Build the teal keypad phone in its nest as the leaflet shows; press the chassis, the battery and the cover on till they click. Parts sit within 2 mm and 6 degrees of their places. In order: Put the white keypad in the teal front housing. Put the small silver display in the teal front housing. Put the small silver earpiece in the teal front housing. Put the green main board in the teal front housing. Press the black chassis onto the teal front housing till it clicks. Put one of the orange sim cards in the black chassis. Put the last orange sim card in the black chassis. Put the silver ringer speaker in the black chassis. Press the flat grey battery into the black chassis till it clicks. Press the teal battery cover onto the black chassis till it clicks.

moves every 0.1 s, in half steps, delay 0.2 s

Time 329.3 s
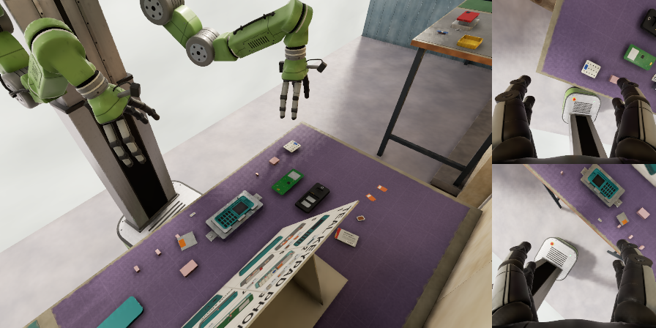C545 R428607383532594506497508400126t518426647i518574647m482574647r482426647e351586416 L531627442505599486459490409126t518574647i518426647m482426647r482574647e459591475

R498500500 L498498500
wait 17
Lt500499500i500501500m500501500r500499500
L503492504499502496500t500494500i500506500m500506500r500494500
L509486509497506492500t500488500i500512500m500512500r500488500
L522474515496512486500t500489500i500512500m500512500r500488500
L532464521493518483500t500491500i500511500m500511500r500489500
L540454526490522477500t500494500i500511500m500511500r500489500
L545450530488524474500t500495500i500511500m500511500r500489500
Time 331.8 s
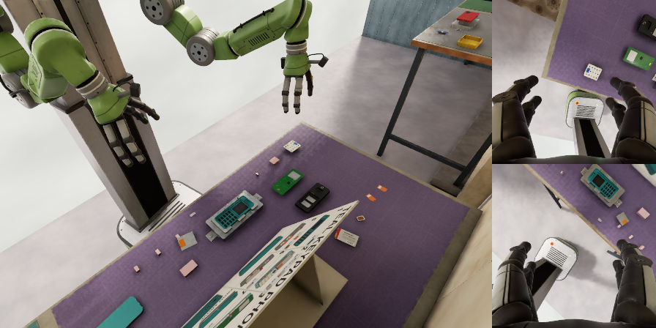C545 R427607383532594506497508400126t518426647i518574647m482574647r482426647e351586416 L536623444512598483451491413105t518561647i518440647m482440647r482560647e460591477

L547448531488526474500t500495500i500511500m500511500r500489500
L548450533486526474500t500493500i500511497m500511497r500489497
L548454533484524474500t500492500i500511493m500511493r500489493
L548460535482524474500t500491500i500512487m500512487r500488487
L548462535482524474500t500491497i500508489m500508489r500491489
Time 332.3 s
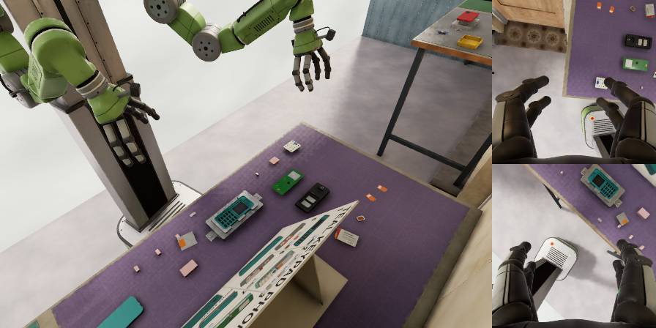C545 R428607383532594506497508400126t518426647i518574647m482574647r482426647e351586416 L548611451527591469433494426080t518552647i518456645m482456645r482544645e463590481

L546464535480524477500t500491493r500496493
L543470532481522481500t500492490i500502495m500502495r500498495
L536474527483520482500t500492489i500502497m500502497
L530478522486516486500t500496494r500499498
L523482519488512490500t500497496
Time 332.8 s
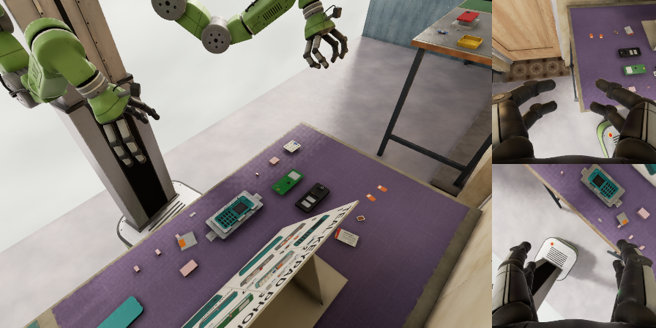C545 R428607383532594506497508400126t518426647i518574647m482574647r482426647e351586416 L560602459535578448418498442054t518537639i518467632m482467632r482533632e468588490

L514488514491508493500t500498497
L507492509495504495500t500499502i500504499m500504499r500496499
Lt500501501i500499500m500499500r500499500
Lt500499499i500501500m500501500
Lt500499496i500498500m500498500r500502500
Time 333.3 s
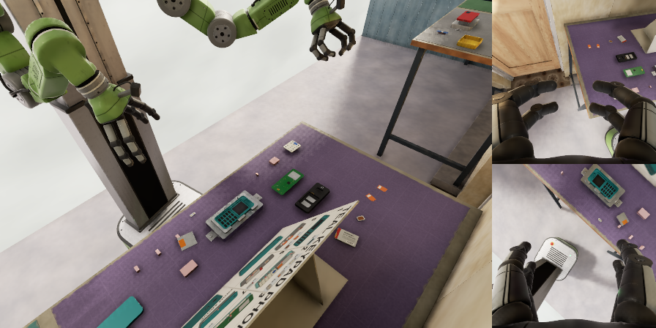C545 R428607383532594506497507400126t518426647i518574647m482574647r482426647e351586416 L566599463535571439413500450048t518533634i518470630m482470630r482531630e472585494

Li500499500m500499500
Lr500501500
hold
L496496499
hold
L496496499
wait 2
R496502501 L496500501
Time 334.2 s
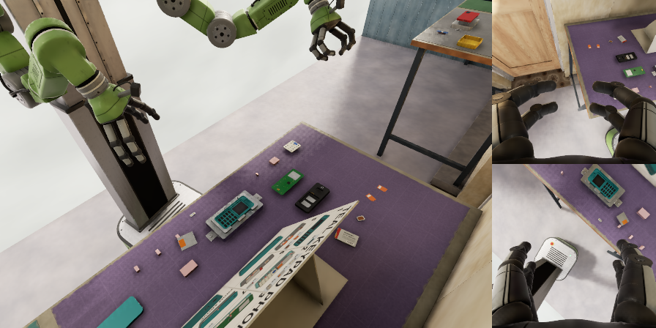C545 R428607383532594506497507400126t518426647i518574647m482574647r482426647e351586416 L565599463536571439414500450048t518532630i518468630m482468630r482532630e472585494

R496510501e500512500 L496510501e502514500
R498524500e502526500 L496524501e502530500
R498540498e502540500 L498536498e502542500
R498548498e500548500 L498546498e500546500
R498558498e498554500 L498556498e498552500
R498558500e498554500 L498558500e496552501
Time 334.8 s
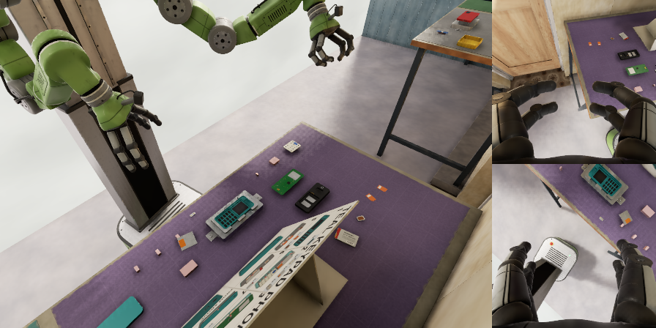C545 R428614383532595506497508400126t518426647i518574647m482574647r482426647e351591416 L565605463536571439414500450048t518532630i518468630m482468630r482532630e472590494

R496550501e500550500 L498548500e498548500
R496542501e500546500 L496542501498500500500e500546500
R496544501e500546500 L496542499e500546500
R498544500e502546500 L496542499e500546500
R498544498e502546500 L498542498e500544500
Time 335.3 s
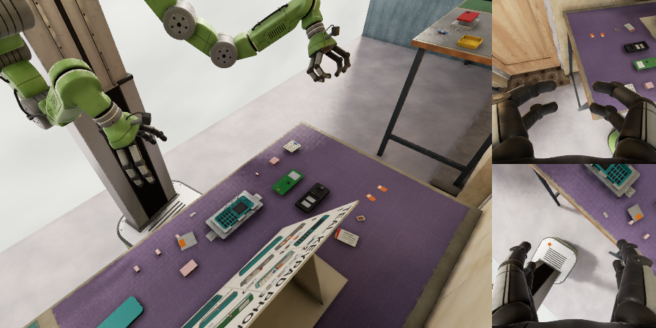C545 R427627383532594506497507400126t518426647i518574647m482574647r482426647e351604416 L565619463535571439414500450048t518532630i518468630m482468630r482532630e472603494

R498546498e500544500 L498542500e500544500
R498544498e500544500 L498542500e500544500
R498542500e502544500 L496540501e500544500
R498534500e502542498 L496534501e502542500
R496524501e504532497 L498522500e504534499
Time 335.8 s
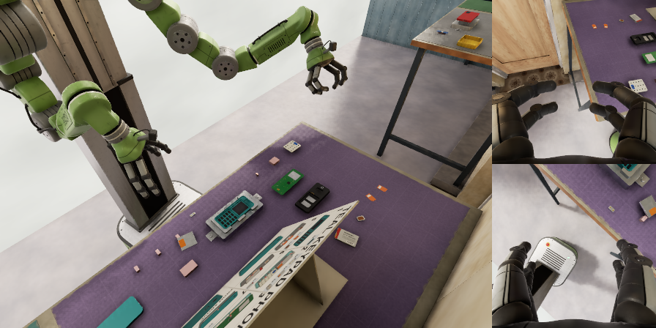C545 R428639383532594506497507400126t518426647i518574647m482574647r482426647e351616416 L565631463535571439414500450048t518532630i518468630m482468630r482532630e472615494

L498508500
hold
hold
hold
L498500498
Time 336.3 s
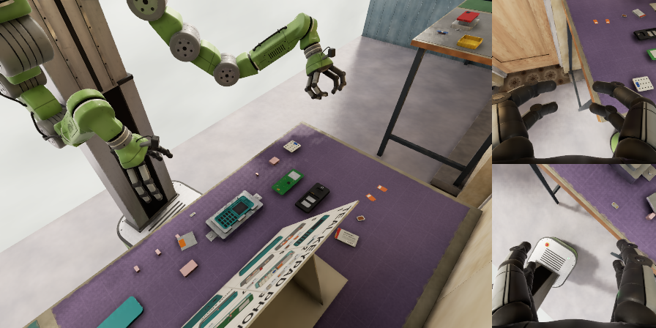C545 R427643383532594506497507400126t518426647i518574647m482574647r482426647e351622416 L565635463536570439414500450048t518532630i518468630m482468630r482532630e473621494

R500500500t500503500i500498500m500498500r500502500
R511498504500498498500t500508500i500492500m500492500r500508500
R524494511499494496500t500512500i500488500m500488500r500512500
R545490519499490496500t500510500i500489500m500489500r500511500
R565484529499486494500t500508500i500489500m500489500r500511500
R582480536499484492500t500506500i500489500m500489500r500511500
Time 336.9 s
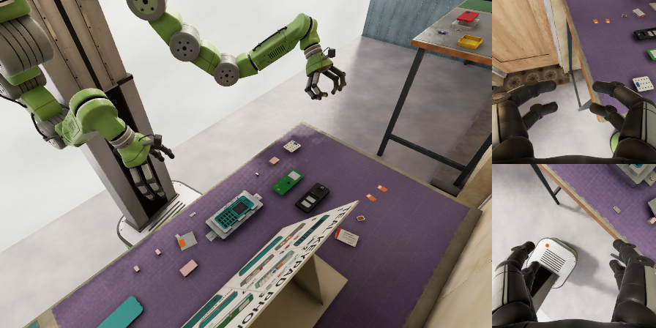C545 R430643384533594507499507400116t518434647i518566647m482566647r482434647e352622415 L565635463535571439414500450048t518532630i518468630m482468630r482532630e472621494

R593480540498480490500t500505500i500489500m500489500r500511500
R600478543500480488500t500505500i500489500m500489500r500511500e577508472 Le500500498
R600480543500480488500t500507500i500489496m500489496r500511496
R600482543500480488500t500508500i500489492m500489492r500511492
R600486543500478488500t500509500i500488486m500488486r500512486
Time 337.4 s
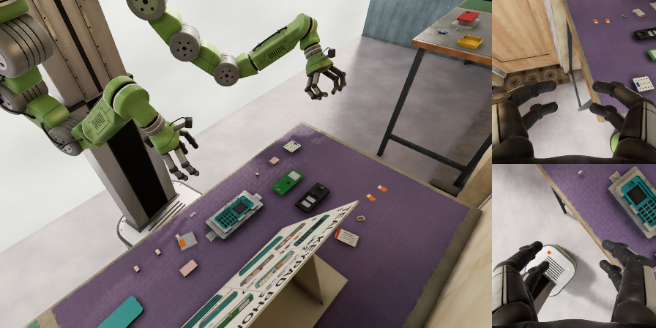C545 R452638394537592511515506401088t518445647i518549647m482549647r482451647e367622407 L565635463536571439414500450048t518532630i518468630m482468630r482532630e472621494

R600490543502478488500t500509495i500489487m500489487r500511487
R602492543502478488500t500509492i500497493m500497493r500503493
R601496541502480488500t500509489i500497497m500497497r500503497
R602498543502480488500t500510488e577496498 Le502498500
R600502543502480486500t500507497i500497498m500497498r500503498e573494501
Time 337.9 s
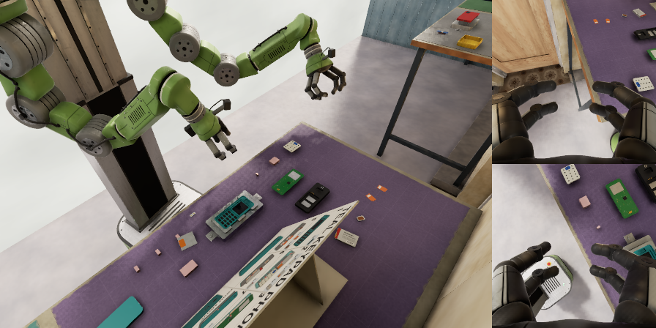C545 R479635406542589519534504406056t518460643i518531632m482531632r482469632e388621404 L565635463536571439414500450048t518532630i518468630m482468630r482532630e472621494

R601504541504480485500t500497502i500500499m500500499r500500499e573488501 Le502500500
R599510541504480487500t500499499i500500499m500500499r500500499e571482501 Le502496500
R599510540504480487500t500502495i500501500m500501500r500499500e571476503
R595514538504480487500t500502498i500497499m500497499r500503499
R588514535504482489500t500500499i500500501m500500501r500500501
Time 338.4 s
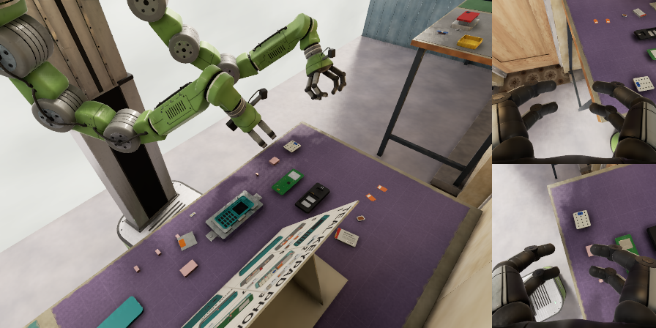C545 R506637418545584529551503414049t518466636i518530630m482530630r482470630e408617405 L565635463536571439414500450048t518532630i518468630m482468630r482532630e472621494

R578514531502484490500t500501499i500498500m500498500r500502500
R562516525502488490500t500502498i500497500m500497500r500503500
R543520518503492491500t500500499i500499500m500499500r500501500
R528524508501494494500t500501499i500502500m500502500r500498500
R512522502
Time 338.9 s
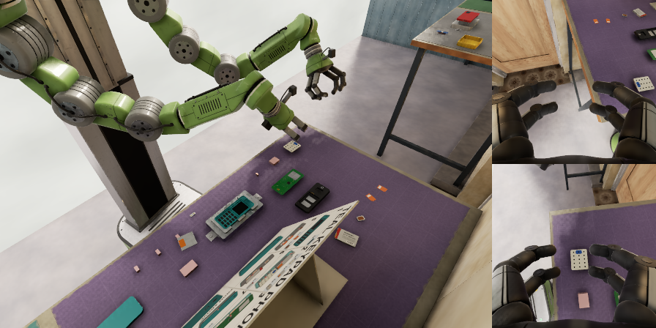C545 R528641427546580539564501423043t518469631i518528630m482528630r482472630e424609406 L565635463535571439414500450048t518532630i518468630m482468630r482532630e472622494

R502518498
hold
R496504499
hold
hold
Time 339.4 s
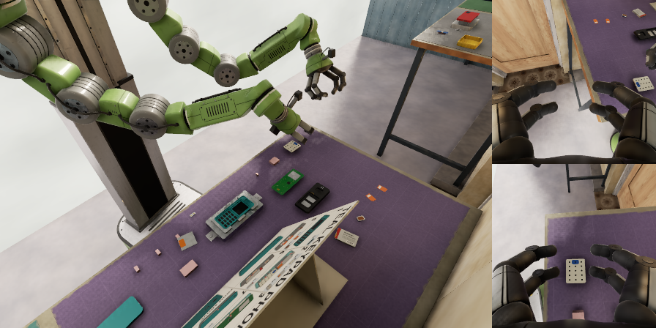C545 R532646429546579541566500425044t518470630i518530630m482530630r482470630e427608406 L565635463535571439414500450048t518532630i518468630m482468630r482532630e472622494

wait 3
R494496499
hold
R496496499
hold
hold
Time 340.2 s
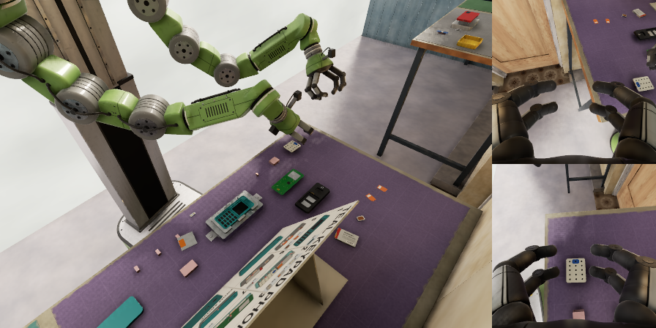C545 R532646429547579541566500425044t518470630i518530630m482530630r482470630e426608406 L565635463535571439414500450048t518532630i518468630m482468630r482532630e472622494

R498508498
R498518498
R500526498
R500530498500498500500
R498528498
R496524499
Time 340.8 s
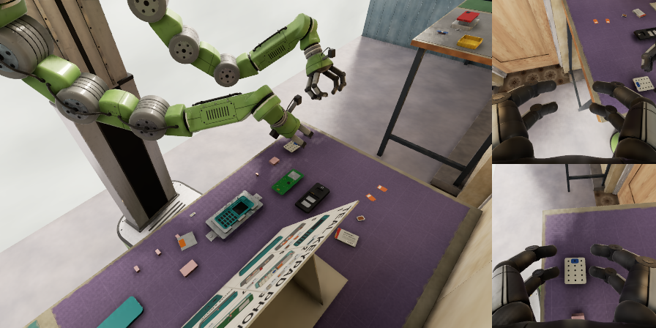C545 R533650428546579541566500425044t518470630i518530630m482530630r482470630e426609406 L565635463535571439414500450048t518532630i518468630m482468630r482532630e472622494

R496514501
R496508501
hold
R498500500
hold
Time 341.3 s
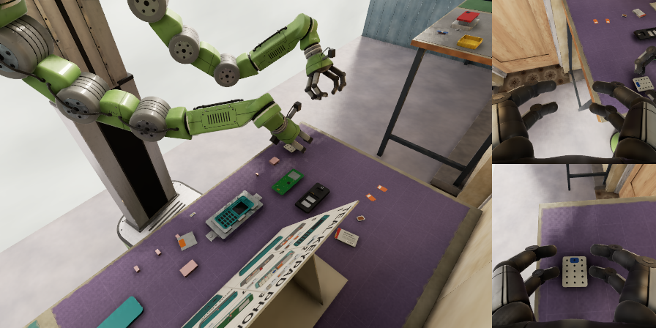C545 R532655428546579541567500425044t518470630i518530630m482530630r482470630e426610406 L565635463535571439414500450048t518532630i518468630m482468630r482532630e472622494

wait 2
Rt500502500i500499500m500499500r500501500
R498500498t500504499i500497499m500497499r500503499
Rt500503500i500498500m500498500r500502500
Rt500504501i500496501m500496501r500504501
Rt500503501i500496501m500496501r500504501
Rt500503500i500496500m500496500r500504500
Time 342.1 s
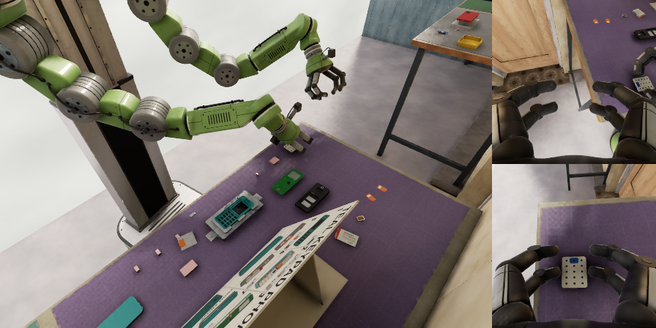C545 R533655428546579541567500425039t518473630i518528630m482528630r482472630e426610406 L565635463535571439414500450048t518532630i518468630m482468630r482532630e472622494

Rt500499499i500498499m500498499r500502499
Rt500500499i500497499m500497499r500503499
Rt500499500i500500501m500499500r500501500
Rt500501500i500497499m500496499r500504499
hold
Rt500501500i500497499
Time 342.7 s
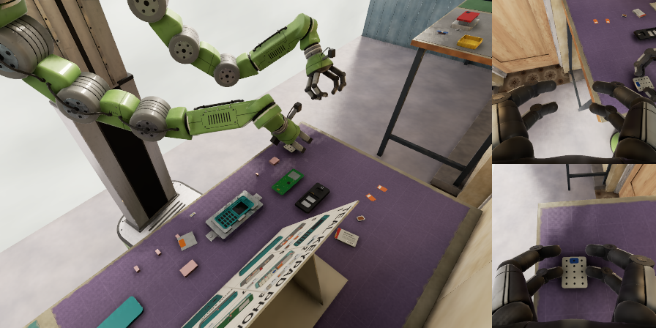C545 R533655428546579541567500425033t518475630i518524630m482525631r482475631e426610406 L565635463535571439414500450048t518532630i518468630m482468630r482532630e472622494

R496492501t500501500
R496486501
R498478500i500502501m500499500r500501500
R498474500m500498500r500502500
R498472500
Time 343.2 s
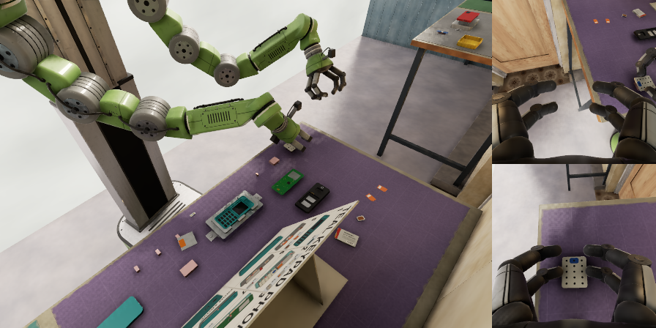C545 R533654428546579541567500425028t518476630i518521629m482525631r482475631e426609406 L565635463535571439414500450048t518532630i518468630m482468630r482532630e472622494

R496474499
R496480499
R496488499m500497499r500503499
R498494500
hold
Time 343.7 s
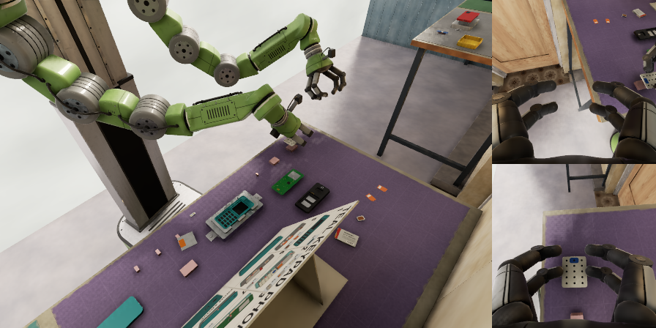C545 R533648428546579541567500425030t518477630i518523630m482524631r482476631e427608406 L565635463535571439414500450048t518532630i518468630m482468630r482532630e472622494

hold
Rm500496499r500504499
R496496499
R495486497
R491474491
R475470471502500500500m500495498
R456472448504500497500r500505498
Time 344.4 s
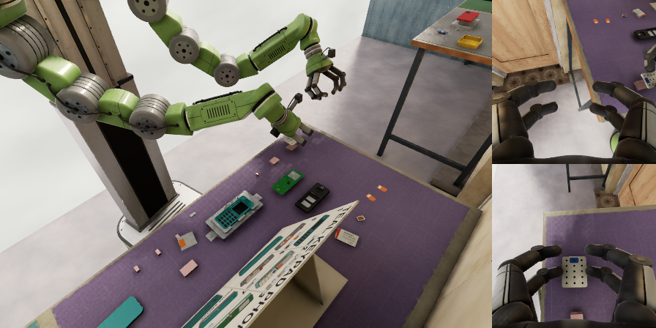C545 R533647428546579541567500425030t518477630i518523630m482524631r482476631e427608406 L565635463535571439414500450048t518532630i518468630m482468630r482532630e472622494

R440474426504498497500
R432476413503498495500
R432478409505498495500
R430484410506496497500e459526460 Le502496500
R430488410504496497500m500494497r500506497
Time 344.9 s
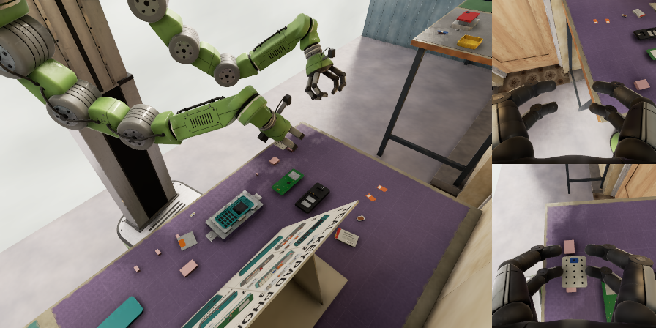C545 R522640414548577543567500425030t518477630i518523630m482524631r482476631e418613399 L565635463535570439414500450048t518532630i518468630m482468630r482532630e472622494

R430492410504498497500
R429496408504498497500
R427500408506496497500r500507497
R427504408505496495500
R429506408m500493497
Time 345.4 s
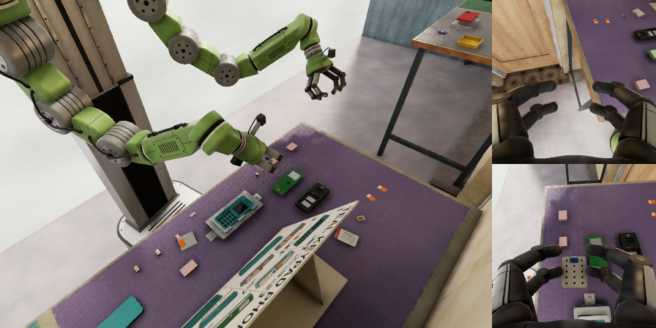C545 R504637391550573546568500426030t518477630i518523630m482524631r482475631e406618390 L565635463535570438414499450048t518532630i518468630m482468630r482532630e472621494

R432510413504498497500
R437514419504498497500
R445518430504498497500
R454518440504498497500m500492497r500508496
R468524460
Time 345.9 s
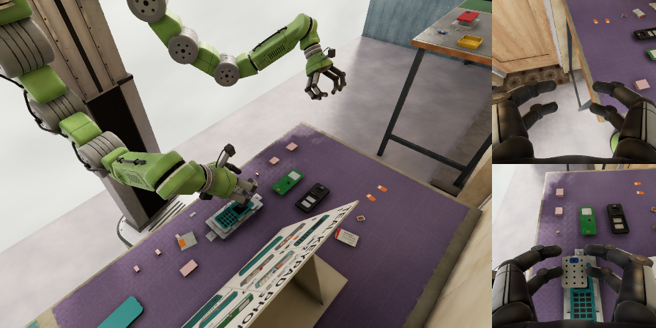C545 R487639368552570550569500428030t518477630i518523630m482524631r482476631e397620382 L565635463535570439414500450048t518532630i518468630m482468630r482532630e472621494

R481530479
R491528493
R498520498r500509497
R498510500m500491496
hold
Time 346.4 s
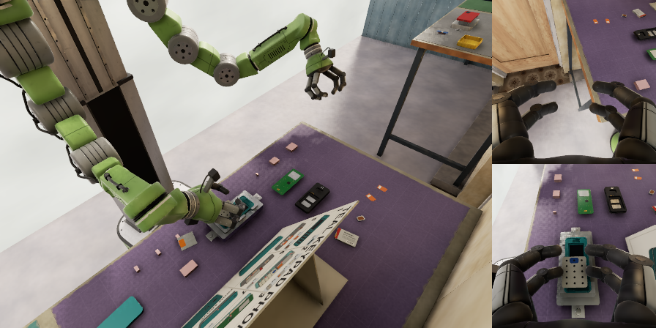C545 R480646359552568551570501428030t518477630i518523630m482525631r482476631e394621379 L565635463535571439414500450048t518532630i518468630m482468630r482532630e472621494

Rr500509496
hold
Rm500490496r500510496
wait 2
R497502496
R497506492500498498500m500489496
R497508492r500511496
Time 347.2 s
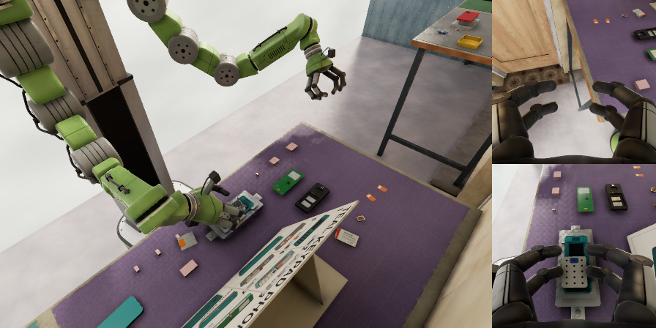C545 R481647359552568551570501428030t518477630i518523630m482524631r482476631e394621379 L565635463535571439414500450048t518532630i518468630m482468630r482532630e472621494

R497508492m500489495
R497508496
R498508498r500511495
R496506501
Rm500488495r500512495
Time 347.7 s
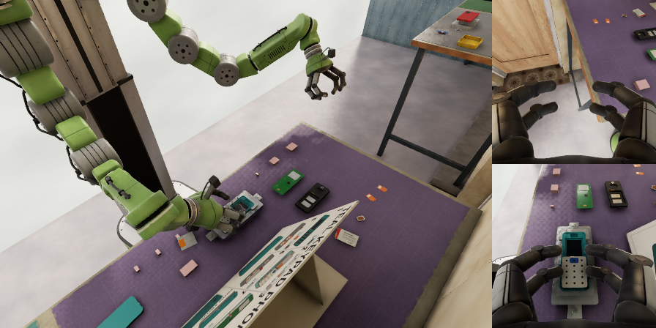C545 R480649357552568552570500429030t518477630i518523630m482524631r482476631e394622378 L565635463535571439414500450048t518532630i518468630m482468630r482532630e472621494

hold
hold
Rr500512494
Rm500488494
Rr500513494
Rm500487494
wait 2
R498500500
hold
R498500500r500514493
R498502500m500486493
R498504500
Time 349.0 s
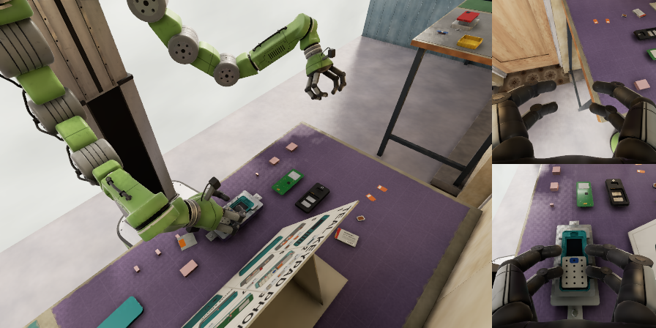C545 R480651357552568552570500429030t518477630i518523630m482524631r482476631e394622378 L565635463535571439414500450048t518532630i518468630m482468630r482532630e472621494

R498504500t500497501i500504501m500489494r500511494
Rt500494500i500507500m500493494r500507494
Rt500494500m500494494r500506494
Ri500504500m500495495r500505495
Rm500495497r500505497
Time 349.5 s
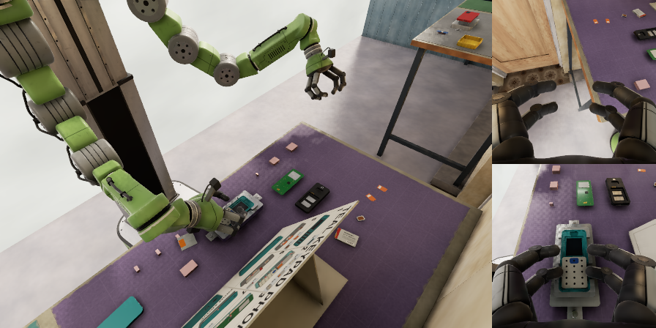C545 R481651357552568552570500429039t518473630i518527631m482525629r482475629e394622378 L565635463535571439414500450048t518532630i518468630m482468630r482532630e472621494

Rm500496498r500504498
Rm500497499r500503499
Rm500498499r500502499
Rm500499500r500501500
Rm500500501
Rr500500501
Rm500501501r500499501
Rm500503501r500496502
Rm500504502r500496502
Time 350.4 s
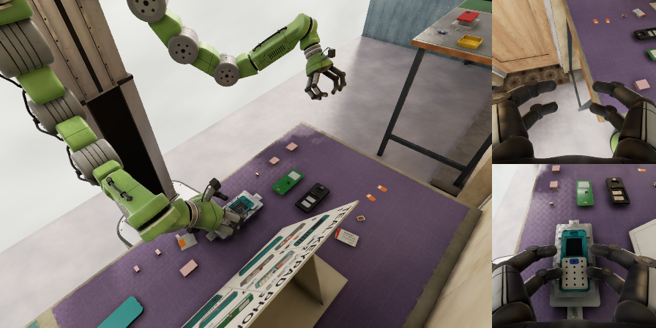C545 R480651357552568552570500429043t518470630i518529631m482525629r482475628e394622378 L565635463535571439414500450048t518532630i518468630m482468630r482532630e472621494

hold
Rr500497501
R498496498m500502501
R498492500
R507492509
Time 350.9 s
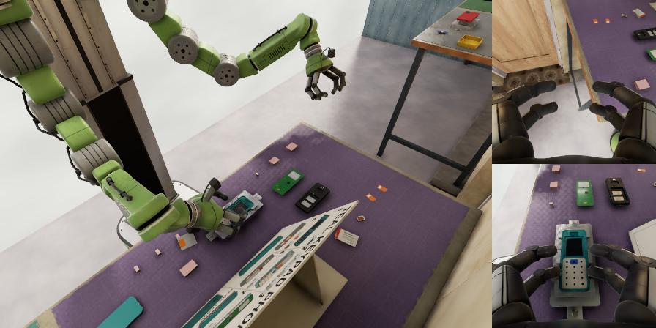C545 R480651357552568552570500429043t518470630i518529631m482528630r482471631e394622378 L565635463535571439414500450048t518532630i518468630m482468630r482532630e472621494

R515496518
R519498521
R517498520
R510498513
hold
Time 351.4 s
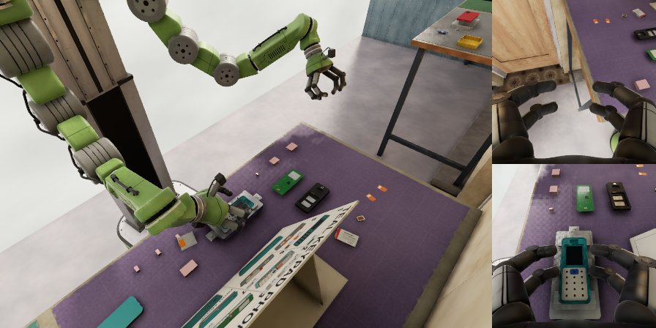C545 R484650360552568552570500429043t518470630i518529631m482530631r482470631e395622379 L565635463535571439414500450048t518532630i518468630m482468630r482532630e472621494

R498500500
Rt500504501i500497500m500497500r500503500
Rt500509501i500492500m500491500r500508500
Rt500512500i500488500m500488500r500512500
Rt500510500i500489500m500489500r500511500
Ri500495500m500494500r500505500
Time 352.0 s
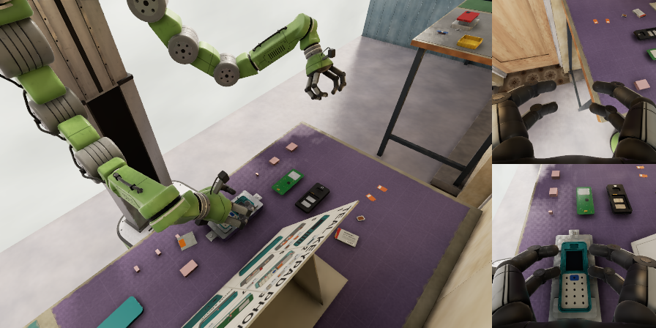C545 R485651362552568552570500429037t518474631i518527631m482527631r482473631e395622380 L565635463535571439414500450048t518532630i518468630m482468630r482532630e472621494

Rt500494499i500499499m500498499r500501499
Rt500496499i500496499m500496498r500504499
Rt500501500i500499500m500499500r500502500
Rt500502500i500499500m500498500r500501500
Rt500503499i500497499m500498499r500503499
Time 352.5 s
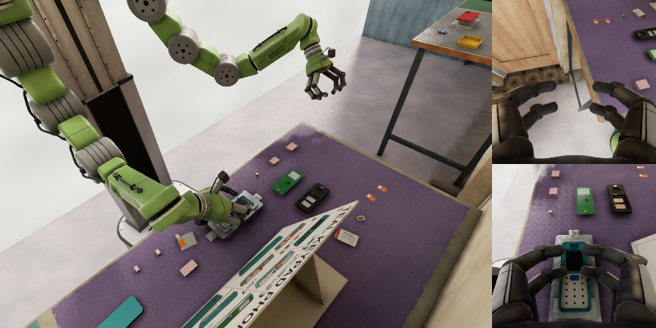C545 R485651362552568552570500429022t518479630i518517630m482516630r482482630e395622380 L565635463535571439414500450048t518532630i518468630m482468630r482532630e472621494

Rt500501500i500499500m500499500r500501500
R498502500t500503499i500497499m500498499r500503499
R498504500t500502501i500502501m500502501r500499501
R496504501
R496504499r500498501
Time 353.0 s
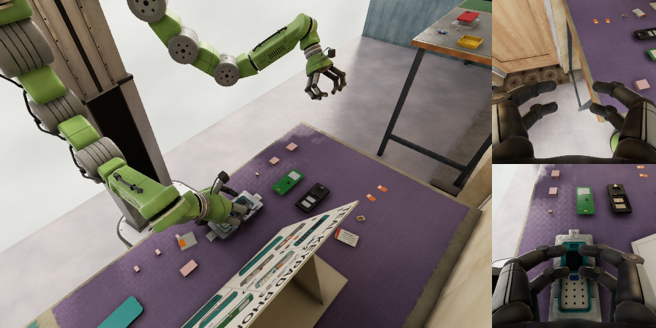C545 R485651362552568552570500429015t518483630i518514630m482514630r482486630e395622380 L565635463535571439414500450048t518532630i518468630m482468630r482532630e472621494

R495502497
R493500497
R493498495
R493498495
R495496497
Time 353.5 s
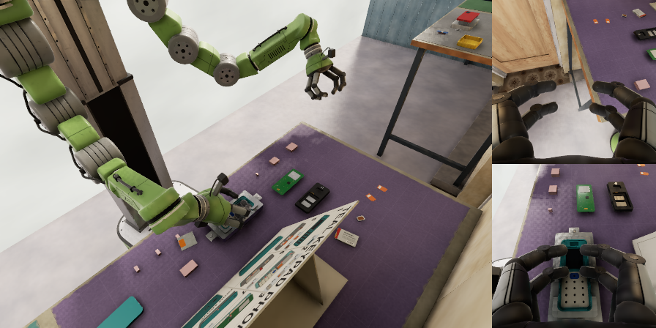C545 R484652361552568552570500429016t518484631i518516631m482516631r482484631e395622380 L565635463535571439414500450048t518532630i518468630m482468630r482532630e472621494

R496494499
R489490494
R482490487t500498500i500502500m500503500r500497500
R479492481t500492500i500508500m500508500r500492500
R479496481t500487500i500513500m500513500r500487500
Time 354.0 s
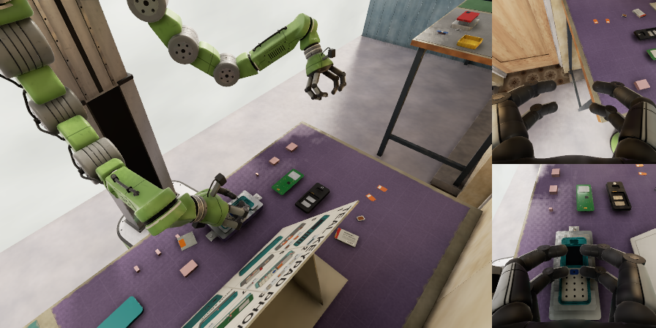C545 R483651360552568551570500429016t518484631i518516631m482516631r482484631e395622379 L565635463535571439414500450048t518532630i518468630m482468630r482532630e472621494

R486500488
hold
hold
Rt500499500
hold
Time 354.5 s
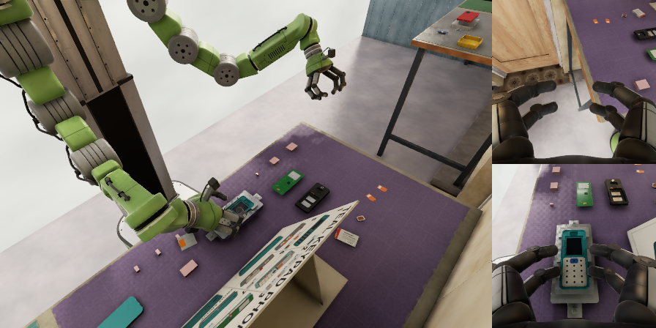C545 R480650357552568552570500429042t518471631i518529631m482529631r482471631e393622378 L565635463535571439414500450048t518532630i518468630m482468630r482532630e472621494

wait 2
R498484500
R496472499500502500500
R493466497498512500500e496506503 Le502496500
R489468494498520502500
R485478492499530504500
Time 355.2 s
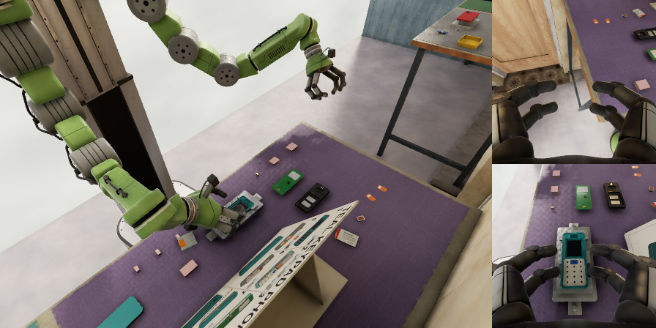C545 R480647356553568551569500428043t518470631i518529631m482529631r482471631e394621378 L565635463535571439414500450048t518532630i518468630m482468630r482532630e472621494

R482486491497536505500
R482492489497538505500
R482494489497538505500
R482496489497538505500
R482496487497538505500
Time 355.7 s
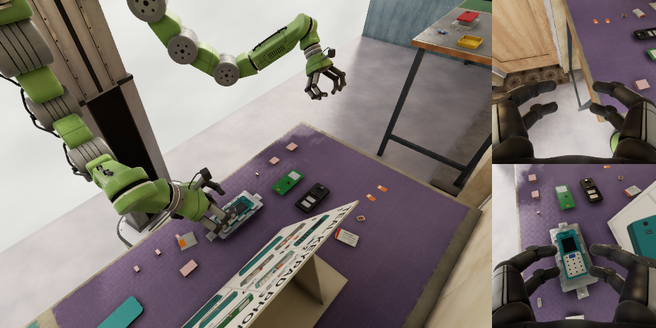C545 R477642353562571532546500411043t518470631i518529631m482529631r482471631e388625384 L565635463535570439414500450048t518532630i518468630m482468630r482532630e472621494

R482498487499538506500
R480498487499538506500
R480498489499538506500
R480498489499538506500
R482498487499538506500
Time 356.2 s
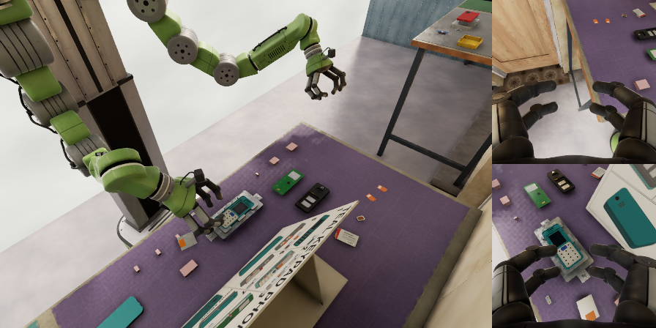C545 R472642349565575508513500401043t518470631i518529631m482529631r482471631e381628391 L565635463535571439414500450048t518532630i518468630m482468630r482532630e472621494

R482500487501538504500
R479500485501540506500
R478500485501540506500
R480500487501538506500
R480502487501538506500
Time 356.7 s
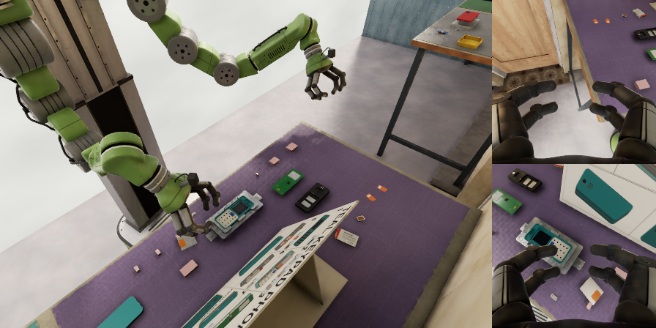C545 R468642345560579486478500403043t518470631i518529631m482529631r482471631e377629397 L565635463535571439414500450048t518532630i518468630m482468630r482532630e472621494

R479502485501538506500
R478502485503538506500
R478502485503538506500
R478502485503538506500
R478502487503538504500
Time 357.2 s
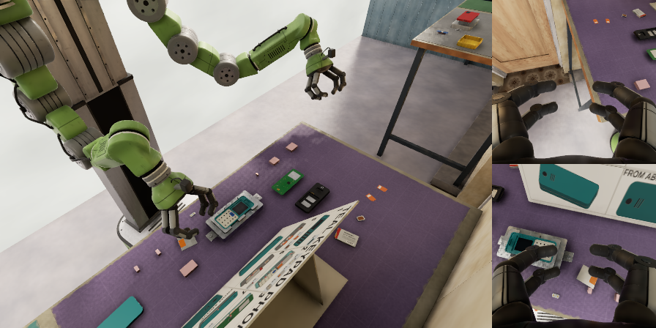C545 R462643341548582469446500416043t518470631i518529631m482529631r482471631e376628399 L565635463535571439414500450048t518532630i518468630m482468630r482532630e472621494

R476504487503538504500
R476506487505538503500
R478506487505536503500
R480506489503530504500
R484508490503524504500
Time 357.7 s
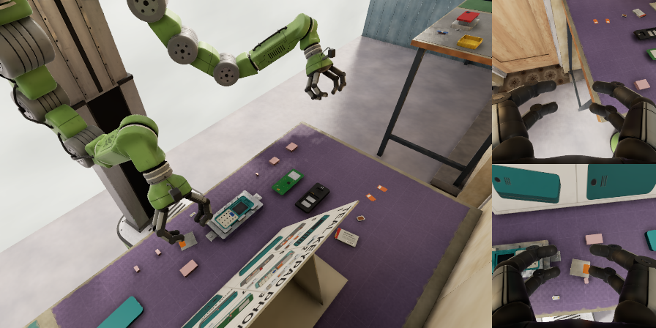C545 R457644337533585458421500439043t518470631i518529631m482529631r482471631e377627399 L565635463535571439414500450048t518532630i518468630m482468630r482532630e472621494

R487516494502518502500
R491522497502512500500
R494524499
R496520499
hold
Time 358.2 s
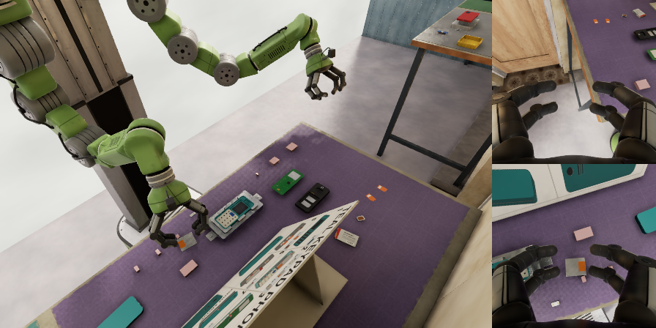C545 R454648335524586455411500454043t518470631i518529631m482529631r482471631e378626399 L565635463535571439414500450048t518532630i518468630m482468630r482532630e472621494

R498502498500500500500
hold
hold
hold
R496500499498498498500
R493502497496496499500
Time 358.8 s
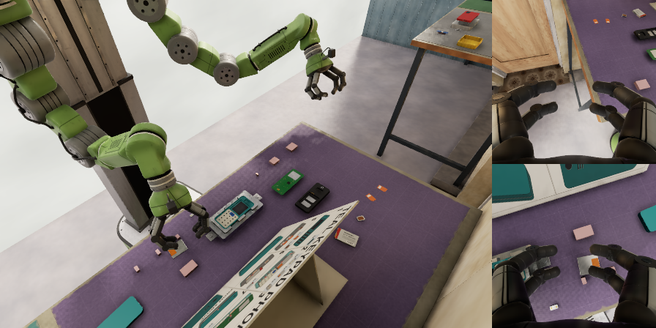C545 R454650335523586455411500454043t518470631i518529631m482529631r482471631e378627400 L565635463535571439414500450048t518532630i518468630m482468630r482532630e472621494

R489506496493492495500
R487508494491490493500
R487510492489490494500
R487512492489490494500
R489514494489490494500
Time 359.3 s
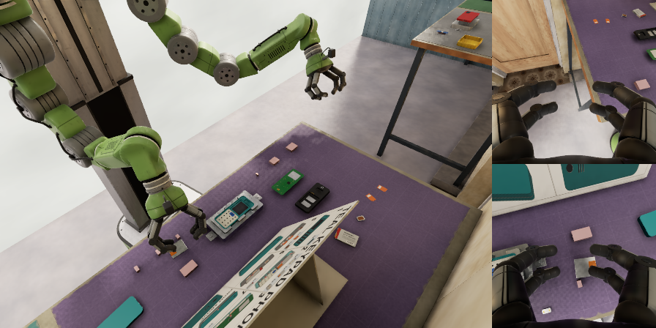C545 R452651334529583452414500449043t518470631i518529631m482529631r482471631e374629402 L565635463535571439414500450048t518532630i518468630m482468630r482532630e472621494

R489516496491492493500
R493518497
R496518499
R498514498
R498510500
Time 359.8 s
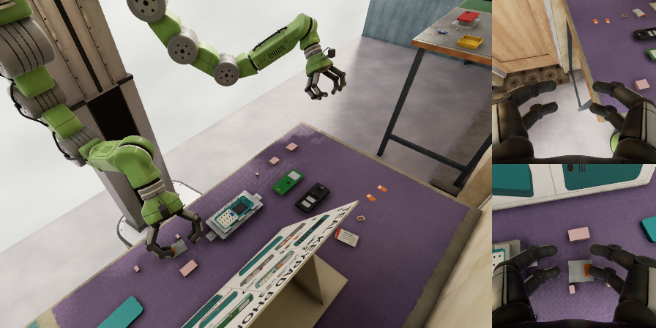C545 R450656332535578448418500443043t518470631i518529631m482529631r482471631e367632406 L565635463535571439414500450048t518532630i518468630m482468630r482532630e472621494

R498504500
hold
hold
hold
Rm500501501
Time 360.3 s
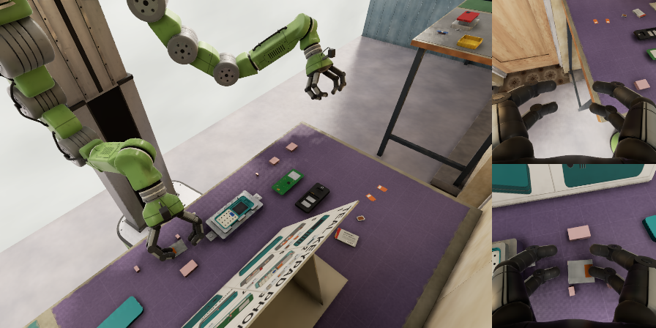C545 R450657332535578448418500443043t518470631i518529631m482529630r482471631e367632406 L565635463535570439414500450048t518532630i518468630m482468630r482532630e472621494

hold
hold
hold
hold
hold
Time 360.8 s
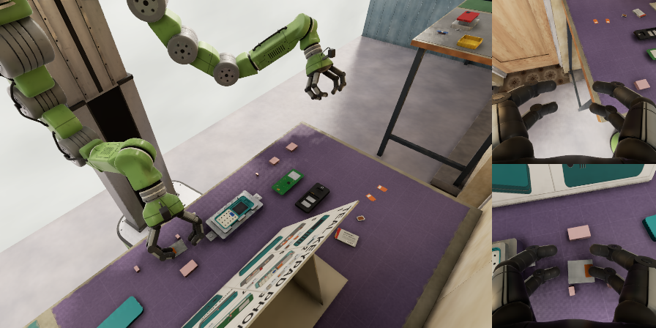C545 R450657332535578448417500443043t518470631i518529631m482529630r482471631e367632406 L565635463535571439414500450048t518532630i518468630m482468630r482532630e472621494

hold
hold
hold
hold
R498496500m500502501
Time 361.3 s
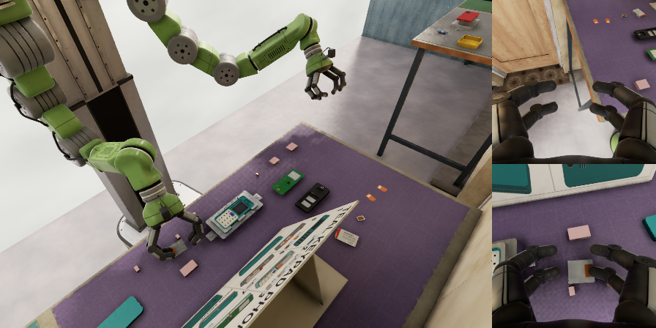C545 R450657332535578448417500444043t518470631i518529631m482529630r482471631e367632406 L565635463535570439414500450048t518532630i518468630m482468630r482532630e472621494

R496492499
R493490495502496500500
R489492494504494501500m500499500
R489498492504494501500
R489502492502494502500
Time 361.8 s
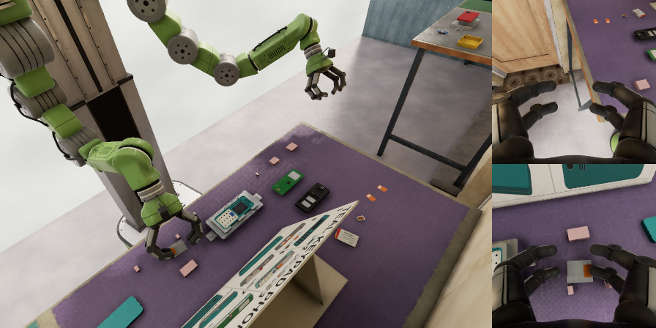C545 R450656332536578449418500442043t518470631i518529631m482531631r482471631e367632406 L565635463535571439414500450048t518532630i518468630m482468630r482532630e472621494

R493506493502496502500
R495510497
R498508500
R496506501
hold
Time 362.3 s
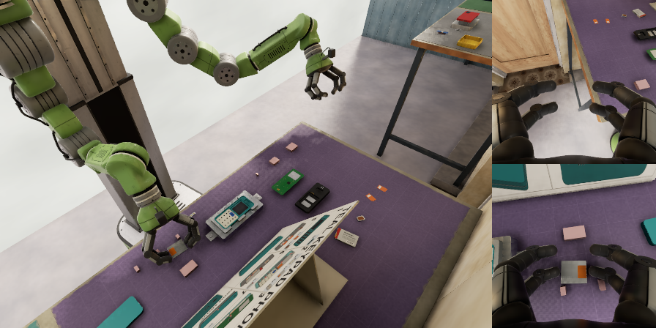C545 R448657331536580452420500439043t518470631i518529631m482530631r482471631e367631405 L565635463535571439414500450048t518532630i518468630m482468630r482532630e472621494

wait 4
Rm500501500
R498500500500502500500
hold
hold
hold
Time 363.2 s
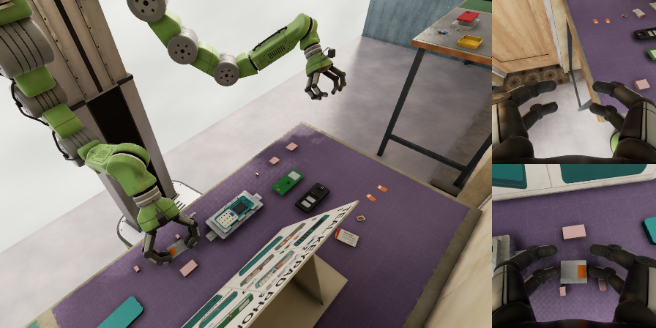C545 R448658331536580452420500440043t518470631i518529631m482529631r482471631e367632405 L565635463535571439414500450048t518532630i518468630m482468630r482532630e472621494

hold
Rr500499500
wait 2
Rt500502500i500498500m500499500r500501500
Rt500503499i500496499m500496499r500504499
hold
Rt500502499i500497499
Rt500502500m500498500r500502500
Ri500498500r500502500
Rt500502501i500499501m500498501r500502501
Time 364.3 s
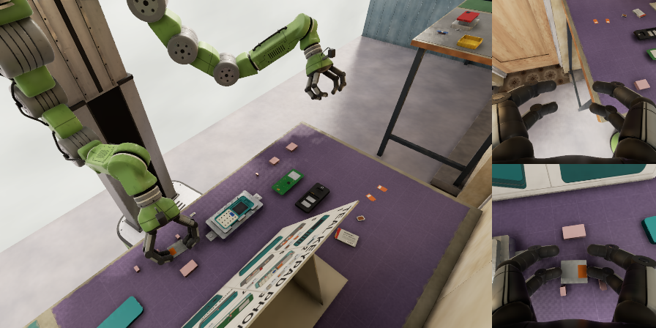C545 R448658331536580452420500440036t518474630i518525630m482526630r482474630e367632405 L565635463535571439414500450048t518532630i518468630m482468630r482532630e472621494

Rt500501500i500498500m500497500r500502500
hold
Rt500501499i500497499m500496499r500504499
R498496500
R498492500
R498484500t500500501i500502501m500499500r500502500
R498476500m500498500
R498472498
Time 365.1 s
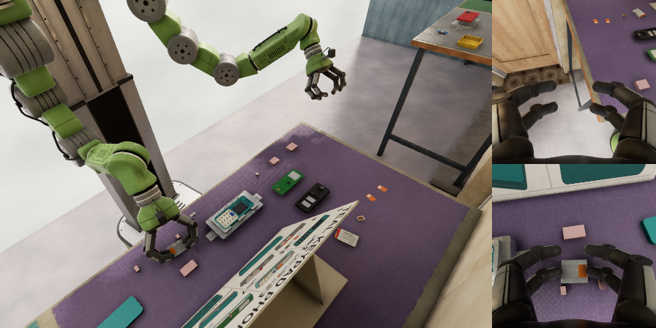C545 R448656331536580452420500440030t518476630i518522630m482526631r482475631e367631405 L565635463535571439414500450048t518532630i518468630m482468630r482532630e472621494

R498474498
R498478498
R498486500m500497499
R498492500r500503499
hold
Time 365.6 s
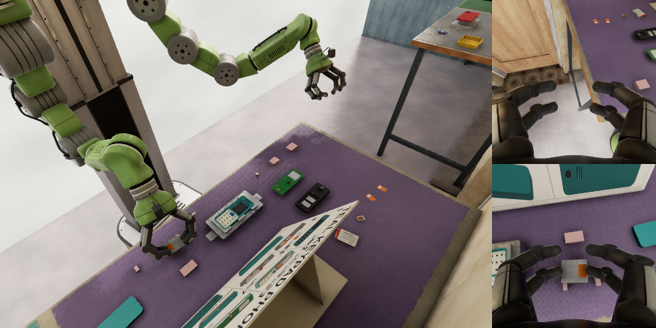C545 R448651331536580452420500440032t518476631i518524630m482525631r482475631e369630404 L565635463535571439414500450048t518532630i518468630m482468630r482532630e472621494

hold
Rm500496499
Rm500496498
R498492500r500504498
R498480500
R509468509498498498500m500496498
R532464523r500505498
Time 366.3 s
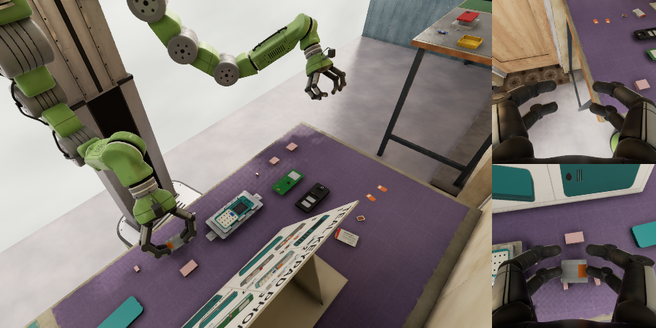C545 R448649331536580452420500440032t518476631i518524630m482525631r482474631e369630404 L565635463535571439414500450048t518532630i518468630m482468630r482532630e472621494

R557466540495496497500m500495498
R577474553495492495500
R586484562495490495500
R591492565495492495500r500506498
R589500563493492493500m500494498
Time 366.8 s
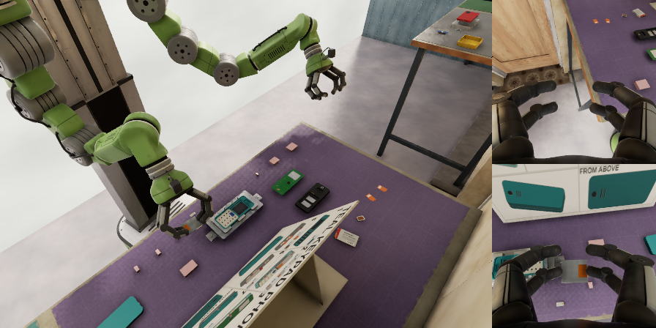C545 R462642340540577451422500437032t518476631i518524630m482525631r482475631e374628402 L565635463535571439414500450048t518532630i518468630m482468630r482532630e472621494

R584506560493492493500
R573512554495492495500
R562516545497492494500
R543526532r500507498
R521534517499496496500m500493498
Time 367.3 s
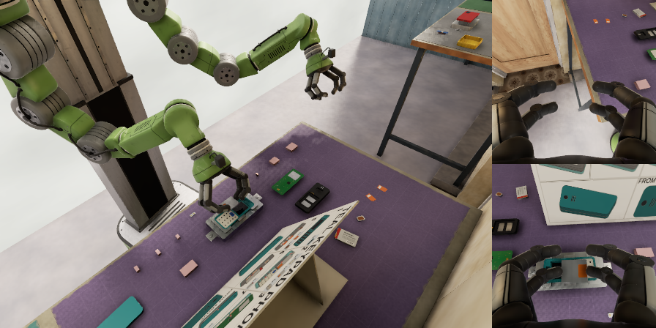C545 R484643355546573449427499432032t518476631i518524630m482525631r482475631e385627403 L565635463535571439414500450048t518532630i518468630m482468630r482532630e472621494

R507534507500498498500r500507497
R498526502
R498512500m500493497
R496506499r500507497
Rm500492497r500508497
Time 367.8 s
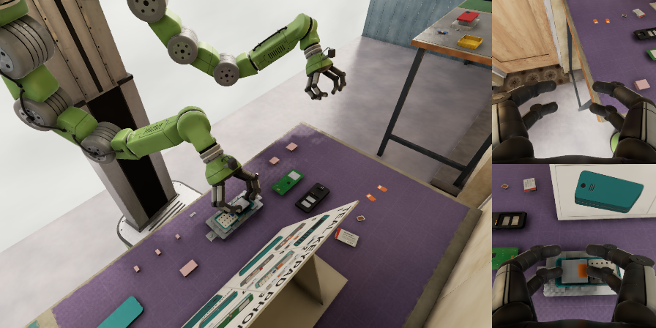C545 R489650359548572450428500431032t518476631i518524630m482525631r482475631e386628404 L565635463535571439414500450048t518532630i518468630m482468630r482532630e472621494

hold
Rm500492496
hold
Rm500491496
hold
Rr500509496
hold
Rm500490496
hold
R498500498500498500500
R497500496
R495502497
R496504499m500489496r500510496
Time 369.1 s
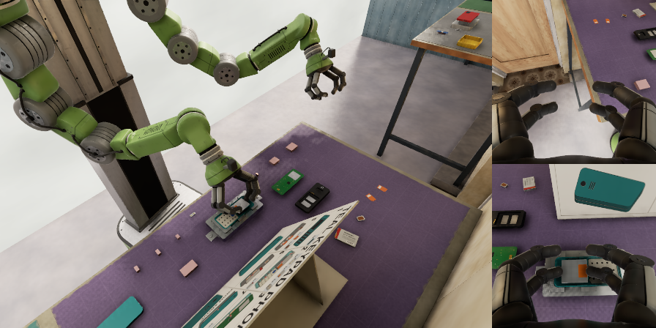C545 R489651359549572450428500430032t518476631i518524630m482525631r482475631e386628404 L565635463535571439414500450048t518532630i518468630m482468630r482532630e472621494

R496504501
R498502500t500494500i500506500m500495496r500504496
Ri500507500m500497496r500502496
Rt500495500m500498496r500501496
Rm500499498
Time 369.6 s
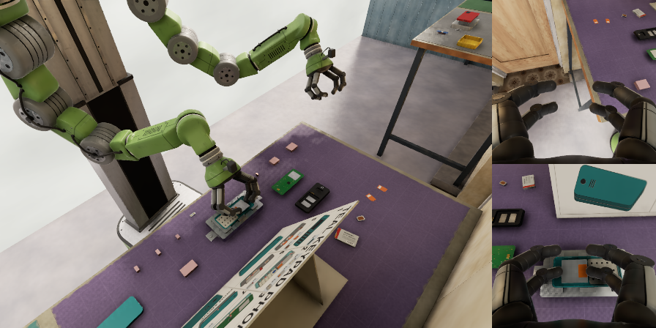C545 R489652359549572450429500430034t518475631i518525630m482525631r482475631e385629404 L565635463535571439414500450048t518532630i518468630m482468630r482532630e472621494

Rm500500499r500500499
Rm500501500
Rm500501501r500499501
Rm500503502r500497502
Rm500504502r500496502
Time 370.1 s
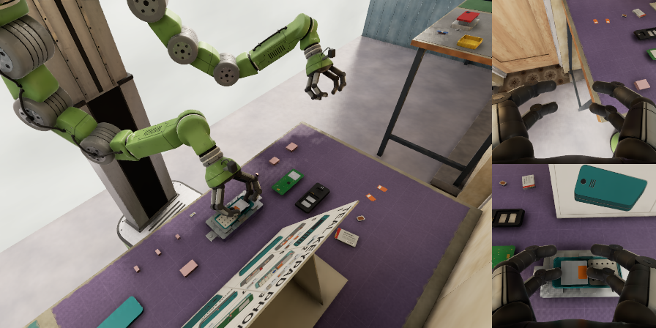C545 R489652359549572450429500430045t518470631i518531630m482526628r482474628e385629404 L565635463535571439414500450048t518532630i518468630m482468630r482532630e472621494

Rr500497502
Rr500498501
hold
hold
R498488500
R494474499
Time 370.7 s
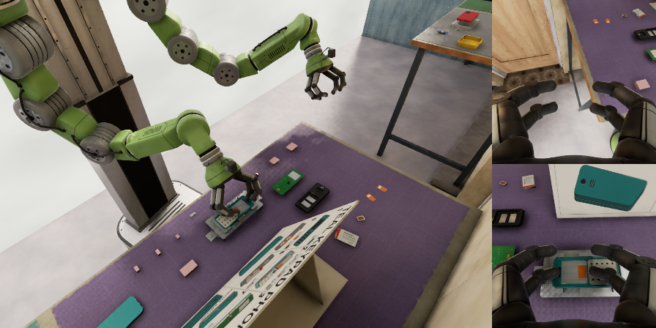C545 R489652359549572450429500430045t518470631i518531630m482530630r482470630e385629404 L565635463535571439414500450048t518532630i518468630m482468630r482532630e472621494

R480458499e498498498
R459452498502500502500t500504500i500497500m500498500r500503500e486498500
R429460497505500503500t500510500i500492500m500492500r500508500e466502503
R402478497507500507500t500512500i500488500m500488500r500512500
R394496496507502507500t500500499i500498500m500499500r500501500
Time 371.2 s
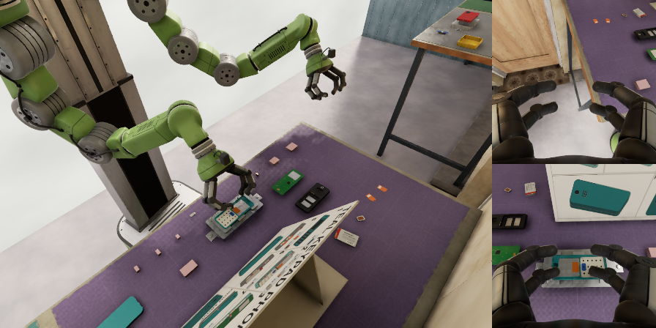C545 R483643358548573451429500430042t518472631i518529630m482529630r482471630e384628404 L565635463535571439414500450048t518532630i518468630m482468630r482532630e472621494

R400502495507502507500t500499499i500498499m500499499r500501499
R414512495507500507500t500499500i500496500m500497500r500504500
R431520496505500505500i500495500r500505500
R455530499t500504501m500496501
R478534499t500501500m500499500
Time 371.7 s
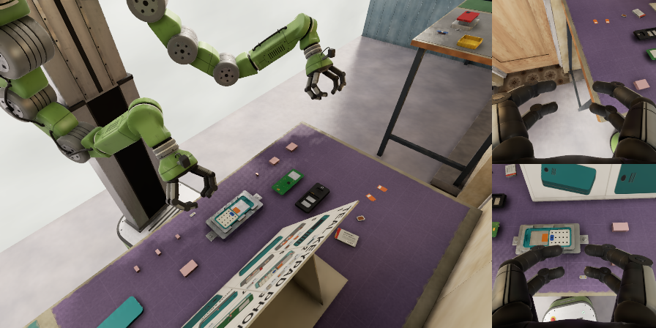C545 R459644358545578456429501430027t518478630i518521630m482521630r482479630e367629407 L565635463535570439414500450048t518532630i518468630m482468630r482532630e472621494

R492528499t500502499i500498499m500498499r500502499
R496520499t500499500i500500501m500499500r500500501
Rt500501499i500497499m500497499r500503499
Rt500502501i500500501m500500501r500500501
Rt500502500i500497499m500498500r500502499
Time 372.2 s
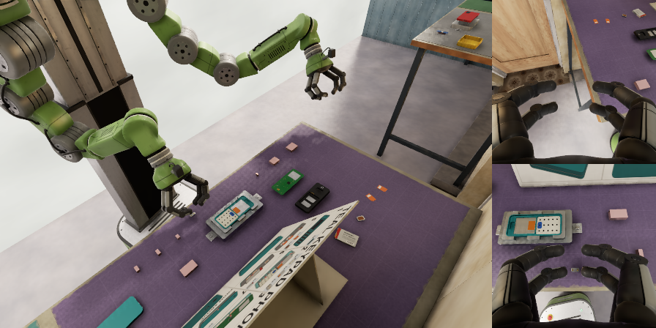C545 R455651357544578456429500430022t518480630i518518630m482518630r482482630e361630409 L565635463535571439414500450048t518532630i518468630m482468630r482532630e472621494

Ri500501501m500501501r500499501
Ri500501500
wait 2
R498506498502500502500
R498512498502502502500
R498518498
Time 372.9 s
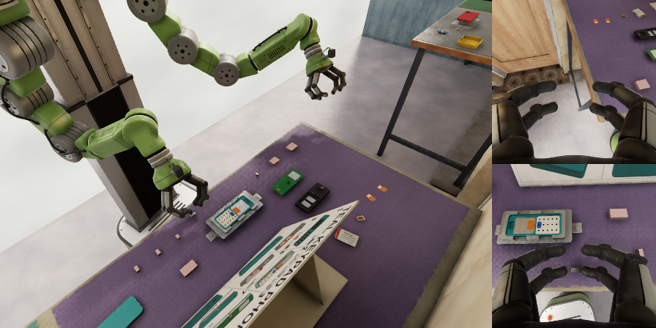C545 R455651357544578456429500430020t518482630i518518630m482518631r482482631e360630409 L565635463535571439414500450048t518532630i518468630m482468630r482532630e472621494

R496520499500502500500
R496520499
R498516498
R498510498
R498506498
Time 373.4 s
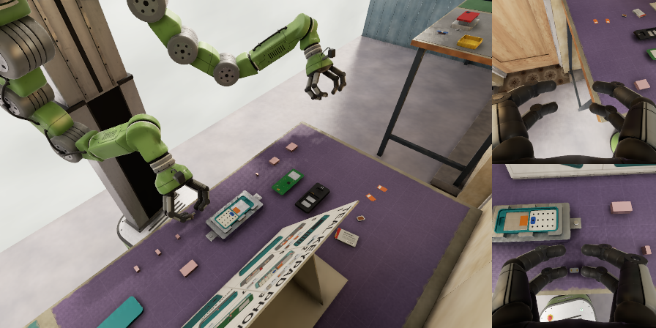C545 R455656357542579456428500431020t518482630i518518630m482518631r482482631e360631409 L565635463535571439414500450048t518532630i518468630m482468630r482532630e472621494

hold
hold
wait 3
R496502501t500505500i500495500m500495500r500505500
hold
R496502501i500495500m500495500r500505500
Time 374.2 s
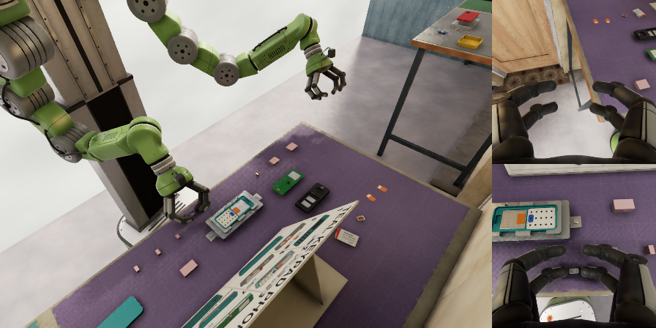C545 R455657357542579456428500431020t518482630i518518630m482518631r482482631e360631410 L565635463535571439414500450048t518532630i518468630m482468630r482532630e472621494

R498500500t500499500i500499499m500499499r500501499
Rt500501499i500496498m500496498r500504498
Rt500502499i500496498m500495497r500505497
hold
Rr500506497
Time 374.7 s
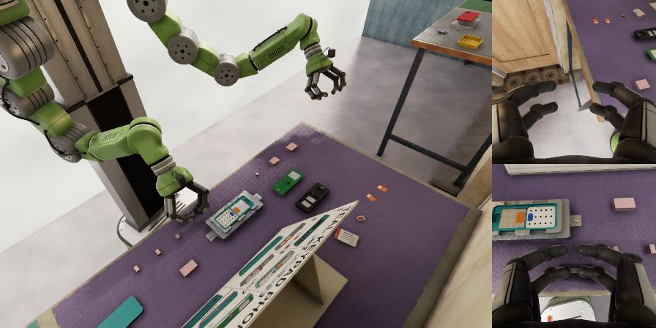C545 R455657357542579456428500431009t518486630i518512629m482513630r482487631e359631410 L565635463535571439414500450048t518532630i518468630m482468630r482532630e472621494

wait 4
Ri500499500
hold
R498494500
R498488500
R498480500
R498474498
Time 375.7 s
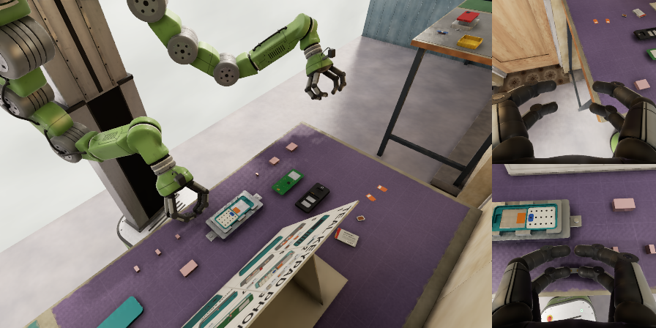C545 R455656357542579456428500431004t518488629i518508628m482513630r482487630e360631410 L565635463535571439414500450048t518532630i518468630m482468630r482532630e472621494

R498472498
R496476501
R496482501
R498490498
R498496498
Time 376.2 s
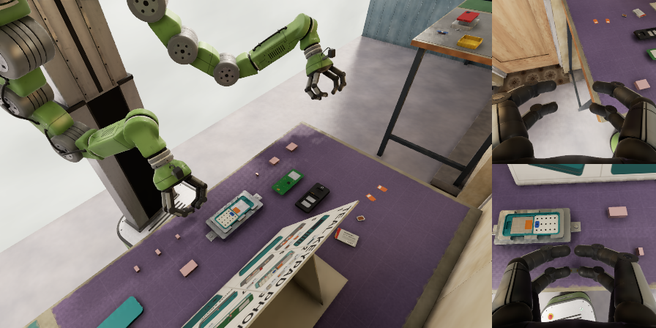C545 R455651357542579456428500431004t518488629i518508628m482513630r482487630e361630409 L565635463535571439414500450048t518532630i518468630m482468630r482532630e472621494

hold
R498498500
hold
R498496500r500505498
R498486500i500501500m500495498
R500474500500498500500m500496498r500504498
R508470501500488498500t500499500
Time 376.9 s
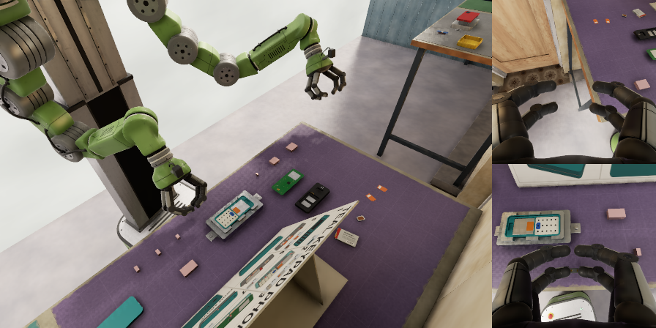C545 R455649357542579456428500431004t518488629i518508628m482513630r482487631e361630409 L565635463535571439414500450048t518532630i518468630m482468630r482532630e472621494

R517472504498478498500i500501500
R525478506498468498500
R529484508497462496500
R531492507499460496500
R532494509499460496500
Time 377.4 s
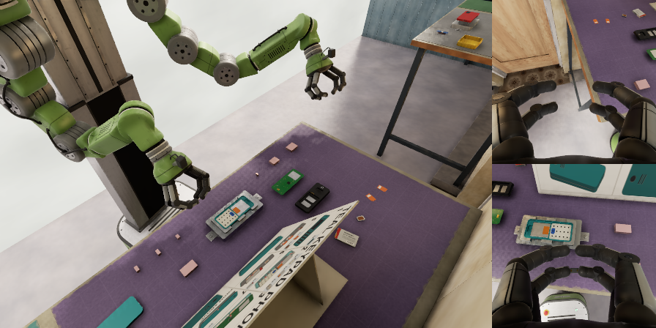C545 R460643358550578463441500419006t518487629i518510628m482513630r482487631e364629408 L565635463535571439414500450048t518532630i518468630m482468630r482532630e472621494

R532494509499460496500e523508488 Le500498500
R530494510499460496500
R529494508499462494500
R529496508499462494500
R528498508499460496500r500503498
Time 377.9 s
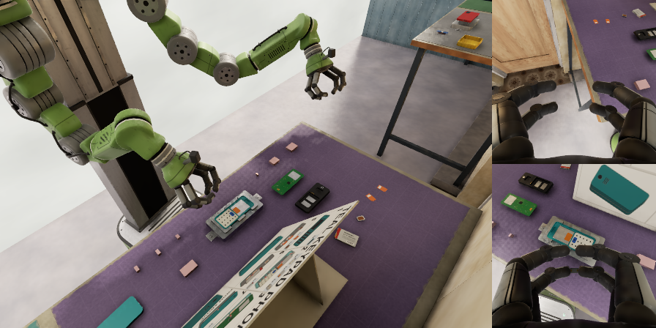C545 R469642361562576482473500404007t518487629i518510628m482513630r482487631e369630405 L565635463536570439414500450048t518532630i518468630m482468630r482532630e472621494

R528498508499460496500
R529498508501460496500
R529498508501460496500i500501501m500497499
R528498508501460496500
R528500508501462496500
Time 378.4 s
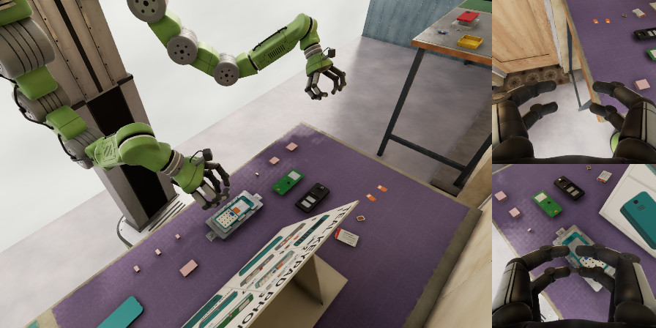C545 R478641364567574506508500400007t518487629i518510629m482513630r482487630e376629400 L565635463535571439414500450048t518532630i518468630m482468630r482532630e472621494

R528502508501462496500
R528502508501460496500
R528502508503460495500
R527502506503462495500
R525506506501464496500
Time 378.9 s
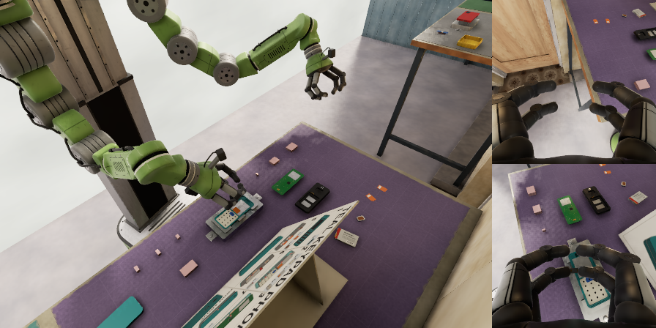C545 R485642367563571530543500410007t518487629i518511629m482513631r482487630e386625392 L565635463535571439414500450048t518532630i518468630m482468630r482532630e472621494

R523508507502464498500
R521508505502468498500
R517510504502474498500
R509522503502484498500
R504530501502492498500
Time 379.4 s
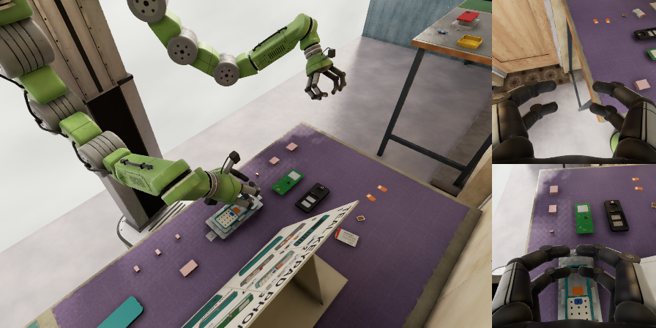C545 R492644369553569550569500427007t518487629i518511629m482513631r482487630e398620383 L565635463535571439414500450048t518532630i518468630m482468630r482532630e472621494

R500530500
R498520498
R496510499
hold
hold
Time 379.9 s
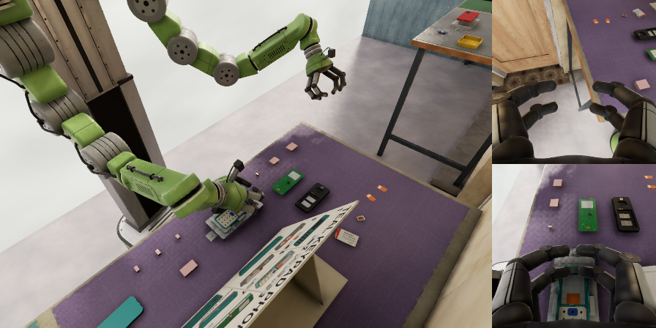C545 R493650370550568554573500431007t518487629i518511629m482513631r482487630e400620381 L565635463535571439414500450048t518532630i518468630m482468630r482532630e472621494

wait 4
R498498500500504500500
R498500500500510500500
hold
R496502501
R498502500
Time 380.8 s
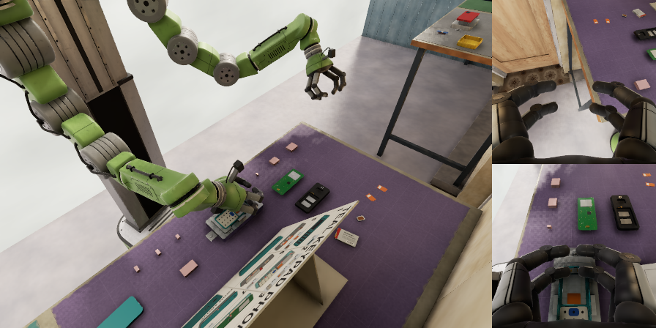C545 R493651370552568552570500429007t518487629i518511629m482513631r482487630e399621382 L565635463535571439414500450048t518532630i518468630m482468630r482532630e472621494

R498504500
Rt500499501i500501500m500498499r500502499
Rt500497501i500504501m500501500r500499500
Rt500496501i500506501m500503500r500497500
hold
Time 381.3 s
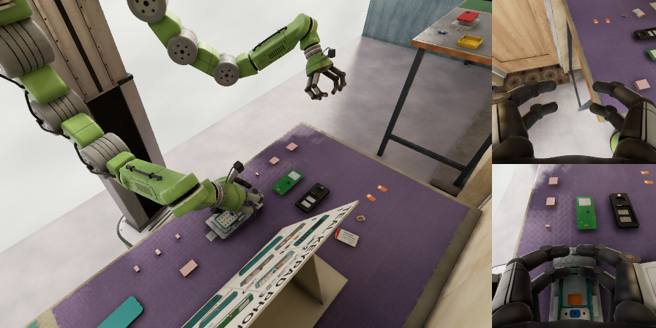C545 R493652370552568551570500428008t518487629i518511629m482513631r482487630e399621383 L565635463535571439414500450048t518532630i518468630m482468630r482532630e472621494

hold
hold
hold
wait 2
R496492499
R498488500
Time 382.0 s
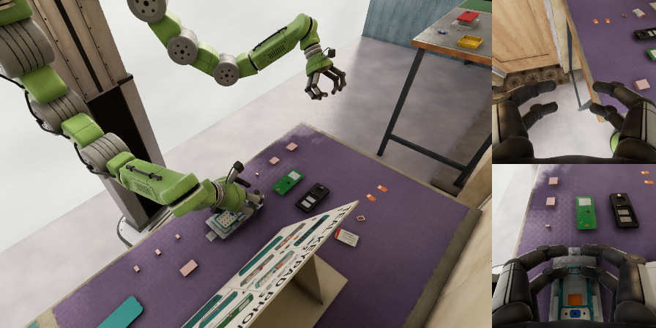C545 R493652370552568551570500428017t518483630i518517630m482516631r482484630e398621383 L565635463535571439414500450048t518532630i518468630m482468630r482532630e472621494

R503490504
R507496509
hold
R501498504
hold
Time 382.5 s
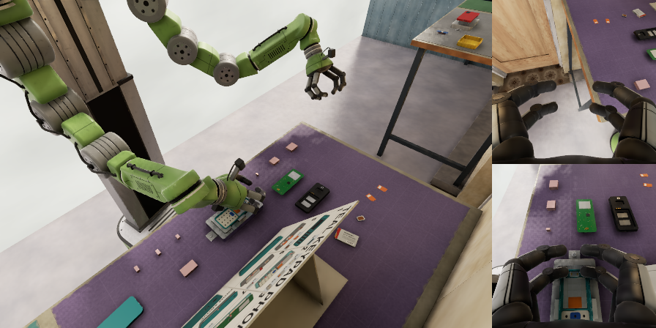C545 R495650371552568551570500428017t518483630i518517630m482516631r482484630e399621383 L565635463535571439414500450048t518532630i518468630m482468630r482532630e472621494

Rt500506500i500495500m500495500r500505500
hold
Rt500505500i500495500m500495500
Rt500503500i500495500m500495500r500505500
Rt500503500i500495500m500495500r500505500
Rt500503500i500495500m500495500r500505500
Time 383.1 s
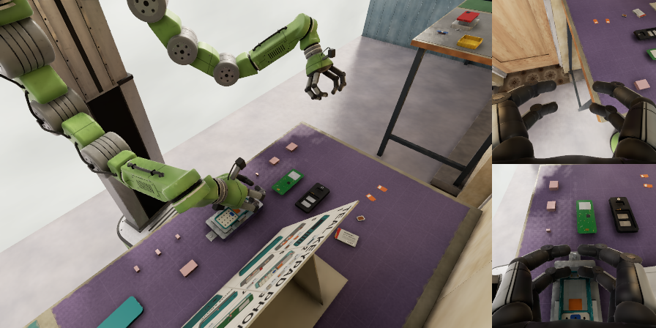C545 R495650371552568551570500428007t518489630i518512630m482512631r482488630e399621383 L565635463535571439414500450048t518532630i518468630m482468630r482532630e472621494

Rt500504500i500495500m500495500r500505500
Rt500504500i500496500
R498500498t500500499i500499499m500498498r500502499
R498504498t500502498i500496497m500495497r500505497
R496506501i500495497
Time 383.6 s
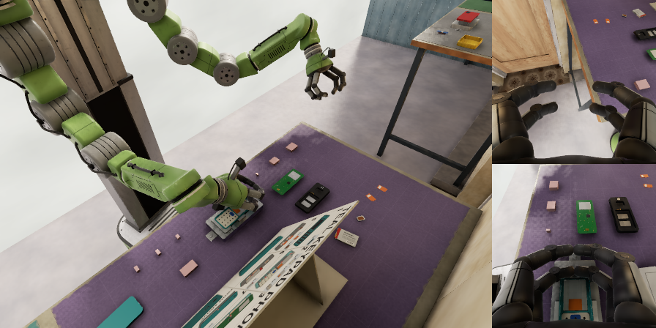C545 R495650371552568551570500428000t518493631i518506631m482507632r482493631e399621383 L565635463535571439414500450048t518532630i518468630m482468630r482532630e472621494

R496506501
R496504499m500495498r500504498
R495500497
R493500495
R491500495
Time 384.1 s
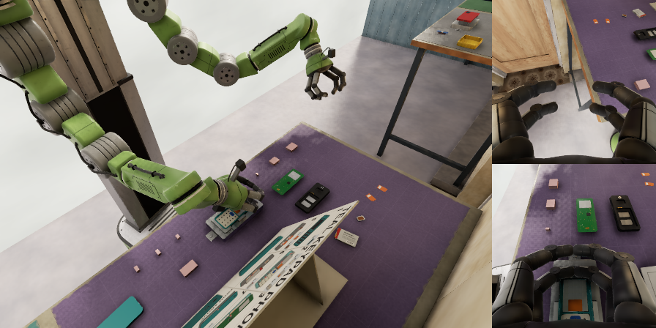C545 R495651371553568551570500428000t518493630i518505630m482506631r482494631e399621383 L565635463535571439414500450048t518532630i518468630m482468630r482532630e472621494

R493498495t500502499
R495494497
R496490499
R496488499
R496490499t500501499i500498499m500497498r500503498
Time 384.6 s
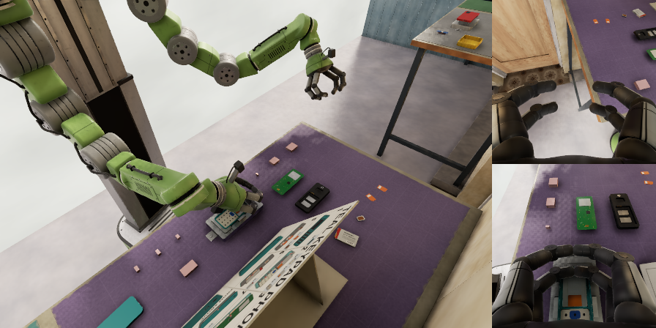C545 R494651370552568551570500428000t518493630i518505630m482506631r482494631e399621383 L565635463535571439414500450048t518532630i518468630m482468630r482532630e472621494

Rt500497500i500503500m500502499r500498499
R496498499t500492501i500509500m500508499r500492500
Rt500491501i500511500m500510499r500490500
Rt500494500m500508500
hold
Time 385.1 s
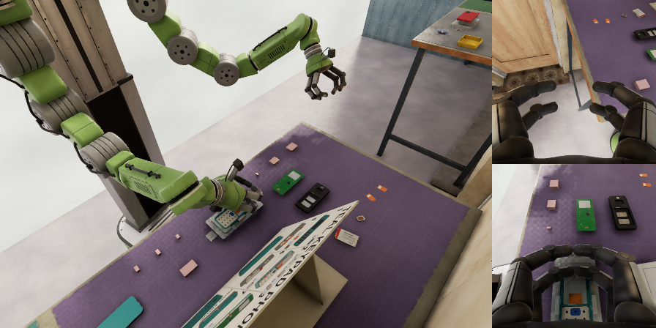C545 R493650370552568551570500428003t518490630i518508630m482508630r482491630e399621383 L565635463535571439414500450048t518532630i518468630m482468630r482532630e472621494

hold
hold
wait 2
R498490498
R498480500
R505466505498500500500
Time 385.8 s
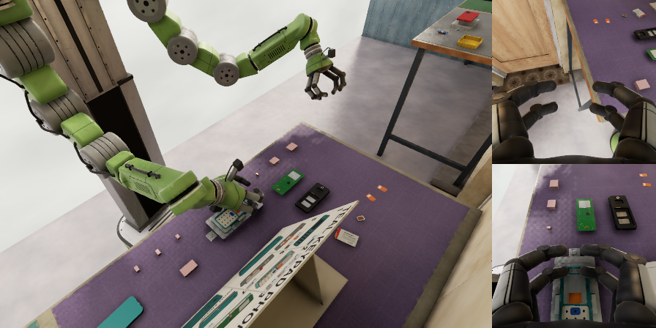C545 R493650370552568551570500428017t518484630i518517630m482516630r482483631e399621383 L565635463535571439414500450048t518532630i518468630m482468630r482532630e472621494

R516460514496500503500t500497500i500502500m500503500r500498500
R528470524497500505500t500492501i500508500m500509500r500492500
R535488531495500505500t500487501i500513500m500514500r500487500
R533498527495500505500t500487500i500513500m500513500r500487500e529496506 Le502498500
R525502520
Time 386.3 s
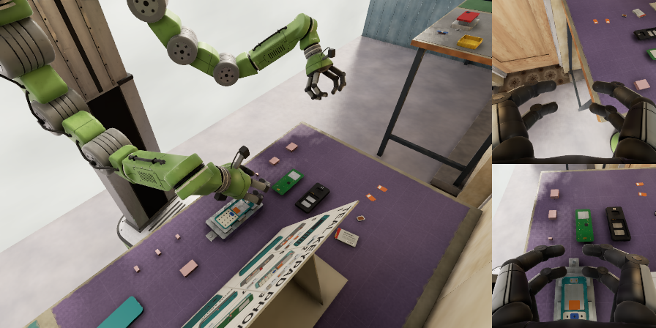C545 R499643374551571549570500428032t518476631i518523631m482523630r482477631e403617383 L565635463535571439414500450048t518532630i518468630m482468630r482532630e472621494

R516502514498500502500
R509500509t500499500
R503498506498500500500
hold
hold
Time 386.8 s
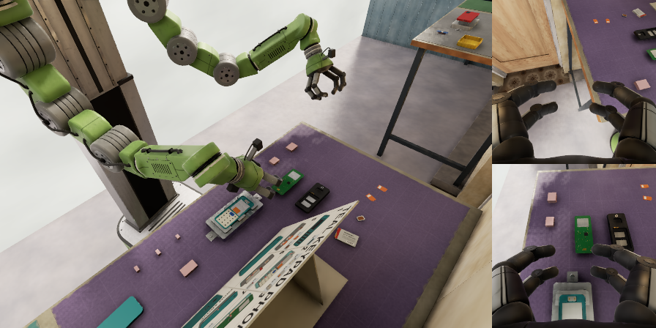C545 R503643378549573548570500428049t518467631i518532631m482532631r482468631e407616384 L565635463535571439414500450048t518532630i518468630m482468630r482532630e472621494

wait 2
R505500503
R513500508
R527502518
R540504524
R549508529
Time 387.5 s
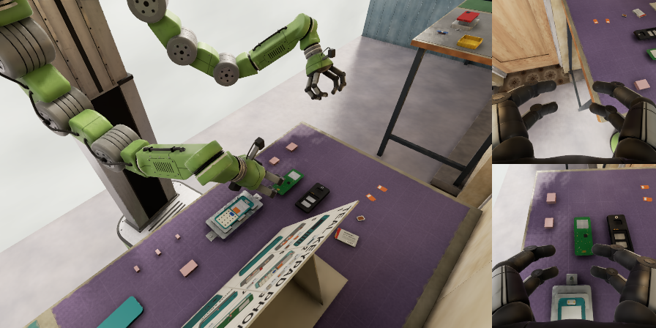C545 R505643379549573547570500428049t518468631i518532631m482532630r482468631e408616384 L565635463535571439414500450048t518532630i518468630m482468630r482532630e472621494

R549510529
R545512528
R540512526
R536516521
R529518518
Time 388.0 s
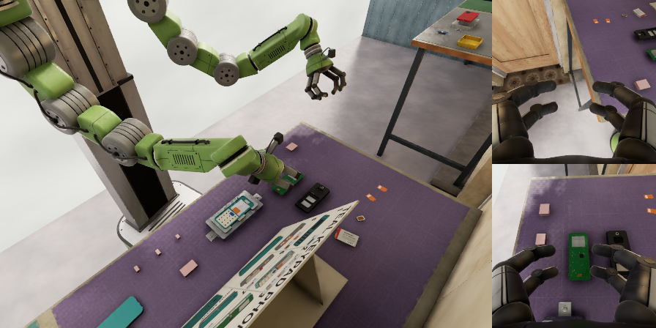C545 R517646386548573548570500429049t518468631i518532631m482532630r482468631e416612386 L565635463535571439414500450048t518532630i518468630m482468630r482532630e472621494

R518520511
R507522507
R500522502
R498516500
R498510498
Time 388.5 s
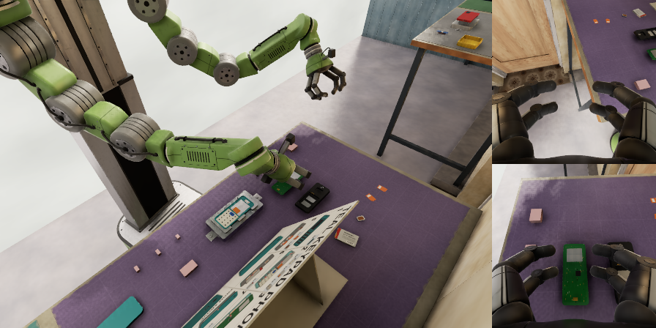C545 R524652390548574547570500428049t518468631i518532631m482532630r482468631e421610387 L565635463535571439414500450048t518532630i518468630m482468630r482532630e472621494

R498508498
hold
hold
hold
R496498501
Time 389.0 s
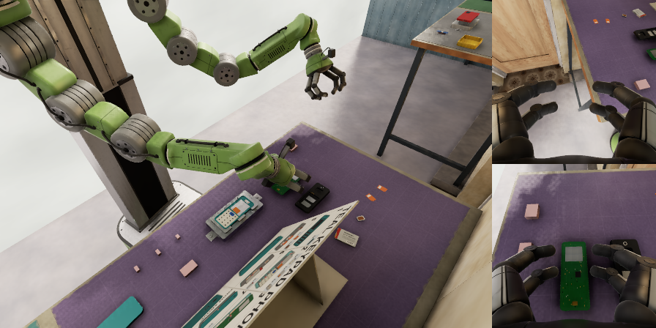C545 R525655390549573547570500428049t518468631i518532631m482532630r482468631e421610387 L565635463535571439414500450048t518532630i518468630m482468630r482532630e472621494

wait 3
Rt500501500i500499500m500499500r500501500
R496498503t500503500i500496499m500496499r500504499
Rt500502500i500498500m500498500r500502500
Rt500504500i500495500m500495500r500505500
Ri500498500m500499500r500501500
Rt500504499i500497499m500497499r500503499
Rt500502500i500498500m500498500r500502500
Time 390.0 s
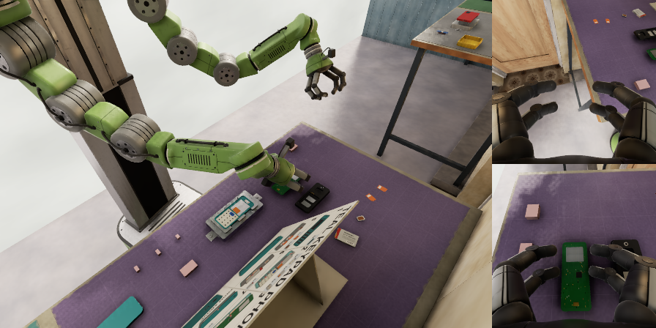C545 R525655390549573547570500428041t518471631i518528630m482528630r482472631e421611387 L565635463535571439414500450048t518532630i518468630m482468630r482532630e472621494

Rt500500499i500498500m500498500r500502500
Rt500501499i500496499m500496499r500504499
Rt500499500i500499500m500500501r500501500
Rt500502500i500497499m500497499r500504499
Rt500501501i500501501m500501501r500499501
R498494498
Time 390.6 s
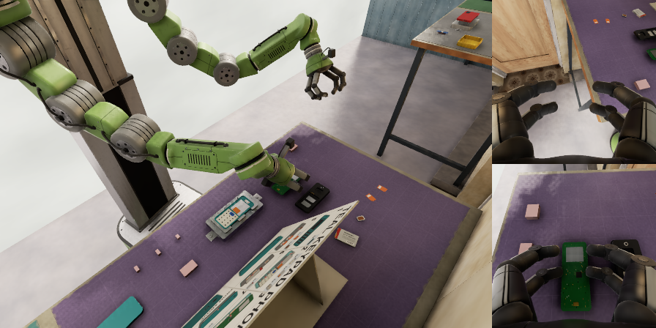C545 R525655390549573547570500428034t518474630i518524629m482524630r482476630e421611387 L565635463535571439414500450048t518532630i518468630m482468630r482532630e472621494

R498488498
R498478500
R496474501
R496472501
R496474501
R498480500
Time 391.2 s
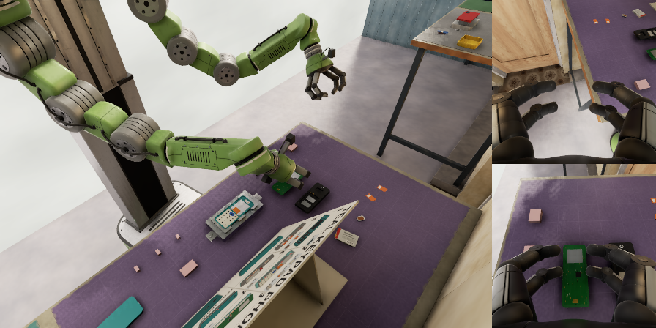C545 R525651390549573547570500428034t518475631i518525630m482525630r482475631e421610387 L565635463535571439414500450048t518532630i518468630m482468630r482532630e472621494

R498486500
hold
hold
hold
Rt500494500i500506500m500505500r500494500
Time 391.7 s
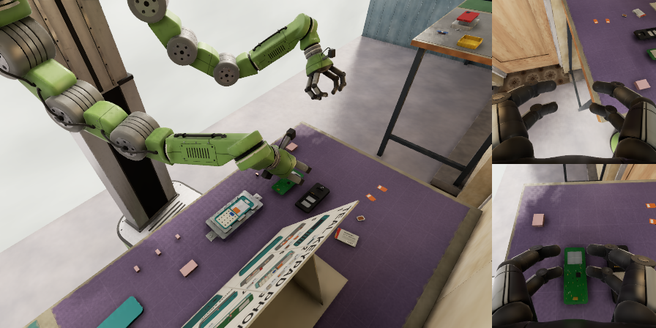C545 R525647390549573547570500428034t518475631i518525630m482525630r482475631e421609387 L565635463535571439414500450048t518532630i518468630m482468630r482532630e472621494

Rt500493500i500507500m500507500r500493500
hold
hold
R496502499
R498508498502500500500
R498516498
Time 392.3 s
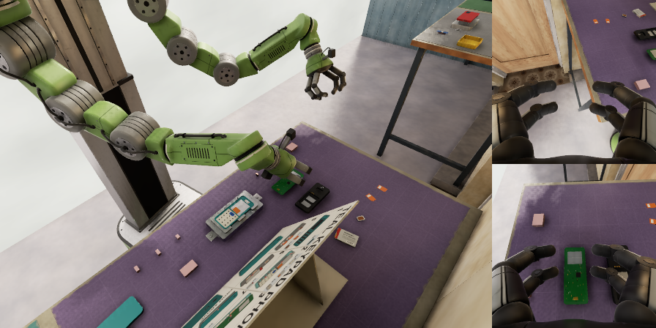C545 R525647390549573547570500428048t518468631i518532631m482532631r482468631e421609387 L565635463535571439414500450048t518532630i518468630m482468630r482532630e472621494

R498520498
R496522499500498500500
R498518500
R498512500
R496508501
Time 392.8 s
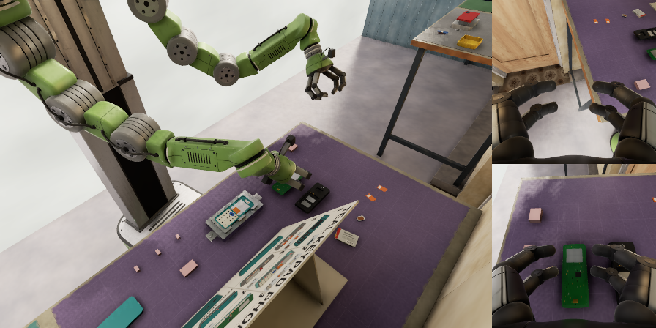C545 R525652390548573548570501429048t518468631i518532631m482532631r482468631e422609387 L565635463535571439414500450048t518532630i518468630m482468630r482532630e472621494

R496506501
hold
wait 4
R496500499
R496502499t500503500i500497500m500497500r500503500
Rt500501500i500498499m500498499r500502499
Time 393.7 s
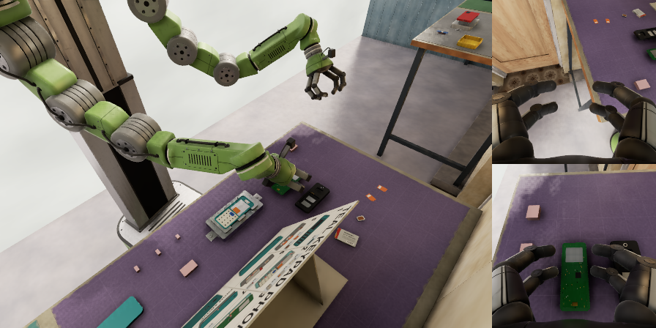C545 R525654390548573548570501429048t518468631i518532631m482532631r482468631e422610387 L565635463535571439414500450048t518532630i518468630m482468630r482532630e472621494

Rt500503500i500495499m500495499r500505499
Rt500503500i500498500m500497500r500502500
Rt500504500i500497500m500497500r500503500
Ri500499501m500499501
Rt500501500i500499500m500499500
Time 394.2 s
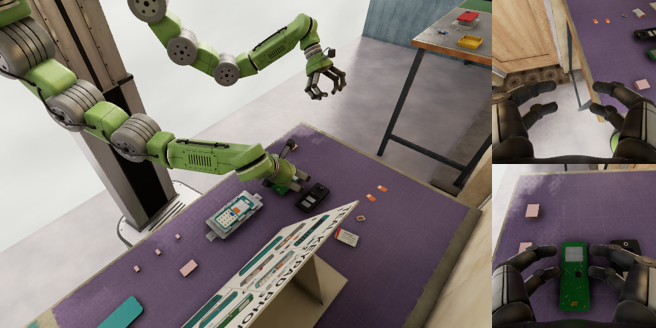C545 R525655390548573548570501429042t518471631i518528630m482528630r482472630e422610387 L565635463535571439414500450048t518532630i518468630m482468630r482532630e472621494

Rt500502499i500496499m500496499r500504499
Rt500499500i500499500m500499500r500501500
Rt500501499i500496499m500496499r500503499
Rt500501501i500500501m500500501r500500501
R496494501t500501500i500498500m500498500r500502500
R496488501i500501501m500501501r500499501
R496480499
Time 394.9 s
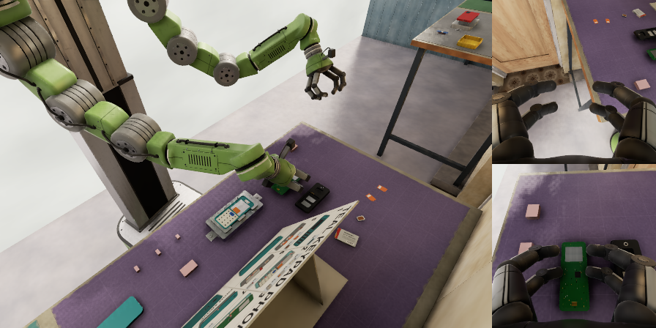C545 R525655390548573548570501429034t518474630i518524630m482524630r482475630e422610387 L565635463535571439414500450048t518532630i518468630m482468630r482532630e472621494

R498474498
R498470500
R498472500
R496480501
R498488498
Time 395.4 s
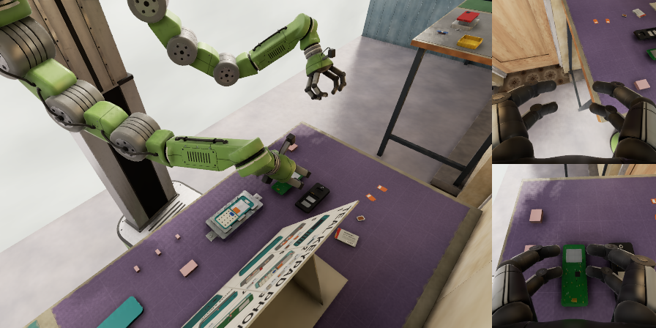C545 R525650390548573548570500429035t518475630i518525631m482525631r482475631e422609387 L565635463535571439414500450048t518532630i518468630m482468630r482532630e472621494

hold
hold
R496498501
hold
Rt500498500i500503500m500503500r500497500
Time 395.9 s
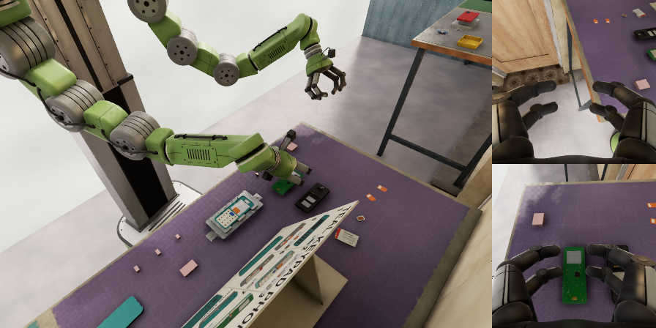C545 R525648390548573548570501429035t518475630i518525631m482525631r482475631e422608386 L565635463535571439414500450048t518532630i518468630m482468630r482532630e472621494

Rt500493500i500507500m500507500r500493500
hold
hold
hold
R498504500
R496512501500502498500
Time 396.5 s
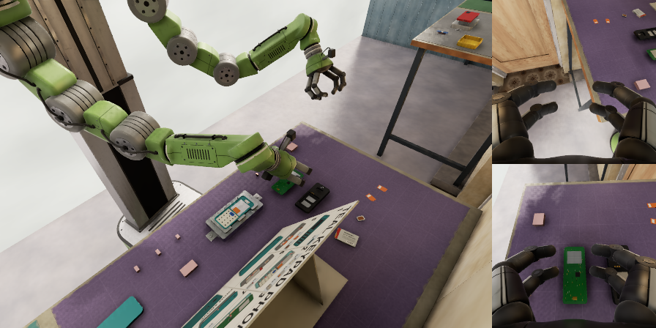C545 R525648390548573548570501429048t518468630i518532631m482531631r482468631e422608387 L565635463535571439414500450048t518532630i518468630m482468630r482532630e472621494

R496522501
R496526501
R496522501
R496518501
R498512500
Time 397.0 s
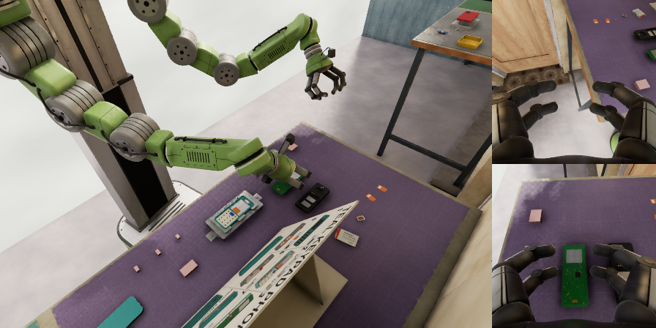C545 R525652390549573548570500428049t518467630i518532631m482532631r482468631e421610387 L565635463535571439414500450048t518532630i518468630m482468630r482532630e472621494

R498506500
hold
hold
hold
hold
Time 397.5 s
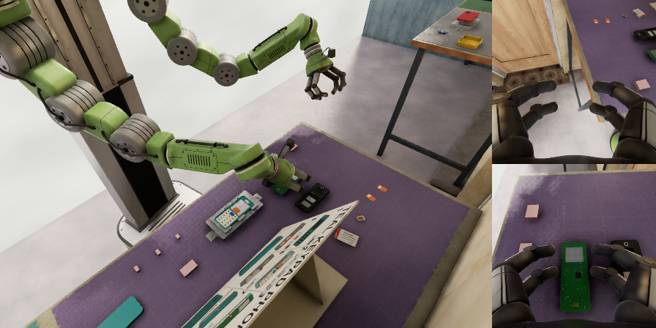C545 R525655390549573548570500428049t518467630i518532631m482532631r482468631e421610387 L565635463535571439414500450048t518532630i518468630m482468630r482532630e472621494

hold
R496498499t500501501i500499500m500499500r500501500
Rt500503500i500496499m500496499r500504499
Rt500502500i500498500m500498500r500502500
Rt500501500m500498500
Rt500504499i500494499m500494499r500506499
Rt500502500i500499500m500499500r500501500
Rt500504499i500496499m500496499r500504499
Rt500501501i500500501m500500501r500500501
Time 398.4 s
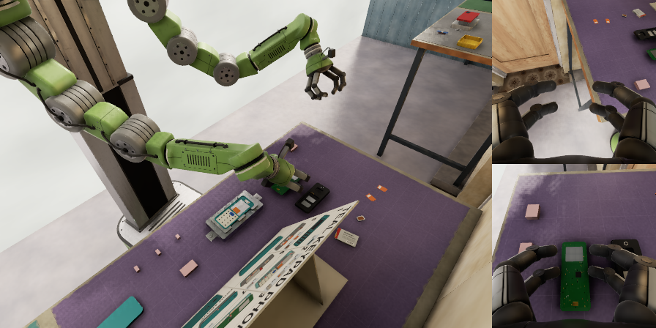C545 R525655390549573548570500428040t518472630i518527630m482527630r482472630e421611387 L565635463535571439414500450048t518532630i518468630m482468630r482532630e472621494

Rt500501499i500497499m500497499r500503499
Rt500501500i500496499m500496499r500504499
Rt500502500i500495499m500495499r500505499
Rt500502500
R496496499
R496492499t500500501i500503501m500499500r500502500
R498484500
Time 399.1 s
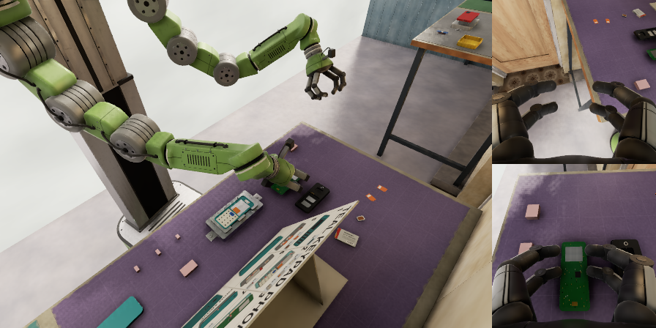C545 R525655390549573548570500428031t518475630i518522629m482526631r482473631e421611387 L565635463535571439414500450048t518532630i518468630m482468630r482532630e472621494

R498476500
R498470500
R496472501
R496478501
R496486501
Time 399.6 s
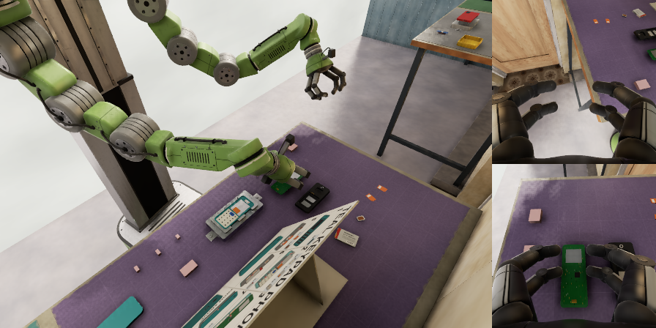C545 R525651390549573548570500428034t518475631i518525630m482525631r482475631e421610387 L565635463535571439414500450048t518532630i518468630m482468630r482532630e472621494

R498490498
hold
hold
hold
Rt500494500i500506501m500505500r500494500
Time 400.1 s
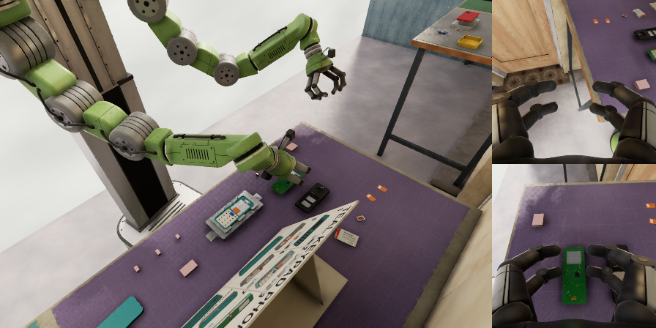C545 R525647390549573548570500428034t518475631i518525630m482525631r482475631e421609387 L565635463535571439414500450048t518532630i518468630m482468630r482532630e472621494

Rt500493500i500507501m500507500r500493500
Ri500506500m500506500
hold
R496502501
R496510501
R496518501498500500500
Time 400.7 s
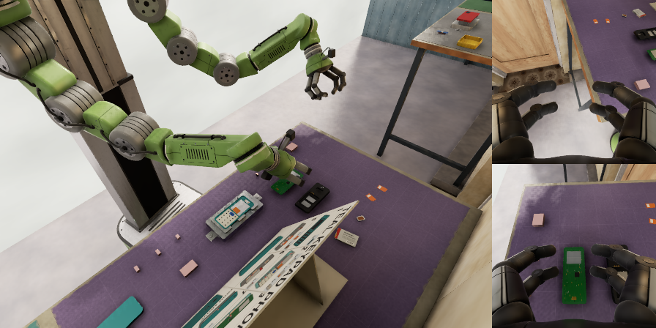C545 R525647390549573548570500428047t518468631i518531631m482532631r482468631e421609387 L565635463535571439414500450048t518532630i518468630m482468630r482532630e472621494

R496524501
R498526502
R498524500
R498516498
R496510499
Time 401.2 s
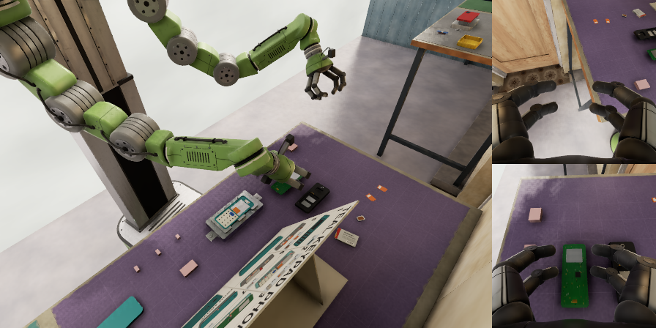C545 R524653390549573547570500428048t518468631i518532630m482532631r482468631e421610387 L565635463535571439414500450048t518532630i518468630m482468630r482532630e472621494

hold
R496500501
hold
hold
hold
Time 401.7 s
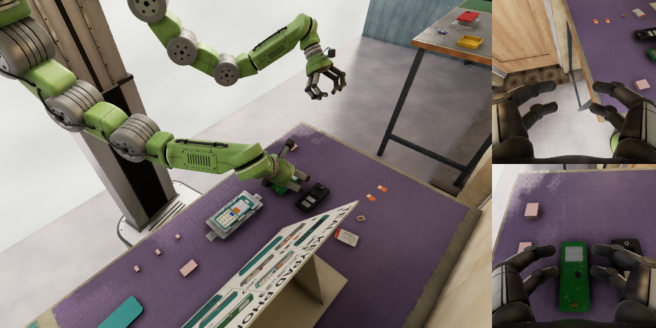C545 R524655390549573547570500428048t518468631i518532630m482532631r482468631e421611387 L565635463535571439414500450048t518532630i518468630m482468630r482532630e472621494

hold
Ri500499500m500499500r500501500
R496496501t500502500i500496499m500496499r500504499
Ri500498500m500498500r500502500
Rt500501500m500499500r500502500
Rt500503499i500496499m500496499r500504499
Ri500499500m500499500r500501500
Rt500505499i500496499m500495499r500504499
Rt500501501i500501501m500500501r500500501
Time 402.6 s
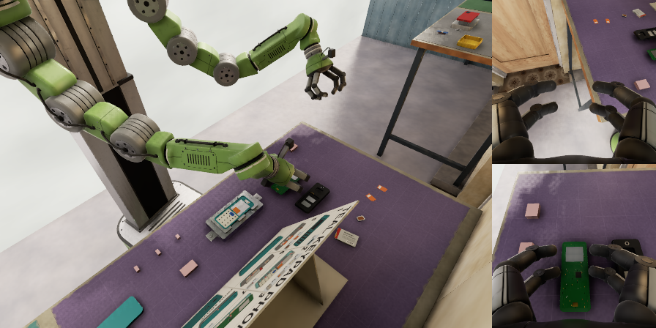C545 R524655390549573547570499428041t518471630i518528630m482528630r482472630e421611387 L565635463535571439414500450048t518532630i518468630m482468630r482532630e472621494

Rt500501500i500497500m500497500r500503500
Rt500502499i500495499m500495499r500505499
Rm500494498r500506498
Rt500503499i500496499
hold
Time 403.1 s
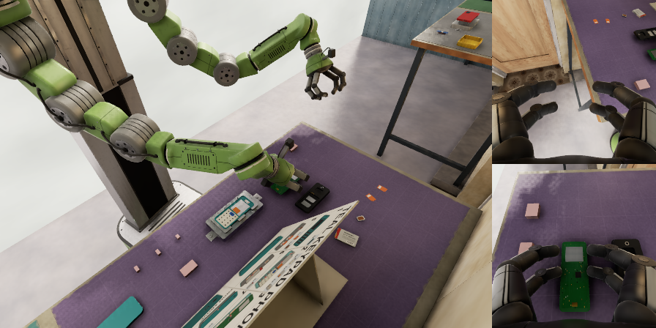C545 R524655390549573547570500428034t518474630i518524629m482526631r482474630e421611387 L565635463535571439414500450048t518532630i518468630m482468630r482532630e472621494

Rt500499501i500503501m500499500r500501500
hold
Rm500498500r500502500
Ri500502501
Ri500501501r500502500
hold
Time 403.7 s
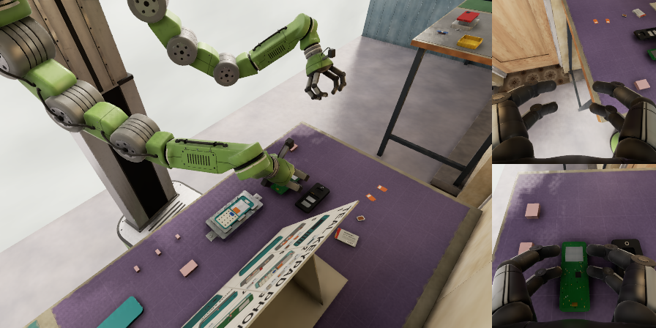C545 R524655390549573547570499428035t518475630i518525630m482526631r482474631e421611387 L565635463535571439414500450048t518532630i518468630m482468630r482532630e472621494

Rt500501500i500499500m500498499
Rt500503499i500495498m500495498r500505498
Rt500504499i500494498m500494498r500506498
hold
hold
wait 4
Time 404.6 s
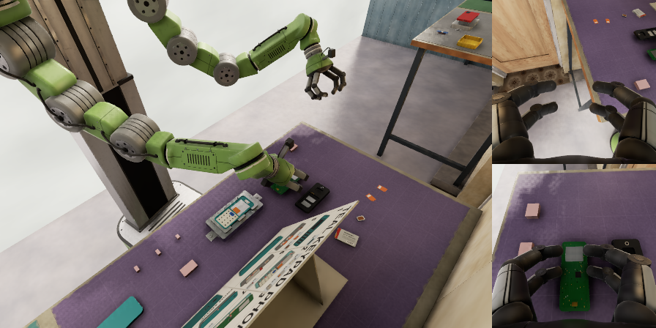C545 R524655390549573547570500428025t518479629i518520629m482526631r482474631e421611387 L565635463535571439414500450048t518532630i518468630m482468630r482532630e472621494

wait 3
R498494500i500501500
R498488500
R498478498t500499500
R496472499r500505498
R496470499
R496474501m500495498
R498482500
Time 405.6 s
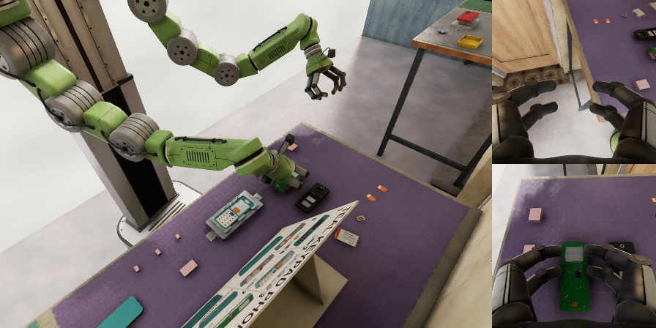C545 R524651390549573547570499428027t518478629i518521629m482526631r482474631e421610387 L565635463535571439414500450048t518532630i518468630m482468630r482532630e472621494

R498488500
R498492500
hold
hold
hold
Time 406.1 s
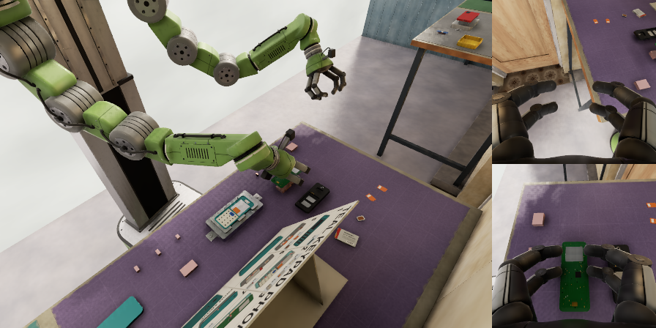C545 R524648390549573547570499428027t518478629i518521629m482526631r482474631e421609387 L565635463535571439414500450048t518532630i518468630m482468630r482532630e472621494

R496486499
R491474495
R471470482e489508492 Le502496500
R446474464502500500500e472520486
R425480449504498497500
R414484438504498497500
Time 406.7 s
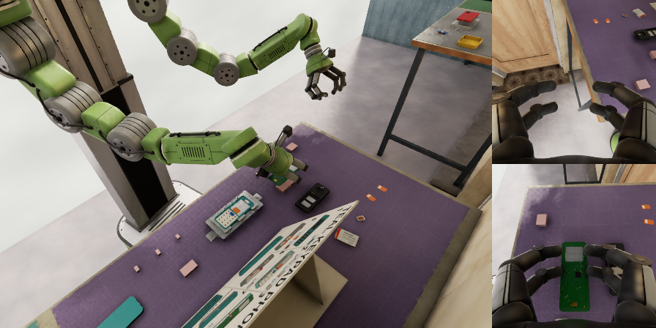C545 R519643387549573547569499428027t518478629i518521629m482526631r482474631e417611386 L565635463535571439414500450048t518532630i518468630m482468630r482532630e472620494

R407492435
R407498435504498499500
R412506441504498499500
R421510443504498499500
R430516452502498500500
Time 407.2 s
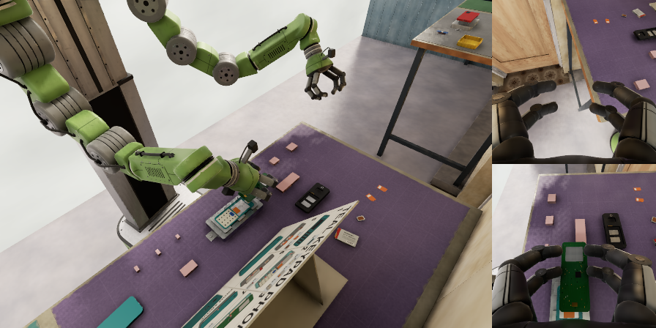C545 R499641372551571549570500428027t518478629i518521629m482526631r482474631e406616382 L565635463535570439414500450048t518532630i518468630m482468630r482532630e472620494

R443522460502498500500
R464528475
R482534489
R493530497
R496520499
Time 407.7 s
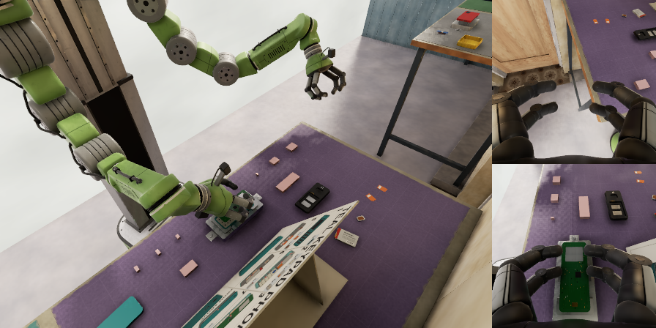C545 R486646362551570551570500429027t518478629i518521629m482526631r482474631e397619380 L565635463535571439414500450048t518532630i518468630m482468630r482532630e472620494

hold
hold
R498498500
hold
hold
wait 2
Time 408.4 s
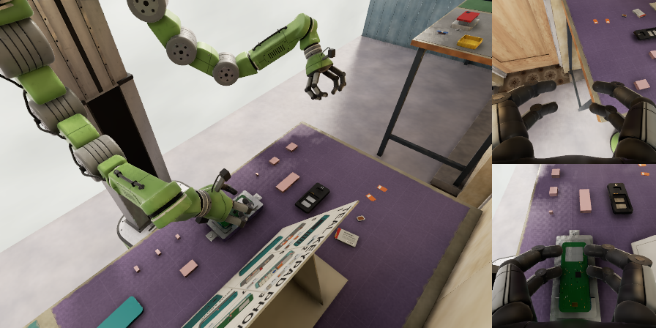C545 R485650362550570551571501429027t518478629i518521629m482526631r482474631e396620380 L565635463535571439414500450048t518532630i518468630m482468630r482532630e472620494

R496500501
R498502500
R498502500
R498502500
R496504501
hold
Rt500498501i500503501m500497499r500503499
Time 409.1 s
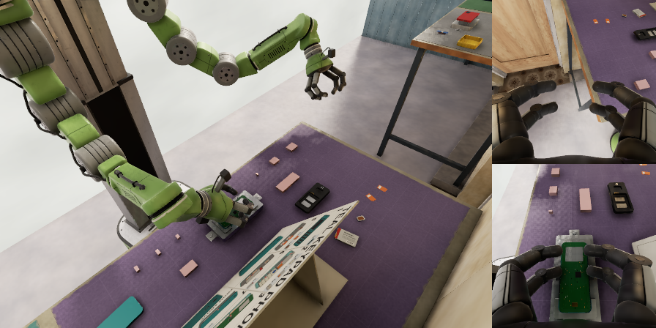C545 R485651362550570551571501429027t518478629i518521629m482526631r482474631e396620380 L565635463535571439414500450048t518532630i518468630m482468630r482532630e472620494

Rt500494501i500507501m500502499r500498499
Rt500491502i500510502m500505500r500495500
Rt500493501
Ri500505501
R498500500
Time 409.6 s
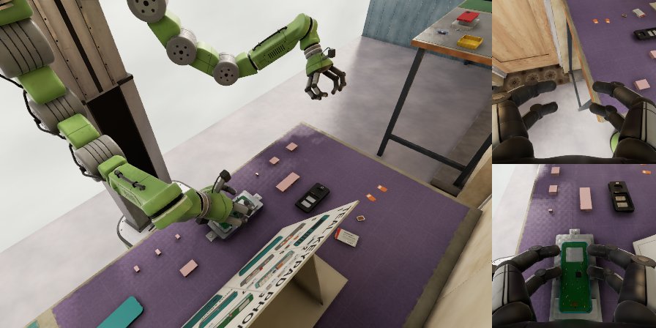C545 R485651362550570551571500429038t518472630i518526630m482528630r482472630e396621380 L565635463535571439414500450048t518532630i518468630m482468630r482532630e472620494

hold
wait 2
R498486498
R495472497
R486452488500506498500
R474442478500516500500
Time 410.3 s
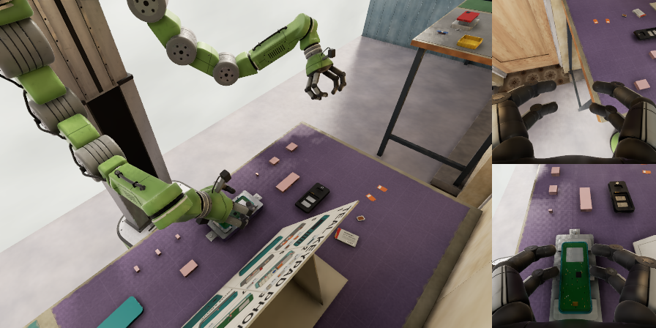C545 R485650362550570551571501429047t518468631i518531631m482531631r482469631e396620380 L565635463535571439414500450048t518532630i518468630m482468630r482532630e472620494

R459440460500526500500e474500500
R450446449500534500500e466504501
R445452442500538500500e464506503
R445456442500538500500e468502503
R445460442500538500500
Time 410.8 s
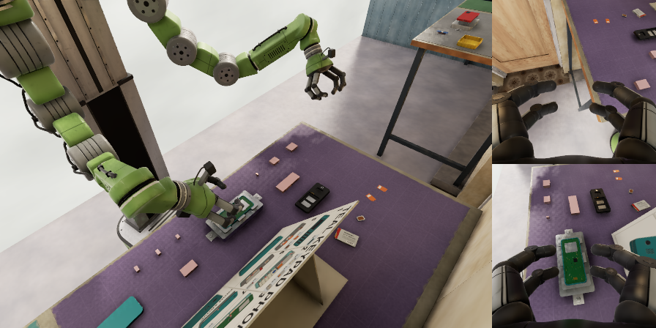C545 R478637354559570541557500418047t518468631i518531631m482531631r482469631e391620380 L565635463535570438414500450048t518532630i518468630m482468630r482532630e472620494

R445462442500538500500
R445466442500538502500
R443470442500538502500
R443474442500538500500
R445476444500536500500
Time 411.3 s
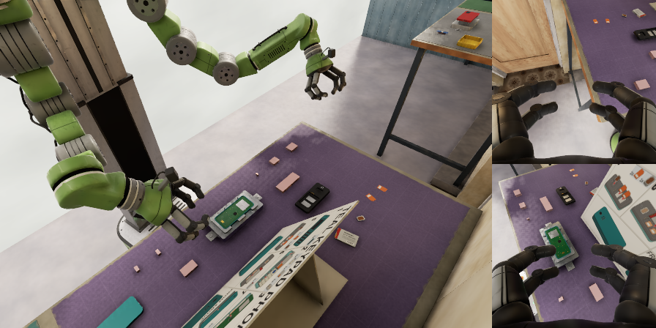C545 R465627338569570518526500403047t518468631i518531631m482531631r482469631e382620382 L565635463535571439414500450048t518532630i518468630m482468630r482532630e472620494

R450480449500534500500
R457482454498530500500
R464488463498524502500
R471488472500520500500
R479492481500514500500
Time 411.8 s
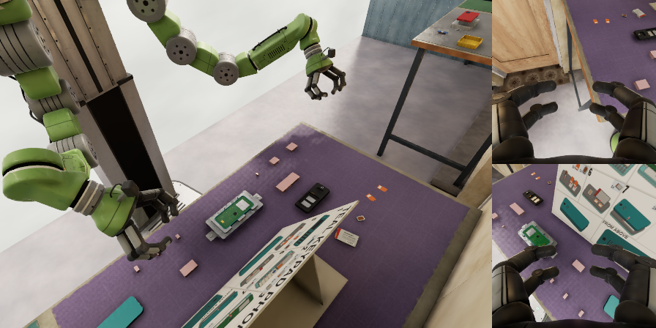C545 R452621323571570496495500400047t518468631i518531631m482531631r482469631e377620383 L565635463535571439414500450048t518532630i518468630m482468630r482532630e472620494

R484496488500508500500e500504498
R491498493e502504498
R496498499500502500500e502502498
R498498500e502500500
Re502502500
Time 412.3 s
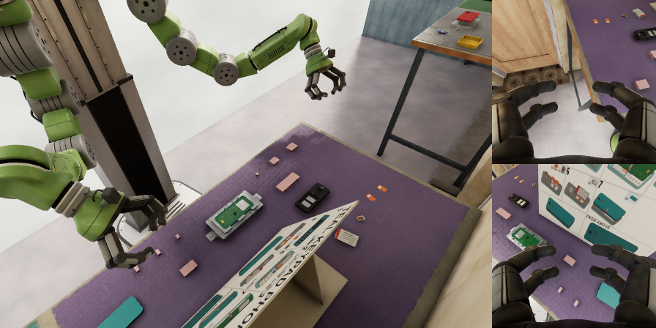C545 R447620318570570489484500401047t518468631i518531631m482531631r482469631e376620382 L565635463535571439414500450048t518532630i518468630m482468630r482532630e472621494

hold
hold
B501500499
B507501489
B519503472
B530504454
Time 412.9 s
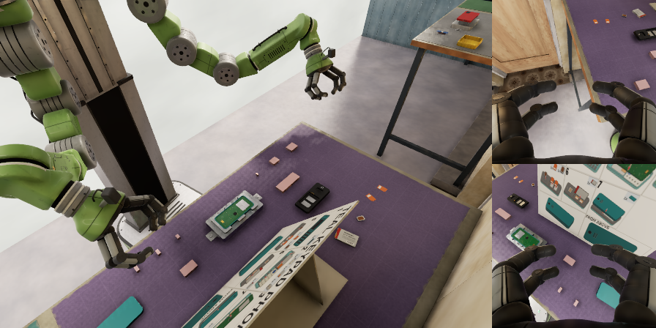C545 R447619318570570488483500401047t518468631i518531631m482531631r482469631e376620382 L565635462535570439414500450048t518532630i518468630m482468630r482532630e472621494

B536505446
B535505448
B528504460
B514502479
hold
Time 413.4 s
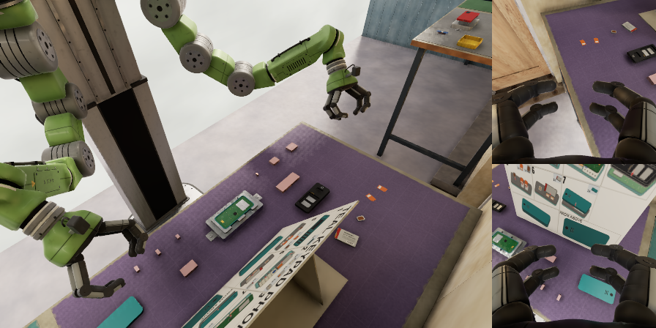C545 R438620302567571478469500405047t518468631i518531631m482531631r482469631e377620376 L577635427526571434407499463048t518532630i518468630m482468630r482532630e489621472

hold
hold
hold
hold
hold
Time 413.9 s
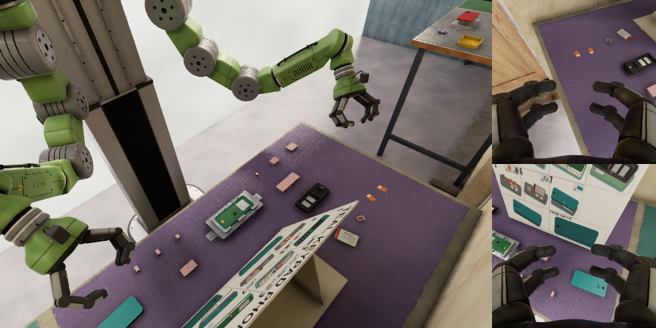C545 R434619300567570475465500406047t518468631i518531631m482531631r482469631e377620375 L577634419524570433406500467048t518532630i518468630m482468630r482532630e492621467

hold
hold
hold
hold
Re500492502 L493498493500504500500e499488496
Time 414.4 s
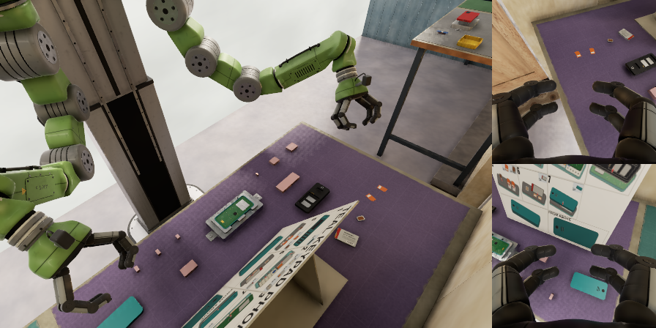C545 R435620298567570475465500406047t518468631i518531631m482531631r482469631e377620375 L578635418523571433406500467048t518532630i518468630m482468630r482532630e492621467

L487498482500510500500
L475496469500520500500
L461496457500528500500
L454490448500534500500
L449494443500538500500
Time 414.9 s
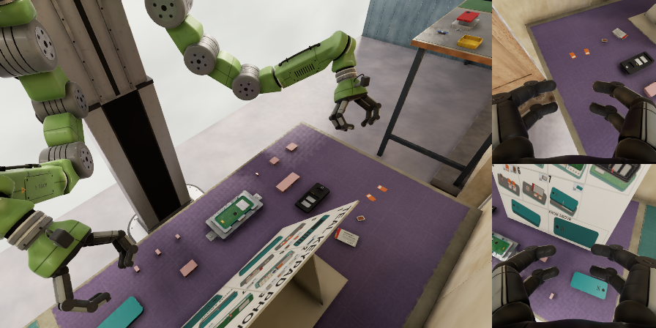C545 R435620298567570475465500406047t518468631i518531631m482531631r482469631e377619375 L575635415518571432404500474048t518532630i518468630m482468630r482532630e492619466

L448496439500540500500
L448498439500540500500
L448500439500540500500
L448504439500540500500
L449506441500540500500
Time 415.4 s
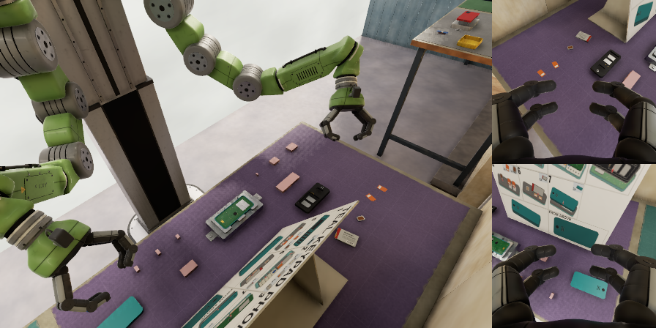C545 R435620298567570475465500406047t518468631i518531631m482531631r482469631e377619375 L562634400495571430400500506048t518532630i518468630m482468630r482532630e494616460

L447508441498540500500
L447510441498540500500
L449514441500540500500
L451516445500538500500
L454516448500536500500
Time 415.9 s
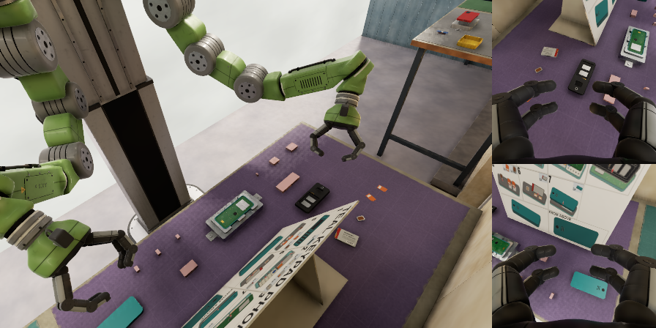C545 R435619298567570475465500406047t518468631i518531631m482531631r482469631e377619375 L548636384471570435409500541048t518532630i518468630m482468630r482532630e496612451

L459518456500532500500
L464518463500526500500
L474522474500518500500
L481526483500512500500
L491522493
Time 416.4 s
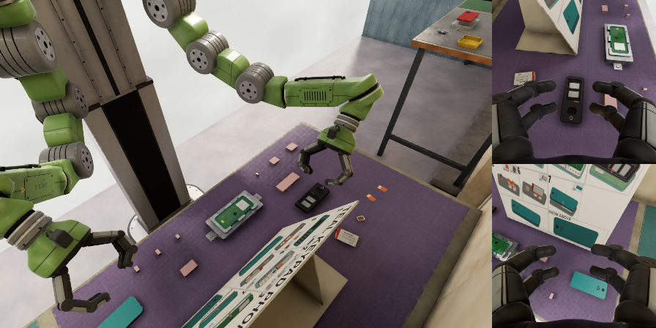C545 R435620298567570475465500406047t518468631i518531631m482531631r482469631e377619375 L537641371452571447426500567048t518532630i518468630m482468630r482532630e499606440

L496516501
L498508502
hold
hold
hold
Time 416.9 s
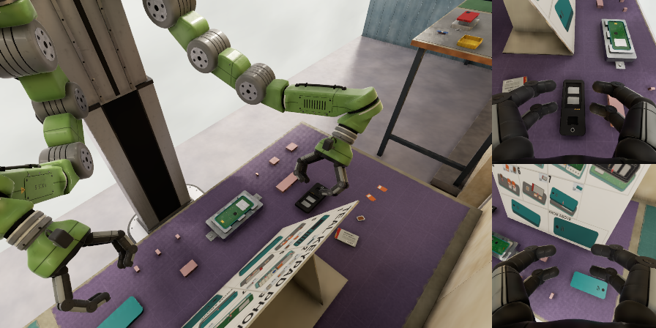C545 R435620298567570475465500406047t518468631i518531631m482531631r482469631e377619375 L535647369449570450430500571048t518532630i518468630m482468630r482532630e499605438

hold
hold
L498498502
L501498504
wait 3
L496506501500502500500
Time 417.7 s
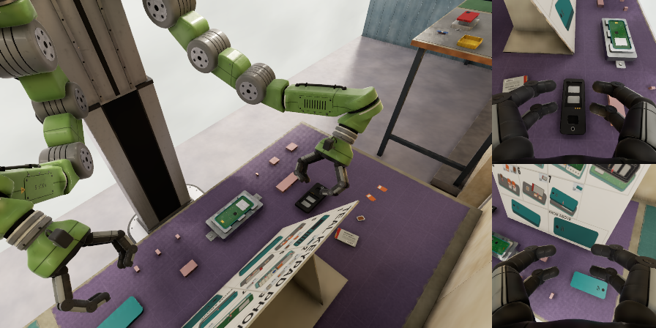C545 R435620298567570475465500406047t518468631i518531631m482531631r482469631e377619375 L535647369450571450429500571048t518532630i518468630m482468630r482532630e499605438

L496514501
L496520501500502500500
L496522503500502498500
L496522503
L496518503
L498510500
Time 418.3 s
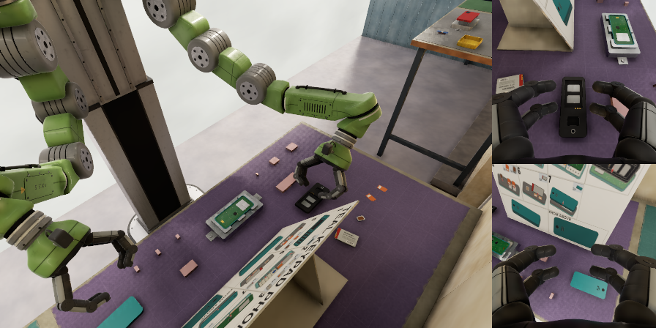C545 R435620298567570475465500406047t518468631i518531631m482531631r482469631e377619375 L535651369449571451431500572048t518532630i518468630m482468630r482532630e499605438

L498506500
hold
hold
L498498502
hold
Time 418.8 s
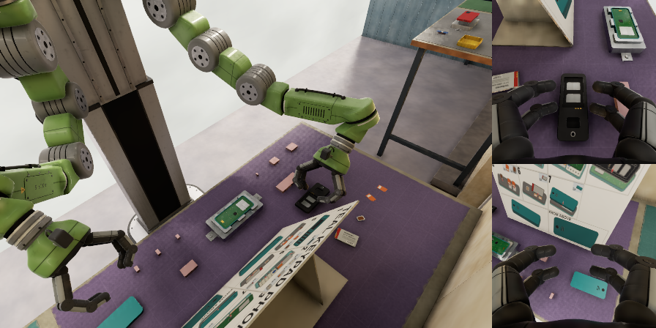C545 R435620298567570475465500406047t518468631i518531631m482531631r482469631e377619375 L535654369449571451431500572048t518532630i518468630m482468630r482532630e499605438

hold
Lt500500501i500501500m500501500r500499500
Lt500497500i500504499m500504499r500496499
Lt500498500i500502500m500502500r500498500
hold
Lt500498500i500501501m500501501r500499501
hold
Lt500498500i500501500m500501500
Lt500497499i500504499m500504499r500497499
Lt500498500i500502500m500502500r500498500
Li500503499m500503499r500497499
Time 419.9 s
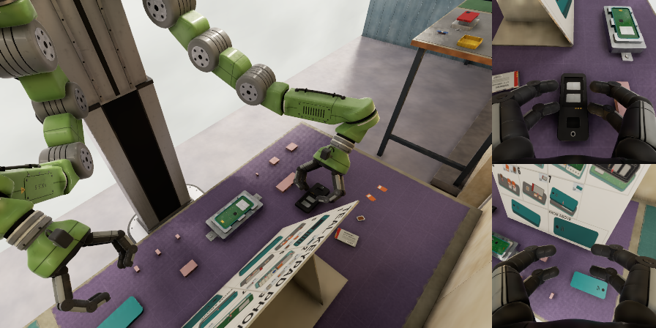C545 R435620298567570475465500406047t518468631i518531631m482531631r482469631e377619375 L535654369449571451431500572041t518528631i518471631m482471631r482529631e499606438

Lt500498500i500504499m500504499r500496499
Lt500501500i500501500m500501500r500499500
L498494502t500499499i500503499m500504499r500496499
L498490502t500500501i500498501m500501500r500499500
L498484502t500499500
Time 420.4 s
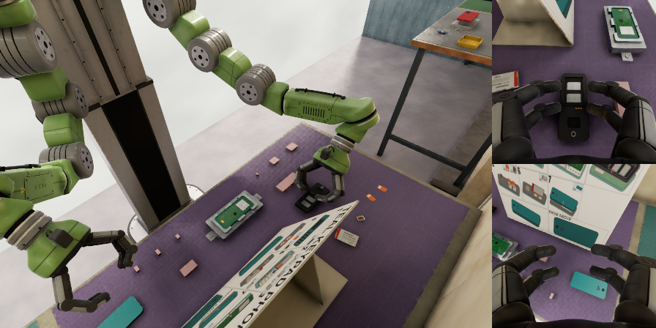C545 R435620298567570475465500406047t518468631i518531631m482531631r482469631e377619375 L535654369449571451431500572035t518526630i518475630m482473630r482527630e499606438

L496478503i500498501
L496472503m500501500r500499500
L498472502
L498476500t500501500
L498484502
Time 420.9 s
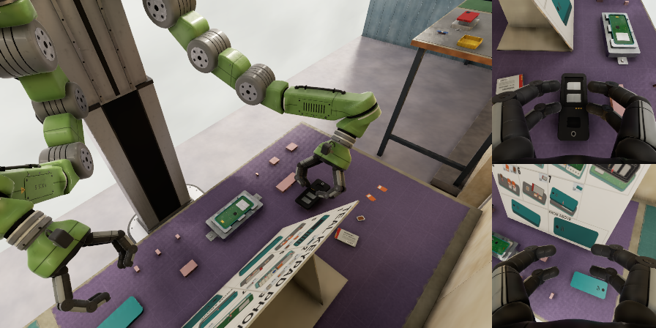C545 R435620298567570475465500406047t518468631i518531631m482531631r482469631e377619375 L535649369449571451431500572035t518525630i518474630m482473631r482527631e499605438

L498490500m500501500r500498500
hold
hold
Lm500502500
hold
L496492503
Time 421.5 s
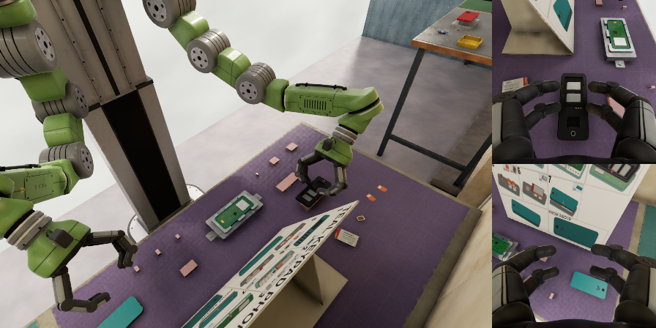C545 R435620298567570475465500406047t518468631i518531631m482531631r482469631e377619375 L535646369449571451431500572036t518526630i518474630m482473631r482526631e499604438

L494484503e498504498
L480478499m500502499e488514500
L454476493r500498499e472526500
L427474487e456538501
L408478482
L400480481500500502500m500503499
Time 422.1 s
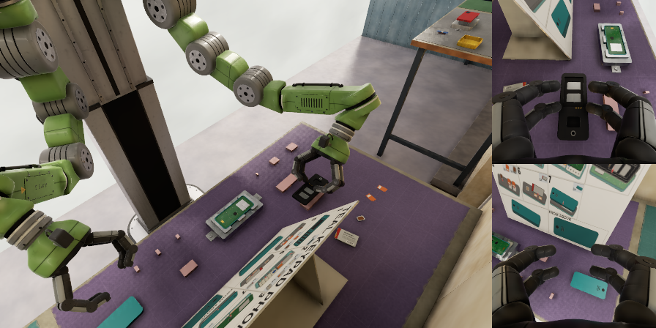C545 R435619298567570475465500406047t518468631i518531631m482531631r482469631e377619375 L531643368450571451431501572036t518526630i518474630m482473631r482526631e496608438

L396484479
L394490480
L396498479m500503498
L402502481
L408506484
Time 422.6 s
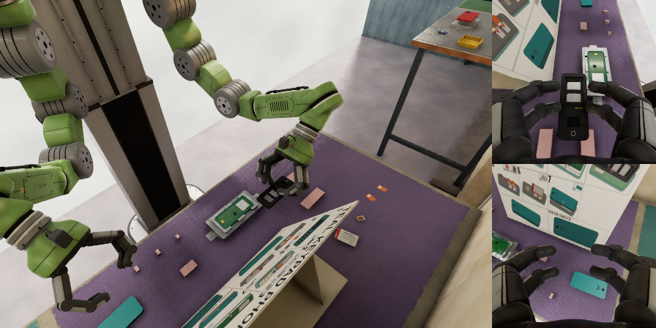C545 R435620298567570475465500406047t518468631i518531631m482531631r482469631e377619375 L506639363450571451430501571036t518526630i518474630m482474631r482526631e480618440

L419508486
L431514488r500497498
L452520491
L475528496
L490528500r500496499
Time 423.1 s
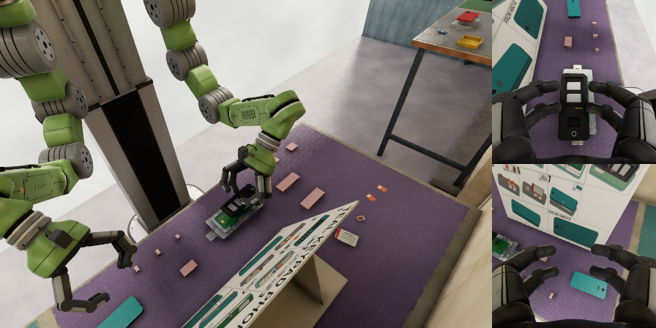C545 R435620298567570475465500406047t518468631i518531631m482531631r482469631e377619375 L483641358450571451430500572036t518526630i518474630m482474630r482527631e467625442

L498520502
L501512504
hold
L498500502m500503499
Lr500496499
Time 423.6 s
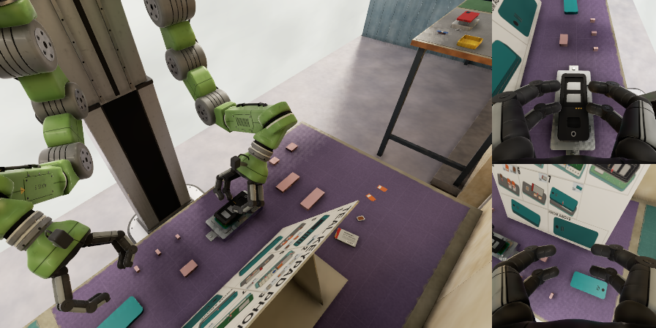C545 R435620298567570475465500406047t518468631i518531631m482531631r482469631e377619375 L480647357449571451431500572036t518526630i518474630m482473630r482527630e464627443

Lm500504500
hold
Lr500496499
hold
hold
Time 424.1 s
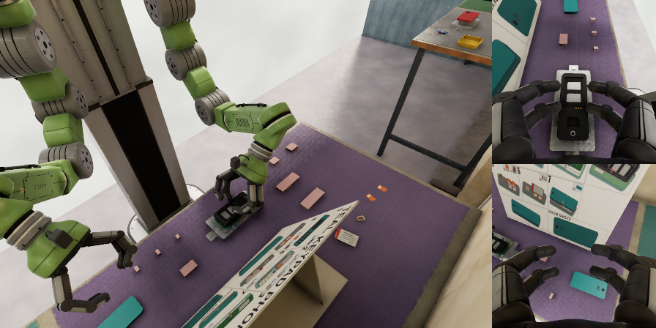C545 R435620298567570475465500406047t518468631i518531631m482531631r482469631e377619375 L480647357449571451430500572036t518526630i518474630m482473631r482526631e464628443

L500504502m500504498
L500508502
L500510502
L500508502
L498506502
hold
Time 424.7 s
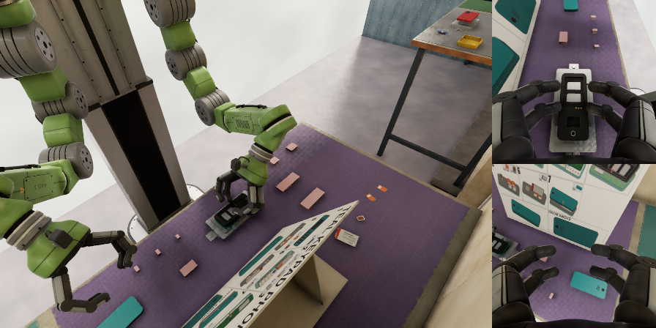C545 R435620298567570475465500406047t518468631i518531631m482531631r482469631e377619375 L480649357449571451431500572036t518526630i518474630m482474631r482526631e464628444

L498500502r500495498
Lm500505497
hold
hold
Lm500505498
hold
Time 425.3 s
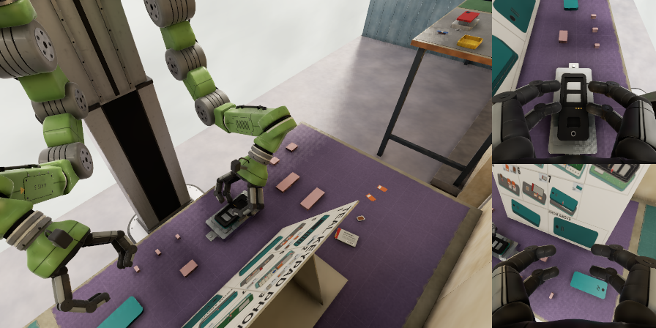C545 R435620298567570475465500406047t518468631i518531631m482531631r482469631e377619375 L480649357449571451430500572036t518526630i518474630m482473630r482526631e464628444

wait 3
L500500502
L500502502
L500504502m500506499
L498504502t500503500i500497500m500503499r500498498
Lt500506501i500494501m500499500r500502499
Lm500497500r500503499
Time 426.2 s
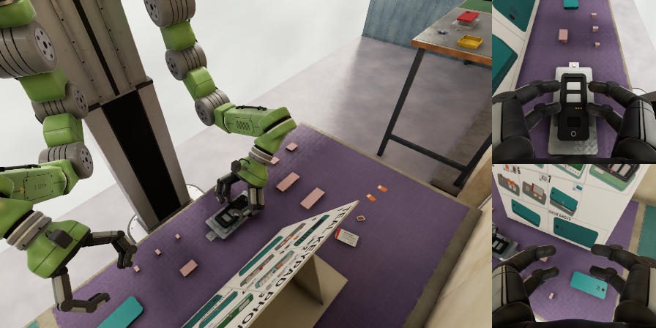C545 R435620298567570475465500406047t518468631i518531631m482531631r482469631e377619375 L480650357449571451431500572036t518526630i518474630m482473631r482526631e464628444

Lm500496500r500504500
Lt500501500i500498500m500495500r500504501
Lr500503501
Lm500498501
hold
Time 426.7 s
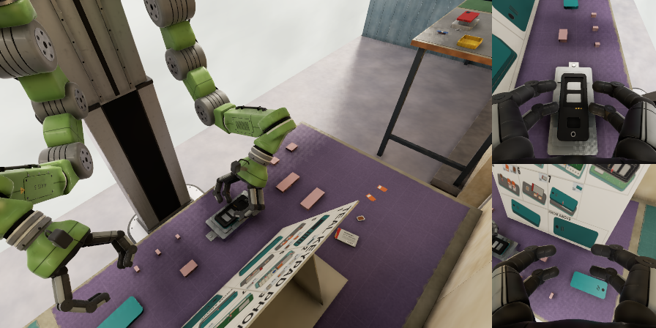C545 R435620298567570475465500406047t518468631i518531631m482531631r482469631e377619375 L480650357449571451430500572048t518532631i518468631m482469630r482531630e464628444

hold
L500494502
L500488502
L498490500
L496496501
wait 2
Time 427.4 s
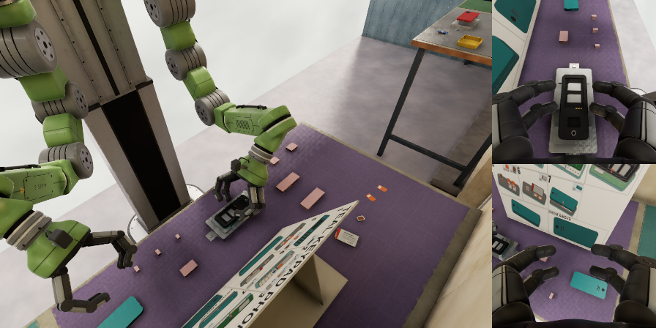C545 R435620298567570475465500406047t518468631i518531631m482531631r482469631e377619375 L480649357449571451430500572049t518532631i518468631m482468631r482532631e464628444

Lt500495499i500505499m500505499r500495500
hold
Lt500496500r500495500
Lt500495500i500505500m500505500r500495500
Lt500499500i500501500m500502500r500498500
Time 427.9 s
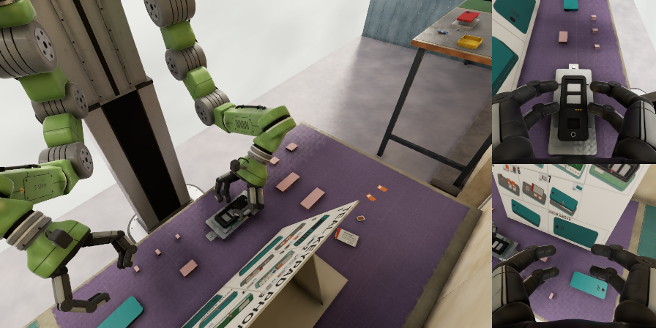C545 R435620298567570475465500406047t518468631i518531631m482531631r482469631e377619375 L479649357449571451430500572041t518528630i518472630m482472631r482528631e464628444

Lt500498499i500504499m500504499r500496499
Lt500498500i500502500m500502500r500499500
Lt500499500i500503499m500503499r500497499
Li500501501m500501501r500500501
Li500502500m500502500r500498500
L498500502t500498499i500504499m500504499r500496499
L498502502t500499500i500500501m500499500r500501500
L498506502i500499501
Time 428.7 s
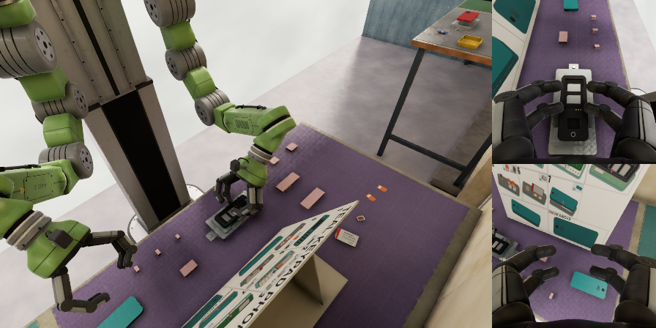C545 R435620298567570475465500406047t518468631i518531631m482531631r482469631e377619375 L479649357449571451430500572032t518524630i518477630m482477630r482523631e464628444

L500506502t500500501i500498501
L500504502
L500504502
Lm500499501
L500504502
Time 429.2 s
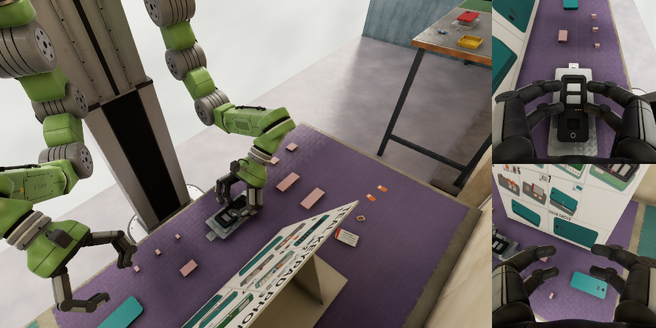C545 R435619298567570475465500406047t518468631i518531631m482531631r482469631e377619375 L479650357449571451431500572031t518523631i518477631m482477630r482523630e464628444

L500500502r500501501
L498494502
L498492502m500498501
hold
L500496502m500500499
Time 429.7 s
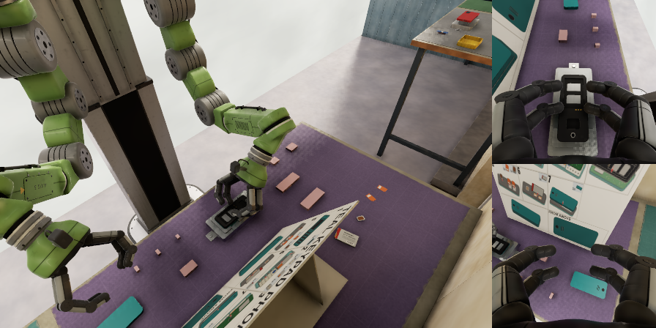C545 R435620298567570475465500406047t518468631i518531631m482531631r482469631e377619375 L479650357449571451430500572031t518523631i518477631m482477631r482524631e464628444

Lm500501500
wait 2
L498486502
L505472503
L527466504500490500500
Re500498498 L555466506502478498500t500497500i500503500m500503500r500497500e522496497
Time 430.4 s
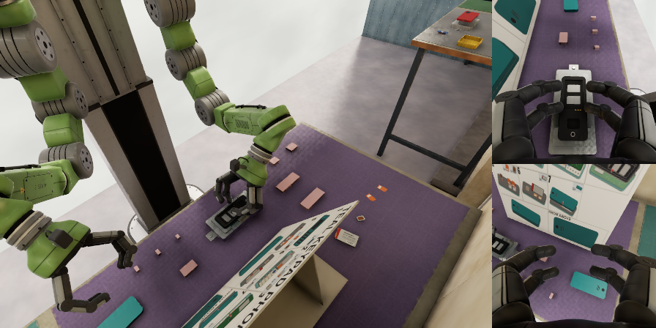C545 R435620298567570475465500406047t518468631i518531631m482531631r482469631e377619375 L479648357449571451430500572031t518523631i518477631m482477631r482524631e464628443

L580472508502470498500t500495500i500505500m500505500r500495500
L597476510502464498500i500505500m500505500r500495500
L601482511502462500500t500497500r500496500
L601484511502460498500t500500499i500503498m500503498r500497498
L601488511504460497500t500501500i500501500m500501500r500499500
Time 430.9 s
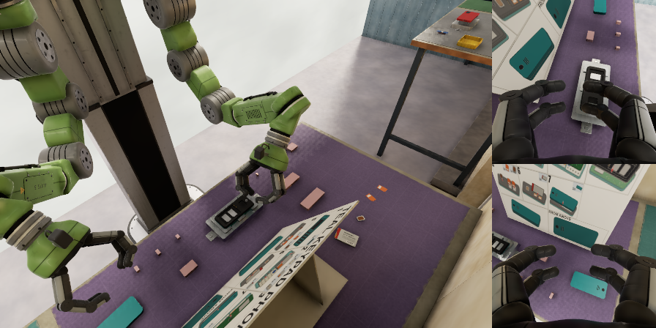C545 R435620298567570475465500406047t518468631i518531631m482531631r482469631e377619375 L498640358462572442416500554022t518519631i518481631m482481631r482519631e469626443

L601488511504460497500i500502499m500502499r500498499
L601494511502460498500t500498499i500504499m500504499r500496499
L601496511502460498500t500499500i500501500m500501500r500499500
L601500511504460497500t500499500i500499501m500498501r500501501
L601500511504460497500
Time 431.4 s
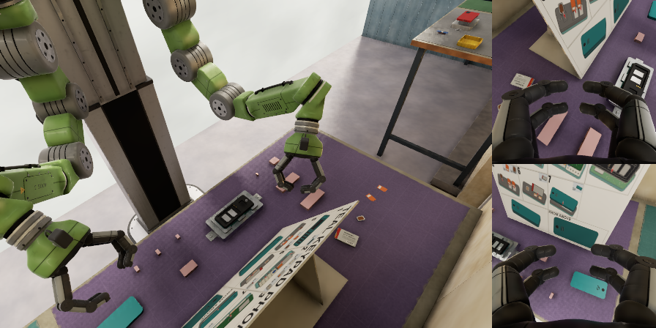C545 R435620298567570475465500406047t518468631i518531631m482531631r482469631e377619375 L525638360485574434402499522018t518518630i518485630m482485630r482516630e477623444

L601506511504458497500
L601508511502458498500i500499500
L603512513502460498500
L601512513502460498500
L595514512504462499500
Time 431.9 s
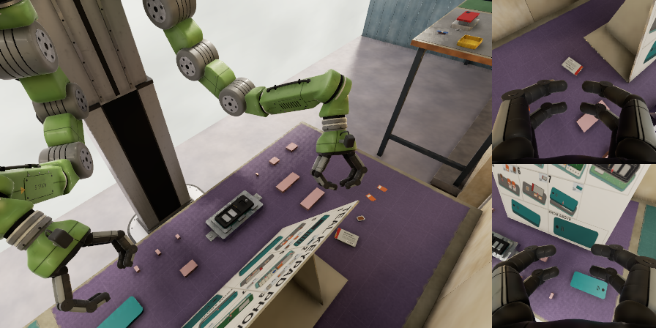C545 R435620298567570475465500406047t518468631i518531631m482531631r482469631e377619376 L553639363508576435401499487019t518518630i518483631m482482631r482517631e485618443

L589518511504464499500
L578518510502468498500
L564522508502474498500
L539530506502482498500
L517536504
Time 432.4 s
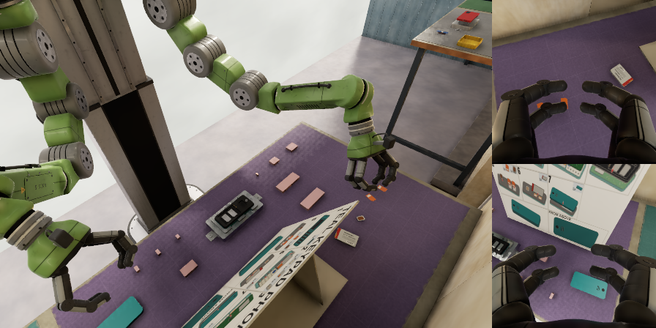C545 R435620298567570475465500406047t518468631i518531631m482531631r482469631e377619376 L577644366526578442409499458019t518518630i518483630m482482631r482517631e494611440

L502532502500496498500
L498518500
L498508500
L498504502
L498500502
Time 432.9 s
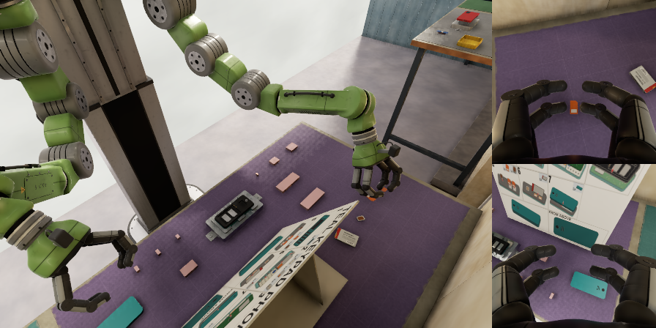C545 R435619298567570475465500406047t518468631i518531631m482531631r482469631e377619376 L581651366530578445412500452019t518518630i518483630m482482631r482517631e495611440

hold
hold
L498504500500498500500
L498510500500496500500
L496516503500496500500
L496520503500496500500
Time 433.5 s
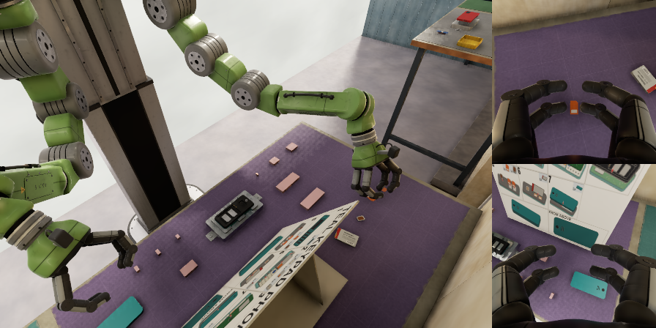C545 R435619298567570475465500406047t518468631i518531631m482531631r482469631e377619376 L581652366531578445413500451019t518518630i518483630m482482631r482517631e495611440

L498518502
L498514500
L498508500
hold
L498500502
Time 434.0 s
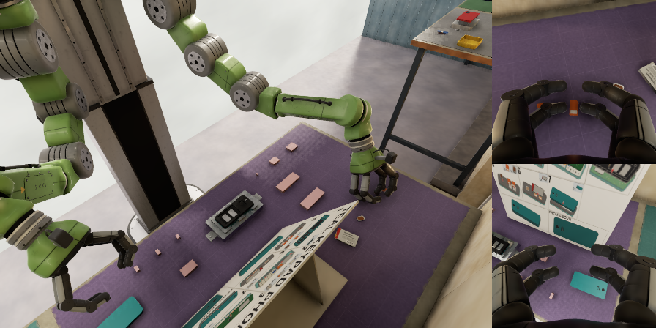C545 R435620298567570475465500406047t518468631i518531631m482531631r482469631e377619376 L581657366532578446414500449019t518518630i518483630m482482631r482517631e494612440

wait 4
L498500500
L498502500t500497500i500503500m500503500r500497500
L498504500t500495500i500505500m500505500r500495500
L498504502t500495500m500505500r500495500
Lt500496500i500504500m500505500r500496500
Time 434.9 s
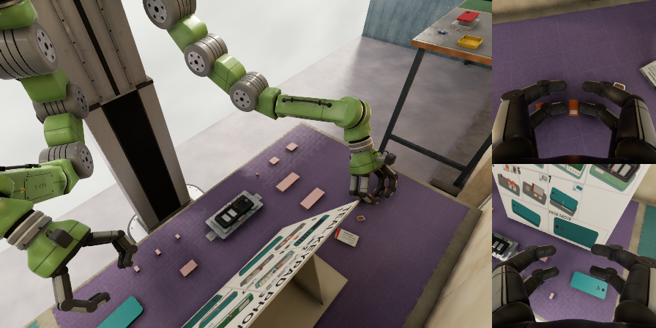C545 R435620298567570475465500406047t518468631i518531631m482531631r482469631e377619376 L581658366532578446414500449018t518517630i518483630m482483631r482517631e494612440

Lt500501500i500502499m500502499r500498499
Lt500499499i500505498m500505498r500495498
Lt500498498m500505497r500494497
Li500504498
hold
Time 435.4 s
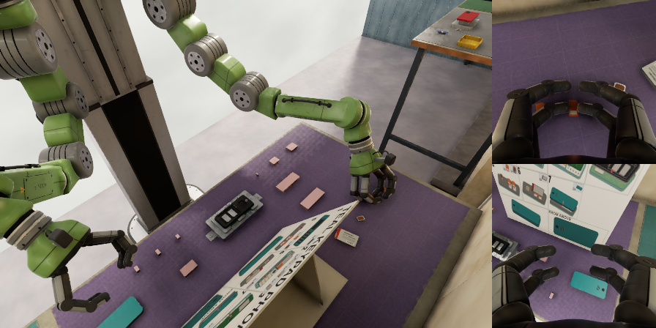C545 R435620298567570475465500406047t518468631i518531631m482531631r482469631e377619376 L581658366532578446414500449008t518513630i518489630m482487630r482513630e494612440

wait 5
L498502502
L498498502
L498492502
L498482502
L498472502500500500500
L498470502
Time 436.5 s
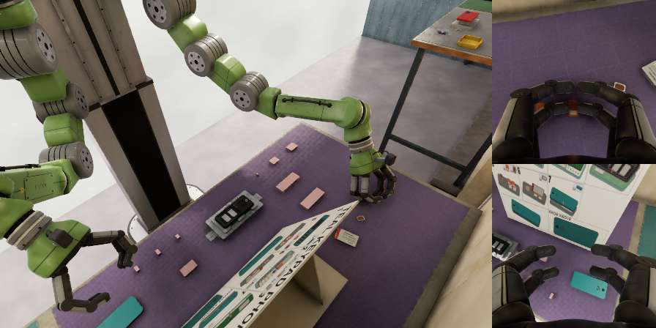C545 R435620298567570475465500406047t518468631i518531631m482531631r482469631e377619376 L581658366532578446414500449002t518511628i518493628m482487630r482513630e494612440

L498472500
L498480500
L498486500
hold
hold
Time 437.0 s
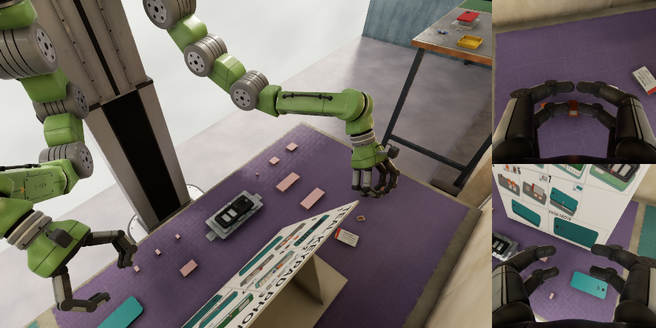C545 R435619298567570475465500406047t518468631i518531631m482531631r482469631e377619376 L581652366532578446414500449002t518511628i518493628m482487630r482513630e495611439

hold
L498484502t500500501i500500501m500505498r500495498
L494470501t500501501i500499501
L471460498498498498500m500504498
L443460495498496498500t500500501i500496502m500502500r500498500
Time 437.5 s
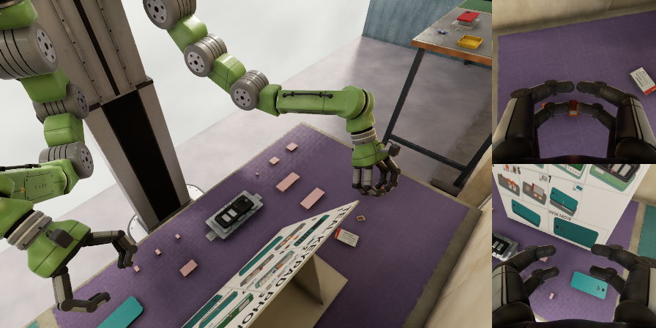C545 R435620298567570475465500406047t518468631i518531631m482531631r482469631e377619376 L581649366532578446414500449002t518511629i518493628m482487630r482513631e495611439

L414464491496494499500
L395470488493492497500t500500501m500503500
L385478487493492497500
L385482487493492497500m500503499
L385486487493492497500r500497498
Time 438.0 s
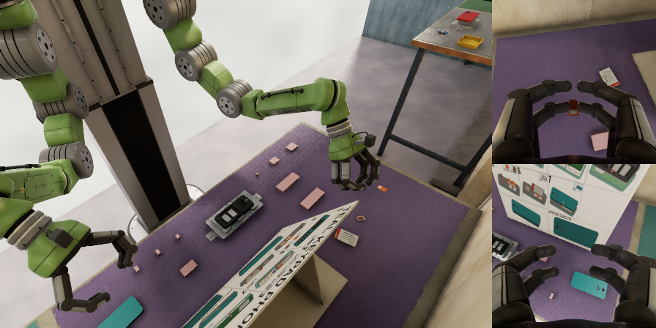C545 R435620298567570475465500406047t518468631i518531631m482531631r482469631e377619376 L562640364537575445416500445006t518511630i518489630m482487631r482513631e483619441

L385492487493494497500m500504498
L383496488493494497500
L383498488493492497500r500496498
L385502487495492495500
L385506487495492495500
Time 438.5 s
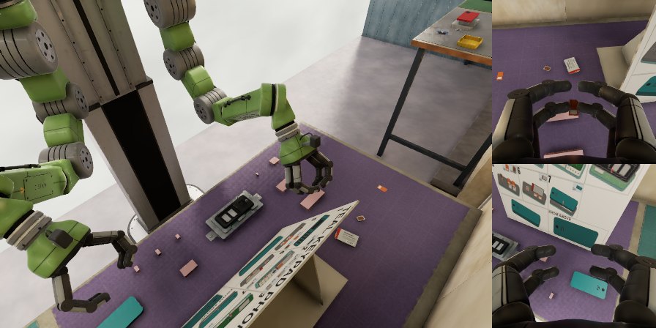C545 R435620298567570475465500406047t518468631i518531631m482531631r482469631e377619375 L532637360543570443420500440007t518511630i518489630m482488632r482513631e463629447

L385510487493492495500m500505497r500495498
L385512489493492497500
L391516490495494497500r500495497
L399516489495494497500
L412520491495494497500m500506497r500494497
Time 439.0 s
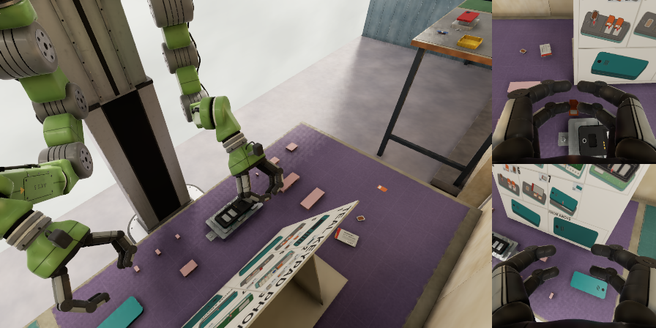C545 R435620298567570475465500406047t518468631i518531631m482531631r482469631e377619375 L503639357551565444425500433007t518511630i518489630m482488631r482513632e447633455

L426522493495496497500r500494497
L451526495m500506496
L471530498498498500500r500493496
L488528502m500507496
L496520503
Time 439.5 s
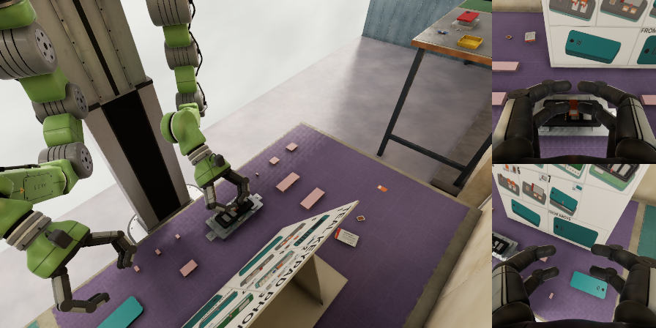C545 R435620298567570475465500406047t518468631i518531631m482531631r482469631e377619375 L484645354555562444428500431007t518511630i518489630m482488631r482513631e442635460

L500510502r500492496
hold
Lm500508496
Lr500492495
Lr500491495
hold
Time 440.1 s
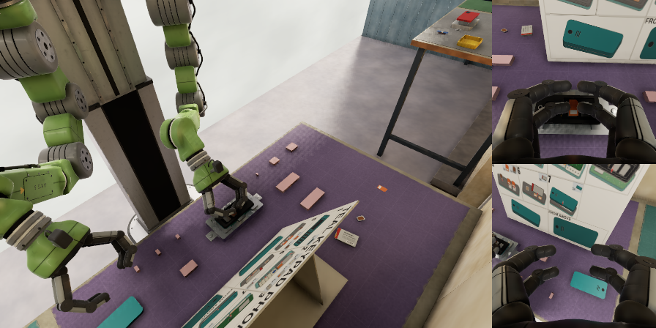C545 R435620298567570475465500406047t518468631i518531631m482531631r482469631e377619375 L483649354555562444428500430007t518511630i518489630m482488631r482513631e441636462

Lm500509495
hold
Lr500490495
hold
Lm500510495r500490494
hold
Lr500489494
L503500504m500510494
Lm500511494
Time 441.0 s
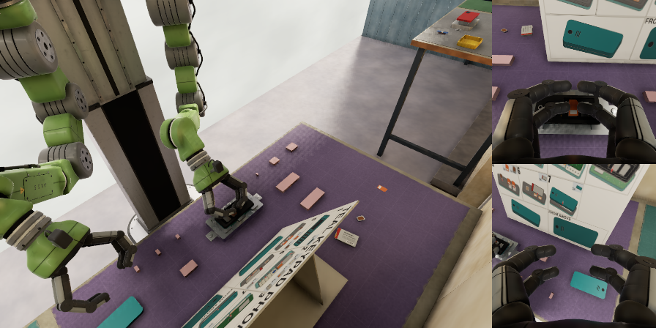C545 R435620298567570475465500406047t518468631i518531631m482531631r482469631e377619375 L483649354555562444428500430007t518511630i518489630m482487631r482512631e441636462

hold
Lr500489493
Lm500512493
Lr500488493
hold
hold
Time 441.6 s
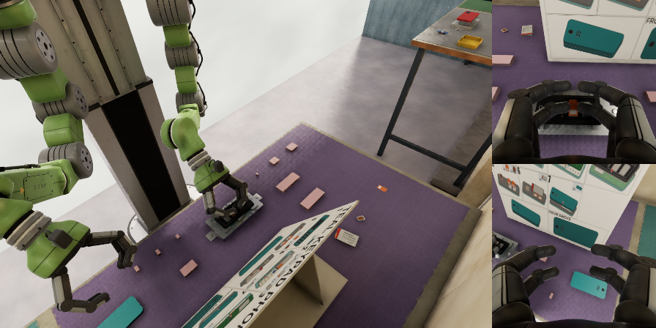C545 R435620298567570475465500406047t518468631i518531631m482531631r482469631e377619375 L484649354555562444428500430007t518511630i518489630m482487631r482512631e441636462

hold
Lm500513492
L498500502
Lr500487492
L498502502
Lm500514491
L500502502t500503500i500497500m500511492r500490493
Lt500505500i500495500m500509492r500492493
Lm500508492r500493493
Lm500507493
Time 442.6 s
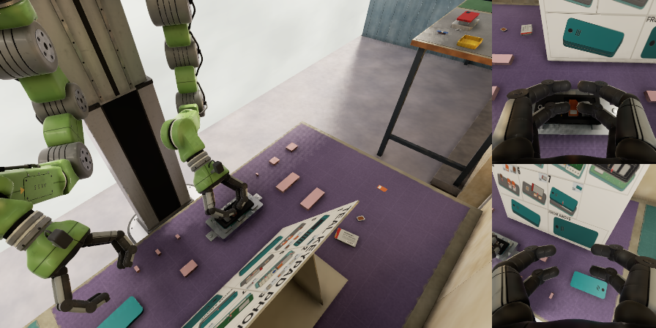C545 R435620298567570475465500406047t518468631i518531631m482531631r482469631e377619375 L483650354555562444428500430009t518513631i518487630m482487631r482513631e441636462

Lm500506494r500493494
Lm500506496r500493495
Lm500505497r500494496
Lm500505498
Lm500504499r500495497
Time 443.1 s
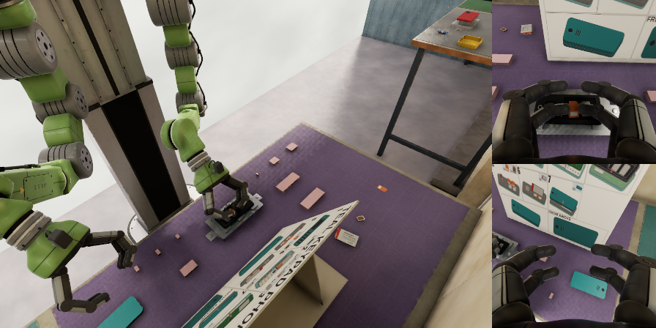C545 R435620298567570475465500406047t518468631i518531631m482531631r482469631e377619375 L483650354555562444428500430016t518516630i518484630m482487627r482513628e441636462

hold
Lm500503499r500496498
Lm500503499r500497499
Lm500502500
Lr500498500
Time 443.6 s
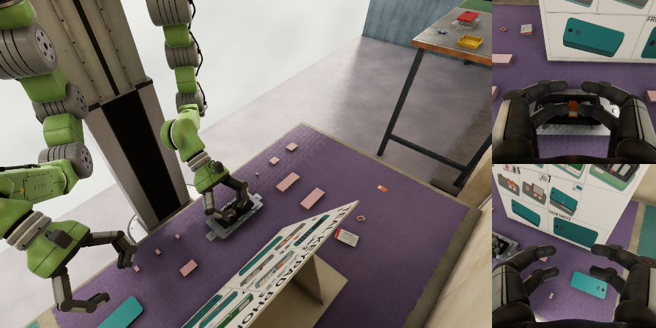C545 R435620298567570475465500406047t518468631i518531631m482531631r482469631e377619375 L483650354555562444428500430017t518516630i518484630m482487628r482513628e441636462

Lm500502500r500499500
Lm500501500r500500501
Lr500500501
Lm500500501r500501501
Lm500498501r500502501
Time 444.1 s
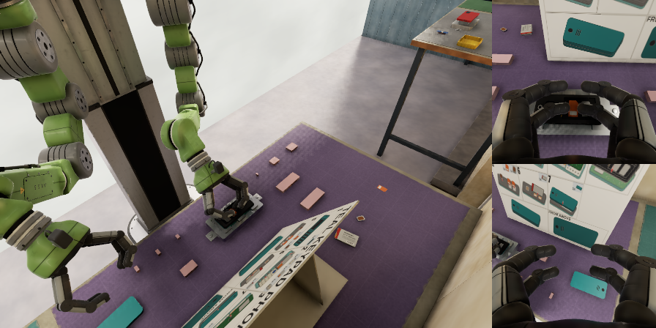C545 R435620298567570475465500406047t518468631i518531631m482531631r482469631e377619375 L483650354555562444428500430017t518516630i518484630m482487629r482513629e441636462

Lm500497501
Lr500502501
hold
L500496502
L501492504m500497501r500502500
L494492499t500506500i500494500m500490501r500507500
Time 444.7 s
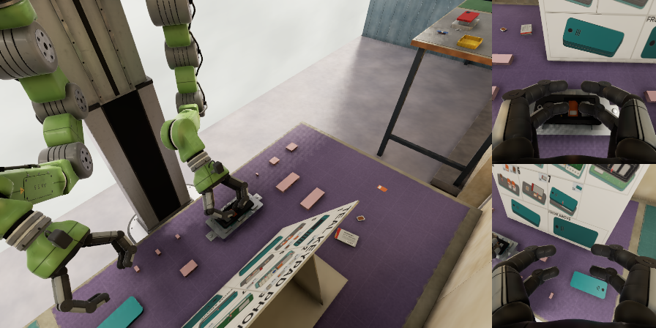C545 R435620298567570475465500406047t518468631i518531631m482531631r482469631e377619375 L483650354555562444428500430017t518516630i518484630m482486630r482515630e441636462

L487496494t500512500i500488500m500486500r500512500
L484498488t500515500i500485500m500485500r500515500
L482498487t500510500m500490500r500511500
L482498489m500495500
L482500491
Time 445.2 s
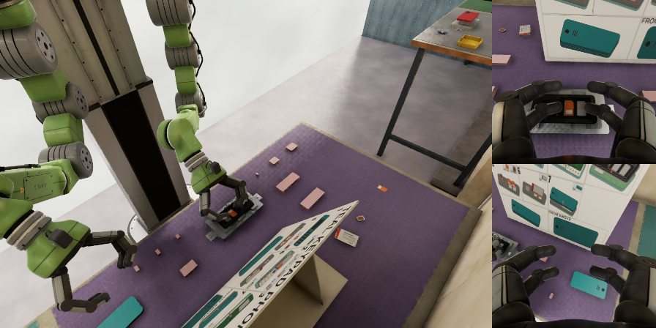C545 R435620298567570475465500406047t518468631i518531631m482531631r482469631e377619375 L481649352555562444428500430042t518529631i518472631m482471631r482528631e441636460

L487502494
L493504497
L498506500
L500506502
hold
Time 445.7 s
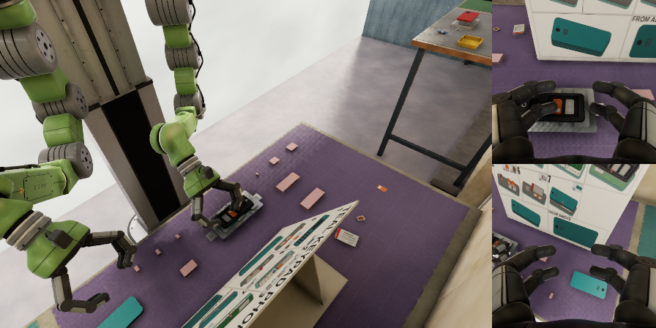C545 R435620298567570475465500406047t518468631i518531631m482531631r482469631e377619375 L478650350555562444429500430048t518532631i518468631m482468631r482532631e441635458

hold
L503500504
L505500505
L503500508
L497500507
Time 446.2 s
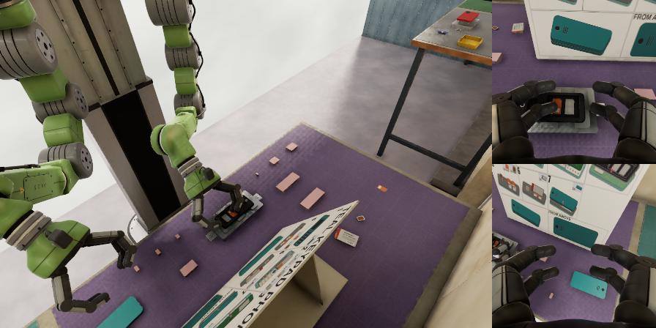C545 R435620298567570475465500406047t518468631i518531631m482531631r482469631e377619375 L478650350555562444428500430048t518532631i518468631m482468631r482532631e441636458

L494500503
L493500497
L499500494
L505500495
L508500501
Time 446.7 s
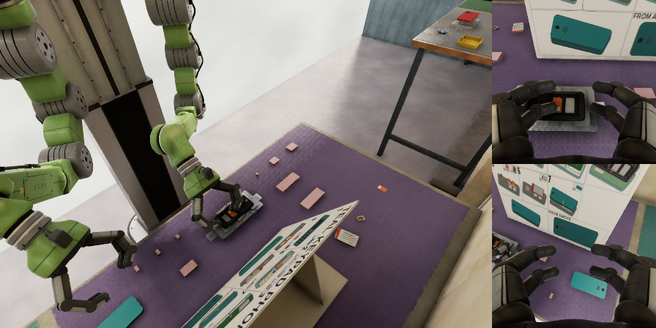C545 R435620298567570475465500406047t518468631i518531631m482531631r482469631e377619375 L478650350555562444428500430048t518532631i518468631m482467631r482532631e441636459

L505500507
L503494510
L501488508
L501486504
hold
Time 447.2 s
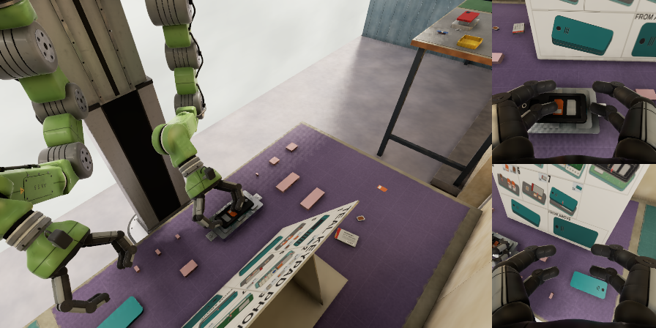C545 R435620298567570475465500406047t518468631i518531631m482531631r482469631e377619375 L479650350555562444428500430048t518532631i518468631m482468631r482532631e441636458

hold
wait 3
L498500500
hold
L498500500
L498500500
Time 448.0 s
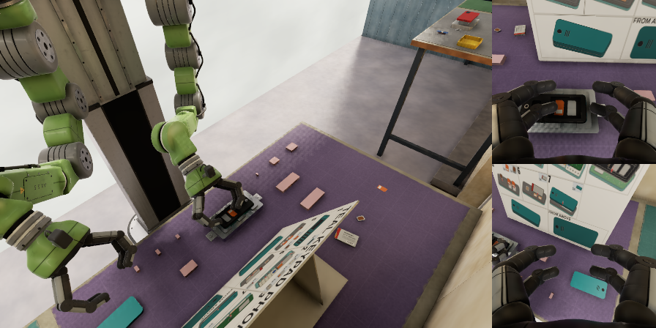C545 R435620298567570475465500406047t518468631i518531631m482531631r482469631e377619375 L479649350555562444428500430048t518532631i518468631m482468631r482532631e441635458

L496500501
L498502500
L500506502
L500506502
L499504504
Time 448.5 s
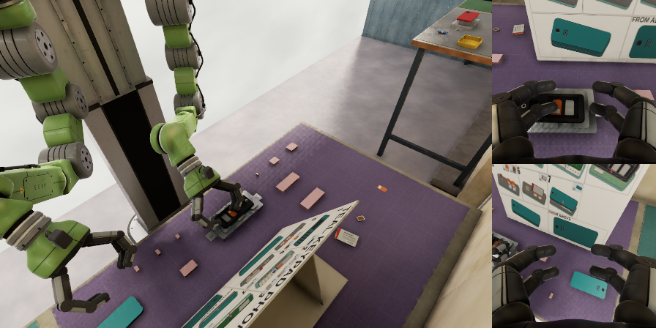C545 R435620298567570475465500406047t518468631i518531631m482531631r482469631e377619375 L478649349555562444428500430048t518532631i518468631m482468631r482532631e441635458

L498502502
L500502502
L503502506
L505502507
L501500506
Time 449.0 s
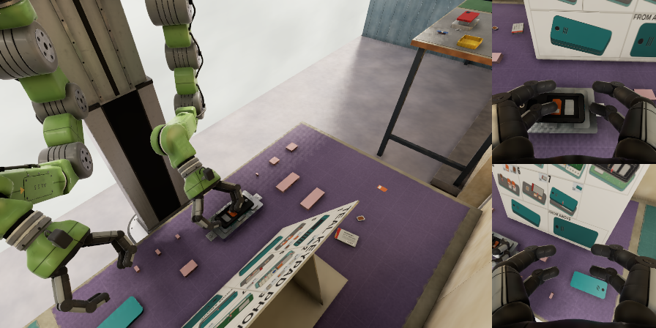C545 R435620298567570475465500406047t518468631i518531631m482531631r482469631e377619375 L478650349555562444428500430048t518532631i518468631m482468631r482532631e441635458

L495500505
L494500499
L497500496
L503500495
L508500499
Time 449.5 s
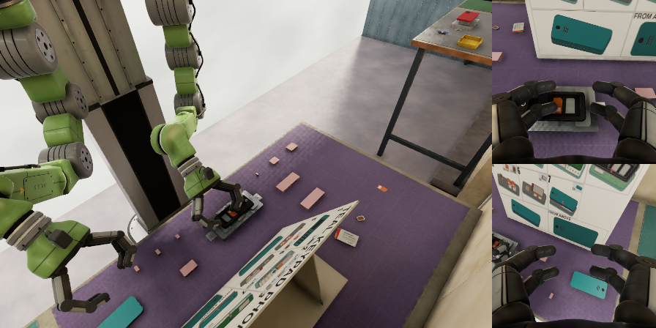C545 R435620298567570475465500406047t518468631i518531631m482531631r482469631e377619375 L478650350555562444428500430048t518532631i518468631m482468630r482532631e441636459

L507502505
L503500510
L502494510
L501488506m500499501
L500488502m500499501
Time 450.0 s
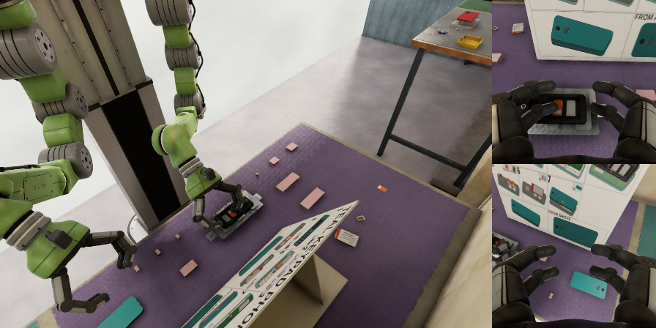C545 R435620298567570475465500406047t518468631i518531631m482531631r482469631e377619375 L479651350555562444428500430048t518532631i518468631m482469630r482532631e441635458

hold
hold
Lm500500499
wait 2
L498498502
hold
L496498501
hold
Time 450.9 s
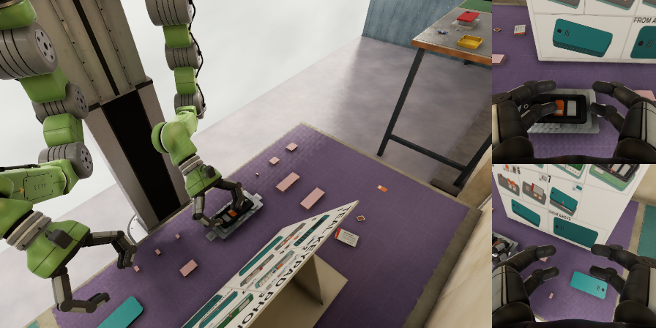C545 R435620298567570475465500406047t518468631i518531631m482531631r482469631e377619375 L479649350555562444428500430048t518532631i518468631m482468630r482532631e441635458

hold
L498500500
L498504500
L498506502
L499506504
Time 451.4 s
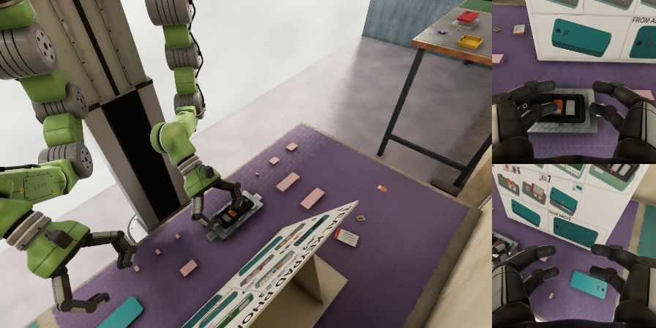C545 R435620298567570475465500406047t518468631i518531631m482531631r482469631e377619375 L478649350555562444428500430048t518532631i518468631m482468630r482532631e441635458

L498504502
L500502502
hold
L503500506
L505500507m500500501
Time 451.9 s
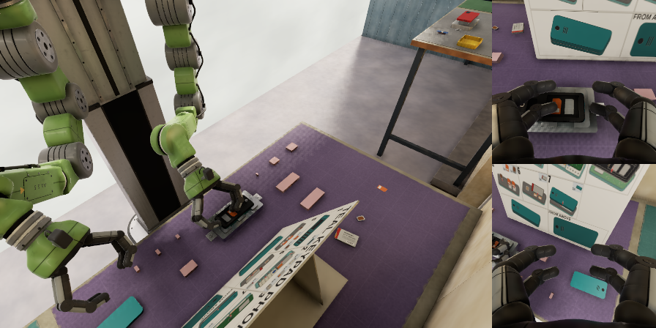C545 R435620298567570475465500406047t518468631i518531631m482531631r482469631e377619375 L478650350555562444428500430048t518532631i518468631m482468630r482532631e441635458

L501500506
L494500503
L494500499
L497500496
L503502495
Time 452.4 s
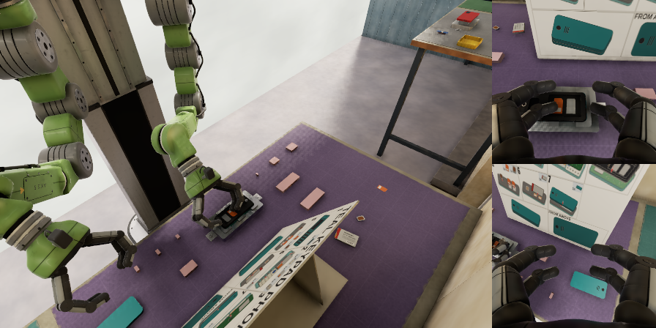C545 R435620298567570475465500406047t518468631i518531631m482531631r482469631e377619375 L478650350555562444428500430048t518532631i518468631m482468631r482532631e441635459

L506502499
L505500505
L503500510
L503494508
L501488506
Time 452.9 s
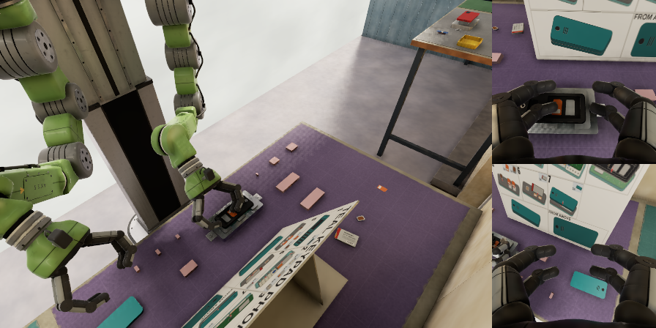C545 R435620298567570475465500406047t518468631i518531631m482531631r482469631e377619375 L478650350555562444428500430048t518532631i518468631m482469630r482532631e441635458

L501488504
hold
L500498502
hold
hold
L495500497
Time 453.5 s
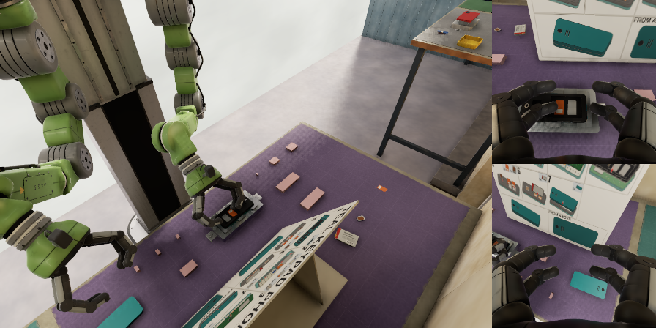C545 R435620298567570475465500406047t518468631i518531631m482531631r482469631e377619375 L479649350555562444428500430048t518532631i518468631m482468631r482532631e441635459

L491502493
L491504495
L496506499
L500506502
L500504502
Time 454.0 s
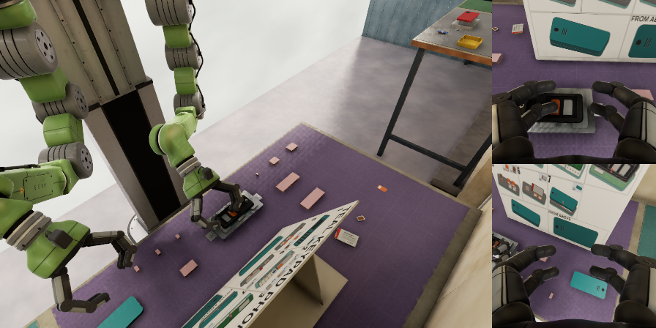C545 R435620298567570475465500406047t518468631i518531631m482531631r482469631e377619375 L477650349555562444428500430048t518532631i518468631m482468631r482532631e441635458

L501504504
Lm500499500
L501504504
L501504504
L503504506
L503502508
L503502508m500498501
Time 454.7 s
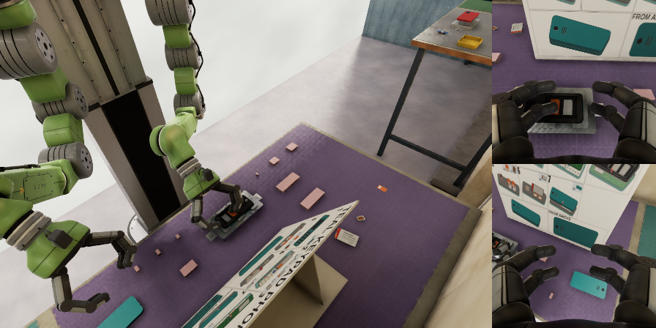C545 R435620298567570475465500406047t518468631i518531631m482531631r482469631e377619375 L478651349555562444428500430048t518532631i518468631m482469630r482532631e441635458

hold
L503494504
L503488504m500497502
L502488502m500498501
L500492502m500501500
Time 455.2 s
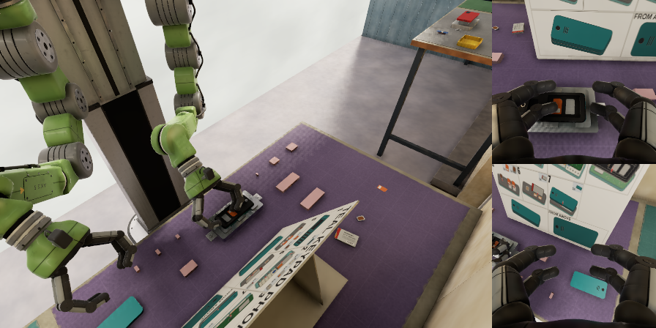C545 R435620298567570475465500406047t518468631i518531631m482531631r482469631e377619375 L478650350555562444428500430048t518532631i518468631m482468631r482532631e441635458

hold
hold
hold
L496502501
L493504497
L494506499
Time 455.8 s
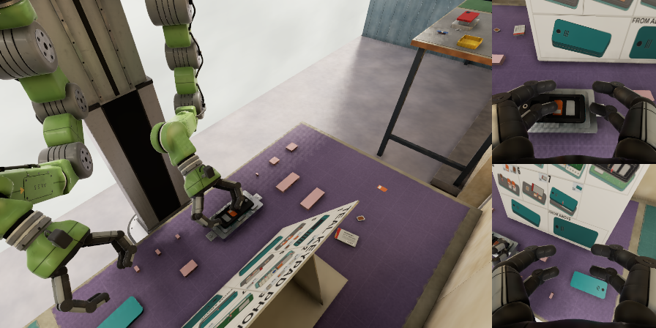C545 R435620298567570475465500406047t518468631i518531631m482531631r482469631e377619375 L478649350555562444428500430048t518532631i518468631m482468631r482532631e441635458

L498506500
L500506502
L500504502
hold
L498504502
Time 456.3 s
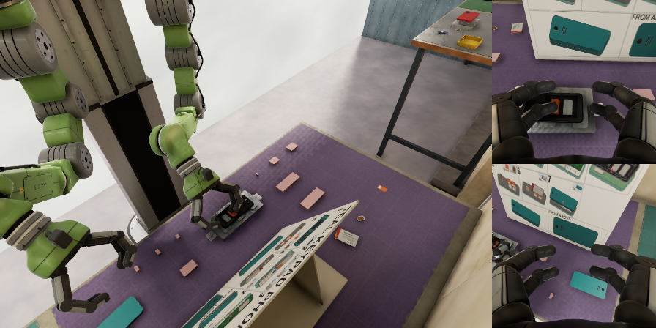C545 R435620298567570475465500406047t518468631i518531631m482531631r482469631e377619375 L478650349555562444428500430048t518532631i518468631m482468631r482532631e441635458

L501504504
L503504506m500499500
L503504508
L503502508
L505502507m500498501
hold
L503494506
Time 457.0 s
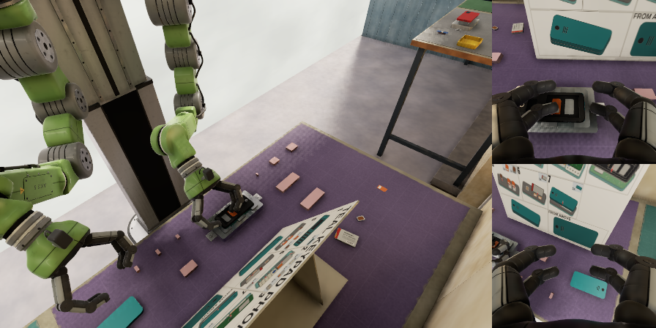C545 R435620298567570475465500406047t518468631i518531631m482531631r482469631e377619375 L478651350555562444428500430048t518532631i518468631m482469630r482532631e441635458

L503488504m500497502
L503488504m500498501
L500492502m500501500
Lm500501499
hold
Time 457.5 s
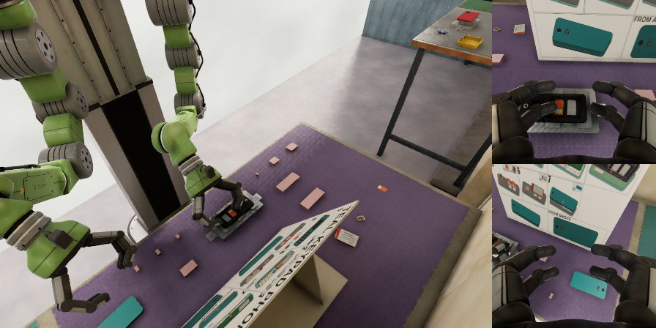C545 R435620298567570475465500406047t518468631i518531631m482531631r482469631e377619375 L479649350555562444428500430048t518532631i518468631m482467631r482532631e441635459

hold
L501488504
L505474503
L528466508
L555464514502502502500t500498500i500503500m500503500r500497500
L582470522505502503500t500492500i500508500m500508500r500492500
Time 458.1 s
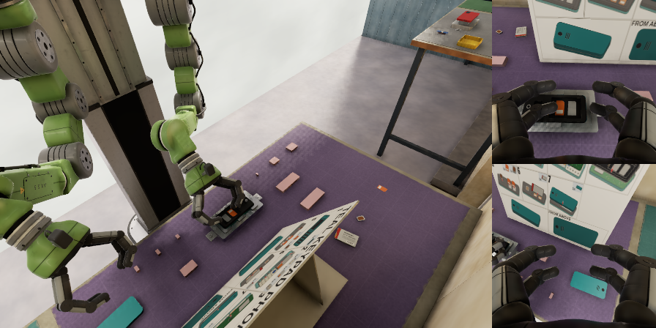C545 R435620298567570475465500406047t518468631i518531631m482531631r482469631e377619375 L479647350555562444428500430048t518532631i518468631m482468630r482532631e441635458

L599474525505500503500t500489500i500512500m500512500r500488500
L607478526505500503500t500489500i500512500m500512500r500488500
L607480526503500504500t500500499i500502499m500501499r500498499
L607482526503500504500t500500499i500501499m500501499r500499499
L605488526505500503500t500501500i500503500m500503500r500497500
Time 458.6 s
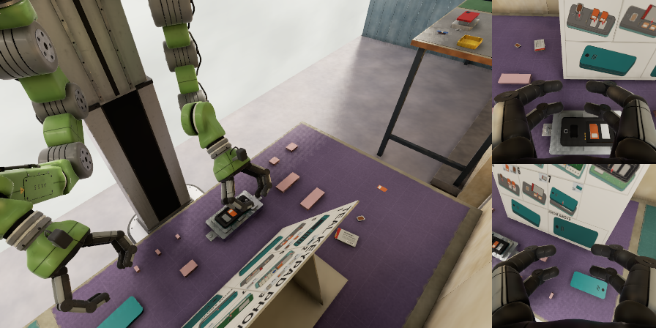C545 R435620298567570475465500406047t518468631i518531631m482531631r482469631e377619375 L500640355552565445428500431027t518522631i518478631m482478630r482522631e445633455

L607488526505500503500t500497501m500504501
L607492526505500503500t500496501
L607496526505500503500t500497499i500502499m500502499r500498499
L607500526505500503500t500499500i500501500m500501500r500499500
Re500498498 L607502526505500503500t500500499i500502499m500502499r500498499e563484478
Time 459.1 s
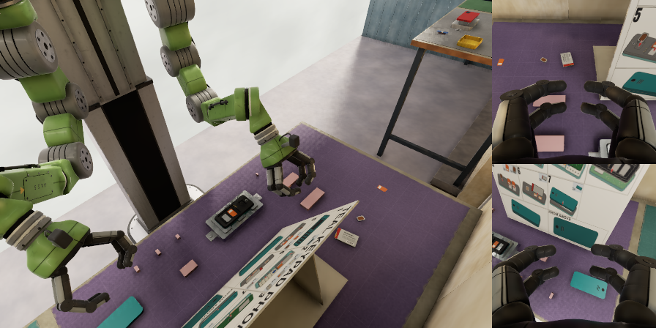C545 R435620298567570475465500406047t518468631i518531631m482531631r482469631e377619375 L528637361549569447427500432022t518520631i518482630m482482631r482518631e456629450

L607502526505502503500t500499499i500503499m500503499r500497499
L605506526505502503500t500499500i500499500m500500501r500501500
L605508526505500503500t500499501i500498501r500502501
L605514526505500503500m500498501
L603514525503500504500
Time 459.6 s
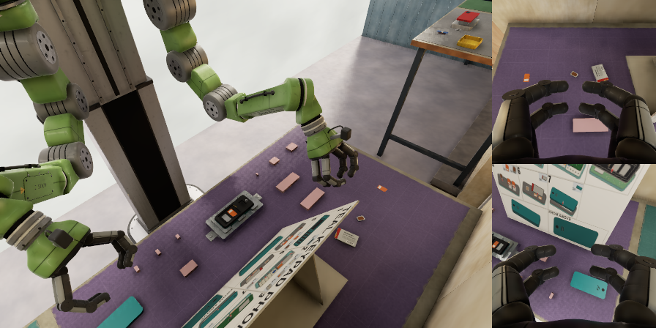C545 R435619298567570475465500406047t518468631i518531631m482531631r482469631e377619376 L556638368546573450426500433017t518518630i518485629m482484630r482515630e473623444

L599518523502500502500
L590520523504500501500
L576522519504500501500
L561522515
L536530509
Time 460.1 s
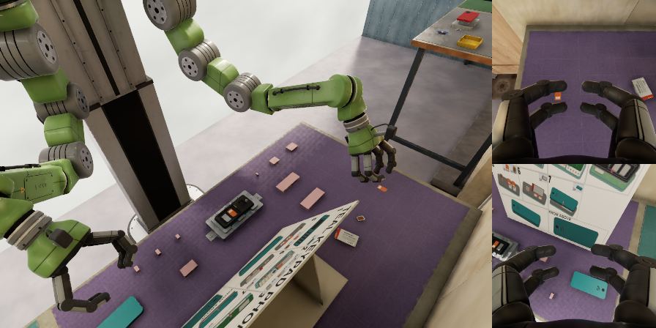C545 R435620298567570475465500406047t518468631i518531631m482531631r482469631e377619376 L583643374543577452426500433019t518517631i518483630m482482631r482517631e491613442

L515534504
L500530502
L496518501
L496510501
hold
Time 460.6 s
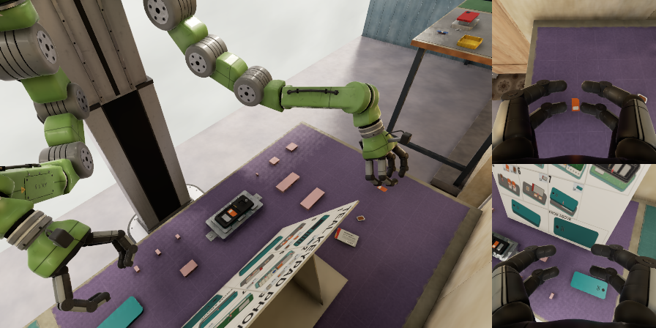C545 R435619298567570475465500406047t518468631i518531631m482531631r482469631e377619376 L592650376542577453426500433019t518517631i518482630m482482631r482517631e497609442

hold
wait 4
L496498501
hold
hold
hold
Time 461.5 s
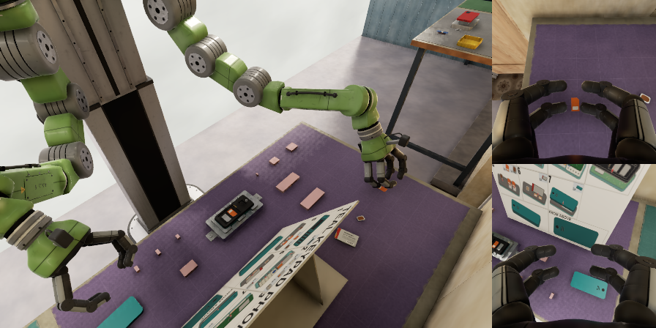C545 R435620298567570475465500406047t518468631i518531631m482531631r482469631e377619376 L592652376543577453426500433019t518517631i518482630m482482631r482517631e497610442

L498502498500498502500
L499506496500496502500
L501512494500494502500
L501514494500492500500
L499516496
L498516500
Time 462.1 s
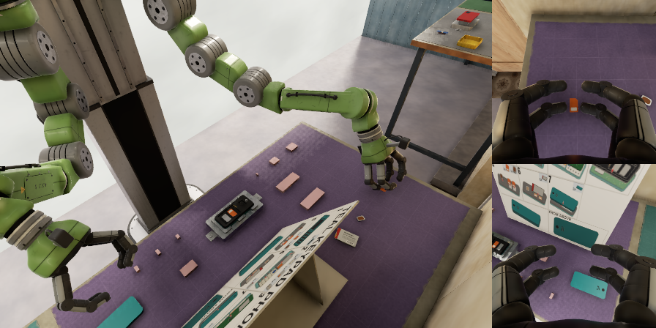C545 R435619298567570475465500406047t518468631i518531631m482531631r482469631e377619376 L592654375543578454427499431019t518517631i518482630m482482631r482517631e497609441

L498510502
L498504502
hold
hold
hold
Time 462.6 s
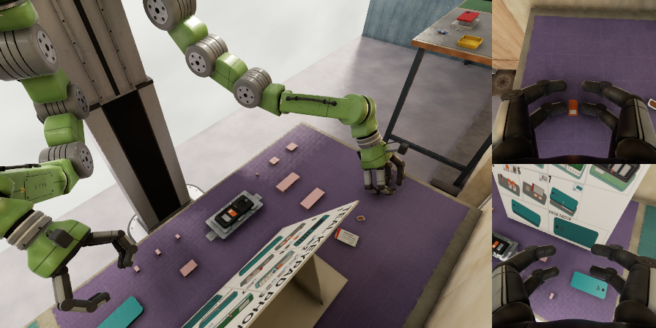C545 R435619298567570475465500406047t518468631i518531631m482531631r482469631e377619376 L592657375544578455429500429019t518517631i518482630m482482631r482517631e497609440

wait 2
L498500502
L500504502t500497500i500503500m500503500r500497500
L500506502t500494500i500505500m500505500r500495500
Lm500505500r500495500
Lt500501500i500501500m500501500r500499500
L496504501t500499499i500504498m500504498r500496498
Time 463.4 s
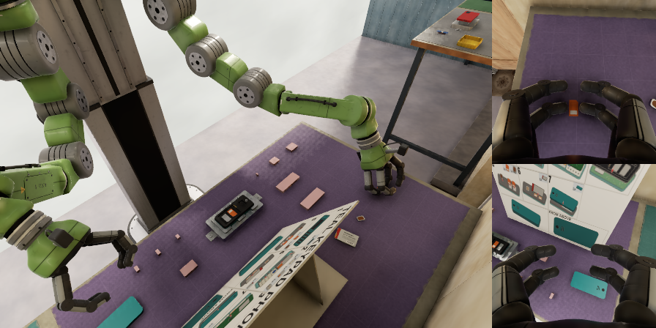C545 R435619298567570475465500406047t518468631i518531631m482531631r482469631e377619376 L592658375544578455429500429014t518515631i518485631m482484631r482515631e497609440

Lt500498498i500505497m500505497r500495497
Li500505498r500495498
Lm500505498
Li500501500
hold
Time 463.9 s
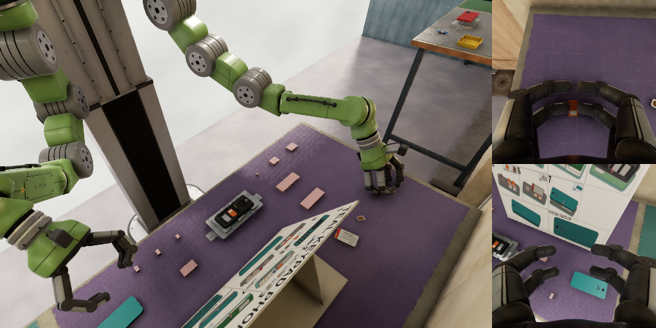C545 R435620298567570475465500406047t518468631i518531631m482531631r482469631e377619376 L592658375544578455429500430004t518511629i518491628m482487630r482513630e497609440

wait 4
L498500502
L498496502
L498490502
L498480500500500500500
L498472500
L498470500
L498474502
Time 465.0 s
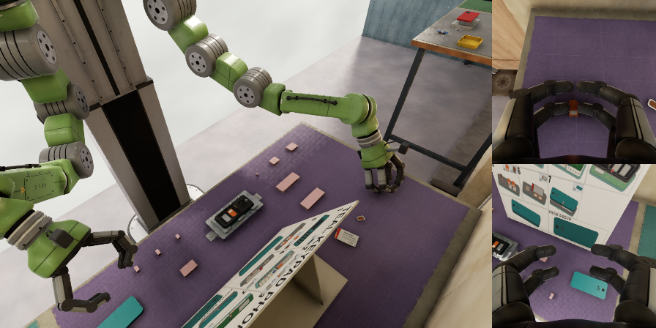C545 R435620298567570475465500406047t518468631i518531631m482531631r482469631e377619376 L592656375544578455429500430003t518511629i518492628m482487630r482513630e497609440

L498480502
L498488500
L498492500
hold
hold
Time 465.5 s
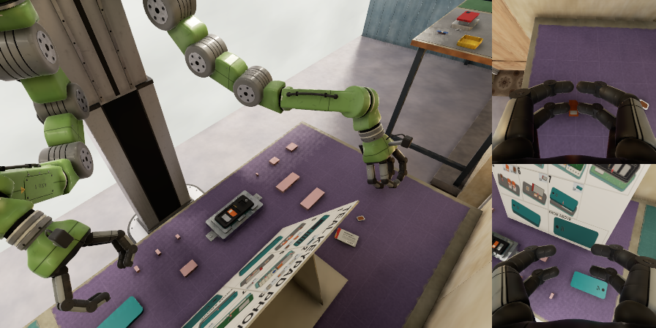C545 R435619298567570475465500406047t518468631i518531631m482531631r482469631e377619376 L592651375544578455429500430003t518511629i518492628m482487630r482513630e497608440

hold
Re500492502 L498486502i500499500m500504498r500496498e502484498
L494474501r500497498
L475462496t500501501i500499501m500503499
L448462492498500498500i500499501
L421462486497500496500r500497499
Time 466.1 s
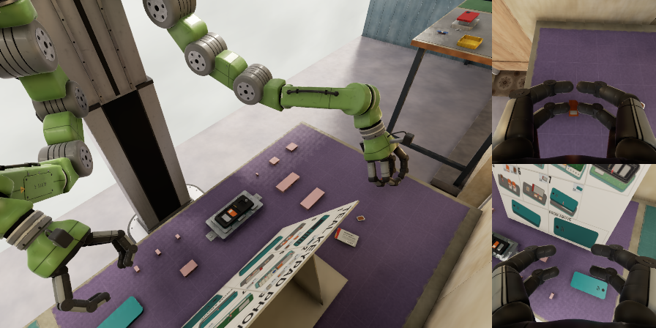C545 R435619298567570475465500406047t518468631i518531631m482531631r482469631e376618376 L592648375544578455429500429003t518511629i518491628m482487630r482513630e497606440

L402470481497502496500i500499500
L391476478495502497500r500498499
L391480478495500497500
L391484478495500497500
L391486478495502497500
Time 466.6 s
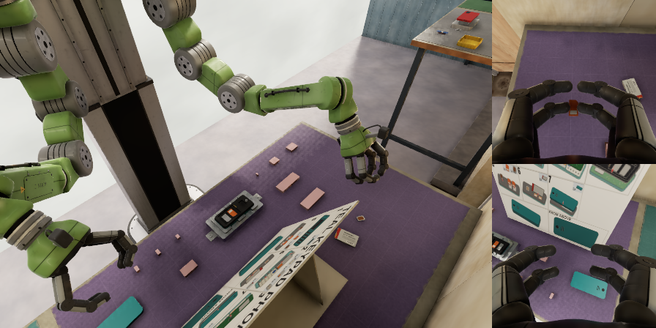C545 R435619298567570475465500406047t518468631i518531631m482531631r482469631e376618376 L569640370546575453429500430006t518511630i518490629m482487630r482513630e479618443

L391488478495502497500
L391492478495502497500
L389494478495502495500
L389498478e442526519
L391500478495500497500e448522520
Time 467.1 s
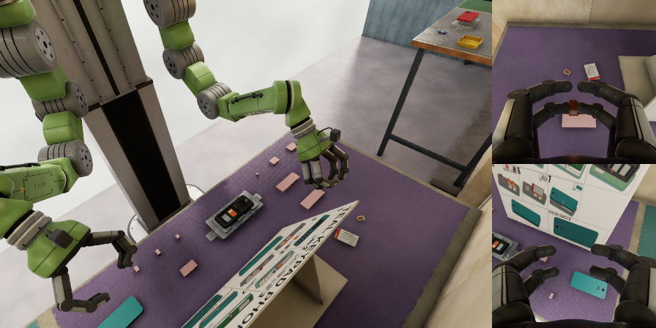C545 R435620298567570475465500406047t518468631i518531631m482531631r482469631e376618376 L544637364549572450428500430006t518511630i518490629m482487630r482513630e465624446

L391504478495502497500m500502499e451520522
L391506478495502497500e453516523
L392510480495502497500
L392512480495502497500
L394514480495502497500
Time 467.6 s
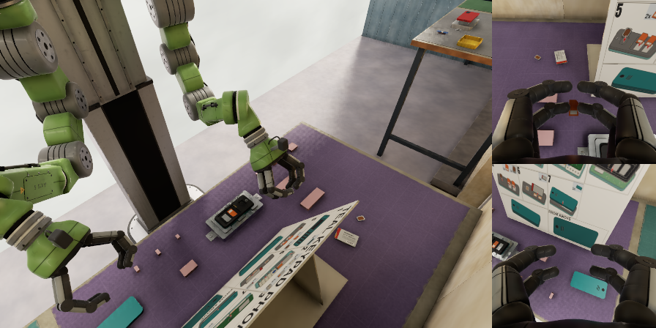C545 R435620298567570475465500406047t518468631i518531631m482531631r482469631e377618376 L516637358551568447428500431006t518511630i518490629m482487630r482513630e451629452

L400516481495500497500
L408518482495500497500
L419520486495502497500
L434522490
L456526492
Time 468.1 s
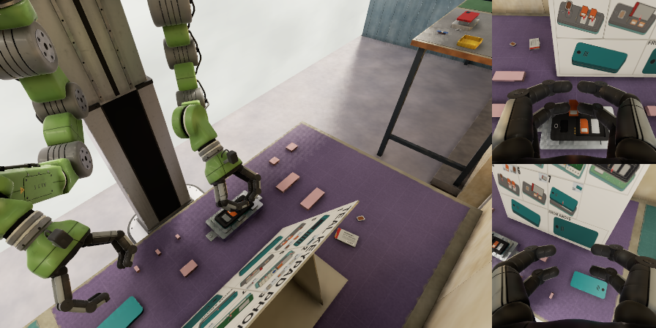C545 R435620298567570475465500406047t518468631i518531631m482531631r482469631e377618376 L490641352553563444428500431006t518511630i518490629m482487630r482513630e443632457

L477528495498500500500
L492526501
L496520503
hold
hold
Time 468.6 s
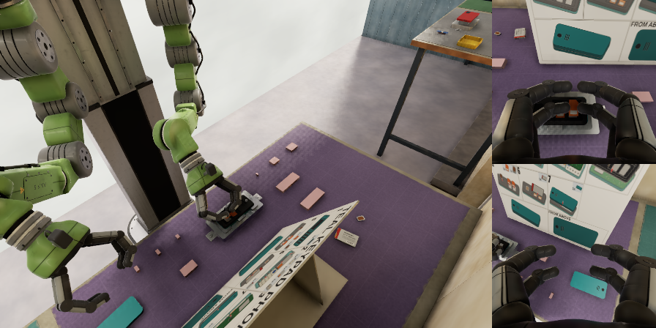C545 R435620298567570475465500406047t518468631i518531631m482531631r482469631e377618376 L479648350554562443427500431006t518511630i518490629m482487630r482513630e441633459

L500498502
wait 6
L501498504
hold
hold
hold
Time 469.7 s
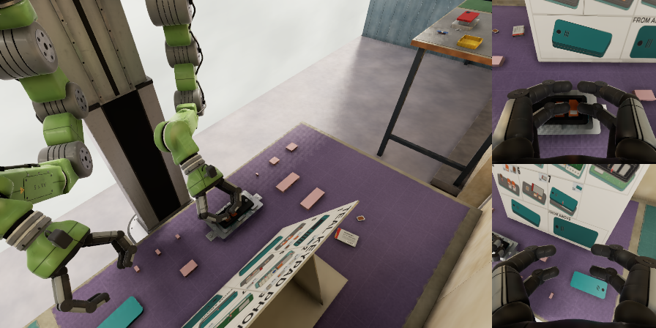C545 R435620298567570475465500406047t518468631i518531631m482531631r482469631e377618376 L479649350554562443427500432006t518511630i518490629m482487630r482513630e441633460

L503500504500500498500
hold
L501502504
L501502504
hold
hold
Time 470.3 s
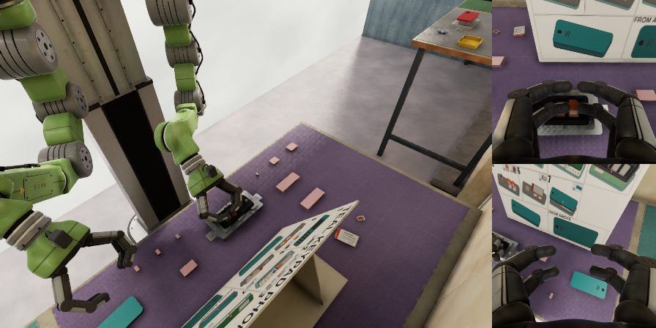C545 R435620298567570475465500406047t518468631i518531631m482531631r482469631e377618376 L480649350554562443427500432006t518511630i518490629m482487630r482513630e441633460

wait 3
L498498502
L498498502500498500500
hold
L498500500
hold
L500502502
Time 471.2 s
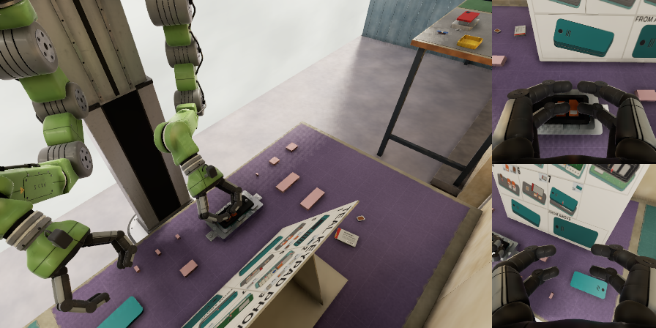C545 R435620298567570475465500406047t518468631i518531631m482531631r482469631e377618376 L480649350555562443428501431006t518511630i518490629m482487630r482513630e441633460

Lt500501500i500498500m500501499r500499499
Lt500503501i500496501m500499500r500501500
Lt500504501i500495502m500497501r500503501
Lm500497501
Lr500503501
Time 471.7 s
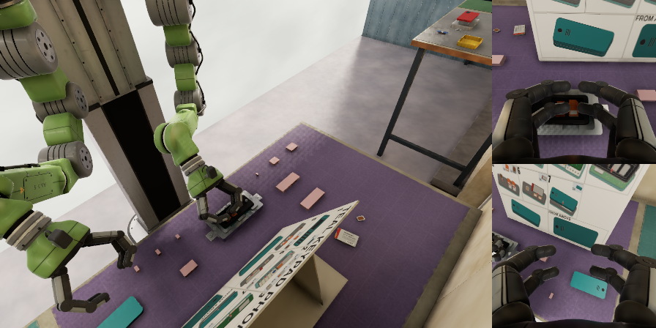C545 R435620298567570475465500406047t518468631i518531631m482531631r482469631e377618376 L480650350555562443428500431010t518513630i518487629m482487630r482513630e441633460

Lt500501500m500499500r500503500
hold
Lr500503501
L498498502r500503501
hold
Lr500503501
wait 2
L496496499r500504502
L493494497t500503500i500497500m500497500r500507502
L491494491t500508500i500491500m500492500r500514501
L485496484t500513500i500486500m500486500r500522501
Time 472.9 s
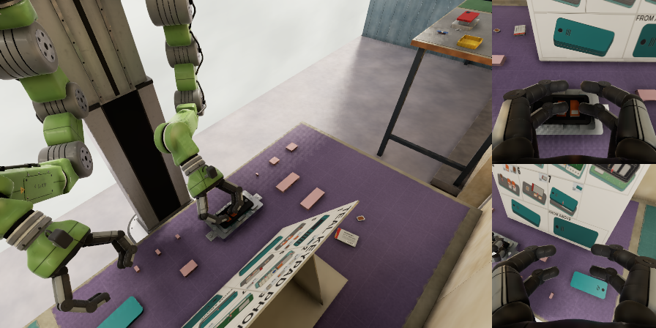C545 R435620298567570475465500406047t518468631i518531631m482531631r482469631e377618376 L480650350555562443428501431015t518516631i518485631m482484631r482515630e441633460

L481496481t500513501i500486500m500482500r500529501
L483498482m500488500
L487498484m500495500r500503500
L490500487m500501500r500494501
L495504493r500492501
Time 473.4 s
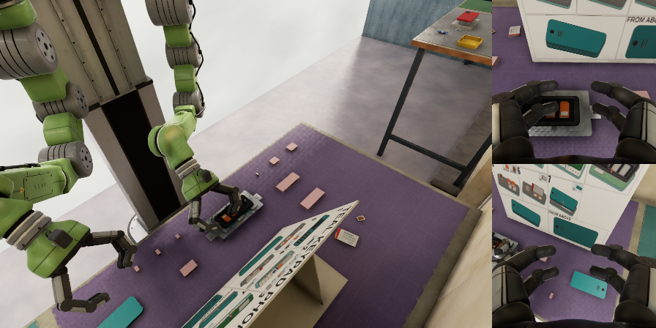C545 R435620298567570475465500406047t518468631i518531631m482531631r482469631e377618376 L477649347555561443428501431046t518531631i518469631m482467631r482539630e441633456

L498506500t500500499r500495500
L498506502
L498506502
L500504502
L501504504
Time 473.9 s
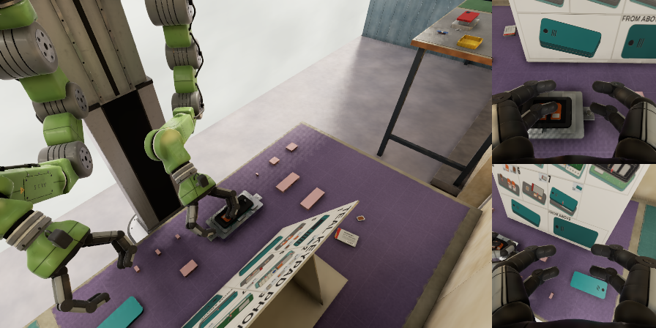C545 R435620298567570475465500406047t518468631i518531631m482531631r482469631e377618376 L475650344555562443428501431049t518532631i518468631m482468631r482532631e440633454

hold
L499504504
L497502507
L495502507
L495502507m500499501
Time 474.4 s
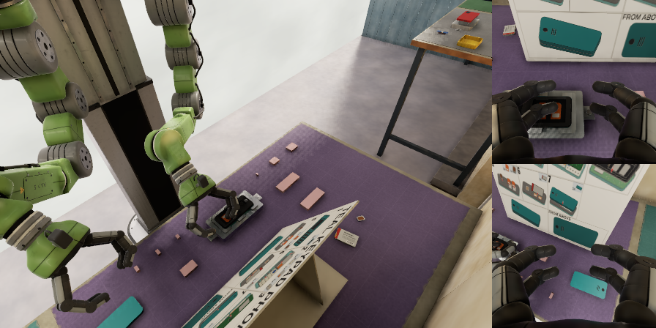C545 R435620298567570475465500406047t518468631i518531631m482531631r482469631e377618376 L475651344555562443428501431049t518532631i518468631m482468630r482532631e440633454

L497504507
L497504507
L497502509
L497494507
L499488504
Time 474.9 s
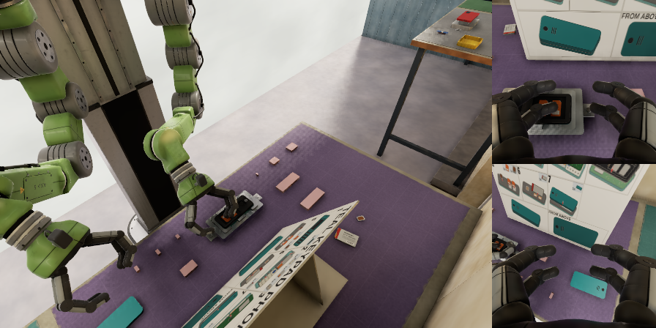C545 R435620298567570475465500406047t518468631i518531631m482531631r482469631e377618376 L474651345555561443428501431049t518532631i518468631m482468630r482532631e440633455

L500486502m500499500
hold
hold
hold
Lm500501500
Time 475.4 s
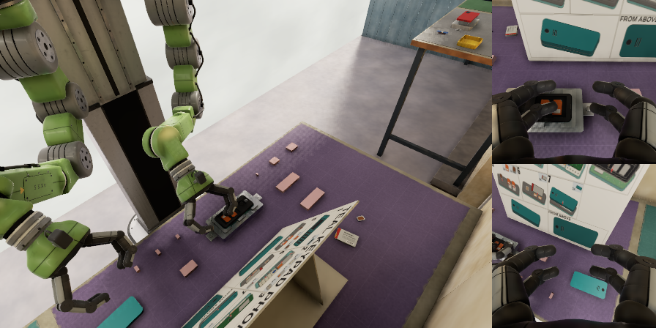C545 R435620298567570475465500406047t518468631i518531631m482531631r482469631e377618376 L474649346555562443428501431049t518532631i518468631m482468631r482532631e440632455

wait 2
L500504502
L501508504
L501510504
L500506502
L500504502
hold
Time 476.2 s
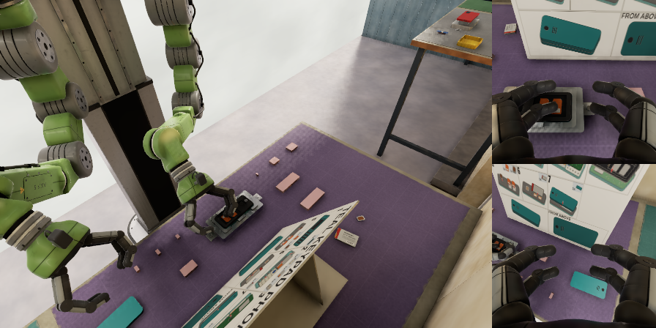C545 R435620298567570475465500406047t518468631i518531631m482531631r482469631e377618376 L474651346555562443428500431049t518532631i518468631m482468631r482532631e440633456

L501504504
L503504506m500499500
L505504507
L505504509
L508502511
L510502513
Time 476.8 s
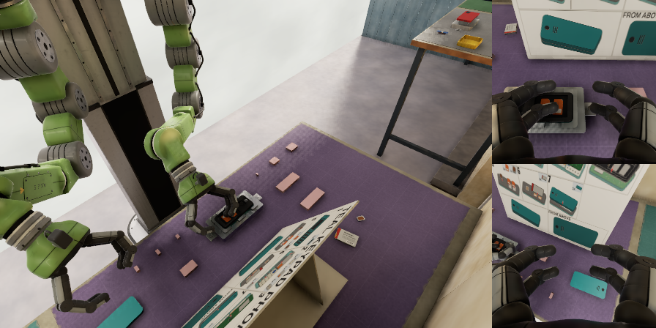C545 R435620298567570475465500406047t518468631i518531631m482531631r482469631e377618376 L475651346555562443428501431049t518532631i518468631m482470629r482532631e440633456

L510502513m500497502
L508502511
L508502511m500496502
L507504509m500495502
L507504507
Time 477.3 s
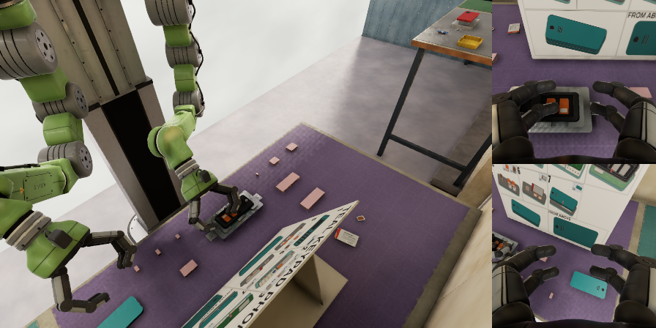C545 R435620298567570475465500406047t518468631i518531631m482531631r482469631e377618376 L476651348555562443428501431049t518532631i518468631m482470630r482532631e440633458

L505502507
L503494506m500495502
L503488506m500495502
L503488504m500498501
Lm500502499
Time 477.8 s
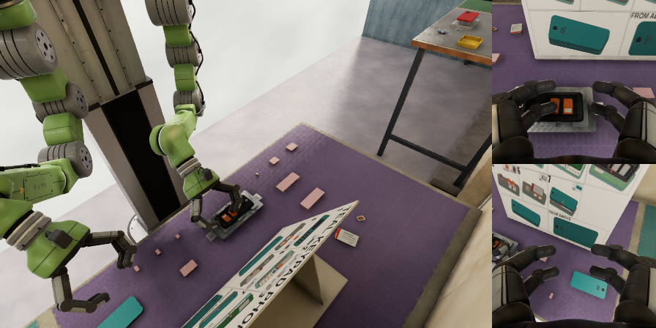C545 R435620298567570475465500406047t518468631i518531631m482531631r482469631e377618376 L477650349555562443428501431049t518532631i518468631m482466631r482532631e441633459

Lm500503499
L498498502m500503499
hold
hold
hold
L500486502
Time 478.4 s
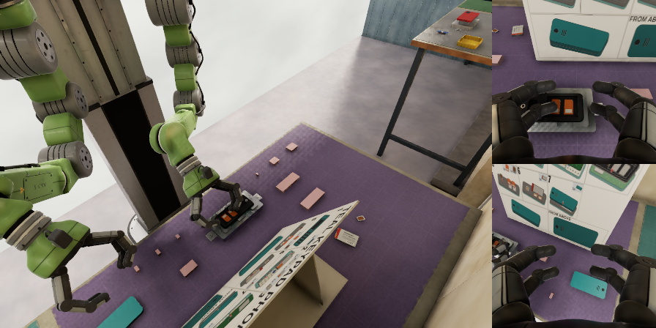C545 R435620298567570475465500406047t518468631i518531631m482531631r482469631e377618376 L478649349555562443428501431049t518532631i518468631m482468631r482532631e441633459

L505474503
L525466506500506500500
L552466508502512502500t500498500i500503500m500503500r500497500
L579468512503518504500t500492500i500508500m500508500r500492500
L597474514503522504500t500489500i500512500m500512500r500488500
L608480516503524504500t500494500i500505500m500505500r500495500
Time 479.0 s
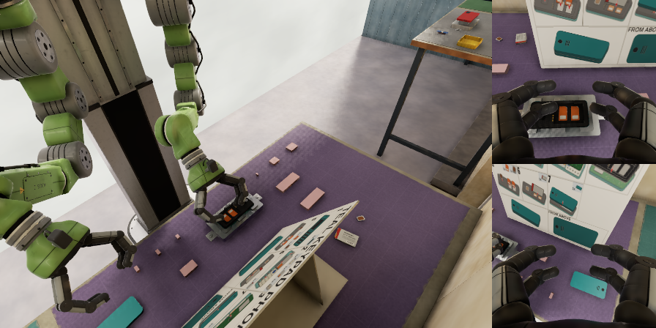C545 R435620298567570475465500406047t518468631i518531631m482531631r482469631e377618376 L483643350552562442425501434048t518532631i518468631m482468631r482532631e442632458

L610482516505526503500t500497500i500505500m500505500r500495500
L608486516504528501500i500503500m500503500r500497500
L607490514504532501500t500499500
L607496512504532501500t500498500
L607498510504532501500t500499499i500504498m500504498r500496498
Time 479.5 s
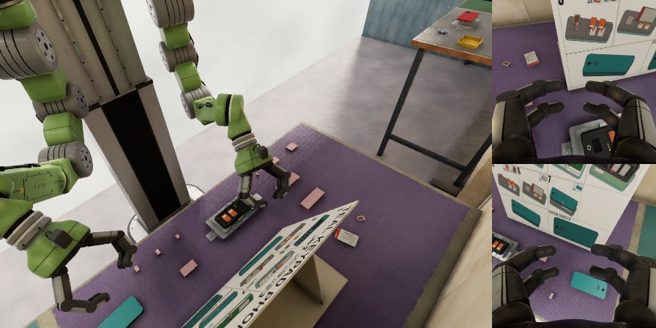C545 R435620298567570475465500406047t518468631i518531631m482531631r482469631e377618376 L509638353536566434412500452028t518522631i518478631m482478631r482522631e450629454

L608504506504526501500t500499500i500500499m500500499r500499500
L607506498504518501500t500499500m500499500r500501500
L606510490504512501500i500498501r500502501
L601512485506506501500m500499501
L595514484506502501500
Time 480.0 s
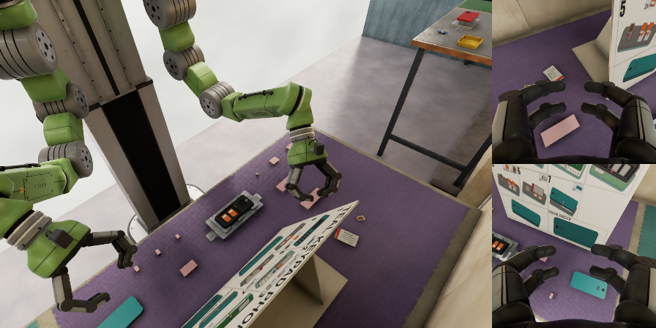C545 R435620298567570475465500406047t518468631i518531631m482531631r482469631e377618376 L537639354517569430403500476024t518521630i518481630m482481630r482519630e471622445

L584514483506500501500
L575516485506500499500
L561518487506500499500
L537524492
L518528497
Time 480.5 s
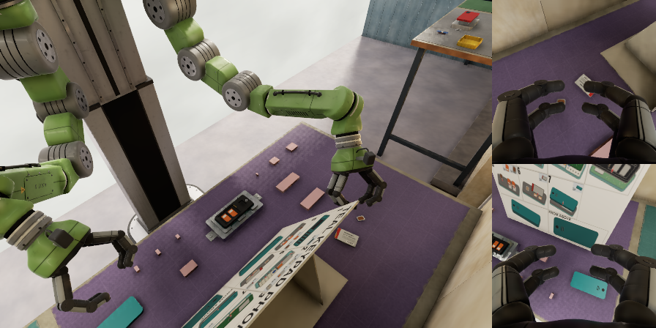C545 R435620298567570475465500406047t518468631i518531631m482531631r482469631e377618376 L561643350513573433402499480025t518520630i518480631m482480631r482520631e490608436

L502526500
L498516498
L496510501
hold
hold
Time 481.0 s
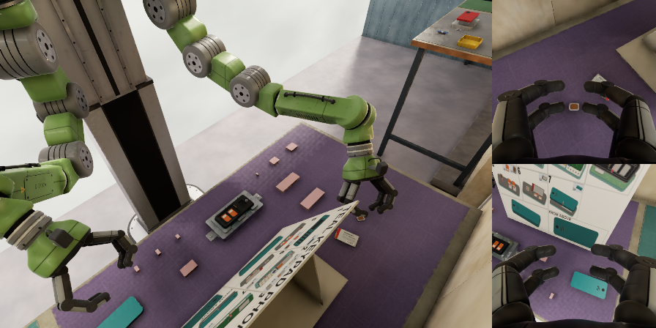C545 R435619298567570475465500406047t518468631i518531631m482531631r482469631e377618376 L567650349513574434402499480025t518520630i518480631m482480631r482520631e495605434

L498498500
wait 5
L496498503
hold
hold
hold
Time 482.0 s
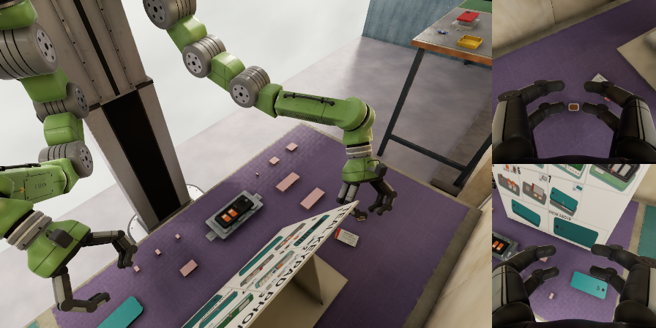C545 R435620298567570475465500406047t518468631i518531631m482531631r482469631e377618376 L567650349513574434402500480025t518520630i518480631m482480631r482520631e495605434

L498504500
L498512500
L496518503502498500500
L497520505
L496520503
L498516502
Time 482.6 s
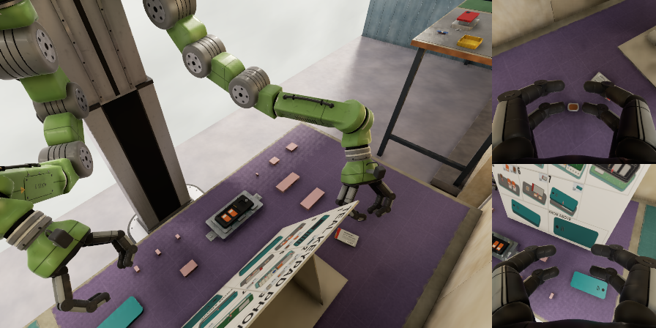C545 R435620298567570475465500406047t518468631i518531631m482531631r482469631e377618376 L567653349514575435402500479025t518520630i518480631m482480631r482520631e494606434

L498510502
L498506502
hold
hold
hold
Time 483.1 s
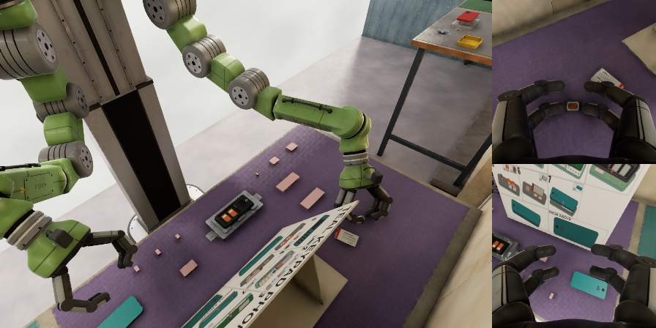C545 R435620298567570475465500406047t518468631i518531631m482531631r482469631e377618376 L566656349514575435402500479025t518520630i518480631m482480631r482520631e494606434

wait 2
L500498502
L500500502t500497500i500503500m500503500r500497500
Lt500495500i500505500m500505500r500495500
L498502500i500505500m500505500r500495500
Lt500497500i500505500m500505500r500496500
Lt500501500i500502499m500502499r500498499
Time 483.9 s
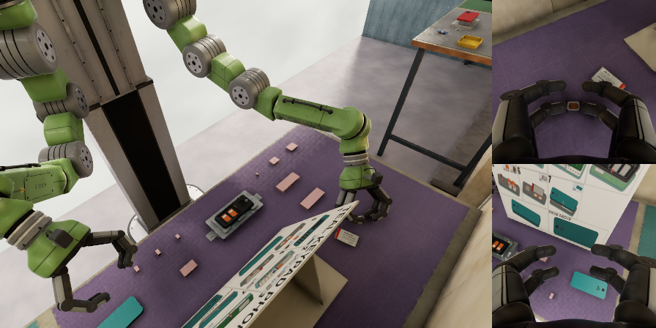C545 R435620298567570475465500406047t518468631i518531631m482531631r482469631e377618376 L567657349514575435402500479018t518517630i518483631m482483631r482517631e494606434

Lt500499499i500504498m500505498r500495498
Lt500498498i500504497m500505497r500494497
hold
Li500502499
hold
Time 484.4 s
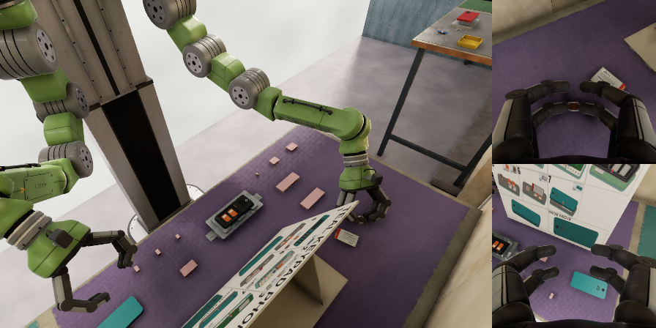C545 R435620298567570475465500406047t518468631i518531631m482531631r482469631e377618376 L567657349514575435402500479010t518514629i518488628m482485631r482515631e494606434

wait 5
L498494502
L498488502
L498478502
L498474502
L498472502
L498474502
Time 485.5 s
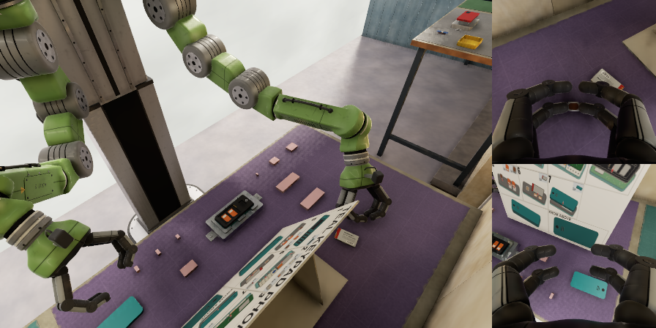C545 R435620298567570475465500406047t518468631i518531631m482531631r482469631e377618376 L567654349514575435402500479008t518513628i518490628m482485631r482515631e494606434

L498480502
L498486500
hold
hold
L500498502
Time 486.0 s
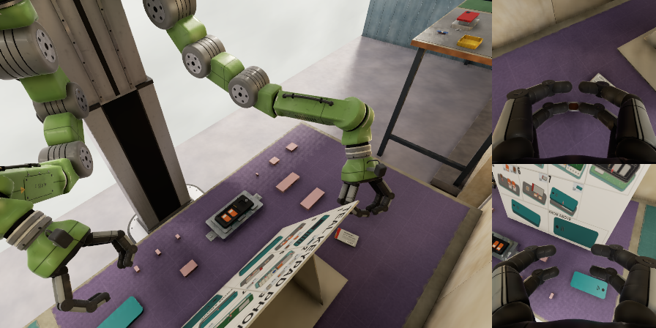C545 R435620298567570475465500406047t518468631i518531631m482531631r482469631e377618376 L567650349514575435402500479008t518513628i518490628m482485631r482515631e494605434

hold
hold
L496486503
L492472503500502500500t500501501i500499501r500495498
L470464505498510498500m500504498r500496498
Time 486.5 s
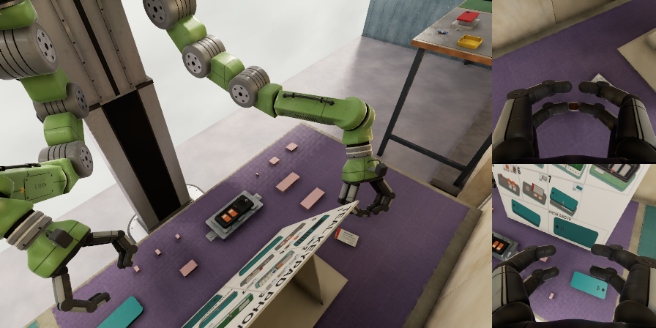C545 R435620298567570475465500406047t518468631i518531631m482531631r482469631e377618376 L567650349514575435402500479008t518513628i518490628m482485631r482515631e494605434

L443464509496520499500
L415470515496530501500
L399472517496536501500t500500501i500497502m500502500r500498500
L391480517496540501500
L391486517494540501500
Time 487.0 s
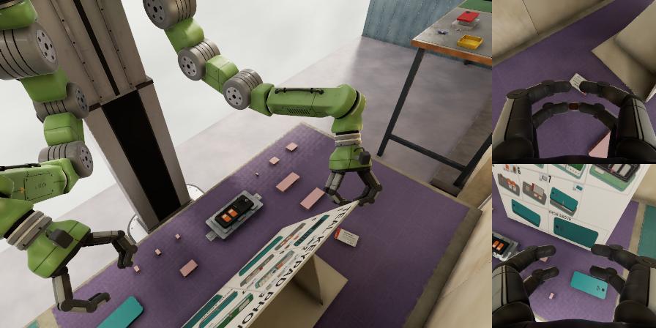C545 R435620298567570475465500406047t518468631i518531631m482531631r482469631e377618376 L554641351504573432400501494009t518514629i518489629m482485631r482515631e490608437

L391490517494540503500m500503499r500497499
L391492517497542505500
L391496517497542505500
L392502519494542503500
L392506519494542503500m500504498r500496498
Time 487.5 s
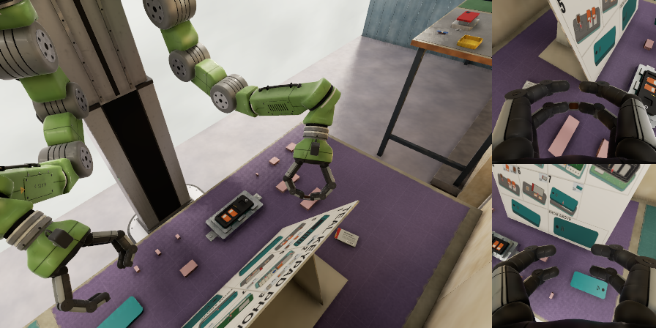C545 R435620298567570475465500406047t518468631i518531631m482531631r482469631e377618376 L525638354481570431404501528012t518514630i518486631m482485631r482515631e479615442

L392508519497540505500
L397510518497538505500
L403514517497538505500
L416516517497534505500
L429520513499528504500m500505497r500495497
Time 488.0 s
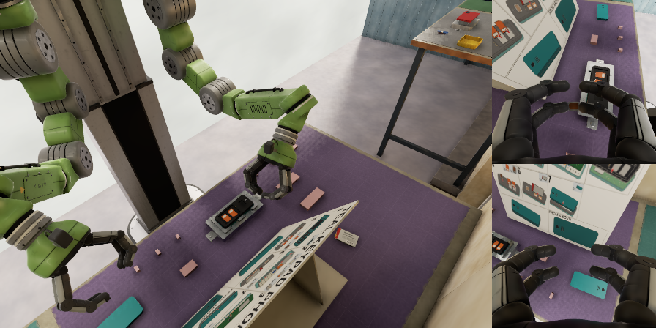C545 R435620298567570475465500406047t518468631i518531631m482531631r482469631e377618376 L498640359458567439419501558012t518514630i518486631m482485631r482515631e469619446

L453526509499518504500
L475532506500510502500
L490528503m500506497r500494497
L496518503
L498508502
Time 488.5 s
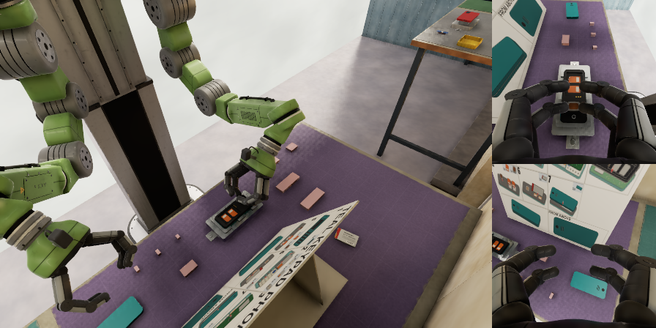C545 R435620298567570475465500406047t518468631i518531631m482531631r482469631e377618376 L484646361446566447430500571012t518514630i518486631m482485631r482515631e464621448

hold
Lm500507497r500493496
hold
L500500502
Lm500508496
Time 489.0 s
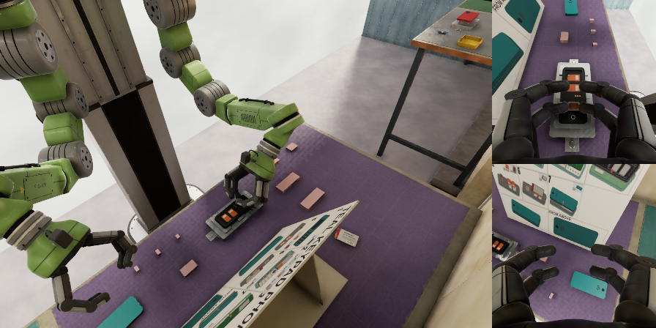C545 R435620298567570475465500406047t518468631i518531631m482531631r482469631e377618376 L484648361446565447430500571012t518514630i518486631m482485631r482515631e464622448

Lr500493496
hold
Lr500492496
Lm500509495
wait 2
L501500504r500491496
L501502504
L498504502m500510494
L498504502r500491495
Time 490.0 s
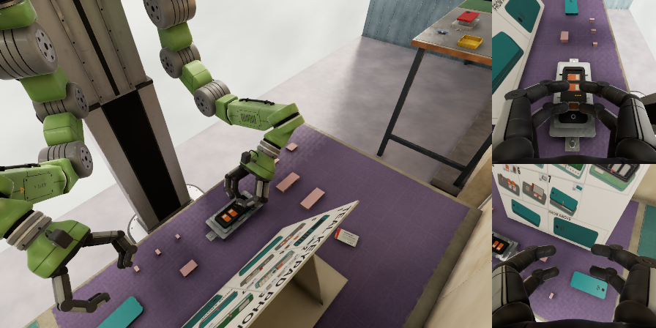C545 R435620298567570475465500406047t518468631i518531631m482531631r482469631e377618376 L484649361446565447430500571012t518514630i518486631m482485631r482515631e464622448

L498504502t500503500i500497500m500507494r500494495
Lt500504500i500495500m500505495r500496495
Li500496500m500504495
L500500502m500504496r500497497
Lm500503497r500498498
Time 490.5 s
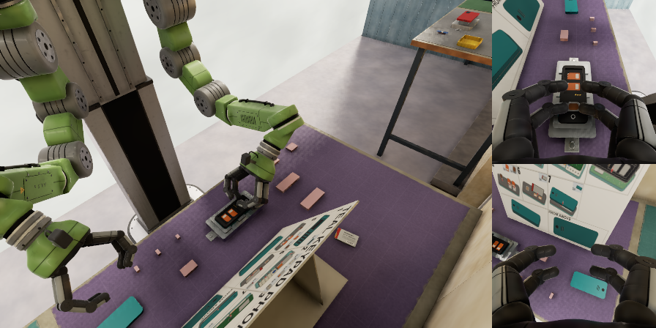C545 R435620298567570475465500406047t518468631i518531631m482531631r482469631e377618376 L484650361446566447430500571018t518517630i518483631m482485629r482515629e464622448

Lm500503498
Lm500502499r500499499
hold
Lm500501500r500499500
Lm500500501r500500501
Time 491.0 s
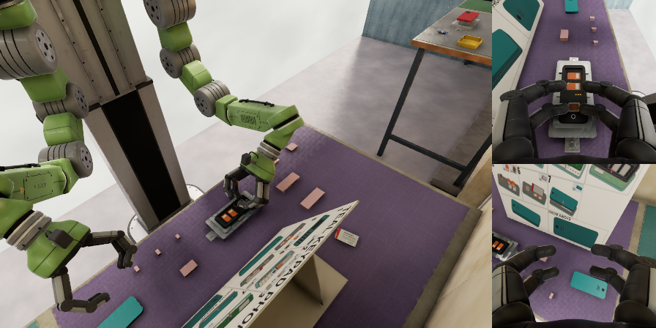C545 R435620298567570475465500406047t518468631i518531631m482531631r482469631e377618376 L484650361446565447430500571021t518518630i518482631m482485628r482516629e464622448

Lm500499501
Lm500499501r500501501
Lm500497501r500502501
Lm500497501
Lm500498501r500502501
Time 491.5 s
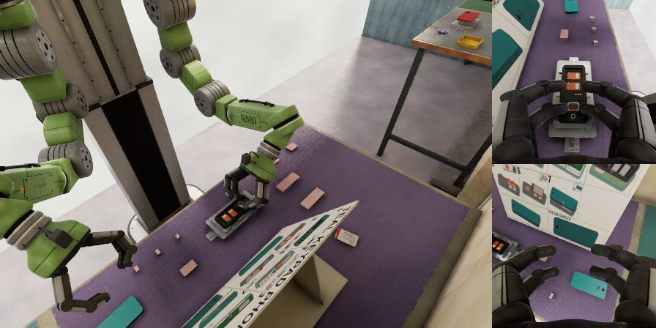C545 R435620298567570475465500406047t518468631i518531631m482531631r482469631e377618376 L484650361446565447430500571021t518518630i518482631m482484629r482516630e464622448

Lm500499501
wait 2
L498484502
L502470502500498500500
L516464496500488500500
L531468491500476500500t500503500i500497500m500498500r500503500
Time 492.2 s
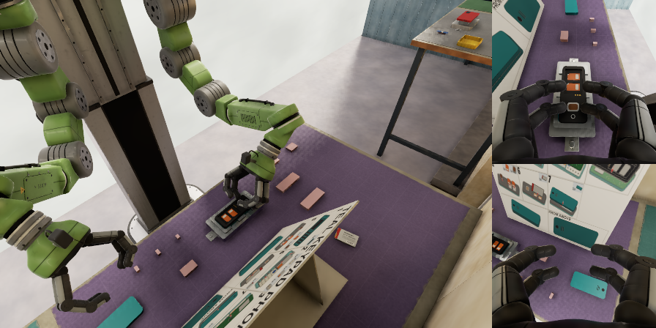C545 R435620298567570475465500406047t518468631i518531631m482531631r482469631e377618376 L484648361446565447430500571021t518518630i518482631m482481630r482518631e464622448

L545474487500466500500t500509501i500492500m500492500r500508500
L551482486502462498500i500492500m500492500r500508500
L552486484502460498500
L554488486502460498500t500502500
L559490487502458498500
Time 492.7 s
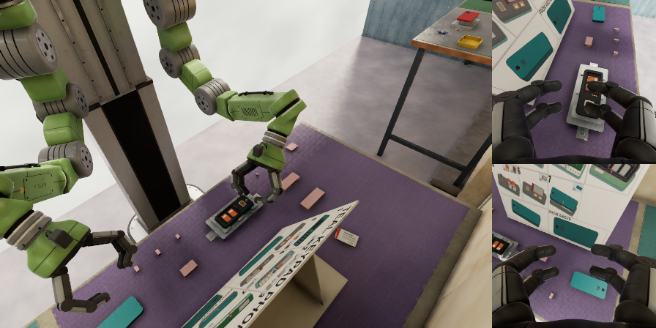C545 R435620298567570475465500406047t518468631i518531631m482531631r482469631e377618376 L494641358461566436414500552035t518526631i518475631m482475631r482525631e465621449

L563492488502458498500
L568494492502458498500
L572494495502460500500
L577494498502458500500
L579496500502458498500
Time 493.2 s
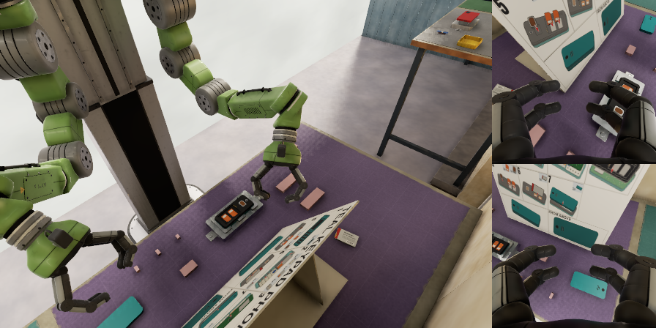C545 R435620298567570475465500406047t518468631i518531631m482531631r482469631e377618376 L512639354487568428402500518038t518527631i518473631m482473631r482527631e465621449

L583498501502458498500
L583500501502458498500
L577502498502458500500
L568502494502458500500
L561502487502458500500
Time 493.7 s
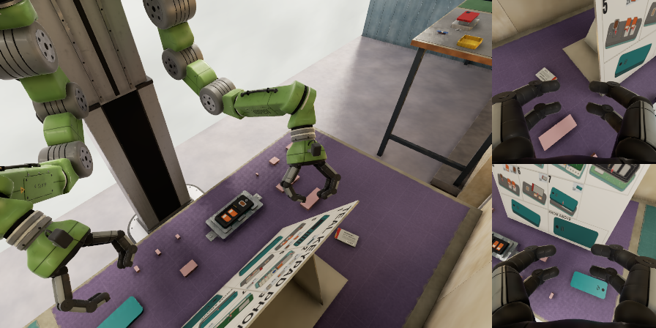C545 R435620298567570475465500406047t518468631i518531631m482531631r482469631e377618376 L533639354513570429402500482038t518527631i518473631m482473631r482527631e469619446

L552504482502458498500
L541506476502460498500
L534508473502460500500
L527506467502458500500
L523508464502458500500
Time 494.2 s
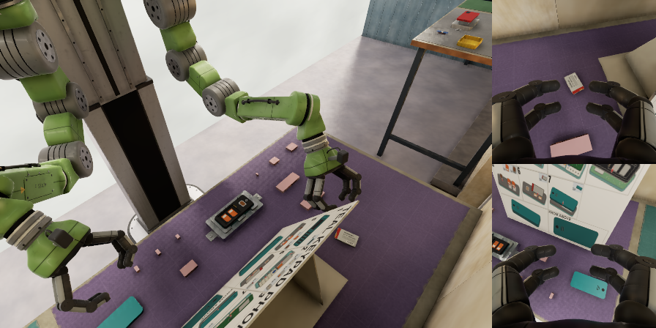C545 R435620298567570475465500406047t518468631i518531631m482531631r482469631e377618376 L548641349536571439414500448038t518527631i518473631m482473631r482527631e472617441

L519508463502460500500
L515508465502462502500
L512510470502466502500
L511512476502472500500
L507518483500480500500
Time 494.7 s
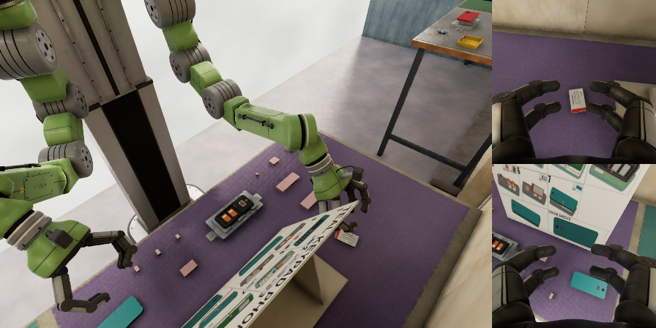C545 R435620298567570475465500406047t518468631i518531631m482531631r482469631e377618376 L555643341553573457437500422038t518527631i518473631m482473631r482527631e474611429

L505524491500488500500
L500524498500494500500
L498520500
L498510502
hold
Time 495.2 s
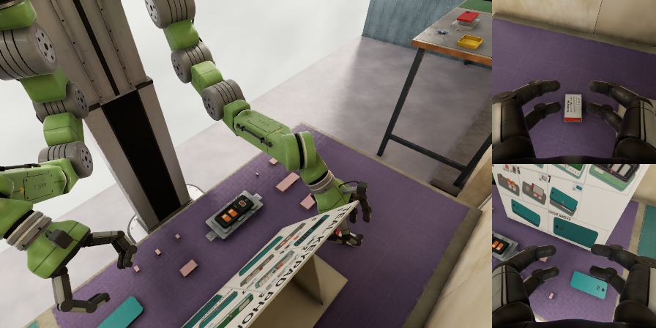C545 R435620298567570475465500406047t518468631i518531631m482531631r482469631e377618376 L557648337558573465448500414038t518527631i518473631m482473631r482527631e475607422

hold
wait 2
L500506502
L500512502
L501520504500502500500
L501522504
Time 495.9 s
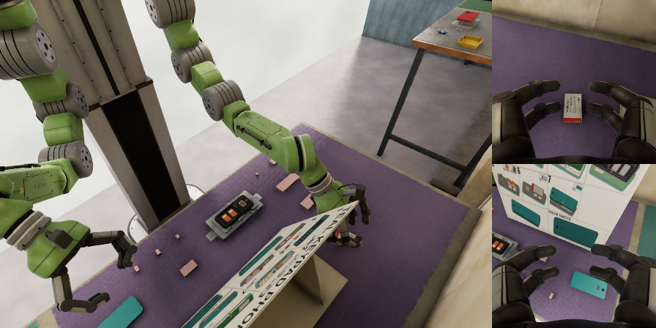C545 R435620298567570475465500406047t518468631i518531631m482531631r482469631e377618376 L557651337558573465448500414038t518527631i518473631m482473631r482527631e475608422

L501522504
L500518502
L498512502
L498506502
hold
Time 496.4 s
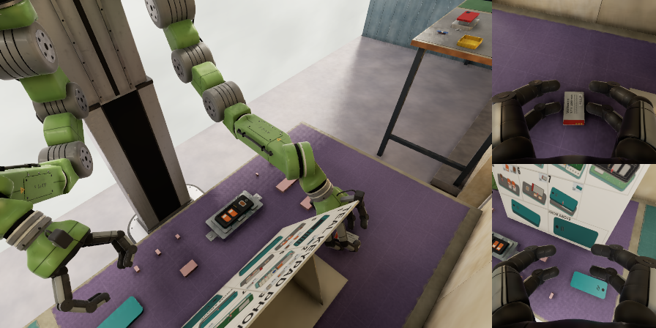C545 R435620298567570475465500406047t518468631i518531631m482531631r482469631e377618376 L557656337558573464448500415038t518527631i518473631m482473631r482527631e475609423

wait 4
L498500502t500497500i500501500m500501500r500499500
Lt500495499i500504499m500504499r500496499
Li500502500m500502500r500498500
Lt500499499i500502499r500498499
Lt500499499i500502499m500502499r500498499
Lt500502500i500501500m500501500r500499500
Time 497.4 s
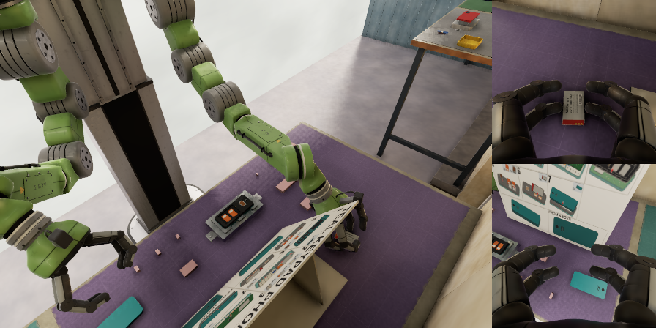C545 R435620298567570475465500406047t518468631i518531631m482531631r482469631e377618376 L557657337558573464448500415031t518523630i518476630m482476630r482524630e475609423

Lt500501500i500503499m500503499r500497499
Lt500500501i500500501m500501501r500500501
Lt500498500i500502500m500502500r500498500
Lt500498501i500501501m500501501r500499501
Lt500499500i500502500m500502500r500498500
Lt500498499i500503499m500503499r500497499
Lt500498499m500504499
hold
L499496504
L499492504
L500484502
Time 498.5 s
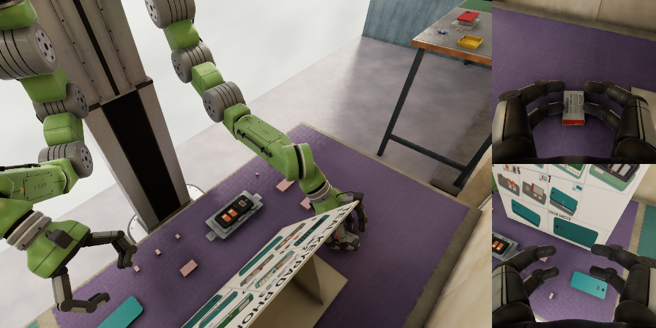C545 R435620298567570475465500406047t518468631i518531631m482531631r482469631e377618376 L557657337558573464448500415024t518520630i518481629m482478631r482522630e475609423

L500474502
L500470502
L498472502
L498478502
L498484502
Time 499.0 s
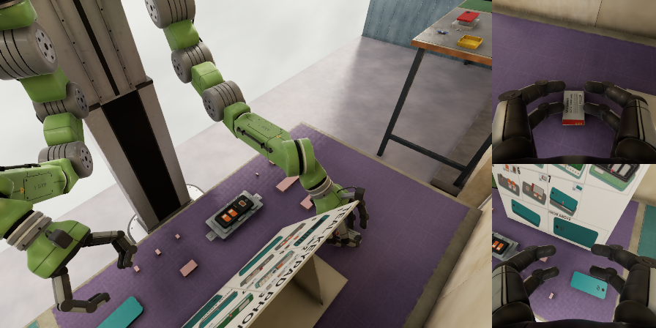C545 R435620298567570475465500406047t518468631i518531631m482531631r482469631e377618376 L557652337558573464448500415023t518520630i518481629m482478631r482522630e475609423

L500492502
hold
hold
hold
L498484502
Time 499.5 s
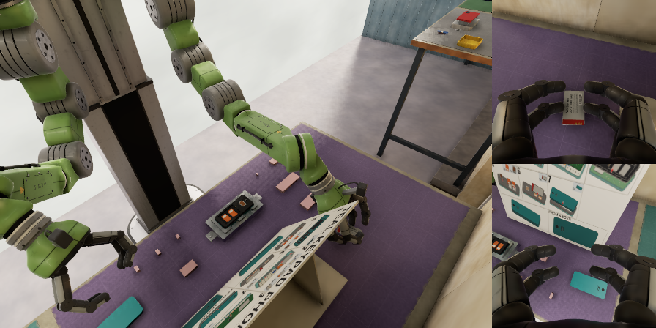C545 R435620298567570475465500406047t518468631i518531631m482531631r482469631e377618376 L557649337558573464448500415023t518520630i518481629m482478631r482522630e475608423

L497472505500502500500
L494466515500512500500
L488474530500524498500e493524535
L484478539498534498500e491534548
L482482543498538498500e493530550
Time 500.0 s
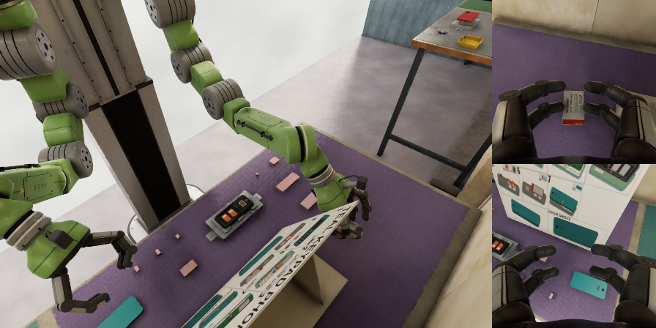C545 R435620298567570475465500406047t518468631i518531631m482531631r482469631e377618376 L556644339556573461443500418023t518520630i518481629m482479631r482522630e475608424

L482482541498540498500e497524547
L478486542498540498500
L472490539498540500500
L465490534498540500500
L456488527498542500500
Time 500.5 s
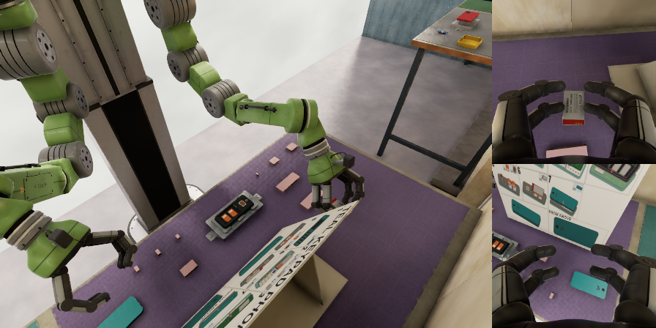C545 R435620298567570475465500406047t518468631i518531631m482531631r482469631e377619376 L550640349541571443419501442023t518520630i518481629m482479631r482522630e473615437

L445488523498542500500
L432490516498542500500
L423492510498540500500
L409490502498540500500
L400492495498542502500
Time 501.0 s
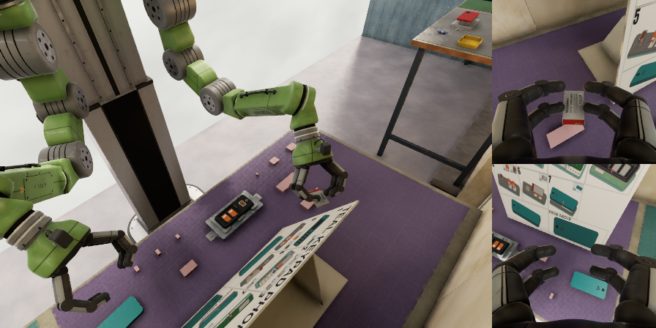C545 R435620298567570475465500406047t518468631i518531631m482531631r482469631e377619376 L536638354519570431403501474023t518520630i518481629m482479631r482522630e470619445

L396494494498542502500
L400496493498542502500
L404500494498542502500
L412502495498542502500
L417506499498542502500
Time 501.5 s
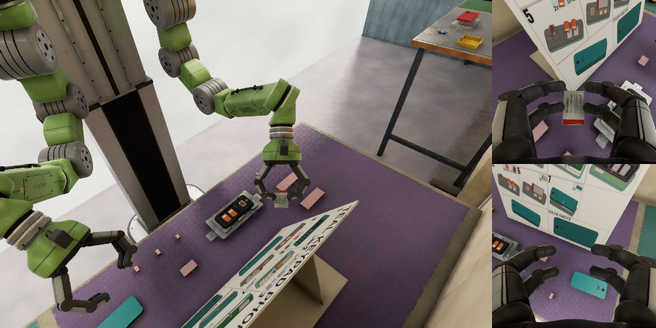C545 R435620298567570475465500406047t518468631i518531631m482531631r482469631e377619376 L510636352493569428400501510023t518520630i518481629m482479631r482522630e463620449

L423506500498542502500
L429510501498542502500
L436512502500542502500
L442514505500540502500
L448512504498538502500
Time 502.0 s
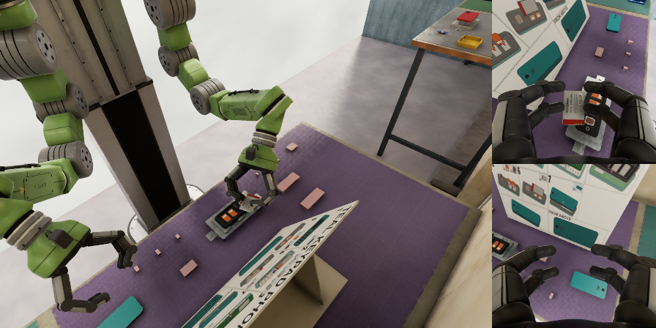C545 R435620298567570475465500406047t518468631i518531631m482531631r482469631e377619376 L489638352468568434410501545023t518520630i518481629m482479631r482522630e461620448

Re500498498 L452514503498532502500e506504485
L460516504500528502500
L472524504500520500500
L482528503500512500500
L490528503
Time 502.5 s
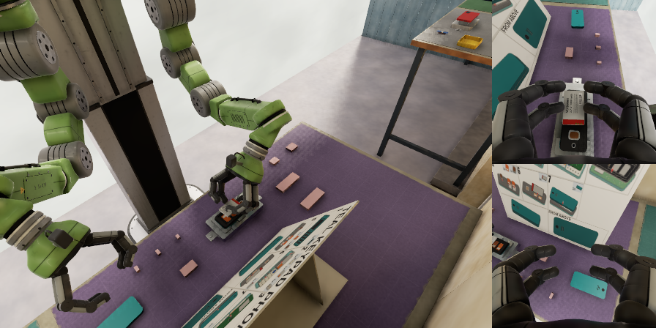C545 R435620298567570475465500406047t518468631i518531631m482531631r482469631e377618376 L476642352449567446427500569023t518520630i518481629m482479631r482522630e462620445

L498518502
L500510502
L500502502
hold
hold
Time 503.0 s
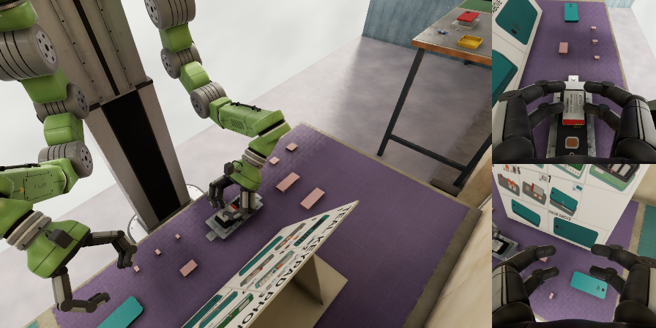C545 R435620298567570475465500406047t518468631i518531631m482531631r482469631e377618376 L475648352447567448430500571023t518520630i518481629m482479631r482522630e461622445

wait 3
L500500502
L502502500
hold
L500502502
L498504502
L498506502
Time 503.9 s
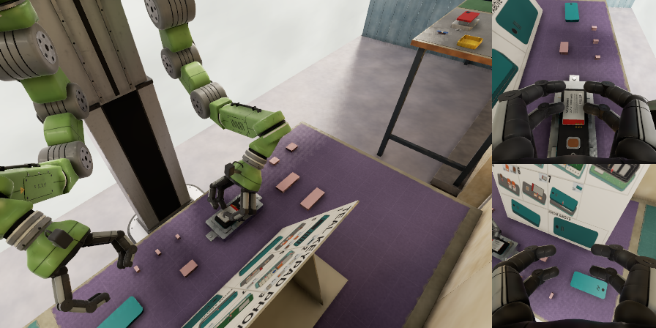C545 R435620298567570475465500406047t518468631i518531631m482531631r482469631e377618376 L475648352447567448430500571023t518520630i518481629m482479631r482522630e461622444

L501502504
L501502504
L501502504
L500502502
L500502502t500501500i500499500m500501498r500498499
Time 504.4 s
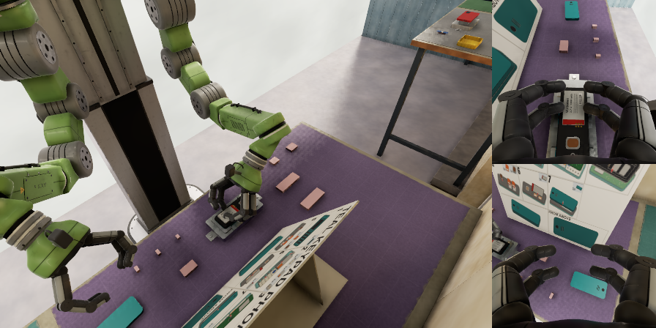C545 R435620298567570475465500406047t518468631i518531631m482531631r482469631e377618376 L475649352447567448429500571023t518520630i518481629m482479631r482522630e461622445

Lt500504501i500495501m500498499r500502500
Lt500506501i500493501m500495500r500504500
Lr500505500
Li500496501
hold
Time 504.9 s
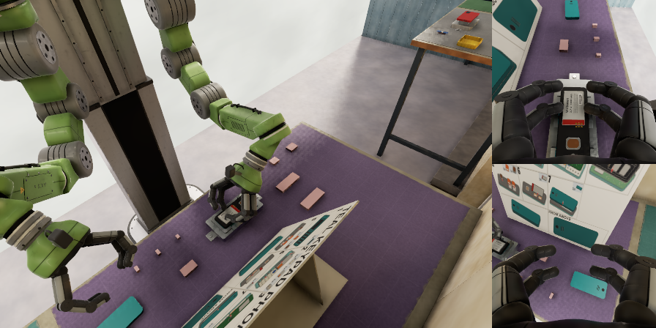C545 R435620298567570475465500406047t518468631i518531631m482531631r482469631e377618376 L475650352447567448429500571033t518525631i518476630m482476630r482524630e461622445

Lm500498500
Lm500498501r500501501
hold
Lm500498501
hold
Lm500500499
Lm500501500
hold
L498498502
L498494502
L498490502
hold
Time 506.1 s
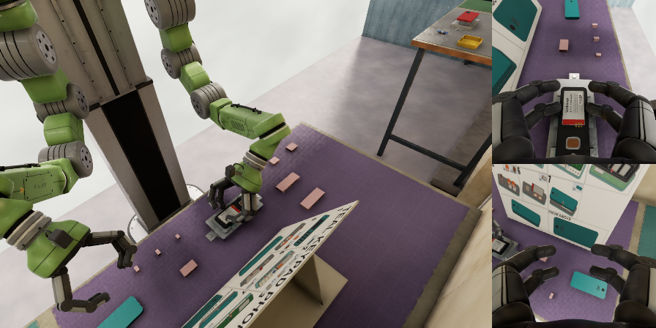C545 R435620298567570475465500406047t518468631i518531631m482531631r482469631e377618376 L475650352447567448429500571037t518526631i518474631m482473631r482527631e461622445

Lr500499500
L500498502
Lt500495500i500506500m500506500r500494500
Lt500490500i500510500m500511500r500489500
Lt500498499i500503498m500504498r500497498
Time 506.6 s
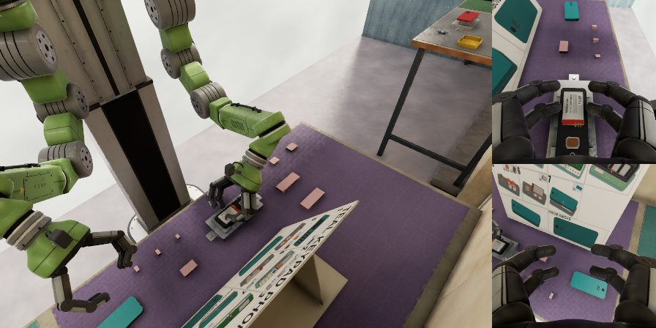C545 R435620298567570475465500406047t518468631i518531631m482531631r482469631e377618376 L475649352447567448430500571037t518526631i518474631m482474631r482526631e461622445

Lt500502500i500501500m500502500r500498500
Lt500499500i500504500m500503500r500497500
Lt500497501i500504501
Lt500495500i500504500r500496500
Lt500499499m500502499
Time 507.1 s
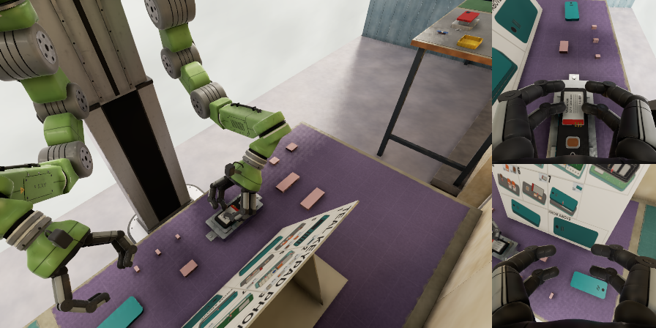C545 R435620298567570475465500406047t518468631i518531631m482531631r482469631e377618376 L475649352447567448429500571024t518521631i518481631m482482631r482519631e461622445

Lt500498499i500503499m500504499r500497499
Lt500501500i500501500m500501500r500499500
L498500502t500499500i500503499m500503499r500497499
L499504504t500498500i500499500m500498500r500501500
L499506504t500498500
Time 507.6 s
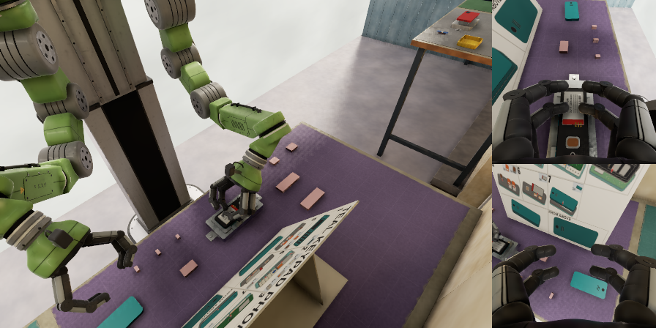C545 R435620298567570475465500406047t518468631i518531631m482531631r482469631e377618376 L475649352447567448429500571017t518518630i518485630m482485630r482515630e461622445

L498506502m500498501
L498504502
L498504502
L500504502r500502501
hold
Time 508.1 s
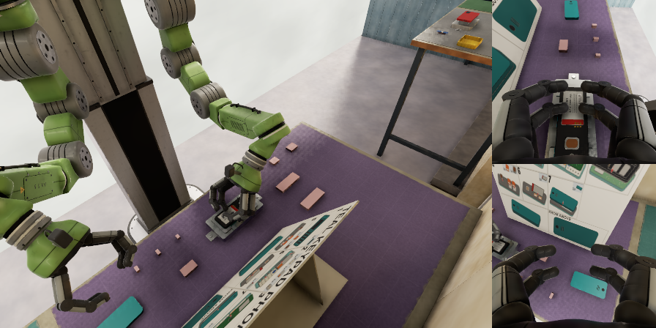C545 R435619298567570475465500406047t518468631i518531631m482531631r482469631e377618376 L475650353448567448429500571016t518516630i518484630m482485630r482515630e461622445

L498502502m500498502r500502502
L499496504
L499492504
Lm500498501
Lm500500499r500500499
Lr500499499
hold
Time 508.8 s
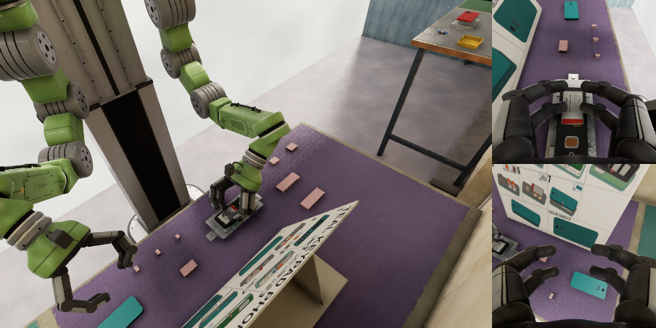C545 R435620298567570475465500406047t518468631i518531631m482531631r482469631e377618376 L475649353447567448429500571016t518516630i518484630m482483631r482517631e461622445

hold
R500494502e500496500 L500496500e500498500
R500486502e500486500 L500486500e500488500
R498472502e500476498 L500472502e500476500
R498460502e501468496 L500460502e502468498
R498456502e501466494 L498458502e502466498
R501462504e501466496 L498462502e502468498
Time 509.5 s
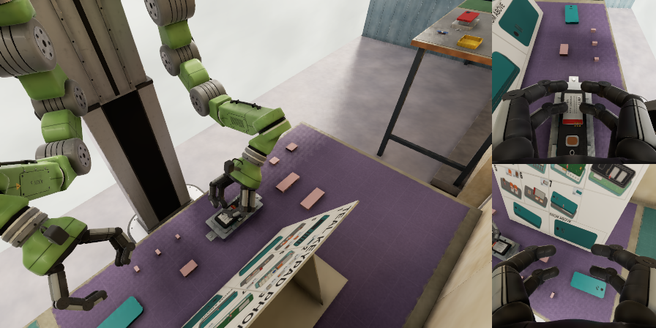C545 R435616298567570475465500406047t518468631i518531631m482531631r482469631e377616376 L475645353447567448429500571016t518516630i518484630m482484630r482516631e461619445

R501470504e500470500 L498468502e500470500
R500470502e500470500 L500470502e502470500
R498468502e500470498 L500470502e502468500
R498466502e500468498 L501468504e502468500
R498468502e500468500 L499468504e500468500
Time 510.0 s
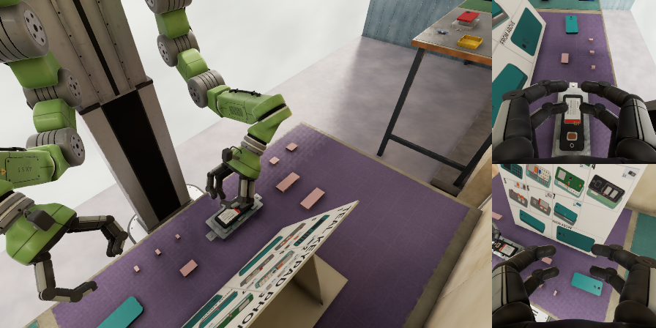C545 R435607298567570475465500406047t518468631i518531631m482531631r482469631e377607375 L475636353447567448429500571016t518516630i518484630m482484630r482516631e461611445

R500466502e502468498 L498464502e500466500
R501468504e502468500 L500466502e502468498
R501468504e500470500 L500468502e500468500
R498468502e500468500 L500468502e502470500
R498468502e500470498 L498468502e500468500
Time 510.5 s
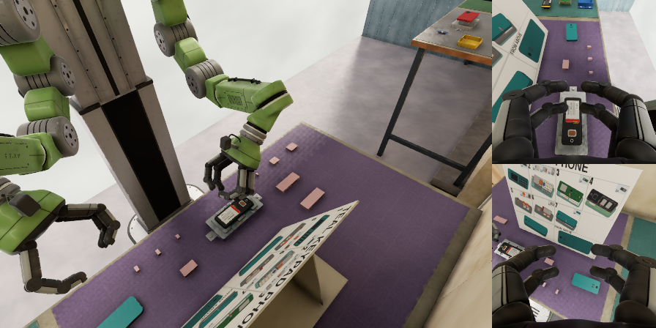C545 R435598298567570475465500406047t518468631i518531631m482531631r482469631e377599375 L475628353447567448429500571016t518516630i518484630m482484630r482516631e461603445

R498468502e500470498 L498468502e500468500
R500466502e502468498 L498468502e500468500
R500464502e502466498 L500468502e502470498
R501466504e502468498 L500468502e502470498
R499470504e500472500 L500468502e502470500
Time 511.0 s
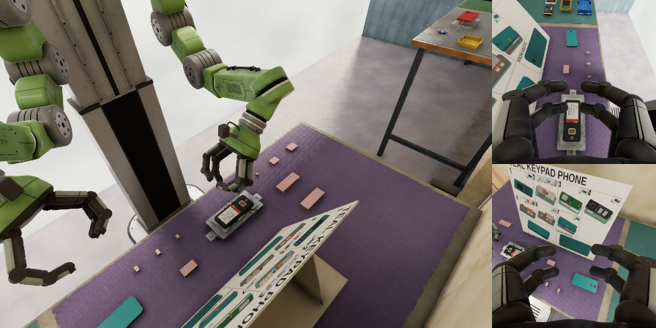C545 R435589298567570475465500406047t518468631i518531631m482531631r482469631e377589375 L475619353447567448429500571016t518516630i518484630m482484630r482516631e461593445

R498470502e500472500 L498470502e500470500
R498472502e500472500 L499474504e500470502
R498480502e499474504 L499482504e498472502
Re499484504 L500490502e500486500
hold
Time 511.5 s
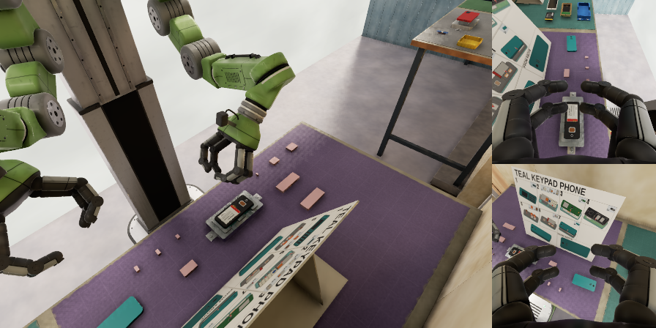C545 R435583298567570475465500406047t518468631i518531631m482531631r482469631e377583375 L475612353447567448430500571016t518516630i518484630m482484630r482516631e461587445

hold
hold
hold
B501502503
B503510511
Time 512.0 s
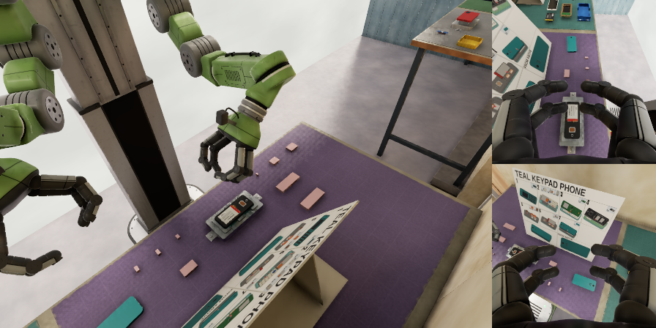C545 R435583298567570475465500406047t518468631i518531631m482531631r482469631e377581376 L475612353447567448429500571016t518516630i518484630m482484630r482516631e461585445

B507523524
B510536538
R516496512 B512547551
B513555560
B515561566
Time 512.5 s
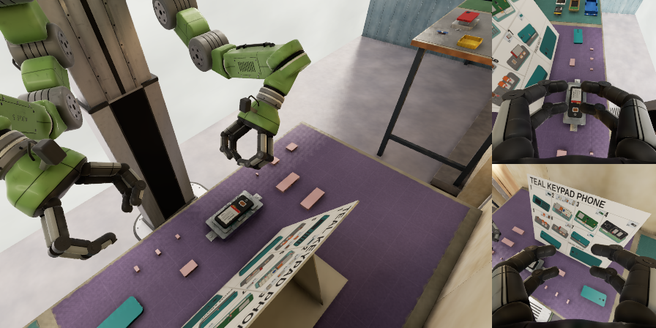C545 R455583307569570481473501404047t518468631i518531631m482531631r482469631e389581379 L491612364452568444424500565016t518516630i518484630m482484630r482516631e469585454

B515563568
B515563568
B514560565
B513554559
B511545550
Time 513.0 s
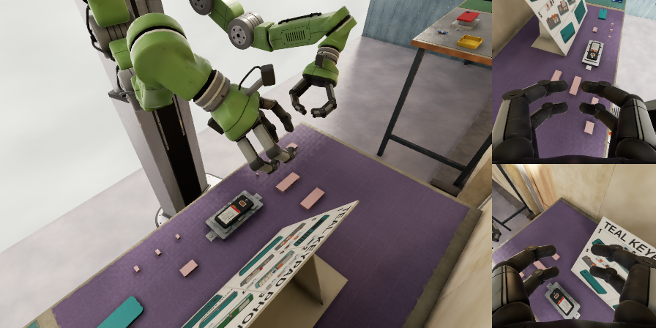C545 R516583346571570498497500400047t518468631i518531631m482531631r482469631e432581399 L537612410466567434411500545016t518516630i518484630m482484630r482516631e492585489

B509535538
B506523525
hold
hold
hold
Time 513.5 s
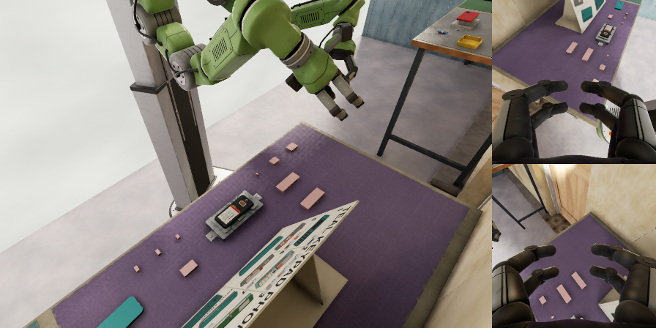C545 R547582377570571507511500401047t518468631i518531631m482531631r482469631e459581419 L559612443476566429405500532016t518516630i518484630m482484630r482516631e504585518

hold
hold
hold
hold
hold
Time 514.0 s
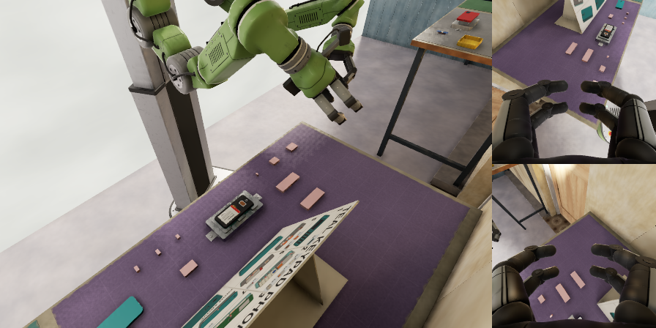C545 R545583374571570508511500401047t518468631i518531631m482531631r482469631e459581418 L557612441476567430405500532016t518516630i518484630m482484630r482516631e504585518

hold
hold
hold
R491502493500504500500
R484504486500510500500
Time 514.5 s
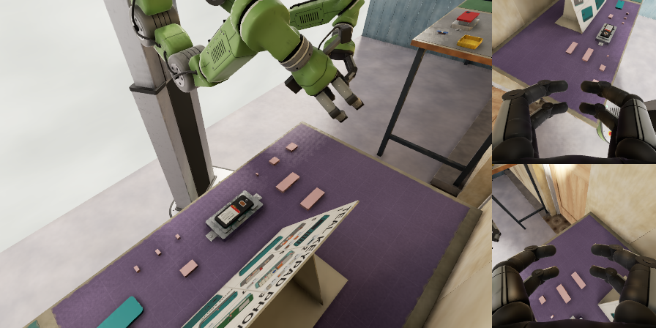C545 R546582375571570508511500401047t518468631i518531631m482531631r482469631e459581418 L557612441476567430405500532016t518516630i518484630m482484630r482516631e504585518

R471508470500520502500
R459510458500528502500
R447514443498534502500
R440518436499538504500
R437518435501540504500
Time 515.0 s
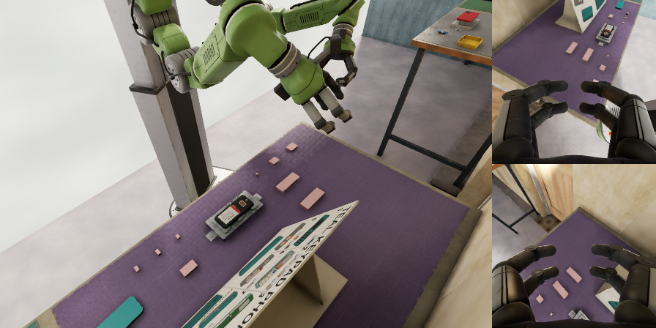C545 R539585367570571497495500400047t518468631i518531631m482531631r482469631e456582419 L558612441476567430405500532016t518516630i518484630m482484630r482516631e504585518

R439518434501540504500
R437520435501540504500
R436520437499540504500
R432522440498540502500
R428524440500540502500e488516504
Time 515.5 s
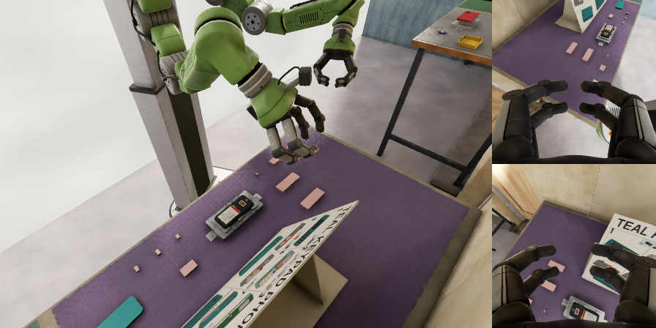C545 R523590348563573474461501408047t518468631i518531631m482531631r482469631e451584421 L558612441476567430405500532016t518516630i518484630m482484630r482516631e504585518

R424526441500542502500e490516502 Le502502500
R425528443501540504500
R421530443501540504500
R417532446501540504500
R413534448500540502500
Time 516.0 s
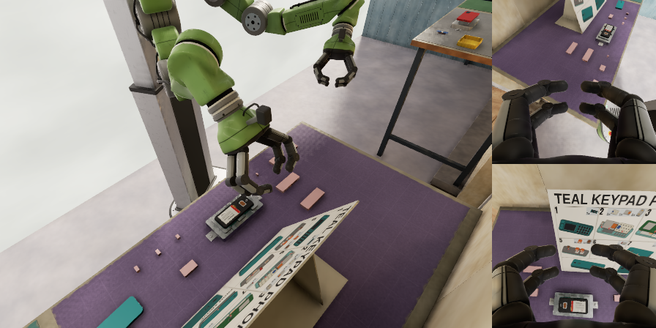C545 R502598330547575453429501430047t518468631i518531631m482531631r482469631e447588422 L558612441476567430405500532016t518516630i518484630m482484630r482516631e504585518

R413536448500542502500
R412538451502542502500
R412540453502540502500
R412540455500540502500
R413540459501540504500
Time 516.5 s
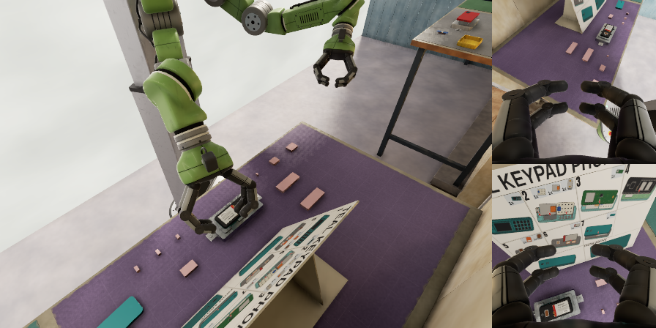C545 R481607317529577443410501456047t518468631i518531631m482531631r482469631e446589422 L558612441476567430405500532016t518516630i518484630m482484630r482516631e504585518

R415540462502540502500
R417540462502540502500
R420542466500542502500
R422540467500542502500
R422540469500540500500
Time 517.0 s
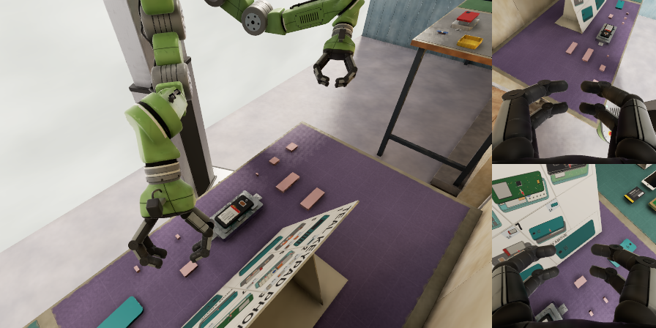C545 R459618306507579438401500490047t518468631i518531631m482531631r482469631e444591418 L558612441476567430405500532016t518516630i518484630m482484630r482516631e504585518

R422540469502540500500
R425542471502540502500
R425542473502540502500
R427542475500540500500
R427542475500540500500
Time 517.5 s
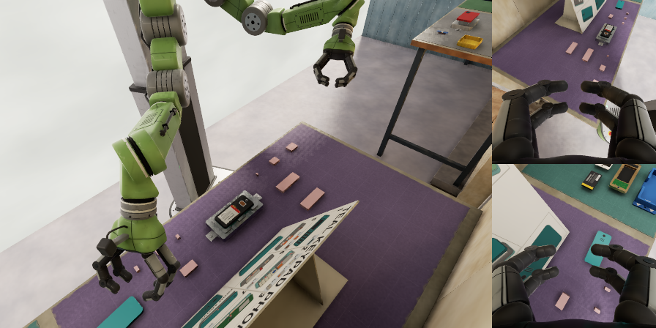C545 R438630297484580442403500526047t518468631i518531631m482531631r482469631e443591411 L558612441476567430405500532016t518516630i518484630m482484630r482516631e504585518

R432542476500538500500
R434540478502536500500
R443536482502532500500
R451532485500528500500
R464534489500520500500
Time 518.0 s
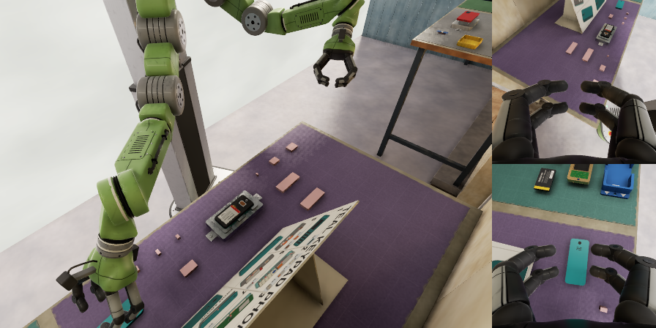C545 R420641291467581451417500556047t518468631i518531631m482531631r482469631e441589400 L558612441476567430405500532016t518516630i518484630m482484630r482516631e504585518

R479532493500512500500
R490526500
R496518503498502500500
hold
R500500502
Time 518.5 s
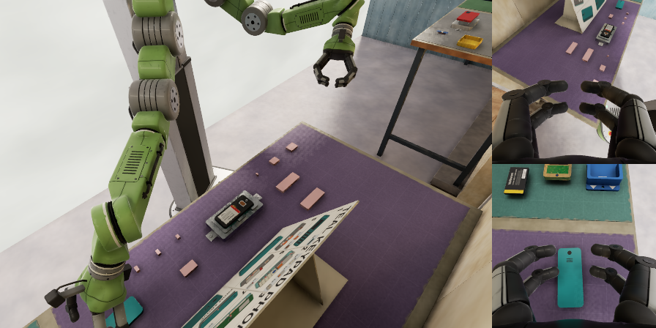C545 R413650288461581457425499567047t518468631i518531631m482531631r482469631e440586392 L558612441476567430405500532016t518516630i518484630m482484630r482516631e504585518

hold
hold
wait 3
R501496506
hold
hold
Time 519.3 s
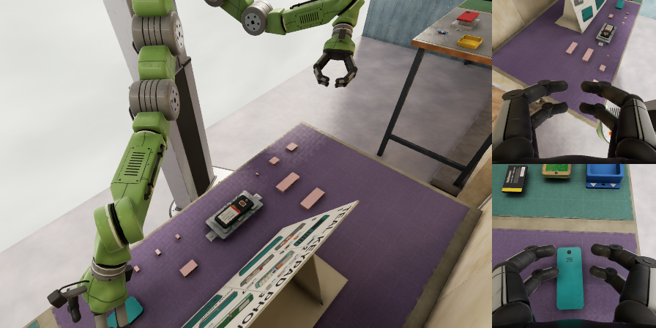C545 R413650288461581456426500567047t518468631i518531631m482531631r482469631e440587392 L558612441476567430405500532016t518516630i518484630m482484630r482516631e504585518

hold
R505504503e501488496 Le500488500
R511508504
R517514505500498500500
R517522505
R510518502500498498500
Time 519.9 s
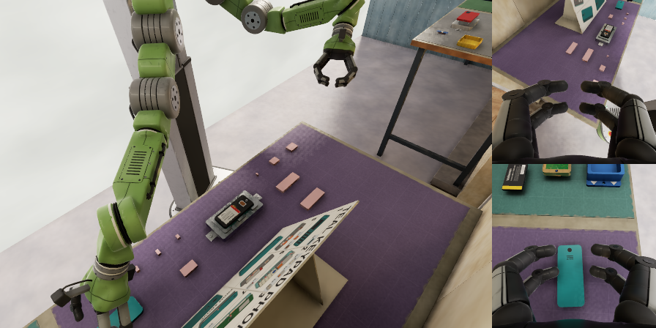C545 R415652289461581456426500567047t518468631i518531631m482531631r482469631e440586393 L558612441476567430405500532016t518516630i518484630m482484630r482516631e504584518

R502516502
R499512504
R499508504
hold
hold
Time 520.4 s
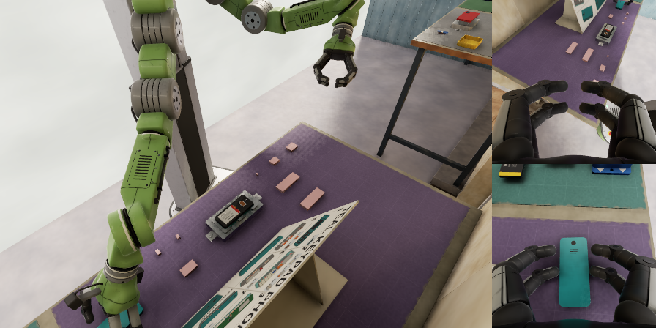C545 R417656289462581456425500566047t518468631i518531631m482531631r482469631e441586392 L558612441476567430405500532016t518516630i518484630m482484630r482516631e504584518

hold
hold
R498498502
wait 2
R496498501
R496498499t500502500i500499500m500499500r500501500
Rt500501500i500497499m500497499r500503499
Ri500499500m500499500r500501500
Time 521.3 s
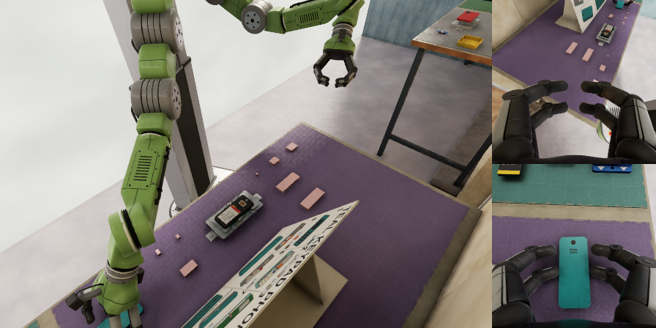C545 R416657289462581456425500566047t518468631i518531631m482531631r482469631e441586392 L558612441476567430405500532016t518516630i518484630m482484630r482516631e504584518

hold
Rt500502499i500499500m500499500r500501500
Rt500505499i500495499m500495499r500505499
Rt500502500i500499500m500499500r500501500
R498498502t500503500i500496499m500496499r500504499
R498496502
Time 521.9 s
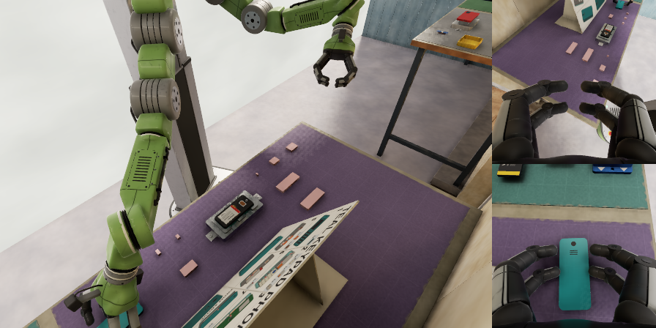C545 R416657289462581456425500566039t518473630i518527630m482528630r482472630e441586391 L558612441476567430405500532016t518516630i518484630m482484630r482516631e504584518

R498492502t500502499i500497499m500496499r500505499
R498482502t500499500i500502501m500499500r500501500
R498474502
R498470502i500502501r500501500
R499472504m500498500r500502500
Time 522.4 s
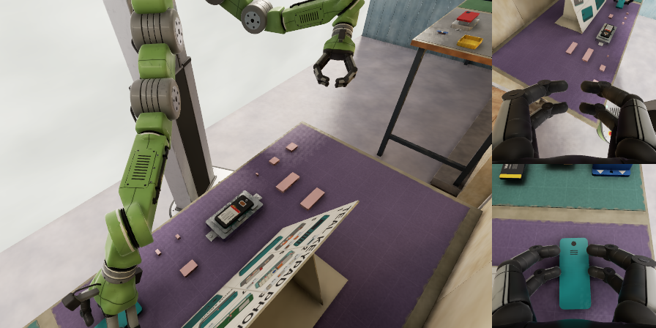C545 R416655289462581456425500566036t518474630i518526630m482528631r482472631e441586392 L558612441476567430405500532016t518516630i518484630m482484630r482516631e504584518

R498476502
R498486502
R498492502
hold
Rm500497499
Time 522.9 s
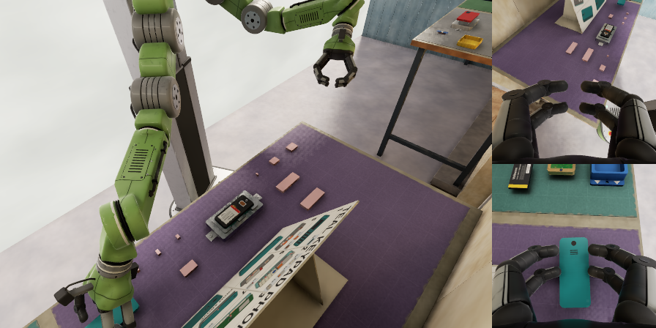C545 R416650289462581456425500566038t518473630i518527631m482528631r482472631e441585393 L558612441476567430405500532016t518516630i518484630m482484630r482516631e504584518

Rr500503499
hold
R500490502
R500476502
R505470505500492500500m500496499
R512474514500482500500
R520480523500472500500
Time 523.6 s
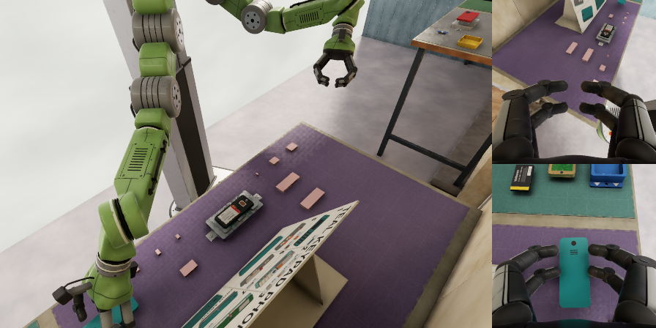C545 R416647289462581456425500566038t518473630i518527631m482528631r482472631e441585393 L558612441476567430405500532016t518516630i518484630m482484630r482516631e504584518

R526482526500464500500r500504498
R529484528500460500500
R529486528500460500500
R529490528500462500500m500495498
R529490528500462500500r500505498
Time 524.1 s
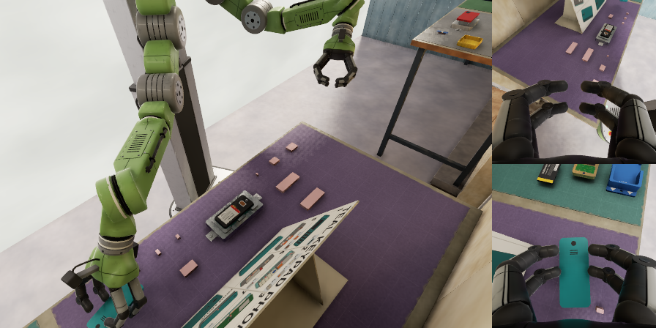C545 R422642294474581448410500544038t518473630i518527631m482528631r482472631e440589404 L558612441476567430405500532016t518516630i518484630m482484630r482516631e504584518

R529490530500460498500
R529490530502460498500
R529490530502462500500
R529490530500462500500
R529492532500460500500m500494498
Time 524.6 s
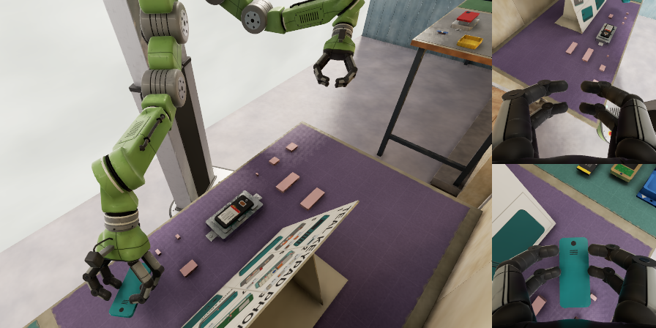C545 R431640301494581442401500510038t518473630i518527631m482528631r482472631e439591414 L558612441476567430405500532016t518516630i518484630m482484630r482516631e504584518

R529492532500460498500r500506498
R529492530502460498500
R529492530502462500500
R529494532500462500500
R529494532500460500500m500494497
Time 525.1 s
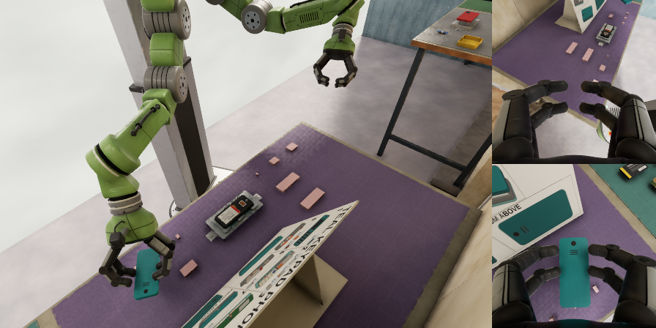C545 R439638308514582444403500475038t518473630i518527631m482528631r482472631e439592420 L558612441476567430405500532016t518516630i518484630m482484630r482516631e504584518

R529494534502460500500
R529492532502460498500m500493497r500507498
R529494534502460498500
R527496534500460500500
R527496534500462500500
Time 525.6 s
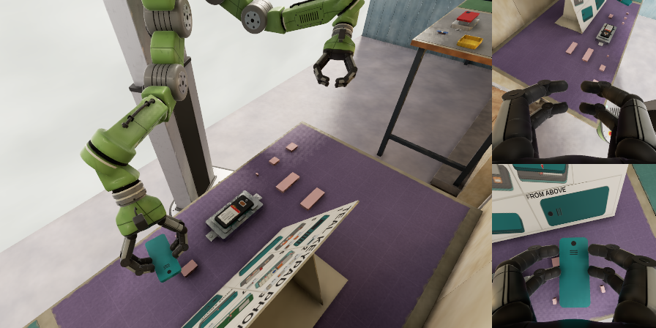C545 R448637317532582452418500443038t518473630i518527631m482528631r482472631e439592423 L558612441476567430405500532016t518516630i518484630m482484630r482516631e504584518

R529496534502462500500
R529498534502460500500r500508498
R527498532502460500500
R527498534502460500500
R527498534500460500500m500492497
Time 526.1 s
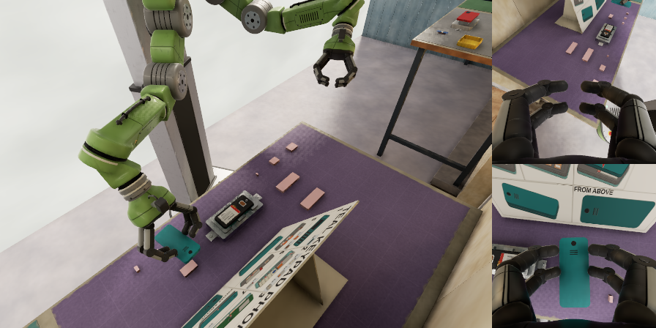C545 R456636325546582467442499418038t518473630i518527631m482528631r482472631e438591422 L558612441476567430405500532016t518516630i518484630m482484630r482516631e504584518

R527498534500460498500r500508497
R525498535502462498500
R526500537502462500500
R525500535500460500500
R525500535500460500500r500509496
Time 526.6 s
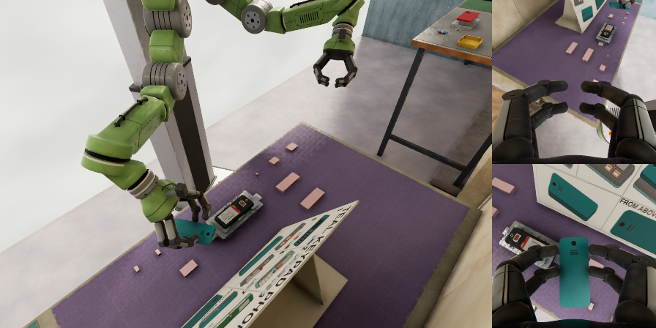C545 R464636334555582485474500403038t518473630i518527631m482528631r482472631e439590420 L558612441476567430405500532016t518516630i518484630m482484630r482516631e504584518

R525500535500462500500m500491497e504502485 Le500498500
R526502537502462500500
R524502537502460500500
R524502535500460500500
R524502535500460500500
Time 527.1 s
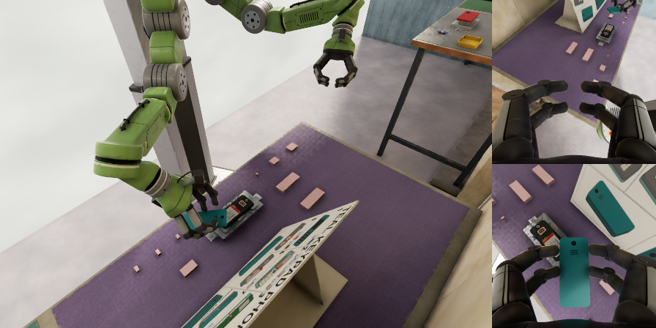C545 R471637344556583505509500400038t518473630i518527631m482528631r482472631e440590418 L558612441476567430405500532016t518516630i518484630m482484630r482516631e504584518

R524504535500460500500m500490497
R524504535500462500500r500510496
R524506535500462500500
R521506533500464500500
R519506530500466500500r500510495
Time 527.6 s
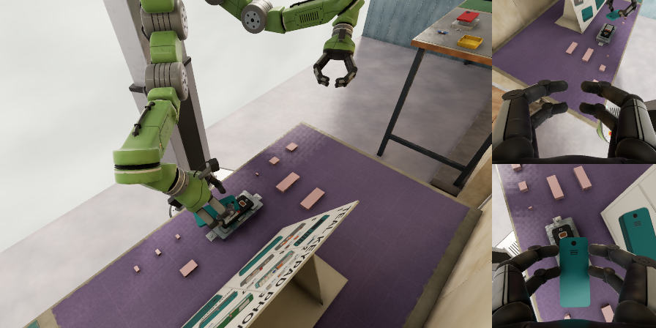C545 R477638353551583524543499410038t518473630i518527631m482528631r482472631e442588415 L558612441476567430405500532016t518516630i518484630m482484630r482516631e504584518

R516506526500472500500
R513512520500478500500m500489496
R508520515500486500500
R503524510500492500500
R501522506500496500500
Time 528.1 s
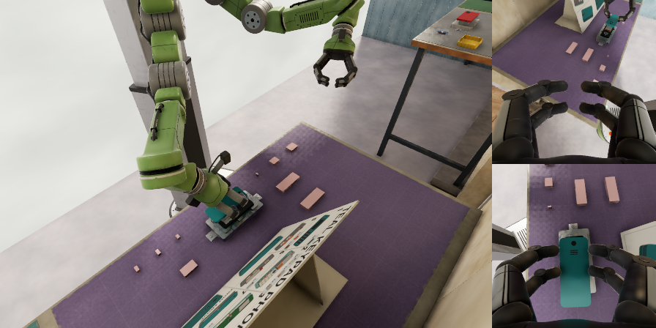C545 R482641360541583537568500426038t518473630i518527631m482528631r482472630e445587413 L558612441476567430405500532016t518516630i518484630m482484630r482516631e504584518

R498512502r500510496
R498504502m500488495
hold
hold
hold
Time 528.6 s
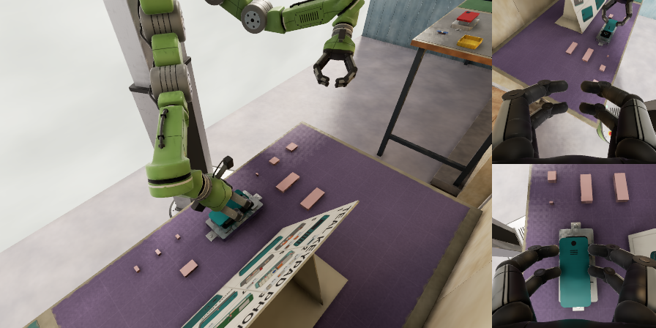C545 R482645361540583539570500428038t518473630i518527631m482528631r482472630e445589413 L558612441476567430405500532016t518516630i518484630m482484630r482516631e504584518

Rm500487495
hold
Rm500487494r500511496
hold
R501500504
R507502505m500487494
R511504506498500502500
R511506506r500512496
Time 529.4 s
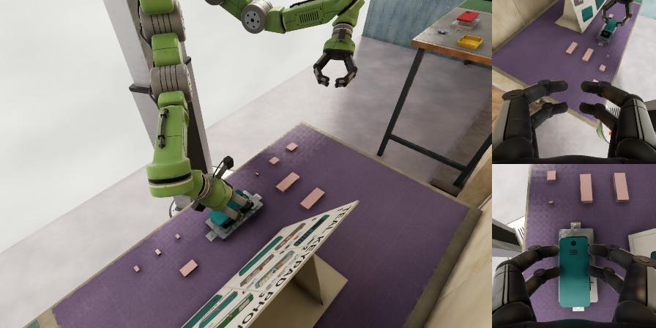C545 R483646361540583539569500428038t518473630i518527631m482528631r482472631e445589413 L558612441476567430405500532016t518516630i518484630m482484630r482516631e504584518

R509508505
R505508503
R501506504r500513495
R498504502m500487495
hold
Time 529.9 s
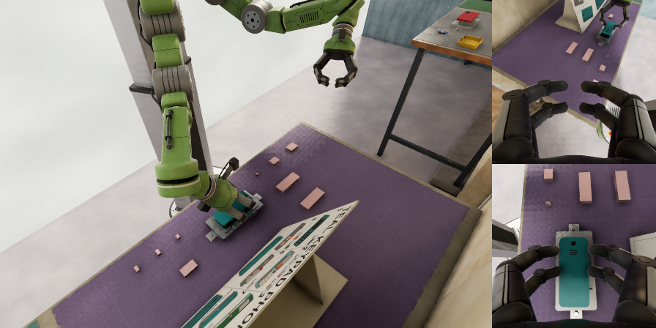C545 R485648362539584538569500428038t518473630i518527631m482527630r482471631e446590414 L558612441476567430405500532016t518516630i518484630m482484630r482516631e504584518

Rr500514494
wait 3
Rr500515494
hold
Rr500515493
hold
R500498502
R500498502500498500500r500515493
R500498502500496500500
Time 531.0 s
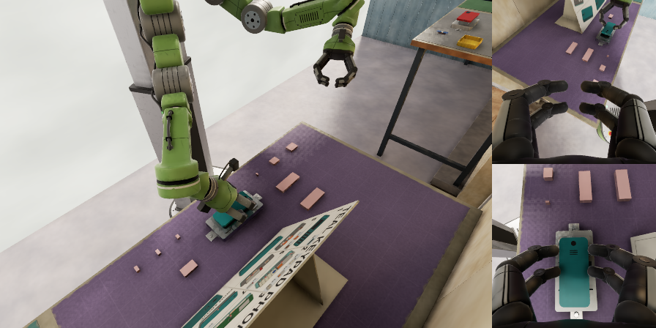C545 R485649362539584538569500428038t518473630i518527631m482528630r482472631e446590414 L558612441476567430405500532016t518516630i518484630m482484630r482516631e504584518

R501500504r500516493
R501502504
R500504502
R500502502
R501502504m500486494
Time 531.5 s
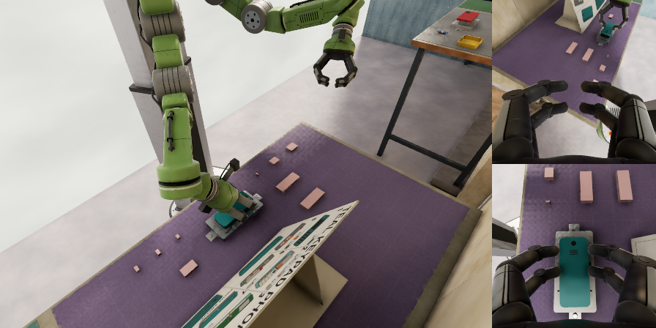C545 R485649362539584539571500429038t518473630i518527631m482528631r482472631e446590413 L558612441476567430405500532016t518516630i518484630m482484630r482516631e504584518

R501502506r500516493
R499502504
R499502504m500485494
R498504502
R498504502t500495501i500506501m500490496r500511495
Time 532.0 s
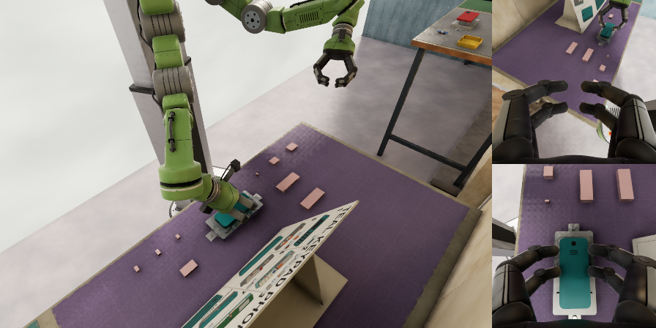C545 R486650362539584539571500429038t518473630i518527631m482528631r482472631e446590413 L558612441476567430405500532016t518516630i518484630m482484630r482516631e504584518

Rm500491496
Rm500492496r500509496
Ri500502500r500508497
Rm500492496r500507498
Rr500506499
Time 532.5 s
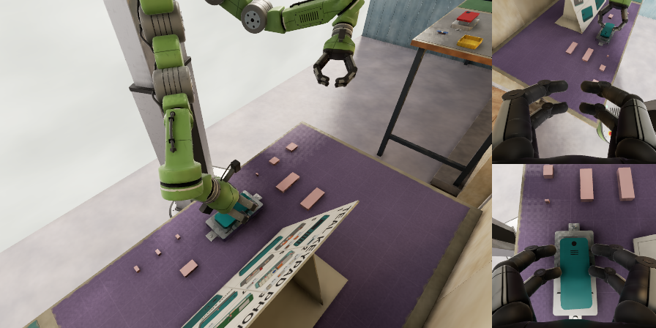C545 R485650362539584539570500429048t518468631i518532631m482530631r482473629e446591413 L558612441476567430405500532016t518516630i518484630m482484630r482516631e504584518

Rm500493497r500505499
Rm500494497r500503500
hold
Rm500495498r500501501
Rr500501501
Rm500496499r500500502
Rm500497499r500499502
Rm500498499r500498502
Rr500497502
Rm500499500r500497501
Rm500501500
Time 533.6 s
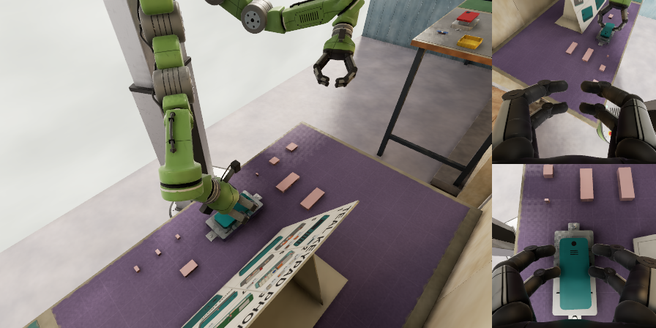C545 R485650362538584539571500429049t518468631i518533631m482529630r482471631e446591413 L558612441476567430405500532016t518516630i518484630m482484630r482516631e504584518

Rm500504502r500498500
hold
Rm500503501
R500494502
R500490502
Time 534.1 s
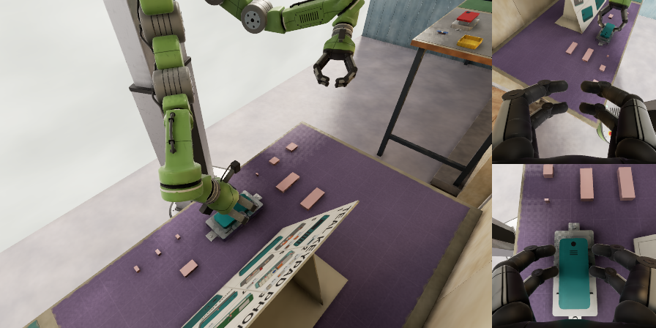C545 R485651362539584539571500429049t518468631i518533631m482531631r482468632e446591413 L558612441476567430405500532016t518516630i518484630m482484630r482516631e504584518

R498488502t500505499i500495499m500496499r500504499
hold
Rr500504499
Rt500505500i500495500m500495500r500506500
Ri500495500m500495500r500505500
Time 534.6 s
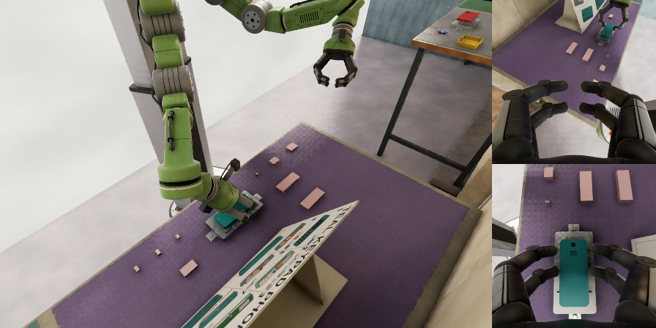C545 R485649362539584539571500429042t518472631i518529631m482529631r482470631e446590414 L558612441476567430405500532016t518516630i518484630m482484630r482516631e504584518

Rt500501500i500498500m500499500r500502500
Rt500501499i500496499m500497499r500503498
Rt500498500i500499500m500500501r500501500
Rt500500499i500496499m500496499r500504499
Rt500501501i500500501m500499501r500500501
R499500504t500502500i500498499m500497499r500502499
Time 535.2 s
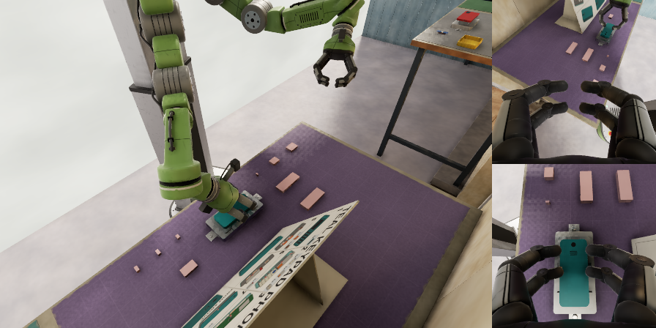C545 R485649362539584539571500429032t518475630i518523630m482524630r482476630e446590414 L558612441476567430405500532016t518516630i518484630m482484630r482516631e504584518

R499504504i500501501m500501501r500499501
R499506504i500501500m500501500
R498506502
R498504502r500499500
R498504502
R498504502
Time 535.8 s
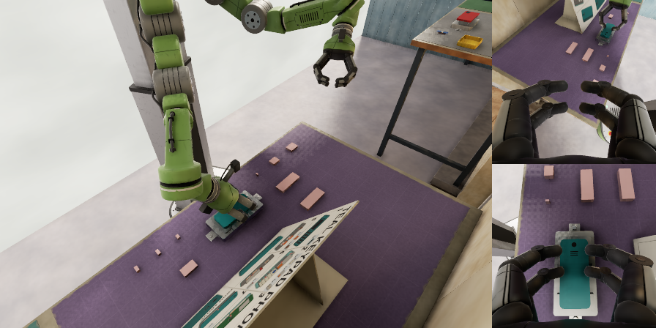C545 R485650363539584539571500429030t518477630i518523630m482523630r482477631e446591414 L558612441476567430405500532016t518516630i518484630m482484630r482516631e504584518

hold
R498500502m500501501
R498492502r500499501
R498490502
hold
hold
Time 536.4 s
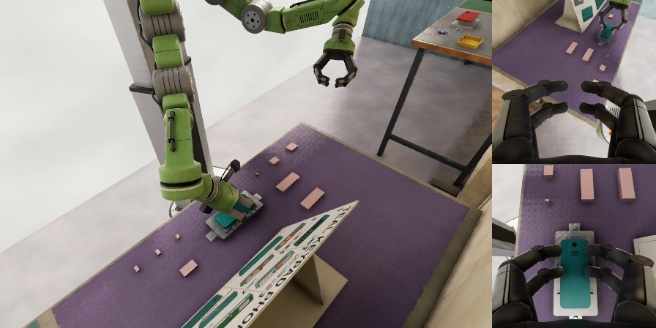C545 R485650363539584539571500429030t518477630i518523630m482524631r482477631e446591414 L558612441476567430405500532016t518516630i518484630m482484630r482516631e504584518

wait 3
R498486502
R500474498500502500500
R500460484498508500500e501494492 Le502498500
R501454467500518500500t500497501i500503500m500502500r500498500
R504452449500528500500t500491501i500509500m500508500r500492500
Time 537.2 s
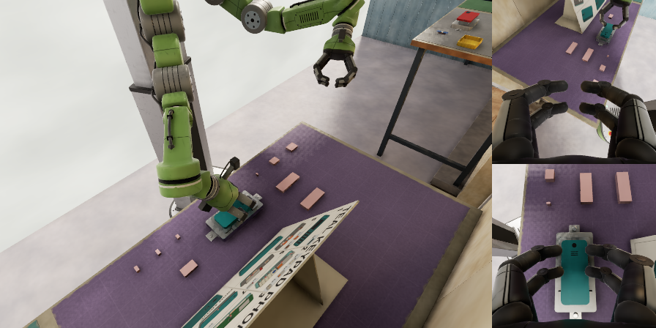C545 R485647362539584538570500429030t518477630i518523630m482524631r482476631e446589414 L558612441476567430405500532016t518516630i518484630m482484630r482516631e504584518

R505456439500534500500
R504462435500536500500
R502466435500536500500
R501472441500532500500
R502478449498528498500
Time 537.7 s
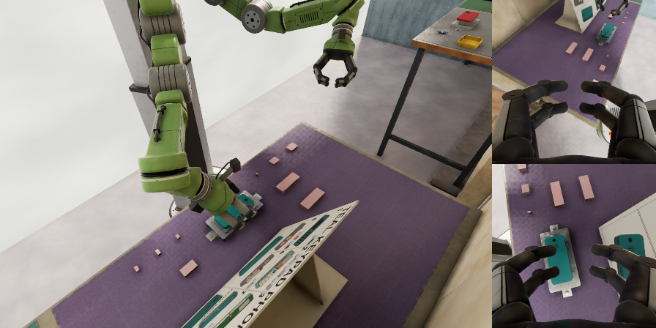C545 R487636348547584528551500414047t518469631i518531631m482531631r482469631e446586407 L558612441476567430405500532016t518516630i518484630m482484630r482516631e504583518

R502484461498524498500
R501486469498518500500
R501490480498512500500
R500494488498508500500
hold
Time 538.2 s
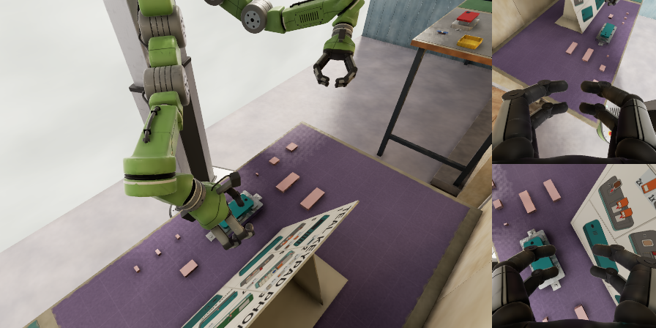C545 R488631335552584517529501404048t518468631i518532631m482532631r482468631e446584402 L558612441476567430405500532016t518516630i518484630m482484630r482516631e504583518

R498496500
hold
hold
hold
hold
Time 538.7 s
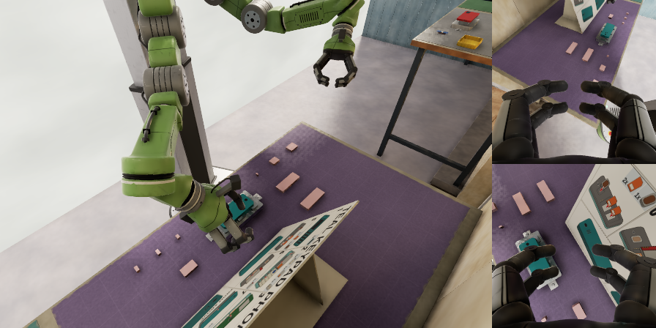C545 R488631333552584514526500403048t518468631i518532631m482532631r482468631e446583401 L558612441476567430405500532016t518516630i518484630m482484630r482516631e504583518

hold
hold
hold
hold
hold
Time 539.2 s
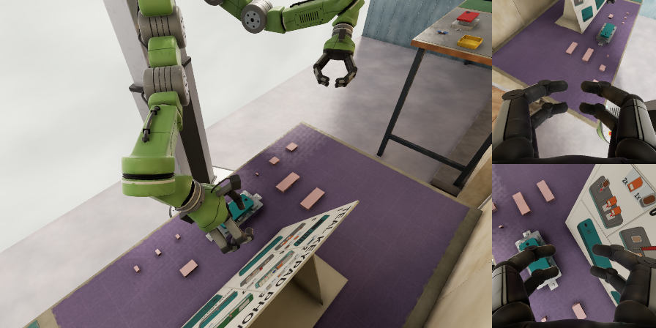C545 R488631333552584514526500403048t518468631i518532631m482532631r482468631e446583401 L558612441476567430405500532016t518516630i518484630m482484630r482516631e504583518

done
